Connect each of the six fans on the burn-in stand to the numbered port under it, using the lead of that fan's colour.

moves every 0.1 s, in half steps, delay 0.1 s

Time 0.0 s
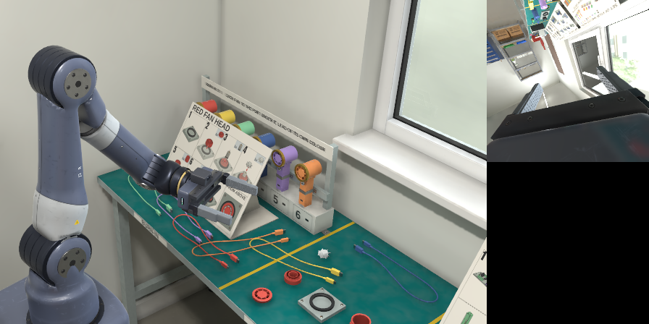C529 R501682523589507456545496589110e417608514

hold
R500494500e500494500
R500480500e500480500
R501466498e500466500
R501460498e500460500
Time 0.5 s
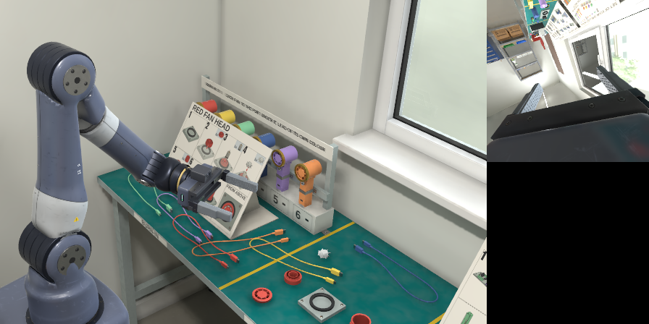C529 R501679523589507456545496589110e416606514

R501464498e503462502
R500476500e503474502
hold
hold
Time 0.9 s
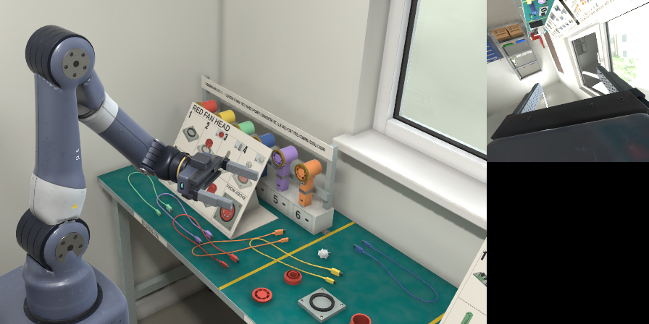C529 R501673523589507456545496589110e417599515

hold
hold
hold
B502501499
B509503497
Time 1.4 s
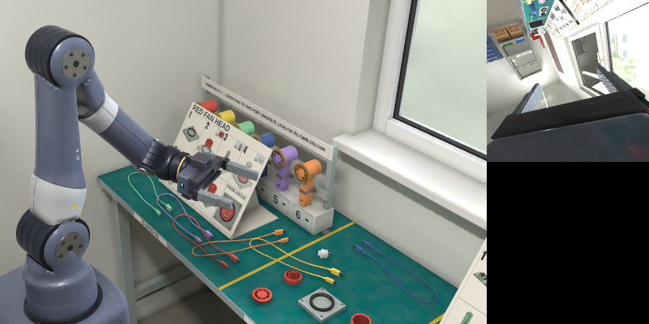C529 R501673523589507456545496589110e417599514

B520506494
B531509490
B540512487
B548515485
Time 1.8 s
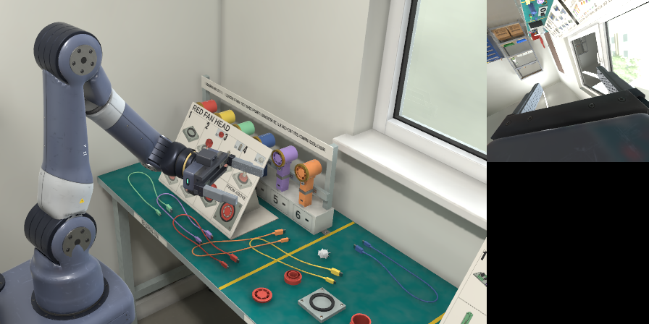C529 R506673530588507454547496588110e423599525

B556517482
B560518481
B562519480
B562519479
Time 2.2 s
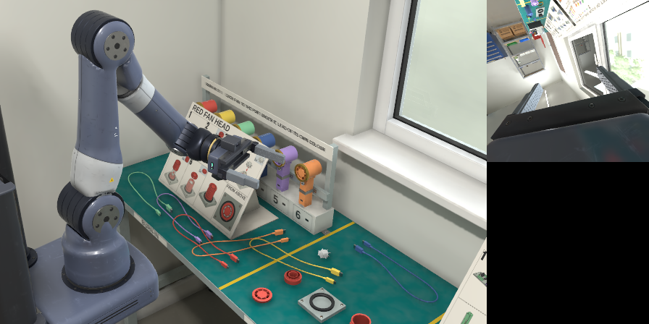C529 R518673545586507450551496586110e433599542

B561519480
B558518481
B553516483
B546514485
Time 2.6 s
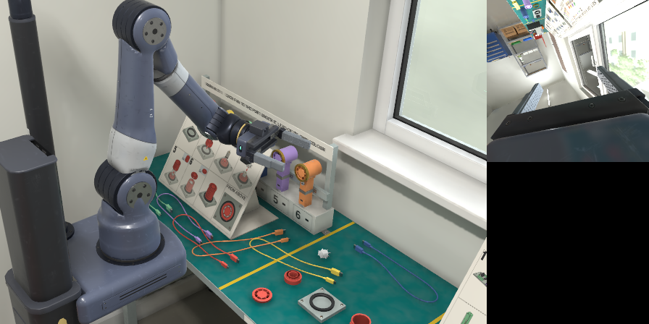C529 R533673563583507444556496583110e448599565

B537511488
B527508491
R498498496 B516505495
hold
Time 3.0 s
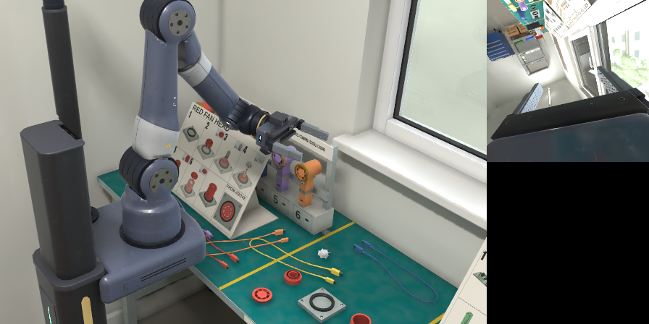C529 R543673574581507441559496581110e458599578

hold
hold
hold
hold
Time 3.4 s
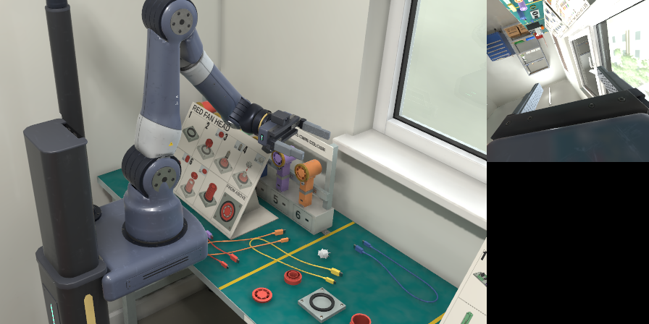C529 R543672574581507441559496580110e459599579

hold
R496490512501502506500
R494484530504506512460
R483488563506510523460
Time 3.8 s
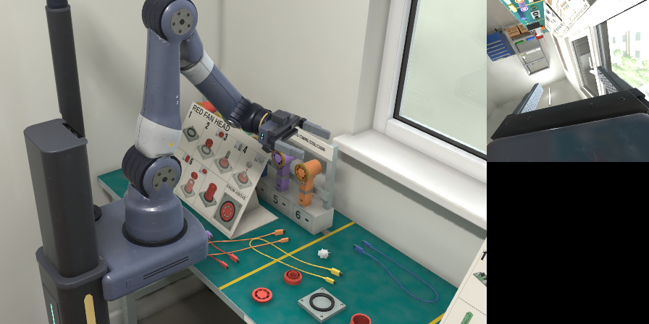C529 R543672575580508441560497580110e458599579

R469500593506512533460
R458510610503508541460
R450516611500502542460
R445520608499494543460
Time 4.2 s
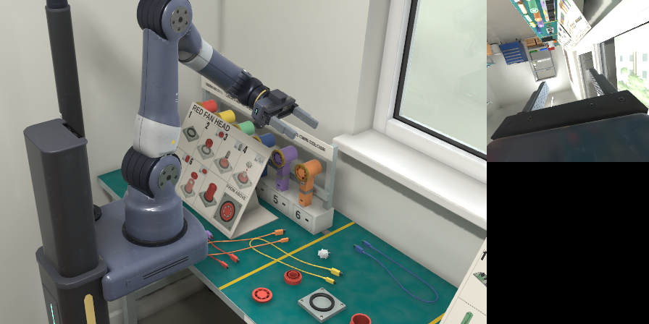C529 R537671593572527436565509576078e456599582

R443526607499488543461
R442532608502482543500
R445540608503478541500
R450546607507478539500
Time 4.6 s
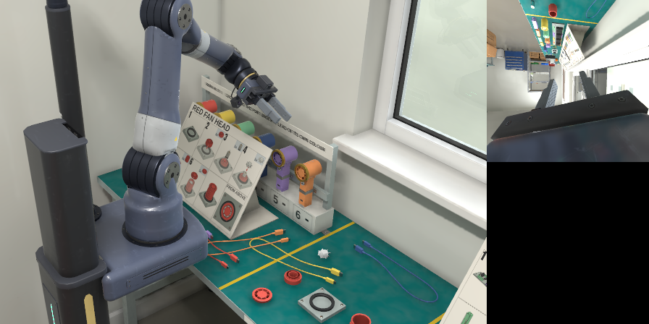C529 R525677617564549441552528581042e456600589

R453550606514480536500
R456554608519484533500
R458558610522490532500
R464560609526500530500
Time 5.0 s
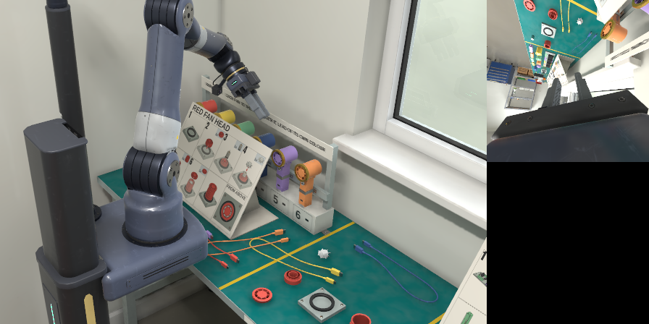C529 R514687641556569455531532589030e456603599

R467560611527510528500
R471558609527522528500
R471556609527534531500
R470552606524544536500
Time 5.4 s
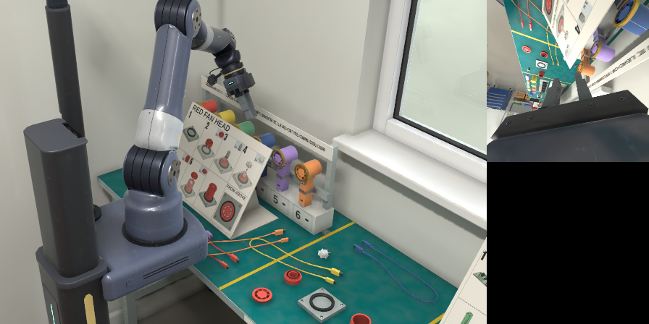C529 R506700666537587467532522592030e460610613

R472546600518552537500
R473536588510556538500
R474524577501556540500
R476512556495550543500
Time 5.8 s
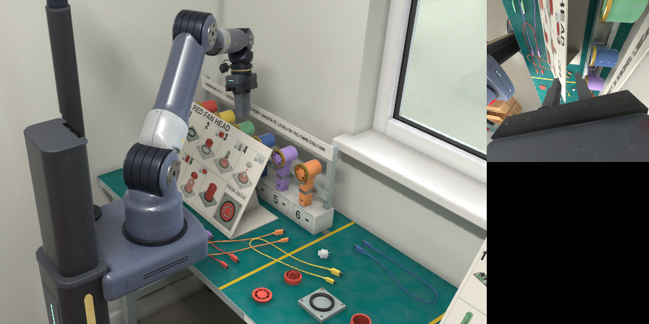C529 R499709688501596471558523578030e470625630

R477504537489542541500
R482504519487530532500
R487508505490518522500
hold
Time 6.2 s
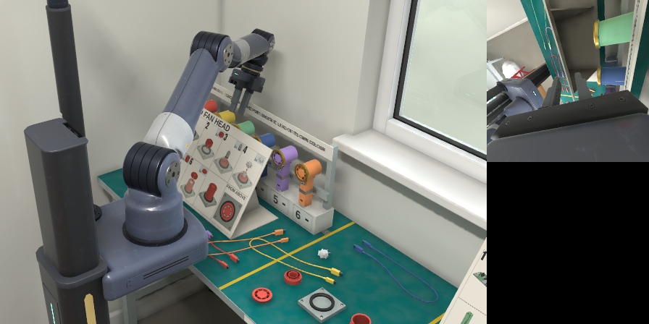C529 R494711698466589470569545557030e479641640

R498500496499504504500
R501498496
R502500497500500500500
hold
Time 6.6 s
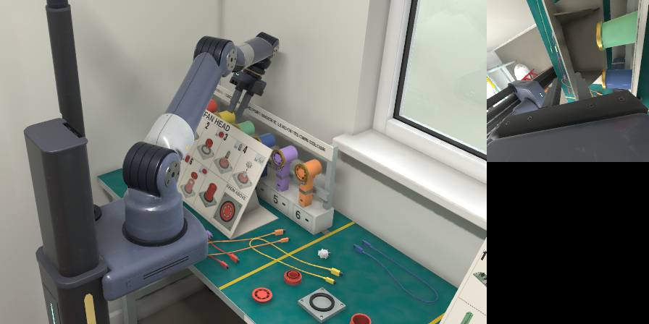C529 R493712698460586469568550553030e480644641

R499498497501502498500
R502492501504510498500
R506486509509522497500
R509488516515540493500
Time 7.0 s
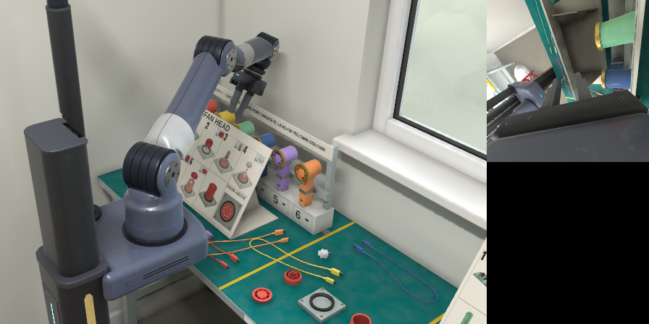C529 R493712698460587471570549551030e480643640

R510494517516556491500
R510490510513566495500
R510486500509570501500
R507478486504570508500
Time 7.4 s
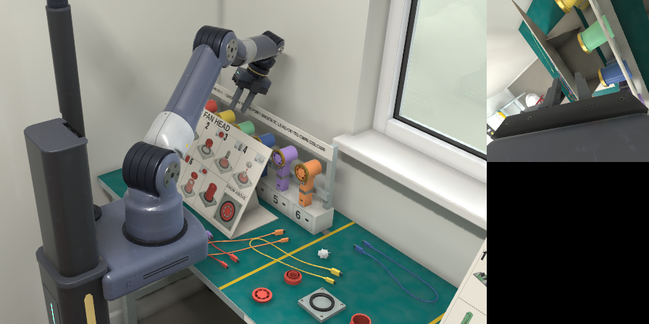C529 R496710702458591500589541520030e481630630

R504472473499568512500
R497468462491562516500
R496472461490548518500
R506496492499504502500
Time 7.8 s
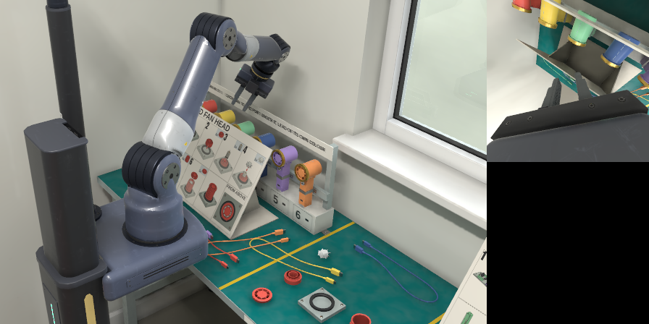C529 R496705697455587518585548479030e480622621

R514522522509460484500
R510532531508438481500
R502526521505432486500
R495520507498430492500
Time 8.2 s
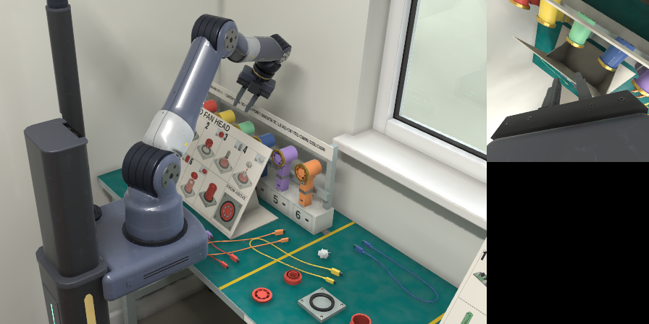C529 R498708699457589512590544496030e481626625

R492512494492430497500
R488504482488434504500
R487502474485440507500
R487504474485456507500
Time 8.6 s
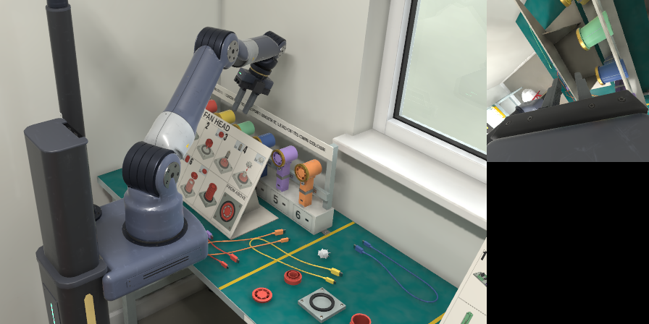C529 R497711699459590486581543540030e482637635

R489506478489474505500
R493504485495488504500
R497500493
hold
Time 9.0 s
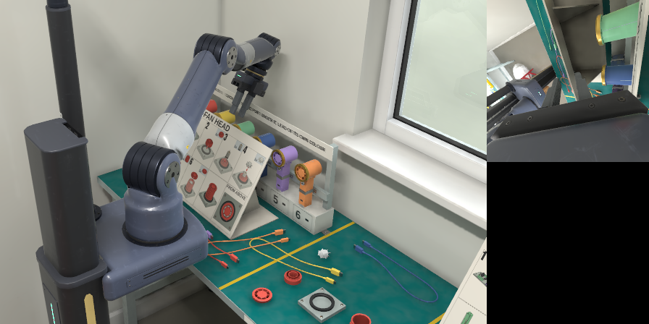C529 R494712695461587469568550554030e481641639

hold
hold
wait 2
R499496494
hold
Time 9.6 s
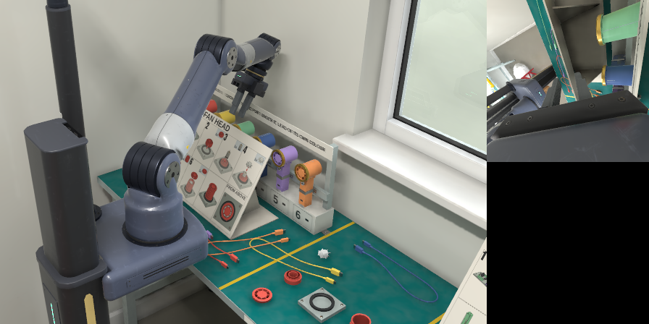C529 R494712695461587469568550553030e481642639

hold
hold
R485520494500502500500
R470542491500502500490
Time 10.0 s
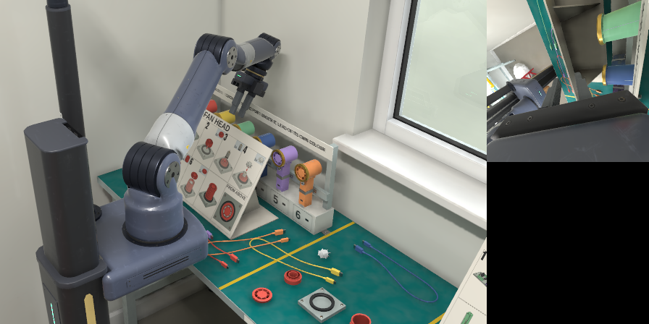C529 R494712695461587469568550553030e481641639

R468548487
R475546483500500500491
R479540481
R483534483
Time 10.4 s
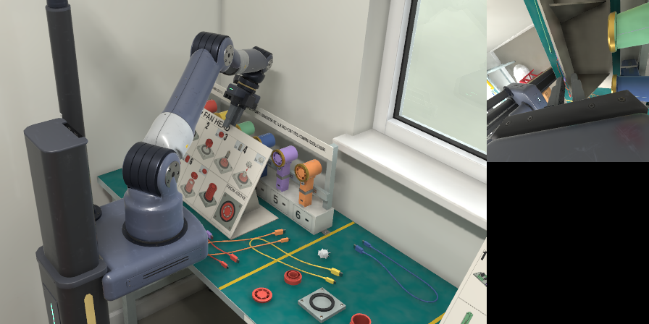C529 R488723692460586469569550553016e479640639

R486524488
R491514492
R496506495
hold
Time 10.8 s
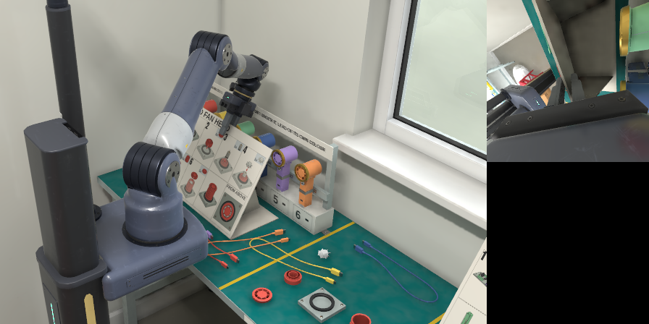C529 R485728691460586469569550553016e478640639

hold
R501498496500500500484
hold
hold
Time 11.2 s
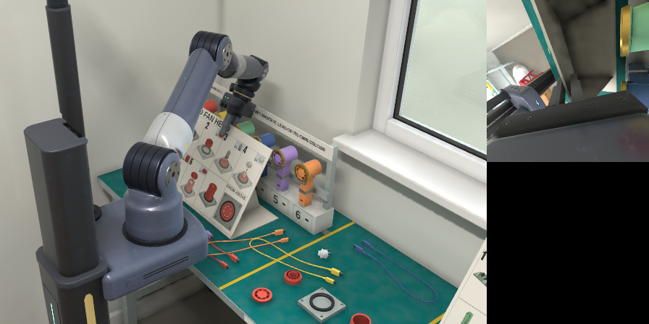C529 R485728691460586469569550553009e478640639

hold
R499496497
hold
hold
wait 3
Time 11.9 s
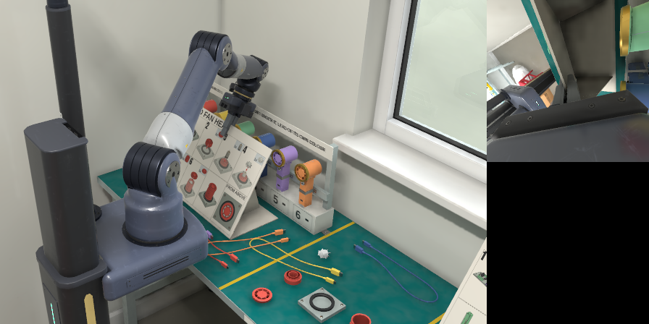C529 R485728691461587469569550553003e477640639

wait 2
R493476495
R483454493502498501500
R471424492503498499500
R464398489503498499500
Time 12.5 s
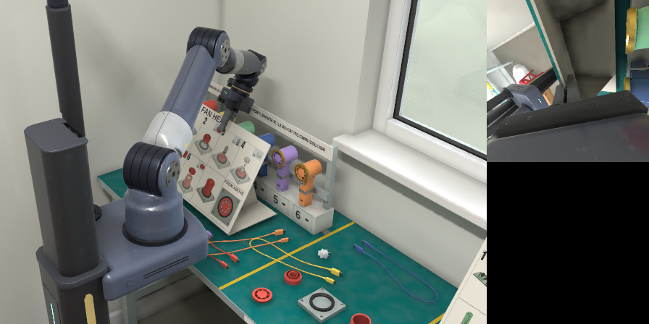C529 R483722690461587470568550554003e476637638

R464382485503502499500
R469384481504506501500
R474386475504510501500
R478384468503516499500
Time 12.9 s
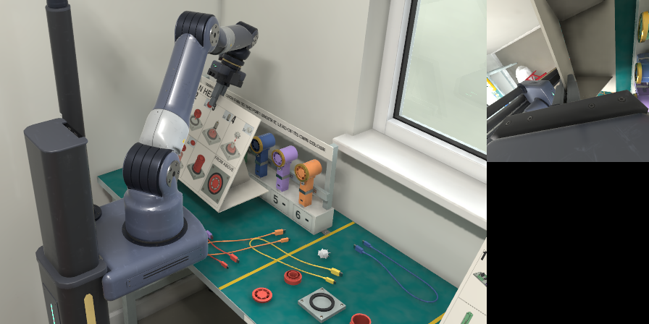C529 R476698687461588473570548553003e470624629

R485384458503524499500
R493388454503530499500
R502392445503536499500
R509400441502542501500
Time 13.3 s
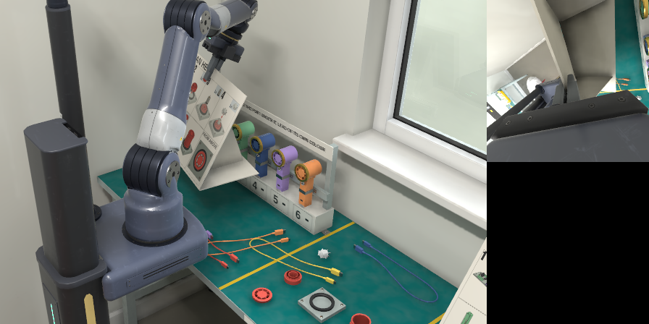C529 R473674678457589484580546539003e465611613

R518406435502550501500
R527416433500556500500
R533428435499558502500
R537442440501558503500
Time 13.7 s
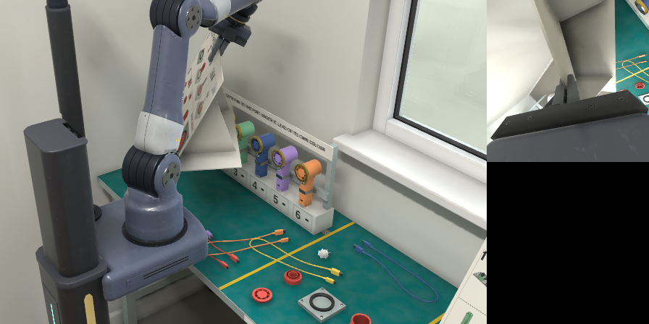C529 R478655665454589502589546505003e460602594

R540452445501560503500
R545460446498560503500
R550466449498558503500
R555472453499560504500
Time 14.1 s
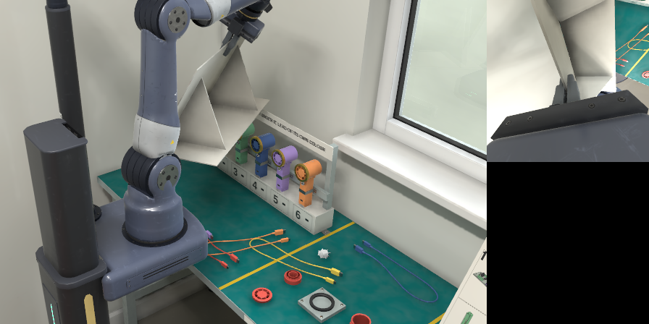C529 R487645653458588522580548465003e455598579

R558476455499560504500
R564480454499560504500
R567482452501558503500
R573484451501558503500
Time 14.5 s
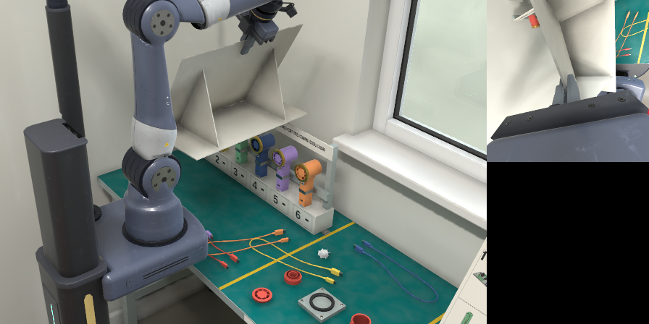C529 R500640643470587539555550433003e450597572

R579486450501558503500
R588488447501560503500
R594490441499560502500
R599492437499560502500
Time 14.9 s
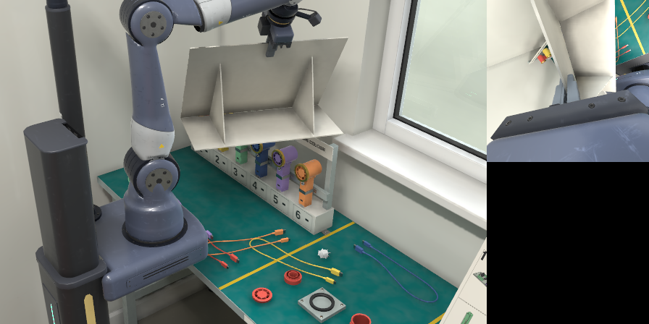C529 R518638632489586549518551416003e447597570

R605494436499558502500
R608494436500554500500
R610496435500552500500
R609498434500548500500
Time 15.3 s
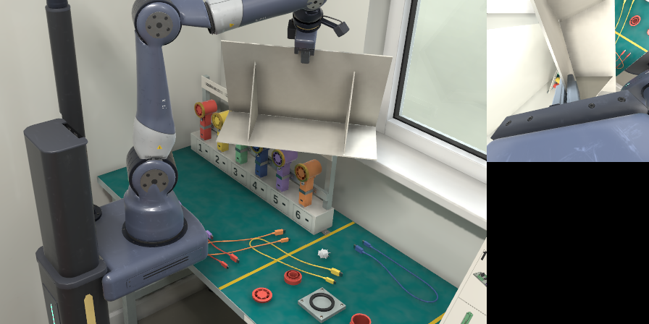C529 R541637618509587549481550415003e452598571

R611502438498544499500
R611504441498540499500
R613508449499538497500
R617514454498534496500
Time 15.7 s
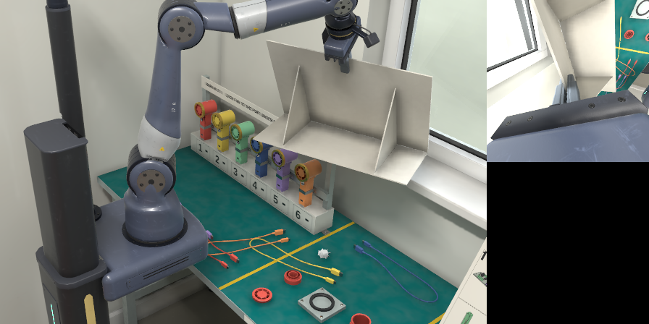C529 R565637605524587542454549426003e465599571

R617520464499530497500
R616524476499528497500
R616532490499526497500
R612538510501520498500
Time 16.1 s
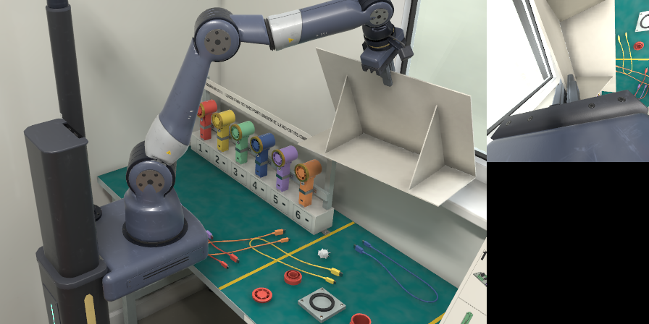C529 R590642597535587534438548438003e484606572

R604542529502514497500
R589542540502510497500
R561530538503506499500
R534516528
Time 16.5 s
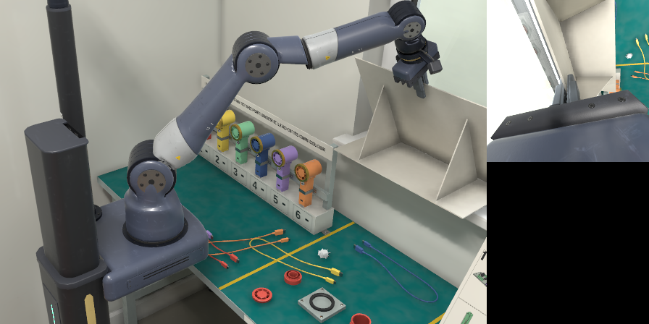C529 R611651603539587530432549446003e505619575

R514504515
R501498506
R496498502501500498500
hold
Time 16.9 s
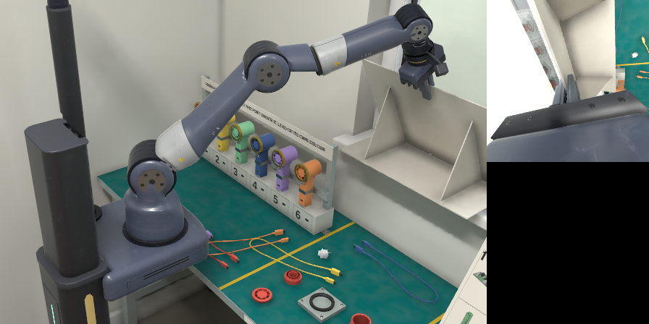C529 R614653606539587531431549447003e511625577

hold
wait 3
R496496499
hold
hold
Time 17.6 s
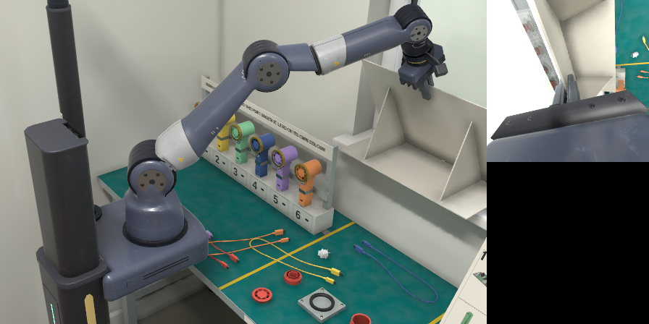C529 R614653606539587531431549447003e511625577

R497496501
hold
R497498501
R497502498501500498500
R497506498
R497506498
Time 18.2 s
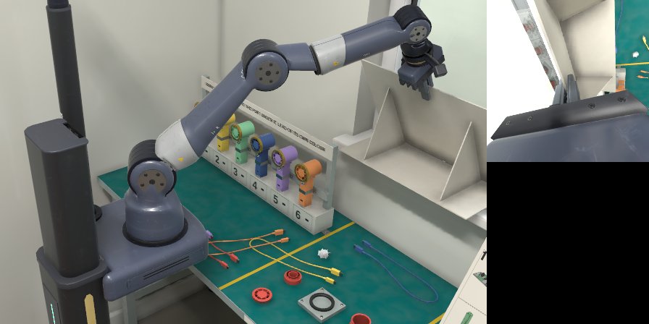C529 R614654606539587531431550447003e510624577

R498506499
R497508501
R497508501
R497506501
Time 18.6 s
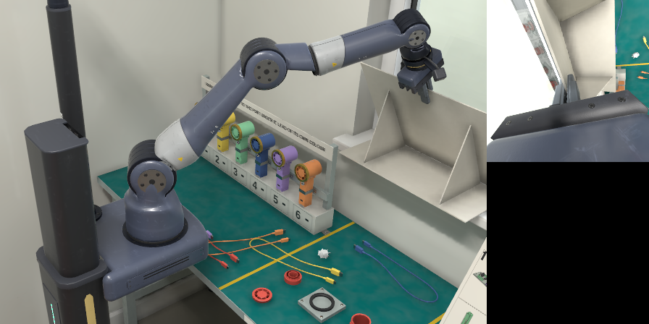C529 R614656606539587531431550447003e509624577

R497506498
R497506498
R497506498
R496508499
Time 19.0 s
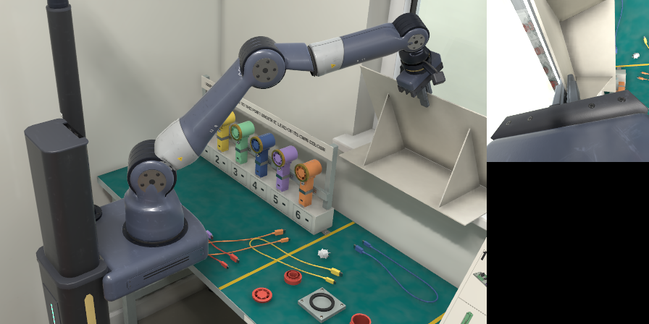C529 R614658606540587531432550447003e508623577

R498496499500500500500
hold
hold
R497498501
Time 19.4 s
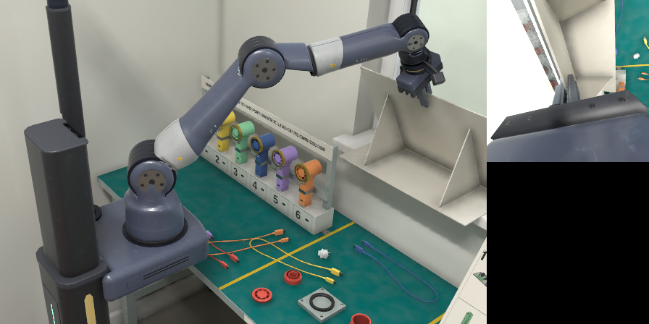C529 R614658606539587531432550447003e509623577

hold
hold
R497496498501500498521
R498498499500500500500
hold
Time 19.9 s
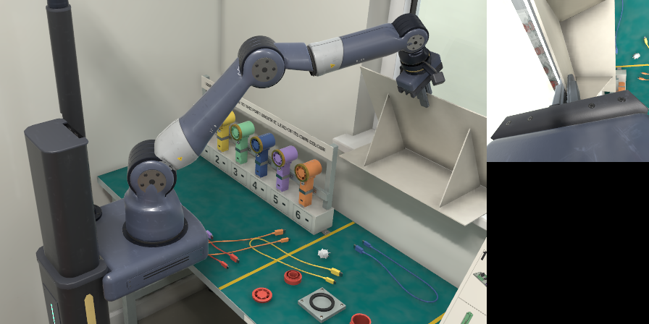C529 R614658606540586531432551447007e508622577

hold
R496498499
R491488496
R485472490
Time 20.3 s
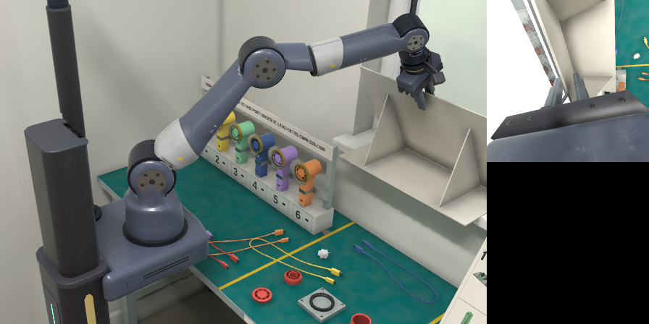C529 R614658606540587531432550447024e508623577

R475448480
R465426473500500500494
R445428477496500502500
R426448488489502505500
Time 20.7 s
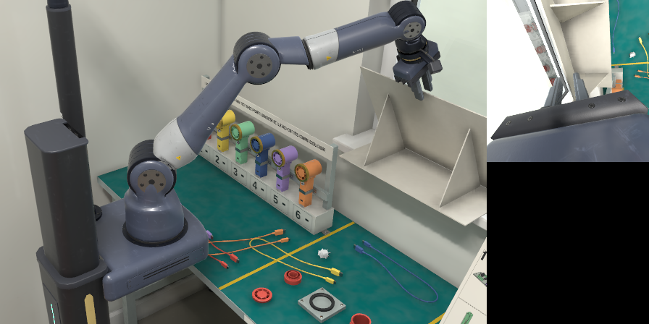C529 R608646602540587530432550447018e503617575

R406476505485502507500
R397502519483502507500
R393522528483500507500
R390532536484496506500
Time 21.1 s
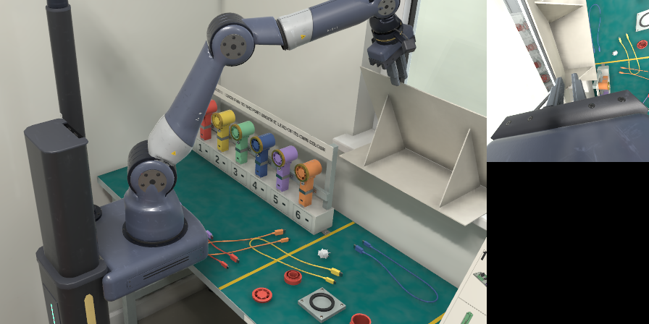C529 R591642603536591522429542443018e489608576

R389538537485494504500
R392542537486492503500
R393546538486490503500
R398548539489488502500
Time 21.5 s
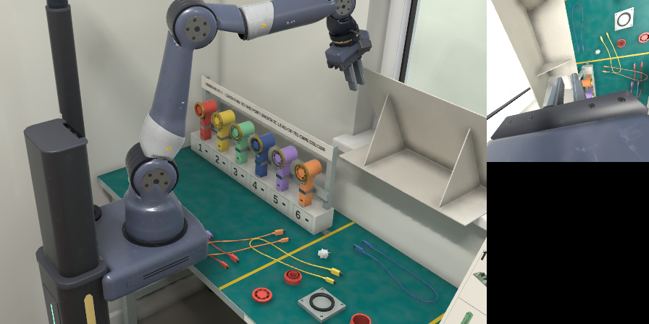C529 R568651611533593512430533436018e468600577

R398550539489486502500
R397550540490482500500
R398552541492480502500
R399554540493480500500
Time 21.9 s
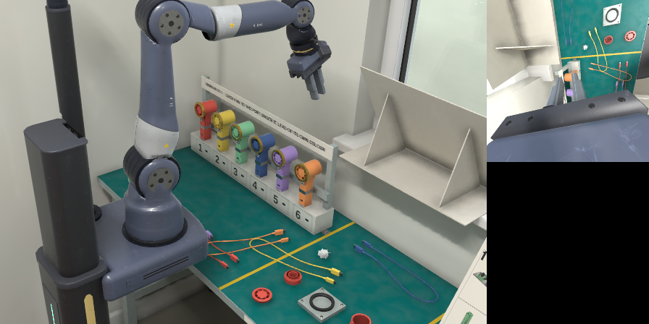C529 R545662620532594507438527426018e453598574

R402554539493478500500
R401554538493474500500
R401556538493472500500
R401556538494470498500
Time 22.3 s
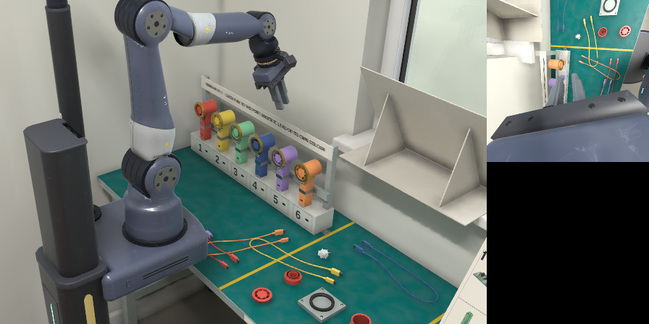C529 R524674629532594507452523415018e445597569

R402556539494466498500
R401556538492464497500
R401556538492460497500
R401554538493458495500
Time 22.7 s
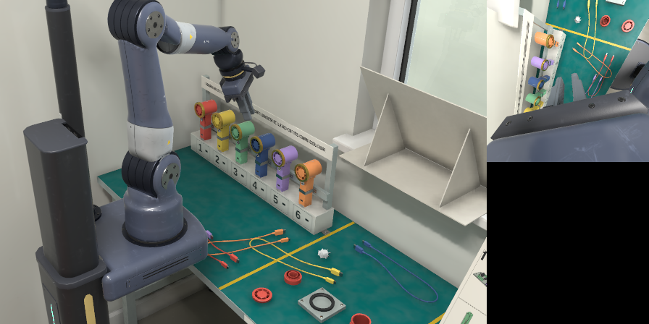C529 R502686638533594509475518405018e443597565

R400554535493454495500
R397554536492452494500
R397552536491448492500
R396552537491446492500
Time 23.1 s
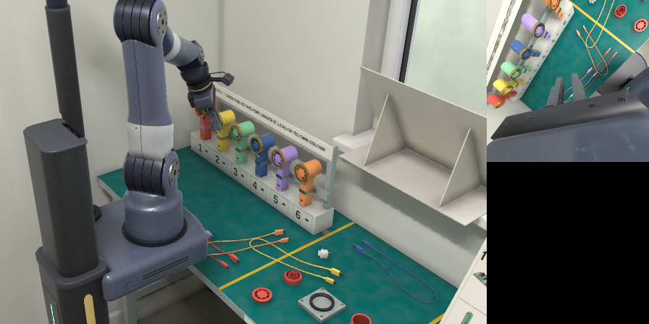C529 R480698646533593515508512401018e445597568

R400550535492444490500
R403548535494444488500
R422538529494454491500
R446528521495468494500
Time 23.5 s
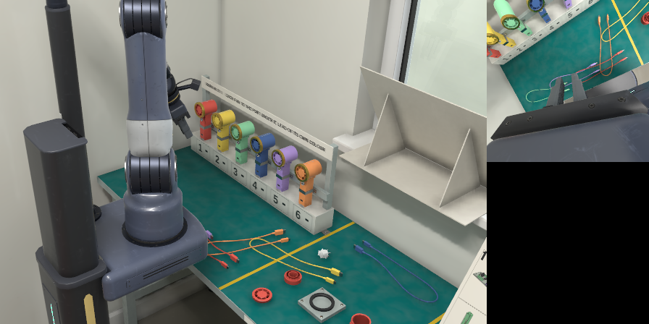C529 R458709654534591523548504412018e445598579

R474516513498482496500
R491506506500492500500
hold
hold
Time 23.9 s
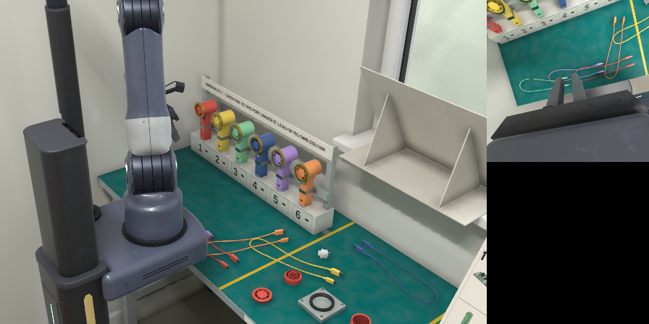C529 R450713657534590526562500421018e442599584

hold
hold
R504500498
R506500499
hold
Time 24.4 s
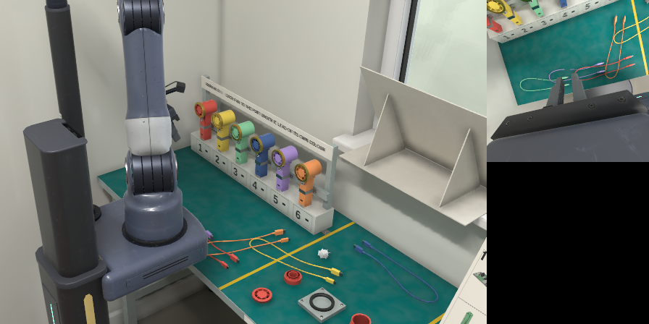C529 R450713657533591526562500421018e443599584

hold
hold
R501502498
R501508498e500508500
R501516498e500520500
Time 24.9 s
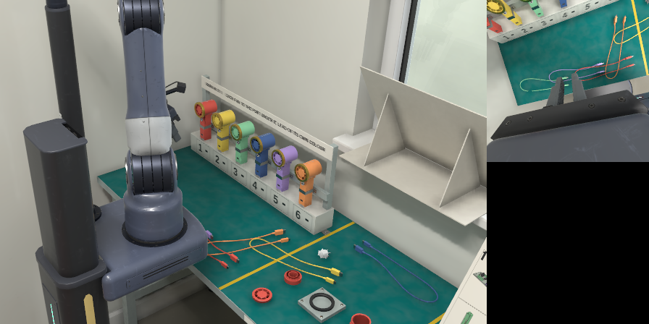C529 R450714657533591526562500421018e443599585

R502526497e499530497
R501534498e500538500
R501542498e499542504
R501552498e498542510
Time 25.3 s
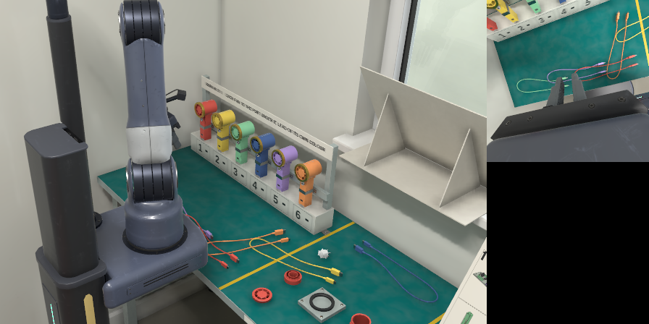C529 R450720657533591526562500421018e443604585

R501550498e498542510
R501540498e499540502
R501536498e499540497
R501538498e501540498
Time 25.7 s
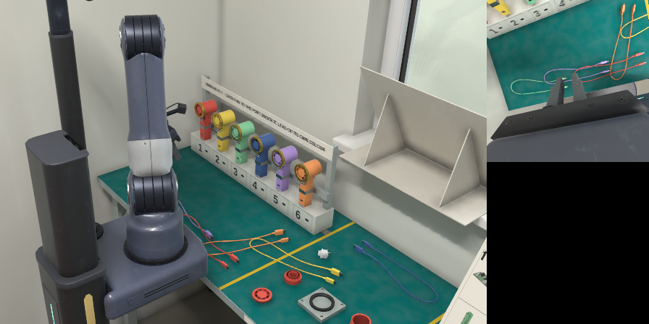C529 R450731657533591526562500421018e442613586

R501540498e499540502
R501538498e500540500
R501538498e499540497
R501538498e500542500
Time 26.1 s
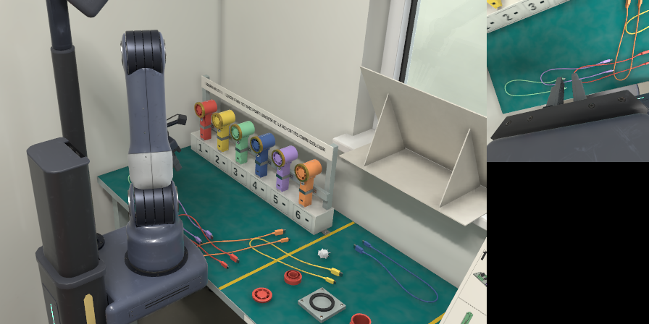C529 R450739657533591526562500421018e442622586

R501538498e500540500
R501538498e500540500
R501540498e499540502
R501538498e500540500
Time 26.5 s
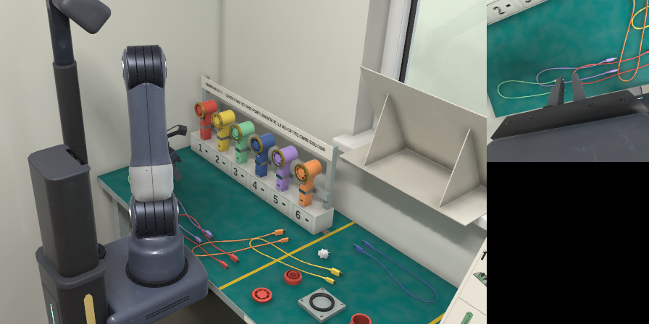C529 R450748657533591526562500421018e442631586

R501540498e499542502
R501536498e501540498
R501538498e500540500
R500538500e500540500
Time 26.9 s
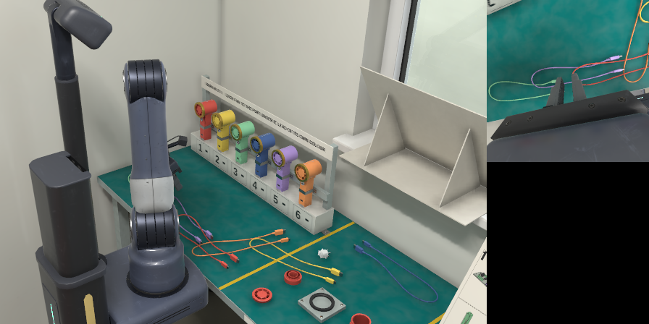C529 R450757657533591526562500421018e442640586

R500540500e499542502
R501540498e500542500
R501538498e501540498
R501538498e500540500
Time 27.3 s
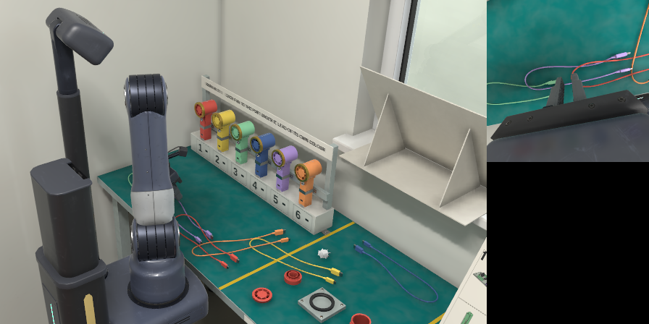C529 R450766657533591526562500421018e442648586

R501540498e500540500
R501534498e501540496
R501526498e502538490
R501516498e501526491
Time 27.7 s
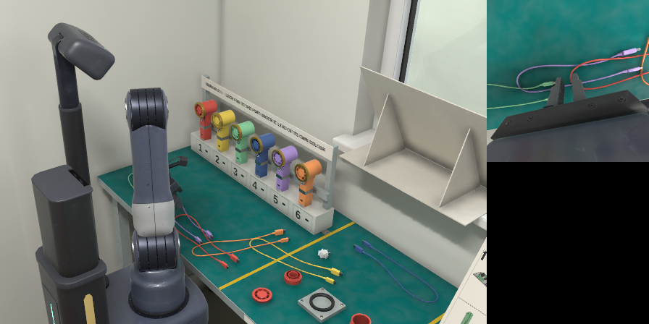C529 R450773657533591526562500421018e442657586

Re499512497
hold
hold
hold
R504522498
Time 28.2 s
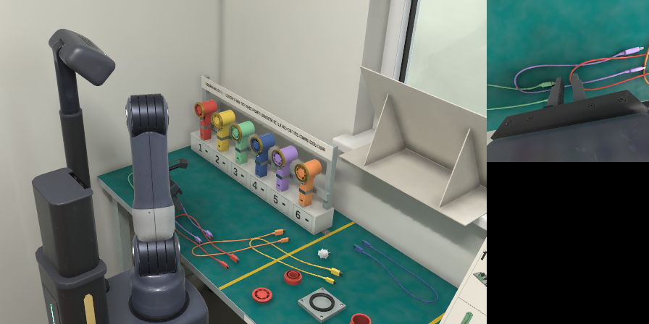C529 R450775657533591526562500421018e443660584

R508540498
R507538500
R503526499
R499516497
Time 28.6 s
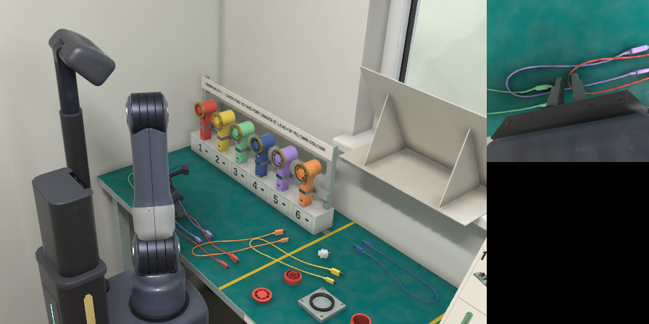C529 R451781657533591526562500421018e442662590

R501510498
hold
R501502498
R501500498500500500482
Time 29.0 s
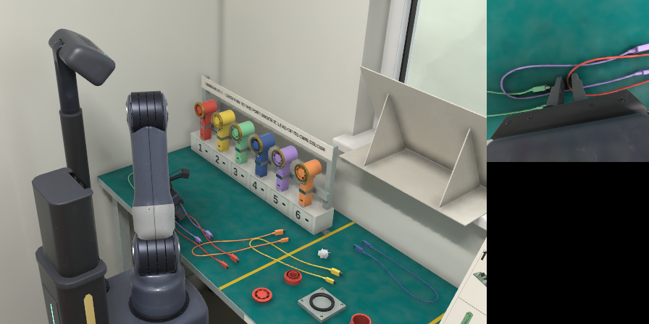C529 R451784657533591526562500421018e441662592

hold
hold
hold
hold
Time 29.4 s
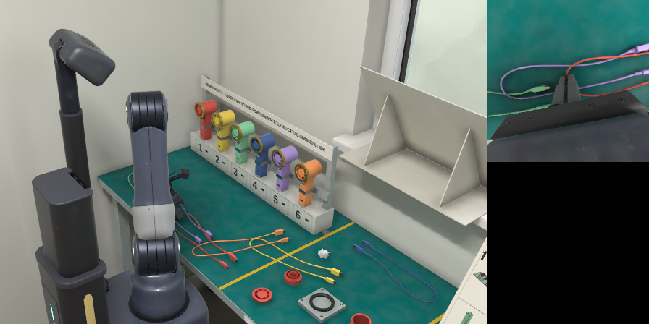C529 R452784657533591526562500421003e441662593

hold
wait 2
R502490497
R505476493500502500500
R509460487
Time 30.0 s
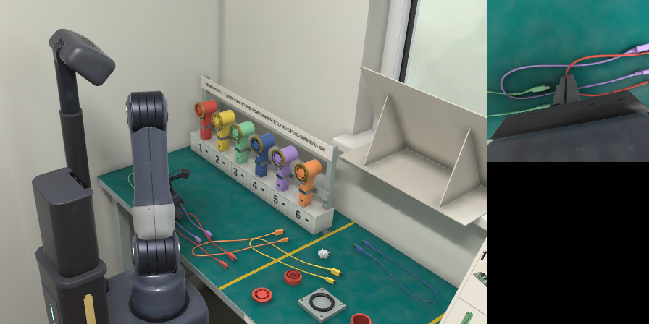C529 R452783657533591526562500421002e441662592

R514446483
R520426478
R524412475
R525406474
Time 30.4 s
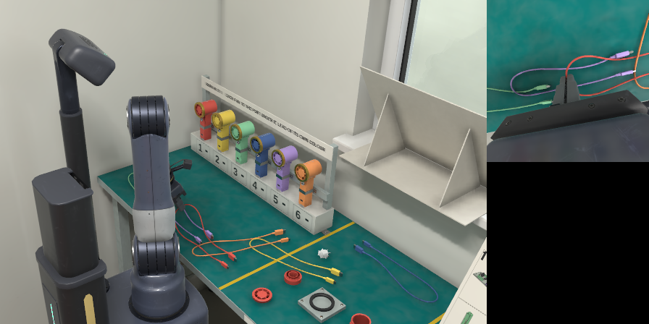C529 R454771653533591526561500421002e444659578

R525406474
R527408472
R528412473497500501500
R528418473
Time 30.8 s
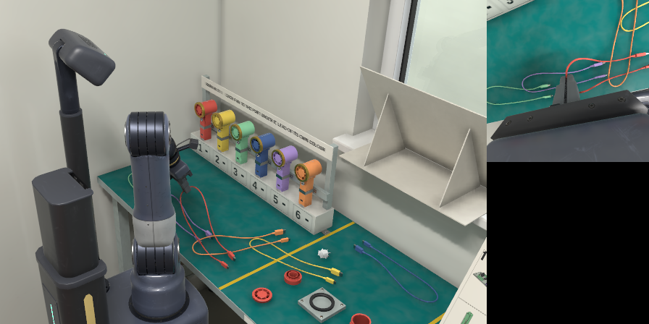C529 R460751647533591526561500421002e447660557

R530420474499500502500
R529424476499500502500
R530426477496500502500
R531426480
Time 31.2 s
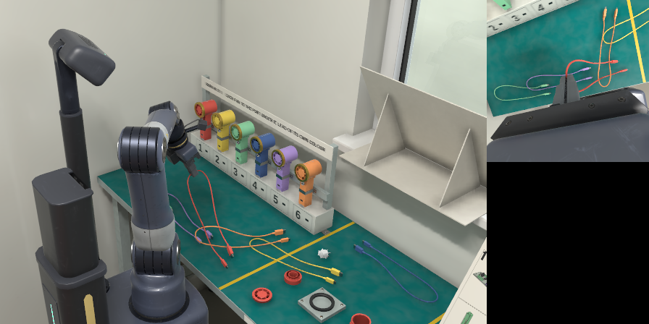C529 R466733642532592525562500421002e445663544

R531428487499500502500
R534432500499498502500
R538436512499496502500
R539444532498494499500
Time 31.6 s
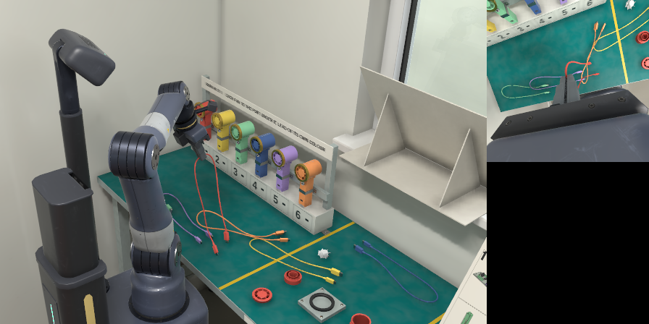C529 R473717639530592524562500422002e441663542

R539454549501494498500
R538466565501492498500
R534478574502490497500
R528490583503488495500
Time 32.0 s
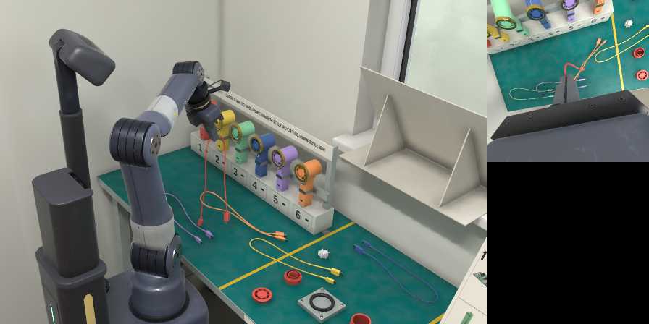C529 R481707649529593525566500425002e441661553

R522496584505488496500
R518500573504490498500
R515500559504492498500
R510500541
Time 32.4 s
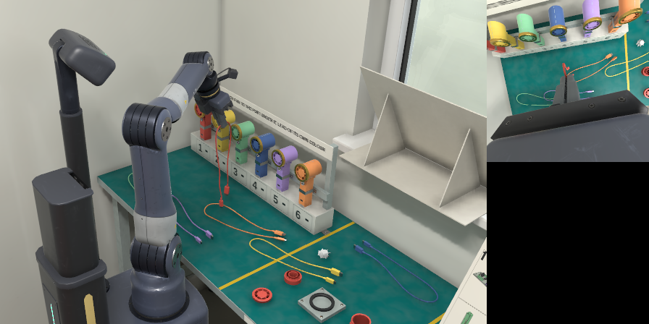C529 R486706666528591529572499431002e445659568

R506500526503496499500
R502500511
hold
hold
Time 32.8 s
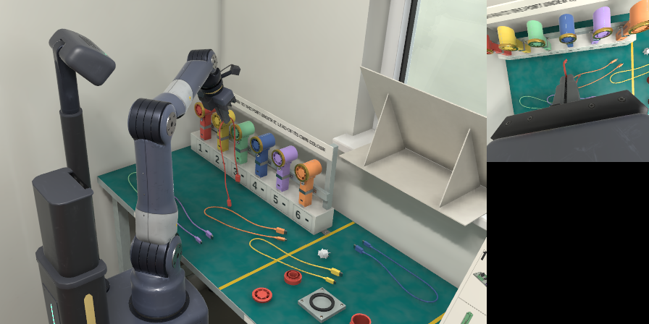C529 R487706673528591531574500433002e447659574

R501500498
hold
hold
hold
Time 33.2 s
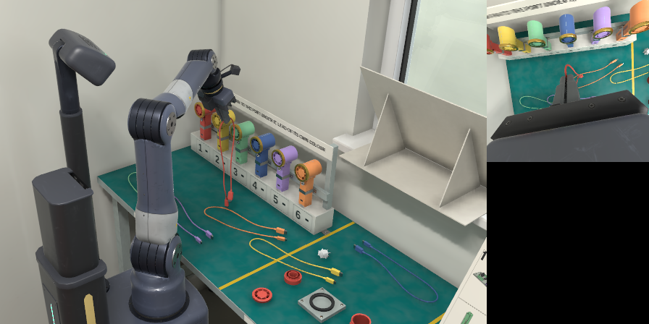C529 R487706673528591531574500433002e447659574

hold
hold
hold
hold
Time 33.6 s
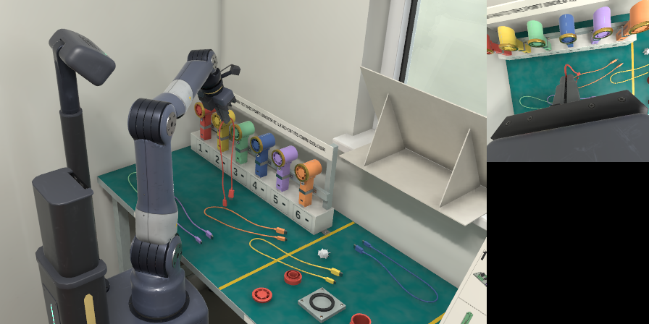C529 R487706673528591531574500433002e447659574

hold
hold
hold
hold
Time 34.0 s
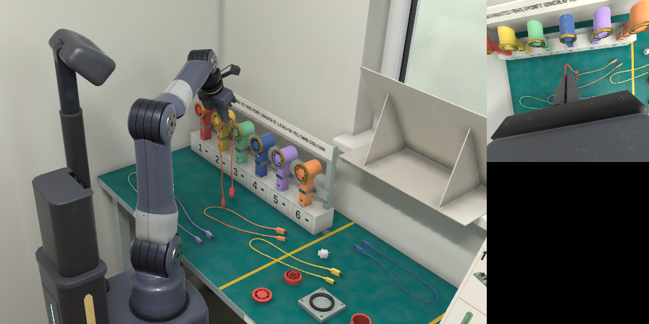C529 R487706673528591531574500433002e447659574

hold
hold
hold
hold
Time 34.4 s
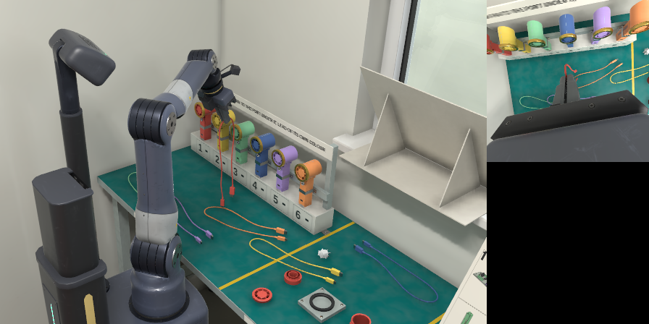C529 R487706673528591531574500433002e447659574

hold
hold
hold
hold
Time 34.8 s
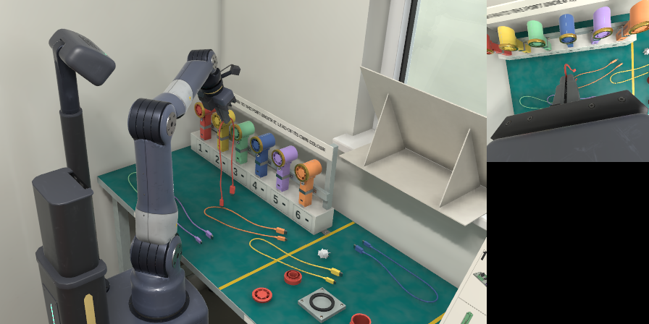C529 R487706673528591531574500433002e447659574

hold
hold
hold
hold
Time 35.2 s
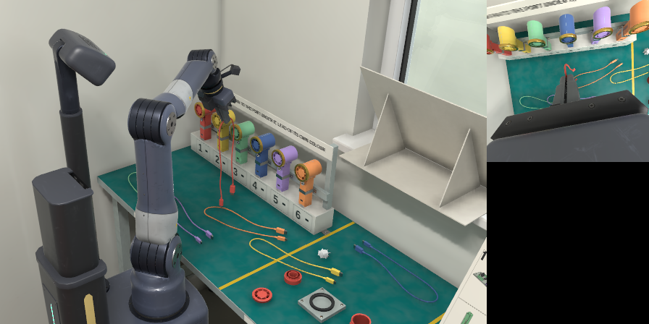C529 R487706673528591531574500433002e447659574

hold
hold
hold
hold
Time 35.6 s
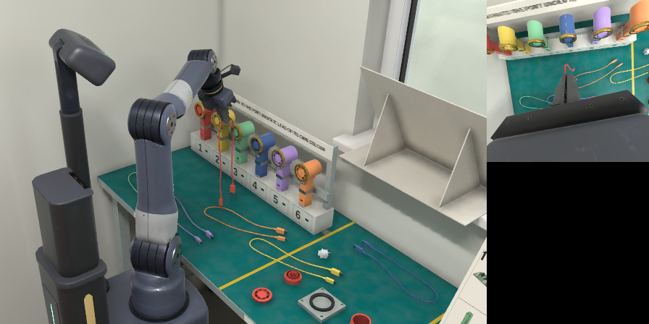C529 R487706673528591531574500433002e447659574

hold
hold
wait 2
R493496507
R483494515
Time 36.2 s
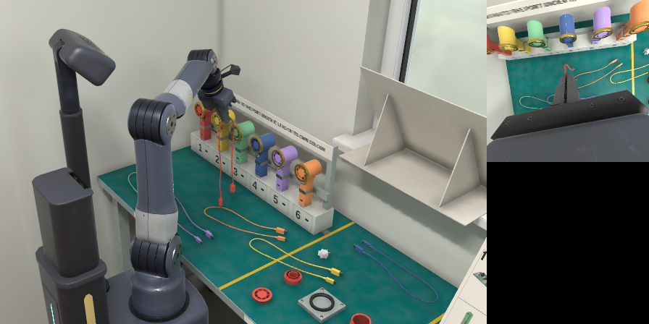C529 R487706673528591531574500433002e447659574

R468494529
R457494541
R441498557
R430508566501500498500
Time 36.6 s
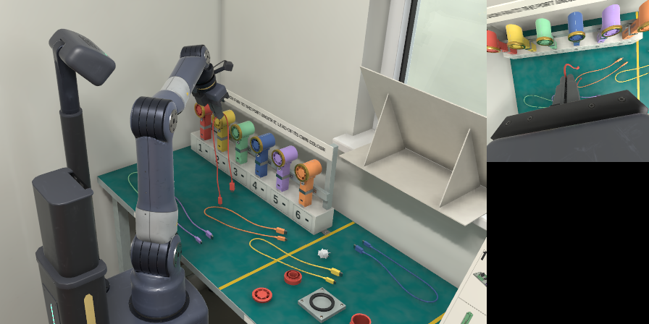C529 R481705679528591531574500433002e448660579

R424522574
R423534576
R426550575503500499500
R428562572
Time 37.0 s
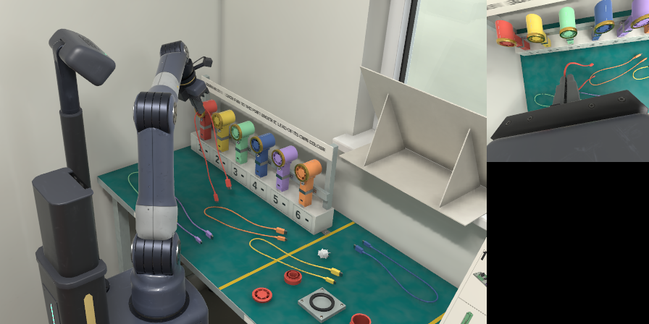C529 R465710695529590531574499433002e446662592

R432572567
R436580565503498499500
R442586559
R445590554503500499500
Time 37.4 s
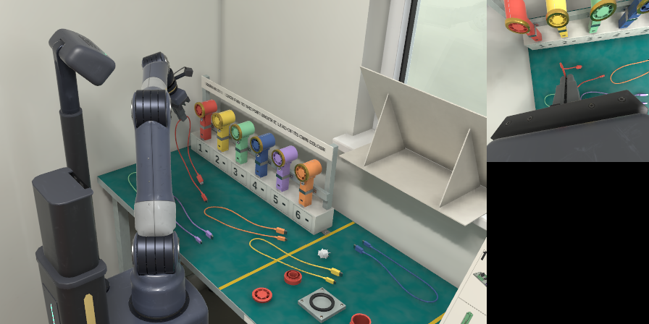C529 R450725711530590532574499433002e441668608

R449594550
R454598546
R459598542
R461600539
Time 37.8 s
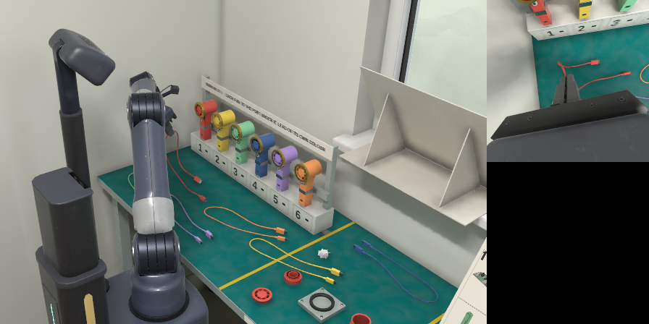C529 R438746722531589533574499433002e436676622

R463598535
R468592532
R473586528
R477574523
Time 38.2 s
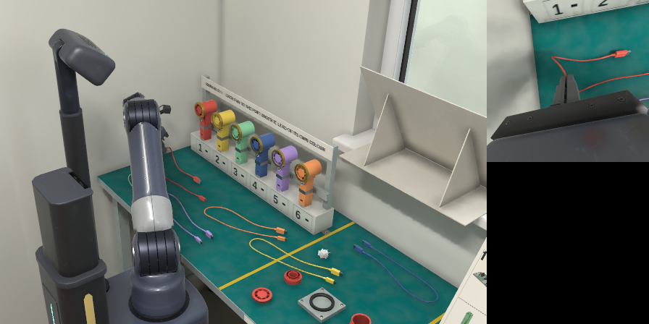C529 R430768731531589533574499433002e431687633

R483558517
R488544514
R493530507
R495518504501500498515
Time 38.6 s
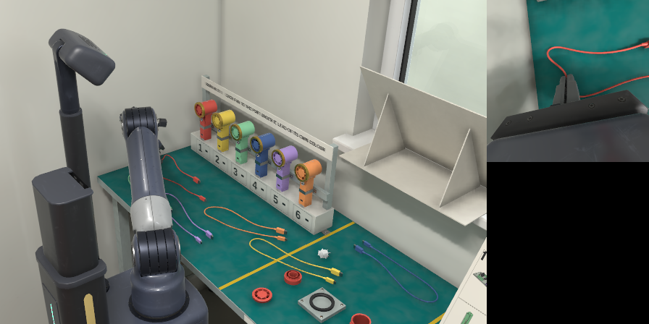C529 R426781735531589533574500433002e428696640

hold
hold
hold
hold
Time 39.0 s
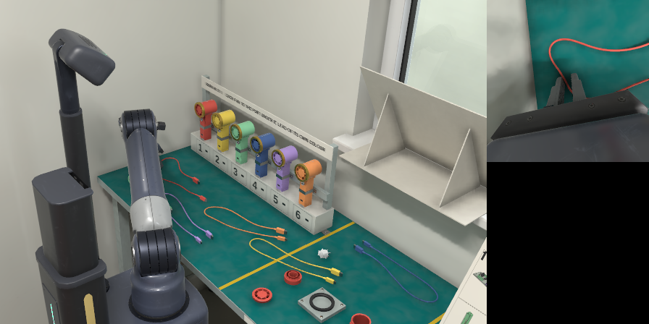C529 R425784736531589533574499433017e427697641

hold
hold
hold
hold
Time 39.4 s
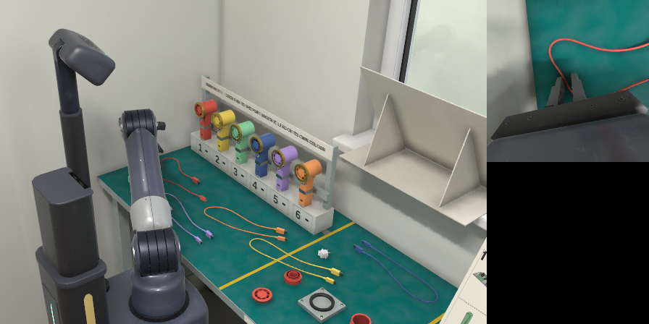C529 R425784736531589533574499433017e427697641

hold
hold
hold
hold
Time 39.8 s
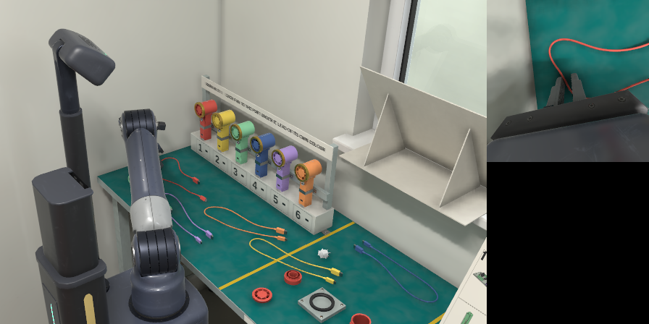C529 R425784736531589533574499433017e427697641

hold
hold
hold
R505480496502506501500
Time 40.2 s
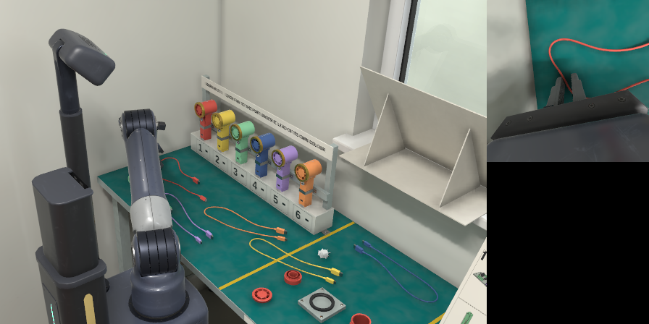C529 R425784736531589533574499433017e427697641

R510462492505514503500
R523454484508532506500
R536454476510552507500
R542462471511562505500
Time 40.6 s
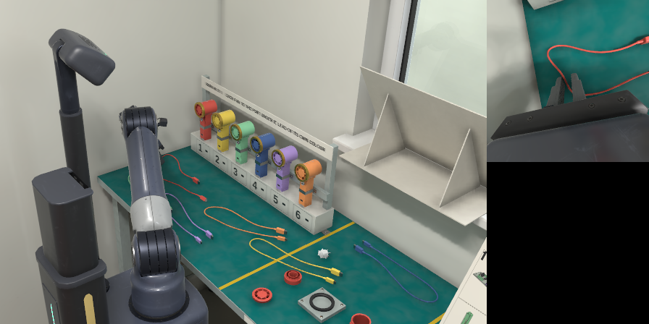C529 R428778734533589532565503424017e428694639

R543470469512562504500
R546478466512564504500
R547482464512564501500
R547484464511564498500
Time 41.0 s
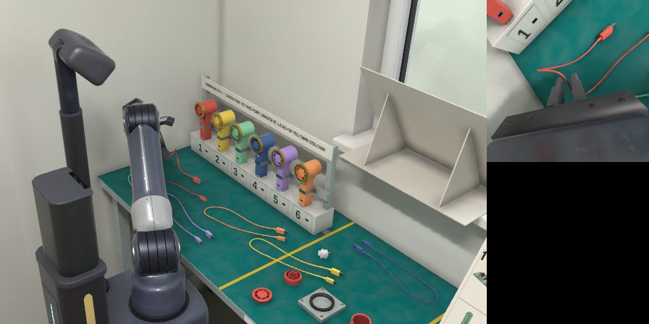C529 R437771728542588522524513404017e430691637

R545484463509564497500
R543488462511564495500
R543490462510564492500
R541494462510562492500
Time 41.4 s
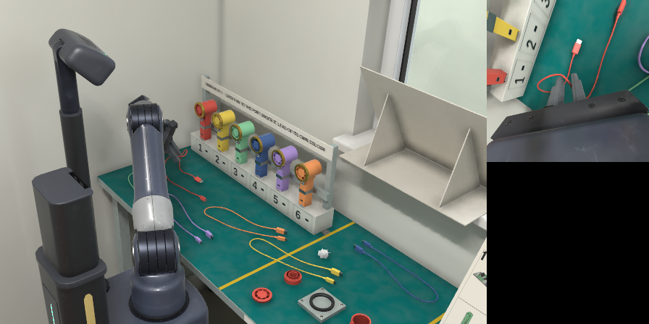C529 R447768720551586506476521405017e432691637

R541502462511562491500
R541518465512560486500
R535532471510552485500
R523536482507534490500
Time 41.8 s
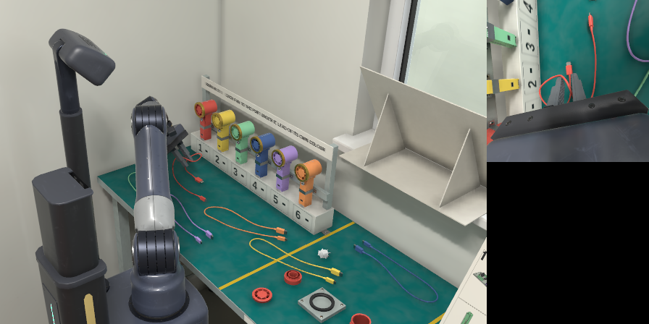C529 R456769713556582488439532428017e435694640

R511532491503516495500
R503520495
hold
hold
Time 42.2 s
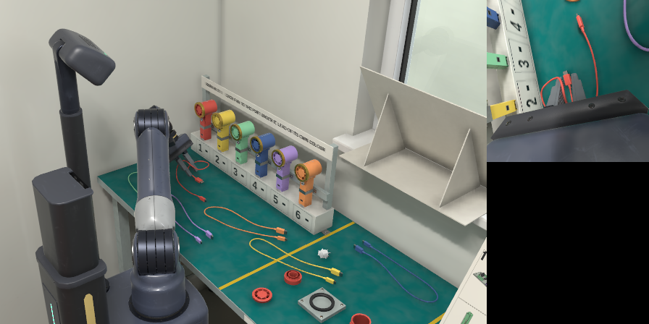C529 R459776710558580482429537440017e436698643

hold
hold
hold
hold
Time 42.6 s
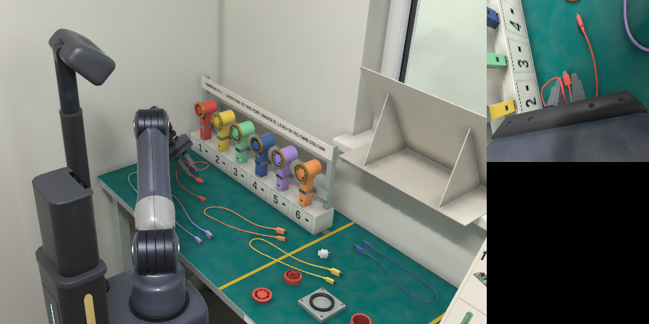C529 R459776710558580482430537439017e436698643

R499496497
hold
hold
hold
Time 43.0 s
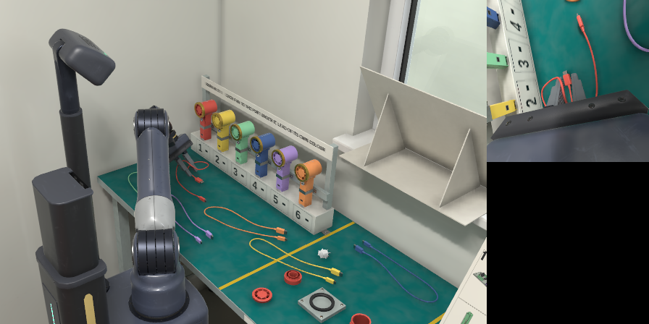C529 R459776710558580482430537439017e436697643

R505506503494500513506
R512512508486498524500
R516514509482496529500
R514514507482496529500
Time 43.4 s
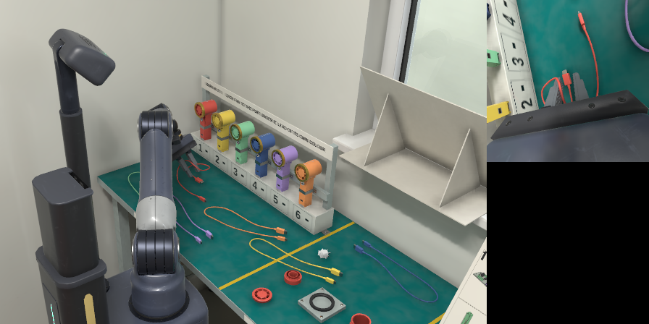C529 R460778711549584477427525437023e438700645

R514514505482498529500
R513514506483498527500
R508516503490498518500
R503520499
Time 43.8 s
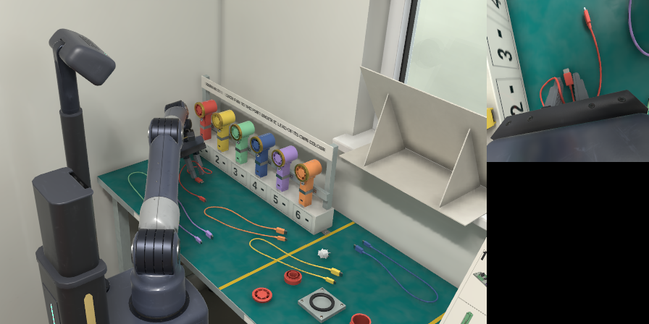C529 R463781713531589467426501433023e445708650

R499518497
R499512497
R499504497
hold
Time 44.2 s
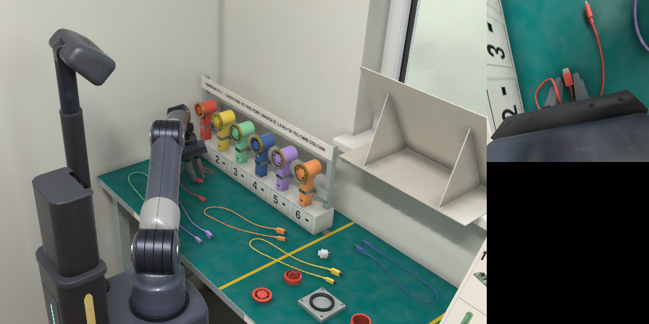C529 R463784713531589466426500433023e445710651

hold
R499502497499500502477
hold
hold
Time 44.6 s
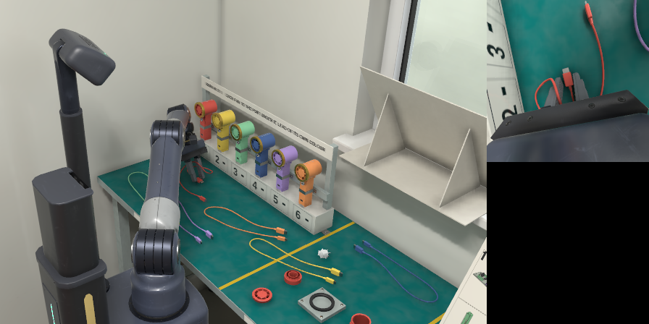C529 R463784713530589466426500433019e446710651

R498502496
hold
hold
R498496496
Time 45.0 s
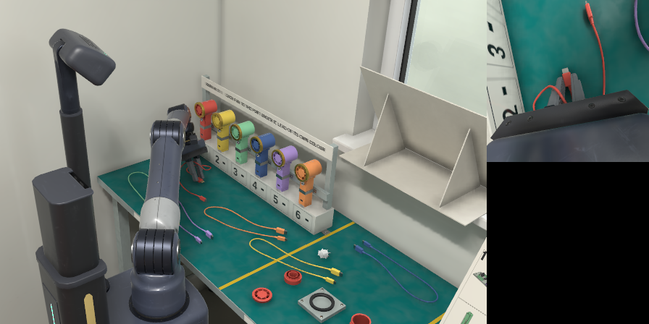C529 R463784713531589466426500433015e446710651

R498486496
R499472497
R501460498
R501464498
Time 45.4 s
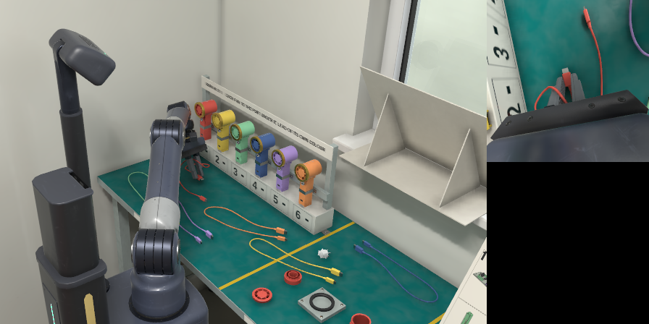C529 R463780713530589466426499433015e446709651

hold
hold
hold
R499498497
R499494497
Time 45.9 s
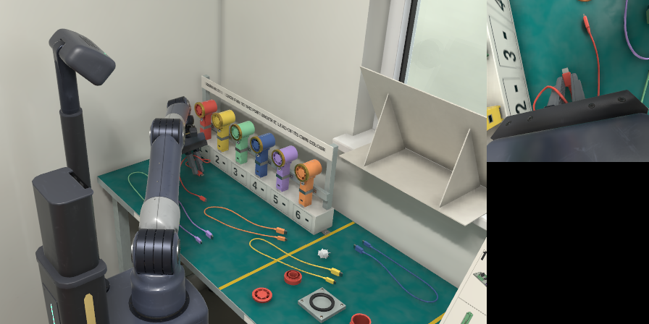C529 R463777713530589466426499433015e446708650

R498476499501498498500
R496454502503490499500
R489424509502470501500
R484406516502450501500
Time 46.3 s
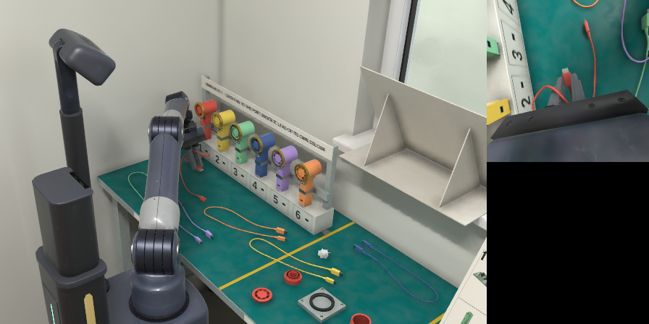C529 R462770714532589468430500429015e445706649

R481412524503436499500
R481432531503430499500
R485456536500430500500
R488474542500428500500
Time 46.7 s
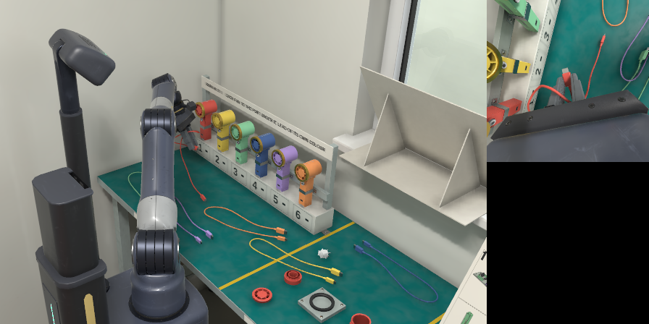C529 R458754720543590488471501404015e440697643

R490498549500428500500
R494516554500430500500
R499542560500428500500
R507564563500430500500
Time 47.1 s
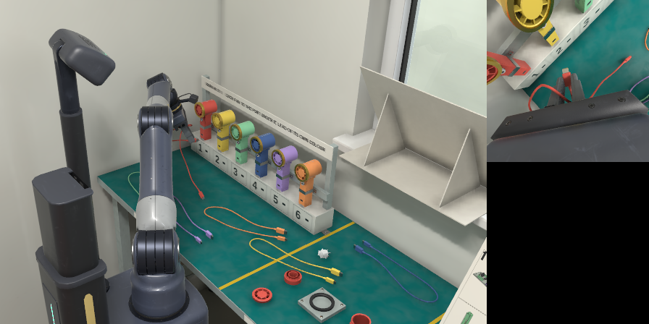C529 R456755731543589511524500403015e439694641

R516582562500442500500
R521586554502458501500
R521568536502476501500
R518542520502490501500
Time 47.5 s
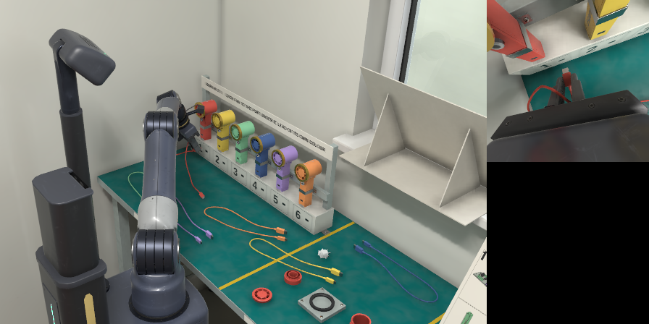C529 R460772744536590526559499419015e442700645

R512522508502496501500
hold
hold
hold
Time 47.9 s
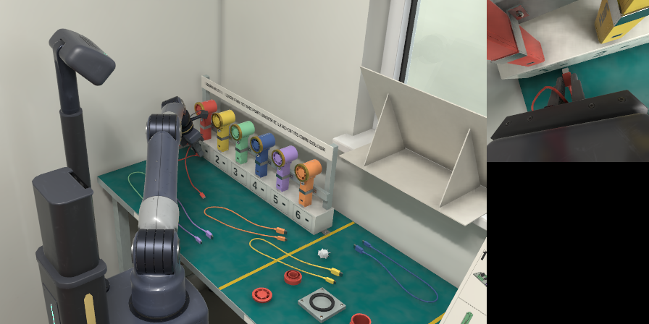C529 R462776746535589528561500421015e444703647

hold
hold
hold
hold
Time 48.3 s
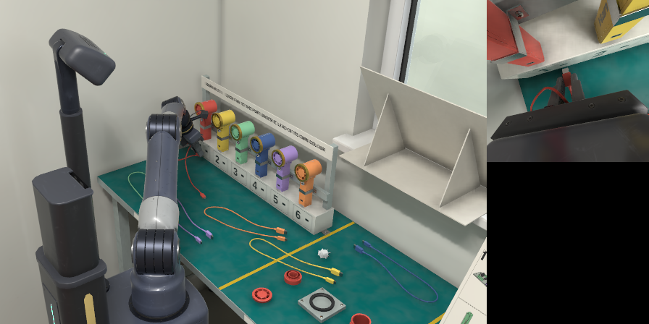C529 R462776746535589527561500421015e444703647

hold
R498496499
R500494500
R504494501
R508496503
R508498503
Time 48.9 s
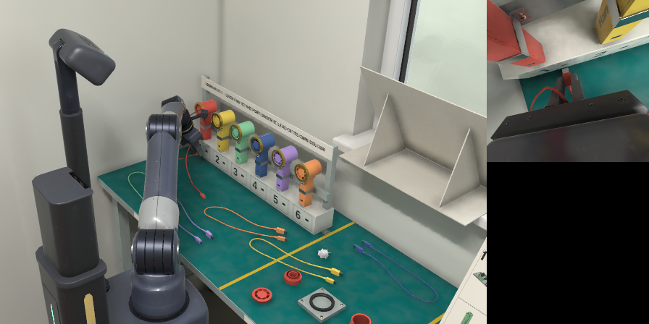C529 R462776746535589527561500421015e444704648

R508498503
R509496504
R510496507
R512498508
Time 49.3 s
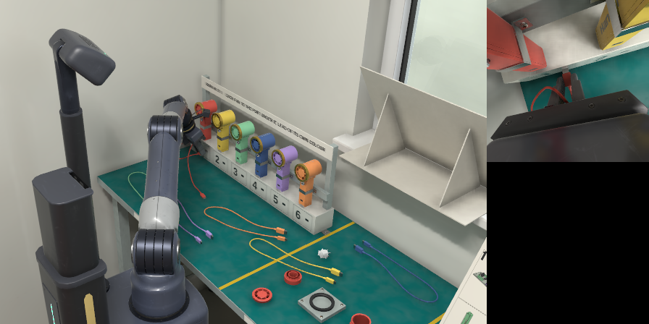C529 R463776747535590527561500421015e444705648

R513498509
R515498510503498499500
R516498511
R516498511
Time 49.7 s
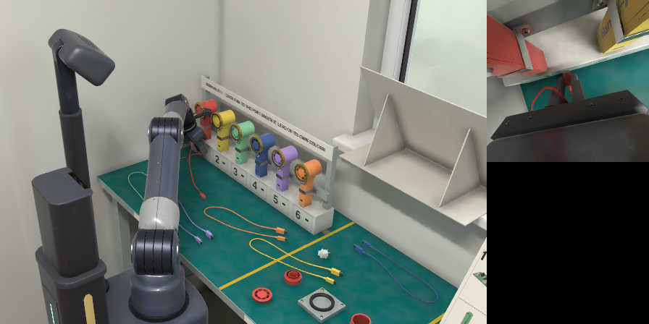C529 R464776748534590526561500421015e446707650

R512498508
R508498506
R505498503
R501498498
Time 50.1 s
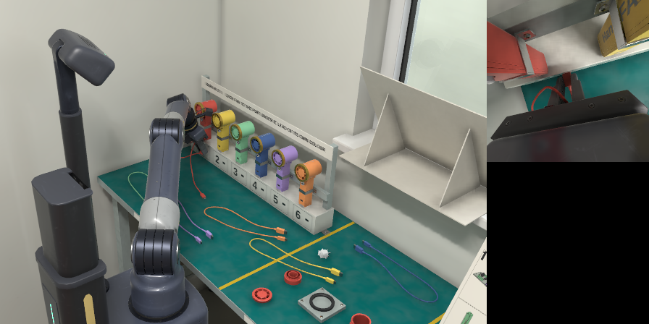C529 R465776749534590526561500421015e446708650

R498498496
R498498496
R498498496
hold
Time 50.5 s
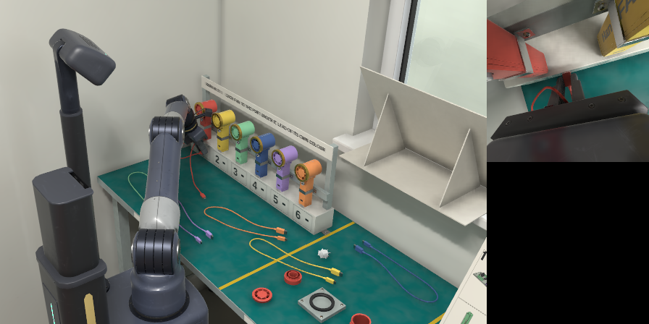C529 R465776749535590528562500421015e445706649

hold
R498498496500500500510
R498498496500500500508
hold
hold
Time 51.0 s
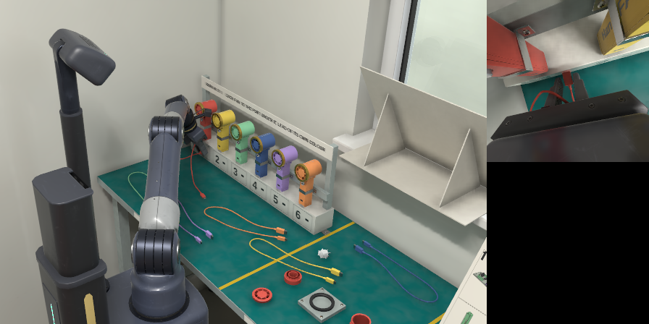C529 R465776748535590528562500421023e445706649

R496494495
R489486488499500502500
R475474476495500507537
R461464461491500513500
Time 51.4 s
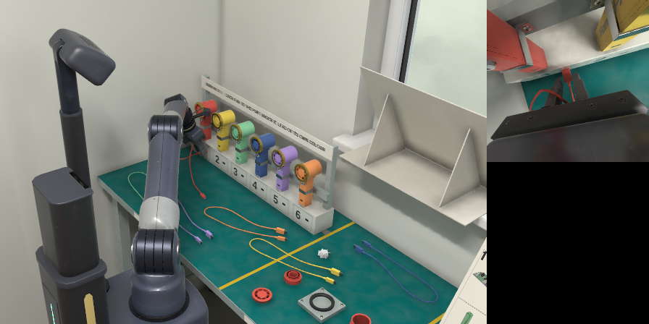C529 R463774747534590527562500421024e445704648

R450460449487498518500
R443462441482494522500
R441466442480488522500
R439468441478484521500
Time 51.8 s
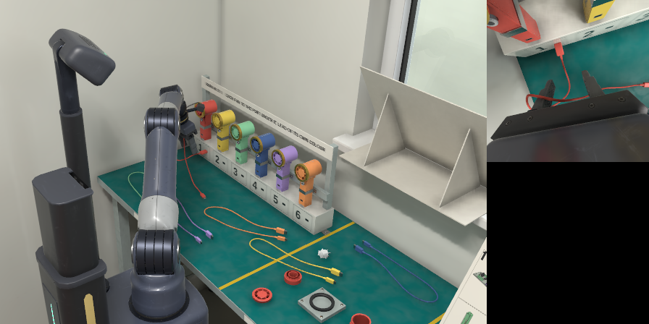C529 R452766736521596518564501423060e443696643

R439464441477484523500
R445462442476484525500
R458464452478488521500
R476468468484492516500
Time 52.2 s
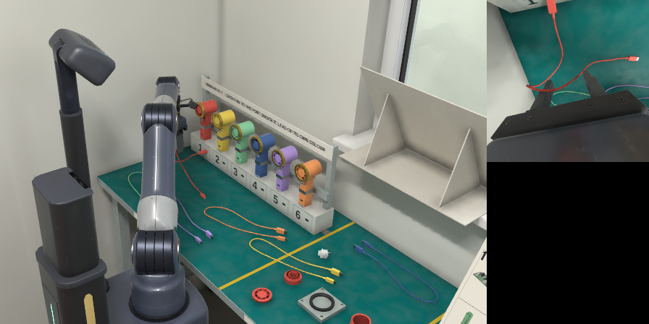C529 R440759724503600503573500431060e442691638

R490476486492496509500
hold
R499498497
hold
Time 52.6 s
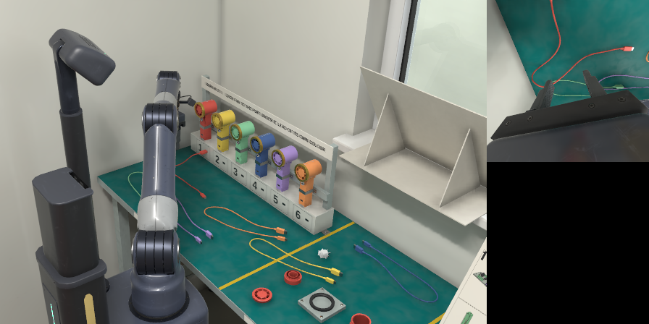C529 R437755721498600497574500433060e443691638

hold
hold
hold
hold
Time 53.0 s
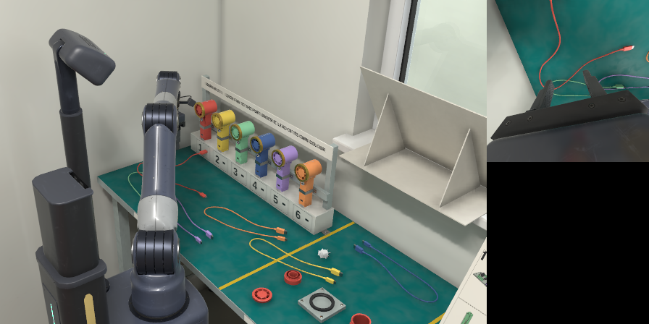C529 R437755721498600497574500433060e443691638

hold
hold
hold
hold
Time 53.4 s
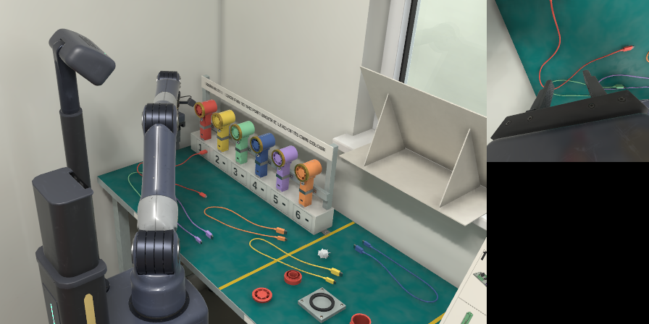C529 R437755721498600497574500433060e443691638

hold
hold
hold
hold
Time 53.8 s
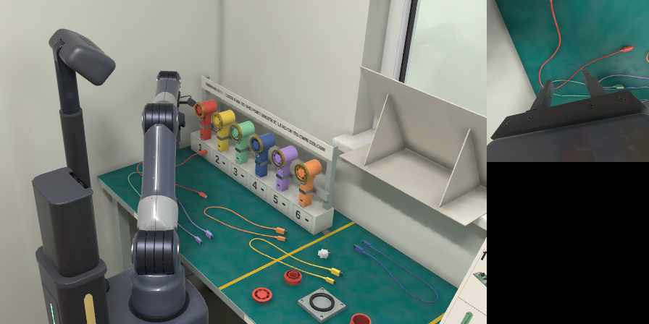C529 R437755721498600497574500433060e443691638

hold
hold
hold
hold
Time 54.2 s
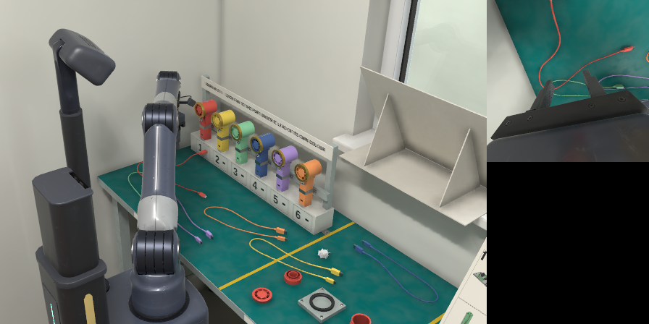C529 R437755721498600497574500433060e443691638

hold
hold
hold
hold
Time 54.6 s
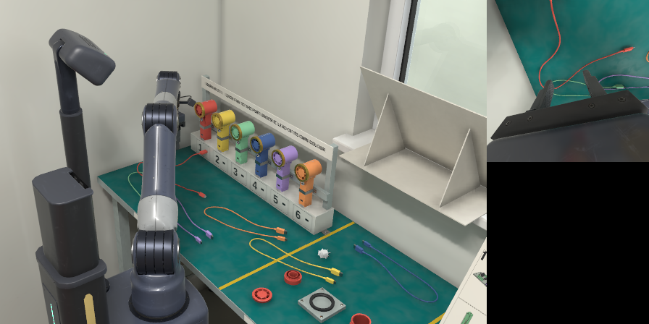C529 R437755721498600497574500433060e443691638

hold
hold
hold
hold
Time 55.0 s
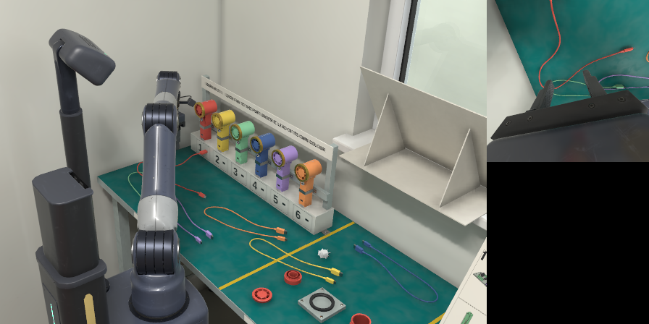C529 R437755721498600497574500433060e443691638

hold
hold
hold
hold
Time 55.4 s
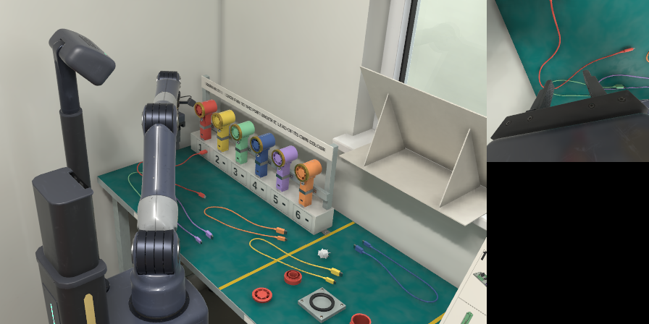C529 R437755721498600497574500433060e443691638

hold
hold
hold
hold
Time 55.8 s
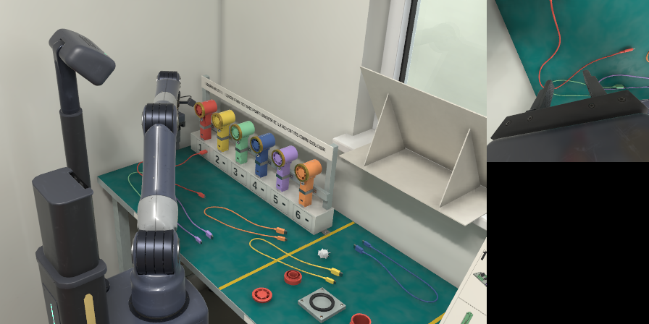C529 R437755721498600497574500433060e443691638

hold
hold
hold
hold
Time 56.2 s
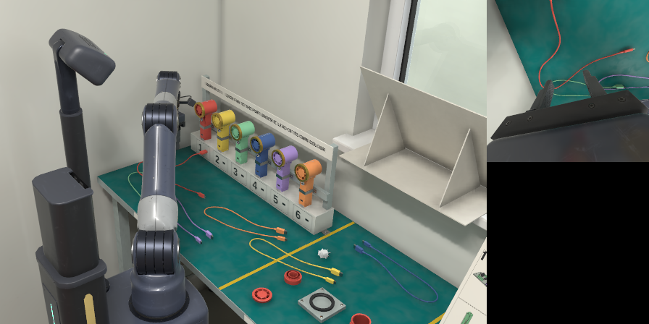C529 R437755721498600497574500433060e443691638

hold
hold
hold
hold
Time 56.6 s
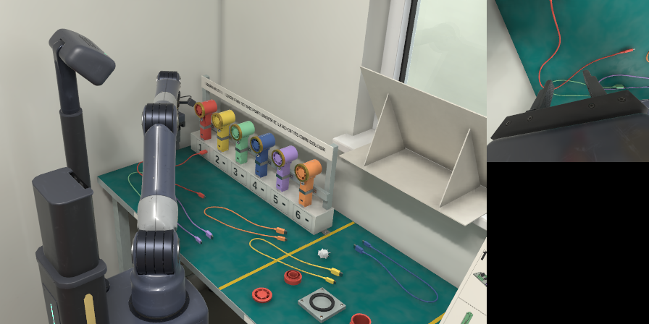C529 R437755721498600497574500433060e443691638

hold
hold
hold
hold
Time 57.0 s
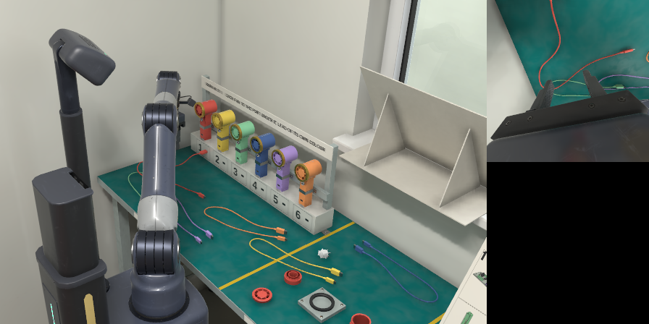C529 R437755721498600497574500433060e443691638

hold
hold
hold
hold
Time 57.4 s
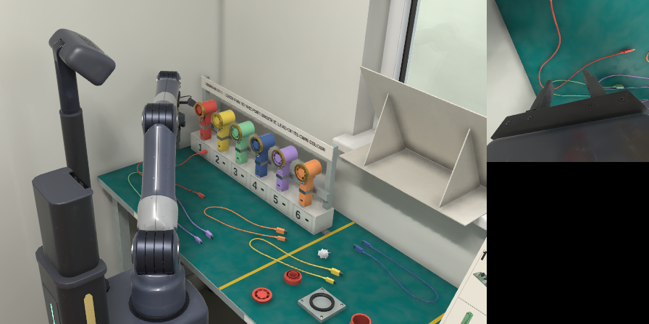C529 R437755721498600497574500433060e443691638

hold
hold
R501494498500502500500
R502482497503508499500
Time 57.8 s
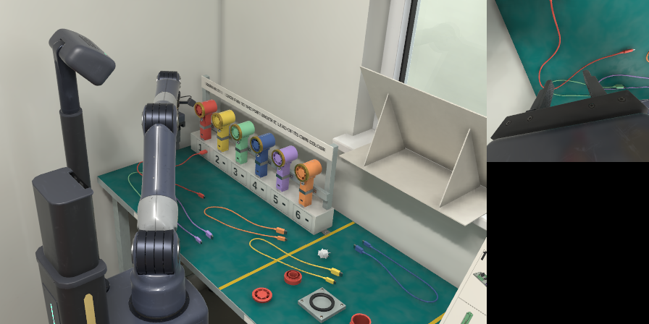C529 R437755721498600497574500433060e443691638

R507470493507518497460
R516468487513538492460
R525476478515556489460
R528488471516564487467
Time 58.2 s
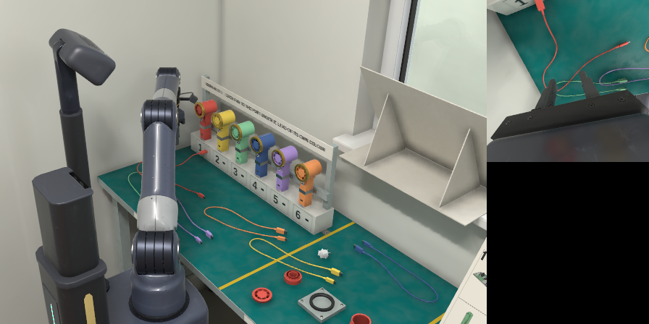C529 R440750720502600504559502419042e443686634

R532498464516566487500
R534508458515566486500
R535514453513568485500
R534520451513566482500
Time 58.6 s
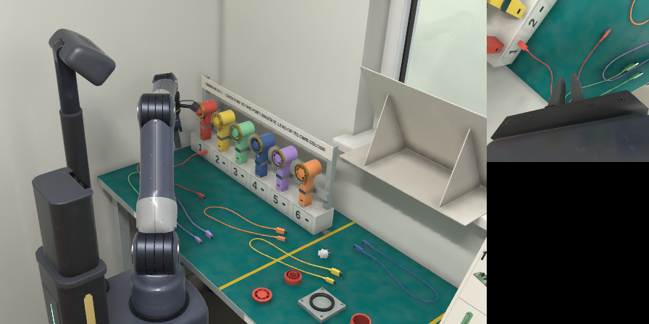C529 R447751712516598511513509401013e443677623

R535522446513566482500
R537526443509566480500
R539530444509564477500
R539538444506562470500
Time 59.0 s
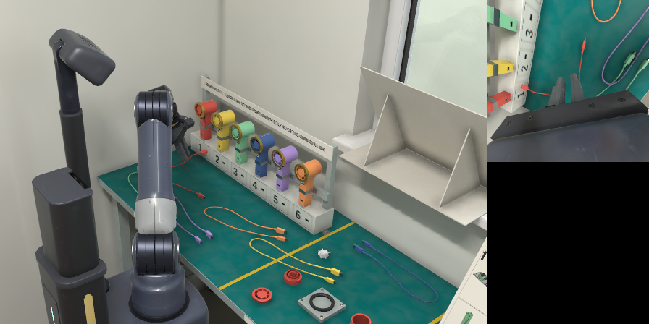C529 R455756700535594506467519408013e442673617

R539544444504560466500
R536558447501554464500
R533570452498544464500
R519560469497526476500
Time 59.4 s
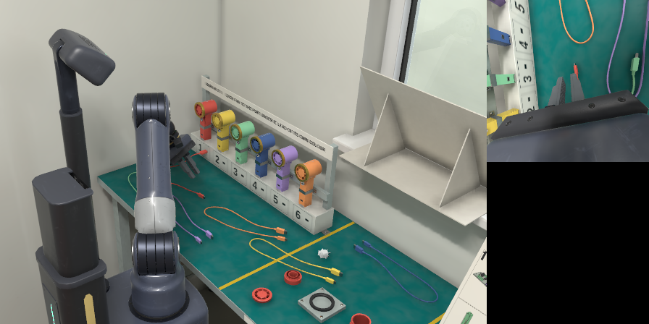C529 R464770688559580487437535431013e439678624

R507542486497510491500
R502520494
R502508497500502500500
hold
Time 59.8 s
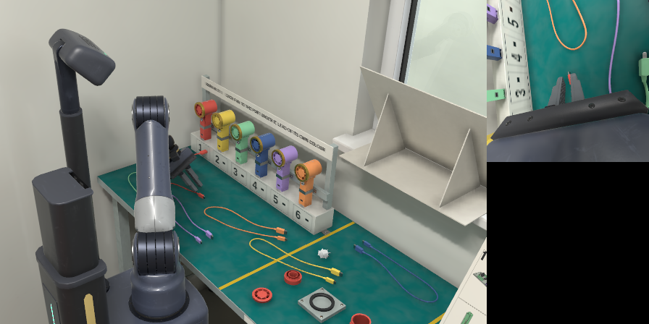C529 R465776686561577483435537433013e438681628

R500498500500500500500
R498500499
R501514498500500500500
R505528496500502500500
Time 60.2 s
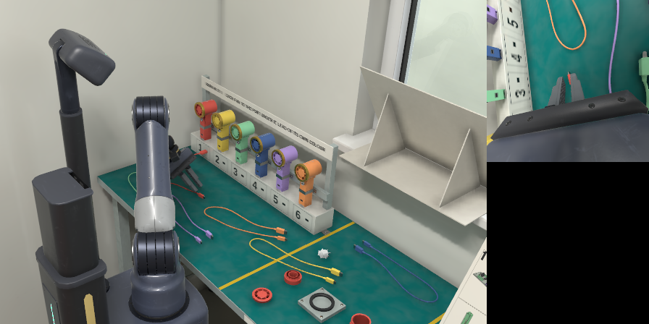C529 R465776686561577483435537434013e438681628

R505530496
R503524499
R507512505
R512506508
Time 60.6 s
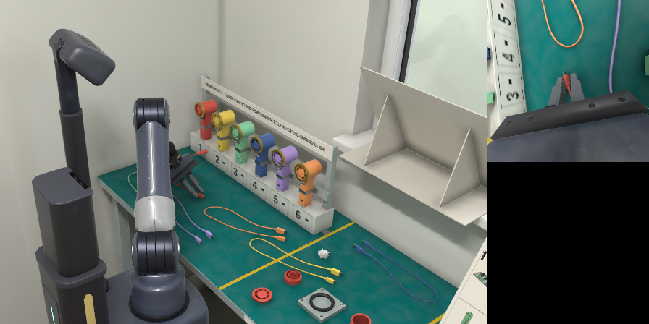C529 R466781687562577482435537434014e438684631

R512508511
R509508508494500505500
R507508507464502524500
R506506509439502543486
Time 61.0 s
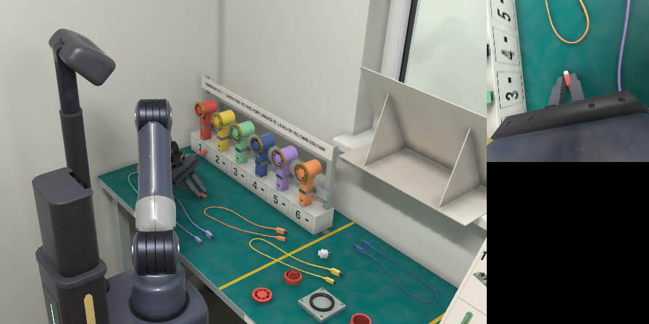C529 R467783689559578478433532433014e439685633

R504504508454502534500
R502500501484500513500
R501500498498500503500
R501498498
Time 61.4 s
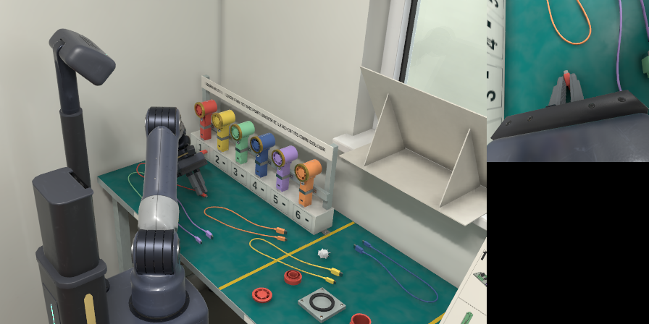C529 R468783690544579456430500429011e444695642

R501490498
R501478498501500498500
R501464498
R499460497
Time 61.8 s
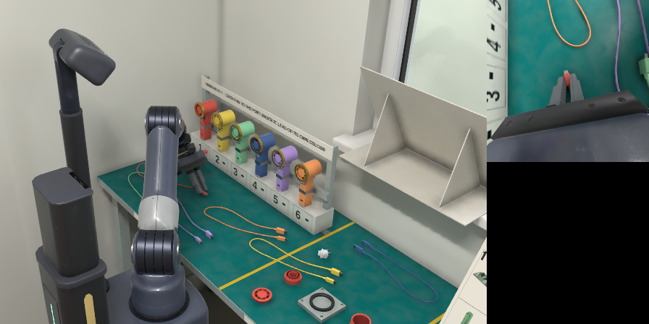C529 R468781690544579457430500429011e444694641

R499474497
R500490500
hold
hold
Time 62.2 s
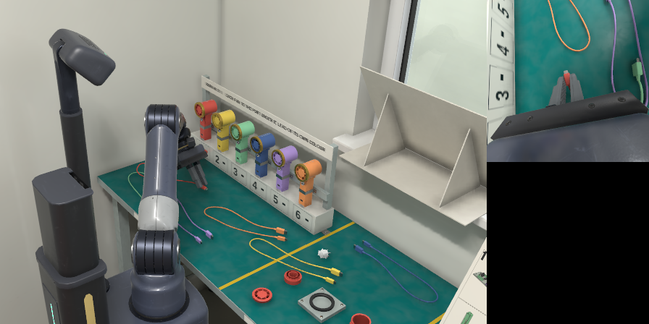C529 R468776690544579457430500429011e444692640

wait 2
R498478499500496500500
R495454507500490500500
R486424524502474501500
R476406542502458501500
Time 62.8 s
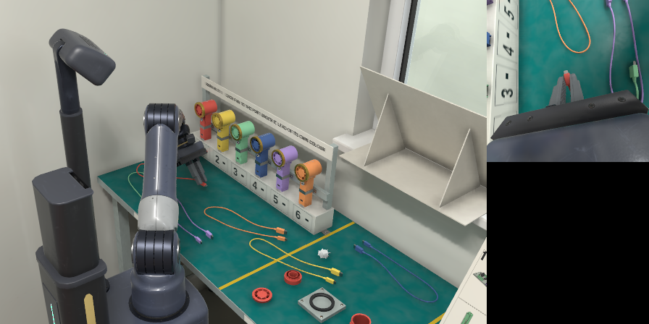C529 R468772691545579458432500427011e444690638

R469406559502444501500
R467418572500434500500
R465438583500430500500
R466456588502430501500
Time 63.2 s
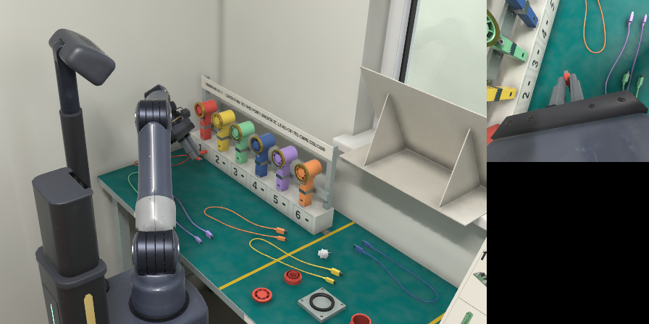C529 R461752703557580479466500406011e438686634

R469478598502428501500
R473498605500428500500
R477522613500430500500
R485540613500436500500
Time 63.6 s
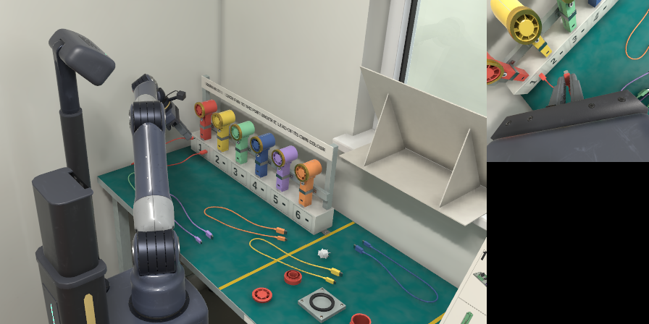C529 R454747725559580511519499402011e434689636

R498556608502444501500
R511562593502458501500
R520550565502474501500
R523532538502488501500
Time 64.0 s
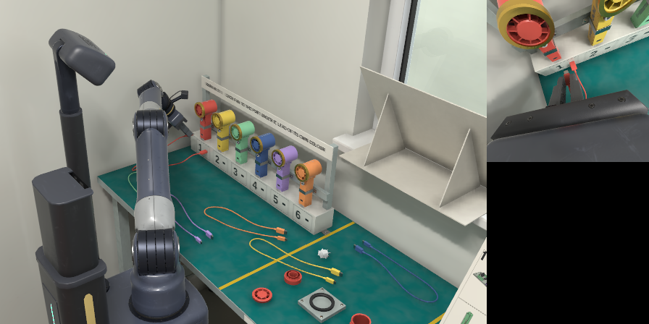C529 R453757747550580533556498417011e435700645

R514514515
hold
R501498498
hold
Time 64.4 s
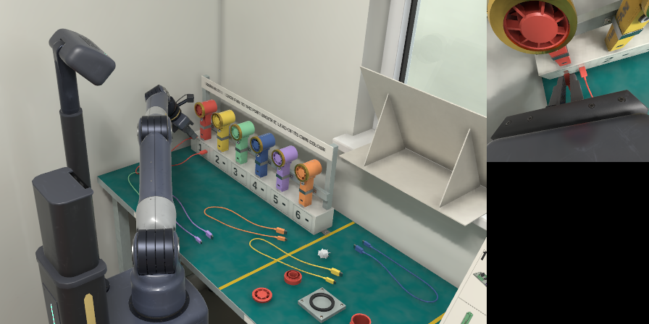C529 R456762753548580536560499420011e437705648

hold
hold
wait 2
R504500501
R508500503502500501500
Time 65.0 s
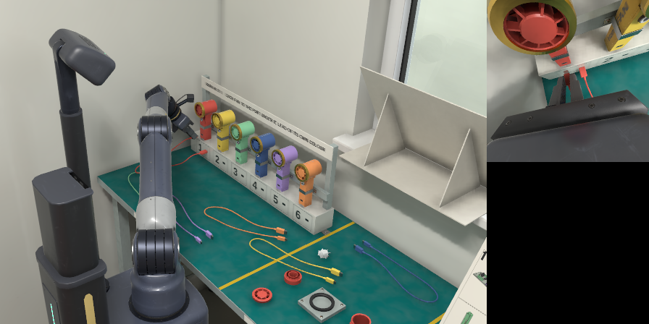C529 R456762753548580536560499420011e437705648

R509498504
R509498504
R508500506
R508500506
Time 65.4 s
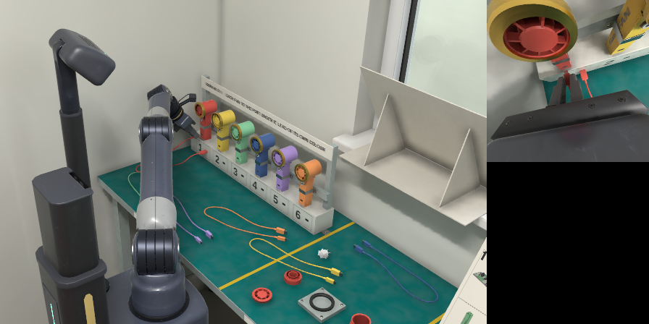C529 R458762754548580536560500420011e438706649

R509498504
R509496504
R511498505
R513498506
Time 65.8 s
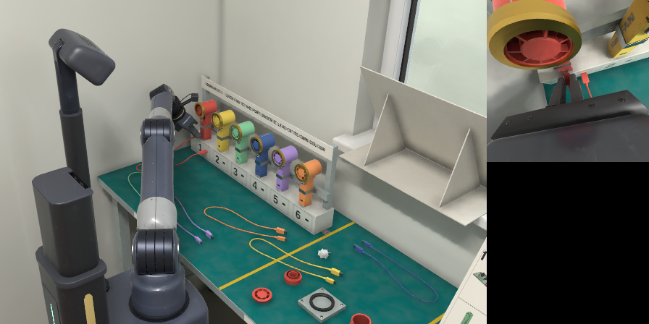C529 R459762755548580536560500420011e439708650

R518498510
R520498514
R520498514
hold
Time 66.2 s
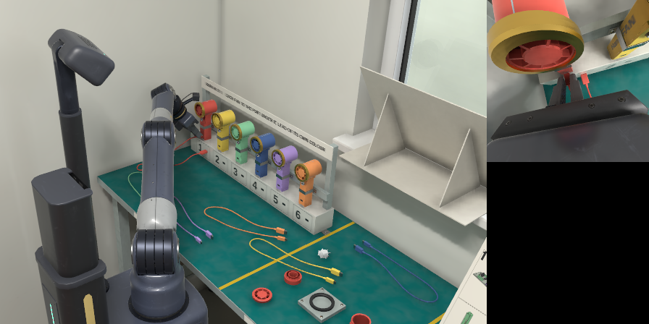C529 R460762756547581535560499420011e439711651

R510498507
R507498505
R504498501
R501498498
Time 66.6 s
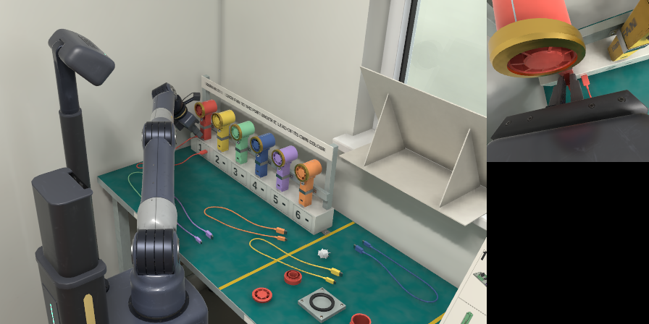C529 R461762756547581535560499420011e440711651

R498498496
hold
hold
hold
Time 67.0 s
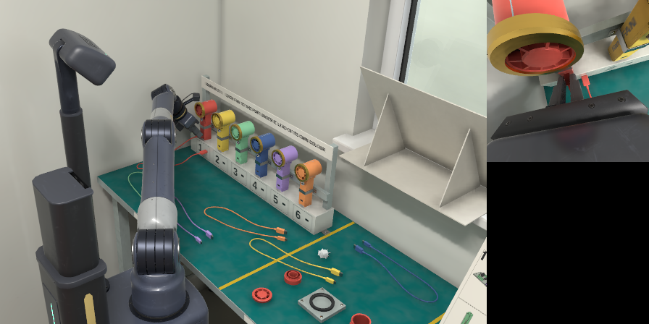C529 R461762756548580536560500420011e439709651

hold
R499498497502500501510
hold
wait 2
R498492492
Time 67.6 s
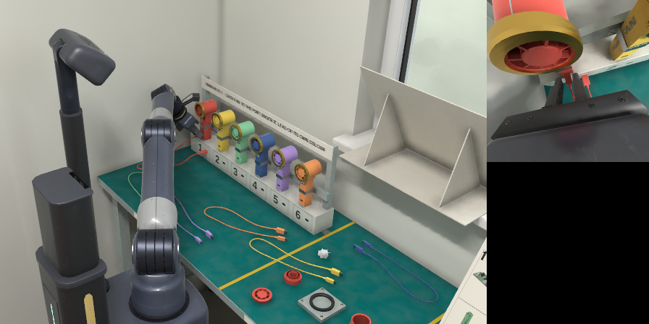C529 R460762756548580537560501420021e439709650

R492482480499504502500
R496474461501510503496
R510472436503518507500
R526476416504524508500
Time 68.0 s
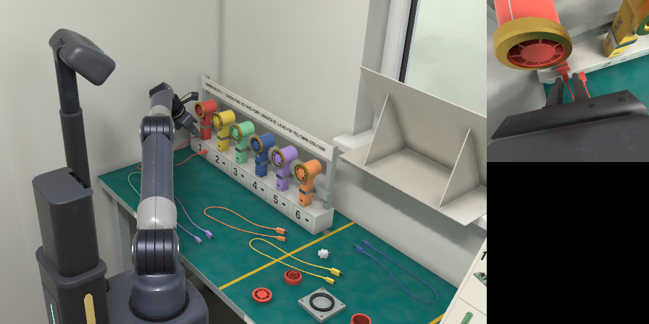C529 R460759750548581535556502417017e439699644

R542484408504528508500
R554490404504528508500
R561494401505528506500
R564498401507528505500
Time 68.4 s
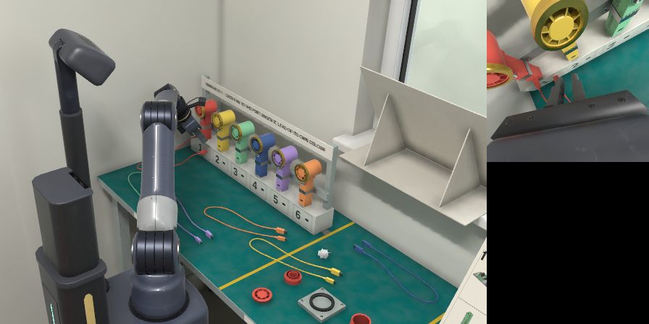C529 R468756733549582529541507409017e443686634

R566500402507526505500
R568502401507526505500
R568504401508526503500
R566506402506524502500
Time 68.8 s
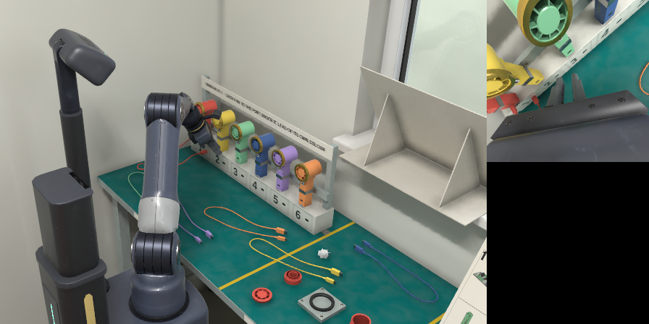C529 R482756712552582523521514403017e448675620

R564508401506522502500
R564510401506524502500
R561510401506524502500
R562512400506524502500
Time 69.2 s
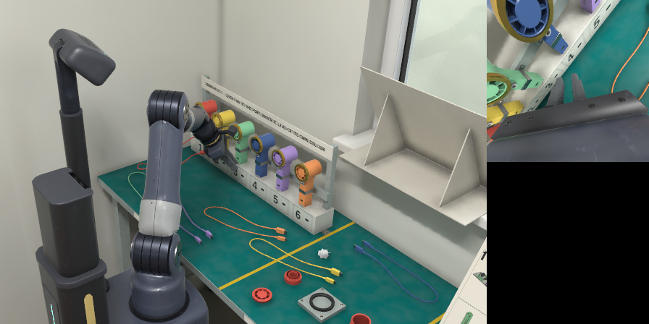C529 R497758691554582519504520402017e452668608

R563514398507524500500
R561518398507524500500
R560520400507524500500
R560522400508526498500
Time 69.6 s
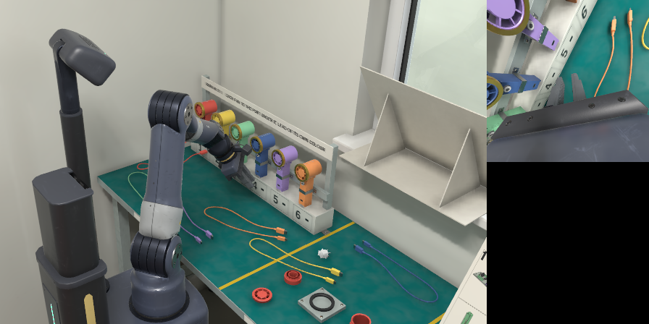C529 R510762669556582513487525404017e455664597

R560526400511526498500
R557530403511526498500
R553538413511526498500
R543542430510522500500
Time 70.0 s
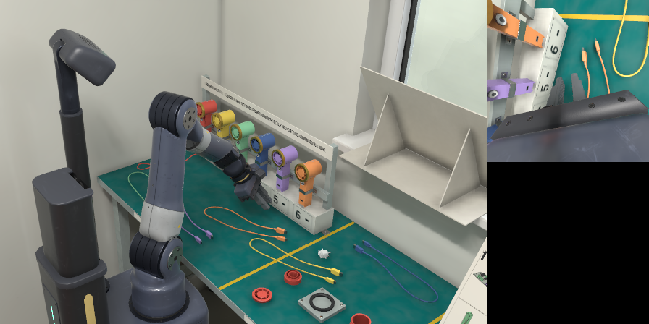C529 R523768648559580509469532411017e458662590

R524538458506512499500
R510528482501506498500
hold
R501502498
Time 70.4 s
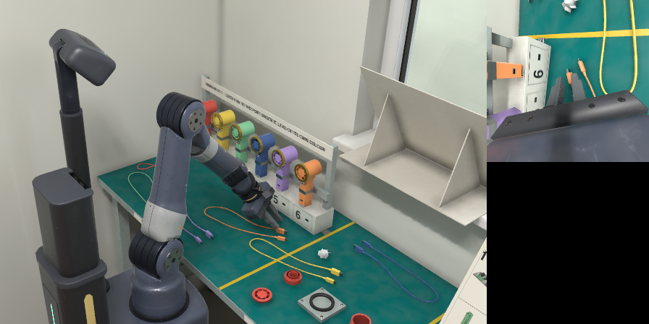C529 R529776638560580506460537416017e462663591

hold
hold
R504512498
R507524497
R505528496
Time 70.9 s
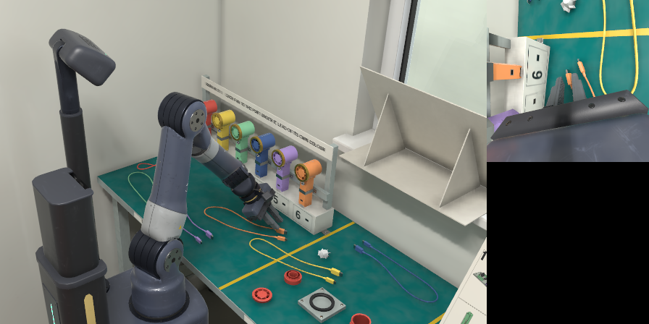C529 R530777638560580506459537416017e463664593

R501524498502500501500
R504514508
R509508516500500500500
R509512518
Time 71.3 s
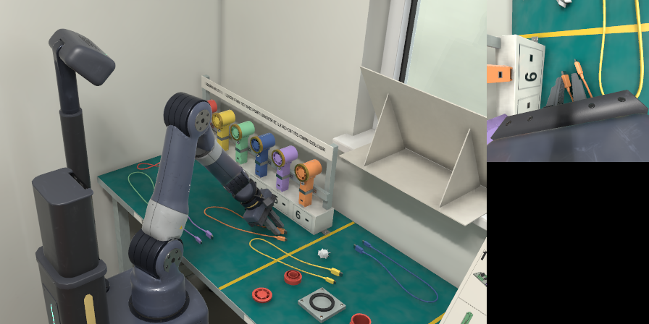C529 R531781638560580507459538417018e466665596

R508514513495500504500
R506512509475500512500
R504508508456500521500
R503510509447500527491
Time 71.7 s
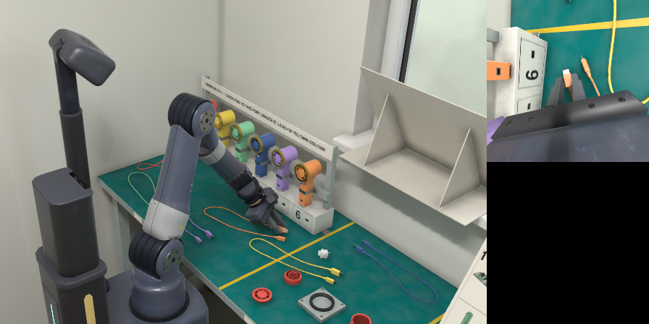C529 R532783642558582500458530414017e468668600

R500508507462500520483
R499504504
R501502503499498502500
hold
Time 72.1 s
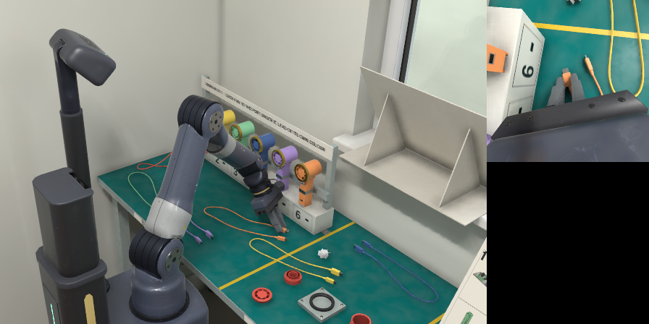C529 R532784643546585476455499411015e472672608

R499494502
R499484502
R501470498
R501460498
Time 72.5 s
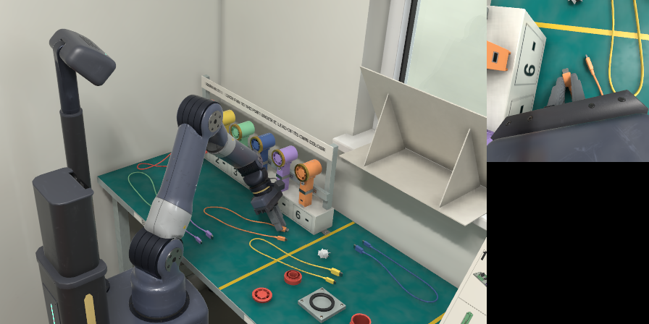C529 R532782643546586477456500410015e472672607

R500468500
hold
R501498498
hold
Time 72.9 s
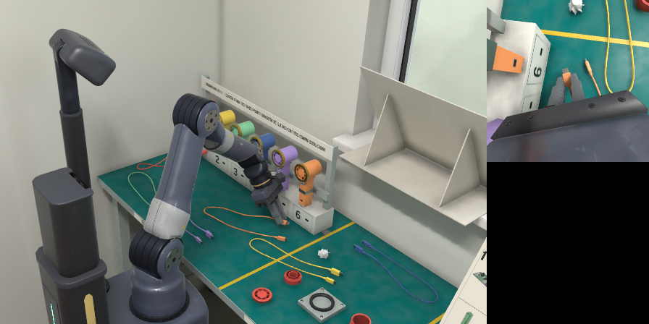C529 R532777643546586477456500410015e470670604

R499498497
hold
R498494496
R488480489500494500500
R481466485502480501500
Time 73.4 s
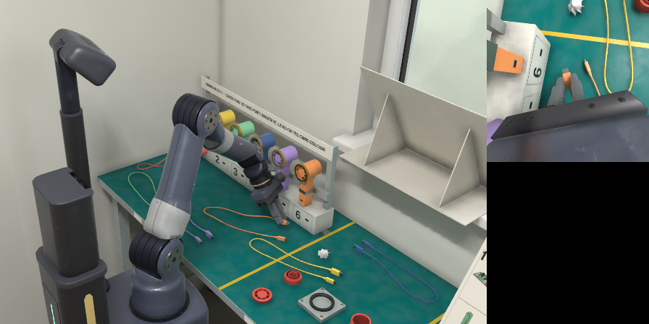C529 R532776643546586478457500410015e470669604

R486460485501458503500
R495462489499438504500
R505470493501430506500
R512480496502430504500
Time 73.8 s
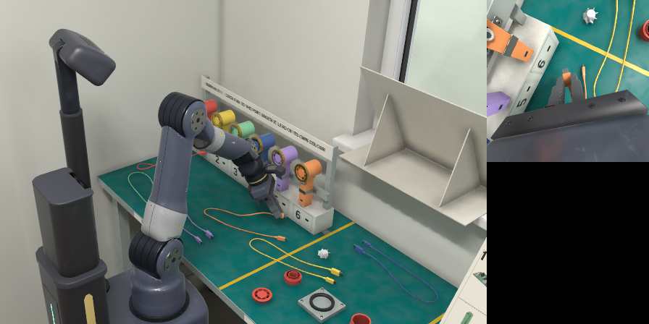C529 R530768640549587495491499400015e463664593

R518490495500434500500
R522496493501440498500
R526502491501448498500
R532510488499454497500
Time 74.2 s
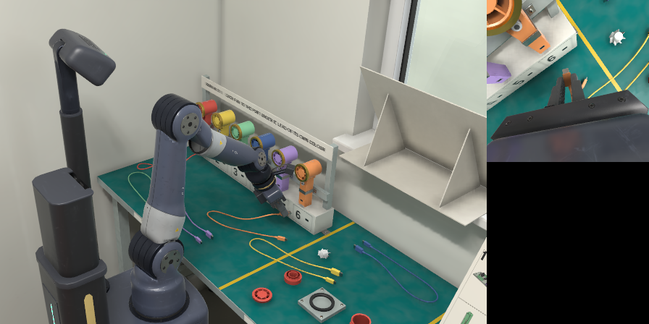C529 R535766639545587521541501409015e461661583

R538526490499462497500
R541536494499472497500
R533538501499484497500
R521530508500492500500
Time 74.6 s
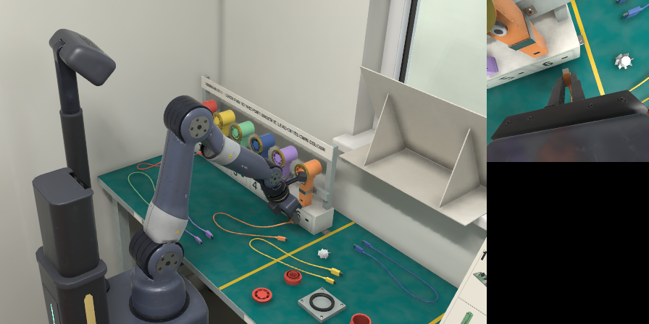C529 R542772638541586529559499419015e467663585

R509516504
hold
hold
hold
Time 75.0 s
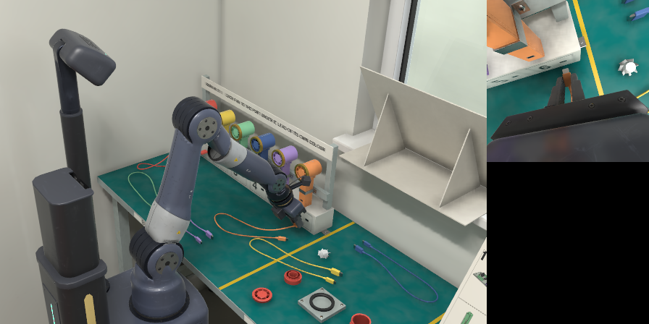C529 R544775639540587530561500421015e472665587

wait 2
R503500502501500498500
R507498505
R509498504501498498500
R509498504503498499500
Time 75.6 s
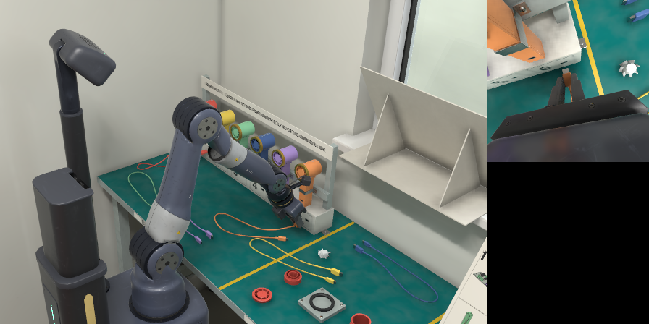C529 R545775639541586531561500421015e472665587

R508500506
R508500506
R508500506
R508498506
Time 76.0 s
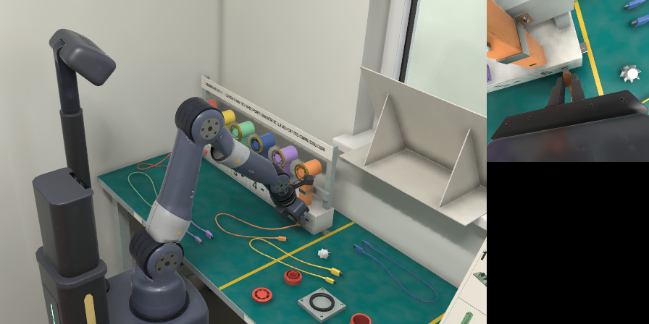C529 R547775641540586532561500421015e473665588

R508498506
R510498507
R513498509
R516498511
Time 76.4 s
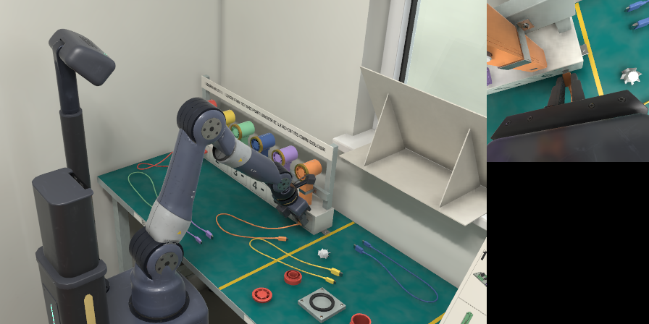C529 R548775642540586531561500421015e474666589

R516498511
R515498510
hold
R507498505
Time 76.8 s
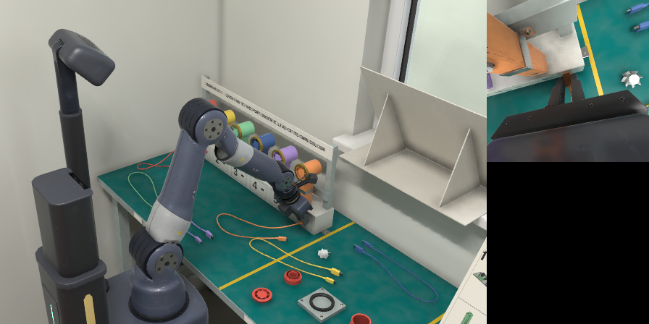C529 R549775642539587531562500421015e475666589

R503498502
R500498500
R497498498
R495498497
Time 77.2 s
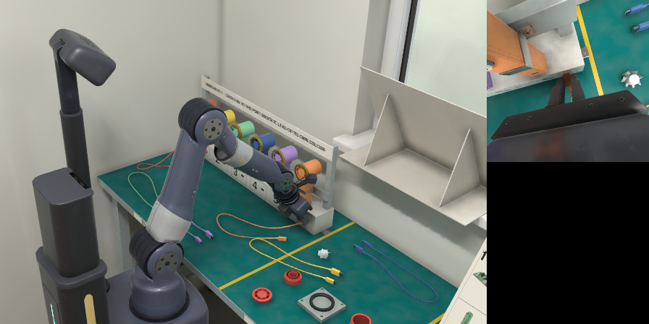C529 R549775642540586532561500421015e475666589

hold
hold
R498498499500500500500
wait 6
R498498499
R498498499500500500510
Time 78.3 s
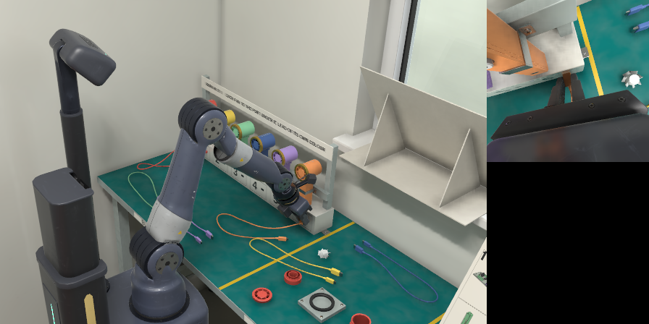C529 R549775642541586532561500421015e475666589

R498498499500500500508
hold
R495488494
R485470487498500499491
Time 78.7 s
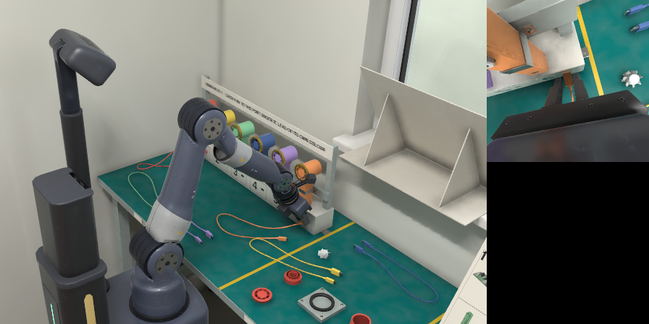C529 R549775642541586532561500421023e475666589

R473448479493502495500
R464434475487504491500
R463444477485512490500
R465466483484522491500
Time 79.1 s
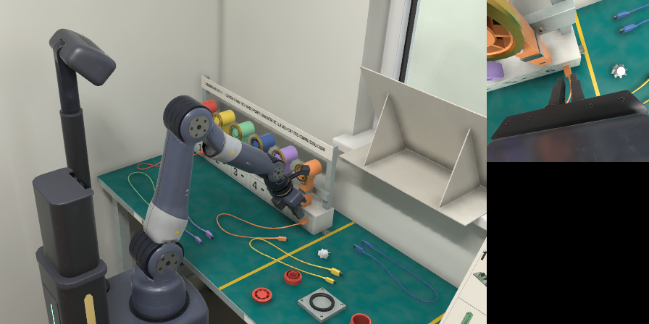C529 R543765639544585527560494420014e465662583

R472488488483534493500
R479500488485546494500
R482510487485554494500
R480520486482560490500
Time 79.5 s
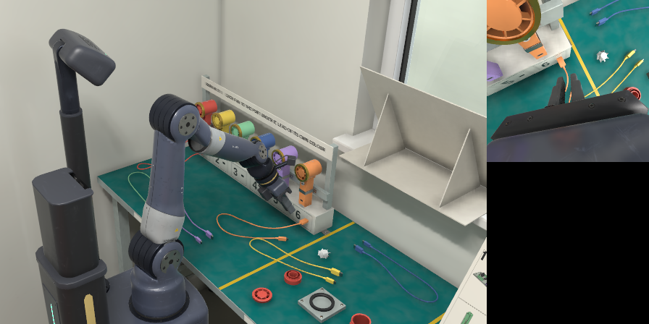C529 R537761636553585505539481410014e459661583

R480536486481560489500
R481554489480556491500
R487556491485540494500
R492546494492518497500
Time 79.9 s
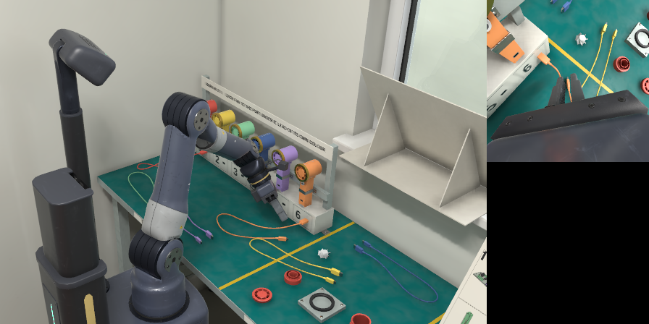C529 R533769633553579470496466406014e466666599

R496526495
R498510499
R500500500500500500500
hold
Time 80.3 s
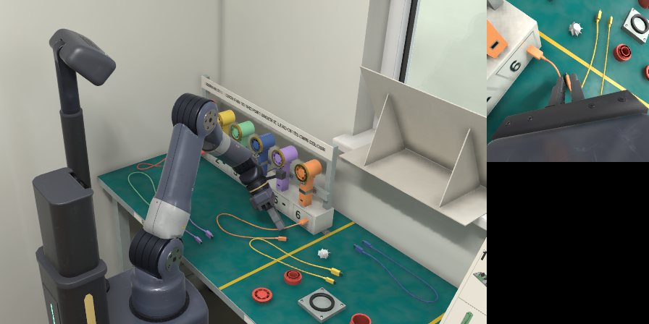C529 R532775633552577462488463408014e469670605

R501500498
R501512498
R504528501
R504532501500502500500
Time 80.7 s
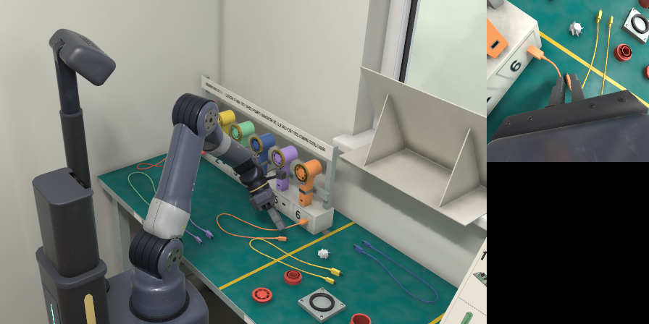C529 R532777633552577462488463408014e471671607

R501528498
R497518493
R497508486
R496508481
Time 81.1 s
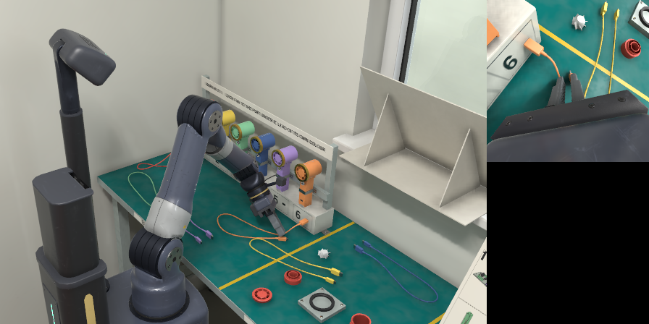C529 R532782633552577462487463408014e472672609

R496510481
R495512482523500494500
R495514482559498482500
R494514484566498482485
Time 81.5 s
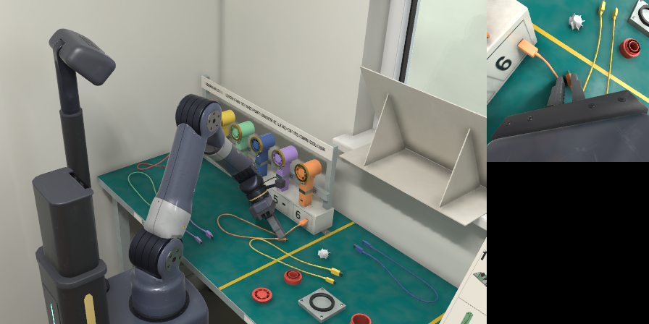C529 R532782630554577467486469406015e471670606

R491508489537498492500
hold
R495506494
R495502494
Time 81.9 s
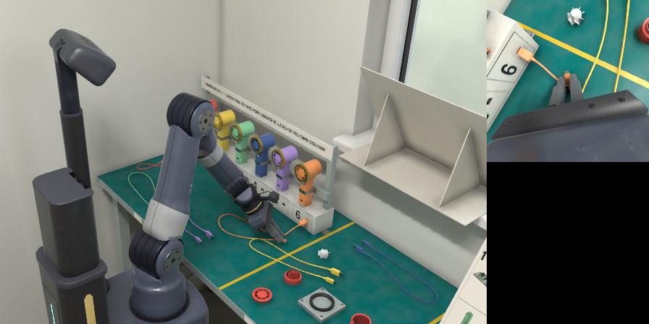C529 R532783629562578493487501401011e467666597

R495492494
R496478495
R501464498
R500464500
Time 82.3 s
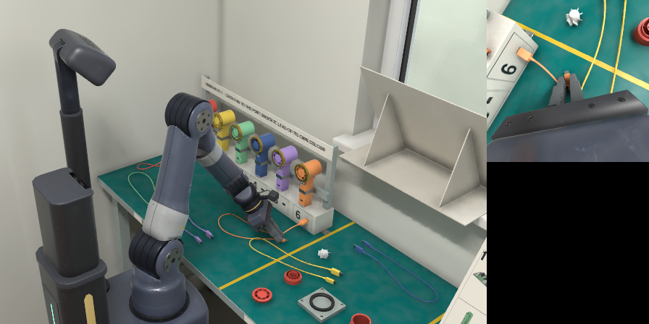C529 R531781628561579492487500401011e466665595

R500478500
hold
hold
hold
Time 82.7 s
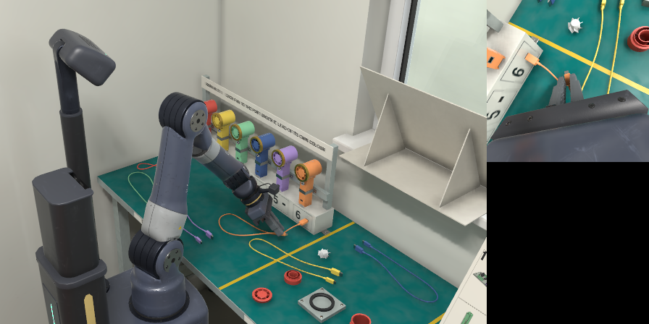C529 R531776629561579492487500401011e463664592

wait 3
R501500498
hold
hold
R499482502500498500500
R498460503500494500500
R494436508501478503500
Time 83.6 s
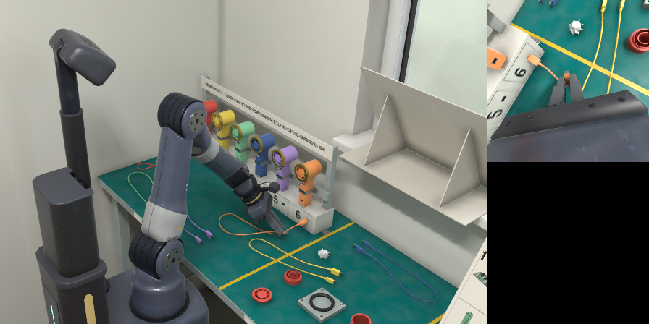C529 R531774629561579492488500401011e462663591

R493420514502462504500
R492426521502454504500
R493446524501450503500
R499464526500450500500
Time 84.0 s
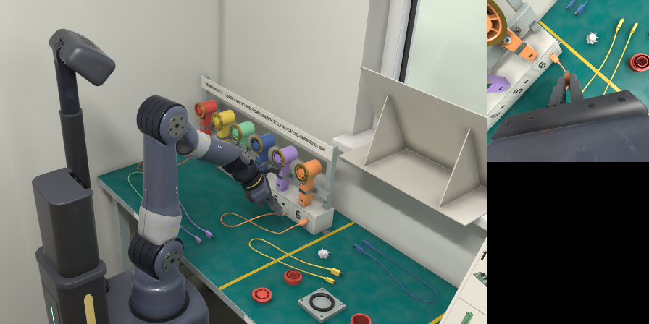C529 R529759633559580510516501401011e453660577

R503476527501452498500
R511492527502458501500
R519506528502462501500
R535522534501468498500
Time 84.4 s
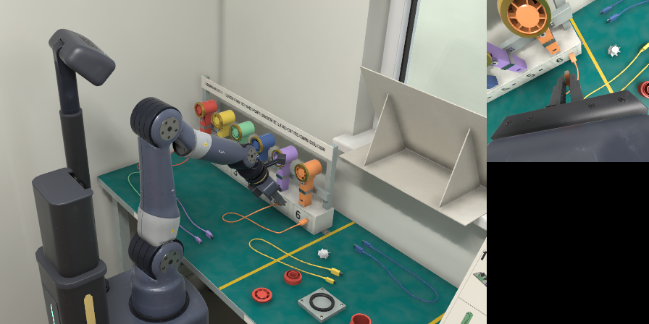C529 R531755639552580530548502412011e450659573

R545532536501474498500
R542530531500484500500
R530520523
R514508512500498500500
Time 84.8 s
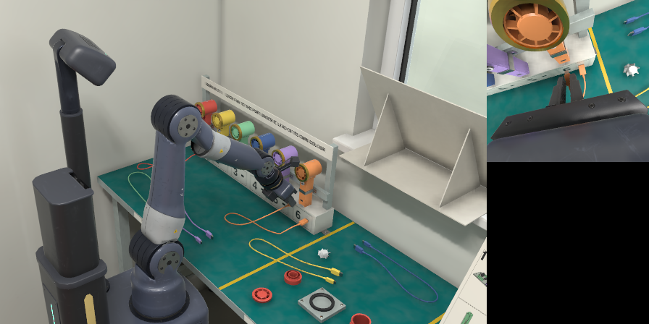C529 R539761646546580538561502421011e460661581

hold
hold
hold
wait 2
R504498501498500499500
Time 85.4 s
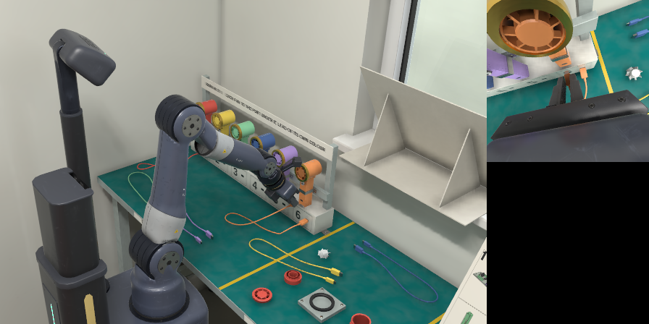C529 R540762647546580538562502421011e462662583

R508498503
R508498506498500499500
R508500506
R508500506
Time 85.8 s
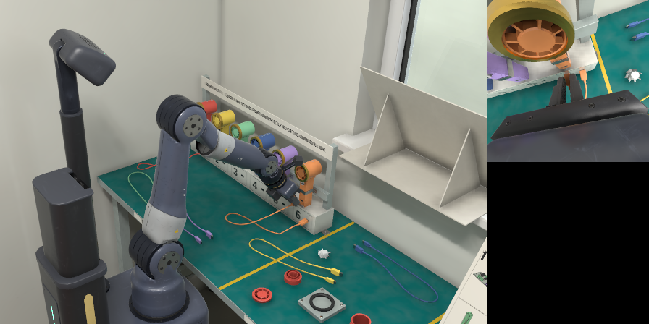C529 R542761648547580537562501421011e463662583

R510498507
R510498507
R508500506
R510500507
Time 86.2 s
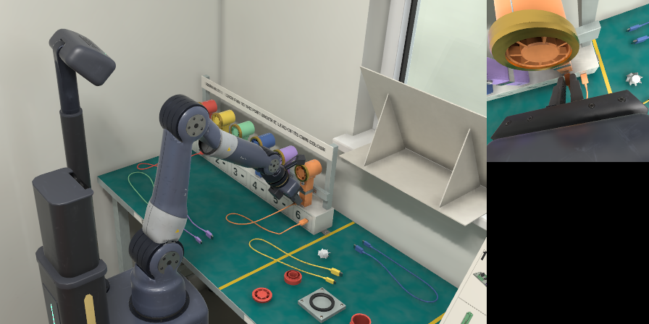C529 R543761649547580537562500421011e465662585

R513500509
R516500511
R518500513
hold
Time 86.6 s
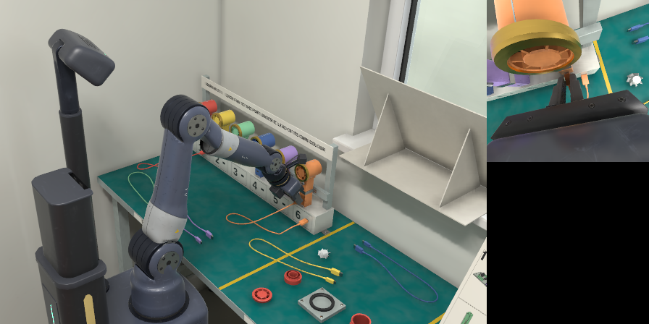C529 R544761650545582536562501421011e466663586

R518500513
R515500510
R506500502
R501500498
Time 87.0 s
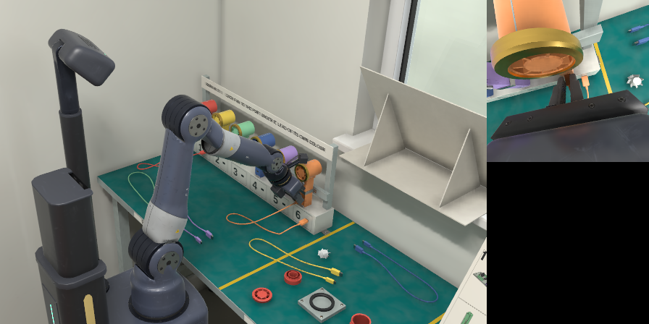C529 R545761650546581536562500421011e466663586

R498500496
hold
hold
R498498496499500502510
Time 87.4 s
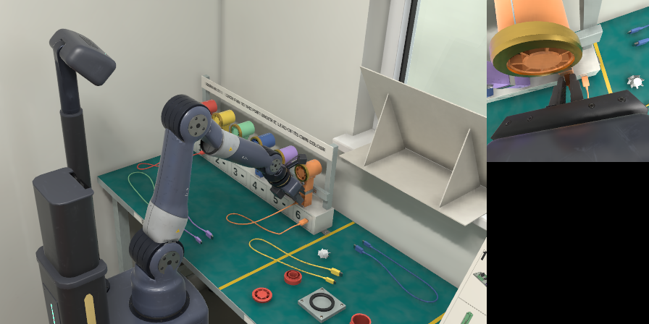C529 R544762650547580537562500421011e465663586

hold
R499498497500500500500
hold
R496494495500502500500
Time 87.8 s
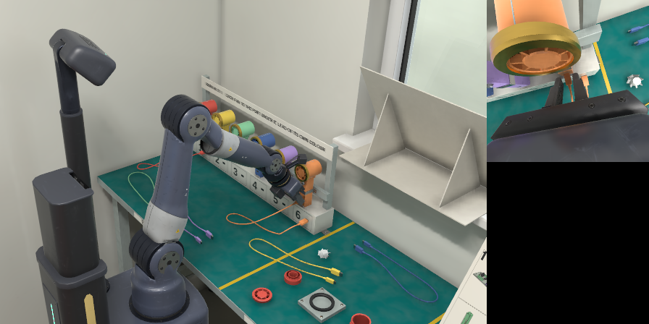C529 R544761650547580537562501421021e465663585

R490480483502506501500
R491470460505518503496
R505472430512538508500
R519482409516556509500
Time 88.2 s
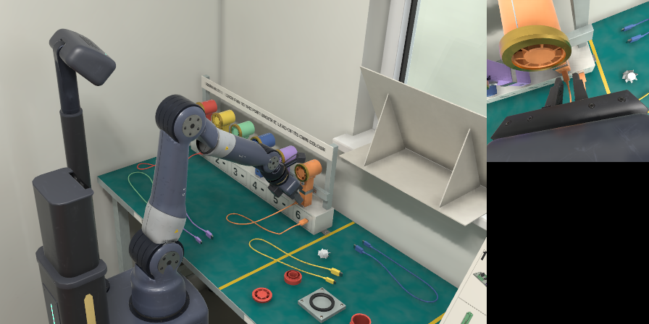C529 R543758646548580535557502418020e461661582

R532496401517564507500
R543508399515566506500
R549516395513566502500
R549522395513566499500
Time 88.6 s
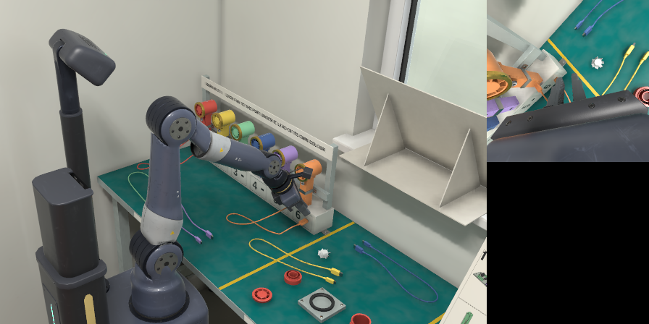C529 R549756625556580522515516402017e458660577

R549528395514566497500
R547534401515562496500
R542540412516554494500
R533546428515546493500
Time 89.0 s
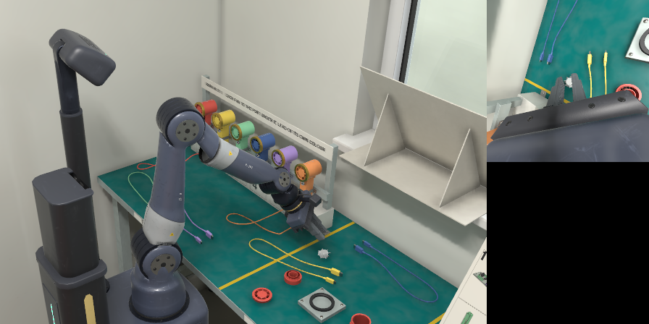C529 R560762603563578502469527409017e464661577

R525552447512536494500
R516550467508522496500
R507538486504510498500
R502522494
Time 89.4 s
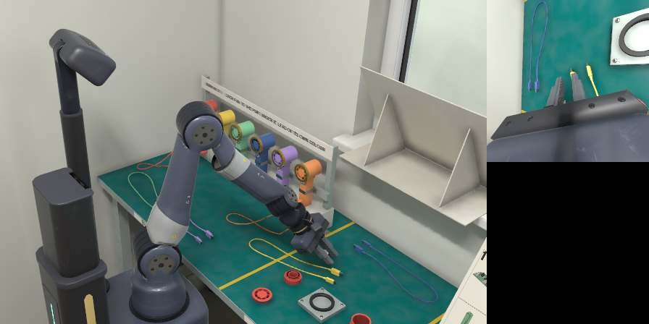C529 R565773591565575492448537423017e475664579

hold
R498502499
hold
hold
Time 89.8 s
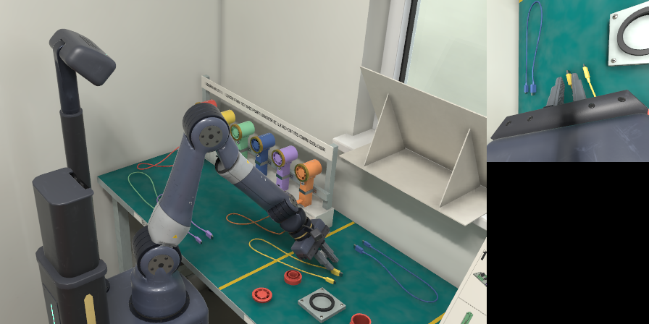C529 R566776591565575491447537424017e477665579

R505512496
R509524494500502500500
R505528496
R503524499500500500500
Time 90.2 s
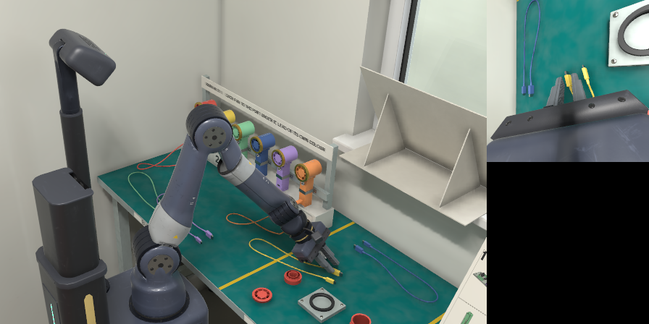C529 R567779590565575491447537424017e480667580

R504514508
R510510514
R511512515
R509512511496500502500
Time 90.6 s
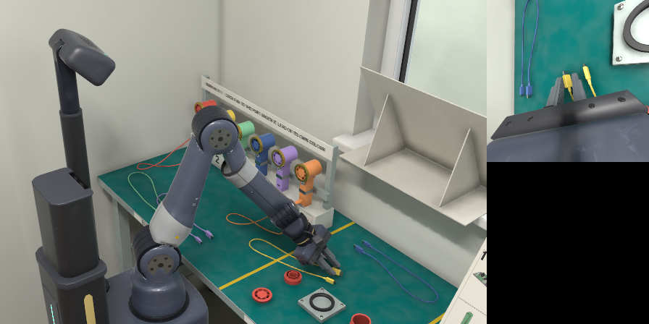C529 R568781592566575491447538424018e483668582

R507510505486500510500
R504506505473500518500
R504508508467500523500
R504508508466500525500
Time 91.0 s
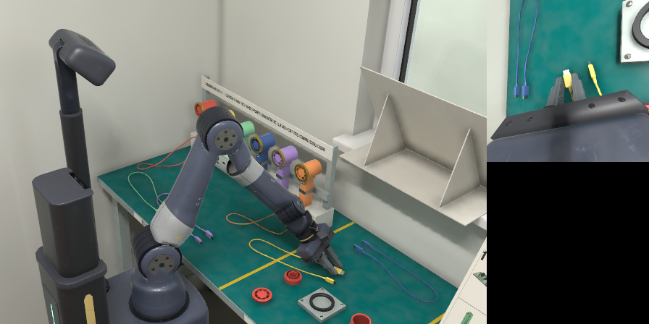C529 R569783594560578483445525421017e486670585

R503506507470500523483
R501504506484500513500
hold
R502502501500498500500
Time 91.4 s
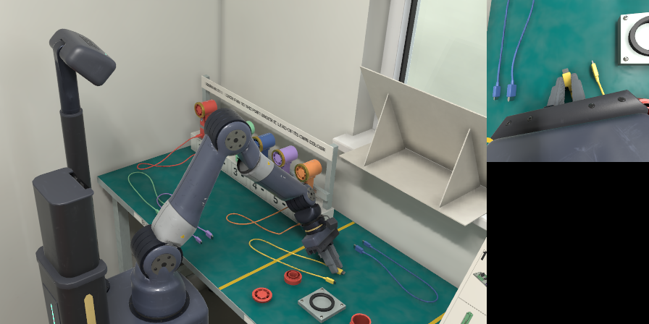C529 R570784595548581466442500418015e490674590

R500500500
R500490500
R500478500
R500466500
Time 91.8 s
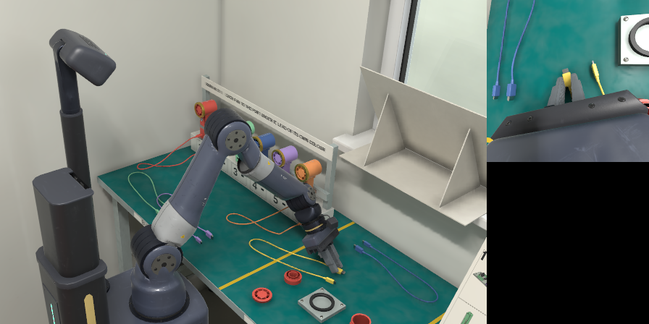C529 R570783595548581466443499418015e490673590

R500462500
R500474500
hold
hold
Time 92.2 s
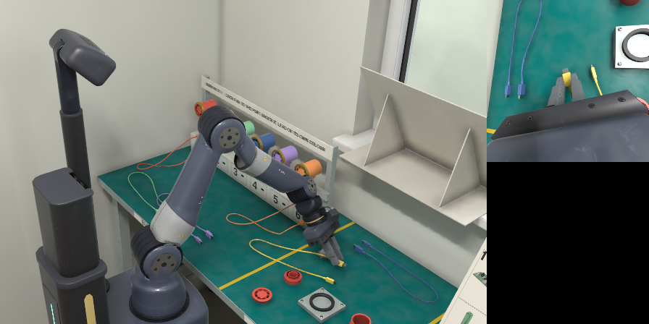C529 R570777595548581466443500418015e486671588

R498496499
R494480501
R487458505
R469432520498498499500
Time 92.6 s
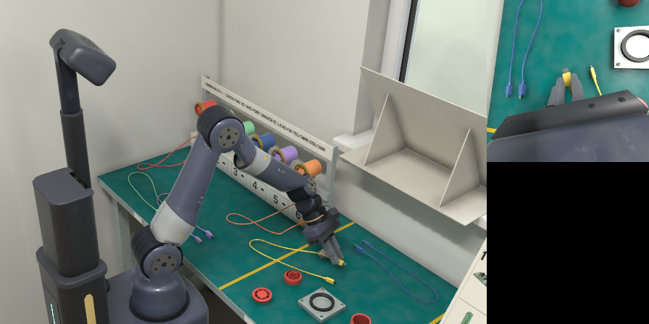C529 R569775595548581466443500418015e485670588

R452416535498494499500
R440412548498490499500
R436420558499486502500
R430428566499482502500
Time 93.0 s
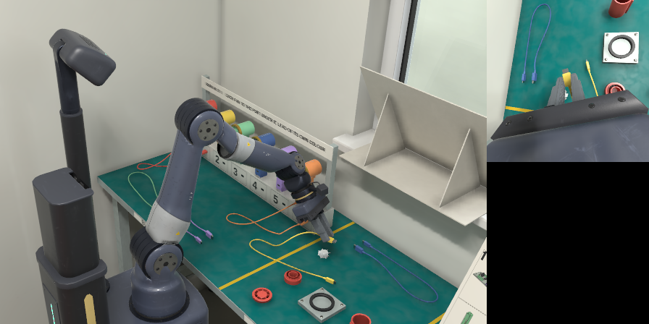C529 R560759602551580468447500416015e471664585

R429438570499480502500
R426444575502478501500
R425450580502476501500
R423456583501472503500
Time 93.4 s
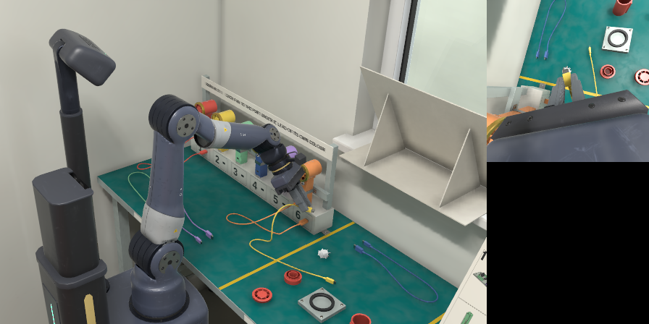C529 R545744618554580475460499409015e457660580

R423462583501470503500
R421466586503468502500
R421472589503468502500
R421476589502466504500
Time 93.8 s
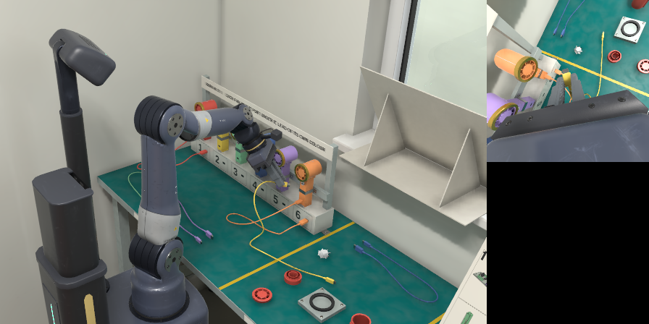C529 R528735636558581488480499402015e450659576

R420480588501466503500
R416482590502464501500
R415488592502464501500
R414492589503466502500
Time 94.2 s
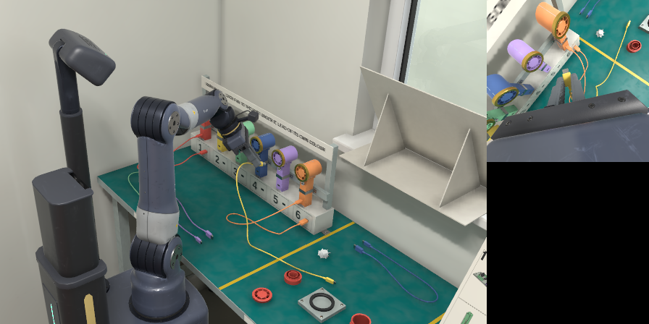C529 R510731655558581503506500400015e448659577

R413496591502466501500
R414502589502466501500
R411508589502466501500
R412512588502466501500
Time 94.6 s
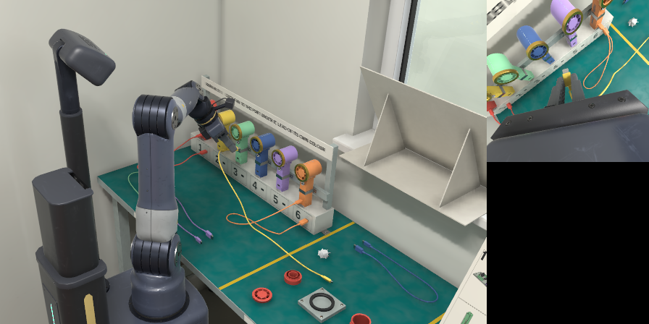C529 R491730675555582518530501405015e448660583

R414520589503468499500
R417528588503470499500
R422536587503472499500
R432548587503476499500
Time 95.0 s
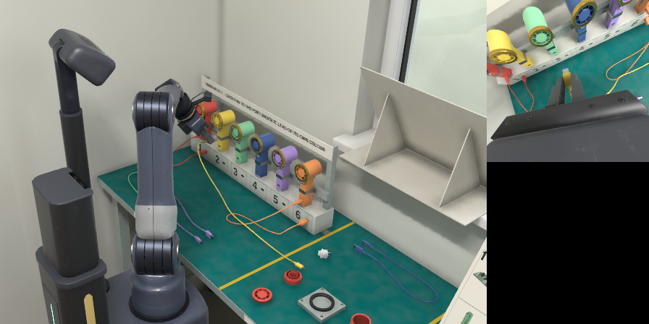C529 R472734694550581531552501414015e445662594

R445562586501478498500
R467576582500482500500
R492588575500488500500
R523592558500496500500
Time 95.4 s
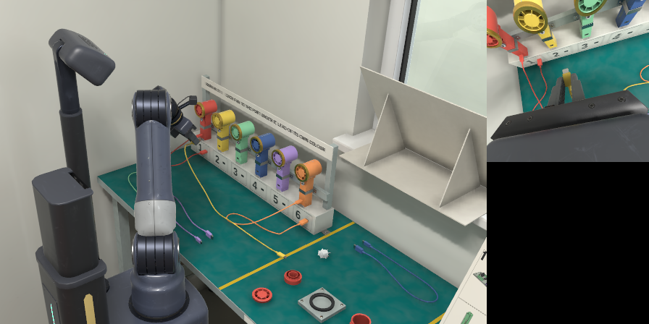C529 R460747712545581539565501424015e442669611

R550594544500504500500
R568590528500508500500
R572580516499510502500
R558558508
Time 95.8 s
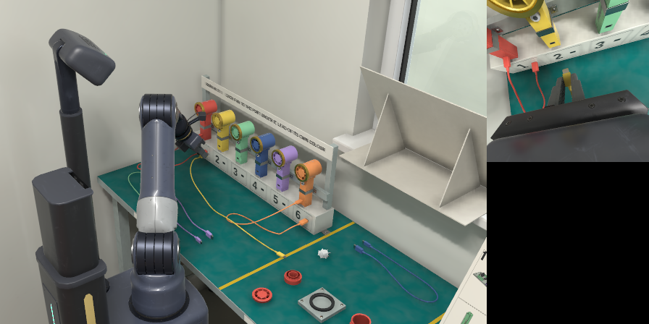C529 R469766723545581537564500423015e444679626

R538536505500504500500
R519516501
hold
hold
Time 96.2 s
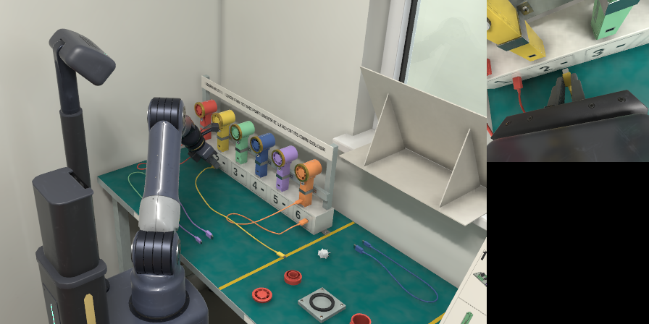C529 R478775724546581535561500421015e448683631

hold
hold
hold
R499496497
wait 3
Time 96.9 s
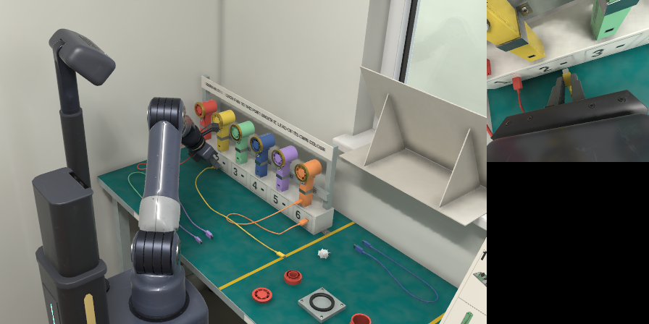C529 R478775724546581535561500421015e448683631

R503498499
R505496503502500501500
R507496505
R509498504
R509500504
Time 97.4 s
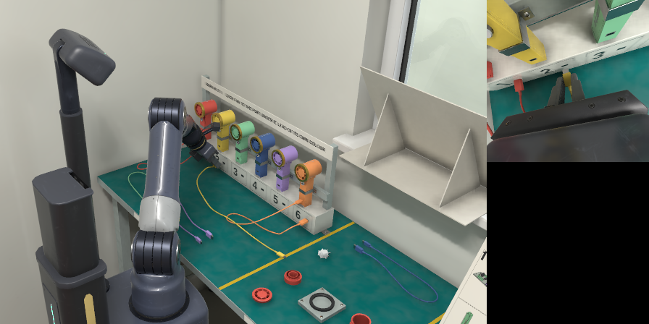C529 R479775725546581536561501421015e448683631

R508498506
R508498506
R509498504
R509496504
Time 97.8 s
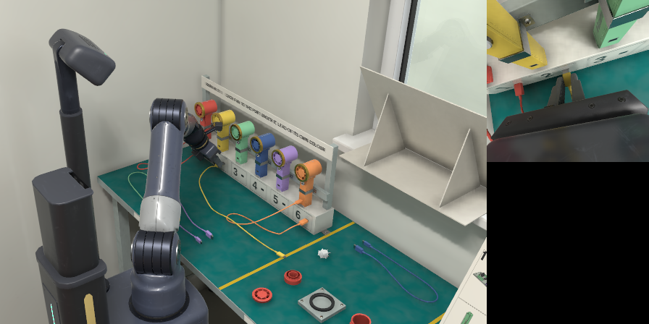C529 R480775726545582536561501421015e449684632

R512498508
R515498510
R515498510
R516498511
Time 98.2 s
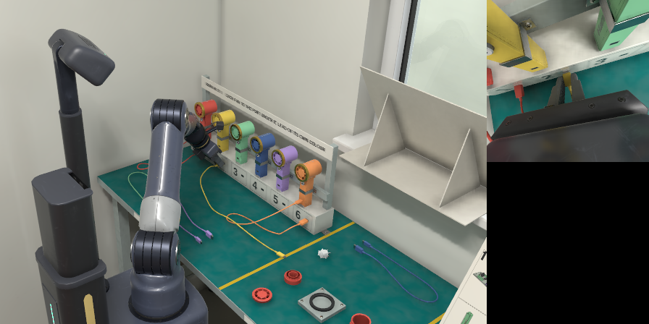C529 R481775727545582535561500420015e450685633

hold
hold
R508498503
R503498499
R499498497
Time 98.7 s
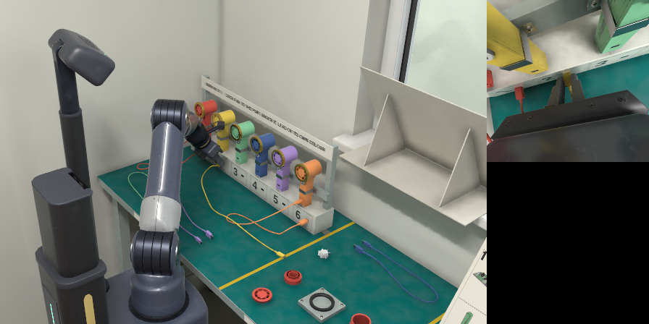C529 R482775727545582535561500421015e450685633

R498498496
R498496496
hold
hold
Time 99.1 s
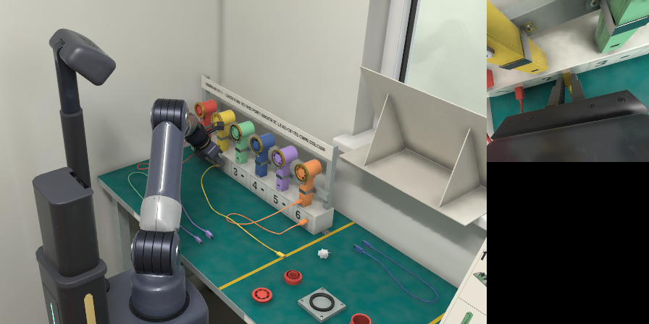C529 R482775727546581536561501421015e450685633

R499498497
hold
hold
hold
R499498497
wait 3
R499498497500500500510
R499498497500500500508
hold
hold
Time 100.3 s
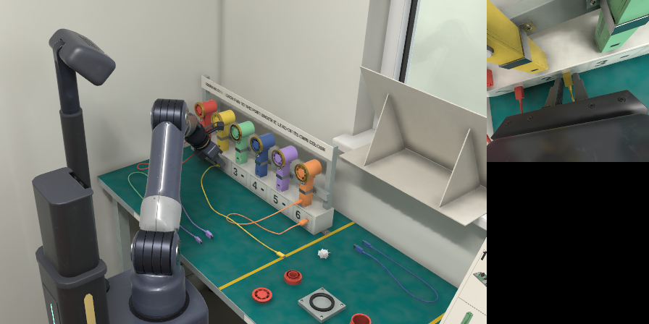C529 R482775727546581536561501421024e450685633

R499494497
R494478488500502500500
R492460473500504500497
R501446442500512500500
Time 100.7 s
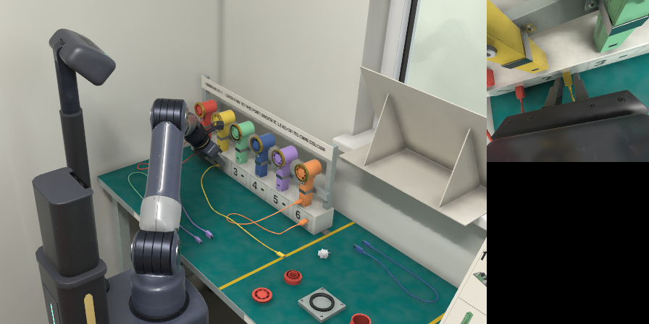C529 R481774727546581535560501420023e450684632

R516446414500520500500
R529460396499528502500
R538478390497532501500
R545490385497534501500
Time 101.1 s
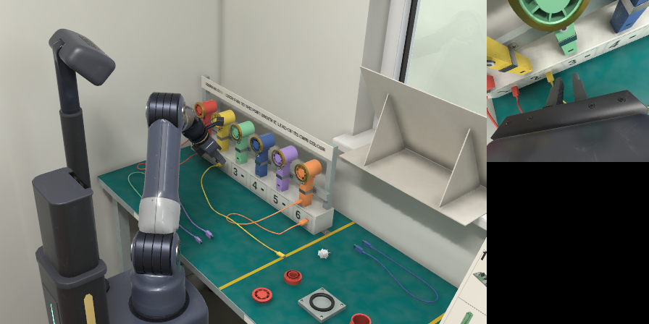C529 R484763710550582529549501413020e449674619

R551494384497536501500
R551496387497538501500
R553496388498538499500
R556492388498540499500
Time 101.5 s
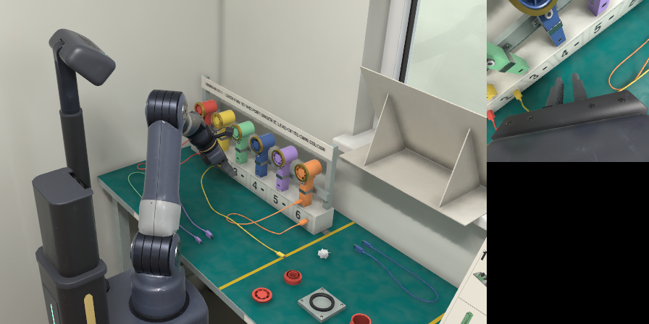C529 R494762686555582514525500403020e451668607

R555490389498540499500
R556490388499542497500
R556490388501542496500
R555490389501542496500
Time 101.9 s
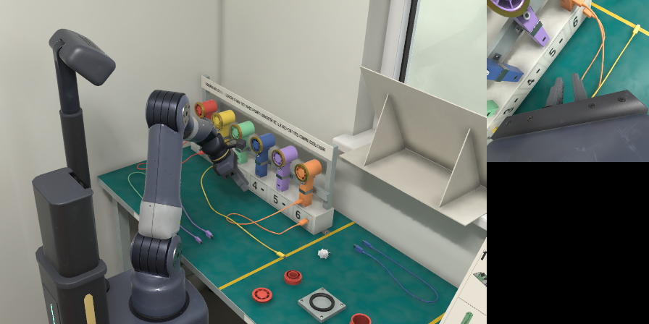C529 R506760662558581497496500400020e453664597

R555492389501544496500
R553498388501544496500
R550504389501544496500
R549516390498546496500
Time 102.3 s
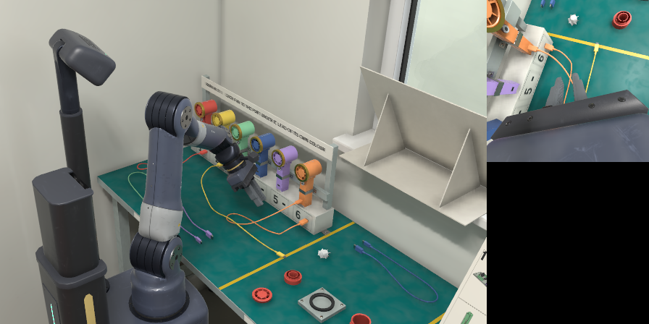C529 R517759639557580480465501406020e455662589

R546532395497544498500
R538554410497538501500
R528568432497528501500
R517562461497516501500
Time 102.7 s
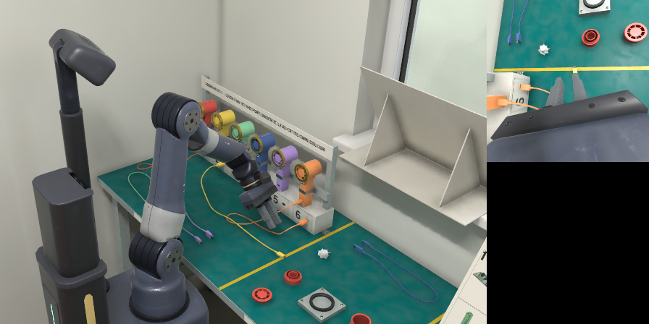C529 R527766617549579463438501421020e461662589

R507542483
R502520494500502500500
hold
hold
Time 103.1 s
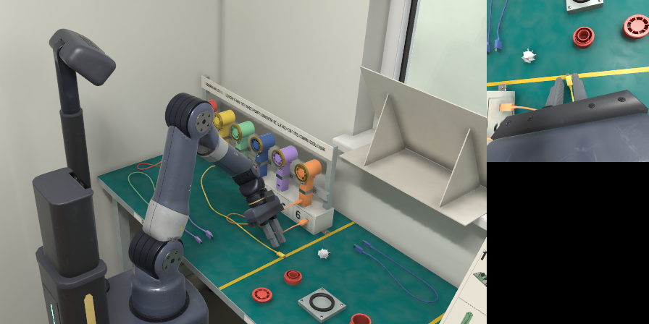C529 R529775612545579458432500426020e467665594

R500502500
R503516499
R507530500
R506532499
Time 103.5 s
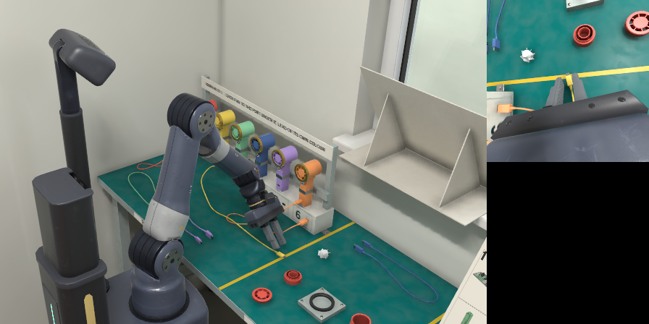C529 R530778612545579458432500426020e468666595

R503528499
R498518499
R498512499
R500506500
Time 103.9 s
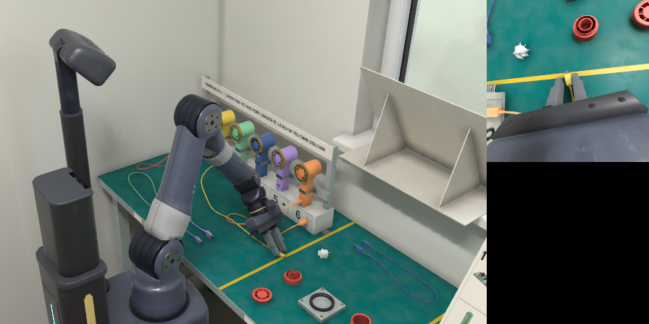C529 R530783612545579458432500426020e471668599

hold
R500500500500500500480
hold
hold
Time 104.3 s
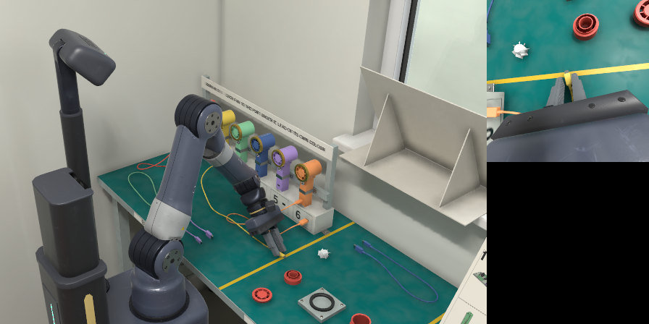C529 R530784612546579458432500426013e472668600

R499500497
R499498497
R499490497
R501480498
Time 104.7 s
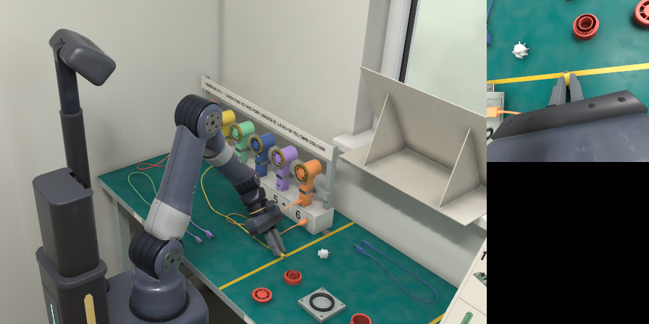C529 R530783612545579458432500426011e472668600

R500466500
R500462500
R499474497
R499492497
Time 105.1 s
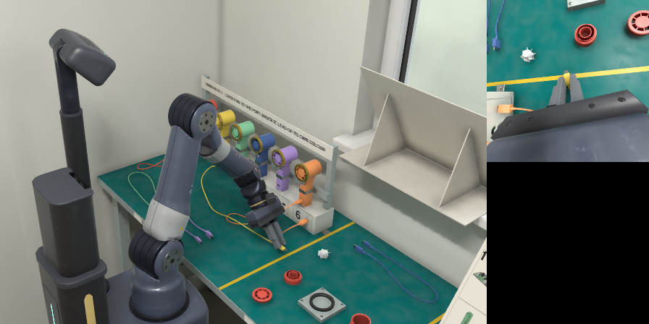C529 R530777612545579458432500426011e468666596

hold
hold
hold
R496480502500498500500
R489458509500496500500
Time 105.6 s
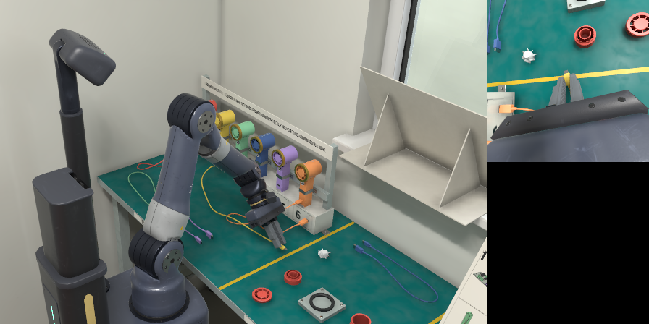C529 R530776612545579458432500426011e468666595

R469436527500488500500
R451422546500480500500
R441422561500472500500
R437432570500468500500
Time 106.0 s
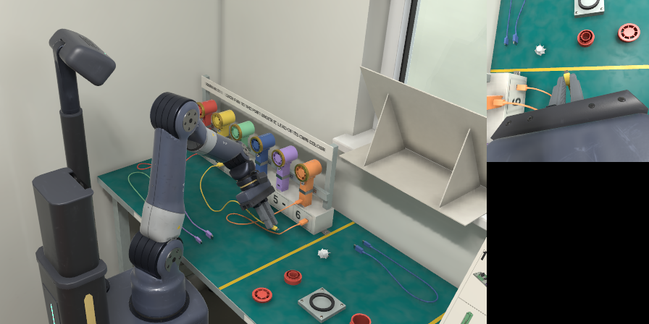C529 R522761620550579464441500419011e459662588

R432442577502464501500
R429448585501460503500
R430456587501460503500
R431464593502458501500
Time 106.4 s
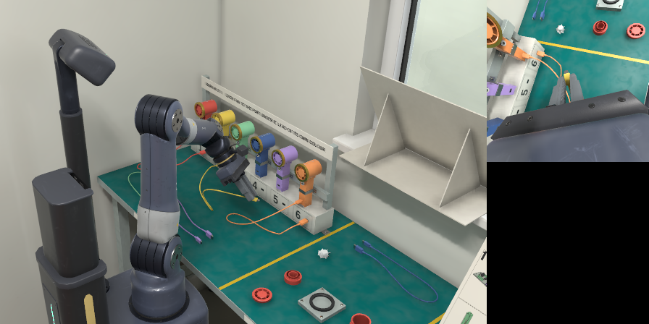C529 R507749637558579479466500406011e450660581

R431470596502456501500
R430474600502456501500
R433480604502458501500
R435486608502458501500
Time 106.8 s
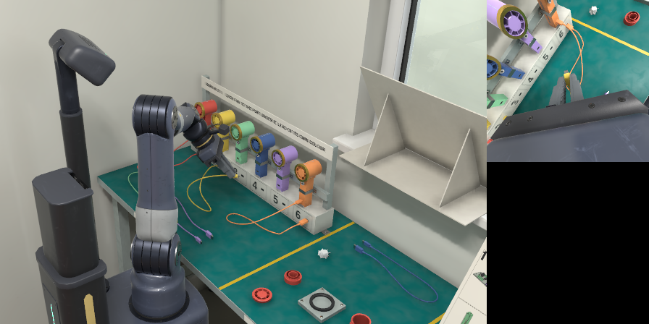C529 R492743658561579498497501400011e447660582

R438494610500460500500
R442502611500460500500
R447510614500462500500
R452518615503464499500
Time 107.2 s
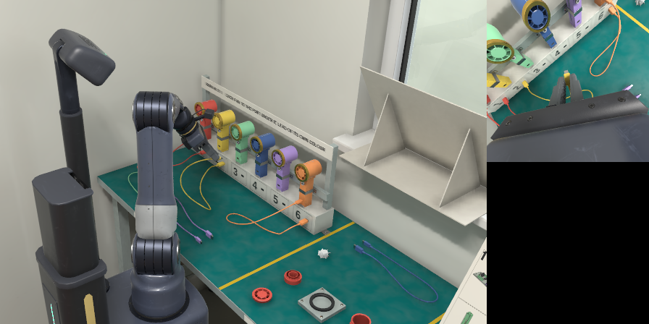C529 R479742682559579516526500403011e446662593

R461528616503468499500
R471534616501470498500
R481544616501472498500
R489550611503474499500
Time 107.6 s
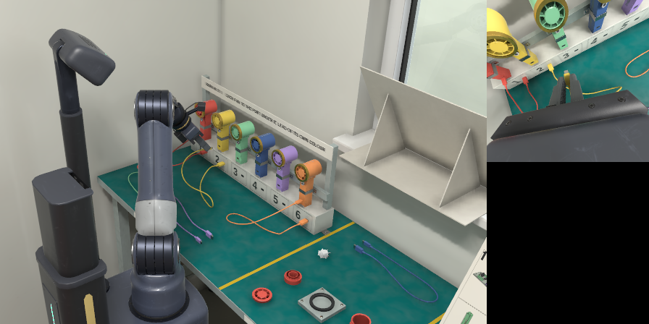C529 R470748707555579529547499412011e443668609

R501554603502478501500
R513556594502482501500
R519544567503488499500
R519526540503492499500
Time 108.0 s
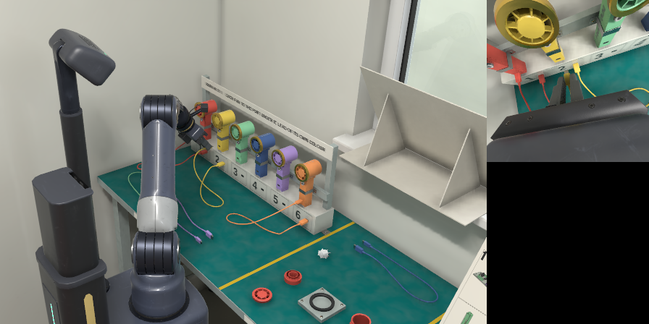C529 R471759728550579537559500419011e444679627

R512512518
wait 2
R501498498
hold
R504500501
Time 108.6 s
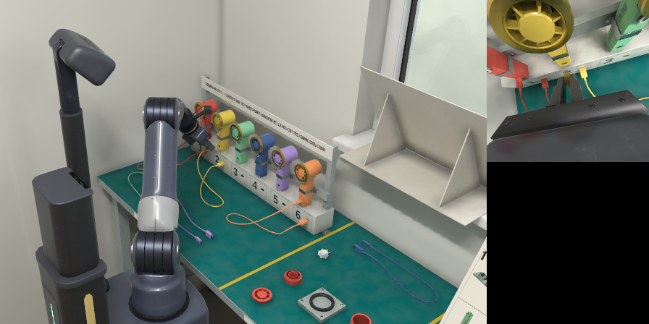C529 R473762732549578539561501421011e445683631

R508500503
R510500507
R510500507
R509500504
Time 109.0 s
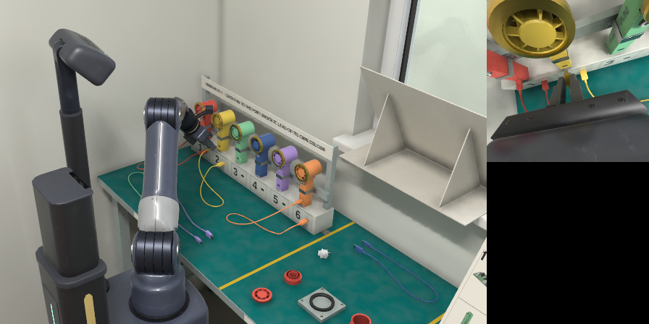C529 R474762733549578539561501421011e446684632

R509498504
R509496504
R509498504
R511498505
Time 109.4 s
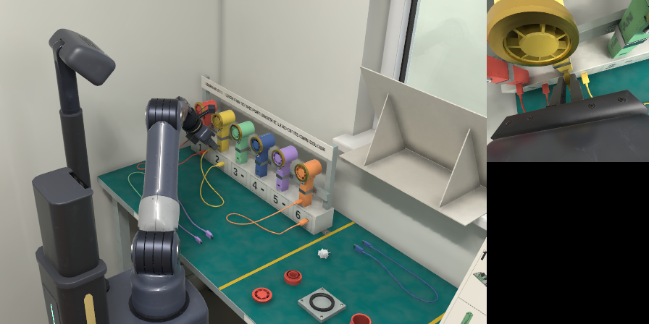C529 R476762734549578538561500421011e447685633

R514498507
R515498510
R516498511
R518498513504500498500
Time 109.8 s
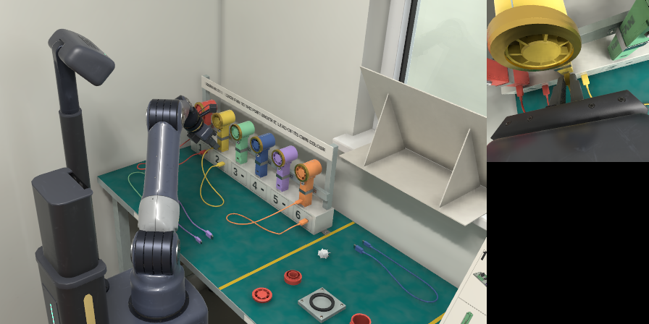C529 R477762735548579537561500421011e447686633

hold
R512498508
R507498505
R504498501
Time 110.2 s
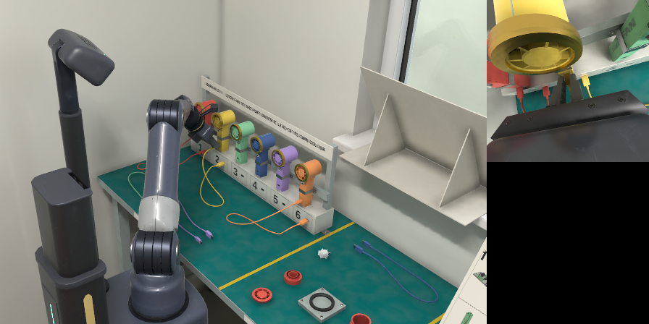C529 R477762735548579537561500421011e447686634

R501498498
R499498497
R499498497
hold
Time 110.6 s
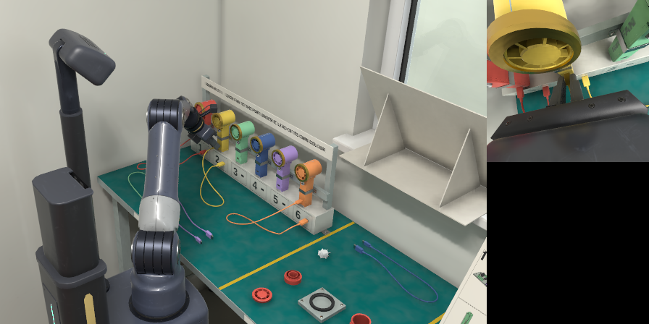C529 R477762735549578539561501421011e447685633

hold
hold
hold
R498498496
hold
hold
R499498497
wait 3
R499498497500500500510
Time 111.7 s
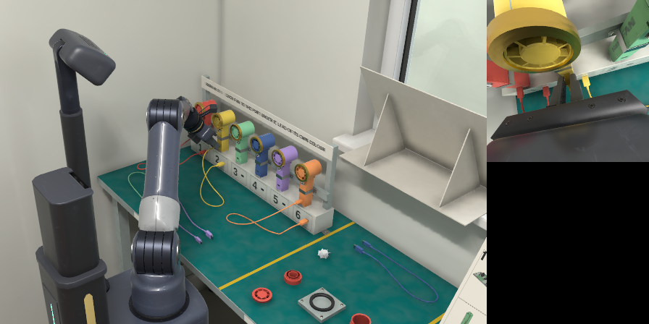C529 R477762735549578539561501421011e447685633

hold
hold
hold
R497492493
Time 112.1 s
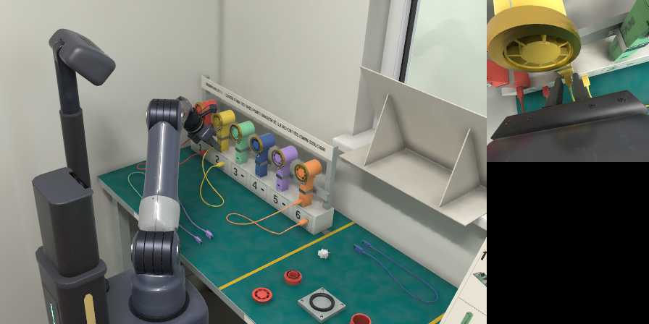C529 R477762735549578539561501421021e447685633

R489478480498504499500
R483468454494510498496
R482468414487522498500
R487476382484534499500
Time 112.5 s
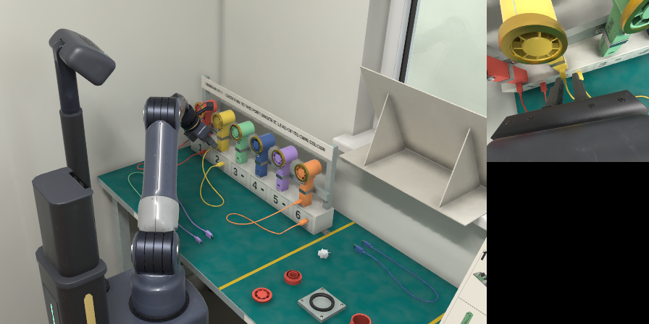C529 R475757728552579533557498418017e446682630

R495490367484544499500
R501502362483552500500
R505510363484556501500
R509512360486560503500
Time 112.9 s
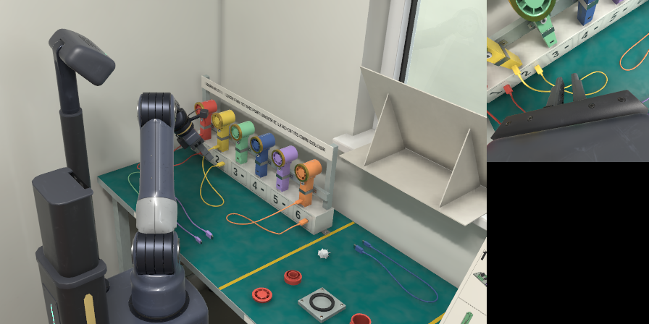C529 R474756700558581505527487404017e443675620

R509514360488564504500
R509518360488566504500
R510520363487568505500
R510522363487572508500
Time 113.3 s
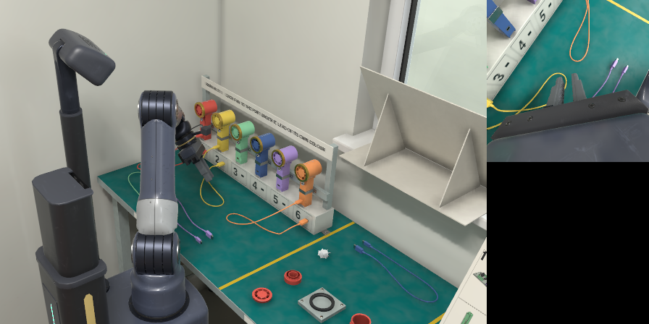C529 R475760671551581473482479404017e445671614

R508526369488572511500
R506534380489570512500
R502546392489568512500
R500550415491558513500
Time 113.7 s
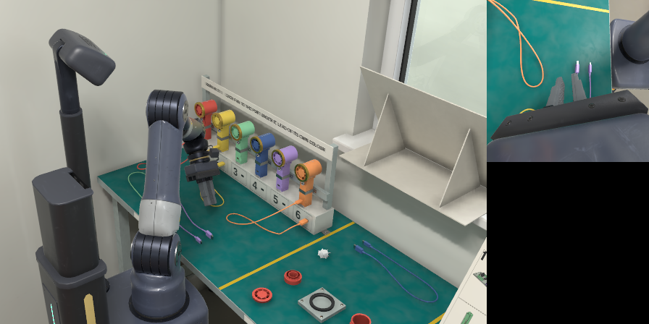C529 R477767644523581446439469427017e451668609

R501548450494536508500
R500536478498516503500
R498518492499506502500
hold
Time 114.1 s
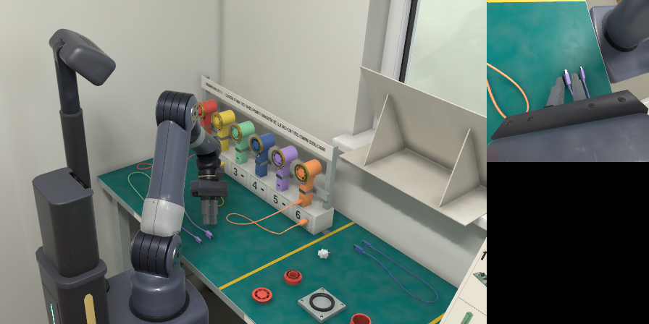C529 R477776635505580440426463444017e457670611

R501498498
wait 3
R501500498
hold
R501500498
hold
hold
R506514499
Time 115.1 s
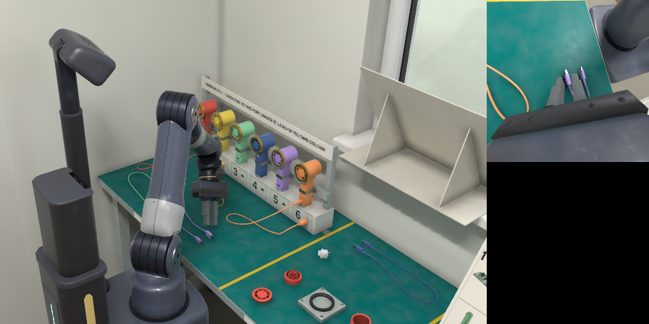C529 R477776635505580440425463445017e458670612

R510526500
R507530500
R499524497
R491514492
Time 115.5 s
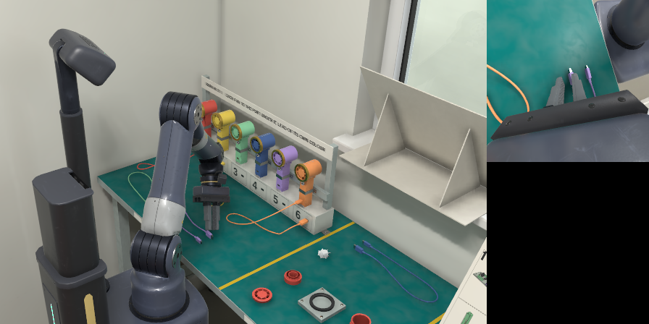C529 R479781635505579439425463445017e459672615

R486508485
R483512483
R485516487506500495500
R488516492527498465500
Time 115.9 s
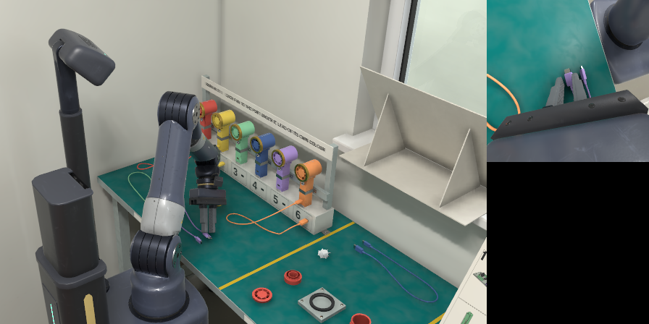C529 R475782633505579439426462445019e458672615

R492514494547498440482
R492510497536500455500
R496504499516500484500
hold
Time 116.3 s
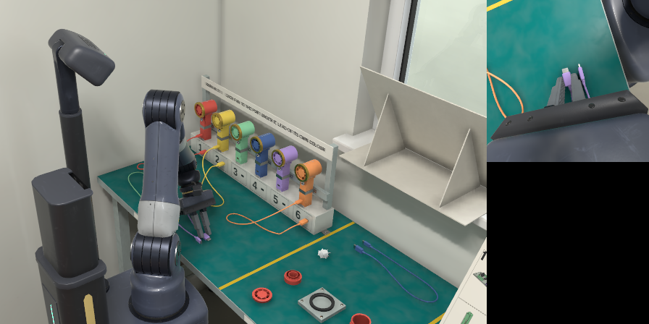C529 R473784632531585458420500440015e450667605

R502502501
R502492501
R502482501
R501468498500500500500
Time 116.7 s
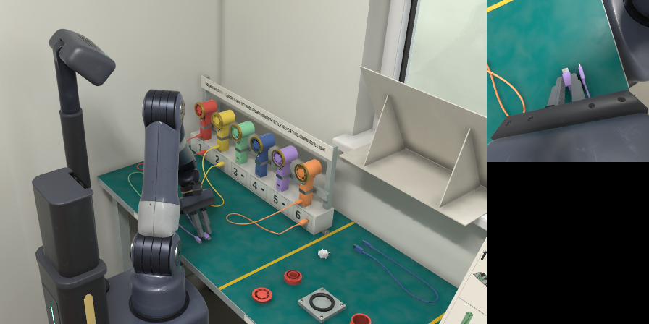C529 R474783632531586459420500440015e450666604

R499460497
R499472497
hold
hold
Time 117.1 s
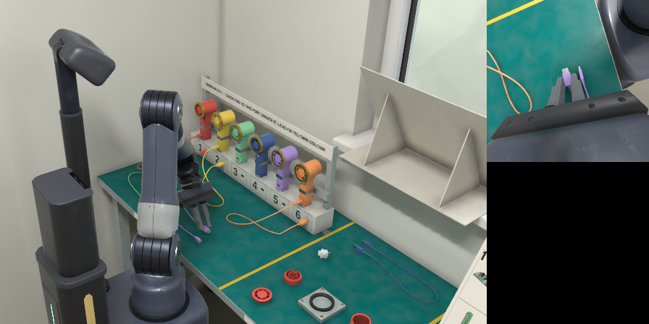C529 R473777632531586459420500440015e449664599

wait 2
R501496498
R503480502500496500500
R507458507500490500500
R515426517500472500500
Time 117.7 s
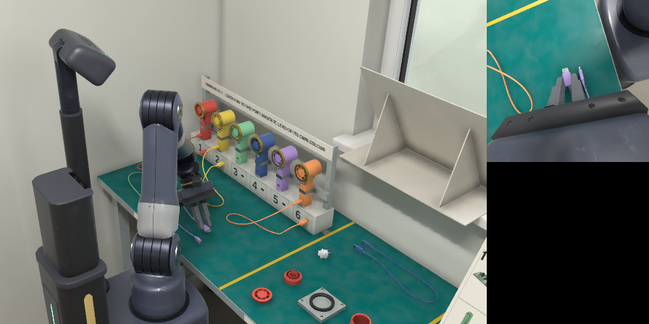C529 R474775632531586459421500439015e449664598

R524400529502456501500
R531390536503444499500
R539396539503436499500
R548406540501430498500
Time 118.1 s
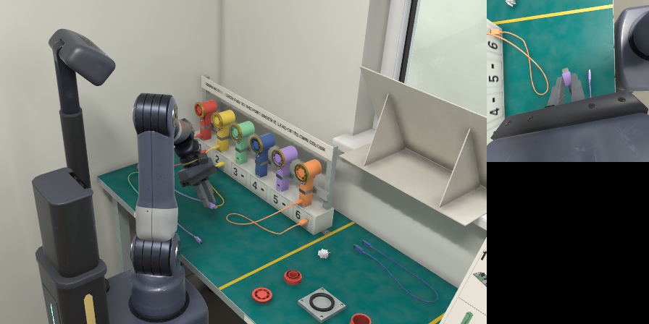C529 R478756638541586471442500419015e447660583

R553422539501430498500
R559442541501430498500
R566466541499430497500
R576500541498432496500
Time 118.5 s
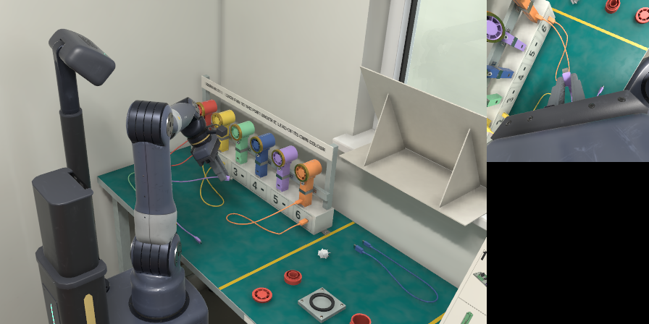C529 R489739647550587496491501400015e446659571

R585530539498434496500
R586558533499442497500
R582578525499452497500
R573592517499464497500
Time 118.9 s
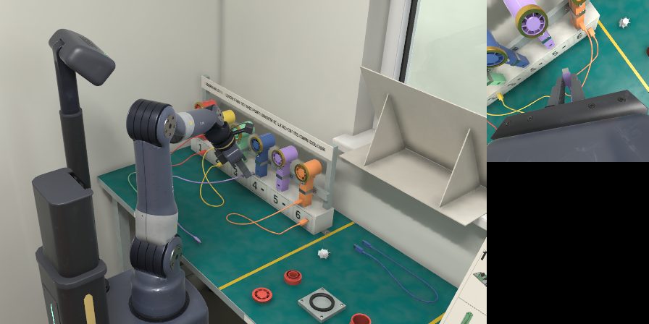C529 R507743655548586519538499407015e447659573

R567598512500472500500
R560600508500480500500
R551596506500486500500
R535572505500492500500
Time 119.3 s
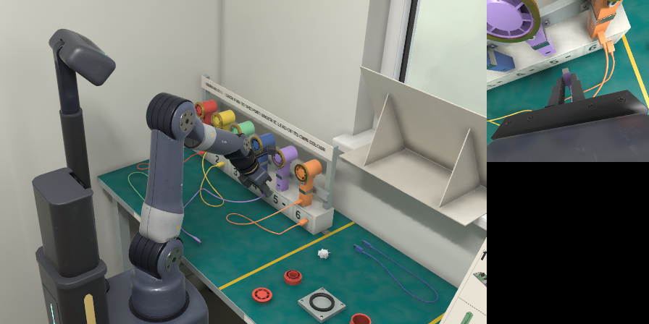C529 R522764659544585529558498418015e458662587

R521548505
R510522502
R503508499502500501500
hold
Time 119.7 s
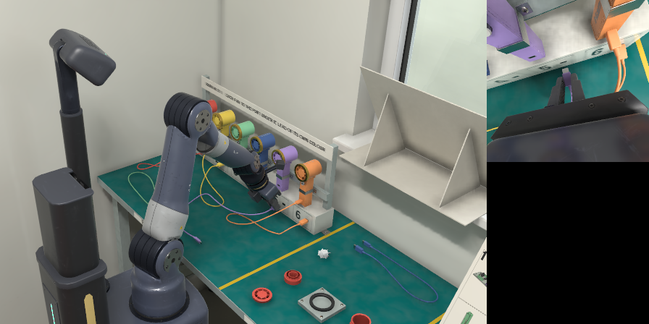C529 R528775660543585530561498420015e466665595

hold
hold
hold
hold
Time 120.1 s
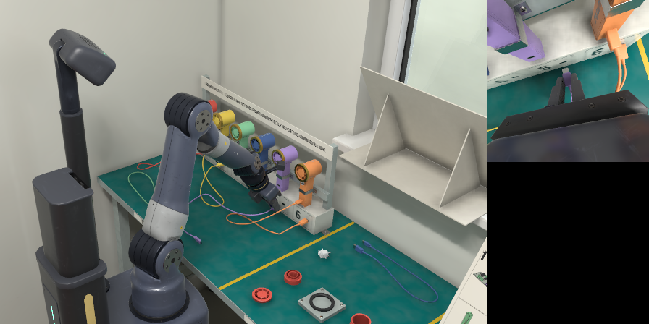C529 R528775660542585531561499421015e466665595

hold
hold
hold
hold
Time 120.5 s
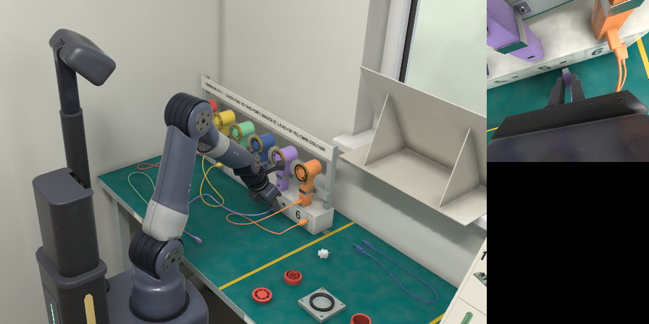C529 R528775660542585531561499420015e466665595

R500498500
R505498503
R508500506502498501500
R508500506
R508498506
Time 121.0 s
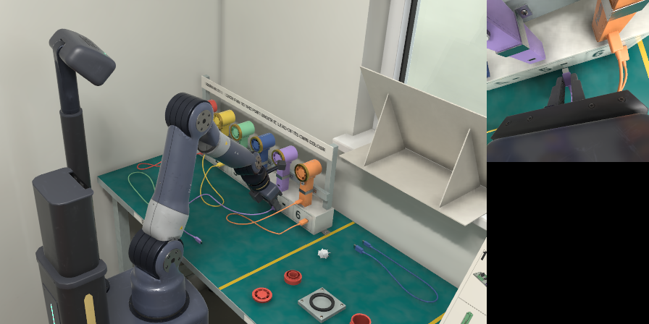C529 R528775661542585531561499421015e467666596

R508498506
R508500506
R508498506
R508498506
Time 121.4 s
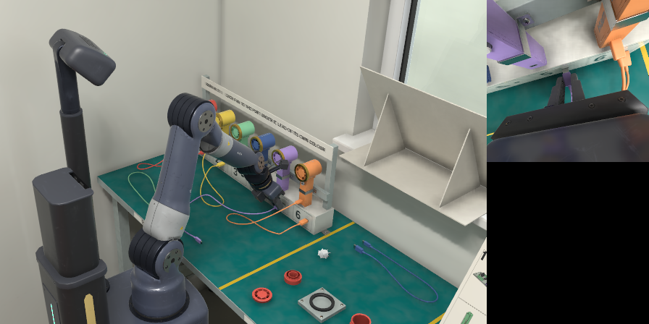C529 R530775662541585532561500421015e468666597

R512498508503500499500
R513498509
R516498511
R520498516
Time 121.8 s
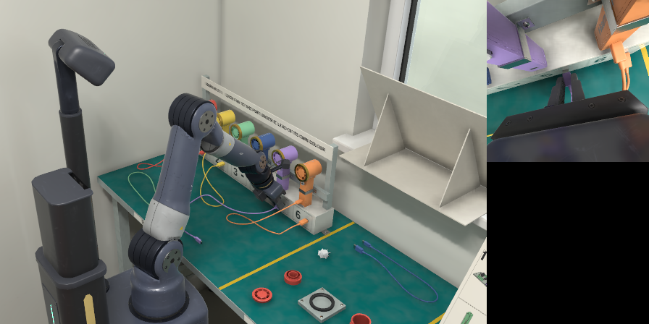C529 R531775663540586531561500421015e469667597

hold
R502500501501500498500
R502500501502500497500
hold
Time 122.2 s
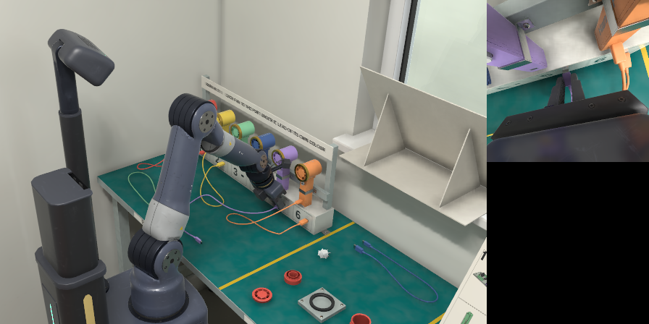C529 R531775663540587530561500421015e469667597

hold
hold
hold
R493500493506500495500
R481498485509500494500
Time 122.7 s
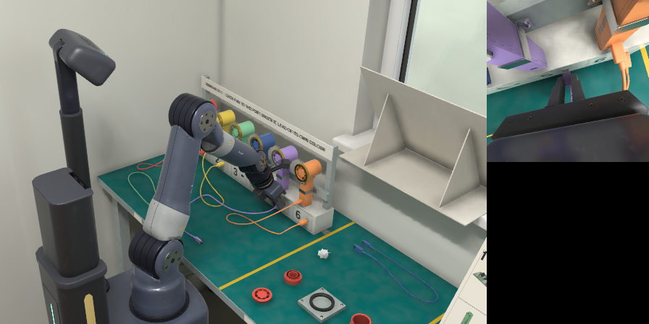C529 R531775663541586531561499421015e468666597

R483498486
R493498495
hold
hold
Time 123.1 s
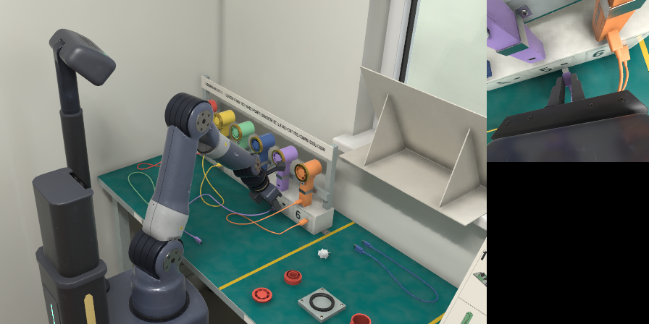C529 R528775661543584534561501421015e466665595

hold
R499500497
R501500498499500502500
R503498499495500504500
R506498502495500504500
R508500503
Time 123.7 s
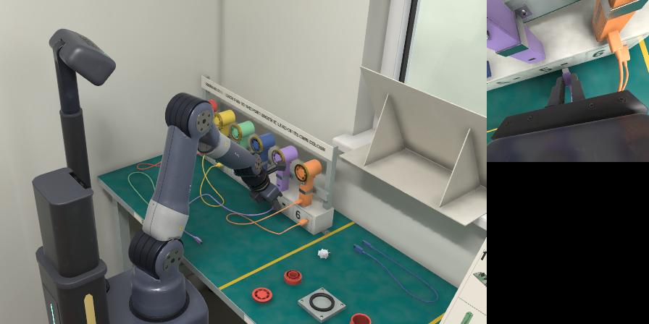C529 R528775661541585532561500421015e467665595

R508500506
R508498506
R508498506
R508498506
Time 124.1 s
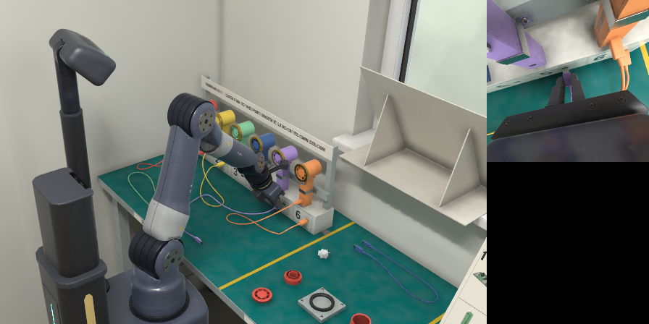C529 R530775662541586531561500421015e468666597

R510498507500500500500
R512498508
R515500510
R518500513
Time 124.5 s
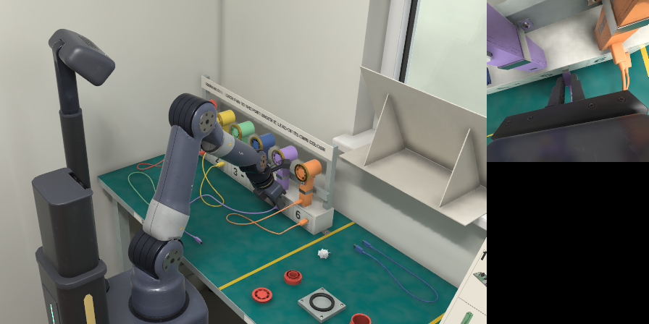C529 R531775663540587530561500421015e469667597

R521500515
hold
R498500499501500498500
R493498493501500498500
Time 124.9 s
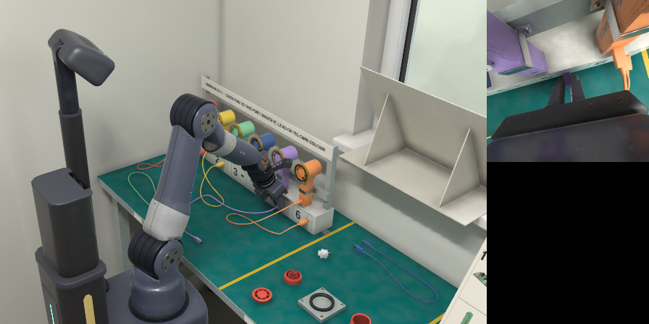C529 R532775664539587530561500421015e470667598

hold
R496498495
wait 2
R499498497500500500500
hold
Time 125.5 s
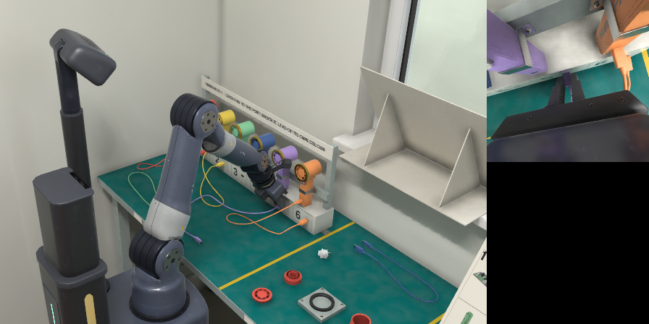C529 R532775664540586531561500421015e469667598

hold
hold
R499498497
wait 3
R499498497500500500510
R499498497500500500508
hold
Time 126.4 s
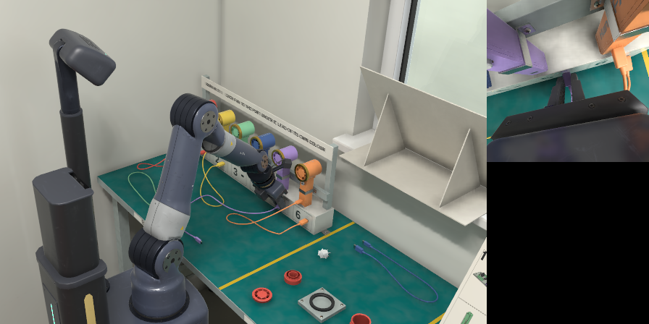C529 R532775663540586531561500421016e469667598

hold
R498496499
R490482493501500498500
R475464483499502497491
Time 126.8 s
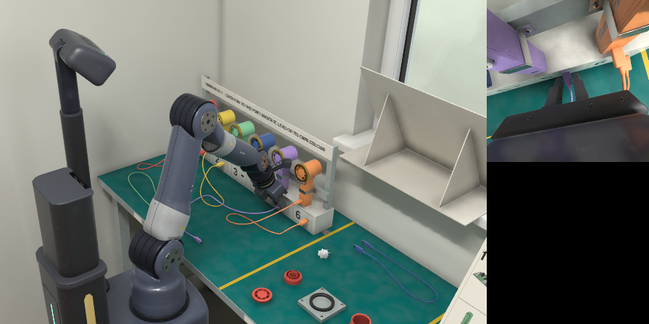C529 R532775663540586531561500421023e469667597

R453446470495506497500
R431440459488512496500
R414452452483526496500
R406472447482540495500
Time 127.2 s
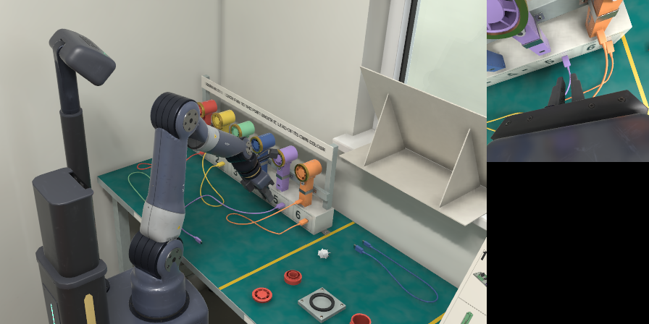C529 R517763655545587520553492415014e455661585

R407488445483554496500
R411498446486564495500
R416504449489568495500
R419508451489568495500
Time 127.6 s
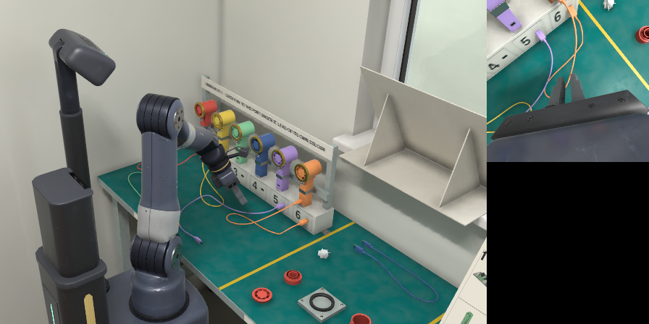C529 R500761645551586494518482403014e450660583

R422512451489568495500
R425516453488568496500
R427520454487568501500
R429524458486568503500
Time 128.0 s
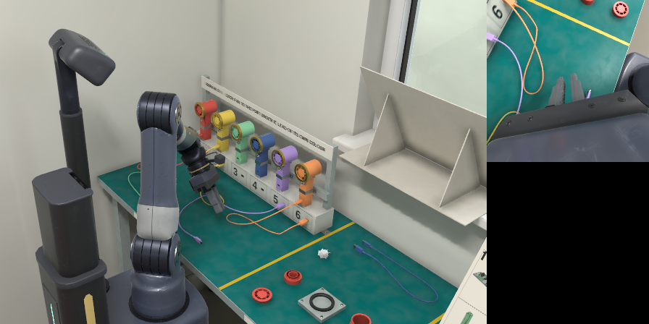C529 R483764635543582463468475408014e449662591

R435534464484566506500
R442546472484560506500
R463546484489540505500
R484538491495520504500
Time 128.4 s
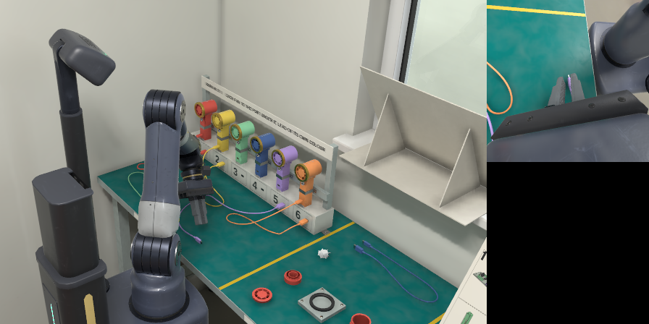C529 R470772628519578440433466434014e450666603

R495522497
R498508499501502503500
hold
hold
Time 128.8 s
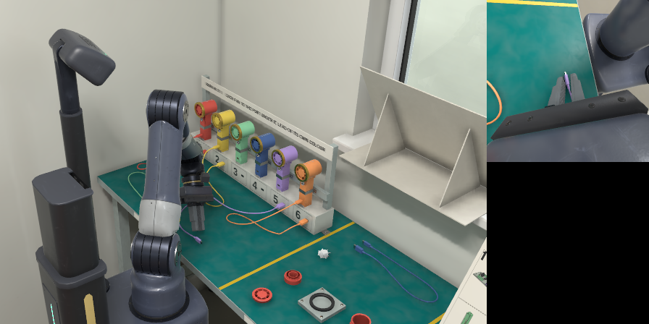C529 R469776628514577438430464438014e452668608

R506514499500502500500
R510528500
R509532501499502502500
R501524498
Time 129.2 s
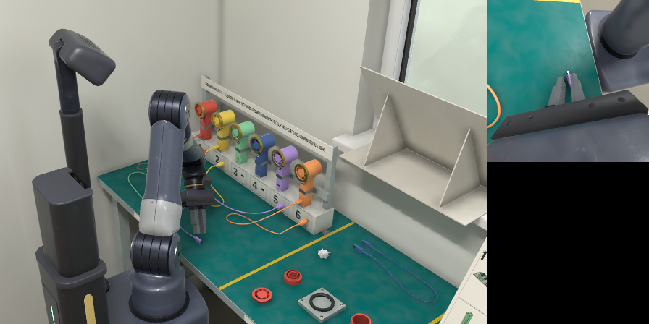C529 R470780628513577438430463439014e453669611

R495514494
R491508489
R487508486
R489512488505500493500
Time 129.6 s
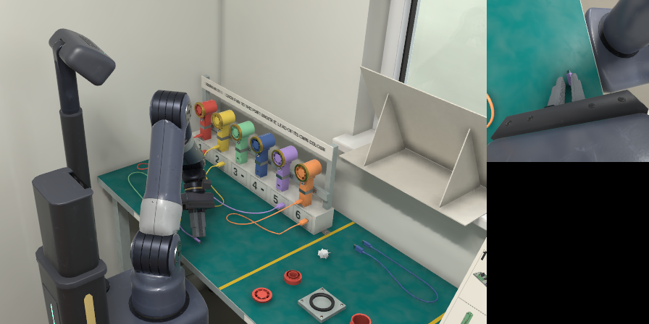C529 R469782627513577437430462440015e453670613

R488512492525498461500
R489510495540496435485
R492508497531498451500
hold
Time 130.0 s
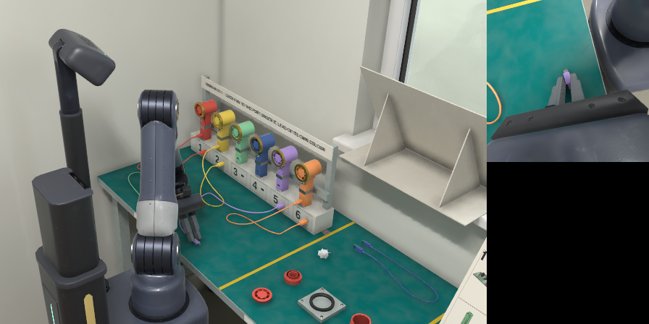C529 R466784626540579453424499435012e445667607

hold
R501498498
R501490498
R501480498500500500500
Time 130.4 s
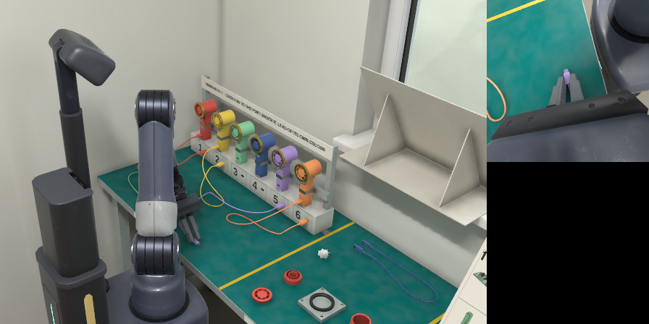C529 R466784626540579453424500435011e444667606

R501468498
R501460498
R501472498
hold
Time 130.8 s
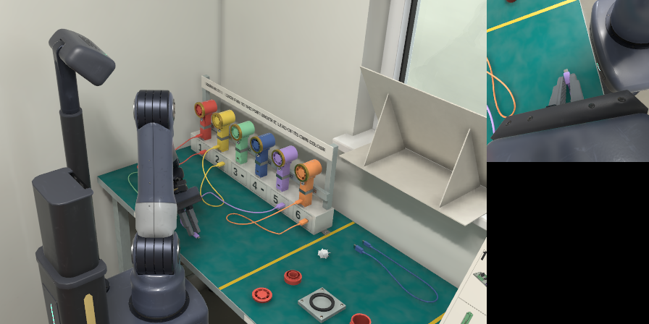C529 R466777626540579453424500435011e445665601

hold
hold
R504480498500496500500
R509458497500490500500
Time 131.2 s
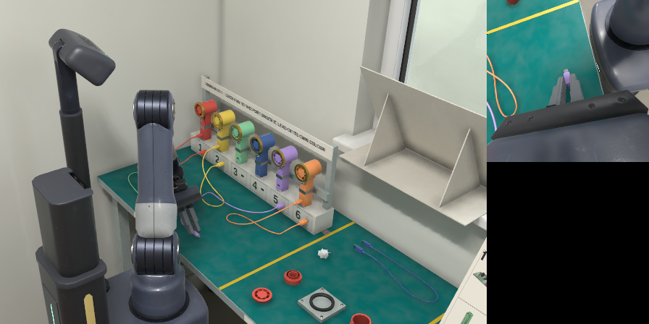C529 R466776626540579453424500435011e445664600

R528432498502476501500
R550412498502462501500
R568412503502448501500
R581422513502440501500
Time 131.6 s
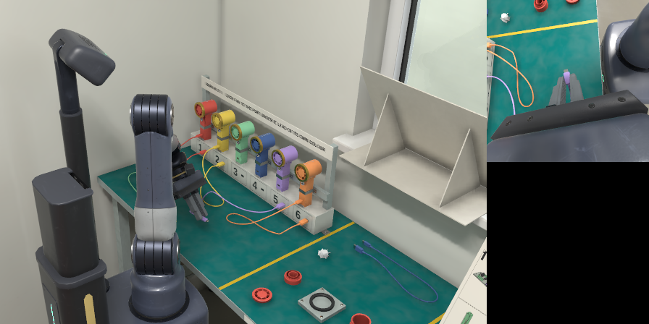C529 R474760626548580464440500420011e445660584

R585438525502434501500
R584454536502432501500
R581472549500432500500
R580486560500432500500
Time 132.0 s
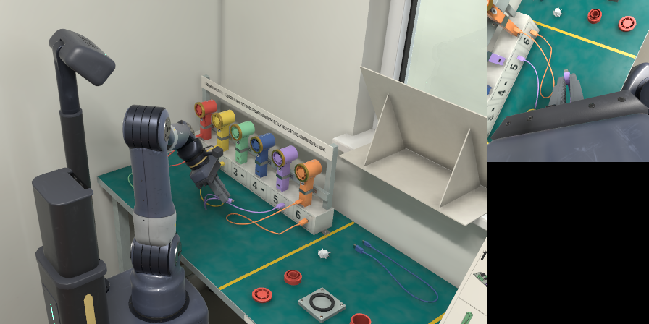C529 R492748632558581491485500401011e445659565

R576502572501432498500
R574516583501432498500
R568530588501438498500
R567542590504444498500
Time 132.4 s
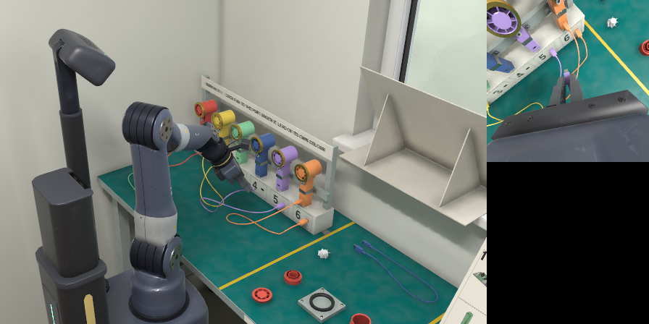C529 R508749648556581519534499406011e445659568

R561550584504454498500
R556552578504466498500
R542540556503480499500
R529528535503490499500
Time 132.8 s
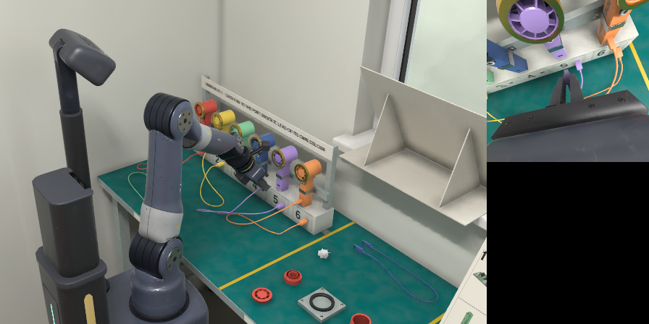C529 R520760665548580536560500420011e455661585

R514512515
R505504503
hold
hold
hold
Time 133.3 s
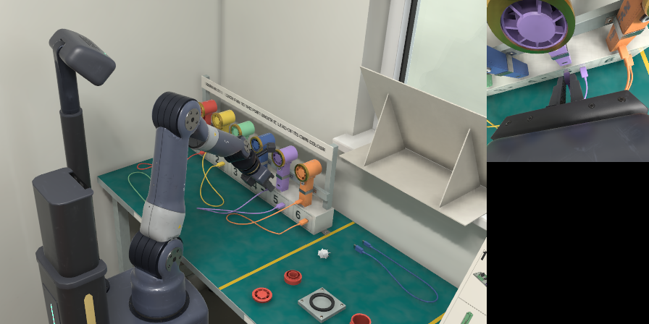C529 R523762668547579538562501422011e459663590

R504502501499500502500
R509502504
R510500507
R508498506
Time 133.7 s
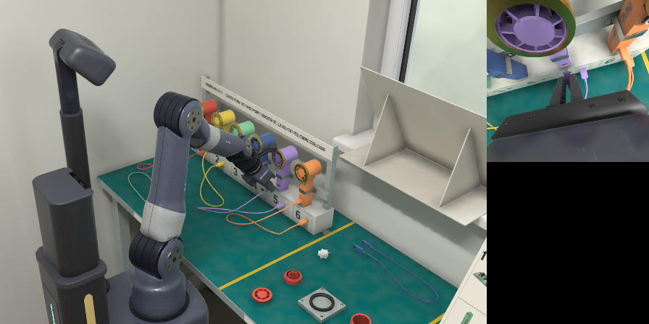C529 R524763669547580537562500422011e460663591

R508498506
R508498506
R508500506
R511500505
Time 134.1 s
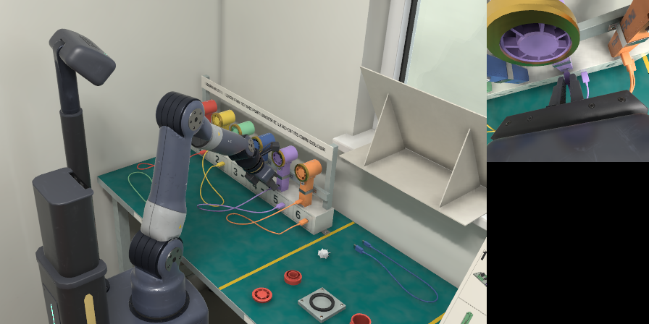C529 R526762670547580537562501422011e461663592

R513500506
R513500509
R515500510
R518500513
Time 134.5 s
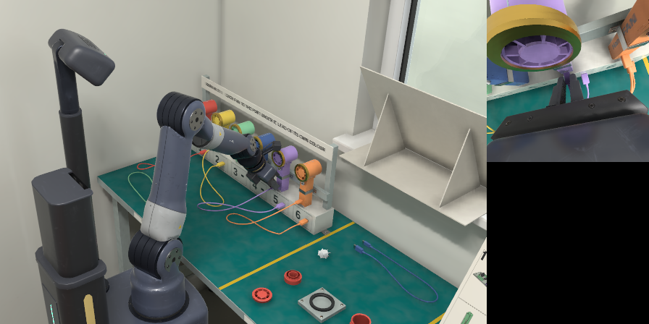C529 R527762671546581537562500421011e462664593

hold
hold
R510500507
R505500503
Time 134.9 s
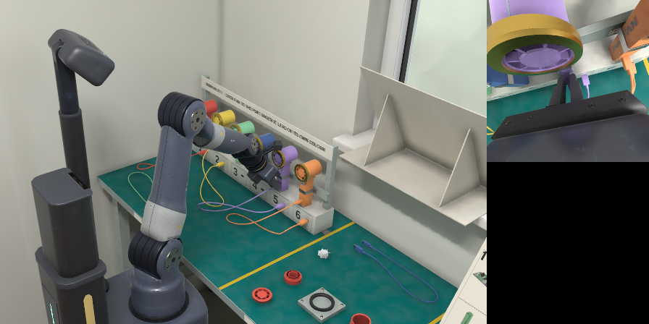C529 R527762671546581537562500422011e463664594

R502500501
R498500499
R499500497
hold
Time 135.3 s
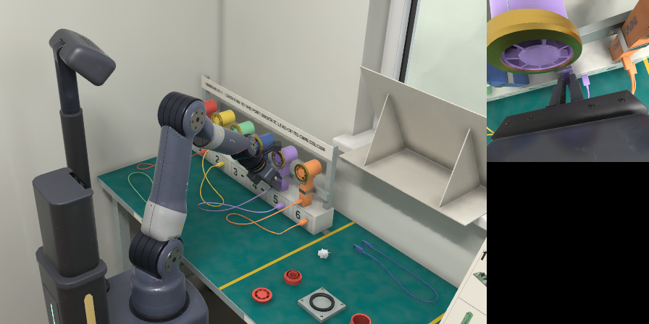C529 R527762671547580537562500421011e462664594

R499500497
hold
R499500497500500500510
hold
R498498499
hold
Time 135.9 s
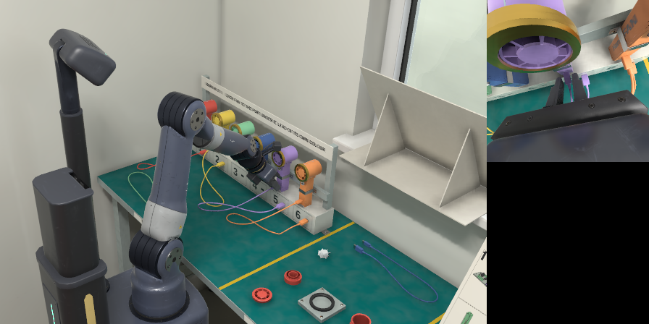C529 R527763671547580538562501422021e462664593

R498496499
R487486494498500499500
R469474488496502499496
R436470487488510499500
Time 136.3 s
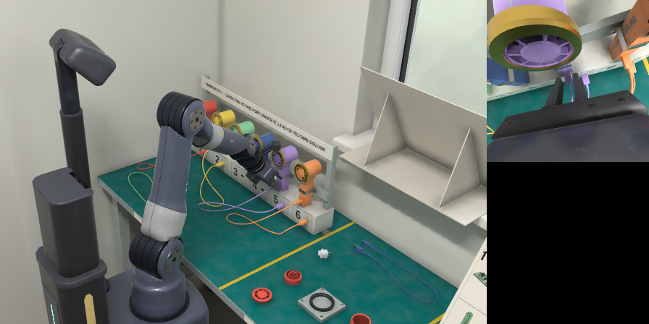C529 R526761671547580537562500422021e461663592

R405472490480520501500
R389484496477538501500
R384496500480554501500
R382506501484564499500
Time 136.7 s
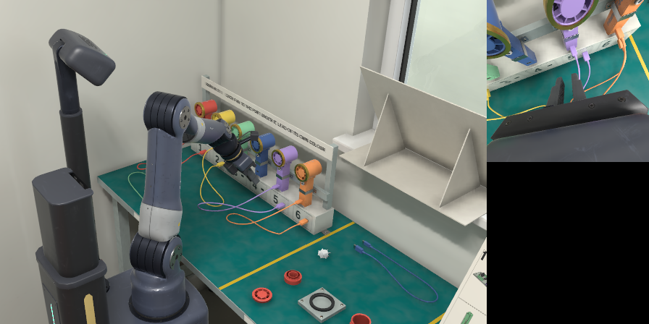C529 R508756669551584520549490413017e453662590

R386512499487570498500
R390516497491572499500
R391520495493572500500
R394522492492572502500
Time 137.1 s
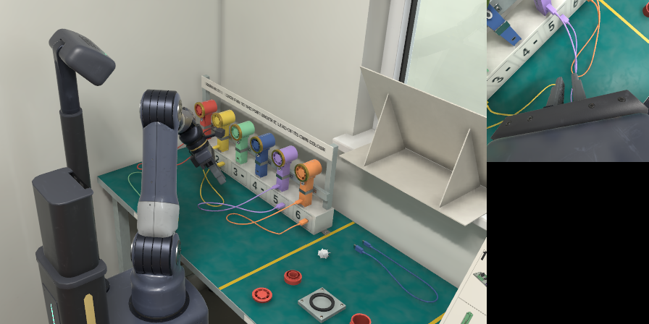C529 R483758669553583485501481402017e448666605

R395526493491574503500
R400528494490572508500
R405532497489572509500
R413540503488570514500
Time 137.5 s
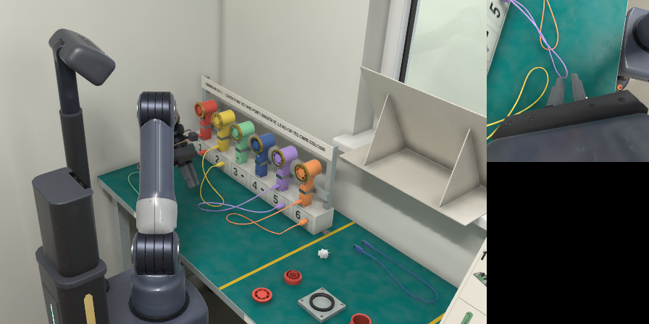C529 R460763668535582455452475416017e443674620

R422548507489564516500
R449548504492546512500
R474542502495524507500
R490526500499510504500
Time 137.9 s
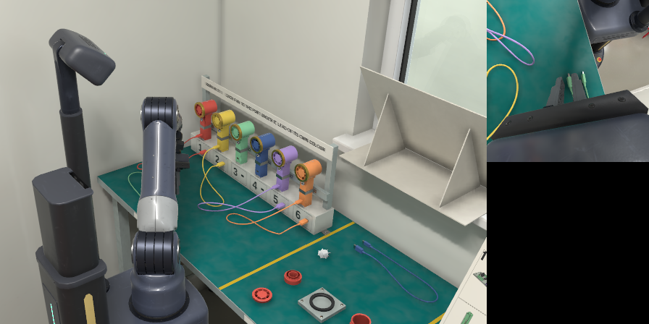C529 R445773669506580440424464446017e444683631

hold
hold
hold
R504514498500502500500
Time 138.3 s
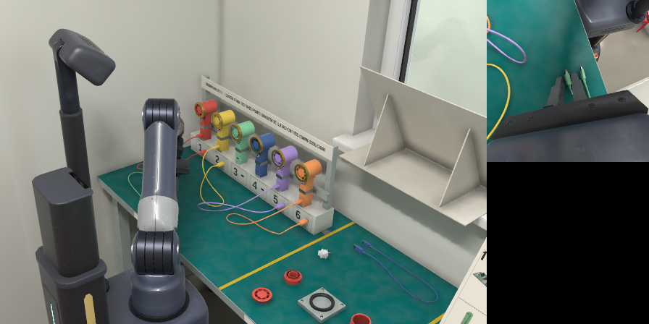C529 R443776669501580439422463449017e444685633

R508526498
R507530497
R502526497
R493514493
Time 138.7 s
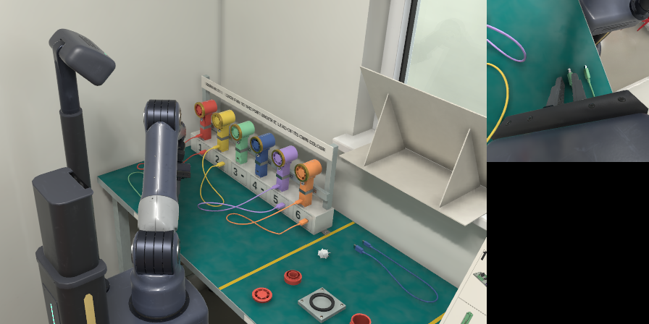C529 R444781669501579439422463450017e445686634

R484508489
R480512486
R484516489506500495500
R488516492525500464500
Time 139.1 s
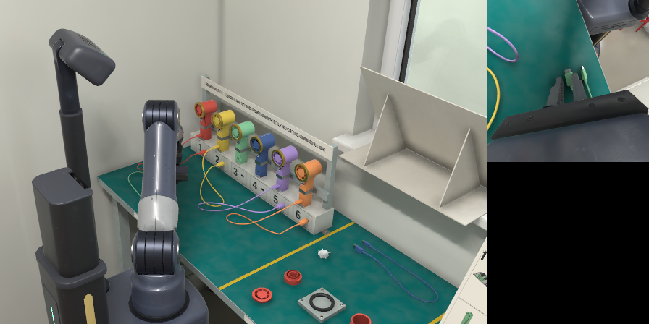C529 R441782667501579439422462450018e444686634

R491514496542500436482
R491510496533500452500
R494504498513500485500
hold
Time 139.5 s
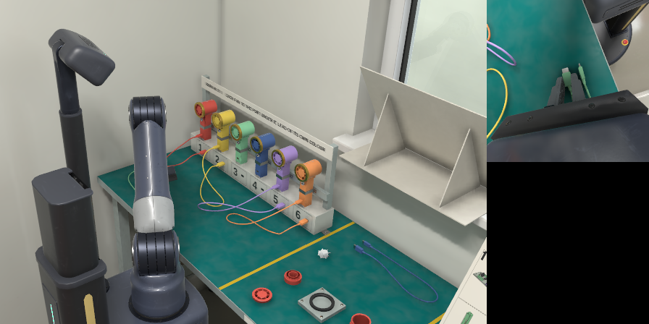C529 R439784666527585456416499446015e435681627

hold
R499492497
R499480497
R501466498500500500500
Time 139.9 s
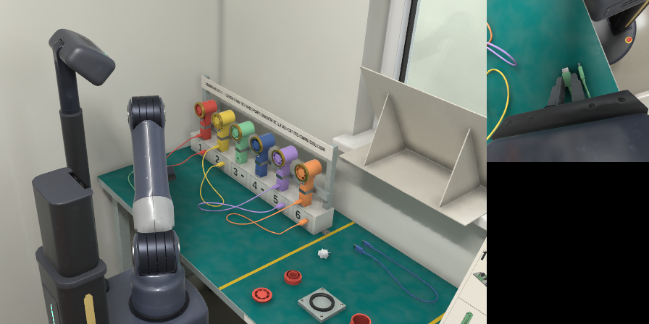C529 R439784666527586456416500446015e435680627

R501460498
R500472500
hold
hold
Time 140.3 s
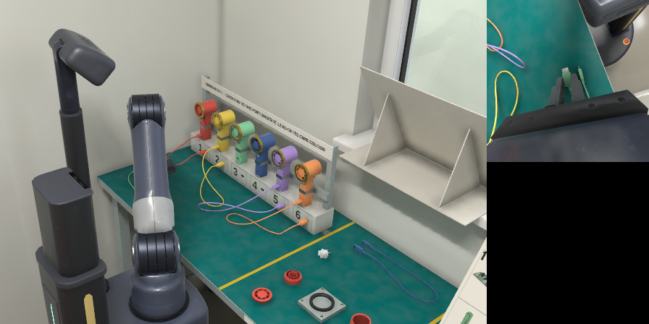C529 R439777666527586457416500446015e436678624

hold
hold
R504480498500496500500
R511456498500490500500
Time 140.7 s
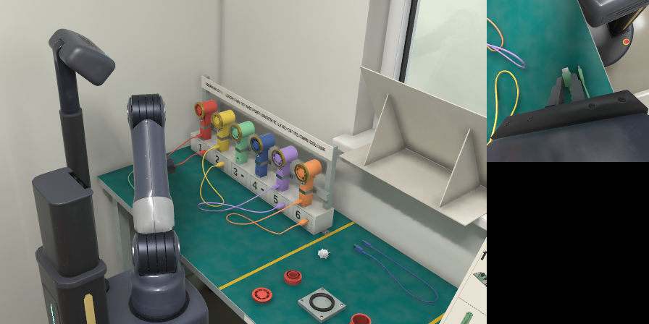C529 R439776666528586456416500446015e436678624

R532426500500474500500
R554408503500456500500
R569410509501442498500
R579426516501434498500
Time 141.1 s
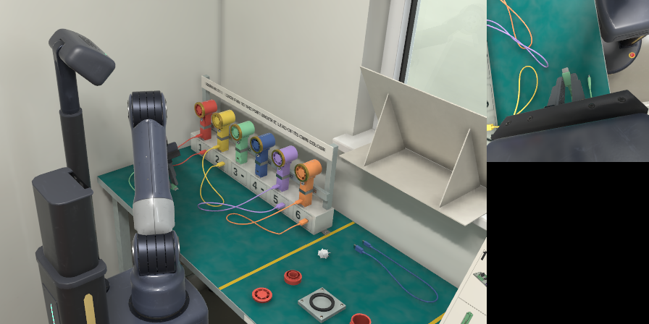C529 R447760667537586465431500427015e438672615

R582444525501430498500
R581464534498430499500
R580484543498430499500
R577502551499430497500
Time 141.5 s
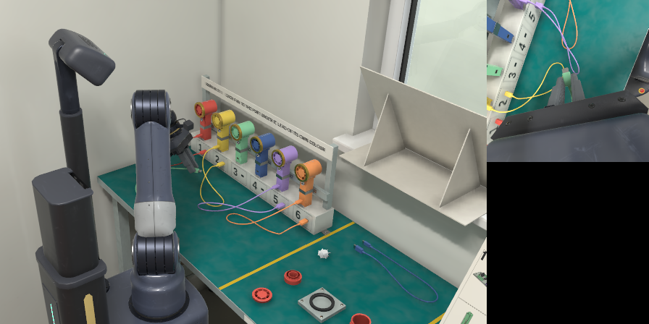C529 R465750674550586487477499403015e442666604

R575522560499430497500
R571540566499430497500
R567558571501434498500
R562572572501440498500
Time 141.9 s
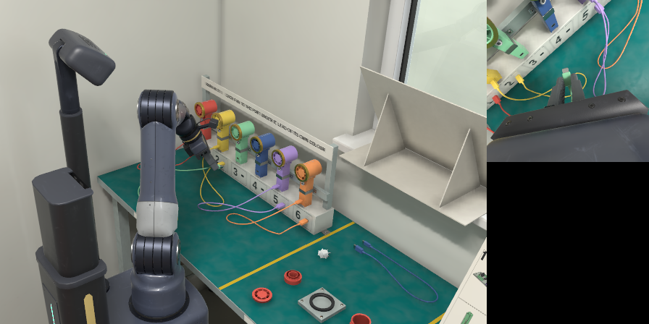C529 R481755687551585513528498404015e447666604

R555580568503448499500
R546580556503460499500
R533564540503476499500
R520542524503490499500
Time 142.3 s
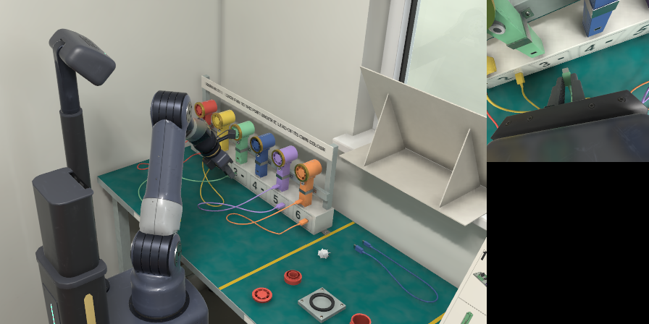C529 R492772701545584530559497419015e453671614

R509520508
hold
hold
hold
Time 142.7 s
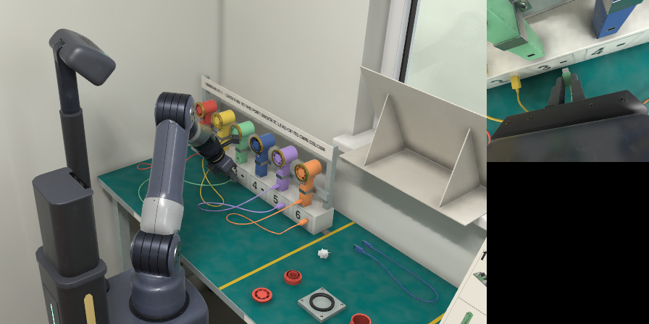C529 R494776703544584532561498421015e455674619

hold
R501500498
R504500501502498501500
R509498504503498502500
R511498505503498502500
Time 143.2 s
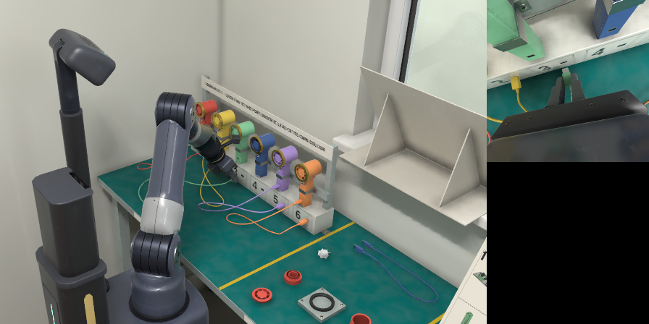C529 R494776703543584533561499421015e456674619

R508498506
R507500505
R508500503
R509498504
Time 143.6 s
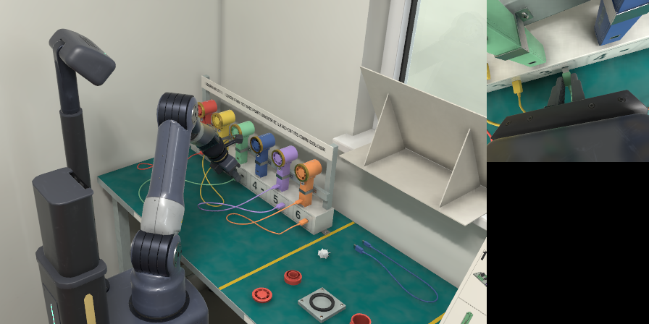C529 R496776705543584534562500421015e457675619

R508498506
R510500507
R513500509
R515500510
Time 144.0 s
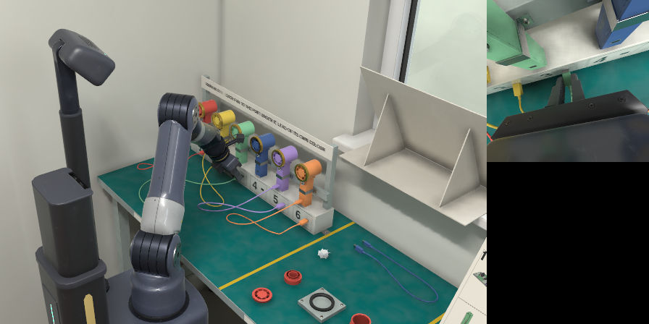C529 R497776705542584533562500421015e457675620

R516500511
R516500511
R513500509
R512500508
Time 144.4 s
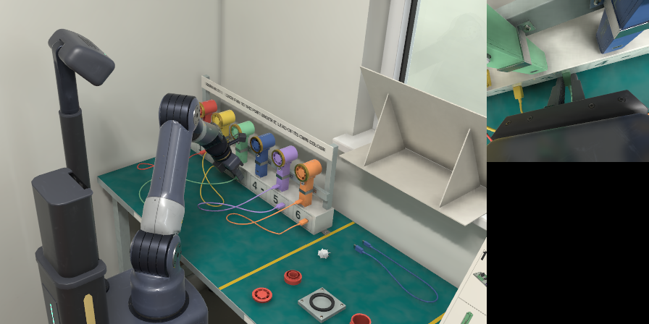C529 R498776706542585533562500421015e458676621

R508500506
R503500502
R501500498
R499500497
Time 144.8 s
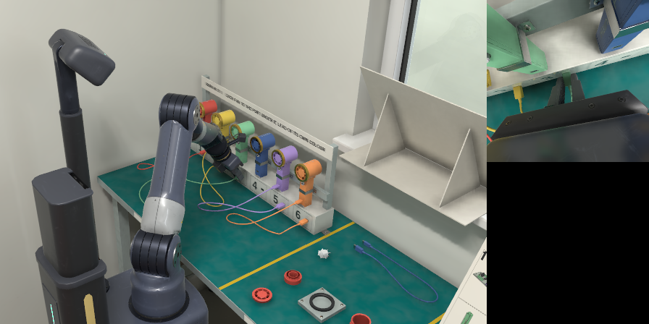C529 R498776706542584534562500421015e458676621

R498500496
hold
hold
R499500497499500502510
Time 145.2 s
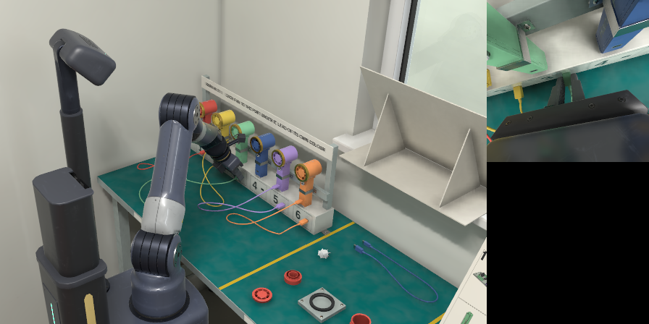C529 R498776706543584534562501421015e458676620

R498500496499500502508
hold
hold
R498490496
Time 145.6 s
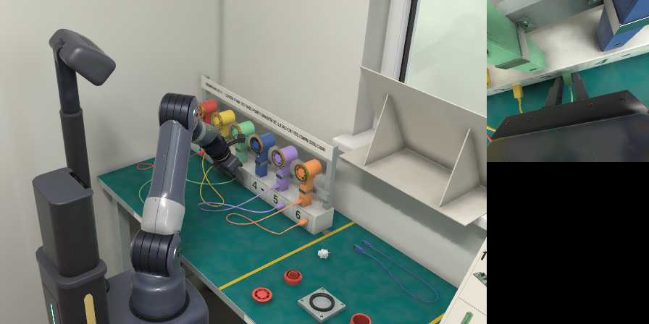C529 R498776706542584534562500421023e458676620

R490474490
R473456479497506498491
R449444462491516496500
R426446449485530494500
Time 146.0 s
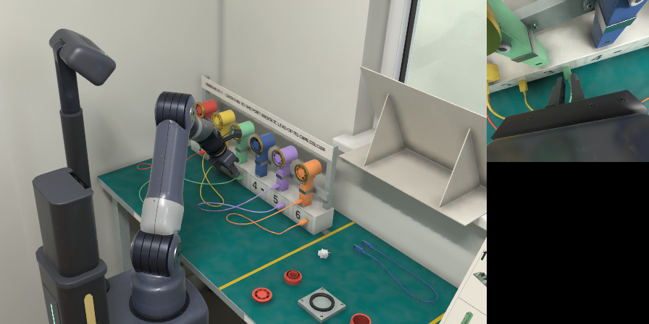C529 R494770703544584531559498419014e456673617

R413458440483546493500
R411474436485556494500
R412488434486564495500
R415498436488566496500
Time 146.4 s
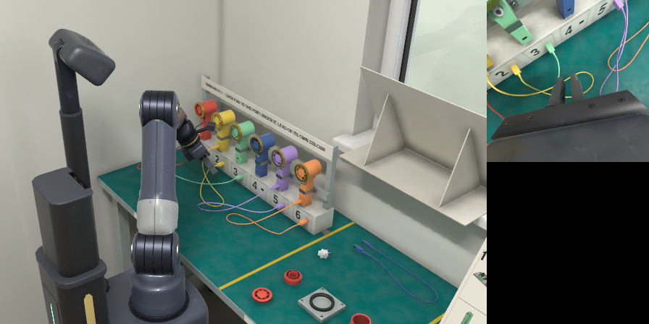C529 R475762690554584504528487405014e446671613

R417502437490568498500
R418506439490568498500
R420512440490568500500
R422516444488568504500
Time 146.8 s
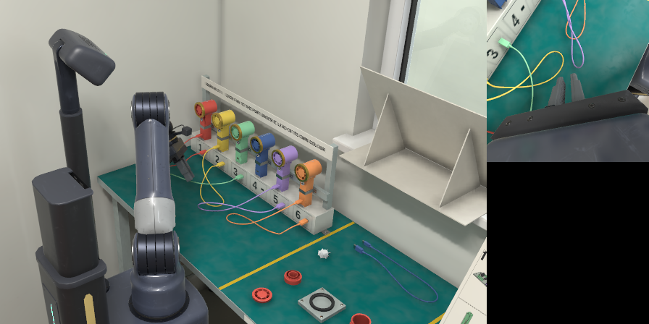C529 R457763677549582472479480404014e439674619

R426518446485568507500
R427526451484566509500
R432538458483562510500
R447546468486552510500
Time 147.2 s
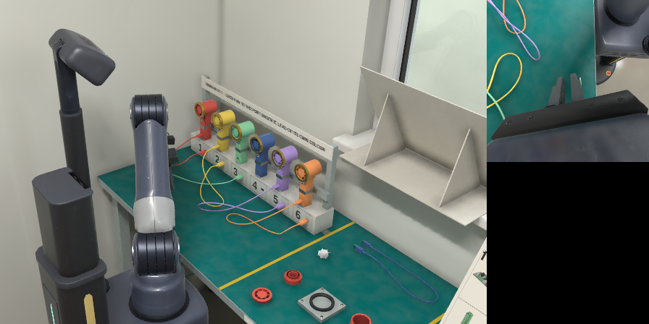C529 R441768666525580445438469428014e437678625

R471544482491532506500
R488532492496514502500
R498516496
hold
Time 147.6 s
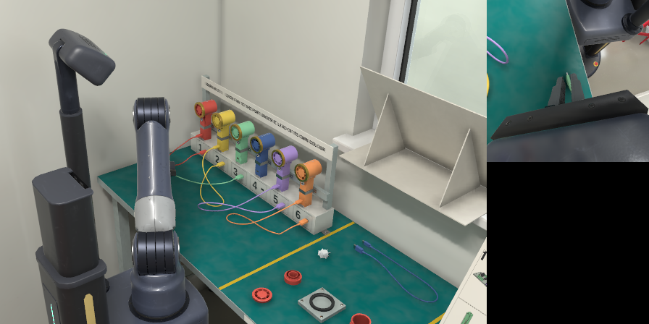C529 R435776663510577437426463443014e438683630

hold
hold
R501514498
R504528498
R504532498501502503500
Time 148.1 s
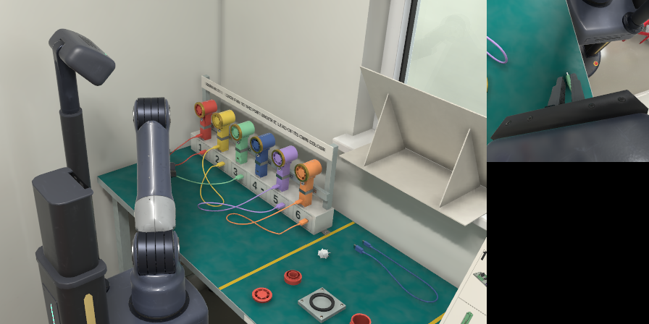C529 R435777663510577437426463443014e438683631

R499526497
R495514494500500500500
R490506490
R486508488
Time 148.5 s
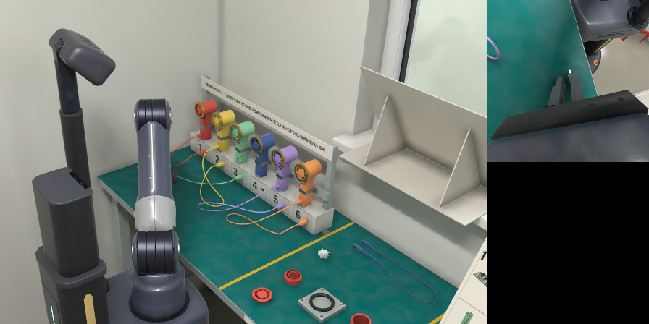C529 R435782663509577437426462444014e438685633

R488510489505500493500
R490512493522498462500
R491508496537498433486
R492506497527498451500
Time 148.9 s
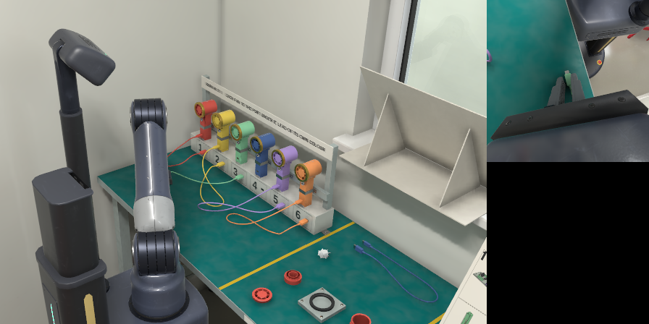C529 R433783661519579441423475441014e434684630

R496500499511498481500
hold
R501498498502500501500
R501490498
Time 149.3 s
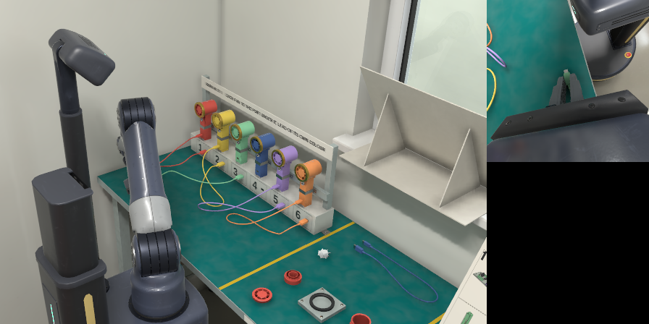C529 R432784661538579451421500439011e428682628

R501478498
R501466498
R501462498
R500474500
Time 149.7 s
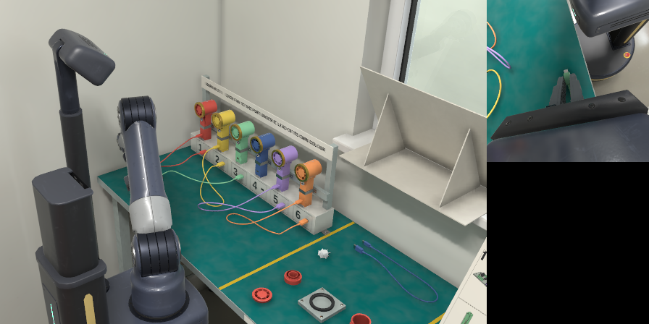C529 R432778661537579451421500439011e429679624

hold
R501498498
hold
R501496498
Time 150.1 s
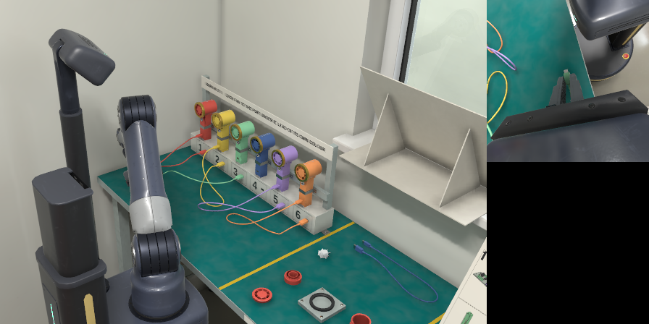C529 R432776661537579451421500439011e429679624

R503480502500496500500
R508462506500490500500
R526438518503472499500
R546424532503454499500
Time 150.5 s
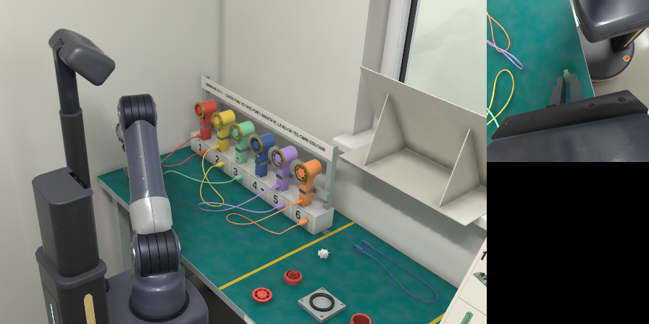C529 R433771662540579454425500434011e430678622

R560426544502442501500
R567440551502438501500
R569454558503436499500
R572466562501436498500
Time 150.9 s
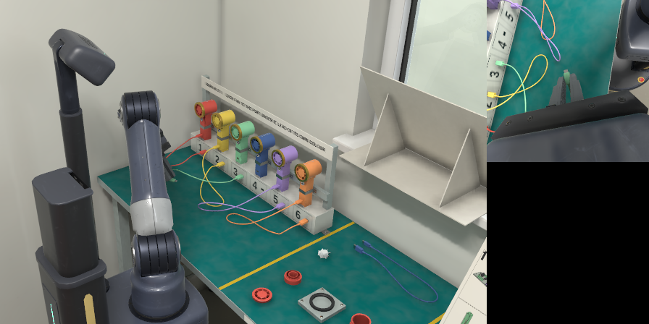C529 R446756672554580476459500409011e433672614

R575476564500436500500
R578486566500434500500
R579496569500434500500
R579506572500434500500
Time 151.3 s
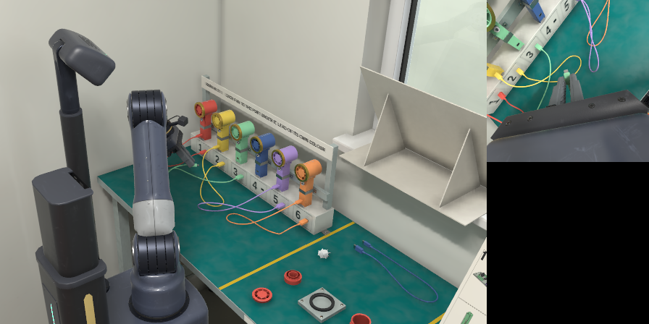C529 R462751686560580504506500400011e439668609

R580516570502438501500
R580526570503442499500
R576538565503450499500
R569540558503462499500
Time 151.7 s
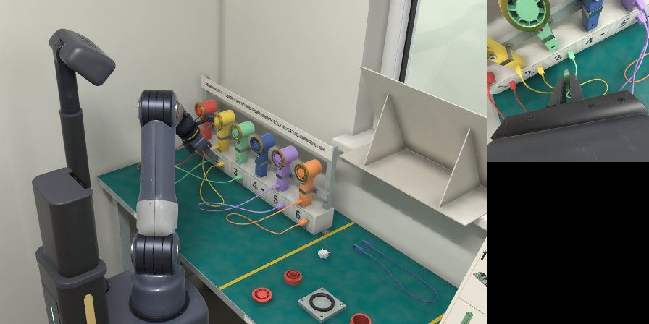C529 R480756702553580529549499413011e446668609

R554532542502478501500
R535522524502490501500
R518510510
hold
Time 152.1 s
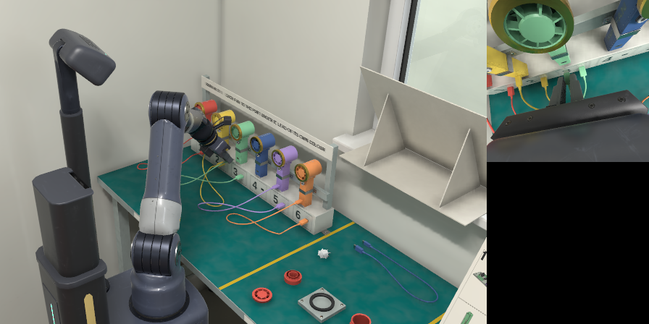C529 R490762710548580537561500421011e452672615

R501500498
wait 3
R503498499
R507498505502498501500
R508500506
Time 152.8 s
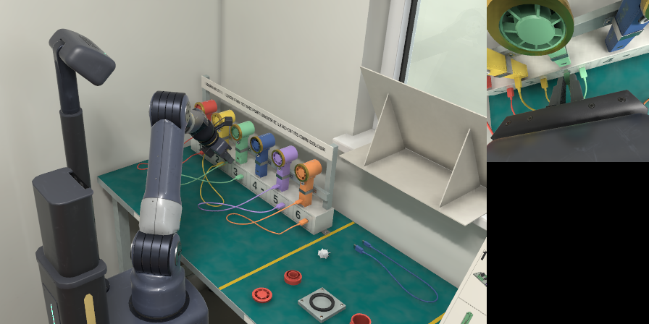C529 R490762711548580537561500421011e452672616

R509500504
R508498506
R508498506
R508498506
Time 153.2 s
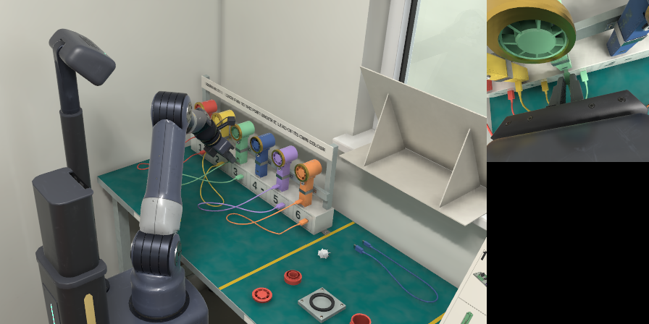C529 R492762712547580538562501422011e453673617

R511498505
R513500506
R513500509
R515500510
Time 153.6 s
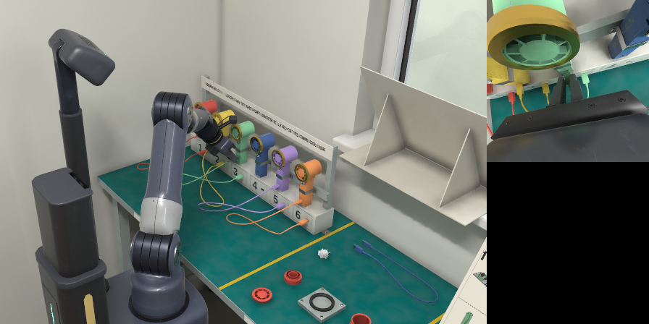C529 R493762713546580538562501422011e454674618

R518500513
hold
hold
R509500504
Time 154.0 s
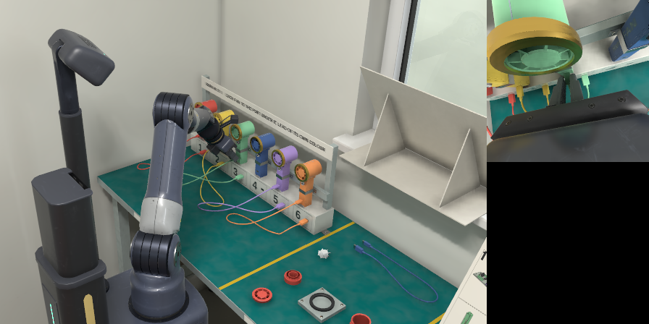C529 R494762714546581537562501422011e454674619

R506500502
R501500498
R498500496
hold
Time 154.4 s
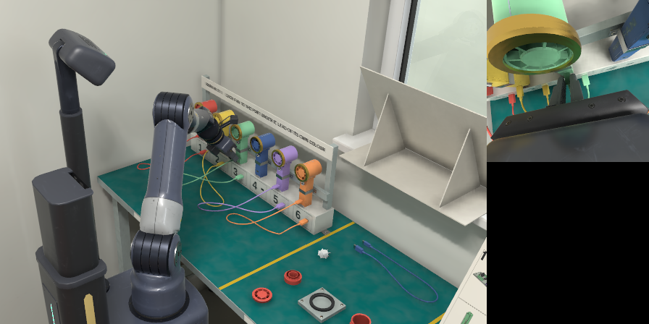C529 R494762714547580538562501422011e454674618

hold
R499498497500500500510
hold
R499498497
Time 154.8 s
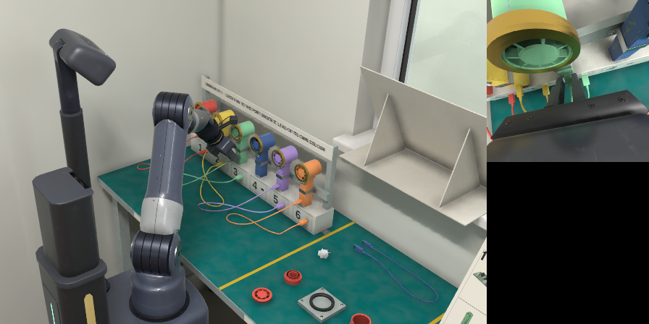C529 R494762714547579538562501422021e454674618

hold
R498490492498496499500
R494478477496490499500
R505470450494478498496
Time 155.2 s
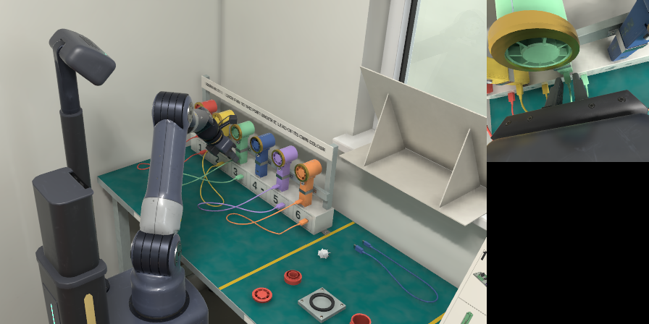C529 R493761712547580539564500423021e454673617

R529470420491464499500
R548474402491460499500
R559480397495466497500
R566484397496474495500
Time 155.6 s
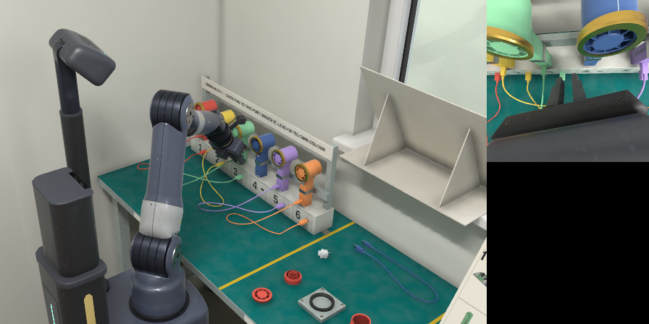C529 R500755695537581545581495441017e455666602

R571488398495480494500
R573494398495482494500
R572498399495486494500
R574500400493488495500
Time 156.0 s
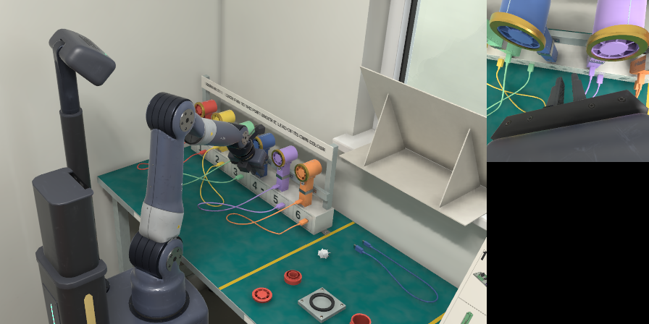C529 R516753673534581548588490454017e456661586

R574504400493488495500
R577510403493484495500
R581512405493482495500
R585514413493476495500
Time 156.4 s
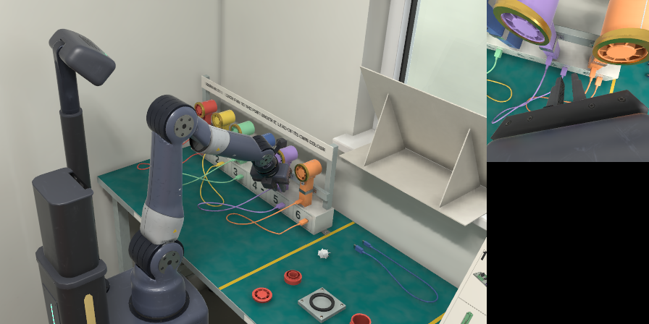C529 R532755652531582548592486464017e458660580

R588518422495470497500
R595518430498462496500
R598518436503454492500
R600522440507446490500
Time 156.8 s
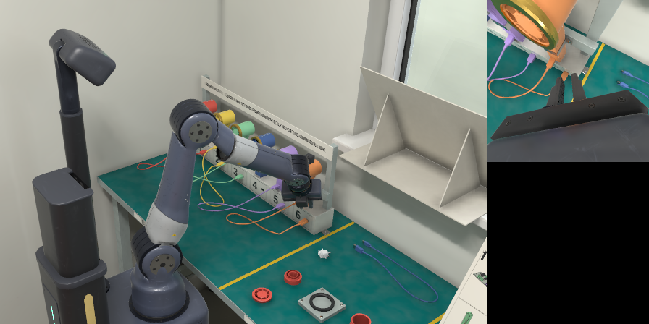C529 R552758635521582553598483488017e470663579

R599526445511442488500
R595530447513440485500
R586536450513438485500
R576542453513440485500
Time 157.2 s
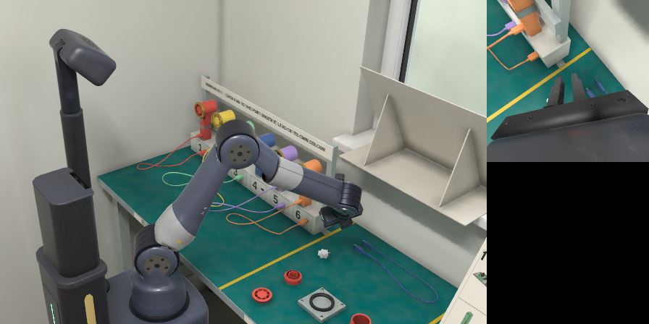C529 R573764623502576565592473529017e496675577

R563546461511446488500
R547544474508460491500
R531536490505476493500
R517520500502490497500
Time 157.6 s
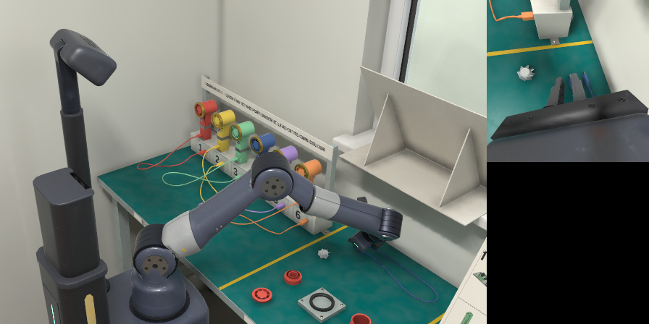C529 R586774616483572567574464557017e517694573

R506506502
hold
hold
hold
hold
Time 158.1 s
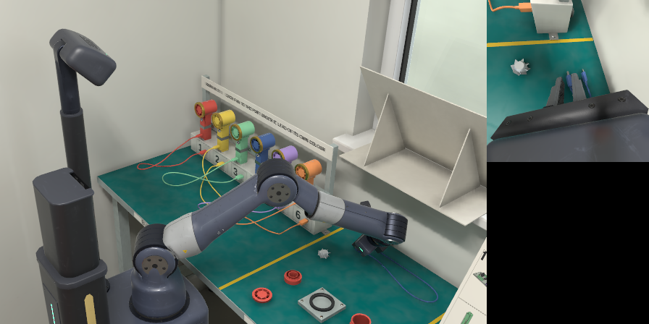C529 R587776616482572567572463558017e521698573

R497498501
hold
R497498501
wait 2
R494512501
R492524504
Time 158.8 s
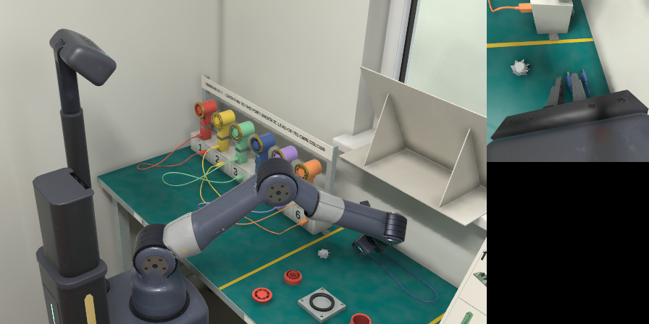C529 R587776617482572567572463558017e520698573

R493528503
R497524501
R505514506
R514508512498500499500
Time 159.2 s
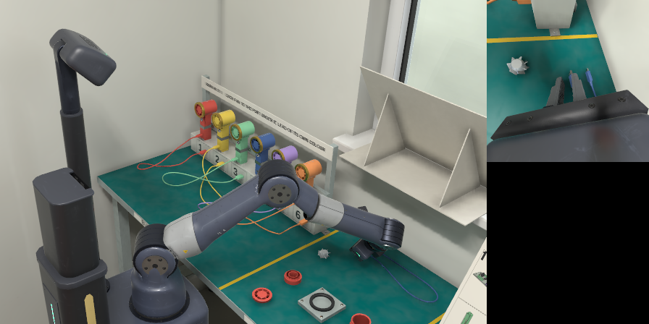C529 R586781617482572567572463558017e521700573

R515510513
R512510511498500503500
R510504507489500516500
R510506507479498530500
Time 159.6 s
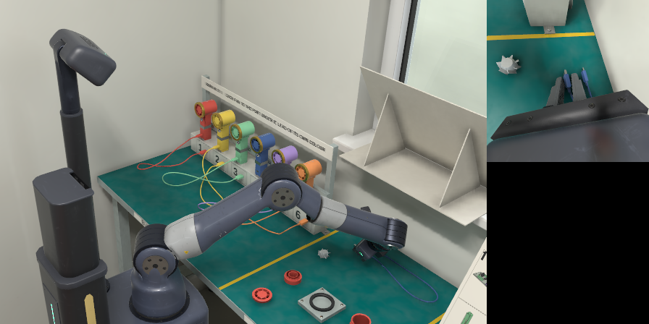C529 R589782619482572567572464559018e524703575

R508508506475498536500
R507506505474500538483
R503504502482500526500
hold
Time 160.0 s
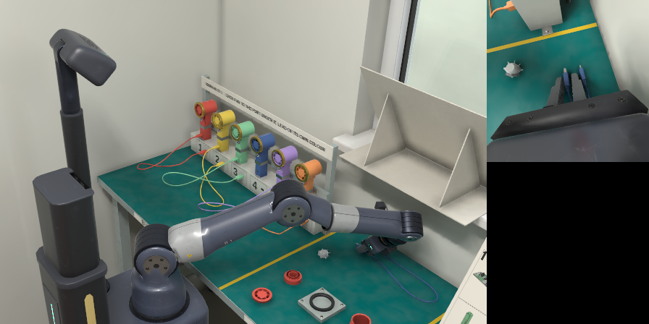C529 R591783620462576553577494563015e531720579

R499500502499500502500
R497500501
R491496496
R481488489
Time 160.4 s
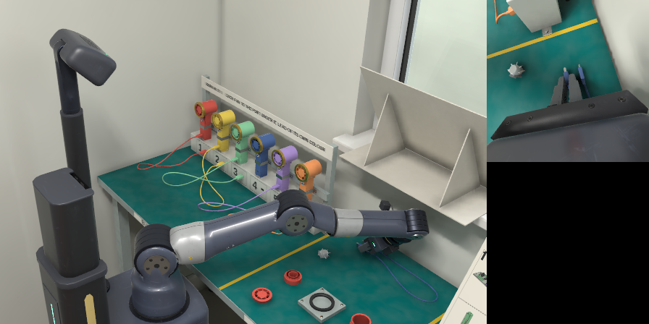C529 R591784620458576551577500563008e533725580

R472478478
R464470471
R470476477
R485488490
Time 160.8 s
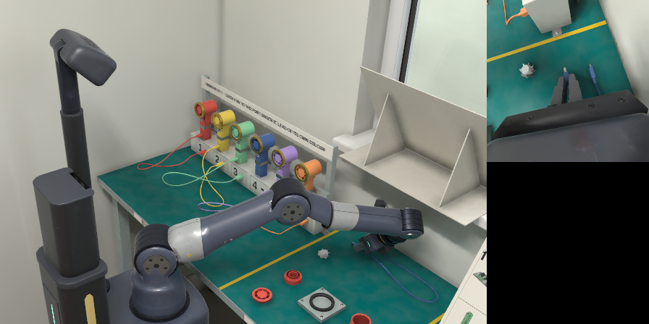C529 R586780616458575551577500563008e529714578

hold
hold
R494500488
R487500474
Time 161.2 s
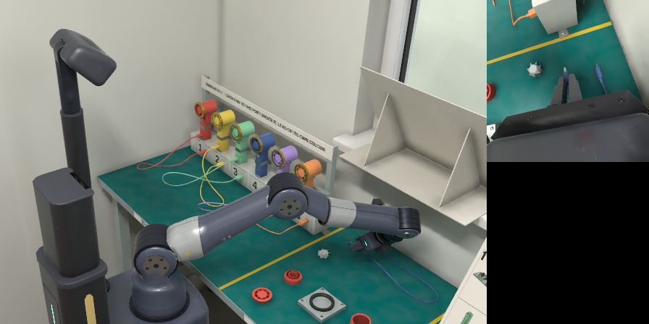C529 R584779615458576551577500563008e528711577

R479502456
R476508447
R481516460
R489518480500500500515
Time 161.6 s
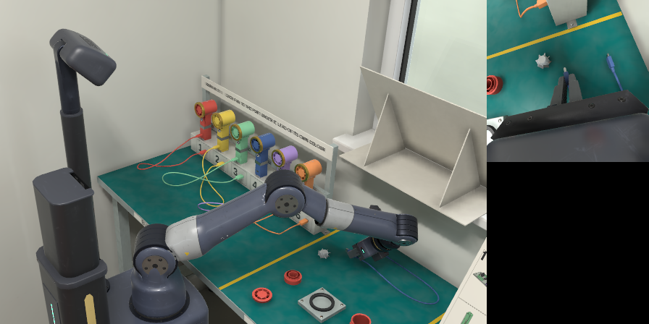C529 R580780607458575551577500563008e525706573

R495512494
R497504498
hold
hold
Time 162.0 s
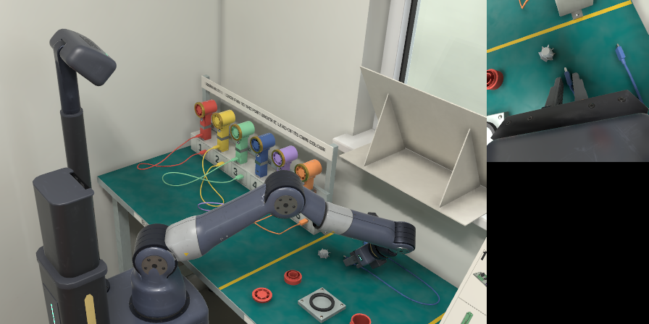C529 R579783604458575551577500563023e525706572

R500488500498500499500
R500476500495500497500
R498466499488500489500
R497464498481500485500
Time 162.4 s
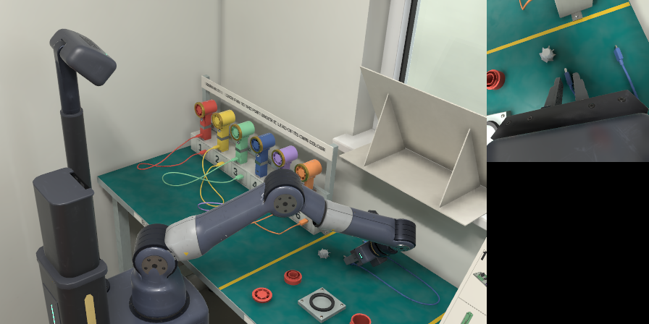C529 R579781604459577550577500563023e525705572

R498474499483500486500
R500490500490500490500
R500498500493500495500
hold
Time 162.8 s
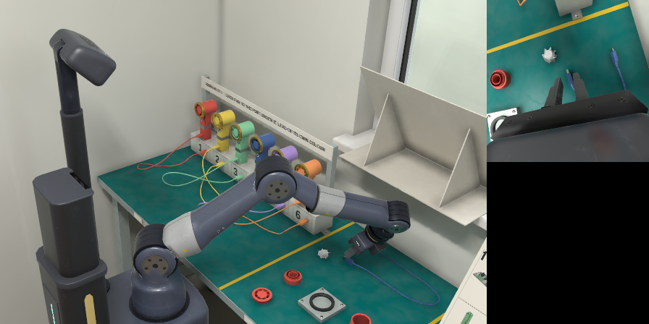C529 R579776604467585541577500563023e519697574

R498498499
hold
R498500499502500497494
R496504499510498490500
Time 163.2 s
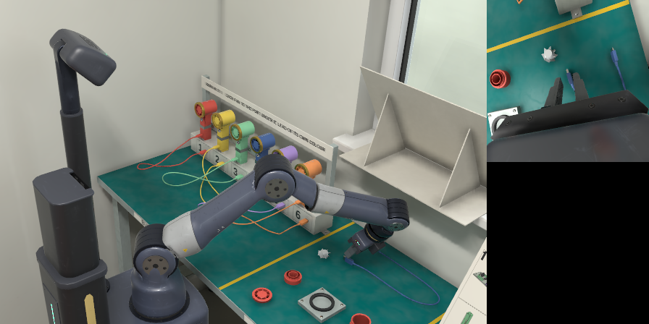C529 R579776604468586540578500563023e519696575

R491508499518496481500
R491510496522494476500
R491510496521494473500
R491508496521496473500
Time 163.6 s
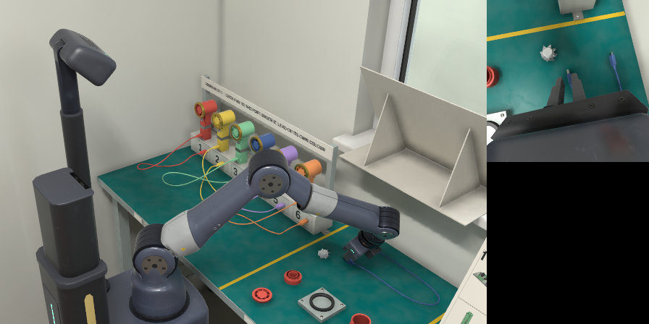C529 R578778604478584550574481565017e516692572

R491508496522496476500
R494516498513498485500
R499520502
R505514506
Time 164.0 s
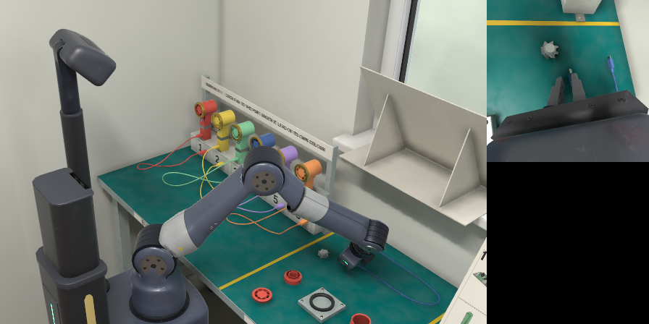C529 R577781603489580559568463563017e512688569

R511510512
R514512515499500502500
R513516514495500507500
R509518508475500529500
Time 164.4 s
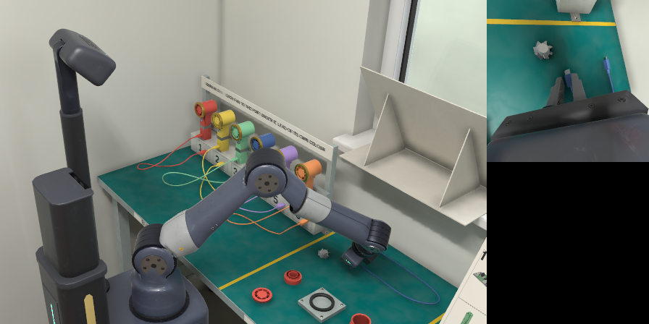C529 R580782606489579560568462563018e514690570

R509516504452498552482
R508510503456500545500
hold
R500504500495500504500
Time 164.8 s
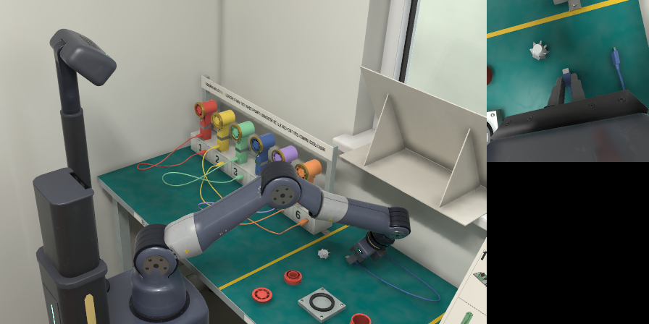C529 R581784607465585538573499568015e523702576

R498502499
R492498494
R482492487
R470480479
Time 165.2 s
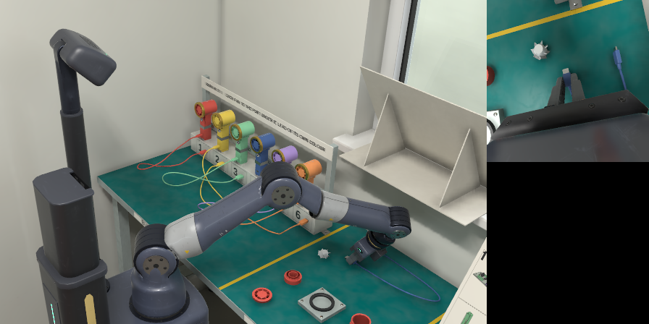C529 R580784606465586538573500568015e523703576

R463470472
R470476477
hold
hold
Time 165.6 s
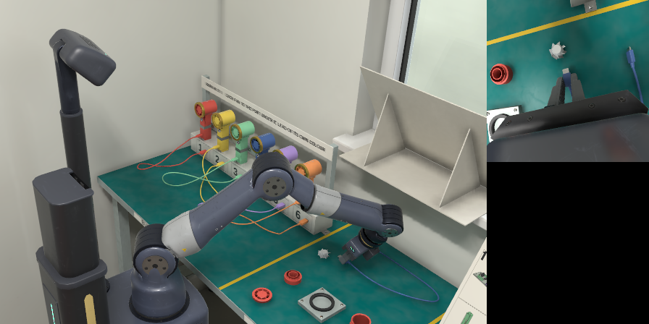C529 R574779601465586538574500568015e518695574

hold
R498498499
hold
R496492495500502500500
R492484490502506501500
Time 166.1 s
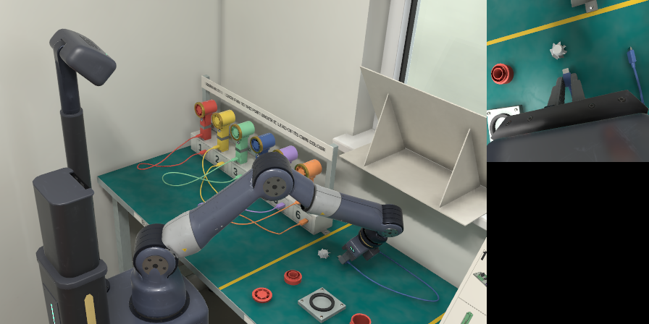C529 R574779601465586538573500568015e518695574

R488472482503510502500
R485458475503516502500
R488438472505524503500
R489420470508532503500
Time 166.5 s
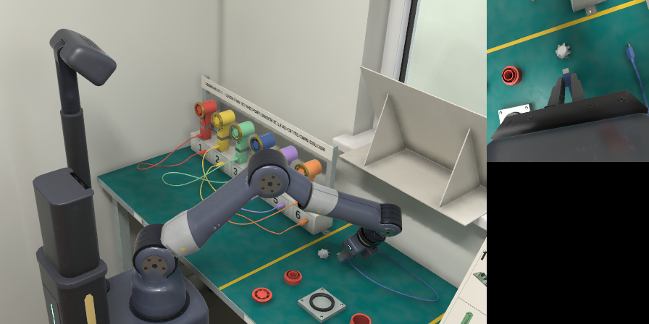C529 R573774598467585542578500562015e514690571

R496406468508540503500
R503392471508544503500
R513382475508548503500
R518380481508552503500
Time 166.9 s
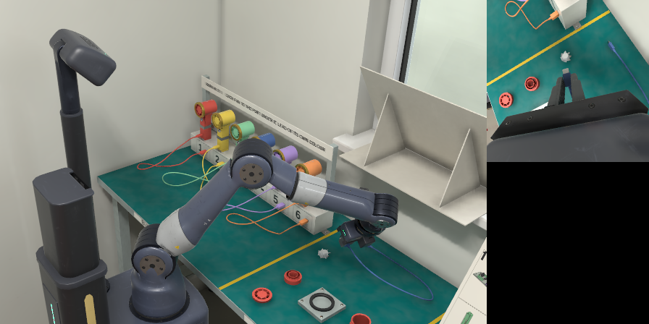C529 R572754591479581554593499537015e504680565

R520378485509552501500
R518376488510552500500
R515376493511550498500
R508372496511548495500
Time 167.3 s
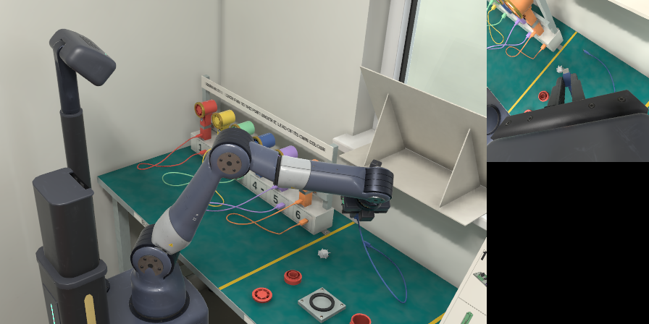C529 R576728588502577563600499499015e492672563

R503374499511546495500
R499372502512546494500
R493374503513544492500
R491374503511542491500
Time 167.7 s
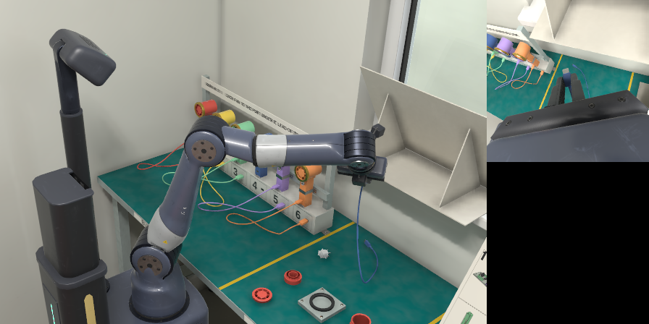C529 R577700588528572564593497463015e478665564

R492374504511542491500
R492372504511542491500
R492372504511542491500
R492374504511544491500
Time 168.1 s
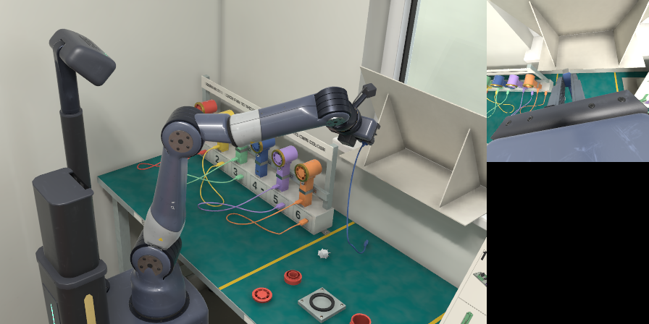C529 R575672588552564557576496436015e466661566

R492382504511540491500
R492390504510536492500
R493410503509532494500
R494428501508526496500
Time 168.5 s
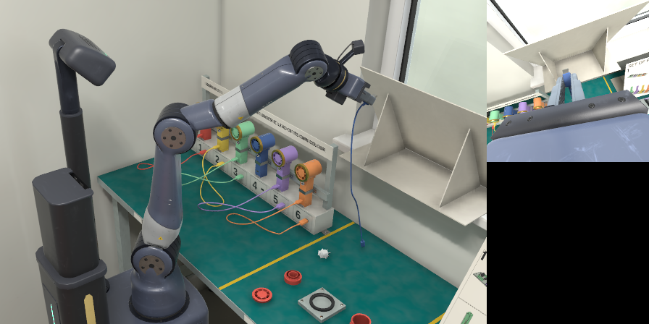C529 R574646589571556543553498416015e462661568

R497446501505518496500
R497464501502512497500
R498480499502506497500
hold
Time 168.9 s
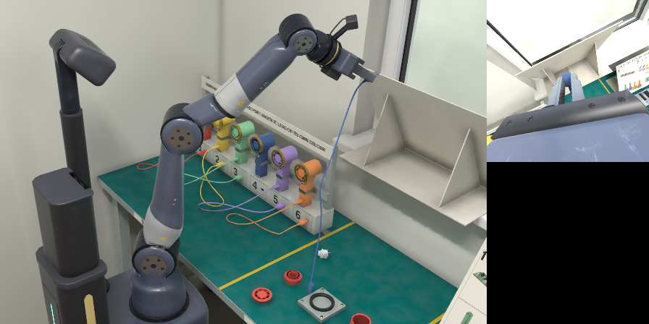C529 R573634590578552534540500408015e465661569

hold
hold
hold
hold
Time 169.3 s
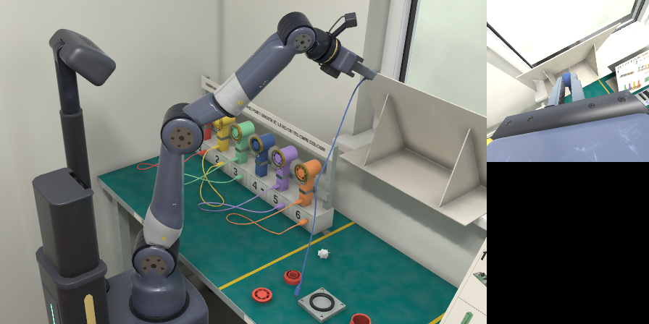C529 R573633589579551534539500408015e465661569

R500500500
R502502501
hold
hold
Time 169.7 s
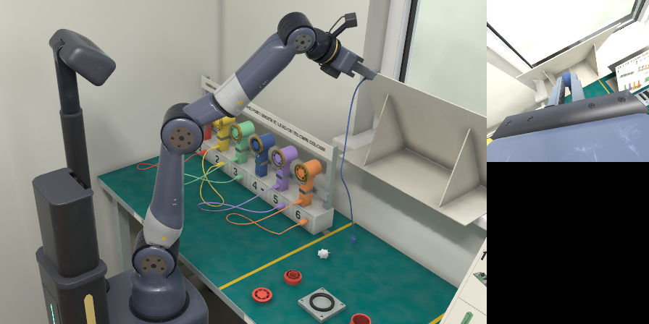C529 R573633590579551534539500408015e465661569

hold
hold
hold
hold
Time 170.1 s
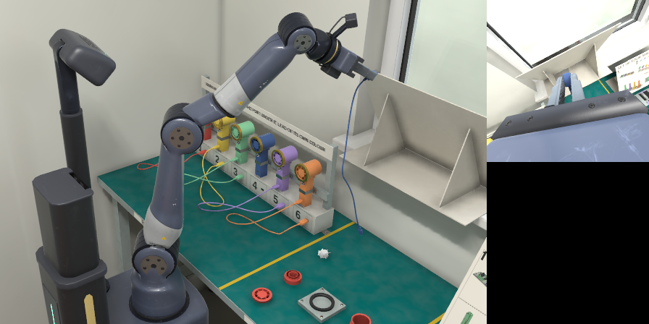C529 R573633590579551534539500408015e465661569

hold
hold
hold
hold
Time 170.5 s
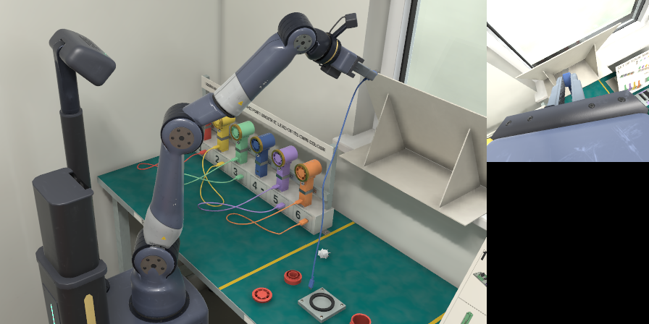C529 R573633590579551534539500408015e465661569

hold
hold
hold
hold
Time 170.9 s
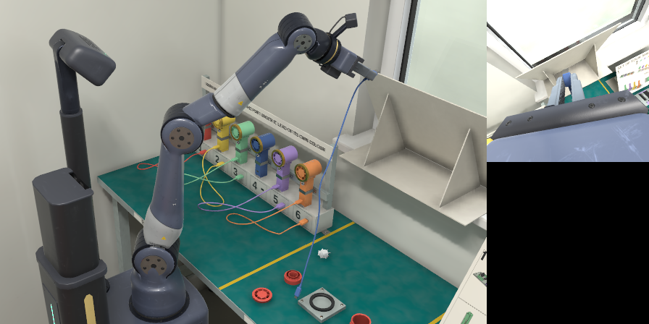C529 R573633590579551534539500408015e465661569

hold
hold
hold
hold
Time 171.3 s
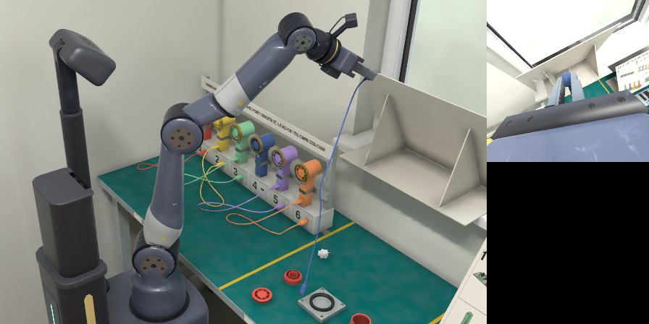C529 R573633590579551534539500408015e465661569

hold
hold
hold
hold
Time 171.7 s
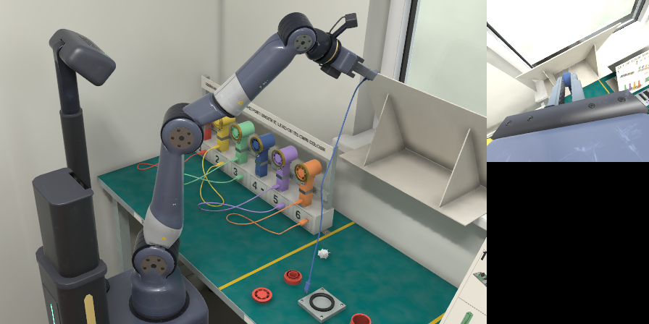C529 R573633590579551534539500408015e465661569

hold
hold
hold
hold
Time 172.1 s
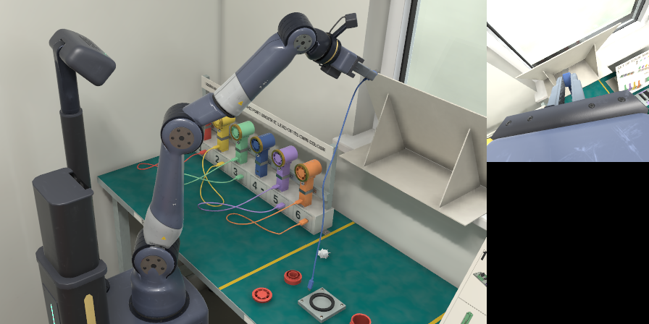C529 R573633590579551534539500408015e465661569

hold
hold
hold
hold
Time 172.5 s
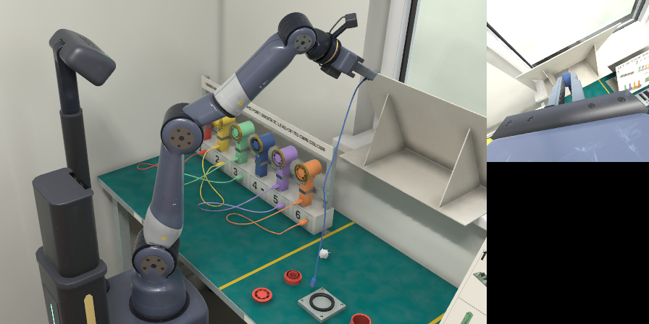C529 R573633590579551534539500408015e465661569

hold
hold
hold
hold
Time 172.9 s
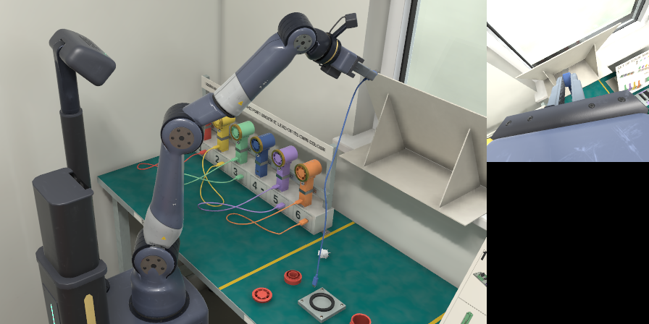C529 R573633590579551534539500408015e465661569

hold
hold
hold
hold
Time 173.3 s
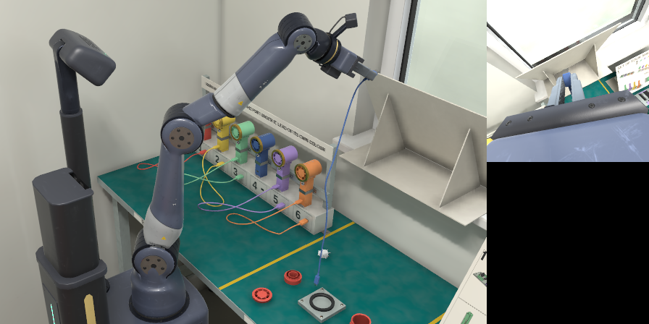C529 R573633590579551534539500408015e465661569

hold
hold
hold
hold
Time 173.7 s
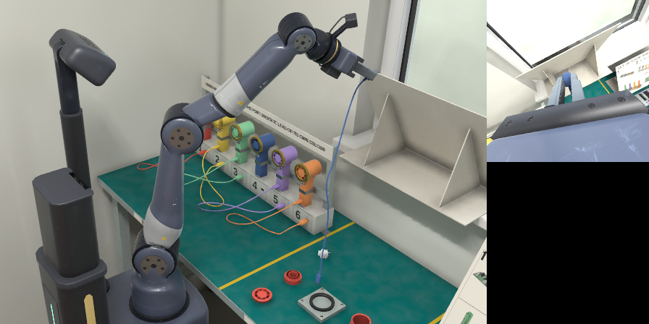C529 R573633590579551534539500408015e465661569

hold
hold
hold
hold
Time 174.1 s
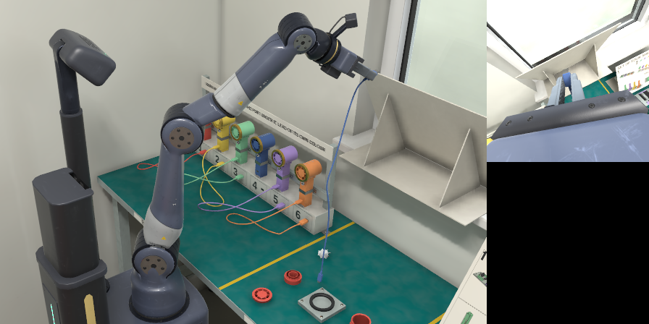C529 R573633590579551534539500408015e465661569

hold
hold
hold
hold
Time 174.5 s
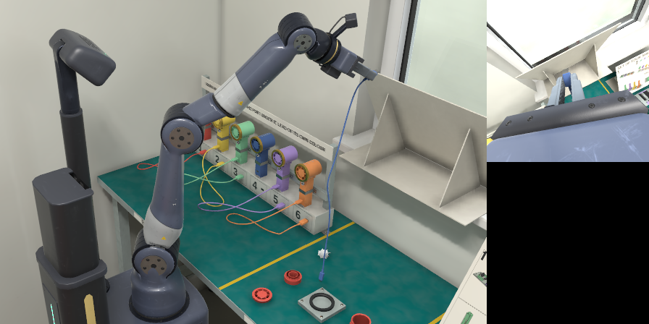C529 R573633590579551534539500408015e465661569

hold
hold
hold
hold
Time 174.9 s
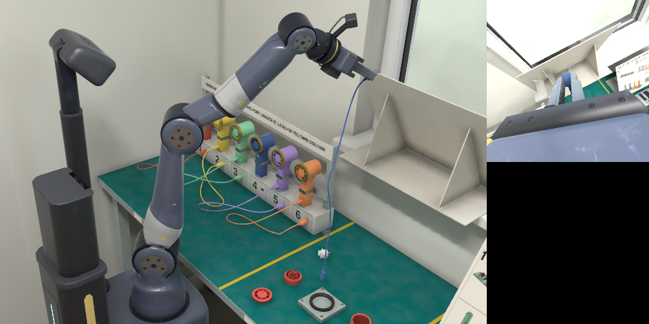C529 R573633590579551534539500408015e465661569

hold
hold
hold
hold
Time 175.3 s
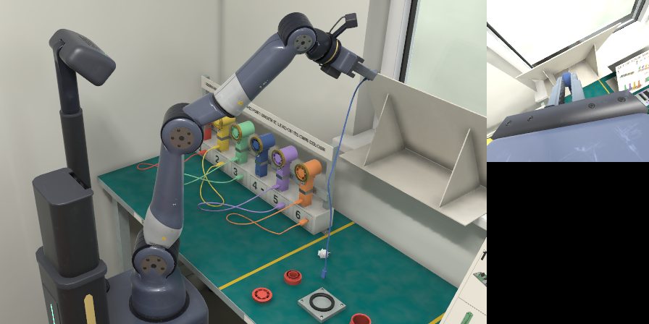C529 R573633590579551534539500408015e465661569

hold
hold
hold
hold
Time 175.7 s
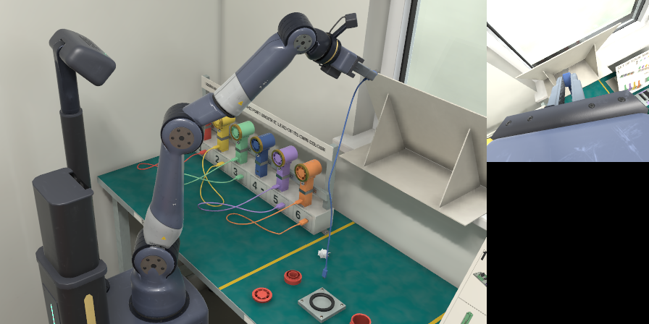C529 R573633590579551534539500408015e465661569

hold
hold
hold
hold
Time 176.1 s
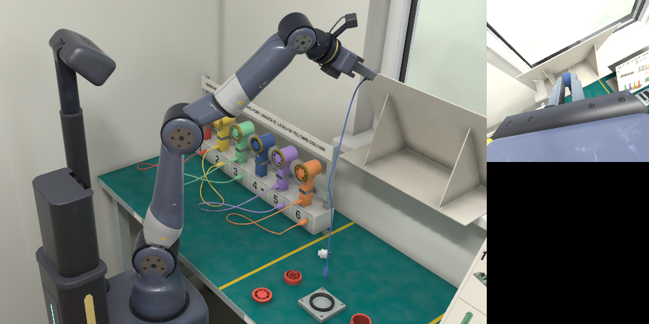C529 R573633590579551534539500408015e465661569

hold
hold
hold
hold
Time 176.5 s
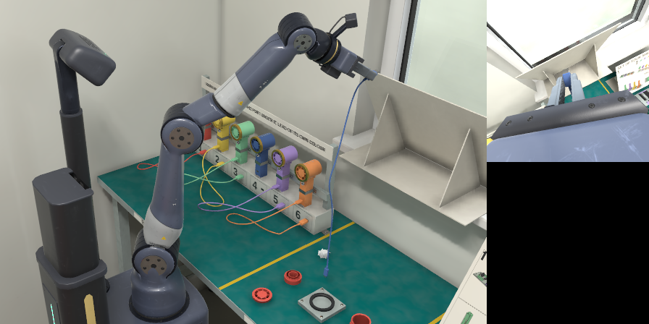C529 R573633590579551534539500408015e465661569

hold
hold
hold
hold
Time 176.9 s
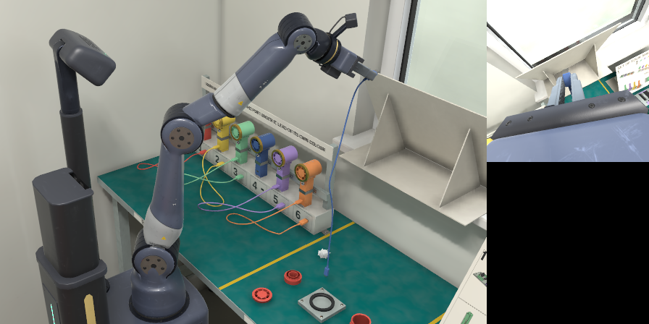C529 R573633590579551534539500408015e465661569

hold
hold
hold
hold
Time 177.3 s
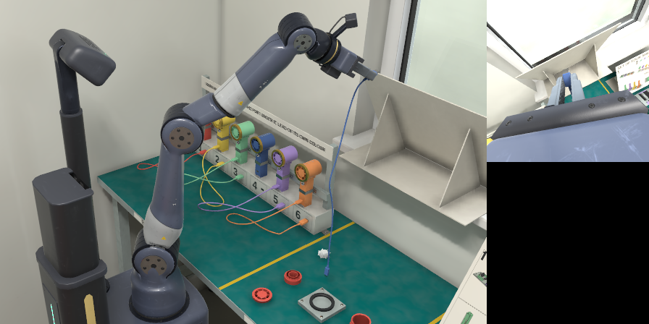C529 R573633590579551534539500408015e465661569

hold
R494498505
R489498512499498502500
R482500519498496503500
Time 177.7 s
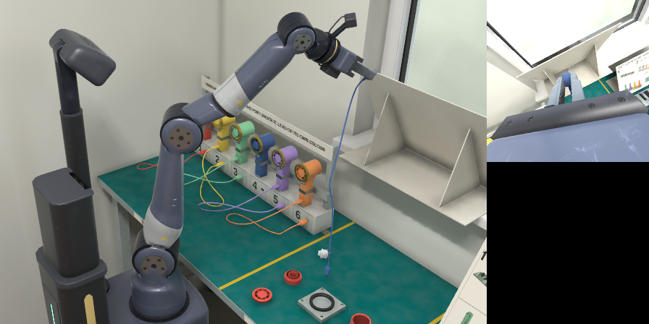C529 R572633591579551534540500408015e465661569

R476500525498496503500
R466498532499496504500
R458500536498494506500
R450502541495492507500
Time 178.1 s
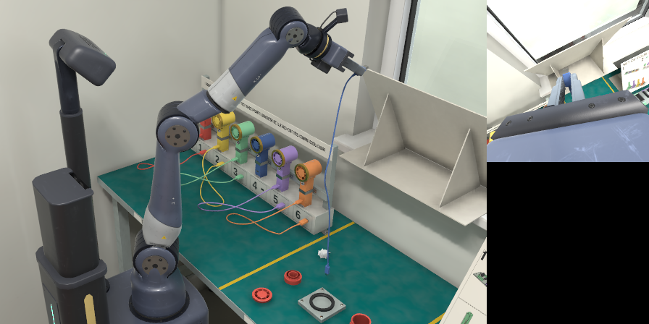C529 R566633597576554536542500409015e462661570

R439500543495492507500
R429500546496492509500
R421502547496490509500
R413508552496490509500
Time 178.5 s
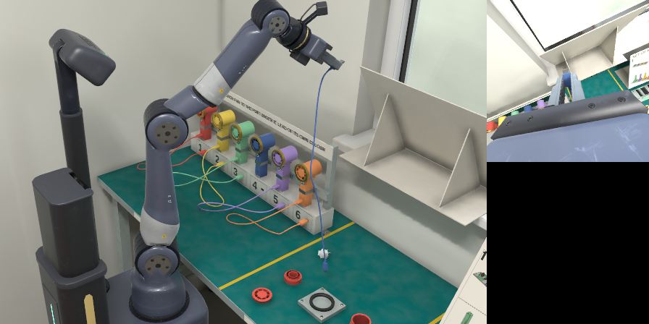C529 R553634606571560538548500412015e455660571

R408514555495490511500
R405522556492490512500
R405530553493490510500
R403538549495492511500
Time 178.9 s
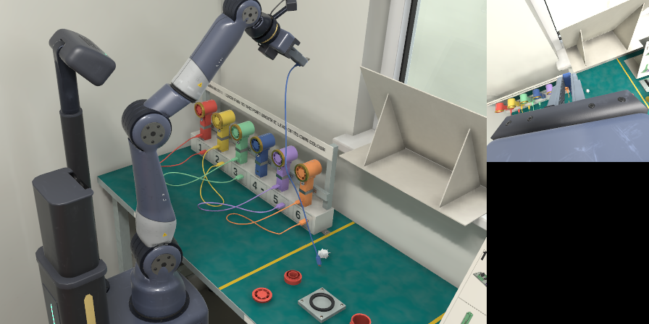C529 R532637618564566540554499416015e444659569

R403544545495492511500
R407552543495494511500
R410560542493494510500
R419570543493494510500
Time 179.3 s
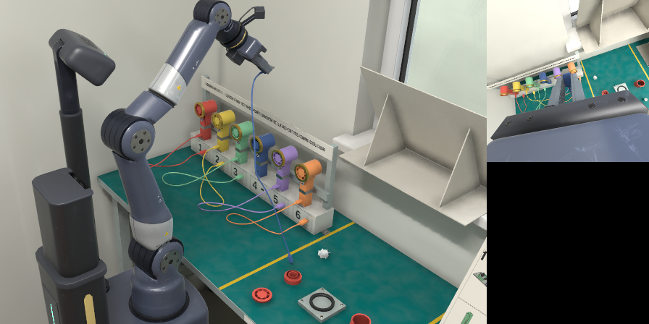C529 R512648628557572540557500418015e435660559

R426578544495496511500
R436588543495496511500
R446594543494496508500
R453600543495496507500
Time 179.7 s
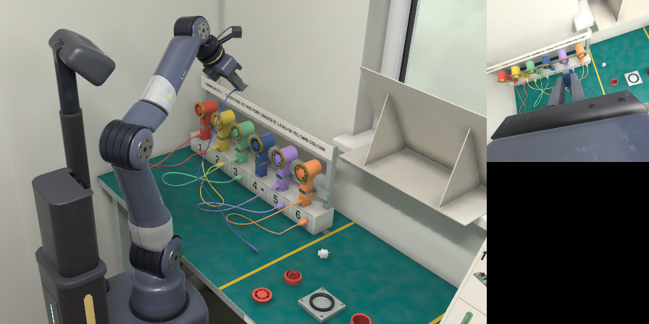C529 R496666638551577538560500420015e436662549

R459602542495498507500
R466604542497498508500
R475604543497498508500
R483608542495498507500
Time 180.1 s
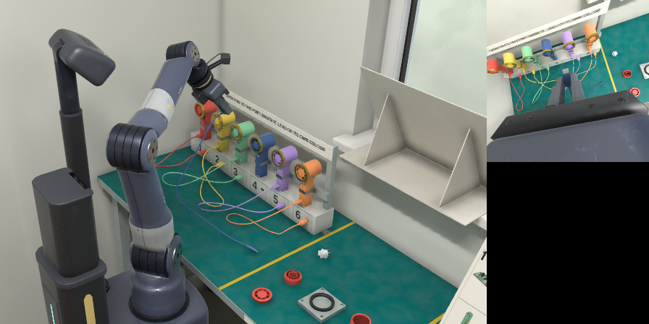C529 R488688648547580536561500421015e440662547

R491608540497498505500
R501610540498498506500
R510610538
R519612540498500503500
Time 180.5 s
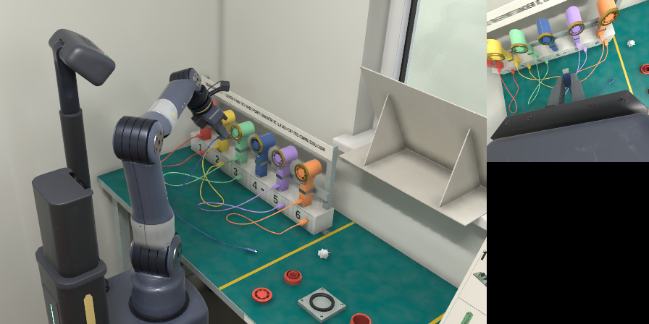C529 R487712657543583534562500421015e442661553

R526610540
R533608540499500502500
R534604538501500503500
R539602539501500503500
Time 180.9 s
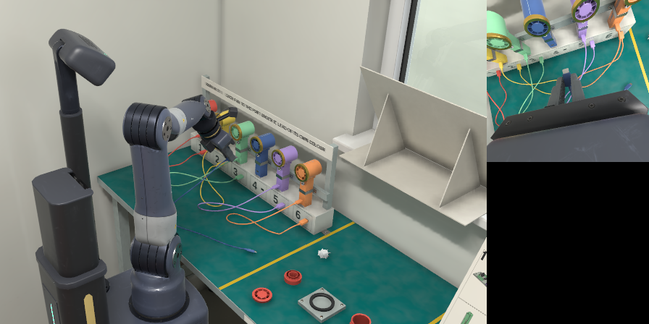C529 R492737666542585533562500421015e445659568

R540596537
R540584533
R538576529502498501500
R538568526
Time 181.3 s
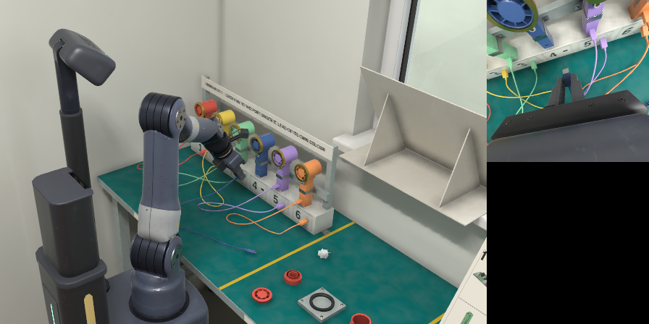C529 R501757674541585533562501421015e451661586

R536558525
R531548522
R526540518500500500500
R521532512
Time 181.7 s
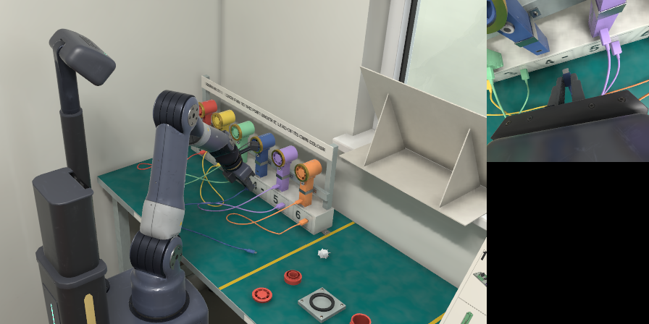C529 R508770679540585533562501422015e458665599

R515526510
R510518507
R508510503
hold
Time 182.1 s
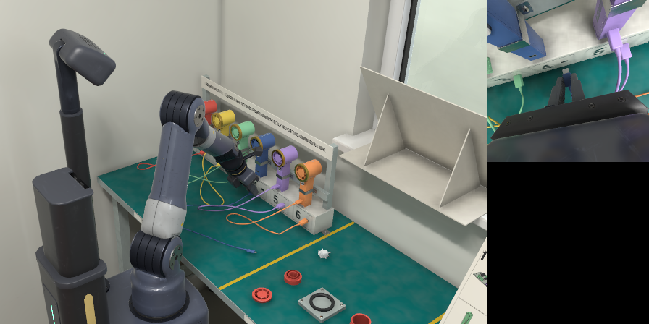C529 R511775682540585533562501422015e461668605

R501500498
hold
hold
hold
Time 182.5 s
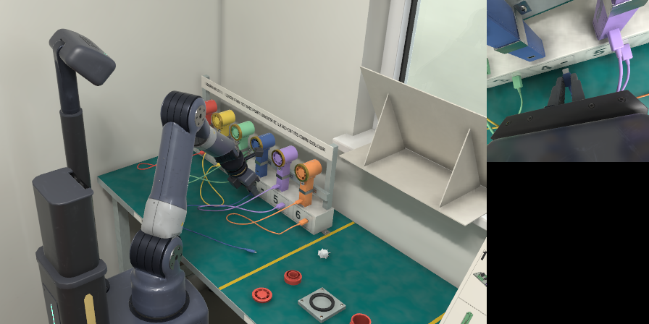C529 R511776682540585533562501422015e462668605

hold
hold
R501496496
hold
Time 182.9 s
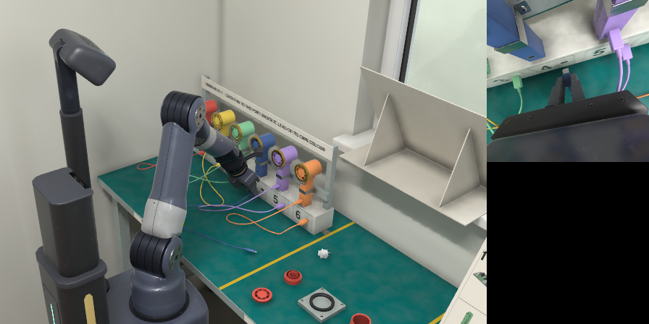C529 R511775682540585533562501422015e462668605

hold
hold
hold
hold
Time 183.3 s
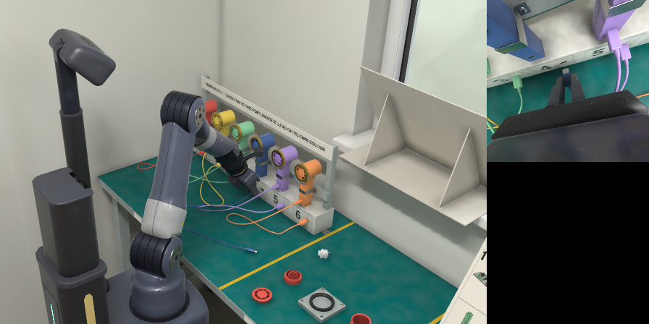C529 R511775681540585533562501422015e462668605

hold
hold
hold
hold
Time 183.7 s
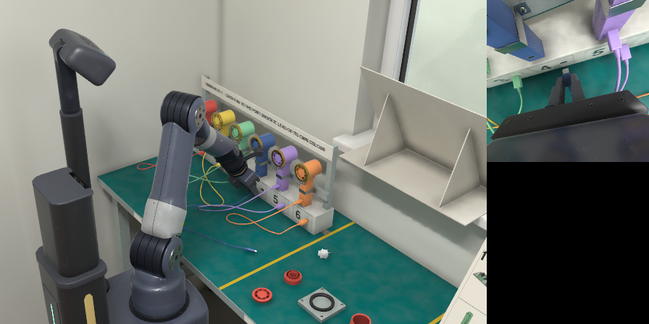C529 R511775681540585533562501422015e462668605

hold
hold
hold
hold
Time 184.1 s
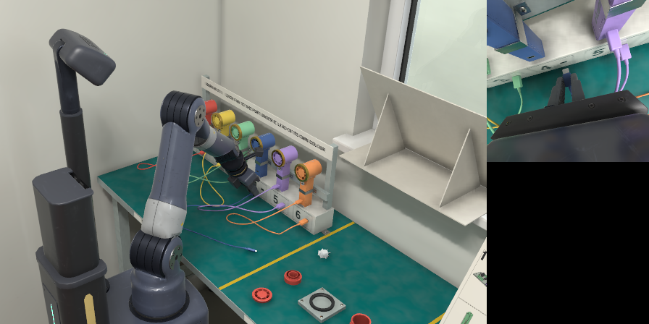C529 R511775681540585533562501422015e462668605

hold
hold
hold
hold
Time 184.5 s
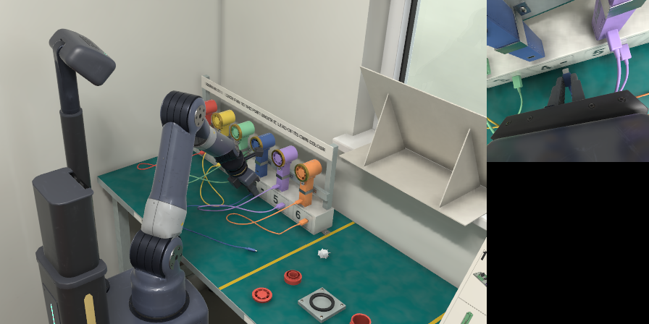C529 R511775681540585533562501422015e462668605

hold
hold
hold
hold
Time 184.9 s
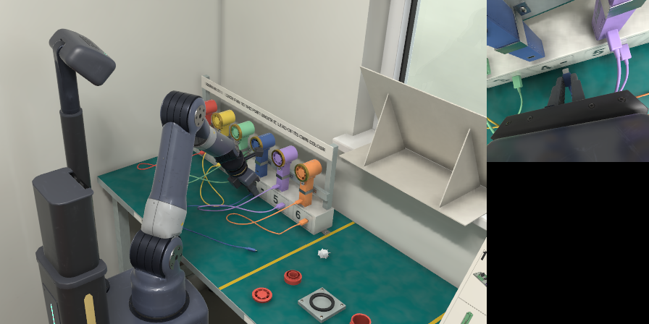C529 R511775681540585533562501422015e462668605

hold
hold
hold
hold
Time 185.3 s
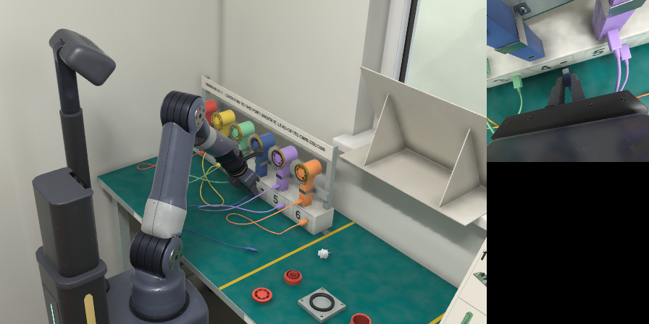C529 R511775681540585533562501422015e462668605

hold
hold
hold
hold
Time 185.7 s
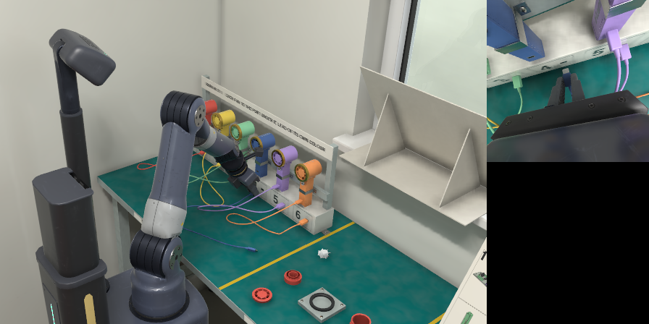C529 R511775681540585533562501422015e462668605

hold
hold
hold
hold
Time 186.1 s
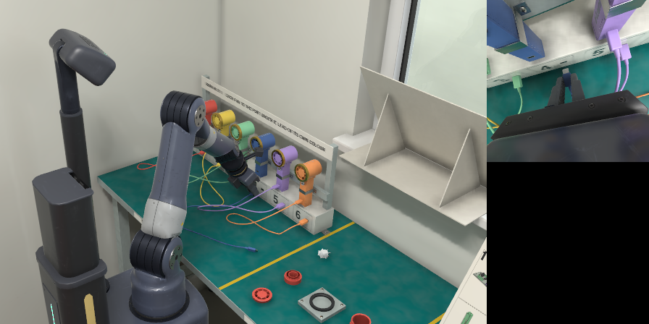C529 R511775681540585533562501422015e462668605

hold
hold
hold
hold
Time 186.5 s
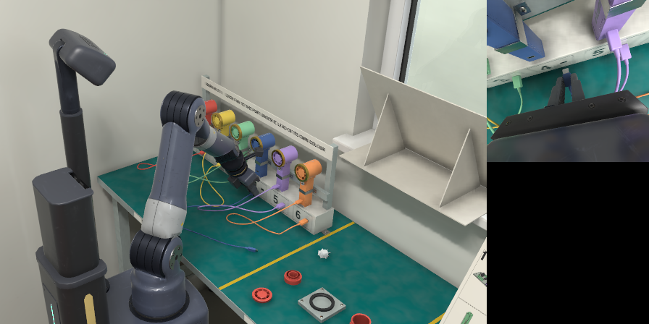C529 R511775681540585533562501422015e462668605

hold
hold
hold
hold
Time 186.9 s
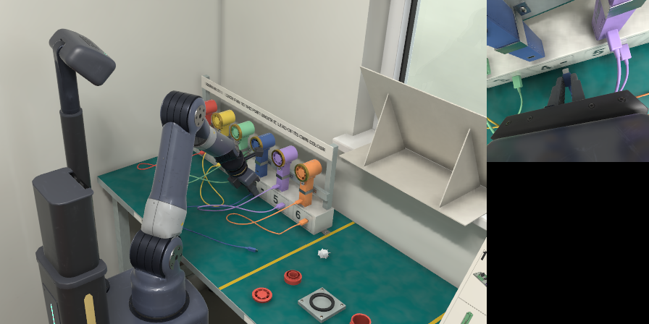C529 R511775681540585533562501422015e462668605

hold
hold
hold
hold
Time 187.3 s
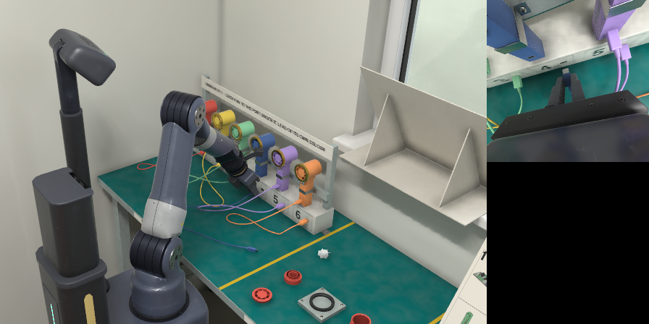C529 R511775681540585533562501422015e462668605

hold
hold
hold
hold
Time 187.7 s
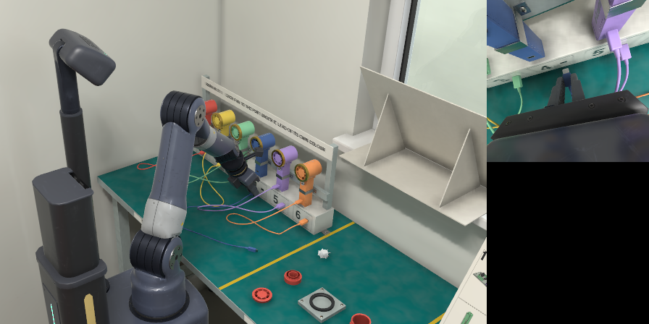C529 R511775681540585533562501422015e462668605

hold
R502500501
R505500503500502500500
R508498506
R508498506498502499500
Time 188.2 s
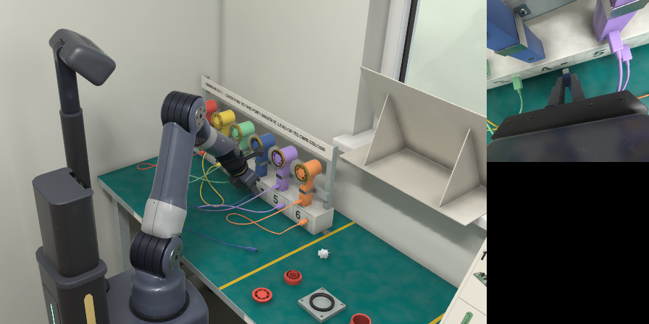C529 R512775682541585533562501421015e462668606

R509498504
R509498504
R509500504
R508500506
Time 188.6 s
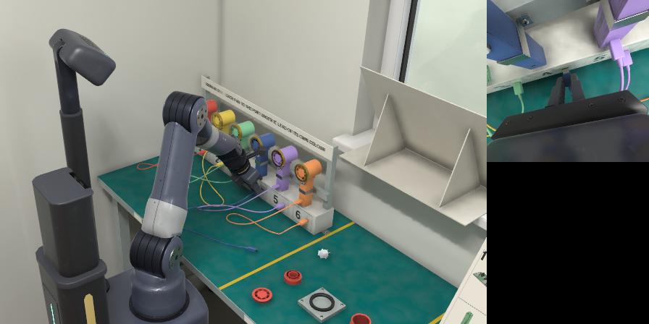C529 R514775684541585532561500421015e463669607

R508498506
R510498507
R513500509
R515500510
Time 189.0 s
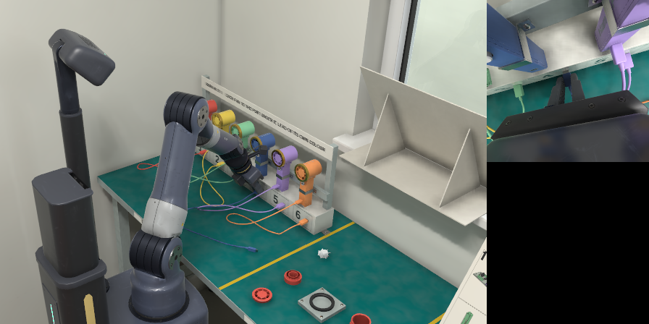C529 R514775684541586531561500421015e464670608

R516500511
R516500511
hold
R512500508
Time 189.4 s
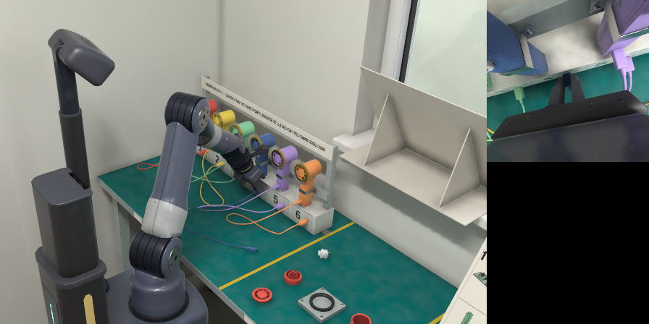C529 R515775685540586531561500421015e464670609

R507500505504500498500
R503500502
R501500498
R499500497
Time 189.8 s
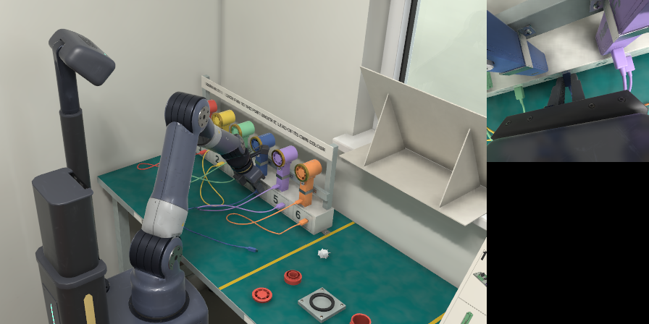C529 R515775685540586532561501421015e464670608

hold
R499498497
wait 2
R498498496
R498498496500500500510
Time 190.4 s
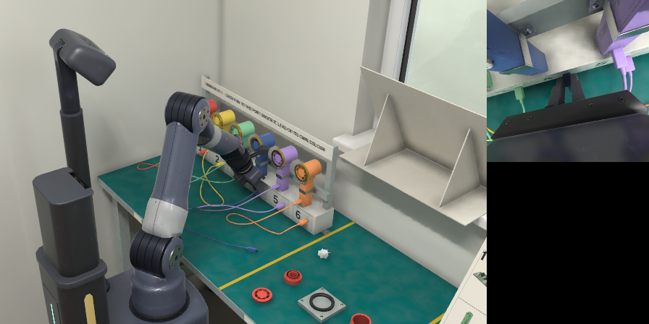C529 R515775685541585532561501421015e464670608

R496498495500500500508
hold
hold
R498496499
R493482495
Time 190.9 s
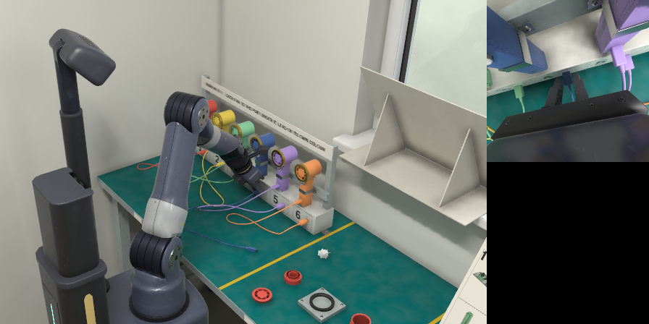C529 R515775685541585532561501421023e464670608

R486464485498500499491
R474440467495502494500
R469426447491508492500
R475436417487520491500
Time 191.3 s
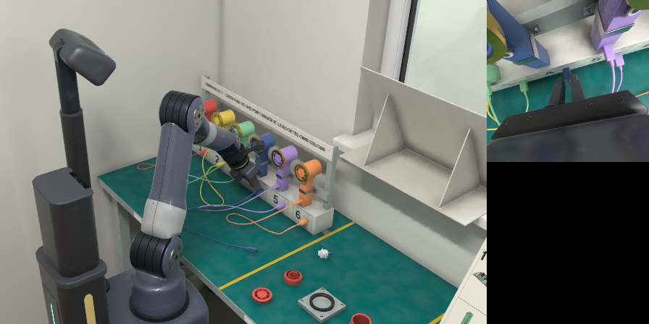C529 R512768681543585531561498421014e460666602

R488460392483534493500
R500482381483546493500
R506496375485554494500
R509506375486560495500
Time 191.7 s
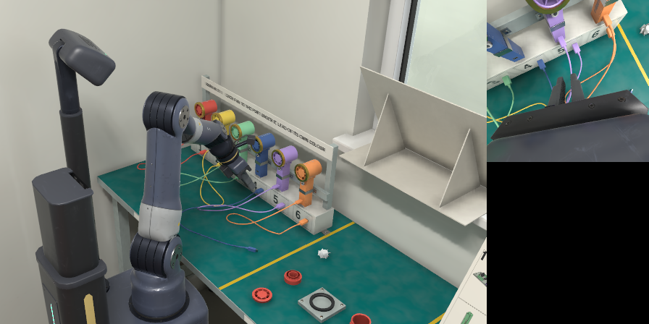C529 R508758660552585511541486410014e453661588

R506512375486564495500
R503520383483566496500
R500530395482566497500
R498552408480558498500
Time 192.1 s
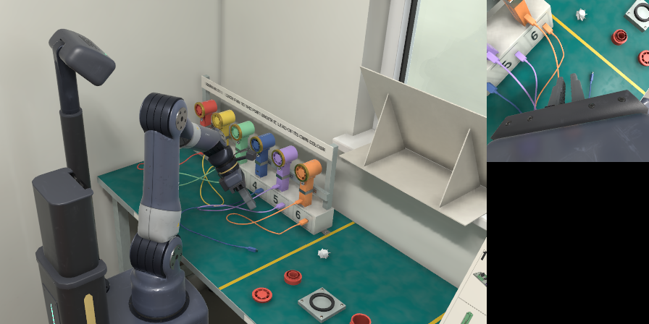C529 R509761635552582478497476403014e453661586

R498568423478546500500
R499560453484528501500
R499542477493512503500
R498522492
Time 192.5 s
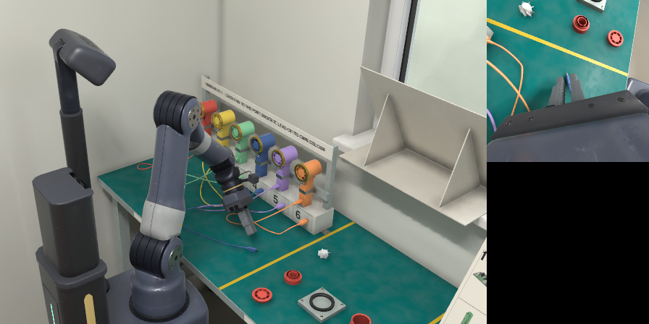C529 R509773619541577451466464413014e460665597

R499508497500500500500
hold
hold
hold
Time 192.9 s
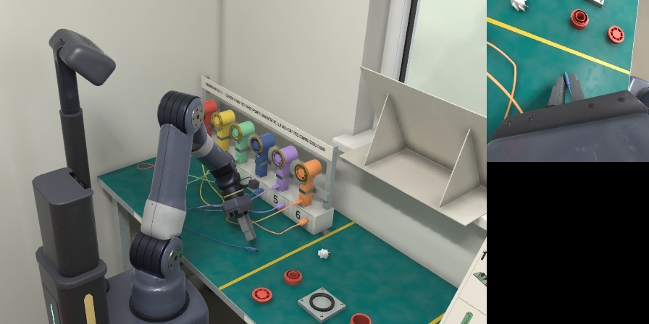C529 R509776618540577450465463414014e461666599

hold
R504514501500502500500
R508528503
R506532502
R502526497
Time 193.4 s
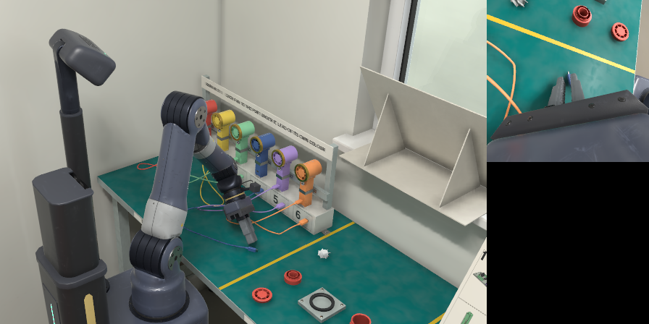C529 R510780619539577450464463415014e463667602

R497514491
R496506485
R494508481
R494510484507500497500
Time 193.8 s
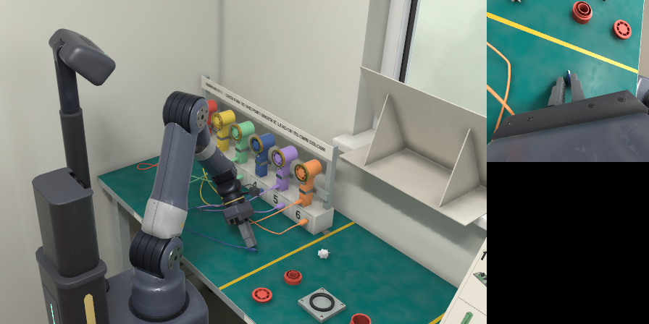C529 R509782617540577449464462415014e464668604

R495510489531500480500
R494508491558498462486
R492506490552498468500
R493502495526498487500
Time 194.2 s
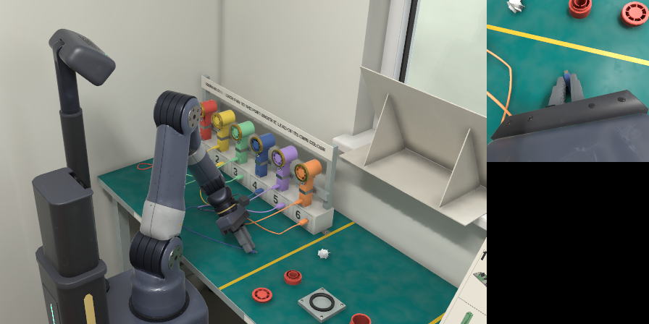C529 R508784615554579471461493408012e459664596

hold
hold
R501492498
R499484497
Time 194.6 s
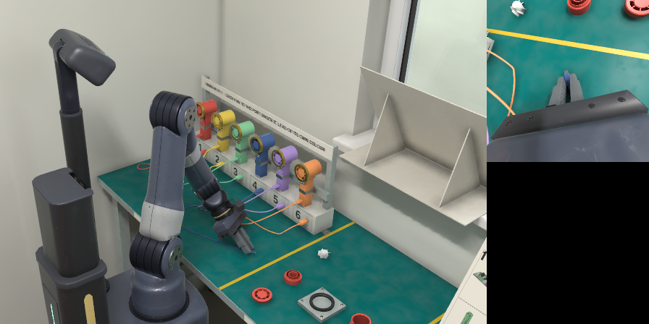C529 R507784615557579476461500408011e457663593

R499472497
R500462500
R500468500
hold
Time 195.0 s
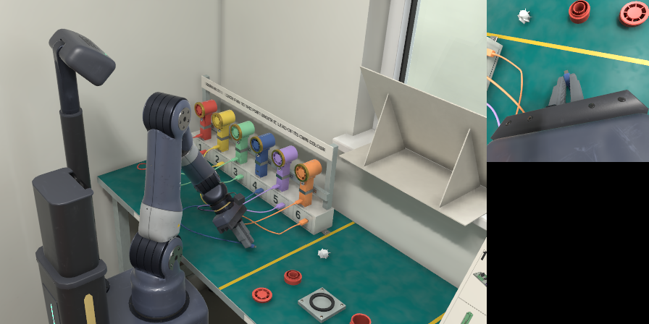C529 R507777615557579476461500408011e454661587

R501496498
hold
hold
R500498500
R499482502500498500500
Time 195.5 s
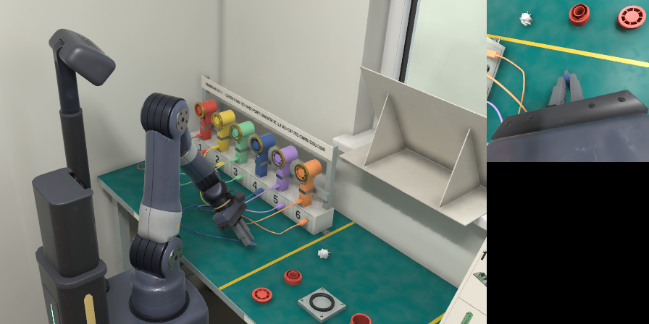C529 R507776615557579476461500408011e453661585

R497460508500494500500
R490434522500484500500
R483416542502472501500
R477412562503462502500
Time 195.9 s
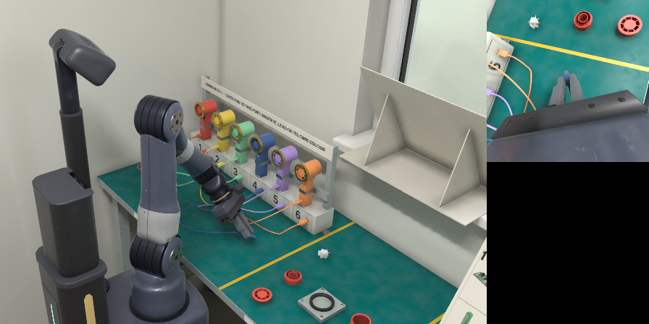C529 R506768617558579479467500406011e449659577

R475422575502454501500
R475436592502448501500
R478452602502446501500
R484470611502446501500
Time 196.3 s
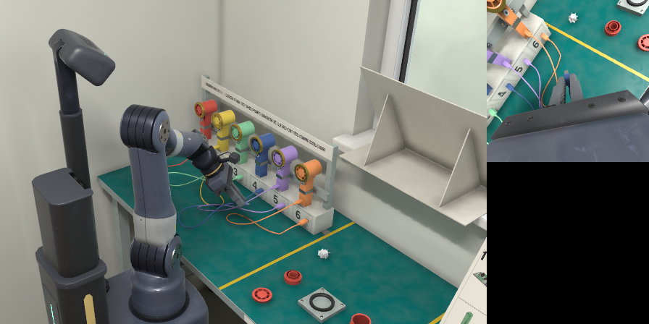C529 R501751633560580500499501400011e444659565

R491488615501450503500
R497506617501454503500
R505522615502458501500
R512534608502464501500
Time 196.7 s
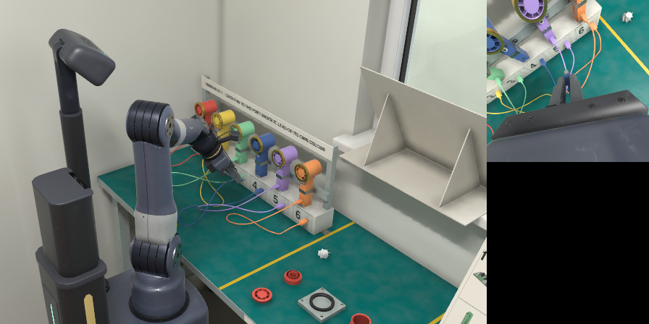C529 R498747658555581522536501407011e447659574

R520544601501470503500
R528550593501476503500
R533550582502482501500
R530538555502488501500
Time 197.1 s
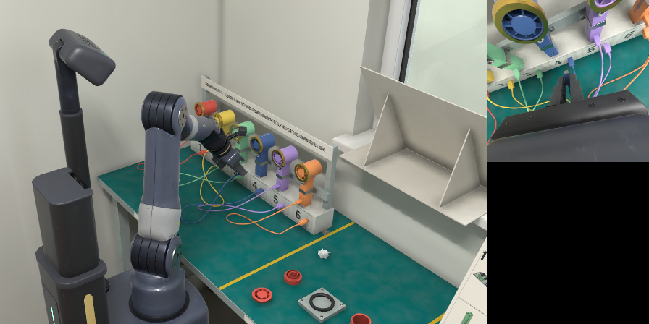C529 R502756681547581534557501418011e453662593

R524526532
R515512513
R506504502
hold
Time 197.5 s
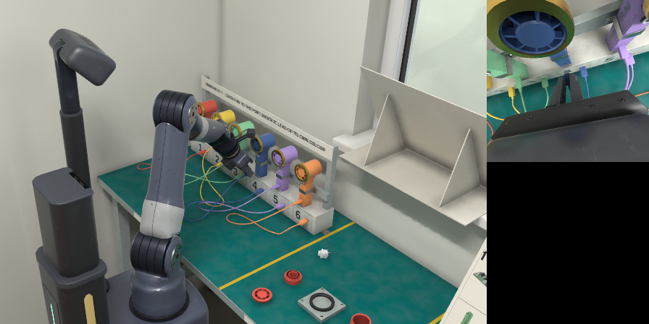C529 R507762690545581537561502421011e457666602

hold
hold
R504500501501500498500
R508500503499500497500
R509500504
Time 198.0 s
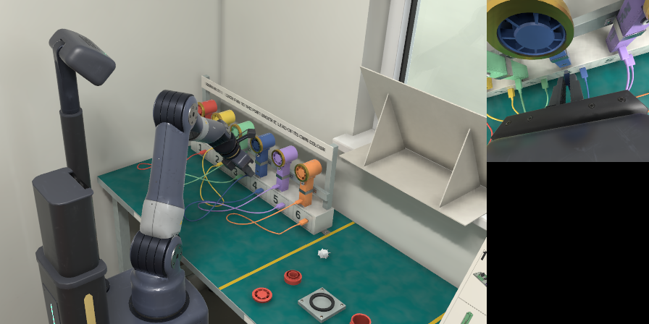C529 R507762690546581537561501421011e457666602

R509500504
R509500504
R510498507
R510498507
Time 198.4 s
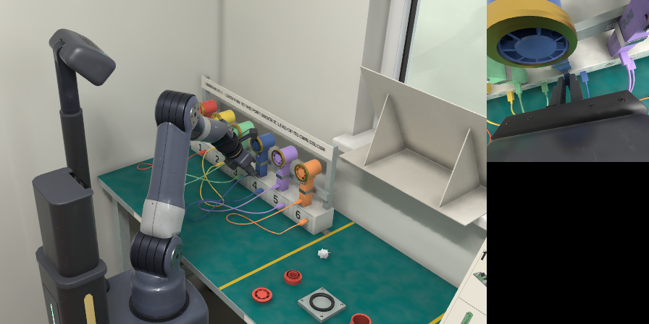C529 R509762691546581536561501421011e458667604

R509498504
R513500506
R516500509
R518500510
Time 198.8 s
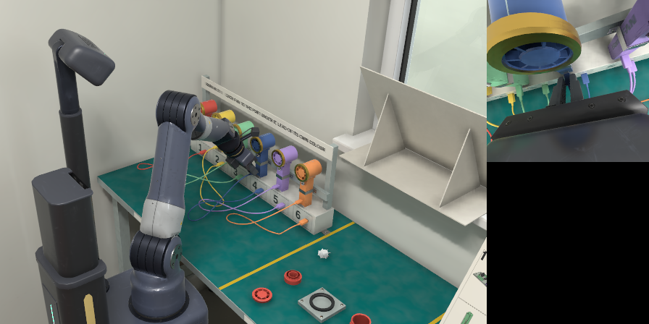C529 R510762692545582536561501421011e459668605

R519500511
hold
hold
R509500504
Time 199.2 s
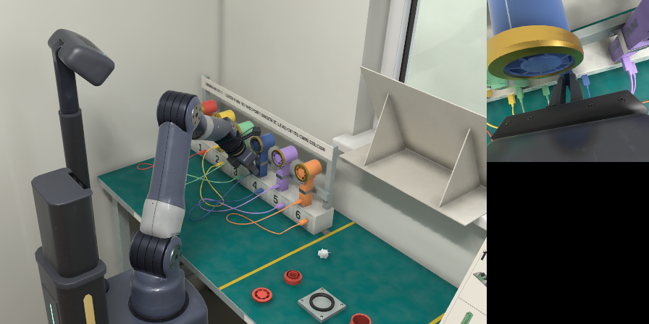C529 R511762693545582536561501421011e460668606

R506500502
R503500499502500497500
R501500496
hold
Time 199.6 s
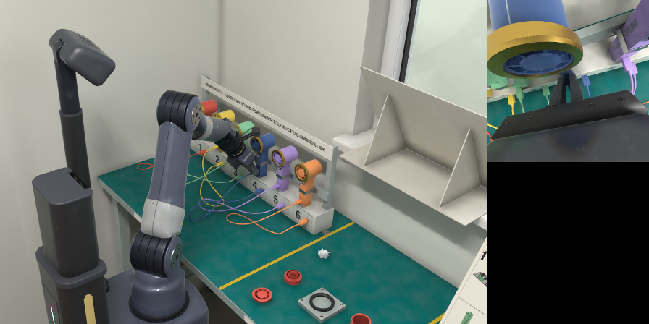C529 R511762693546581536561501421011e459668605

R501498496
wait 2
R501498496500500500510
hold
R499498497
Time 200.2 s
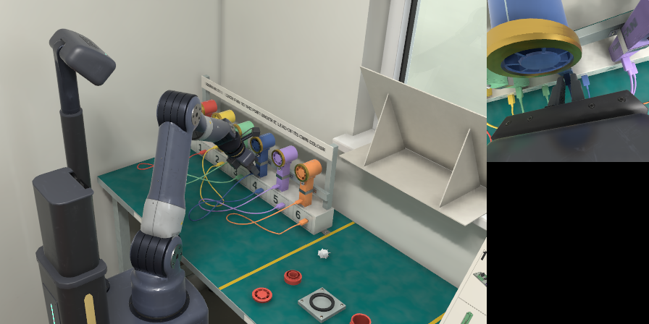C529 R511762692546581537562501421018e459668605

hold
R496492492500502500500
R492478480499504502500
R495460458498508503509
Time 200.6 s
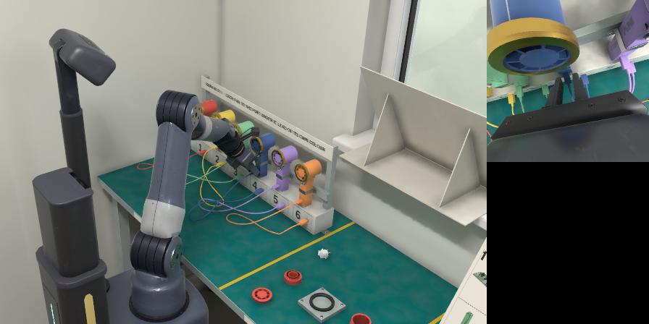C529 R510761691546581536561501421021e459667604

R506446429495516504500
R524440412495524504500
R541440409497530505500
R555440409497534505500
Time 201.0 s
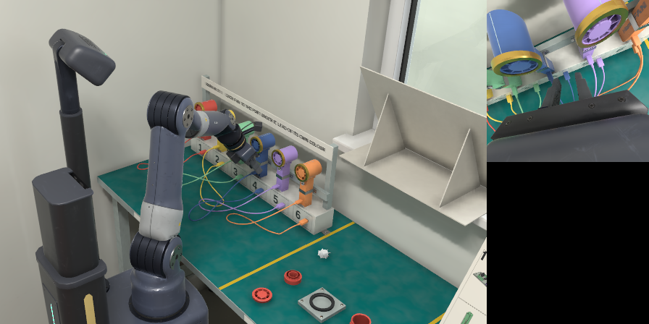C529 R513750676548583527550500413030e455663593

R562442411498534503500
R565444414499534504500
R566444415499534504500
R569444414498534503500
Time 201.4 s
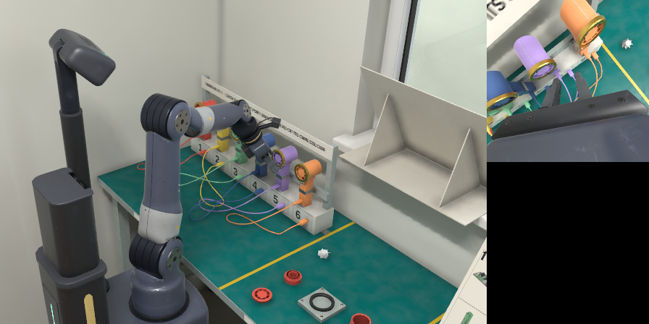C529 R526737658550585515527501404030e454660582

R566448415498534503500
R566450412499534504500
R564450411499534504500
R563452410498534503500
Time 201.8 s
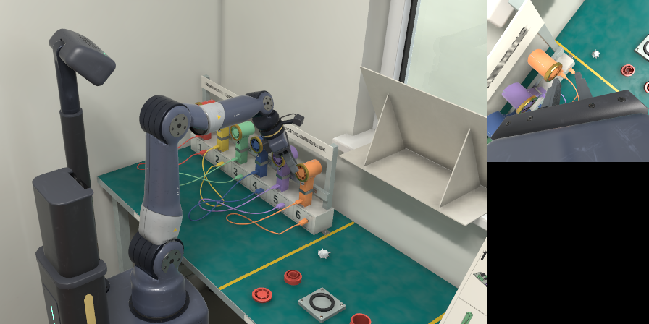C529 R540726639549587502502501400030e454660578

R563454410499534504500
R561456408499532504500
R559456407499532504500
R559458407499530504500
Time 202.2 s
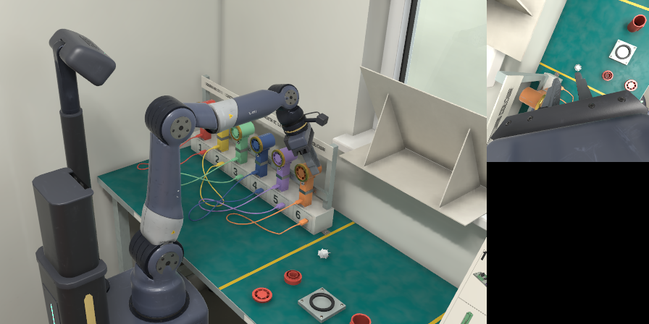C529 R553716619545589490478500402030e457660577

R558460413501528506500
R546466430502522504500
R534474448501516503500
R519486472500508500500
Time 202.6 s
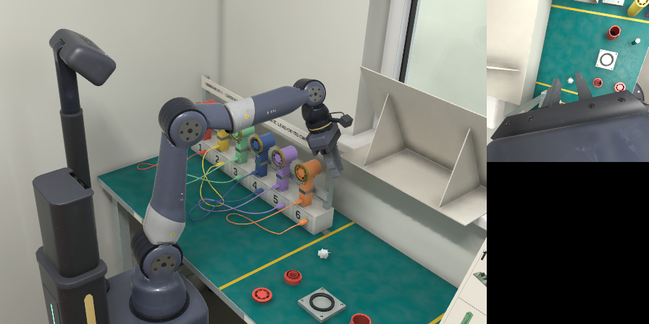C529 R565708602538591483459500409030e465662578

R508494488
hold
hold
hold
hold
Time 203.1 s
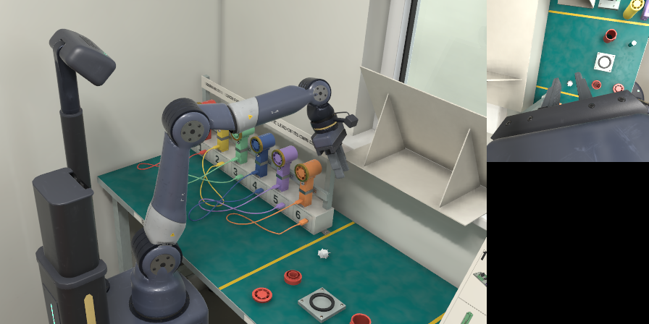C529 R566707600539591483458500409030e466662578

hold
R499500502
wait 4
R498492499e502492501
R498480499e502482501
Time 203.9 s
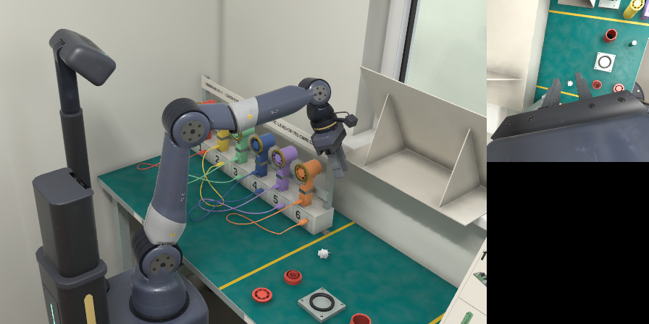C529 R566707601539591483458500409030e466662578

R500470500e502470501
R501464498e502462501
R499456497e502458501
R498448499e502458501
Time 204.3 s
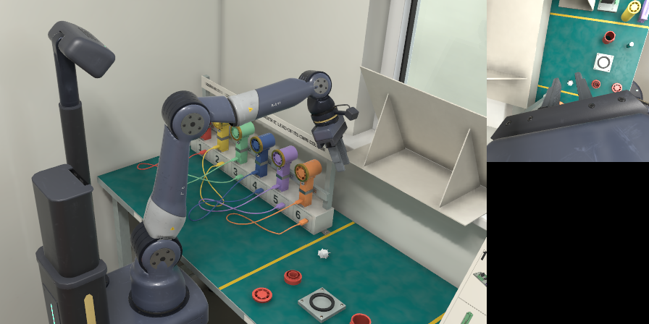C529 R566701601539591483458500409030e466656578

R500448500e502460501
R500458500e502460501
R498462499e502460501
R498458499e502460501
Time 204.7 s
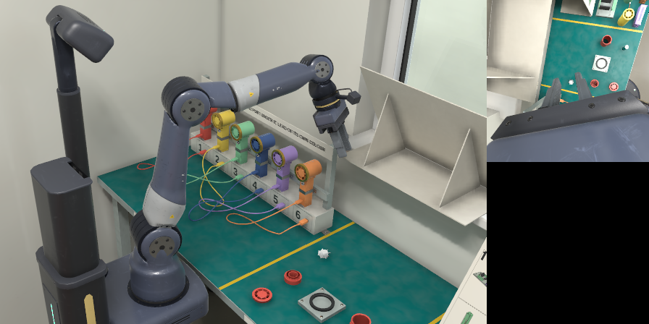C529 R566691601539591483458500409030e466647578

R498460499e502460501
R499460497e502460501
R499460497e502460501
R498460499e502460501
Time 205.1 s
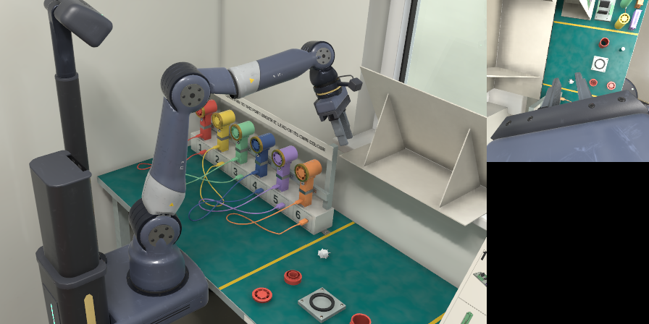C529 R566682601539591483458500409030e466638578

R498460499e502460501
R500458500e502460501
R500460500e502460501
R498460499e502460501
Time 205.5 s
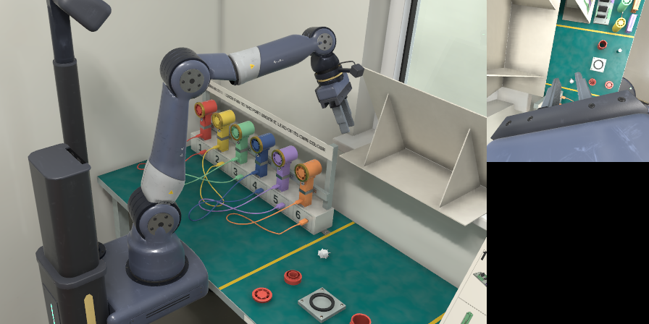C529 R566672601539591483458500409030e466627578

R499462497e500460500
R499460497e502460501
R498460499e502460501
R498458499e502460501
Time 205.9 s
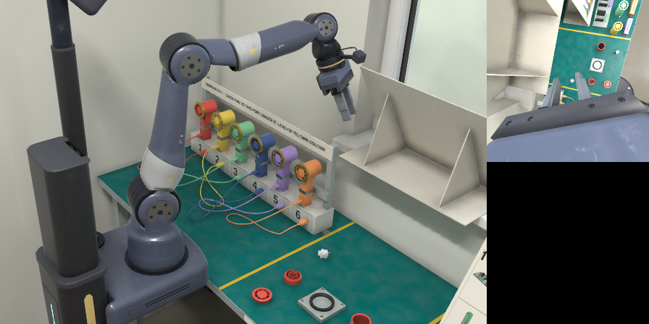C529 R566665600539591483458500409030e466621578

R498460499e502460501
R500460500e502460501
R500460500e502460501
R498462499e502460501
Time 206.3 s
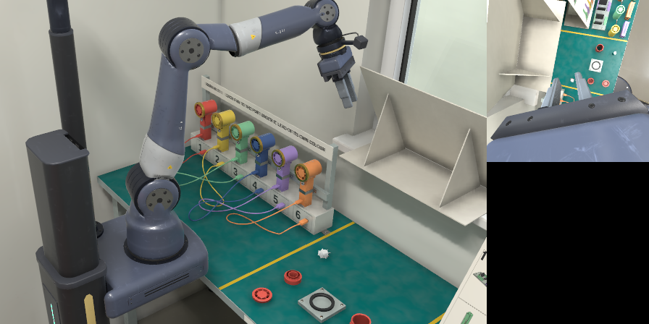C529 R566656601539591483458500409030e466612578

R499460497e500460500
R499464497e500460500
R498472499e500460500
R498482499e500472500
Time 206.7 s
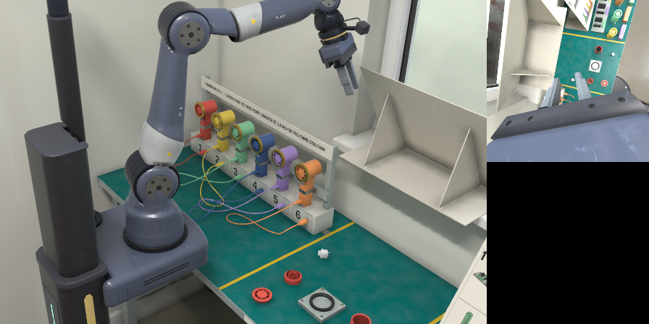C529 R566648600539591483458500409030e466604578

R500492500e502488501
hold
hold
hold
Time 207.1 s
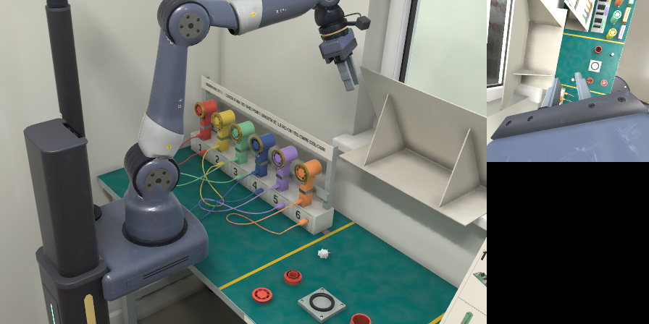C529 R566646601539591483458500409030e466600578

R502480497503504499500
R509464497509508501500
R533458498522514503500
R557460495532522503500
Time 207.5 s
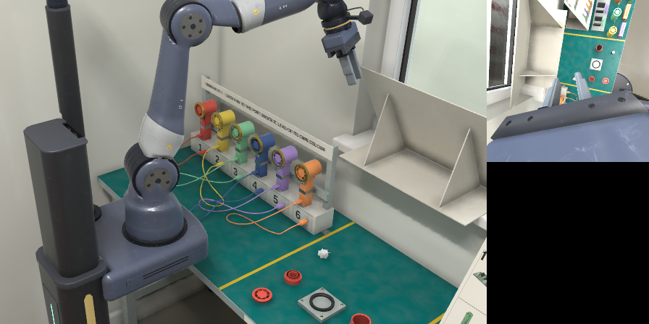C529 R568641601537592486454505411030e467600578

R577470495537526503500
R588480496538524502500
R598492495537522499500
R600502496538520497500
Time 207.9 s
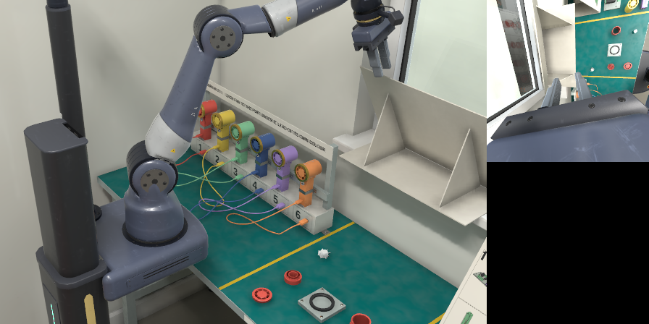C529 R585635600534594505439526425030e484606579

R600518499542518495500
R591532502543516494500
R560534505531510494500
R528530505515506496500
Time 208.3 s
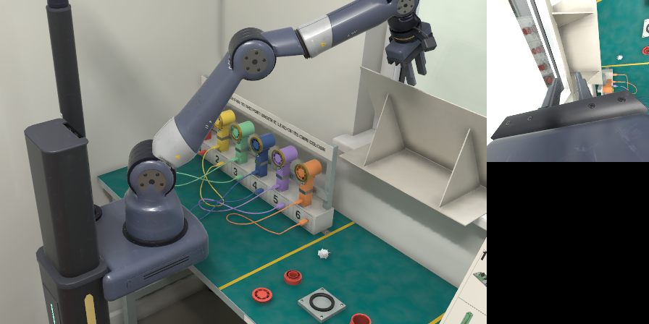C529 R605640600538588527431547444030e503618576

R509516504
R502504501503500499500
R497498501
hold
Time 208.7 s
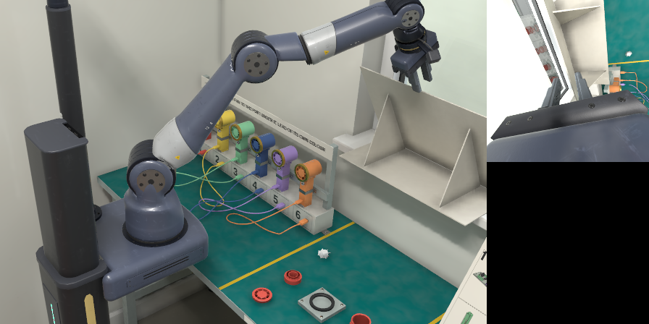C529 R608644601539587531431550447030e504619575

hold
hold
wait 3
R505512506
R513528514498500499490
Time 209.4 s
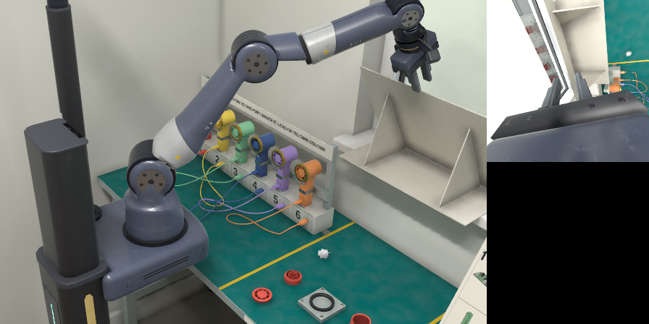C529 R608644601539587531431550447030e504619575

R517542517
R520544516500500500487
R518542513
R515534510
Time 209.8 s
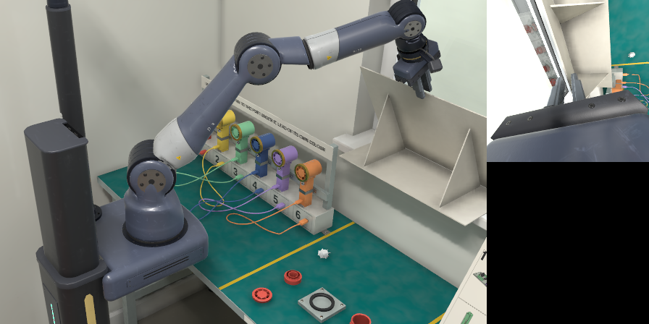C529 R611652604539587530431550447016e507621576

R509524508
R505516506
R501506503
hold
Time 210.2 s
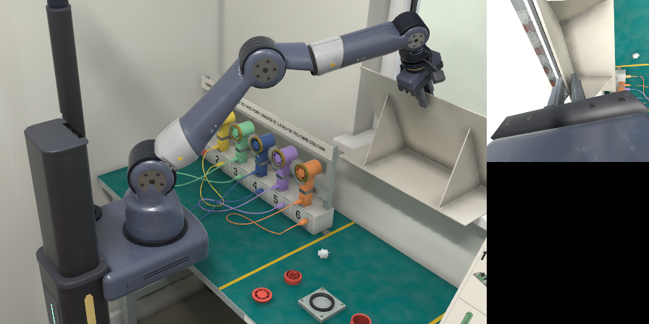C529 R614658606539587530431550447016e509623577

hold
R498498499500500500484
hold
hold
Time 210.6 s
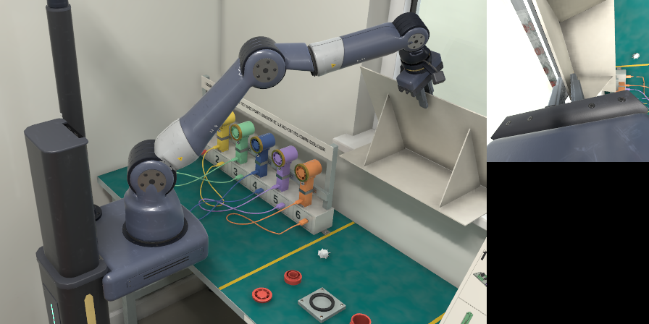C529 R614658606539587530431550447009e509623577

hold
hold
hold
R487482491
R472462481501498498500
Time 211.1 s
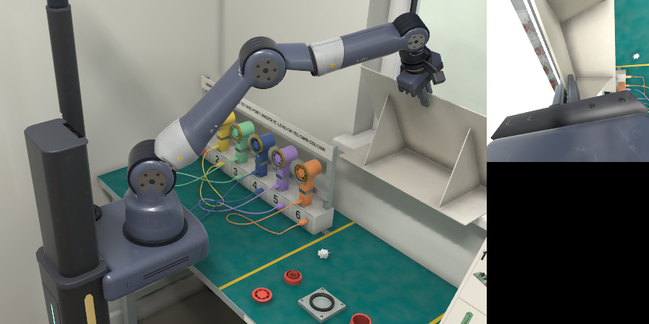C529 R614658606539587530431550447003e509623577

R446438470499496497500
R419424466498494496500
R399422477499492497500
R391432492501486498500
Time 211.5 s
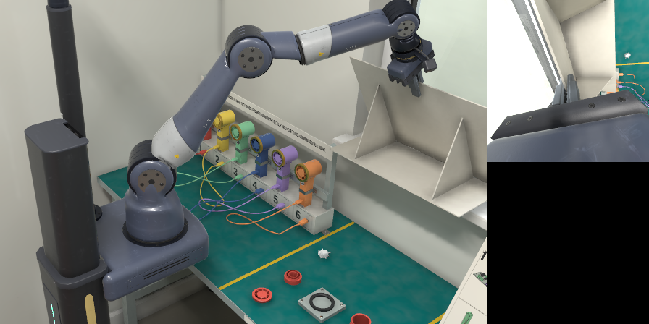C529 R604647601539587530433550445003e498614574

R386448511500480500500
R380460526500476500500
R378472542502472501500
R378482549503470502500
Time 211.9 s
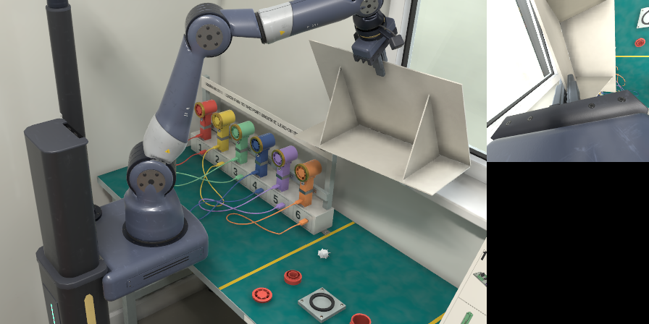C529 R579636602535587536442550436003e477603572

R381492556502466504500
R383498560501460503500
R386502567503456502500
R386504569503454502500
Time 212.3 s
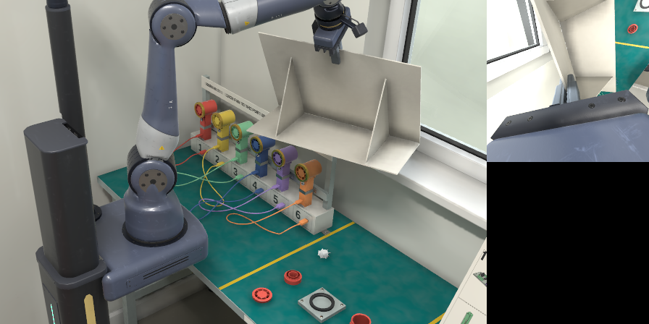C529 R553634614523587544459549423003e459598572

R386506569502448501500
R386508569502442501500
R390510567502440501500
R394510565502436501500
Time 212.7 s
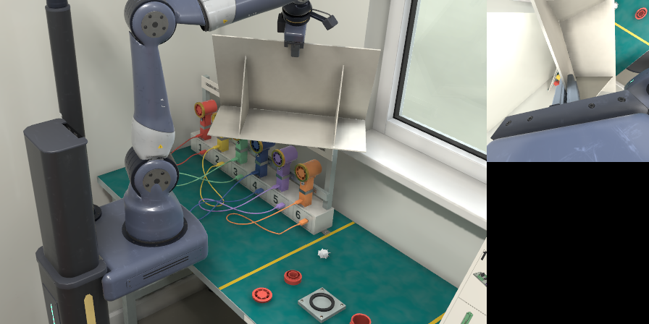C529 R529636629504587550490550414003e449597570

R402508561501434498500
R410506557502436497500
R417508552502436497500
R424510550501434498500
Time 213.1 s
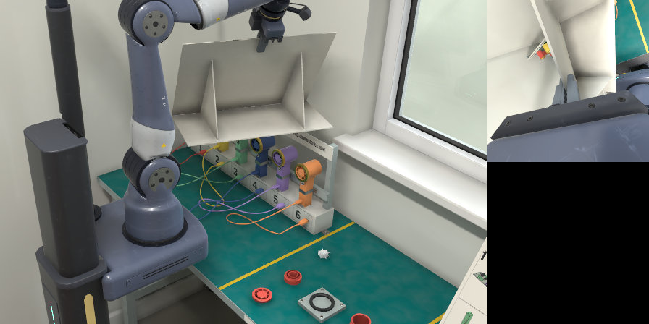C529 R507638642482587546532549419003e447597570

R434512547501436498500
R436514546502436497500
R442518545505436496500
R449522545504436498500
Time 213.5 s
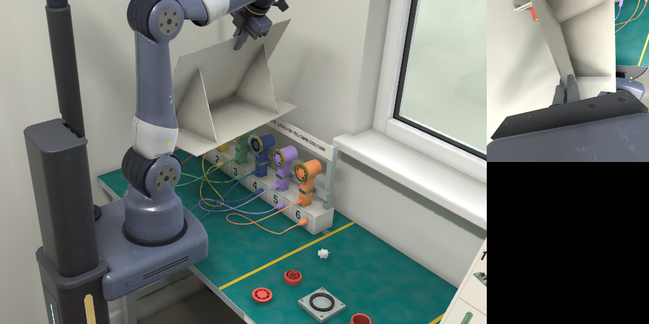C529 R492641653464588532568548445003e452598575

R454528546502436497500
R457536548502438497500
R459548549501438498500
R460560550500438500500
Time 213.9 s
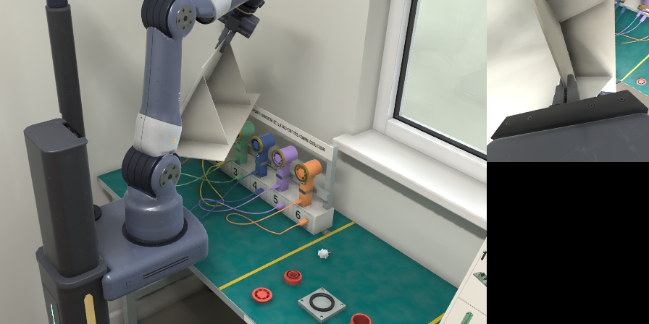C529 R481648663456589513588545485003e458600586

R467576550500440500500
R471592548501442503500
R476604542498448503500
R480612532496456502500
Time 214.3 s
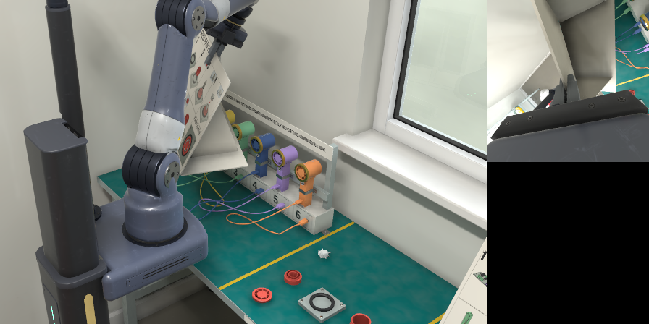C529 R474664675456589491585545526003e463606604

R484616520496464502500
R488620511496470502500
R493618500495478504500
R496618492493484503500
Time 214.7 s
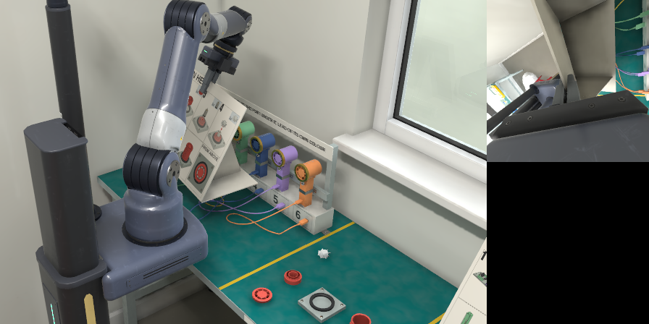C529 R470690681460588476574547549003e465614618

R501602488494492501500
R504580491496496502500
R516560501
R526544515
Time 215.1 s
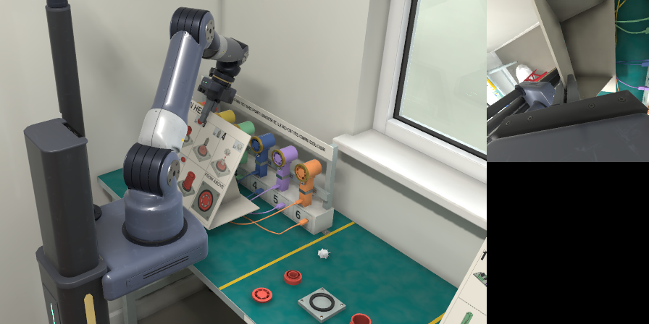C529 R470713679461587470569550553003e467621627

R533530523
R533520523
R532512520
R529506518
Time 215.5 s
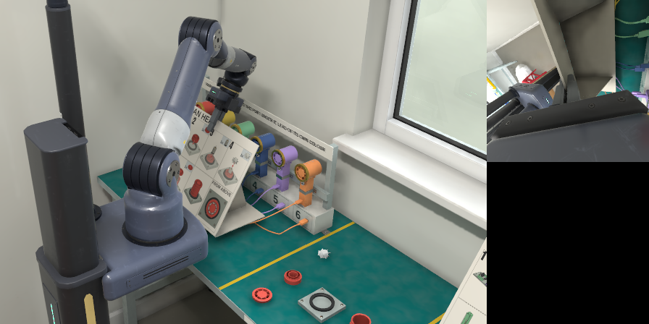C529 R476721684459586469568551552003e472629633

R520500514
R513498509
R507498505
hold
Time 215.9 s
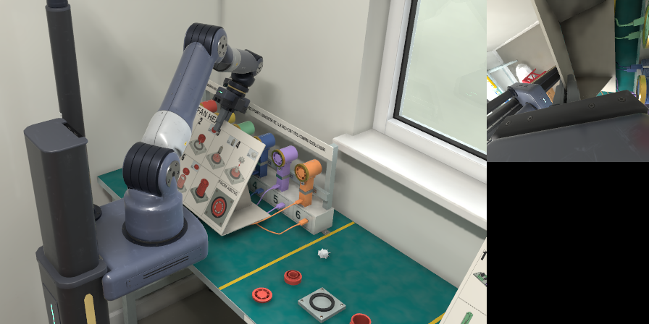C529 R480722687459585468568552552003e475634636

hold
hold
R501502498
R501506498
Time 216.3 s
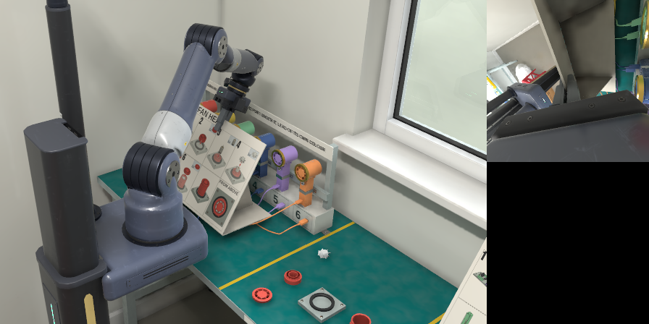C529 R481723687460586468568551552003e475634636

R501508498
R501510498
R501510498
R501510498
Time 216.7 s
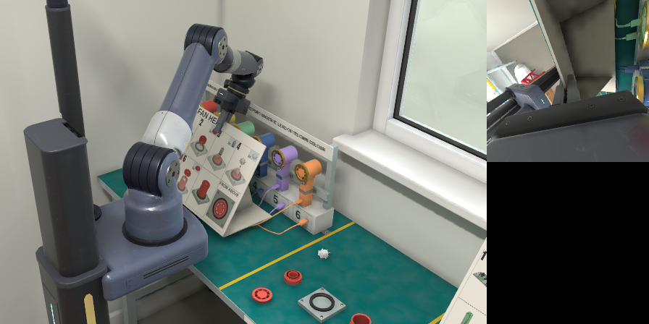C529 R481724687460586469568551552003e475634637

R501510498
R499494497
hold
hold
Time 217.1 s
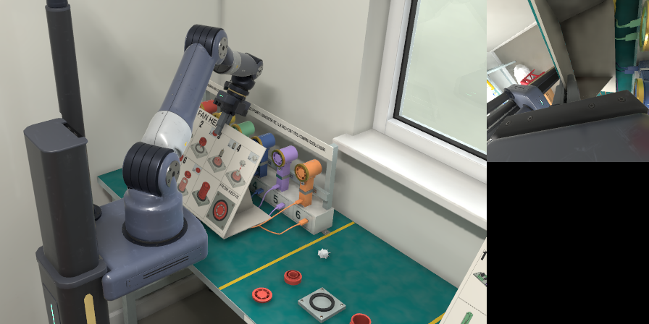C529 R481725687460586469569551552003e475634637

R501498498
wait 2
R501498498501500498540
R501498498501500498540
R501498498501500498540
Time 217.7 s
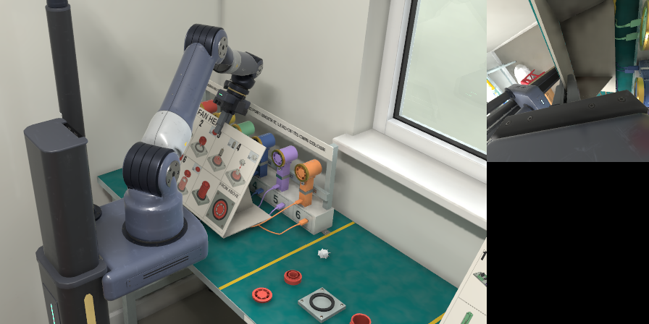C529 R481725687460586469569551552003e475634637

R499498497503500499532
hold
R499498497500500500500
hold
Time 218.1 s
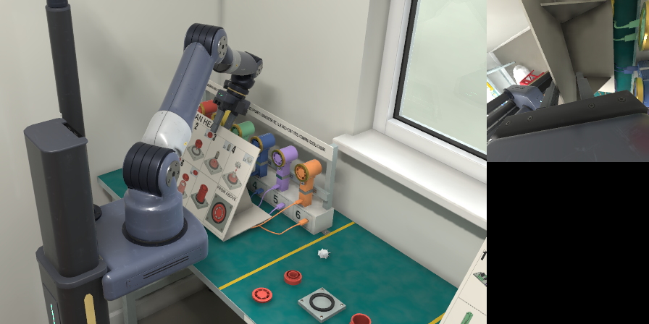C529 R481725688461587470569550553039e475634636

hold
R504492498
R508480503
R516464509
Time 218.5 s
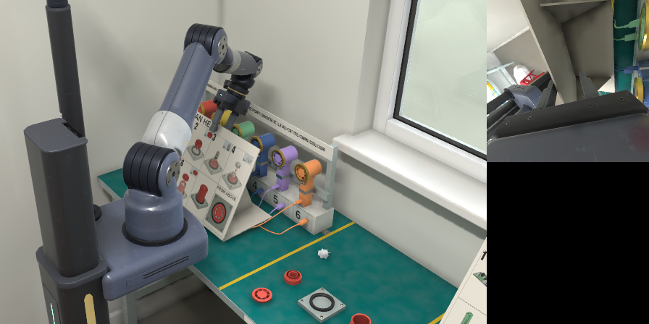C529 R481724688461587469569550553045e475634636

R521448512
R523434513
R519422511
R506418502
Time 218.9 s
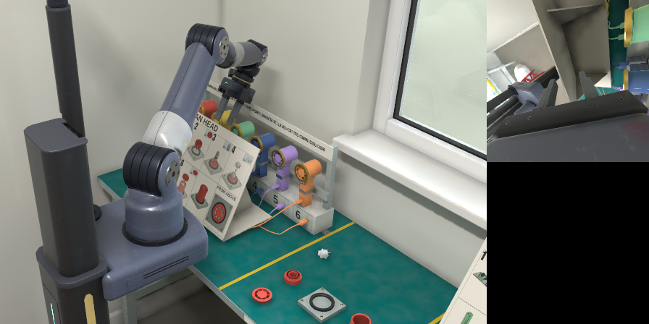C529 R485714691461587470569550553045e476634636

R486424488
R471434475
R461444465
R459458464
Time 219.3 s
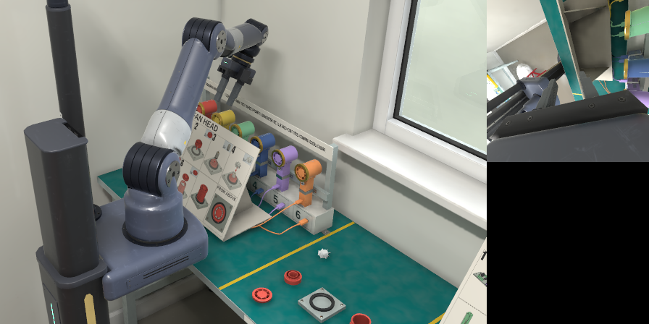C529 R483698689461587470569550553045e473628631

R466476469
R478488480
hold
hold
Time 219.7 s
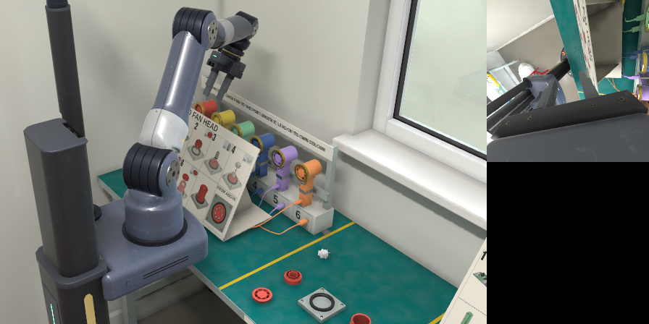C529 R476692684461587470569550553045e468620625

hold
hold
R501498496
R502498494
hold
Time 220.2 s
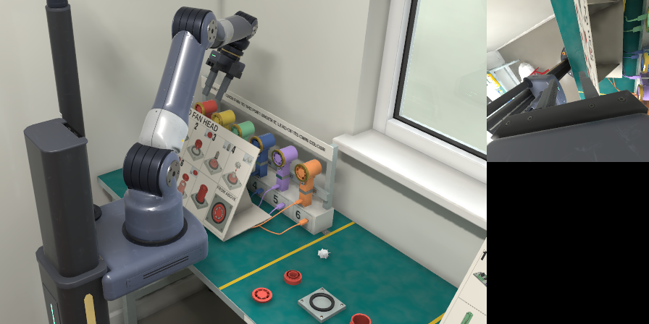C529 R476692683461587470569550553045e468620625

hold
hold
hold
hold
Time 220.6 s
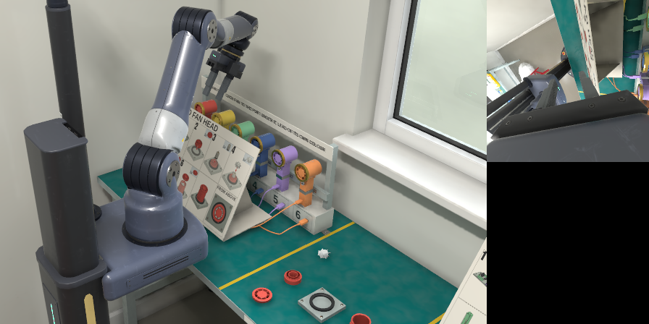C529 R476692683461587470569550553045e468620625

hold
hold
hold
hold
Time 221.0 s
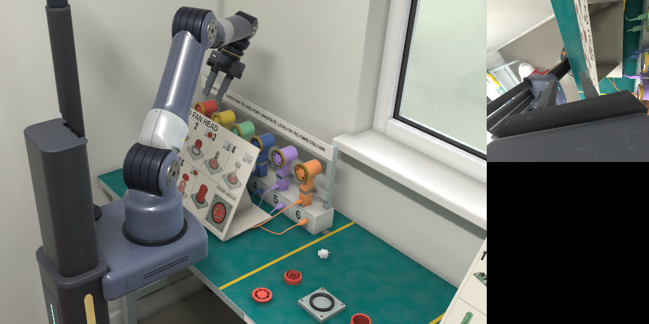C529 R476692683461587470569550553045e468620625

done
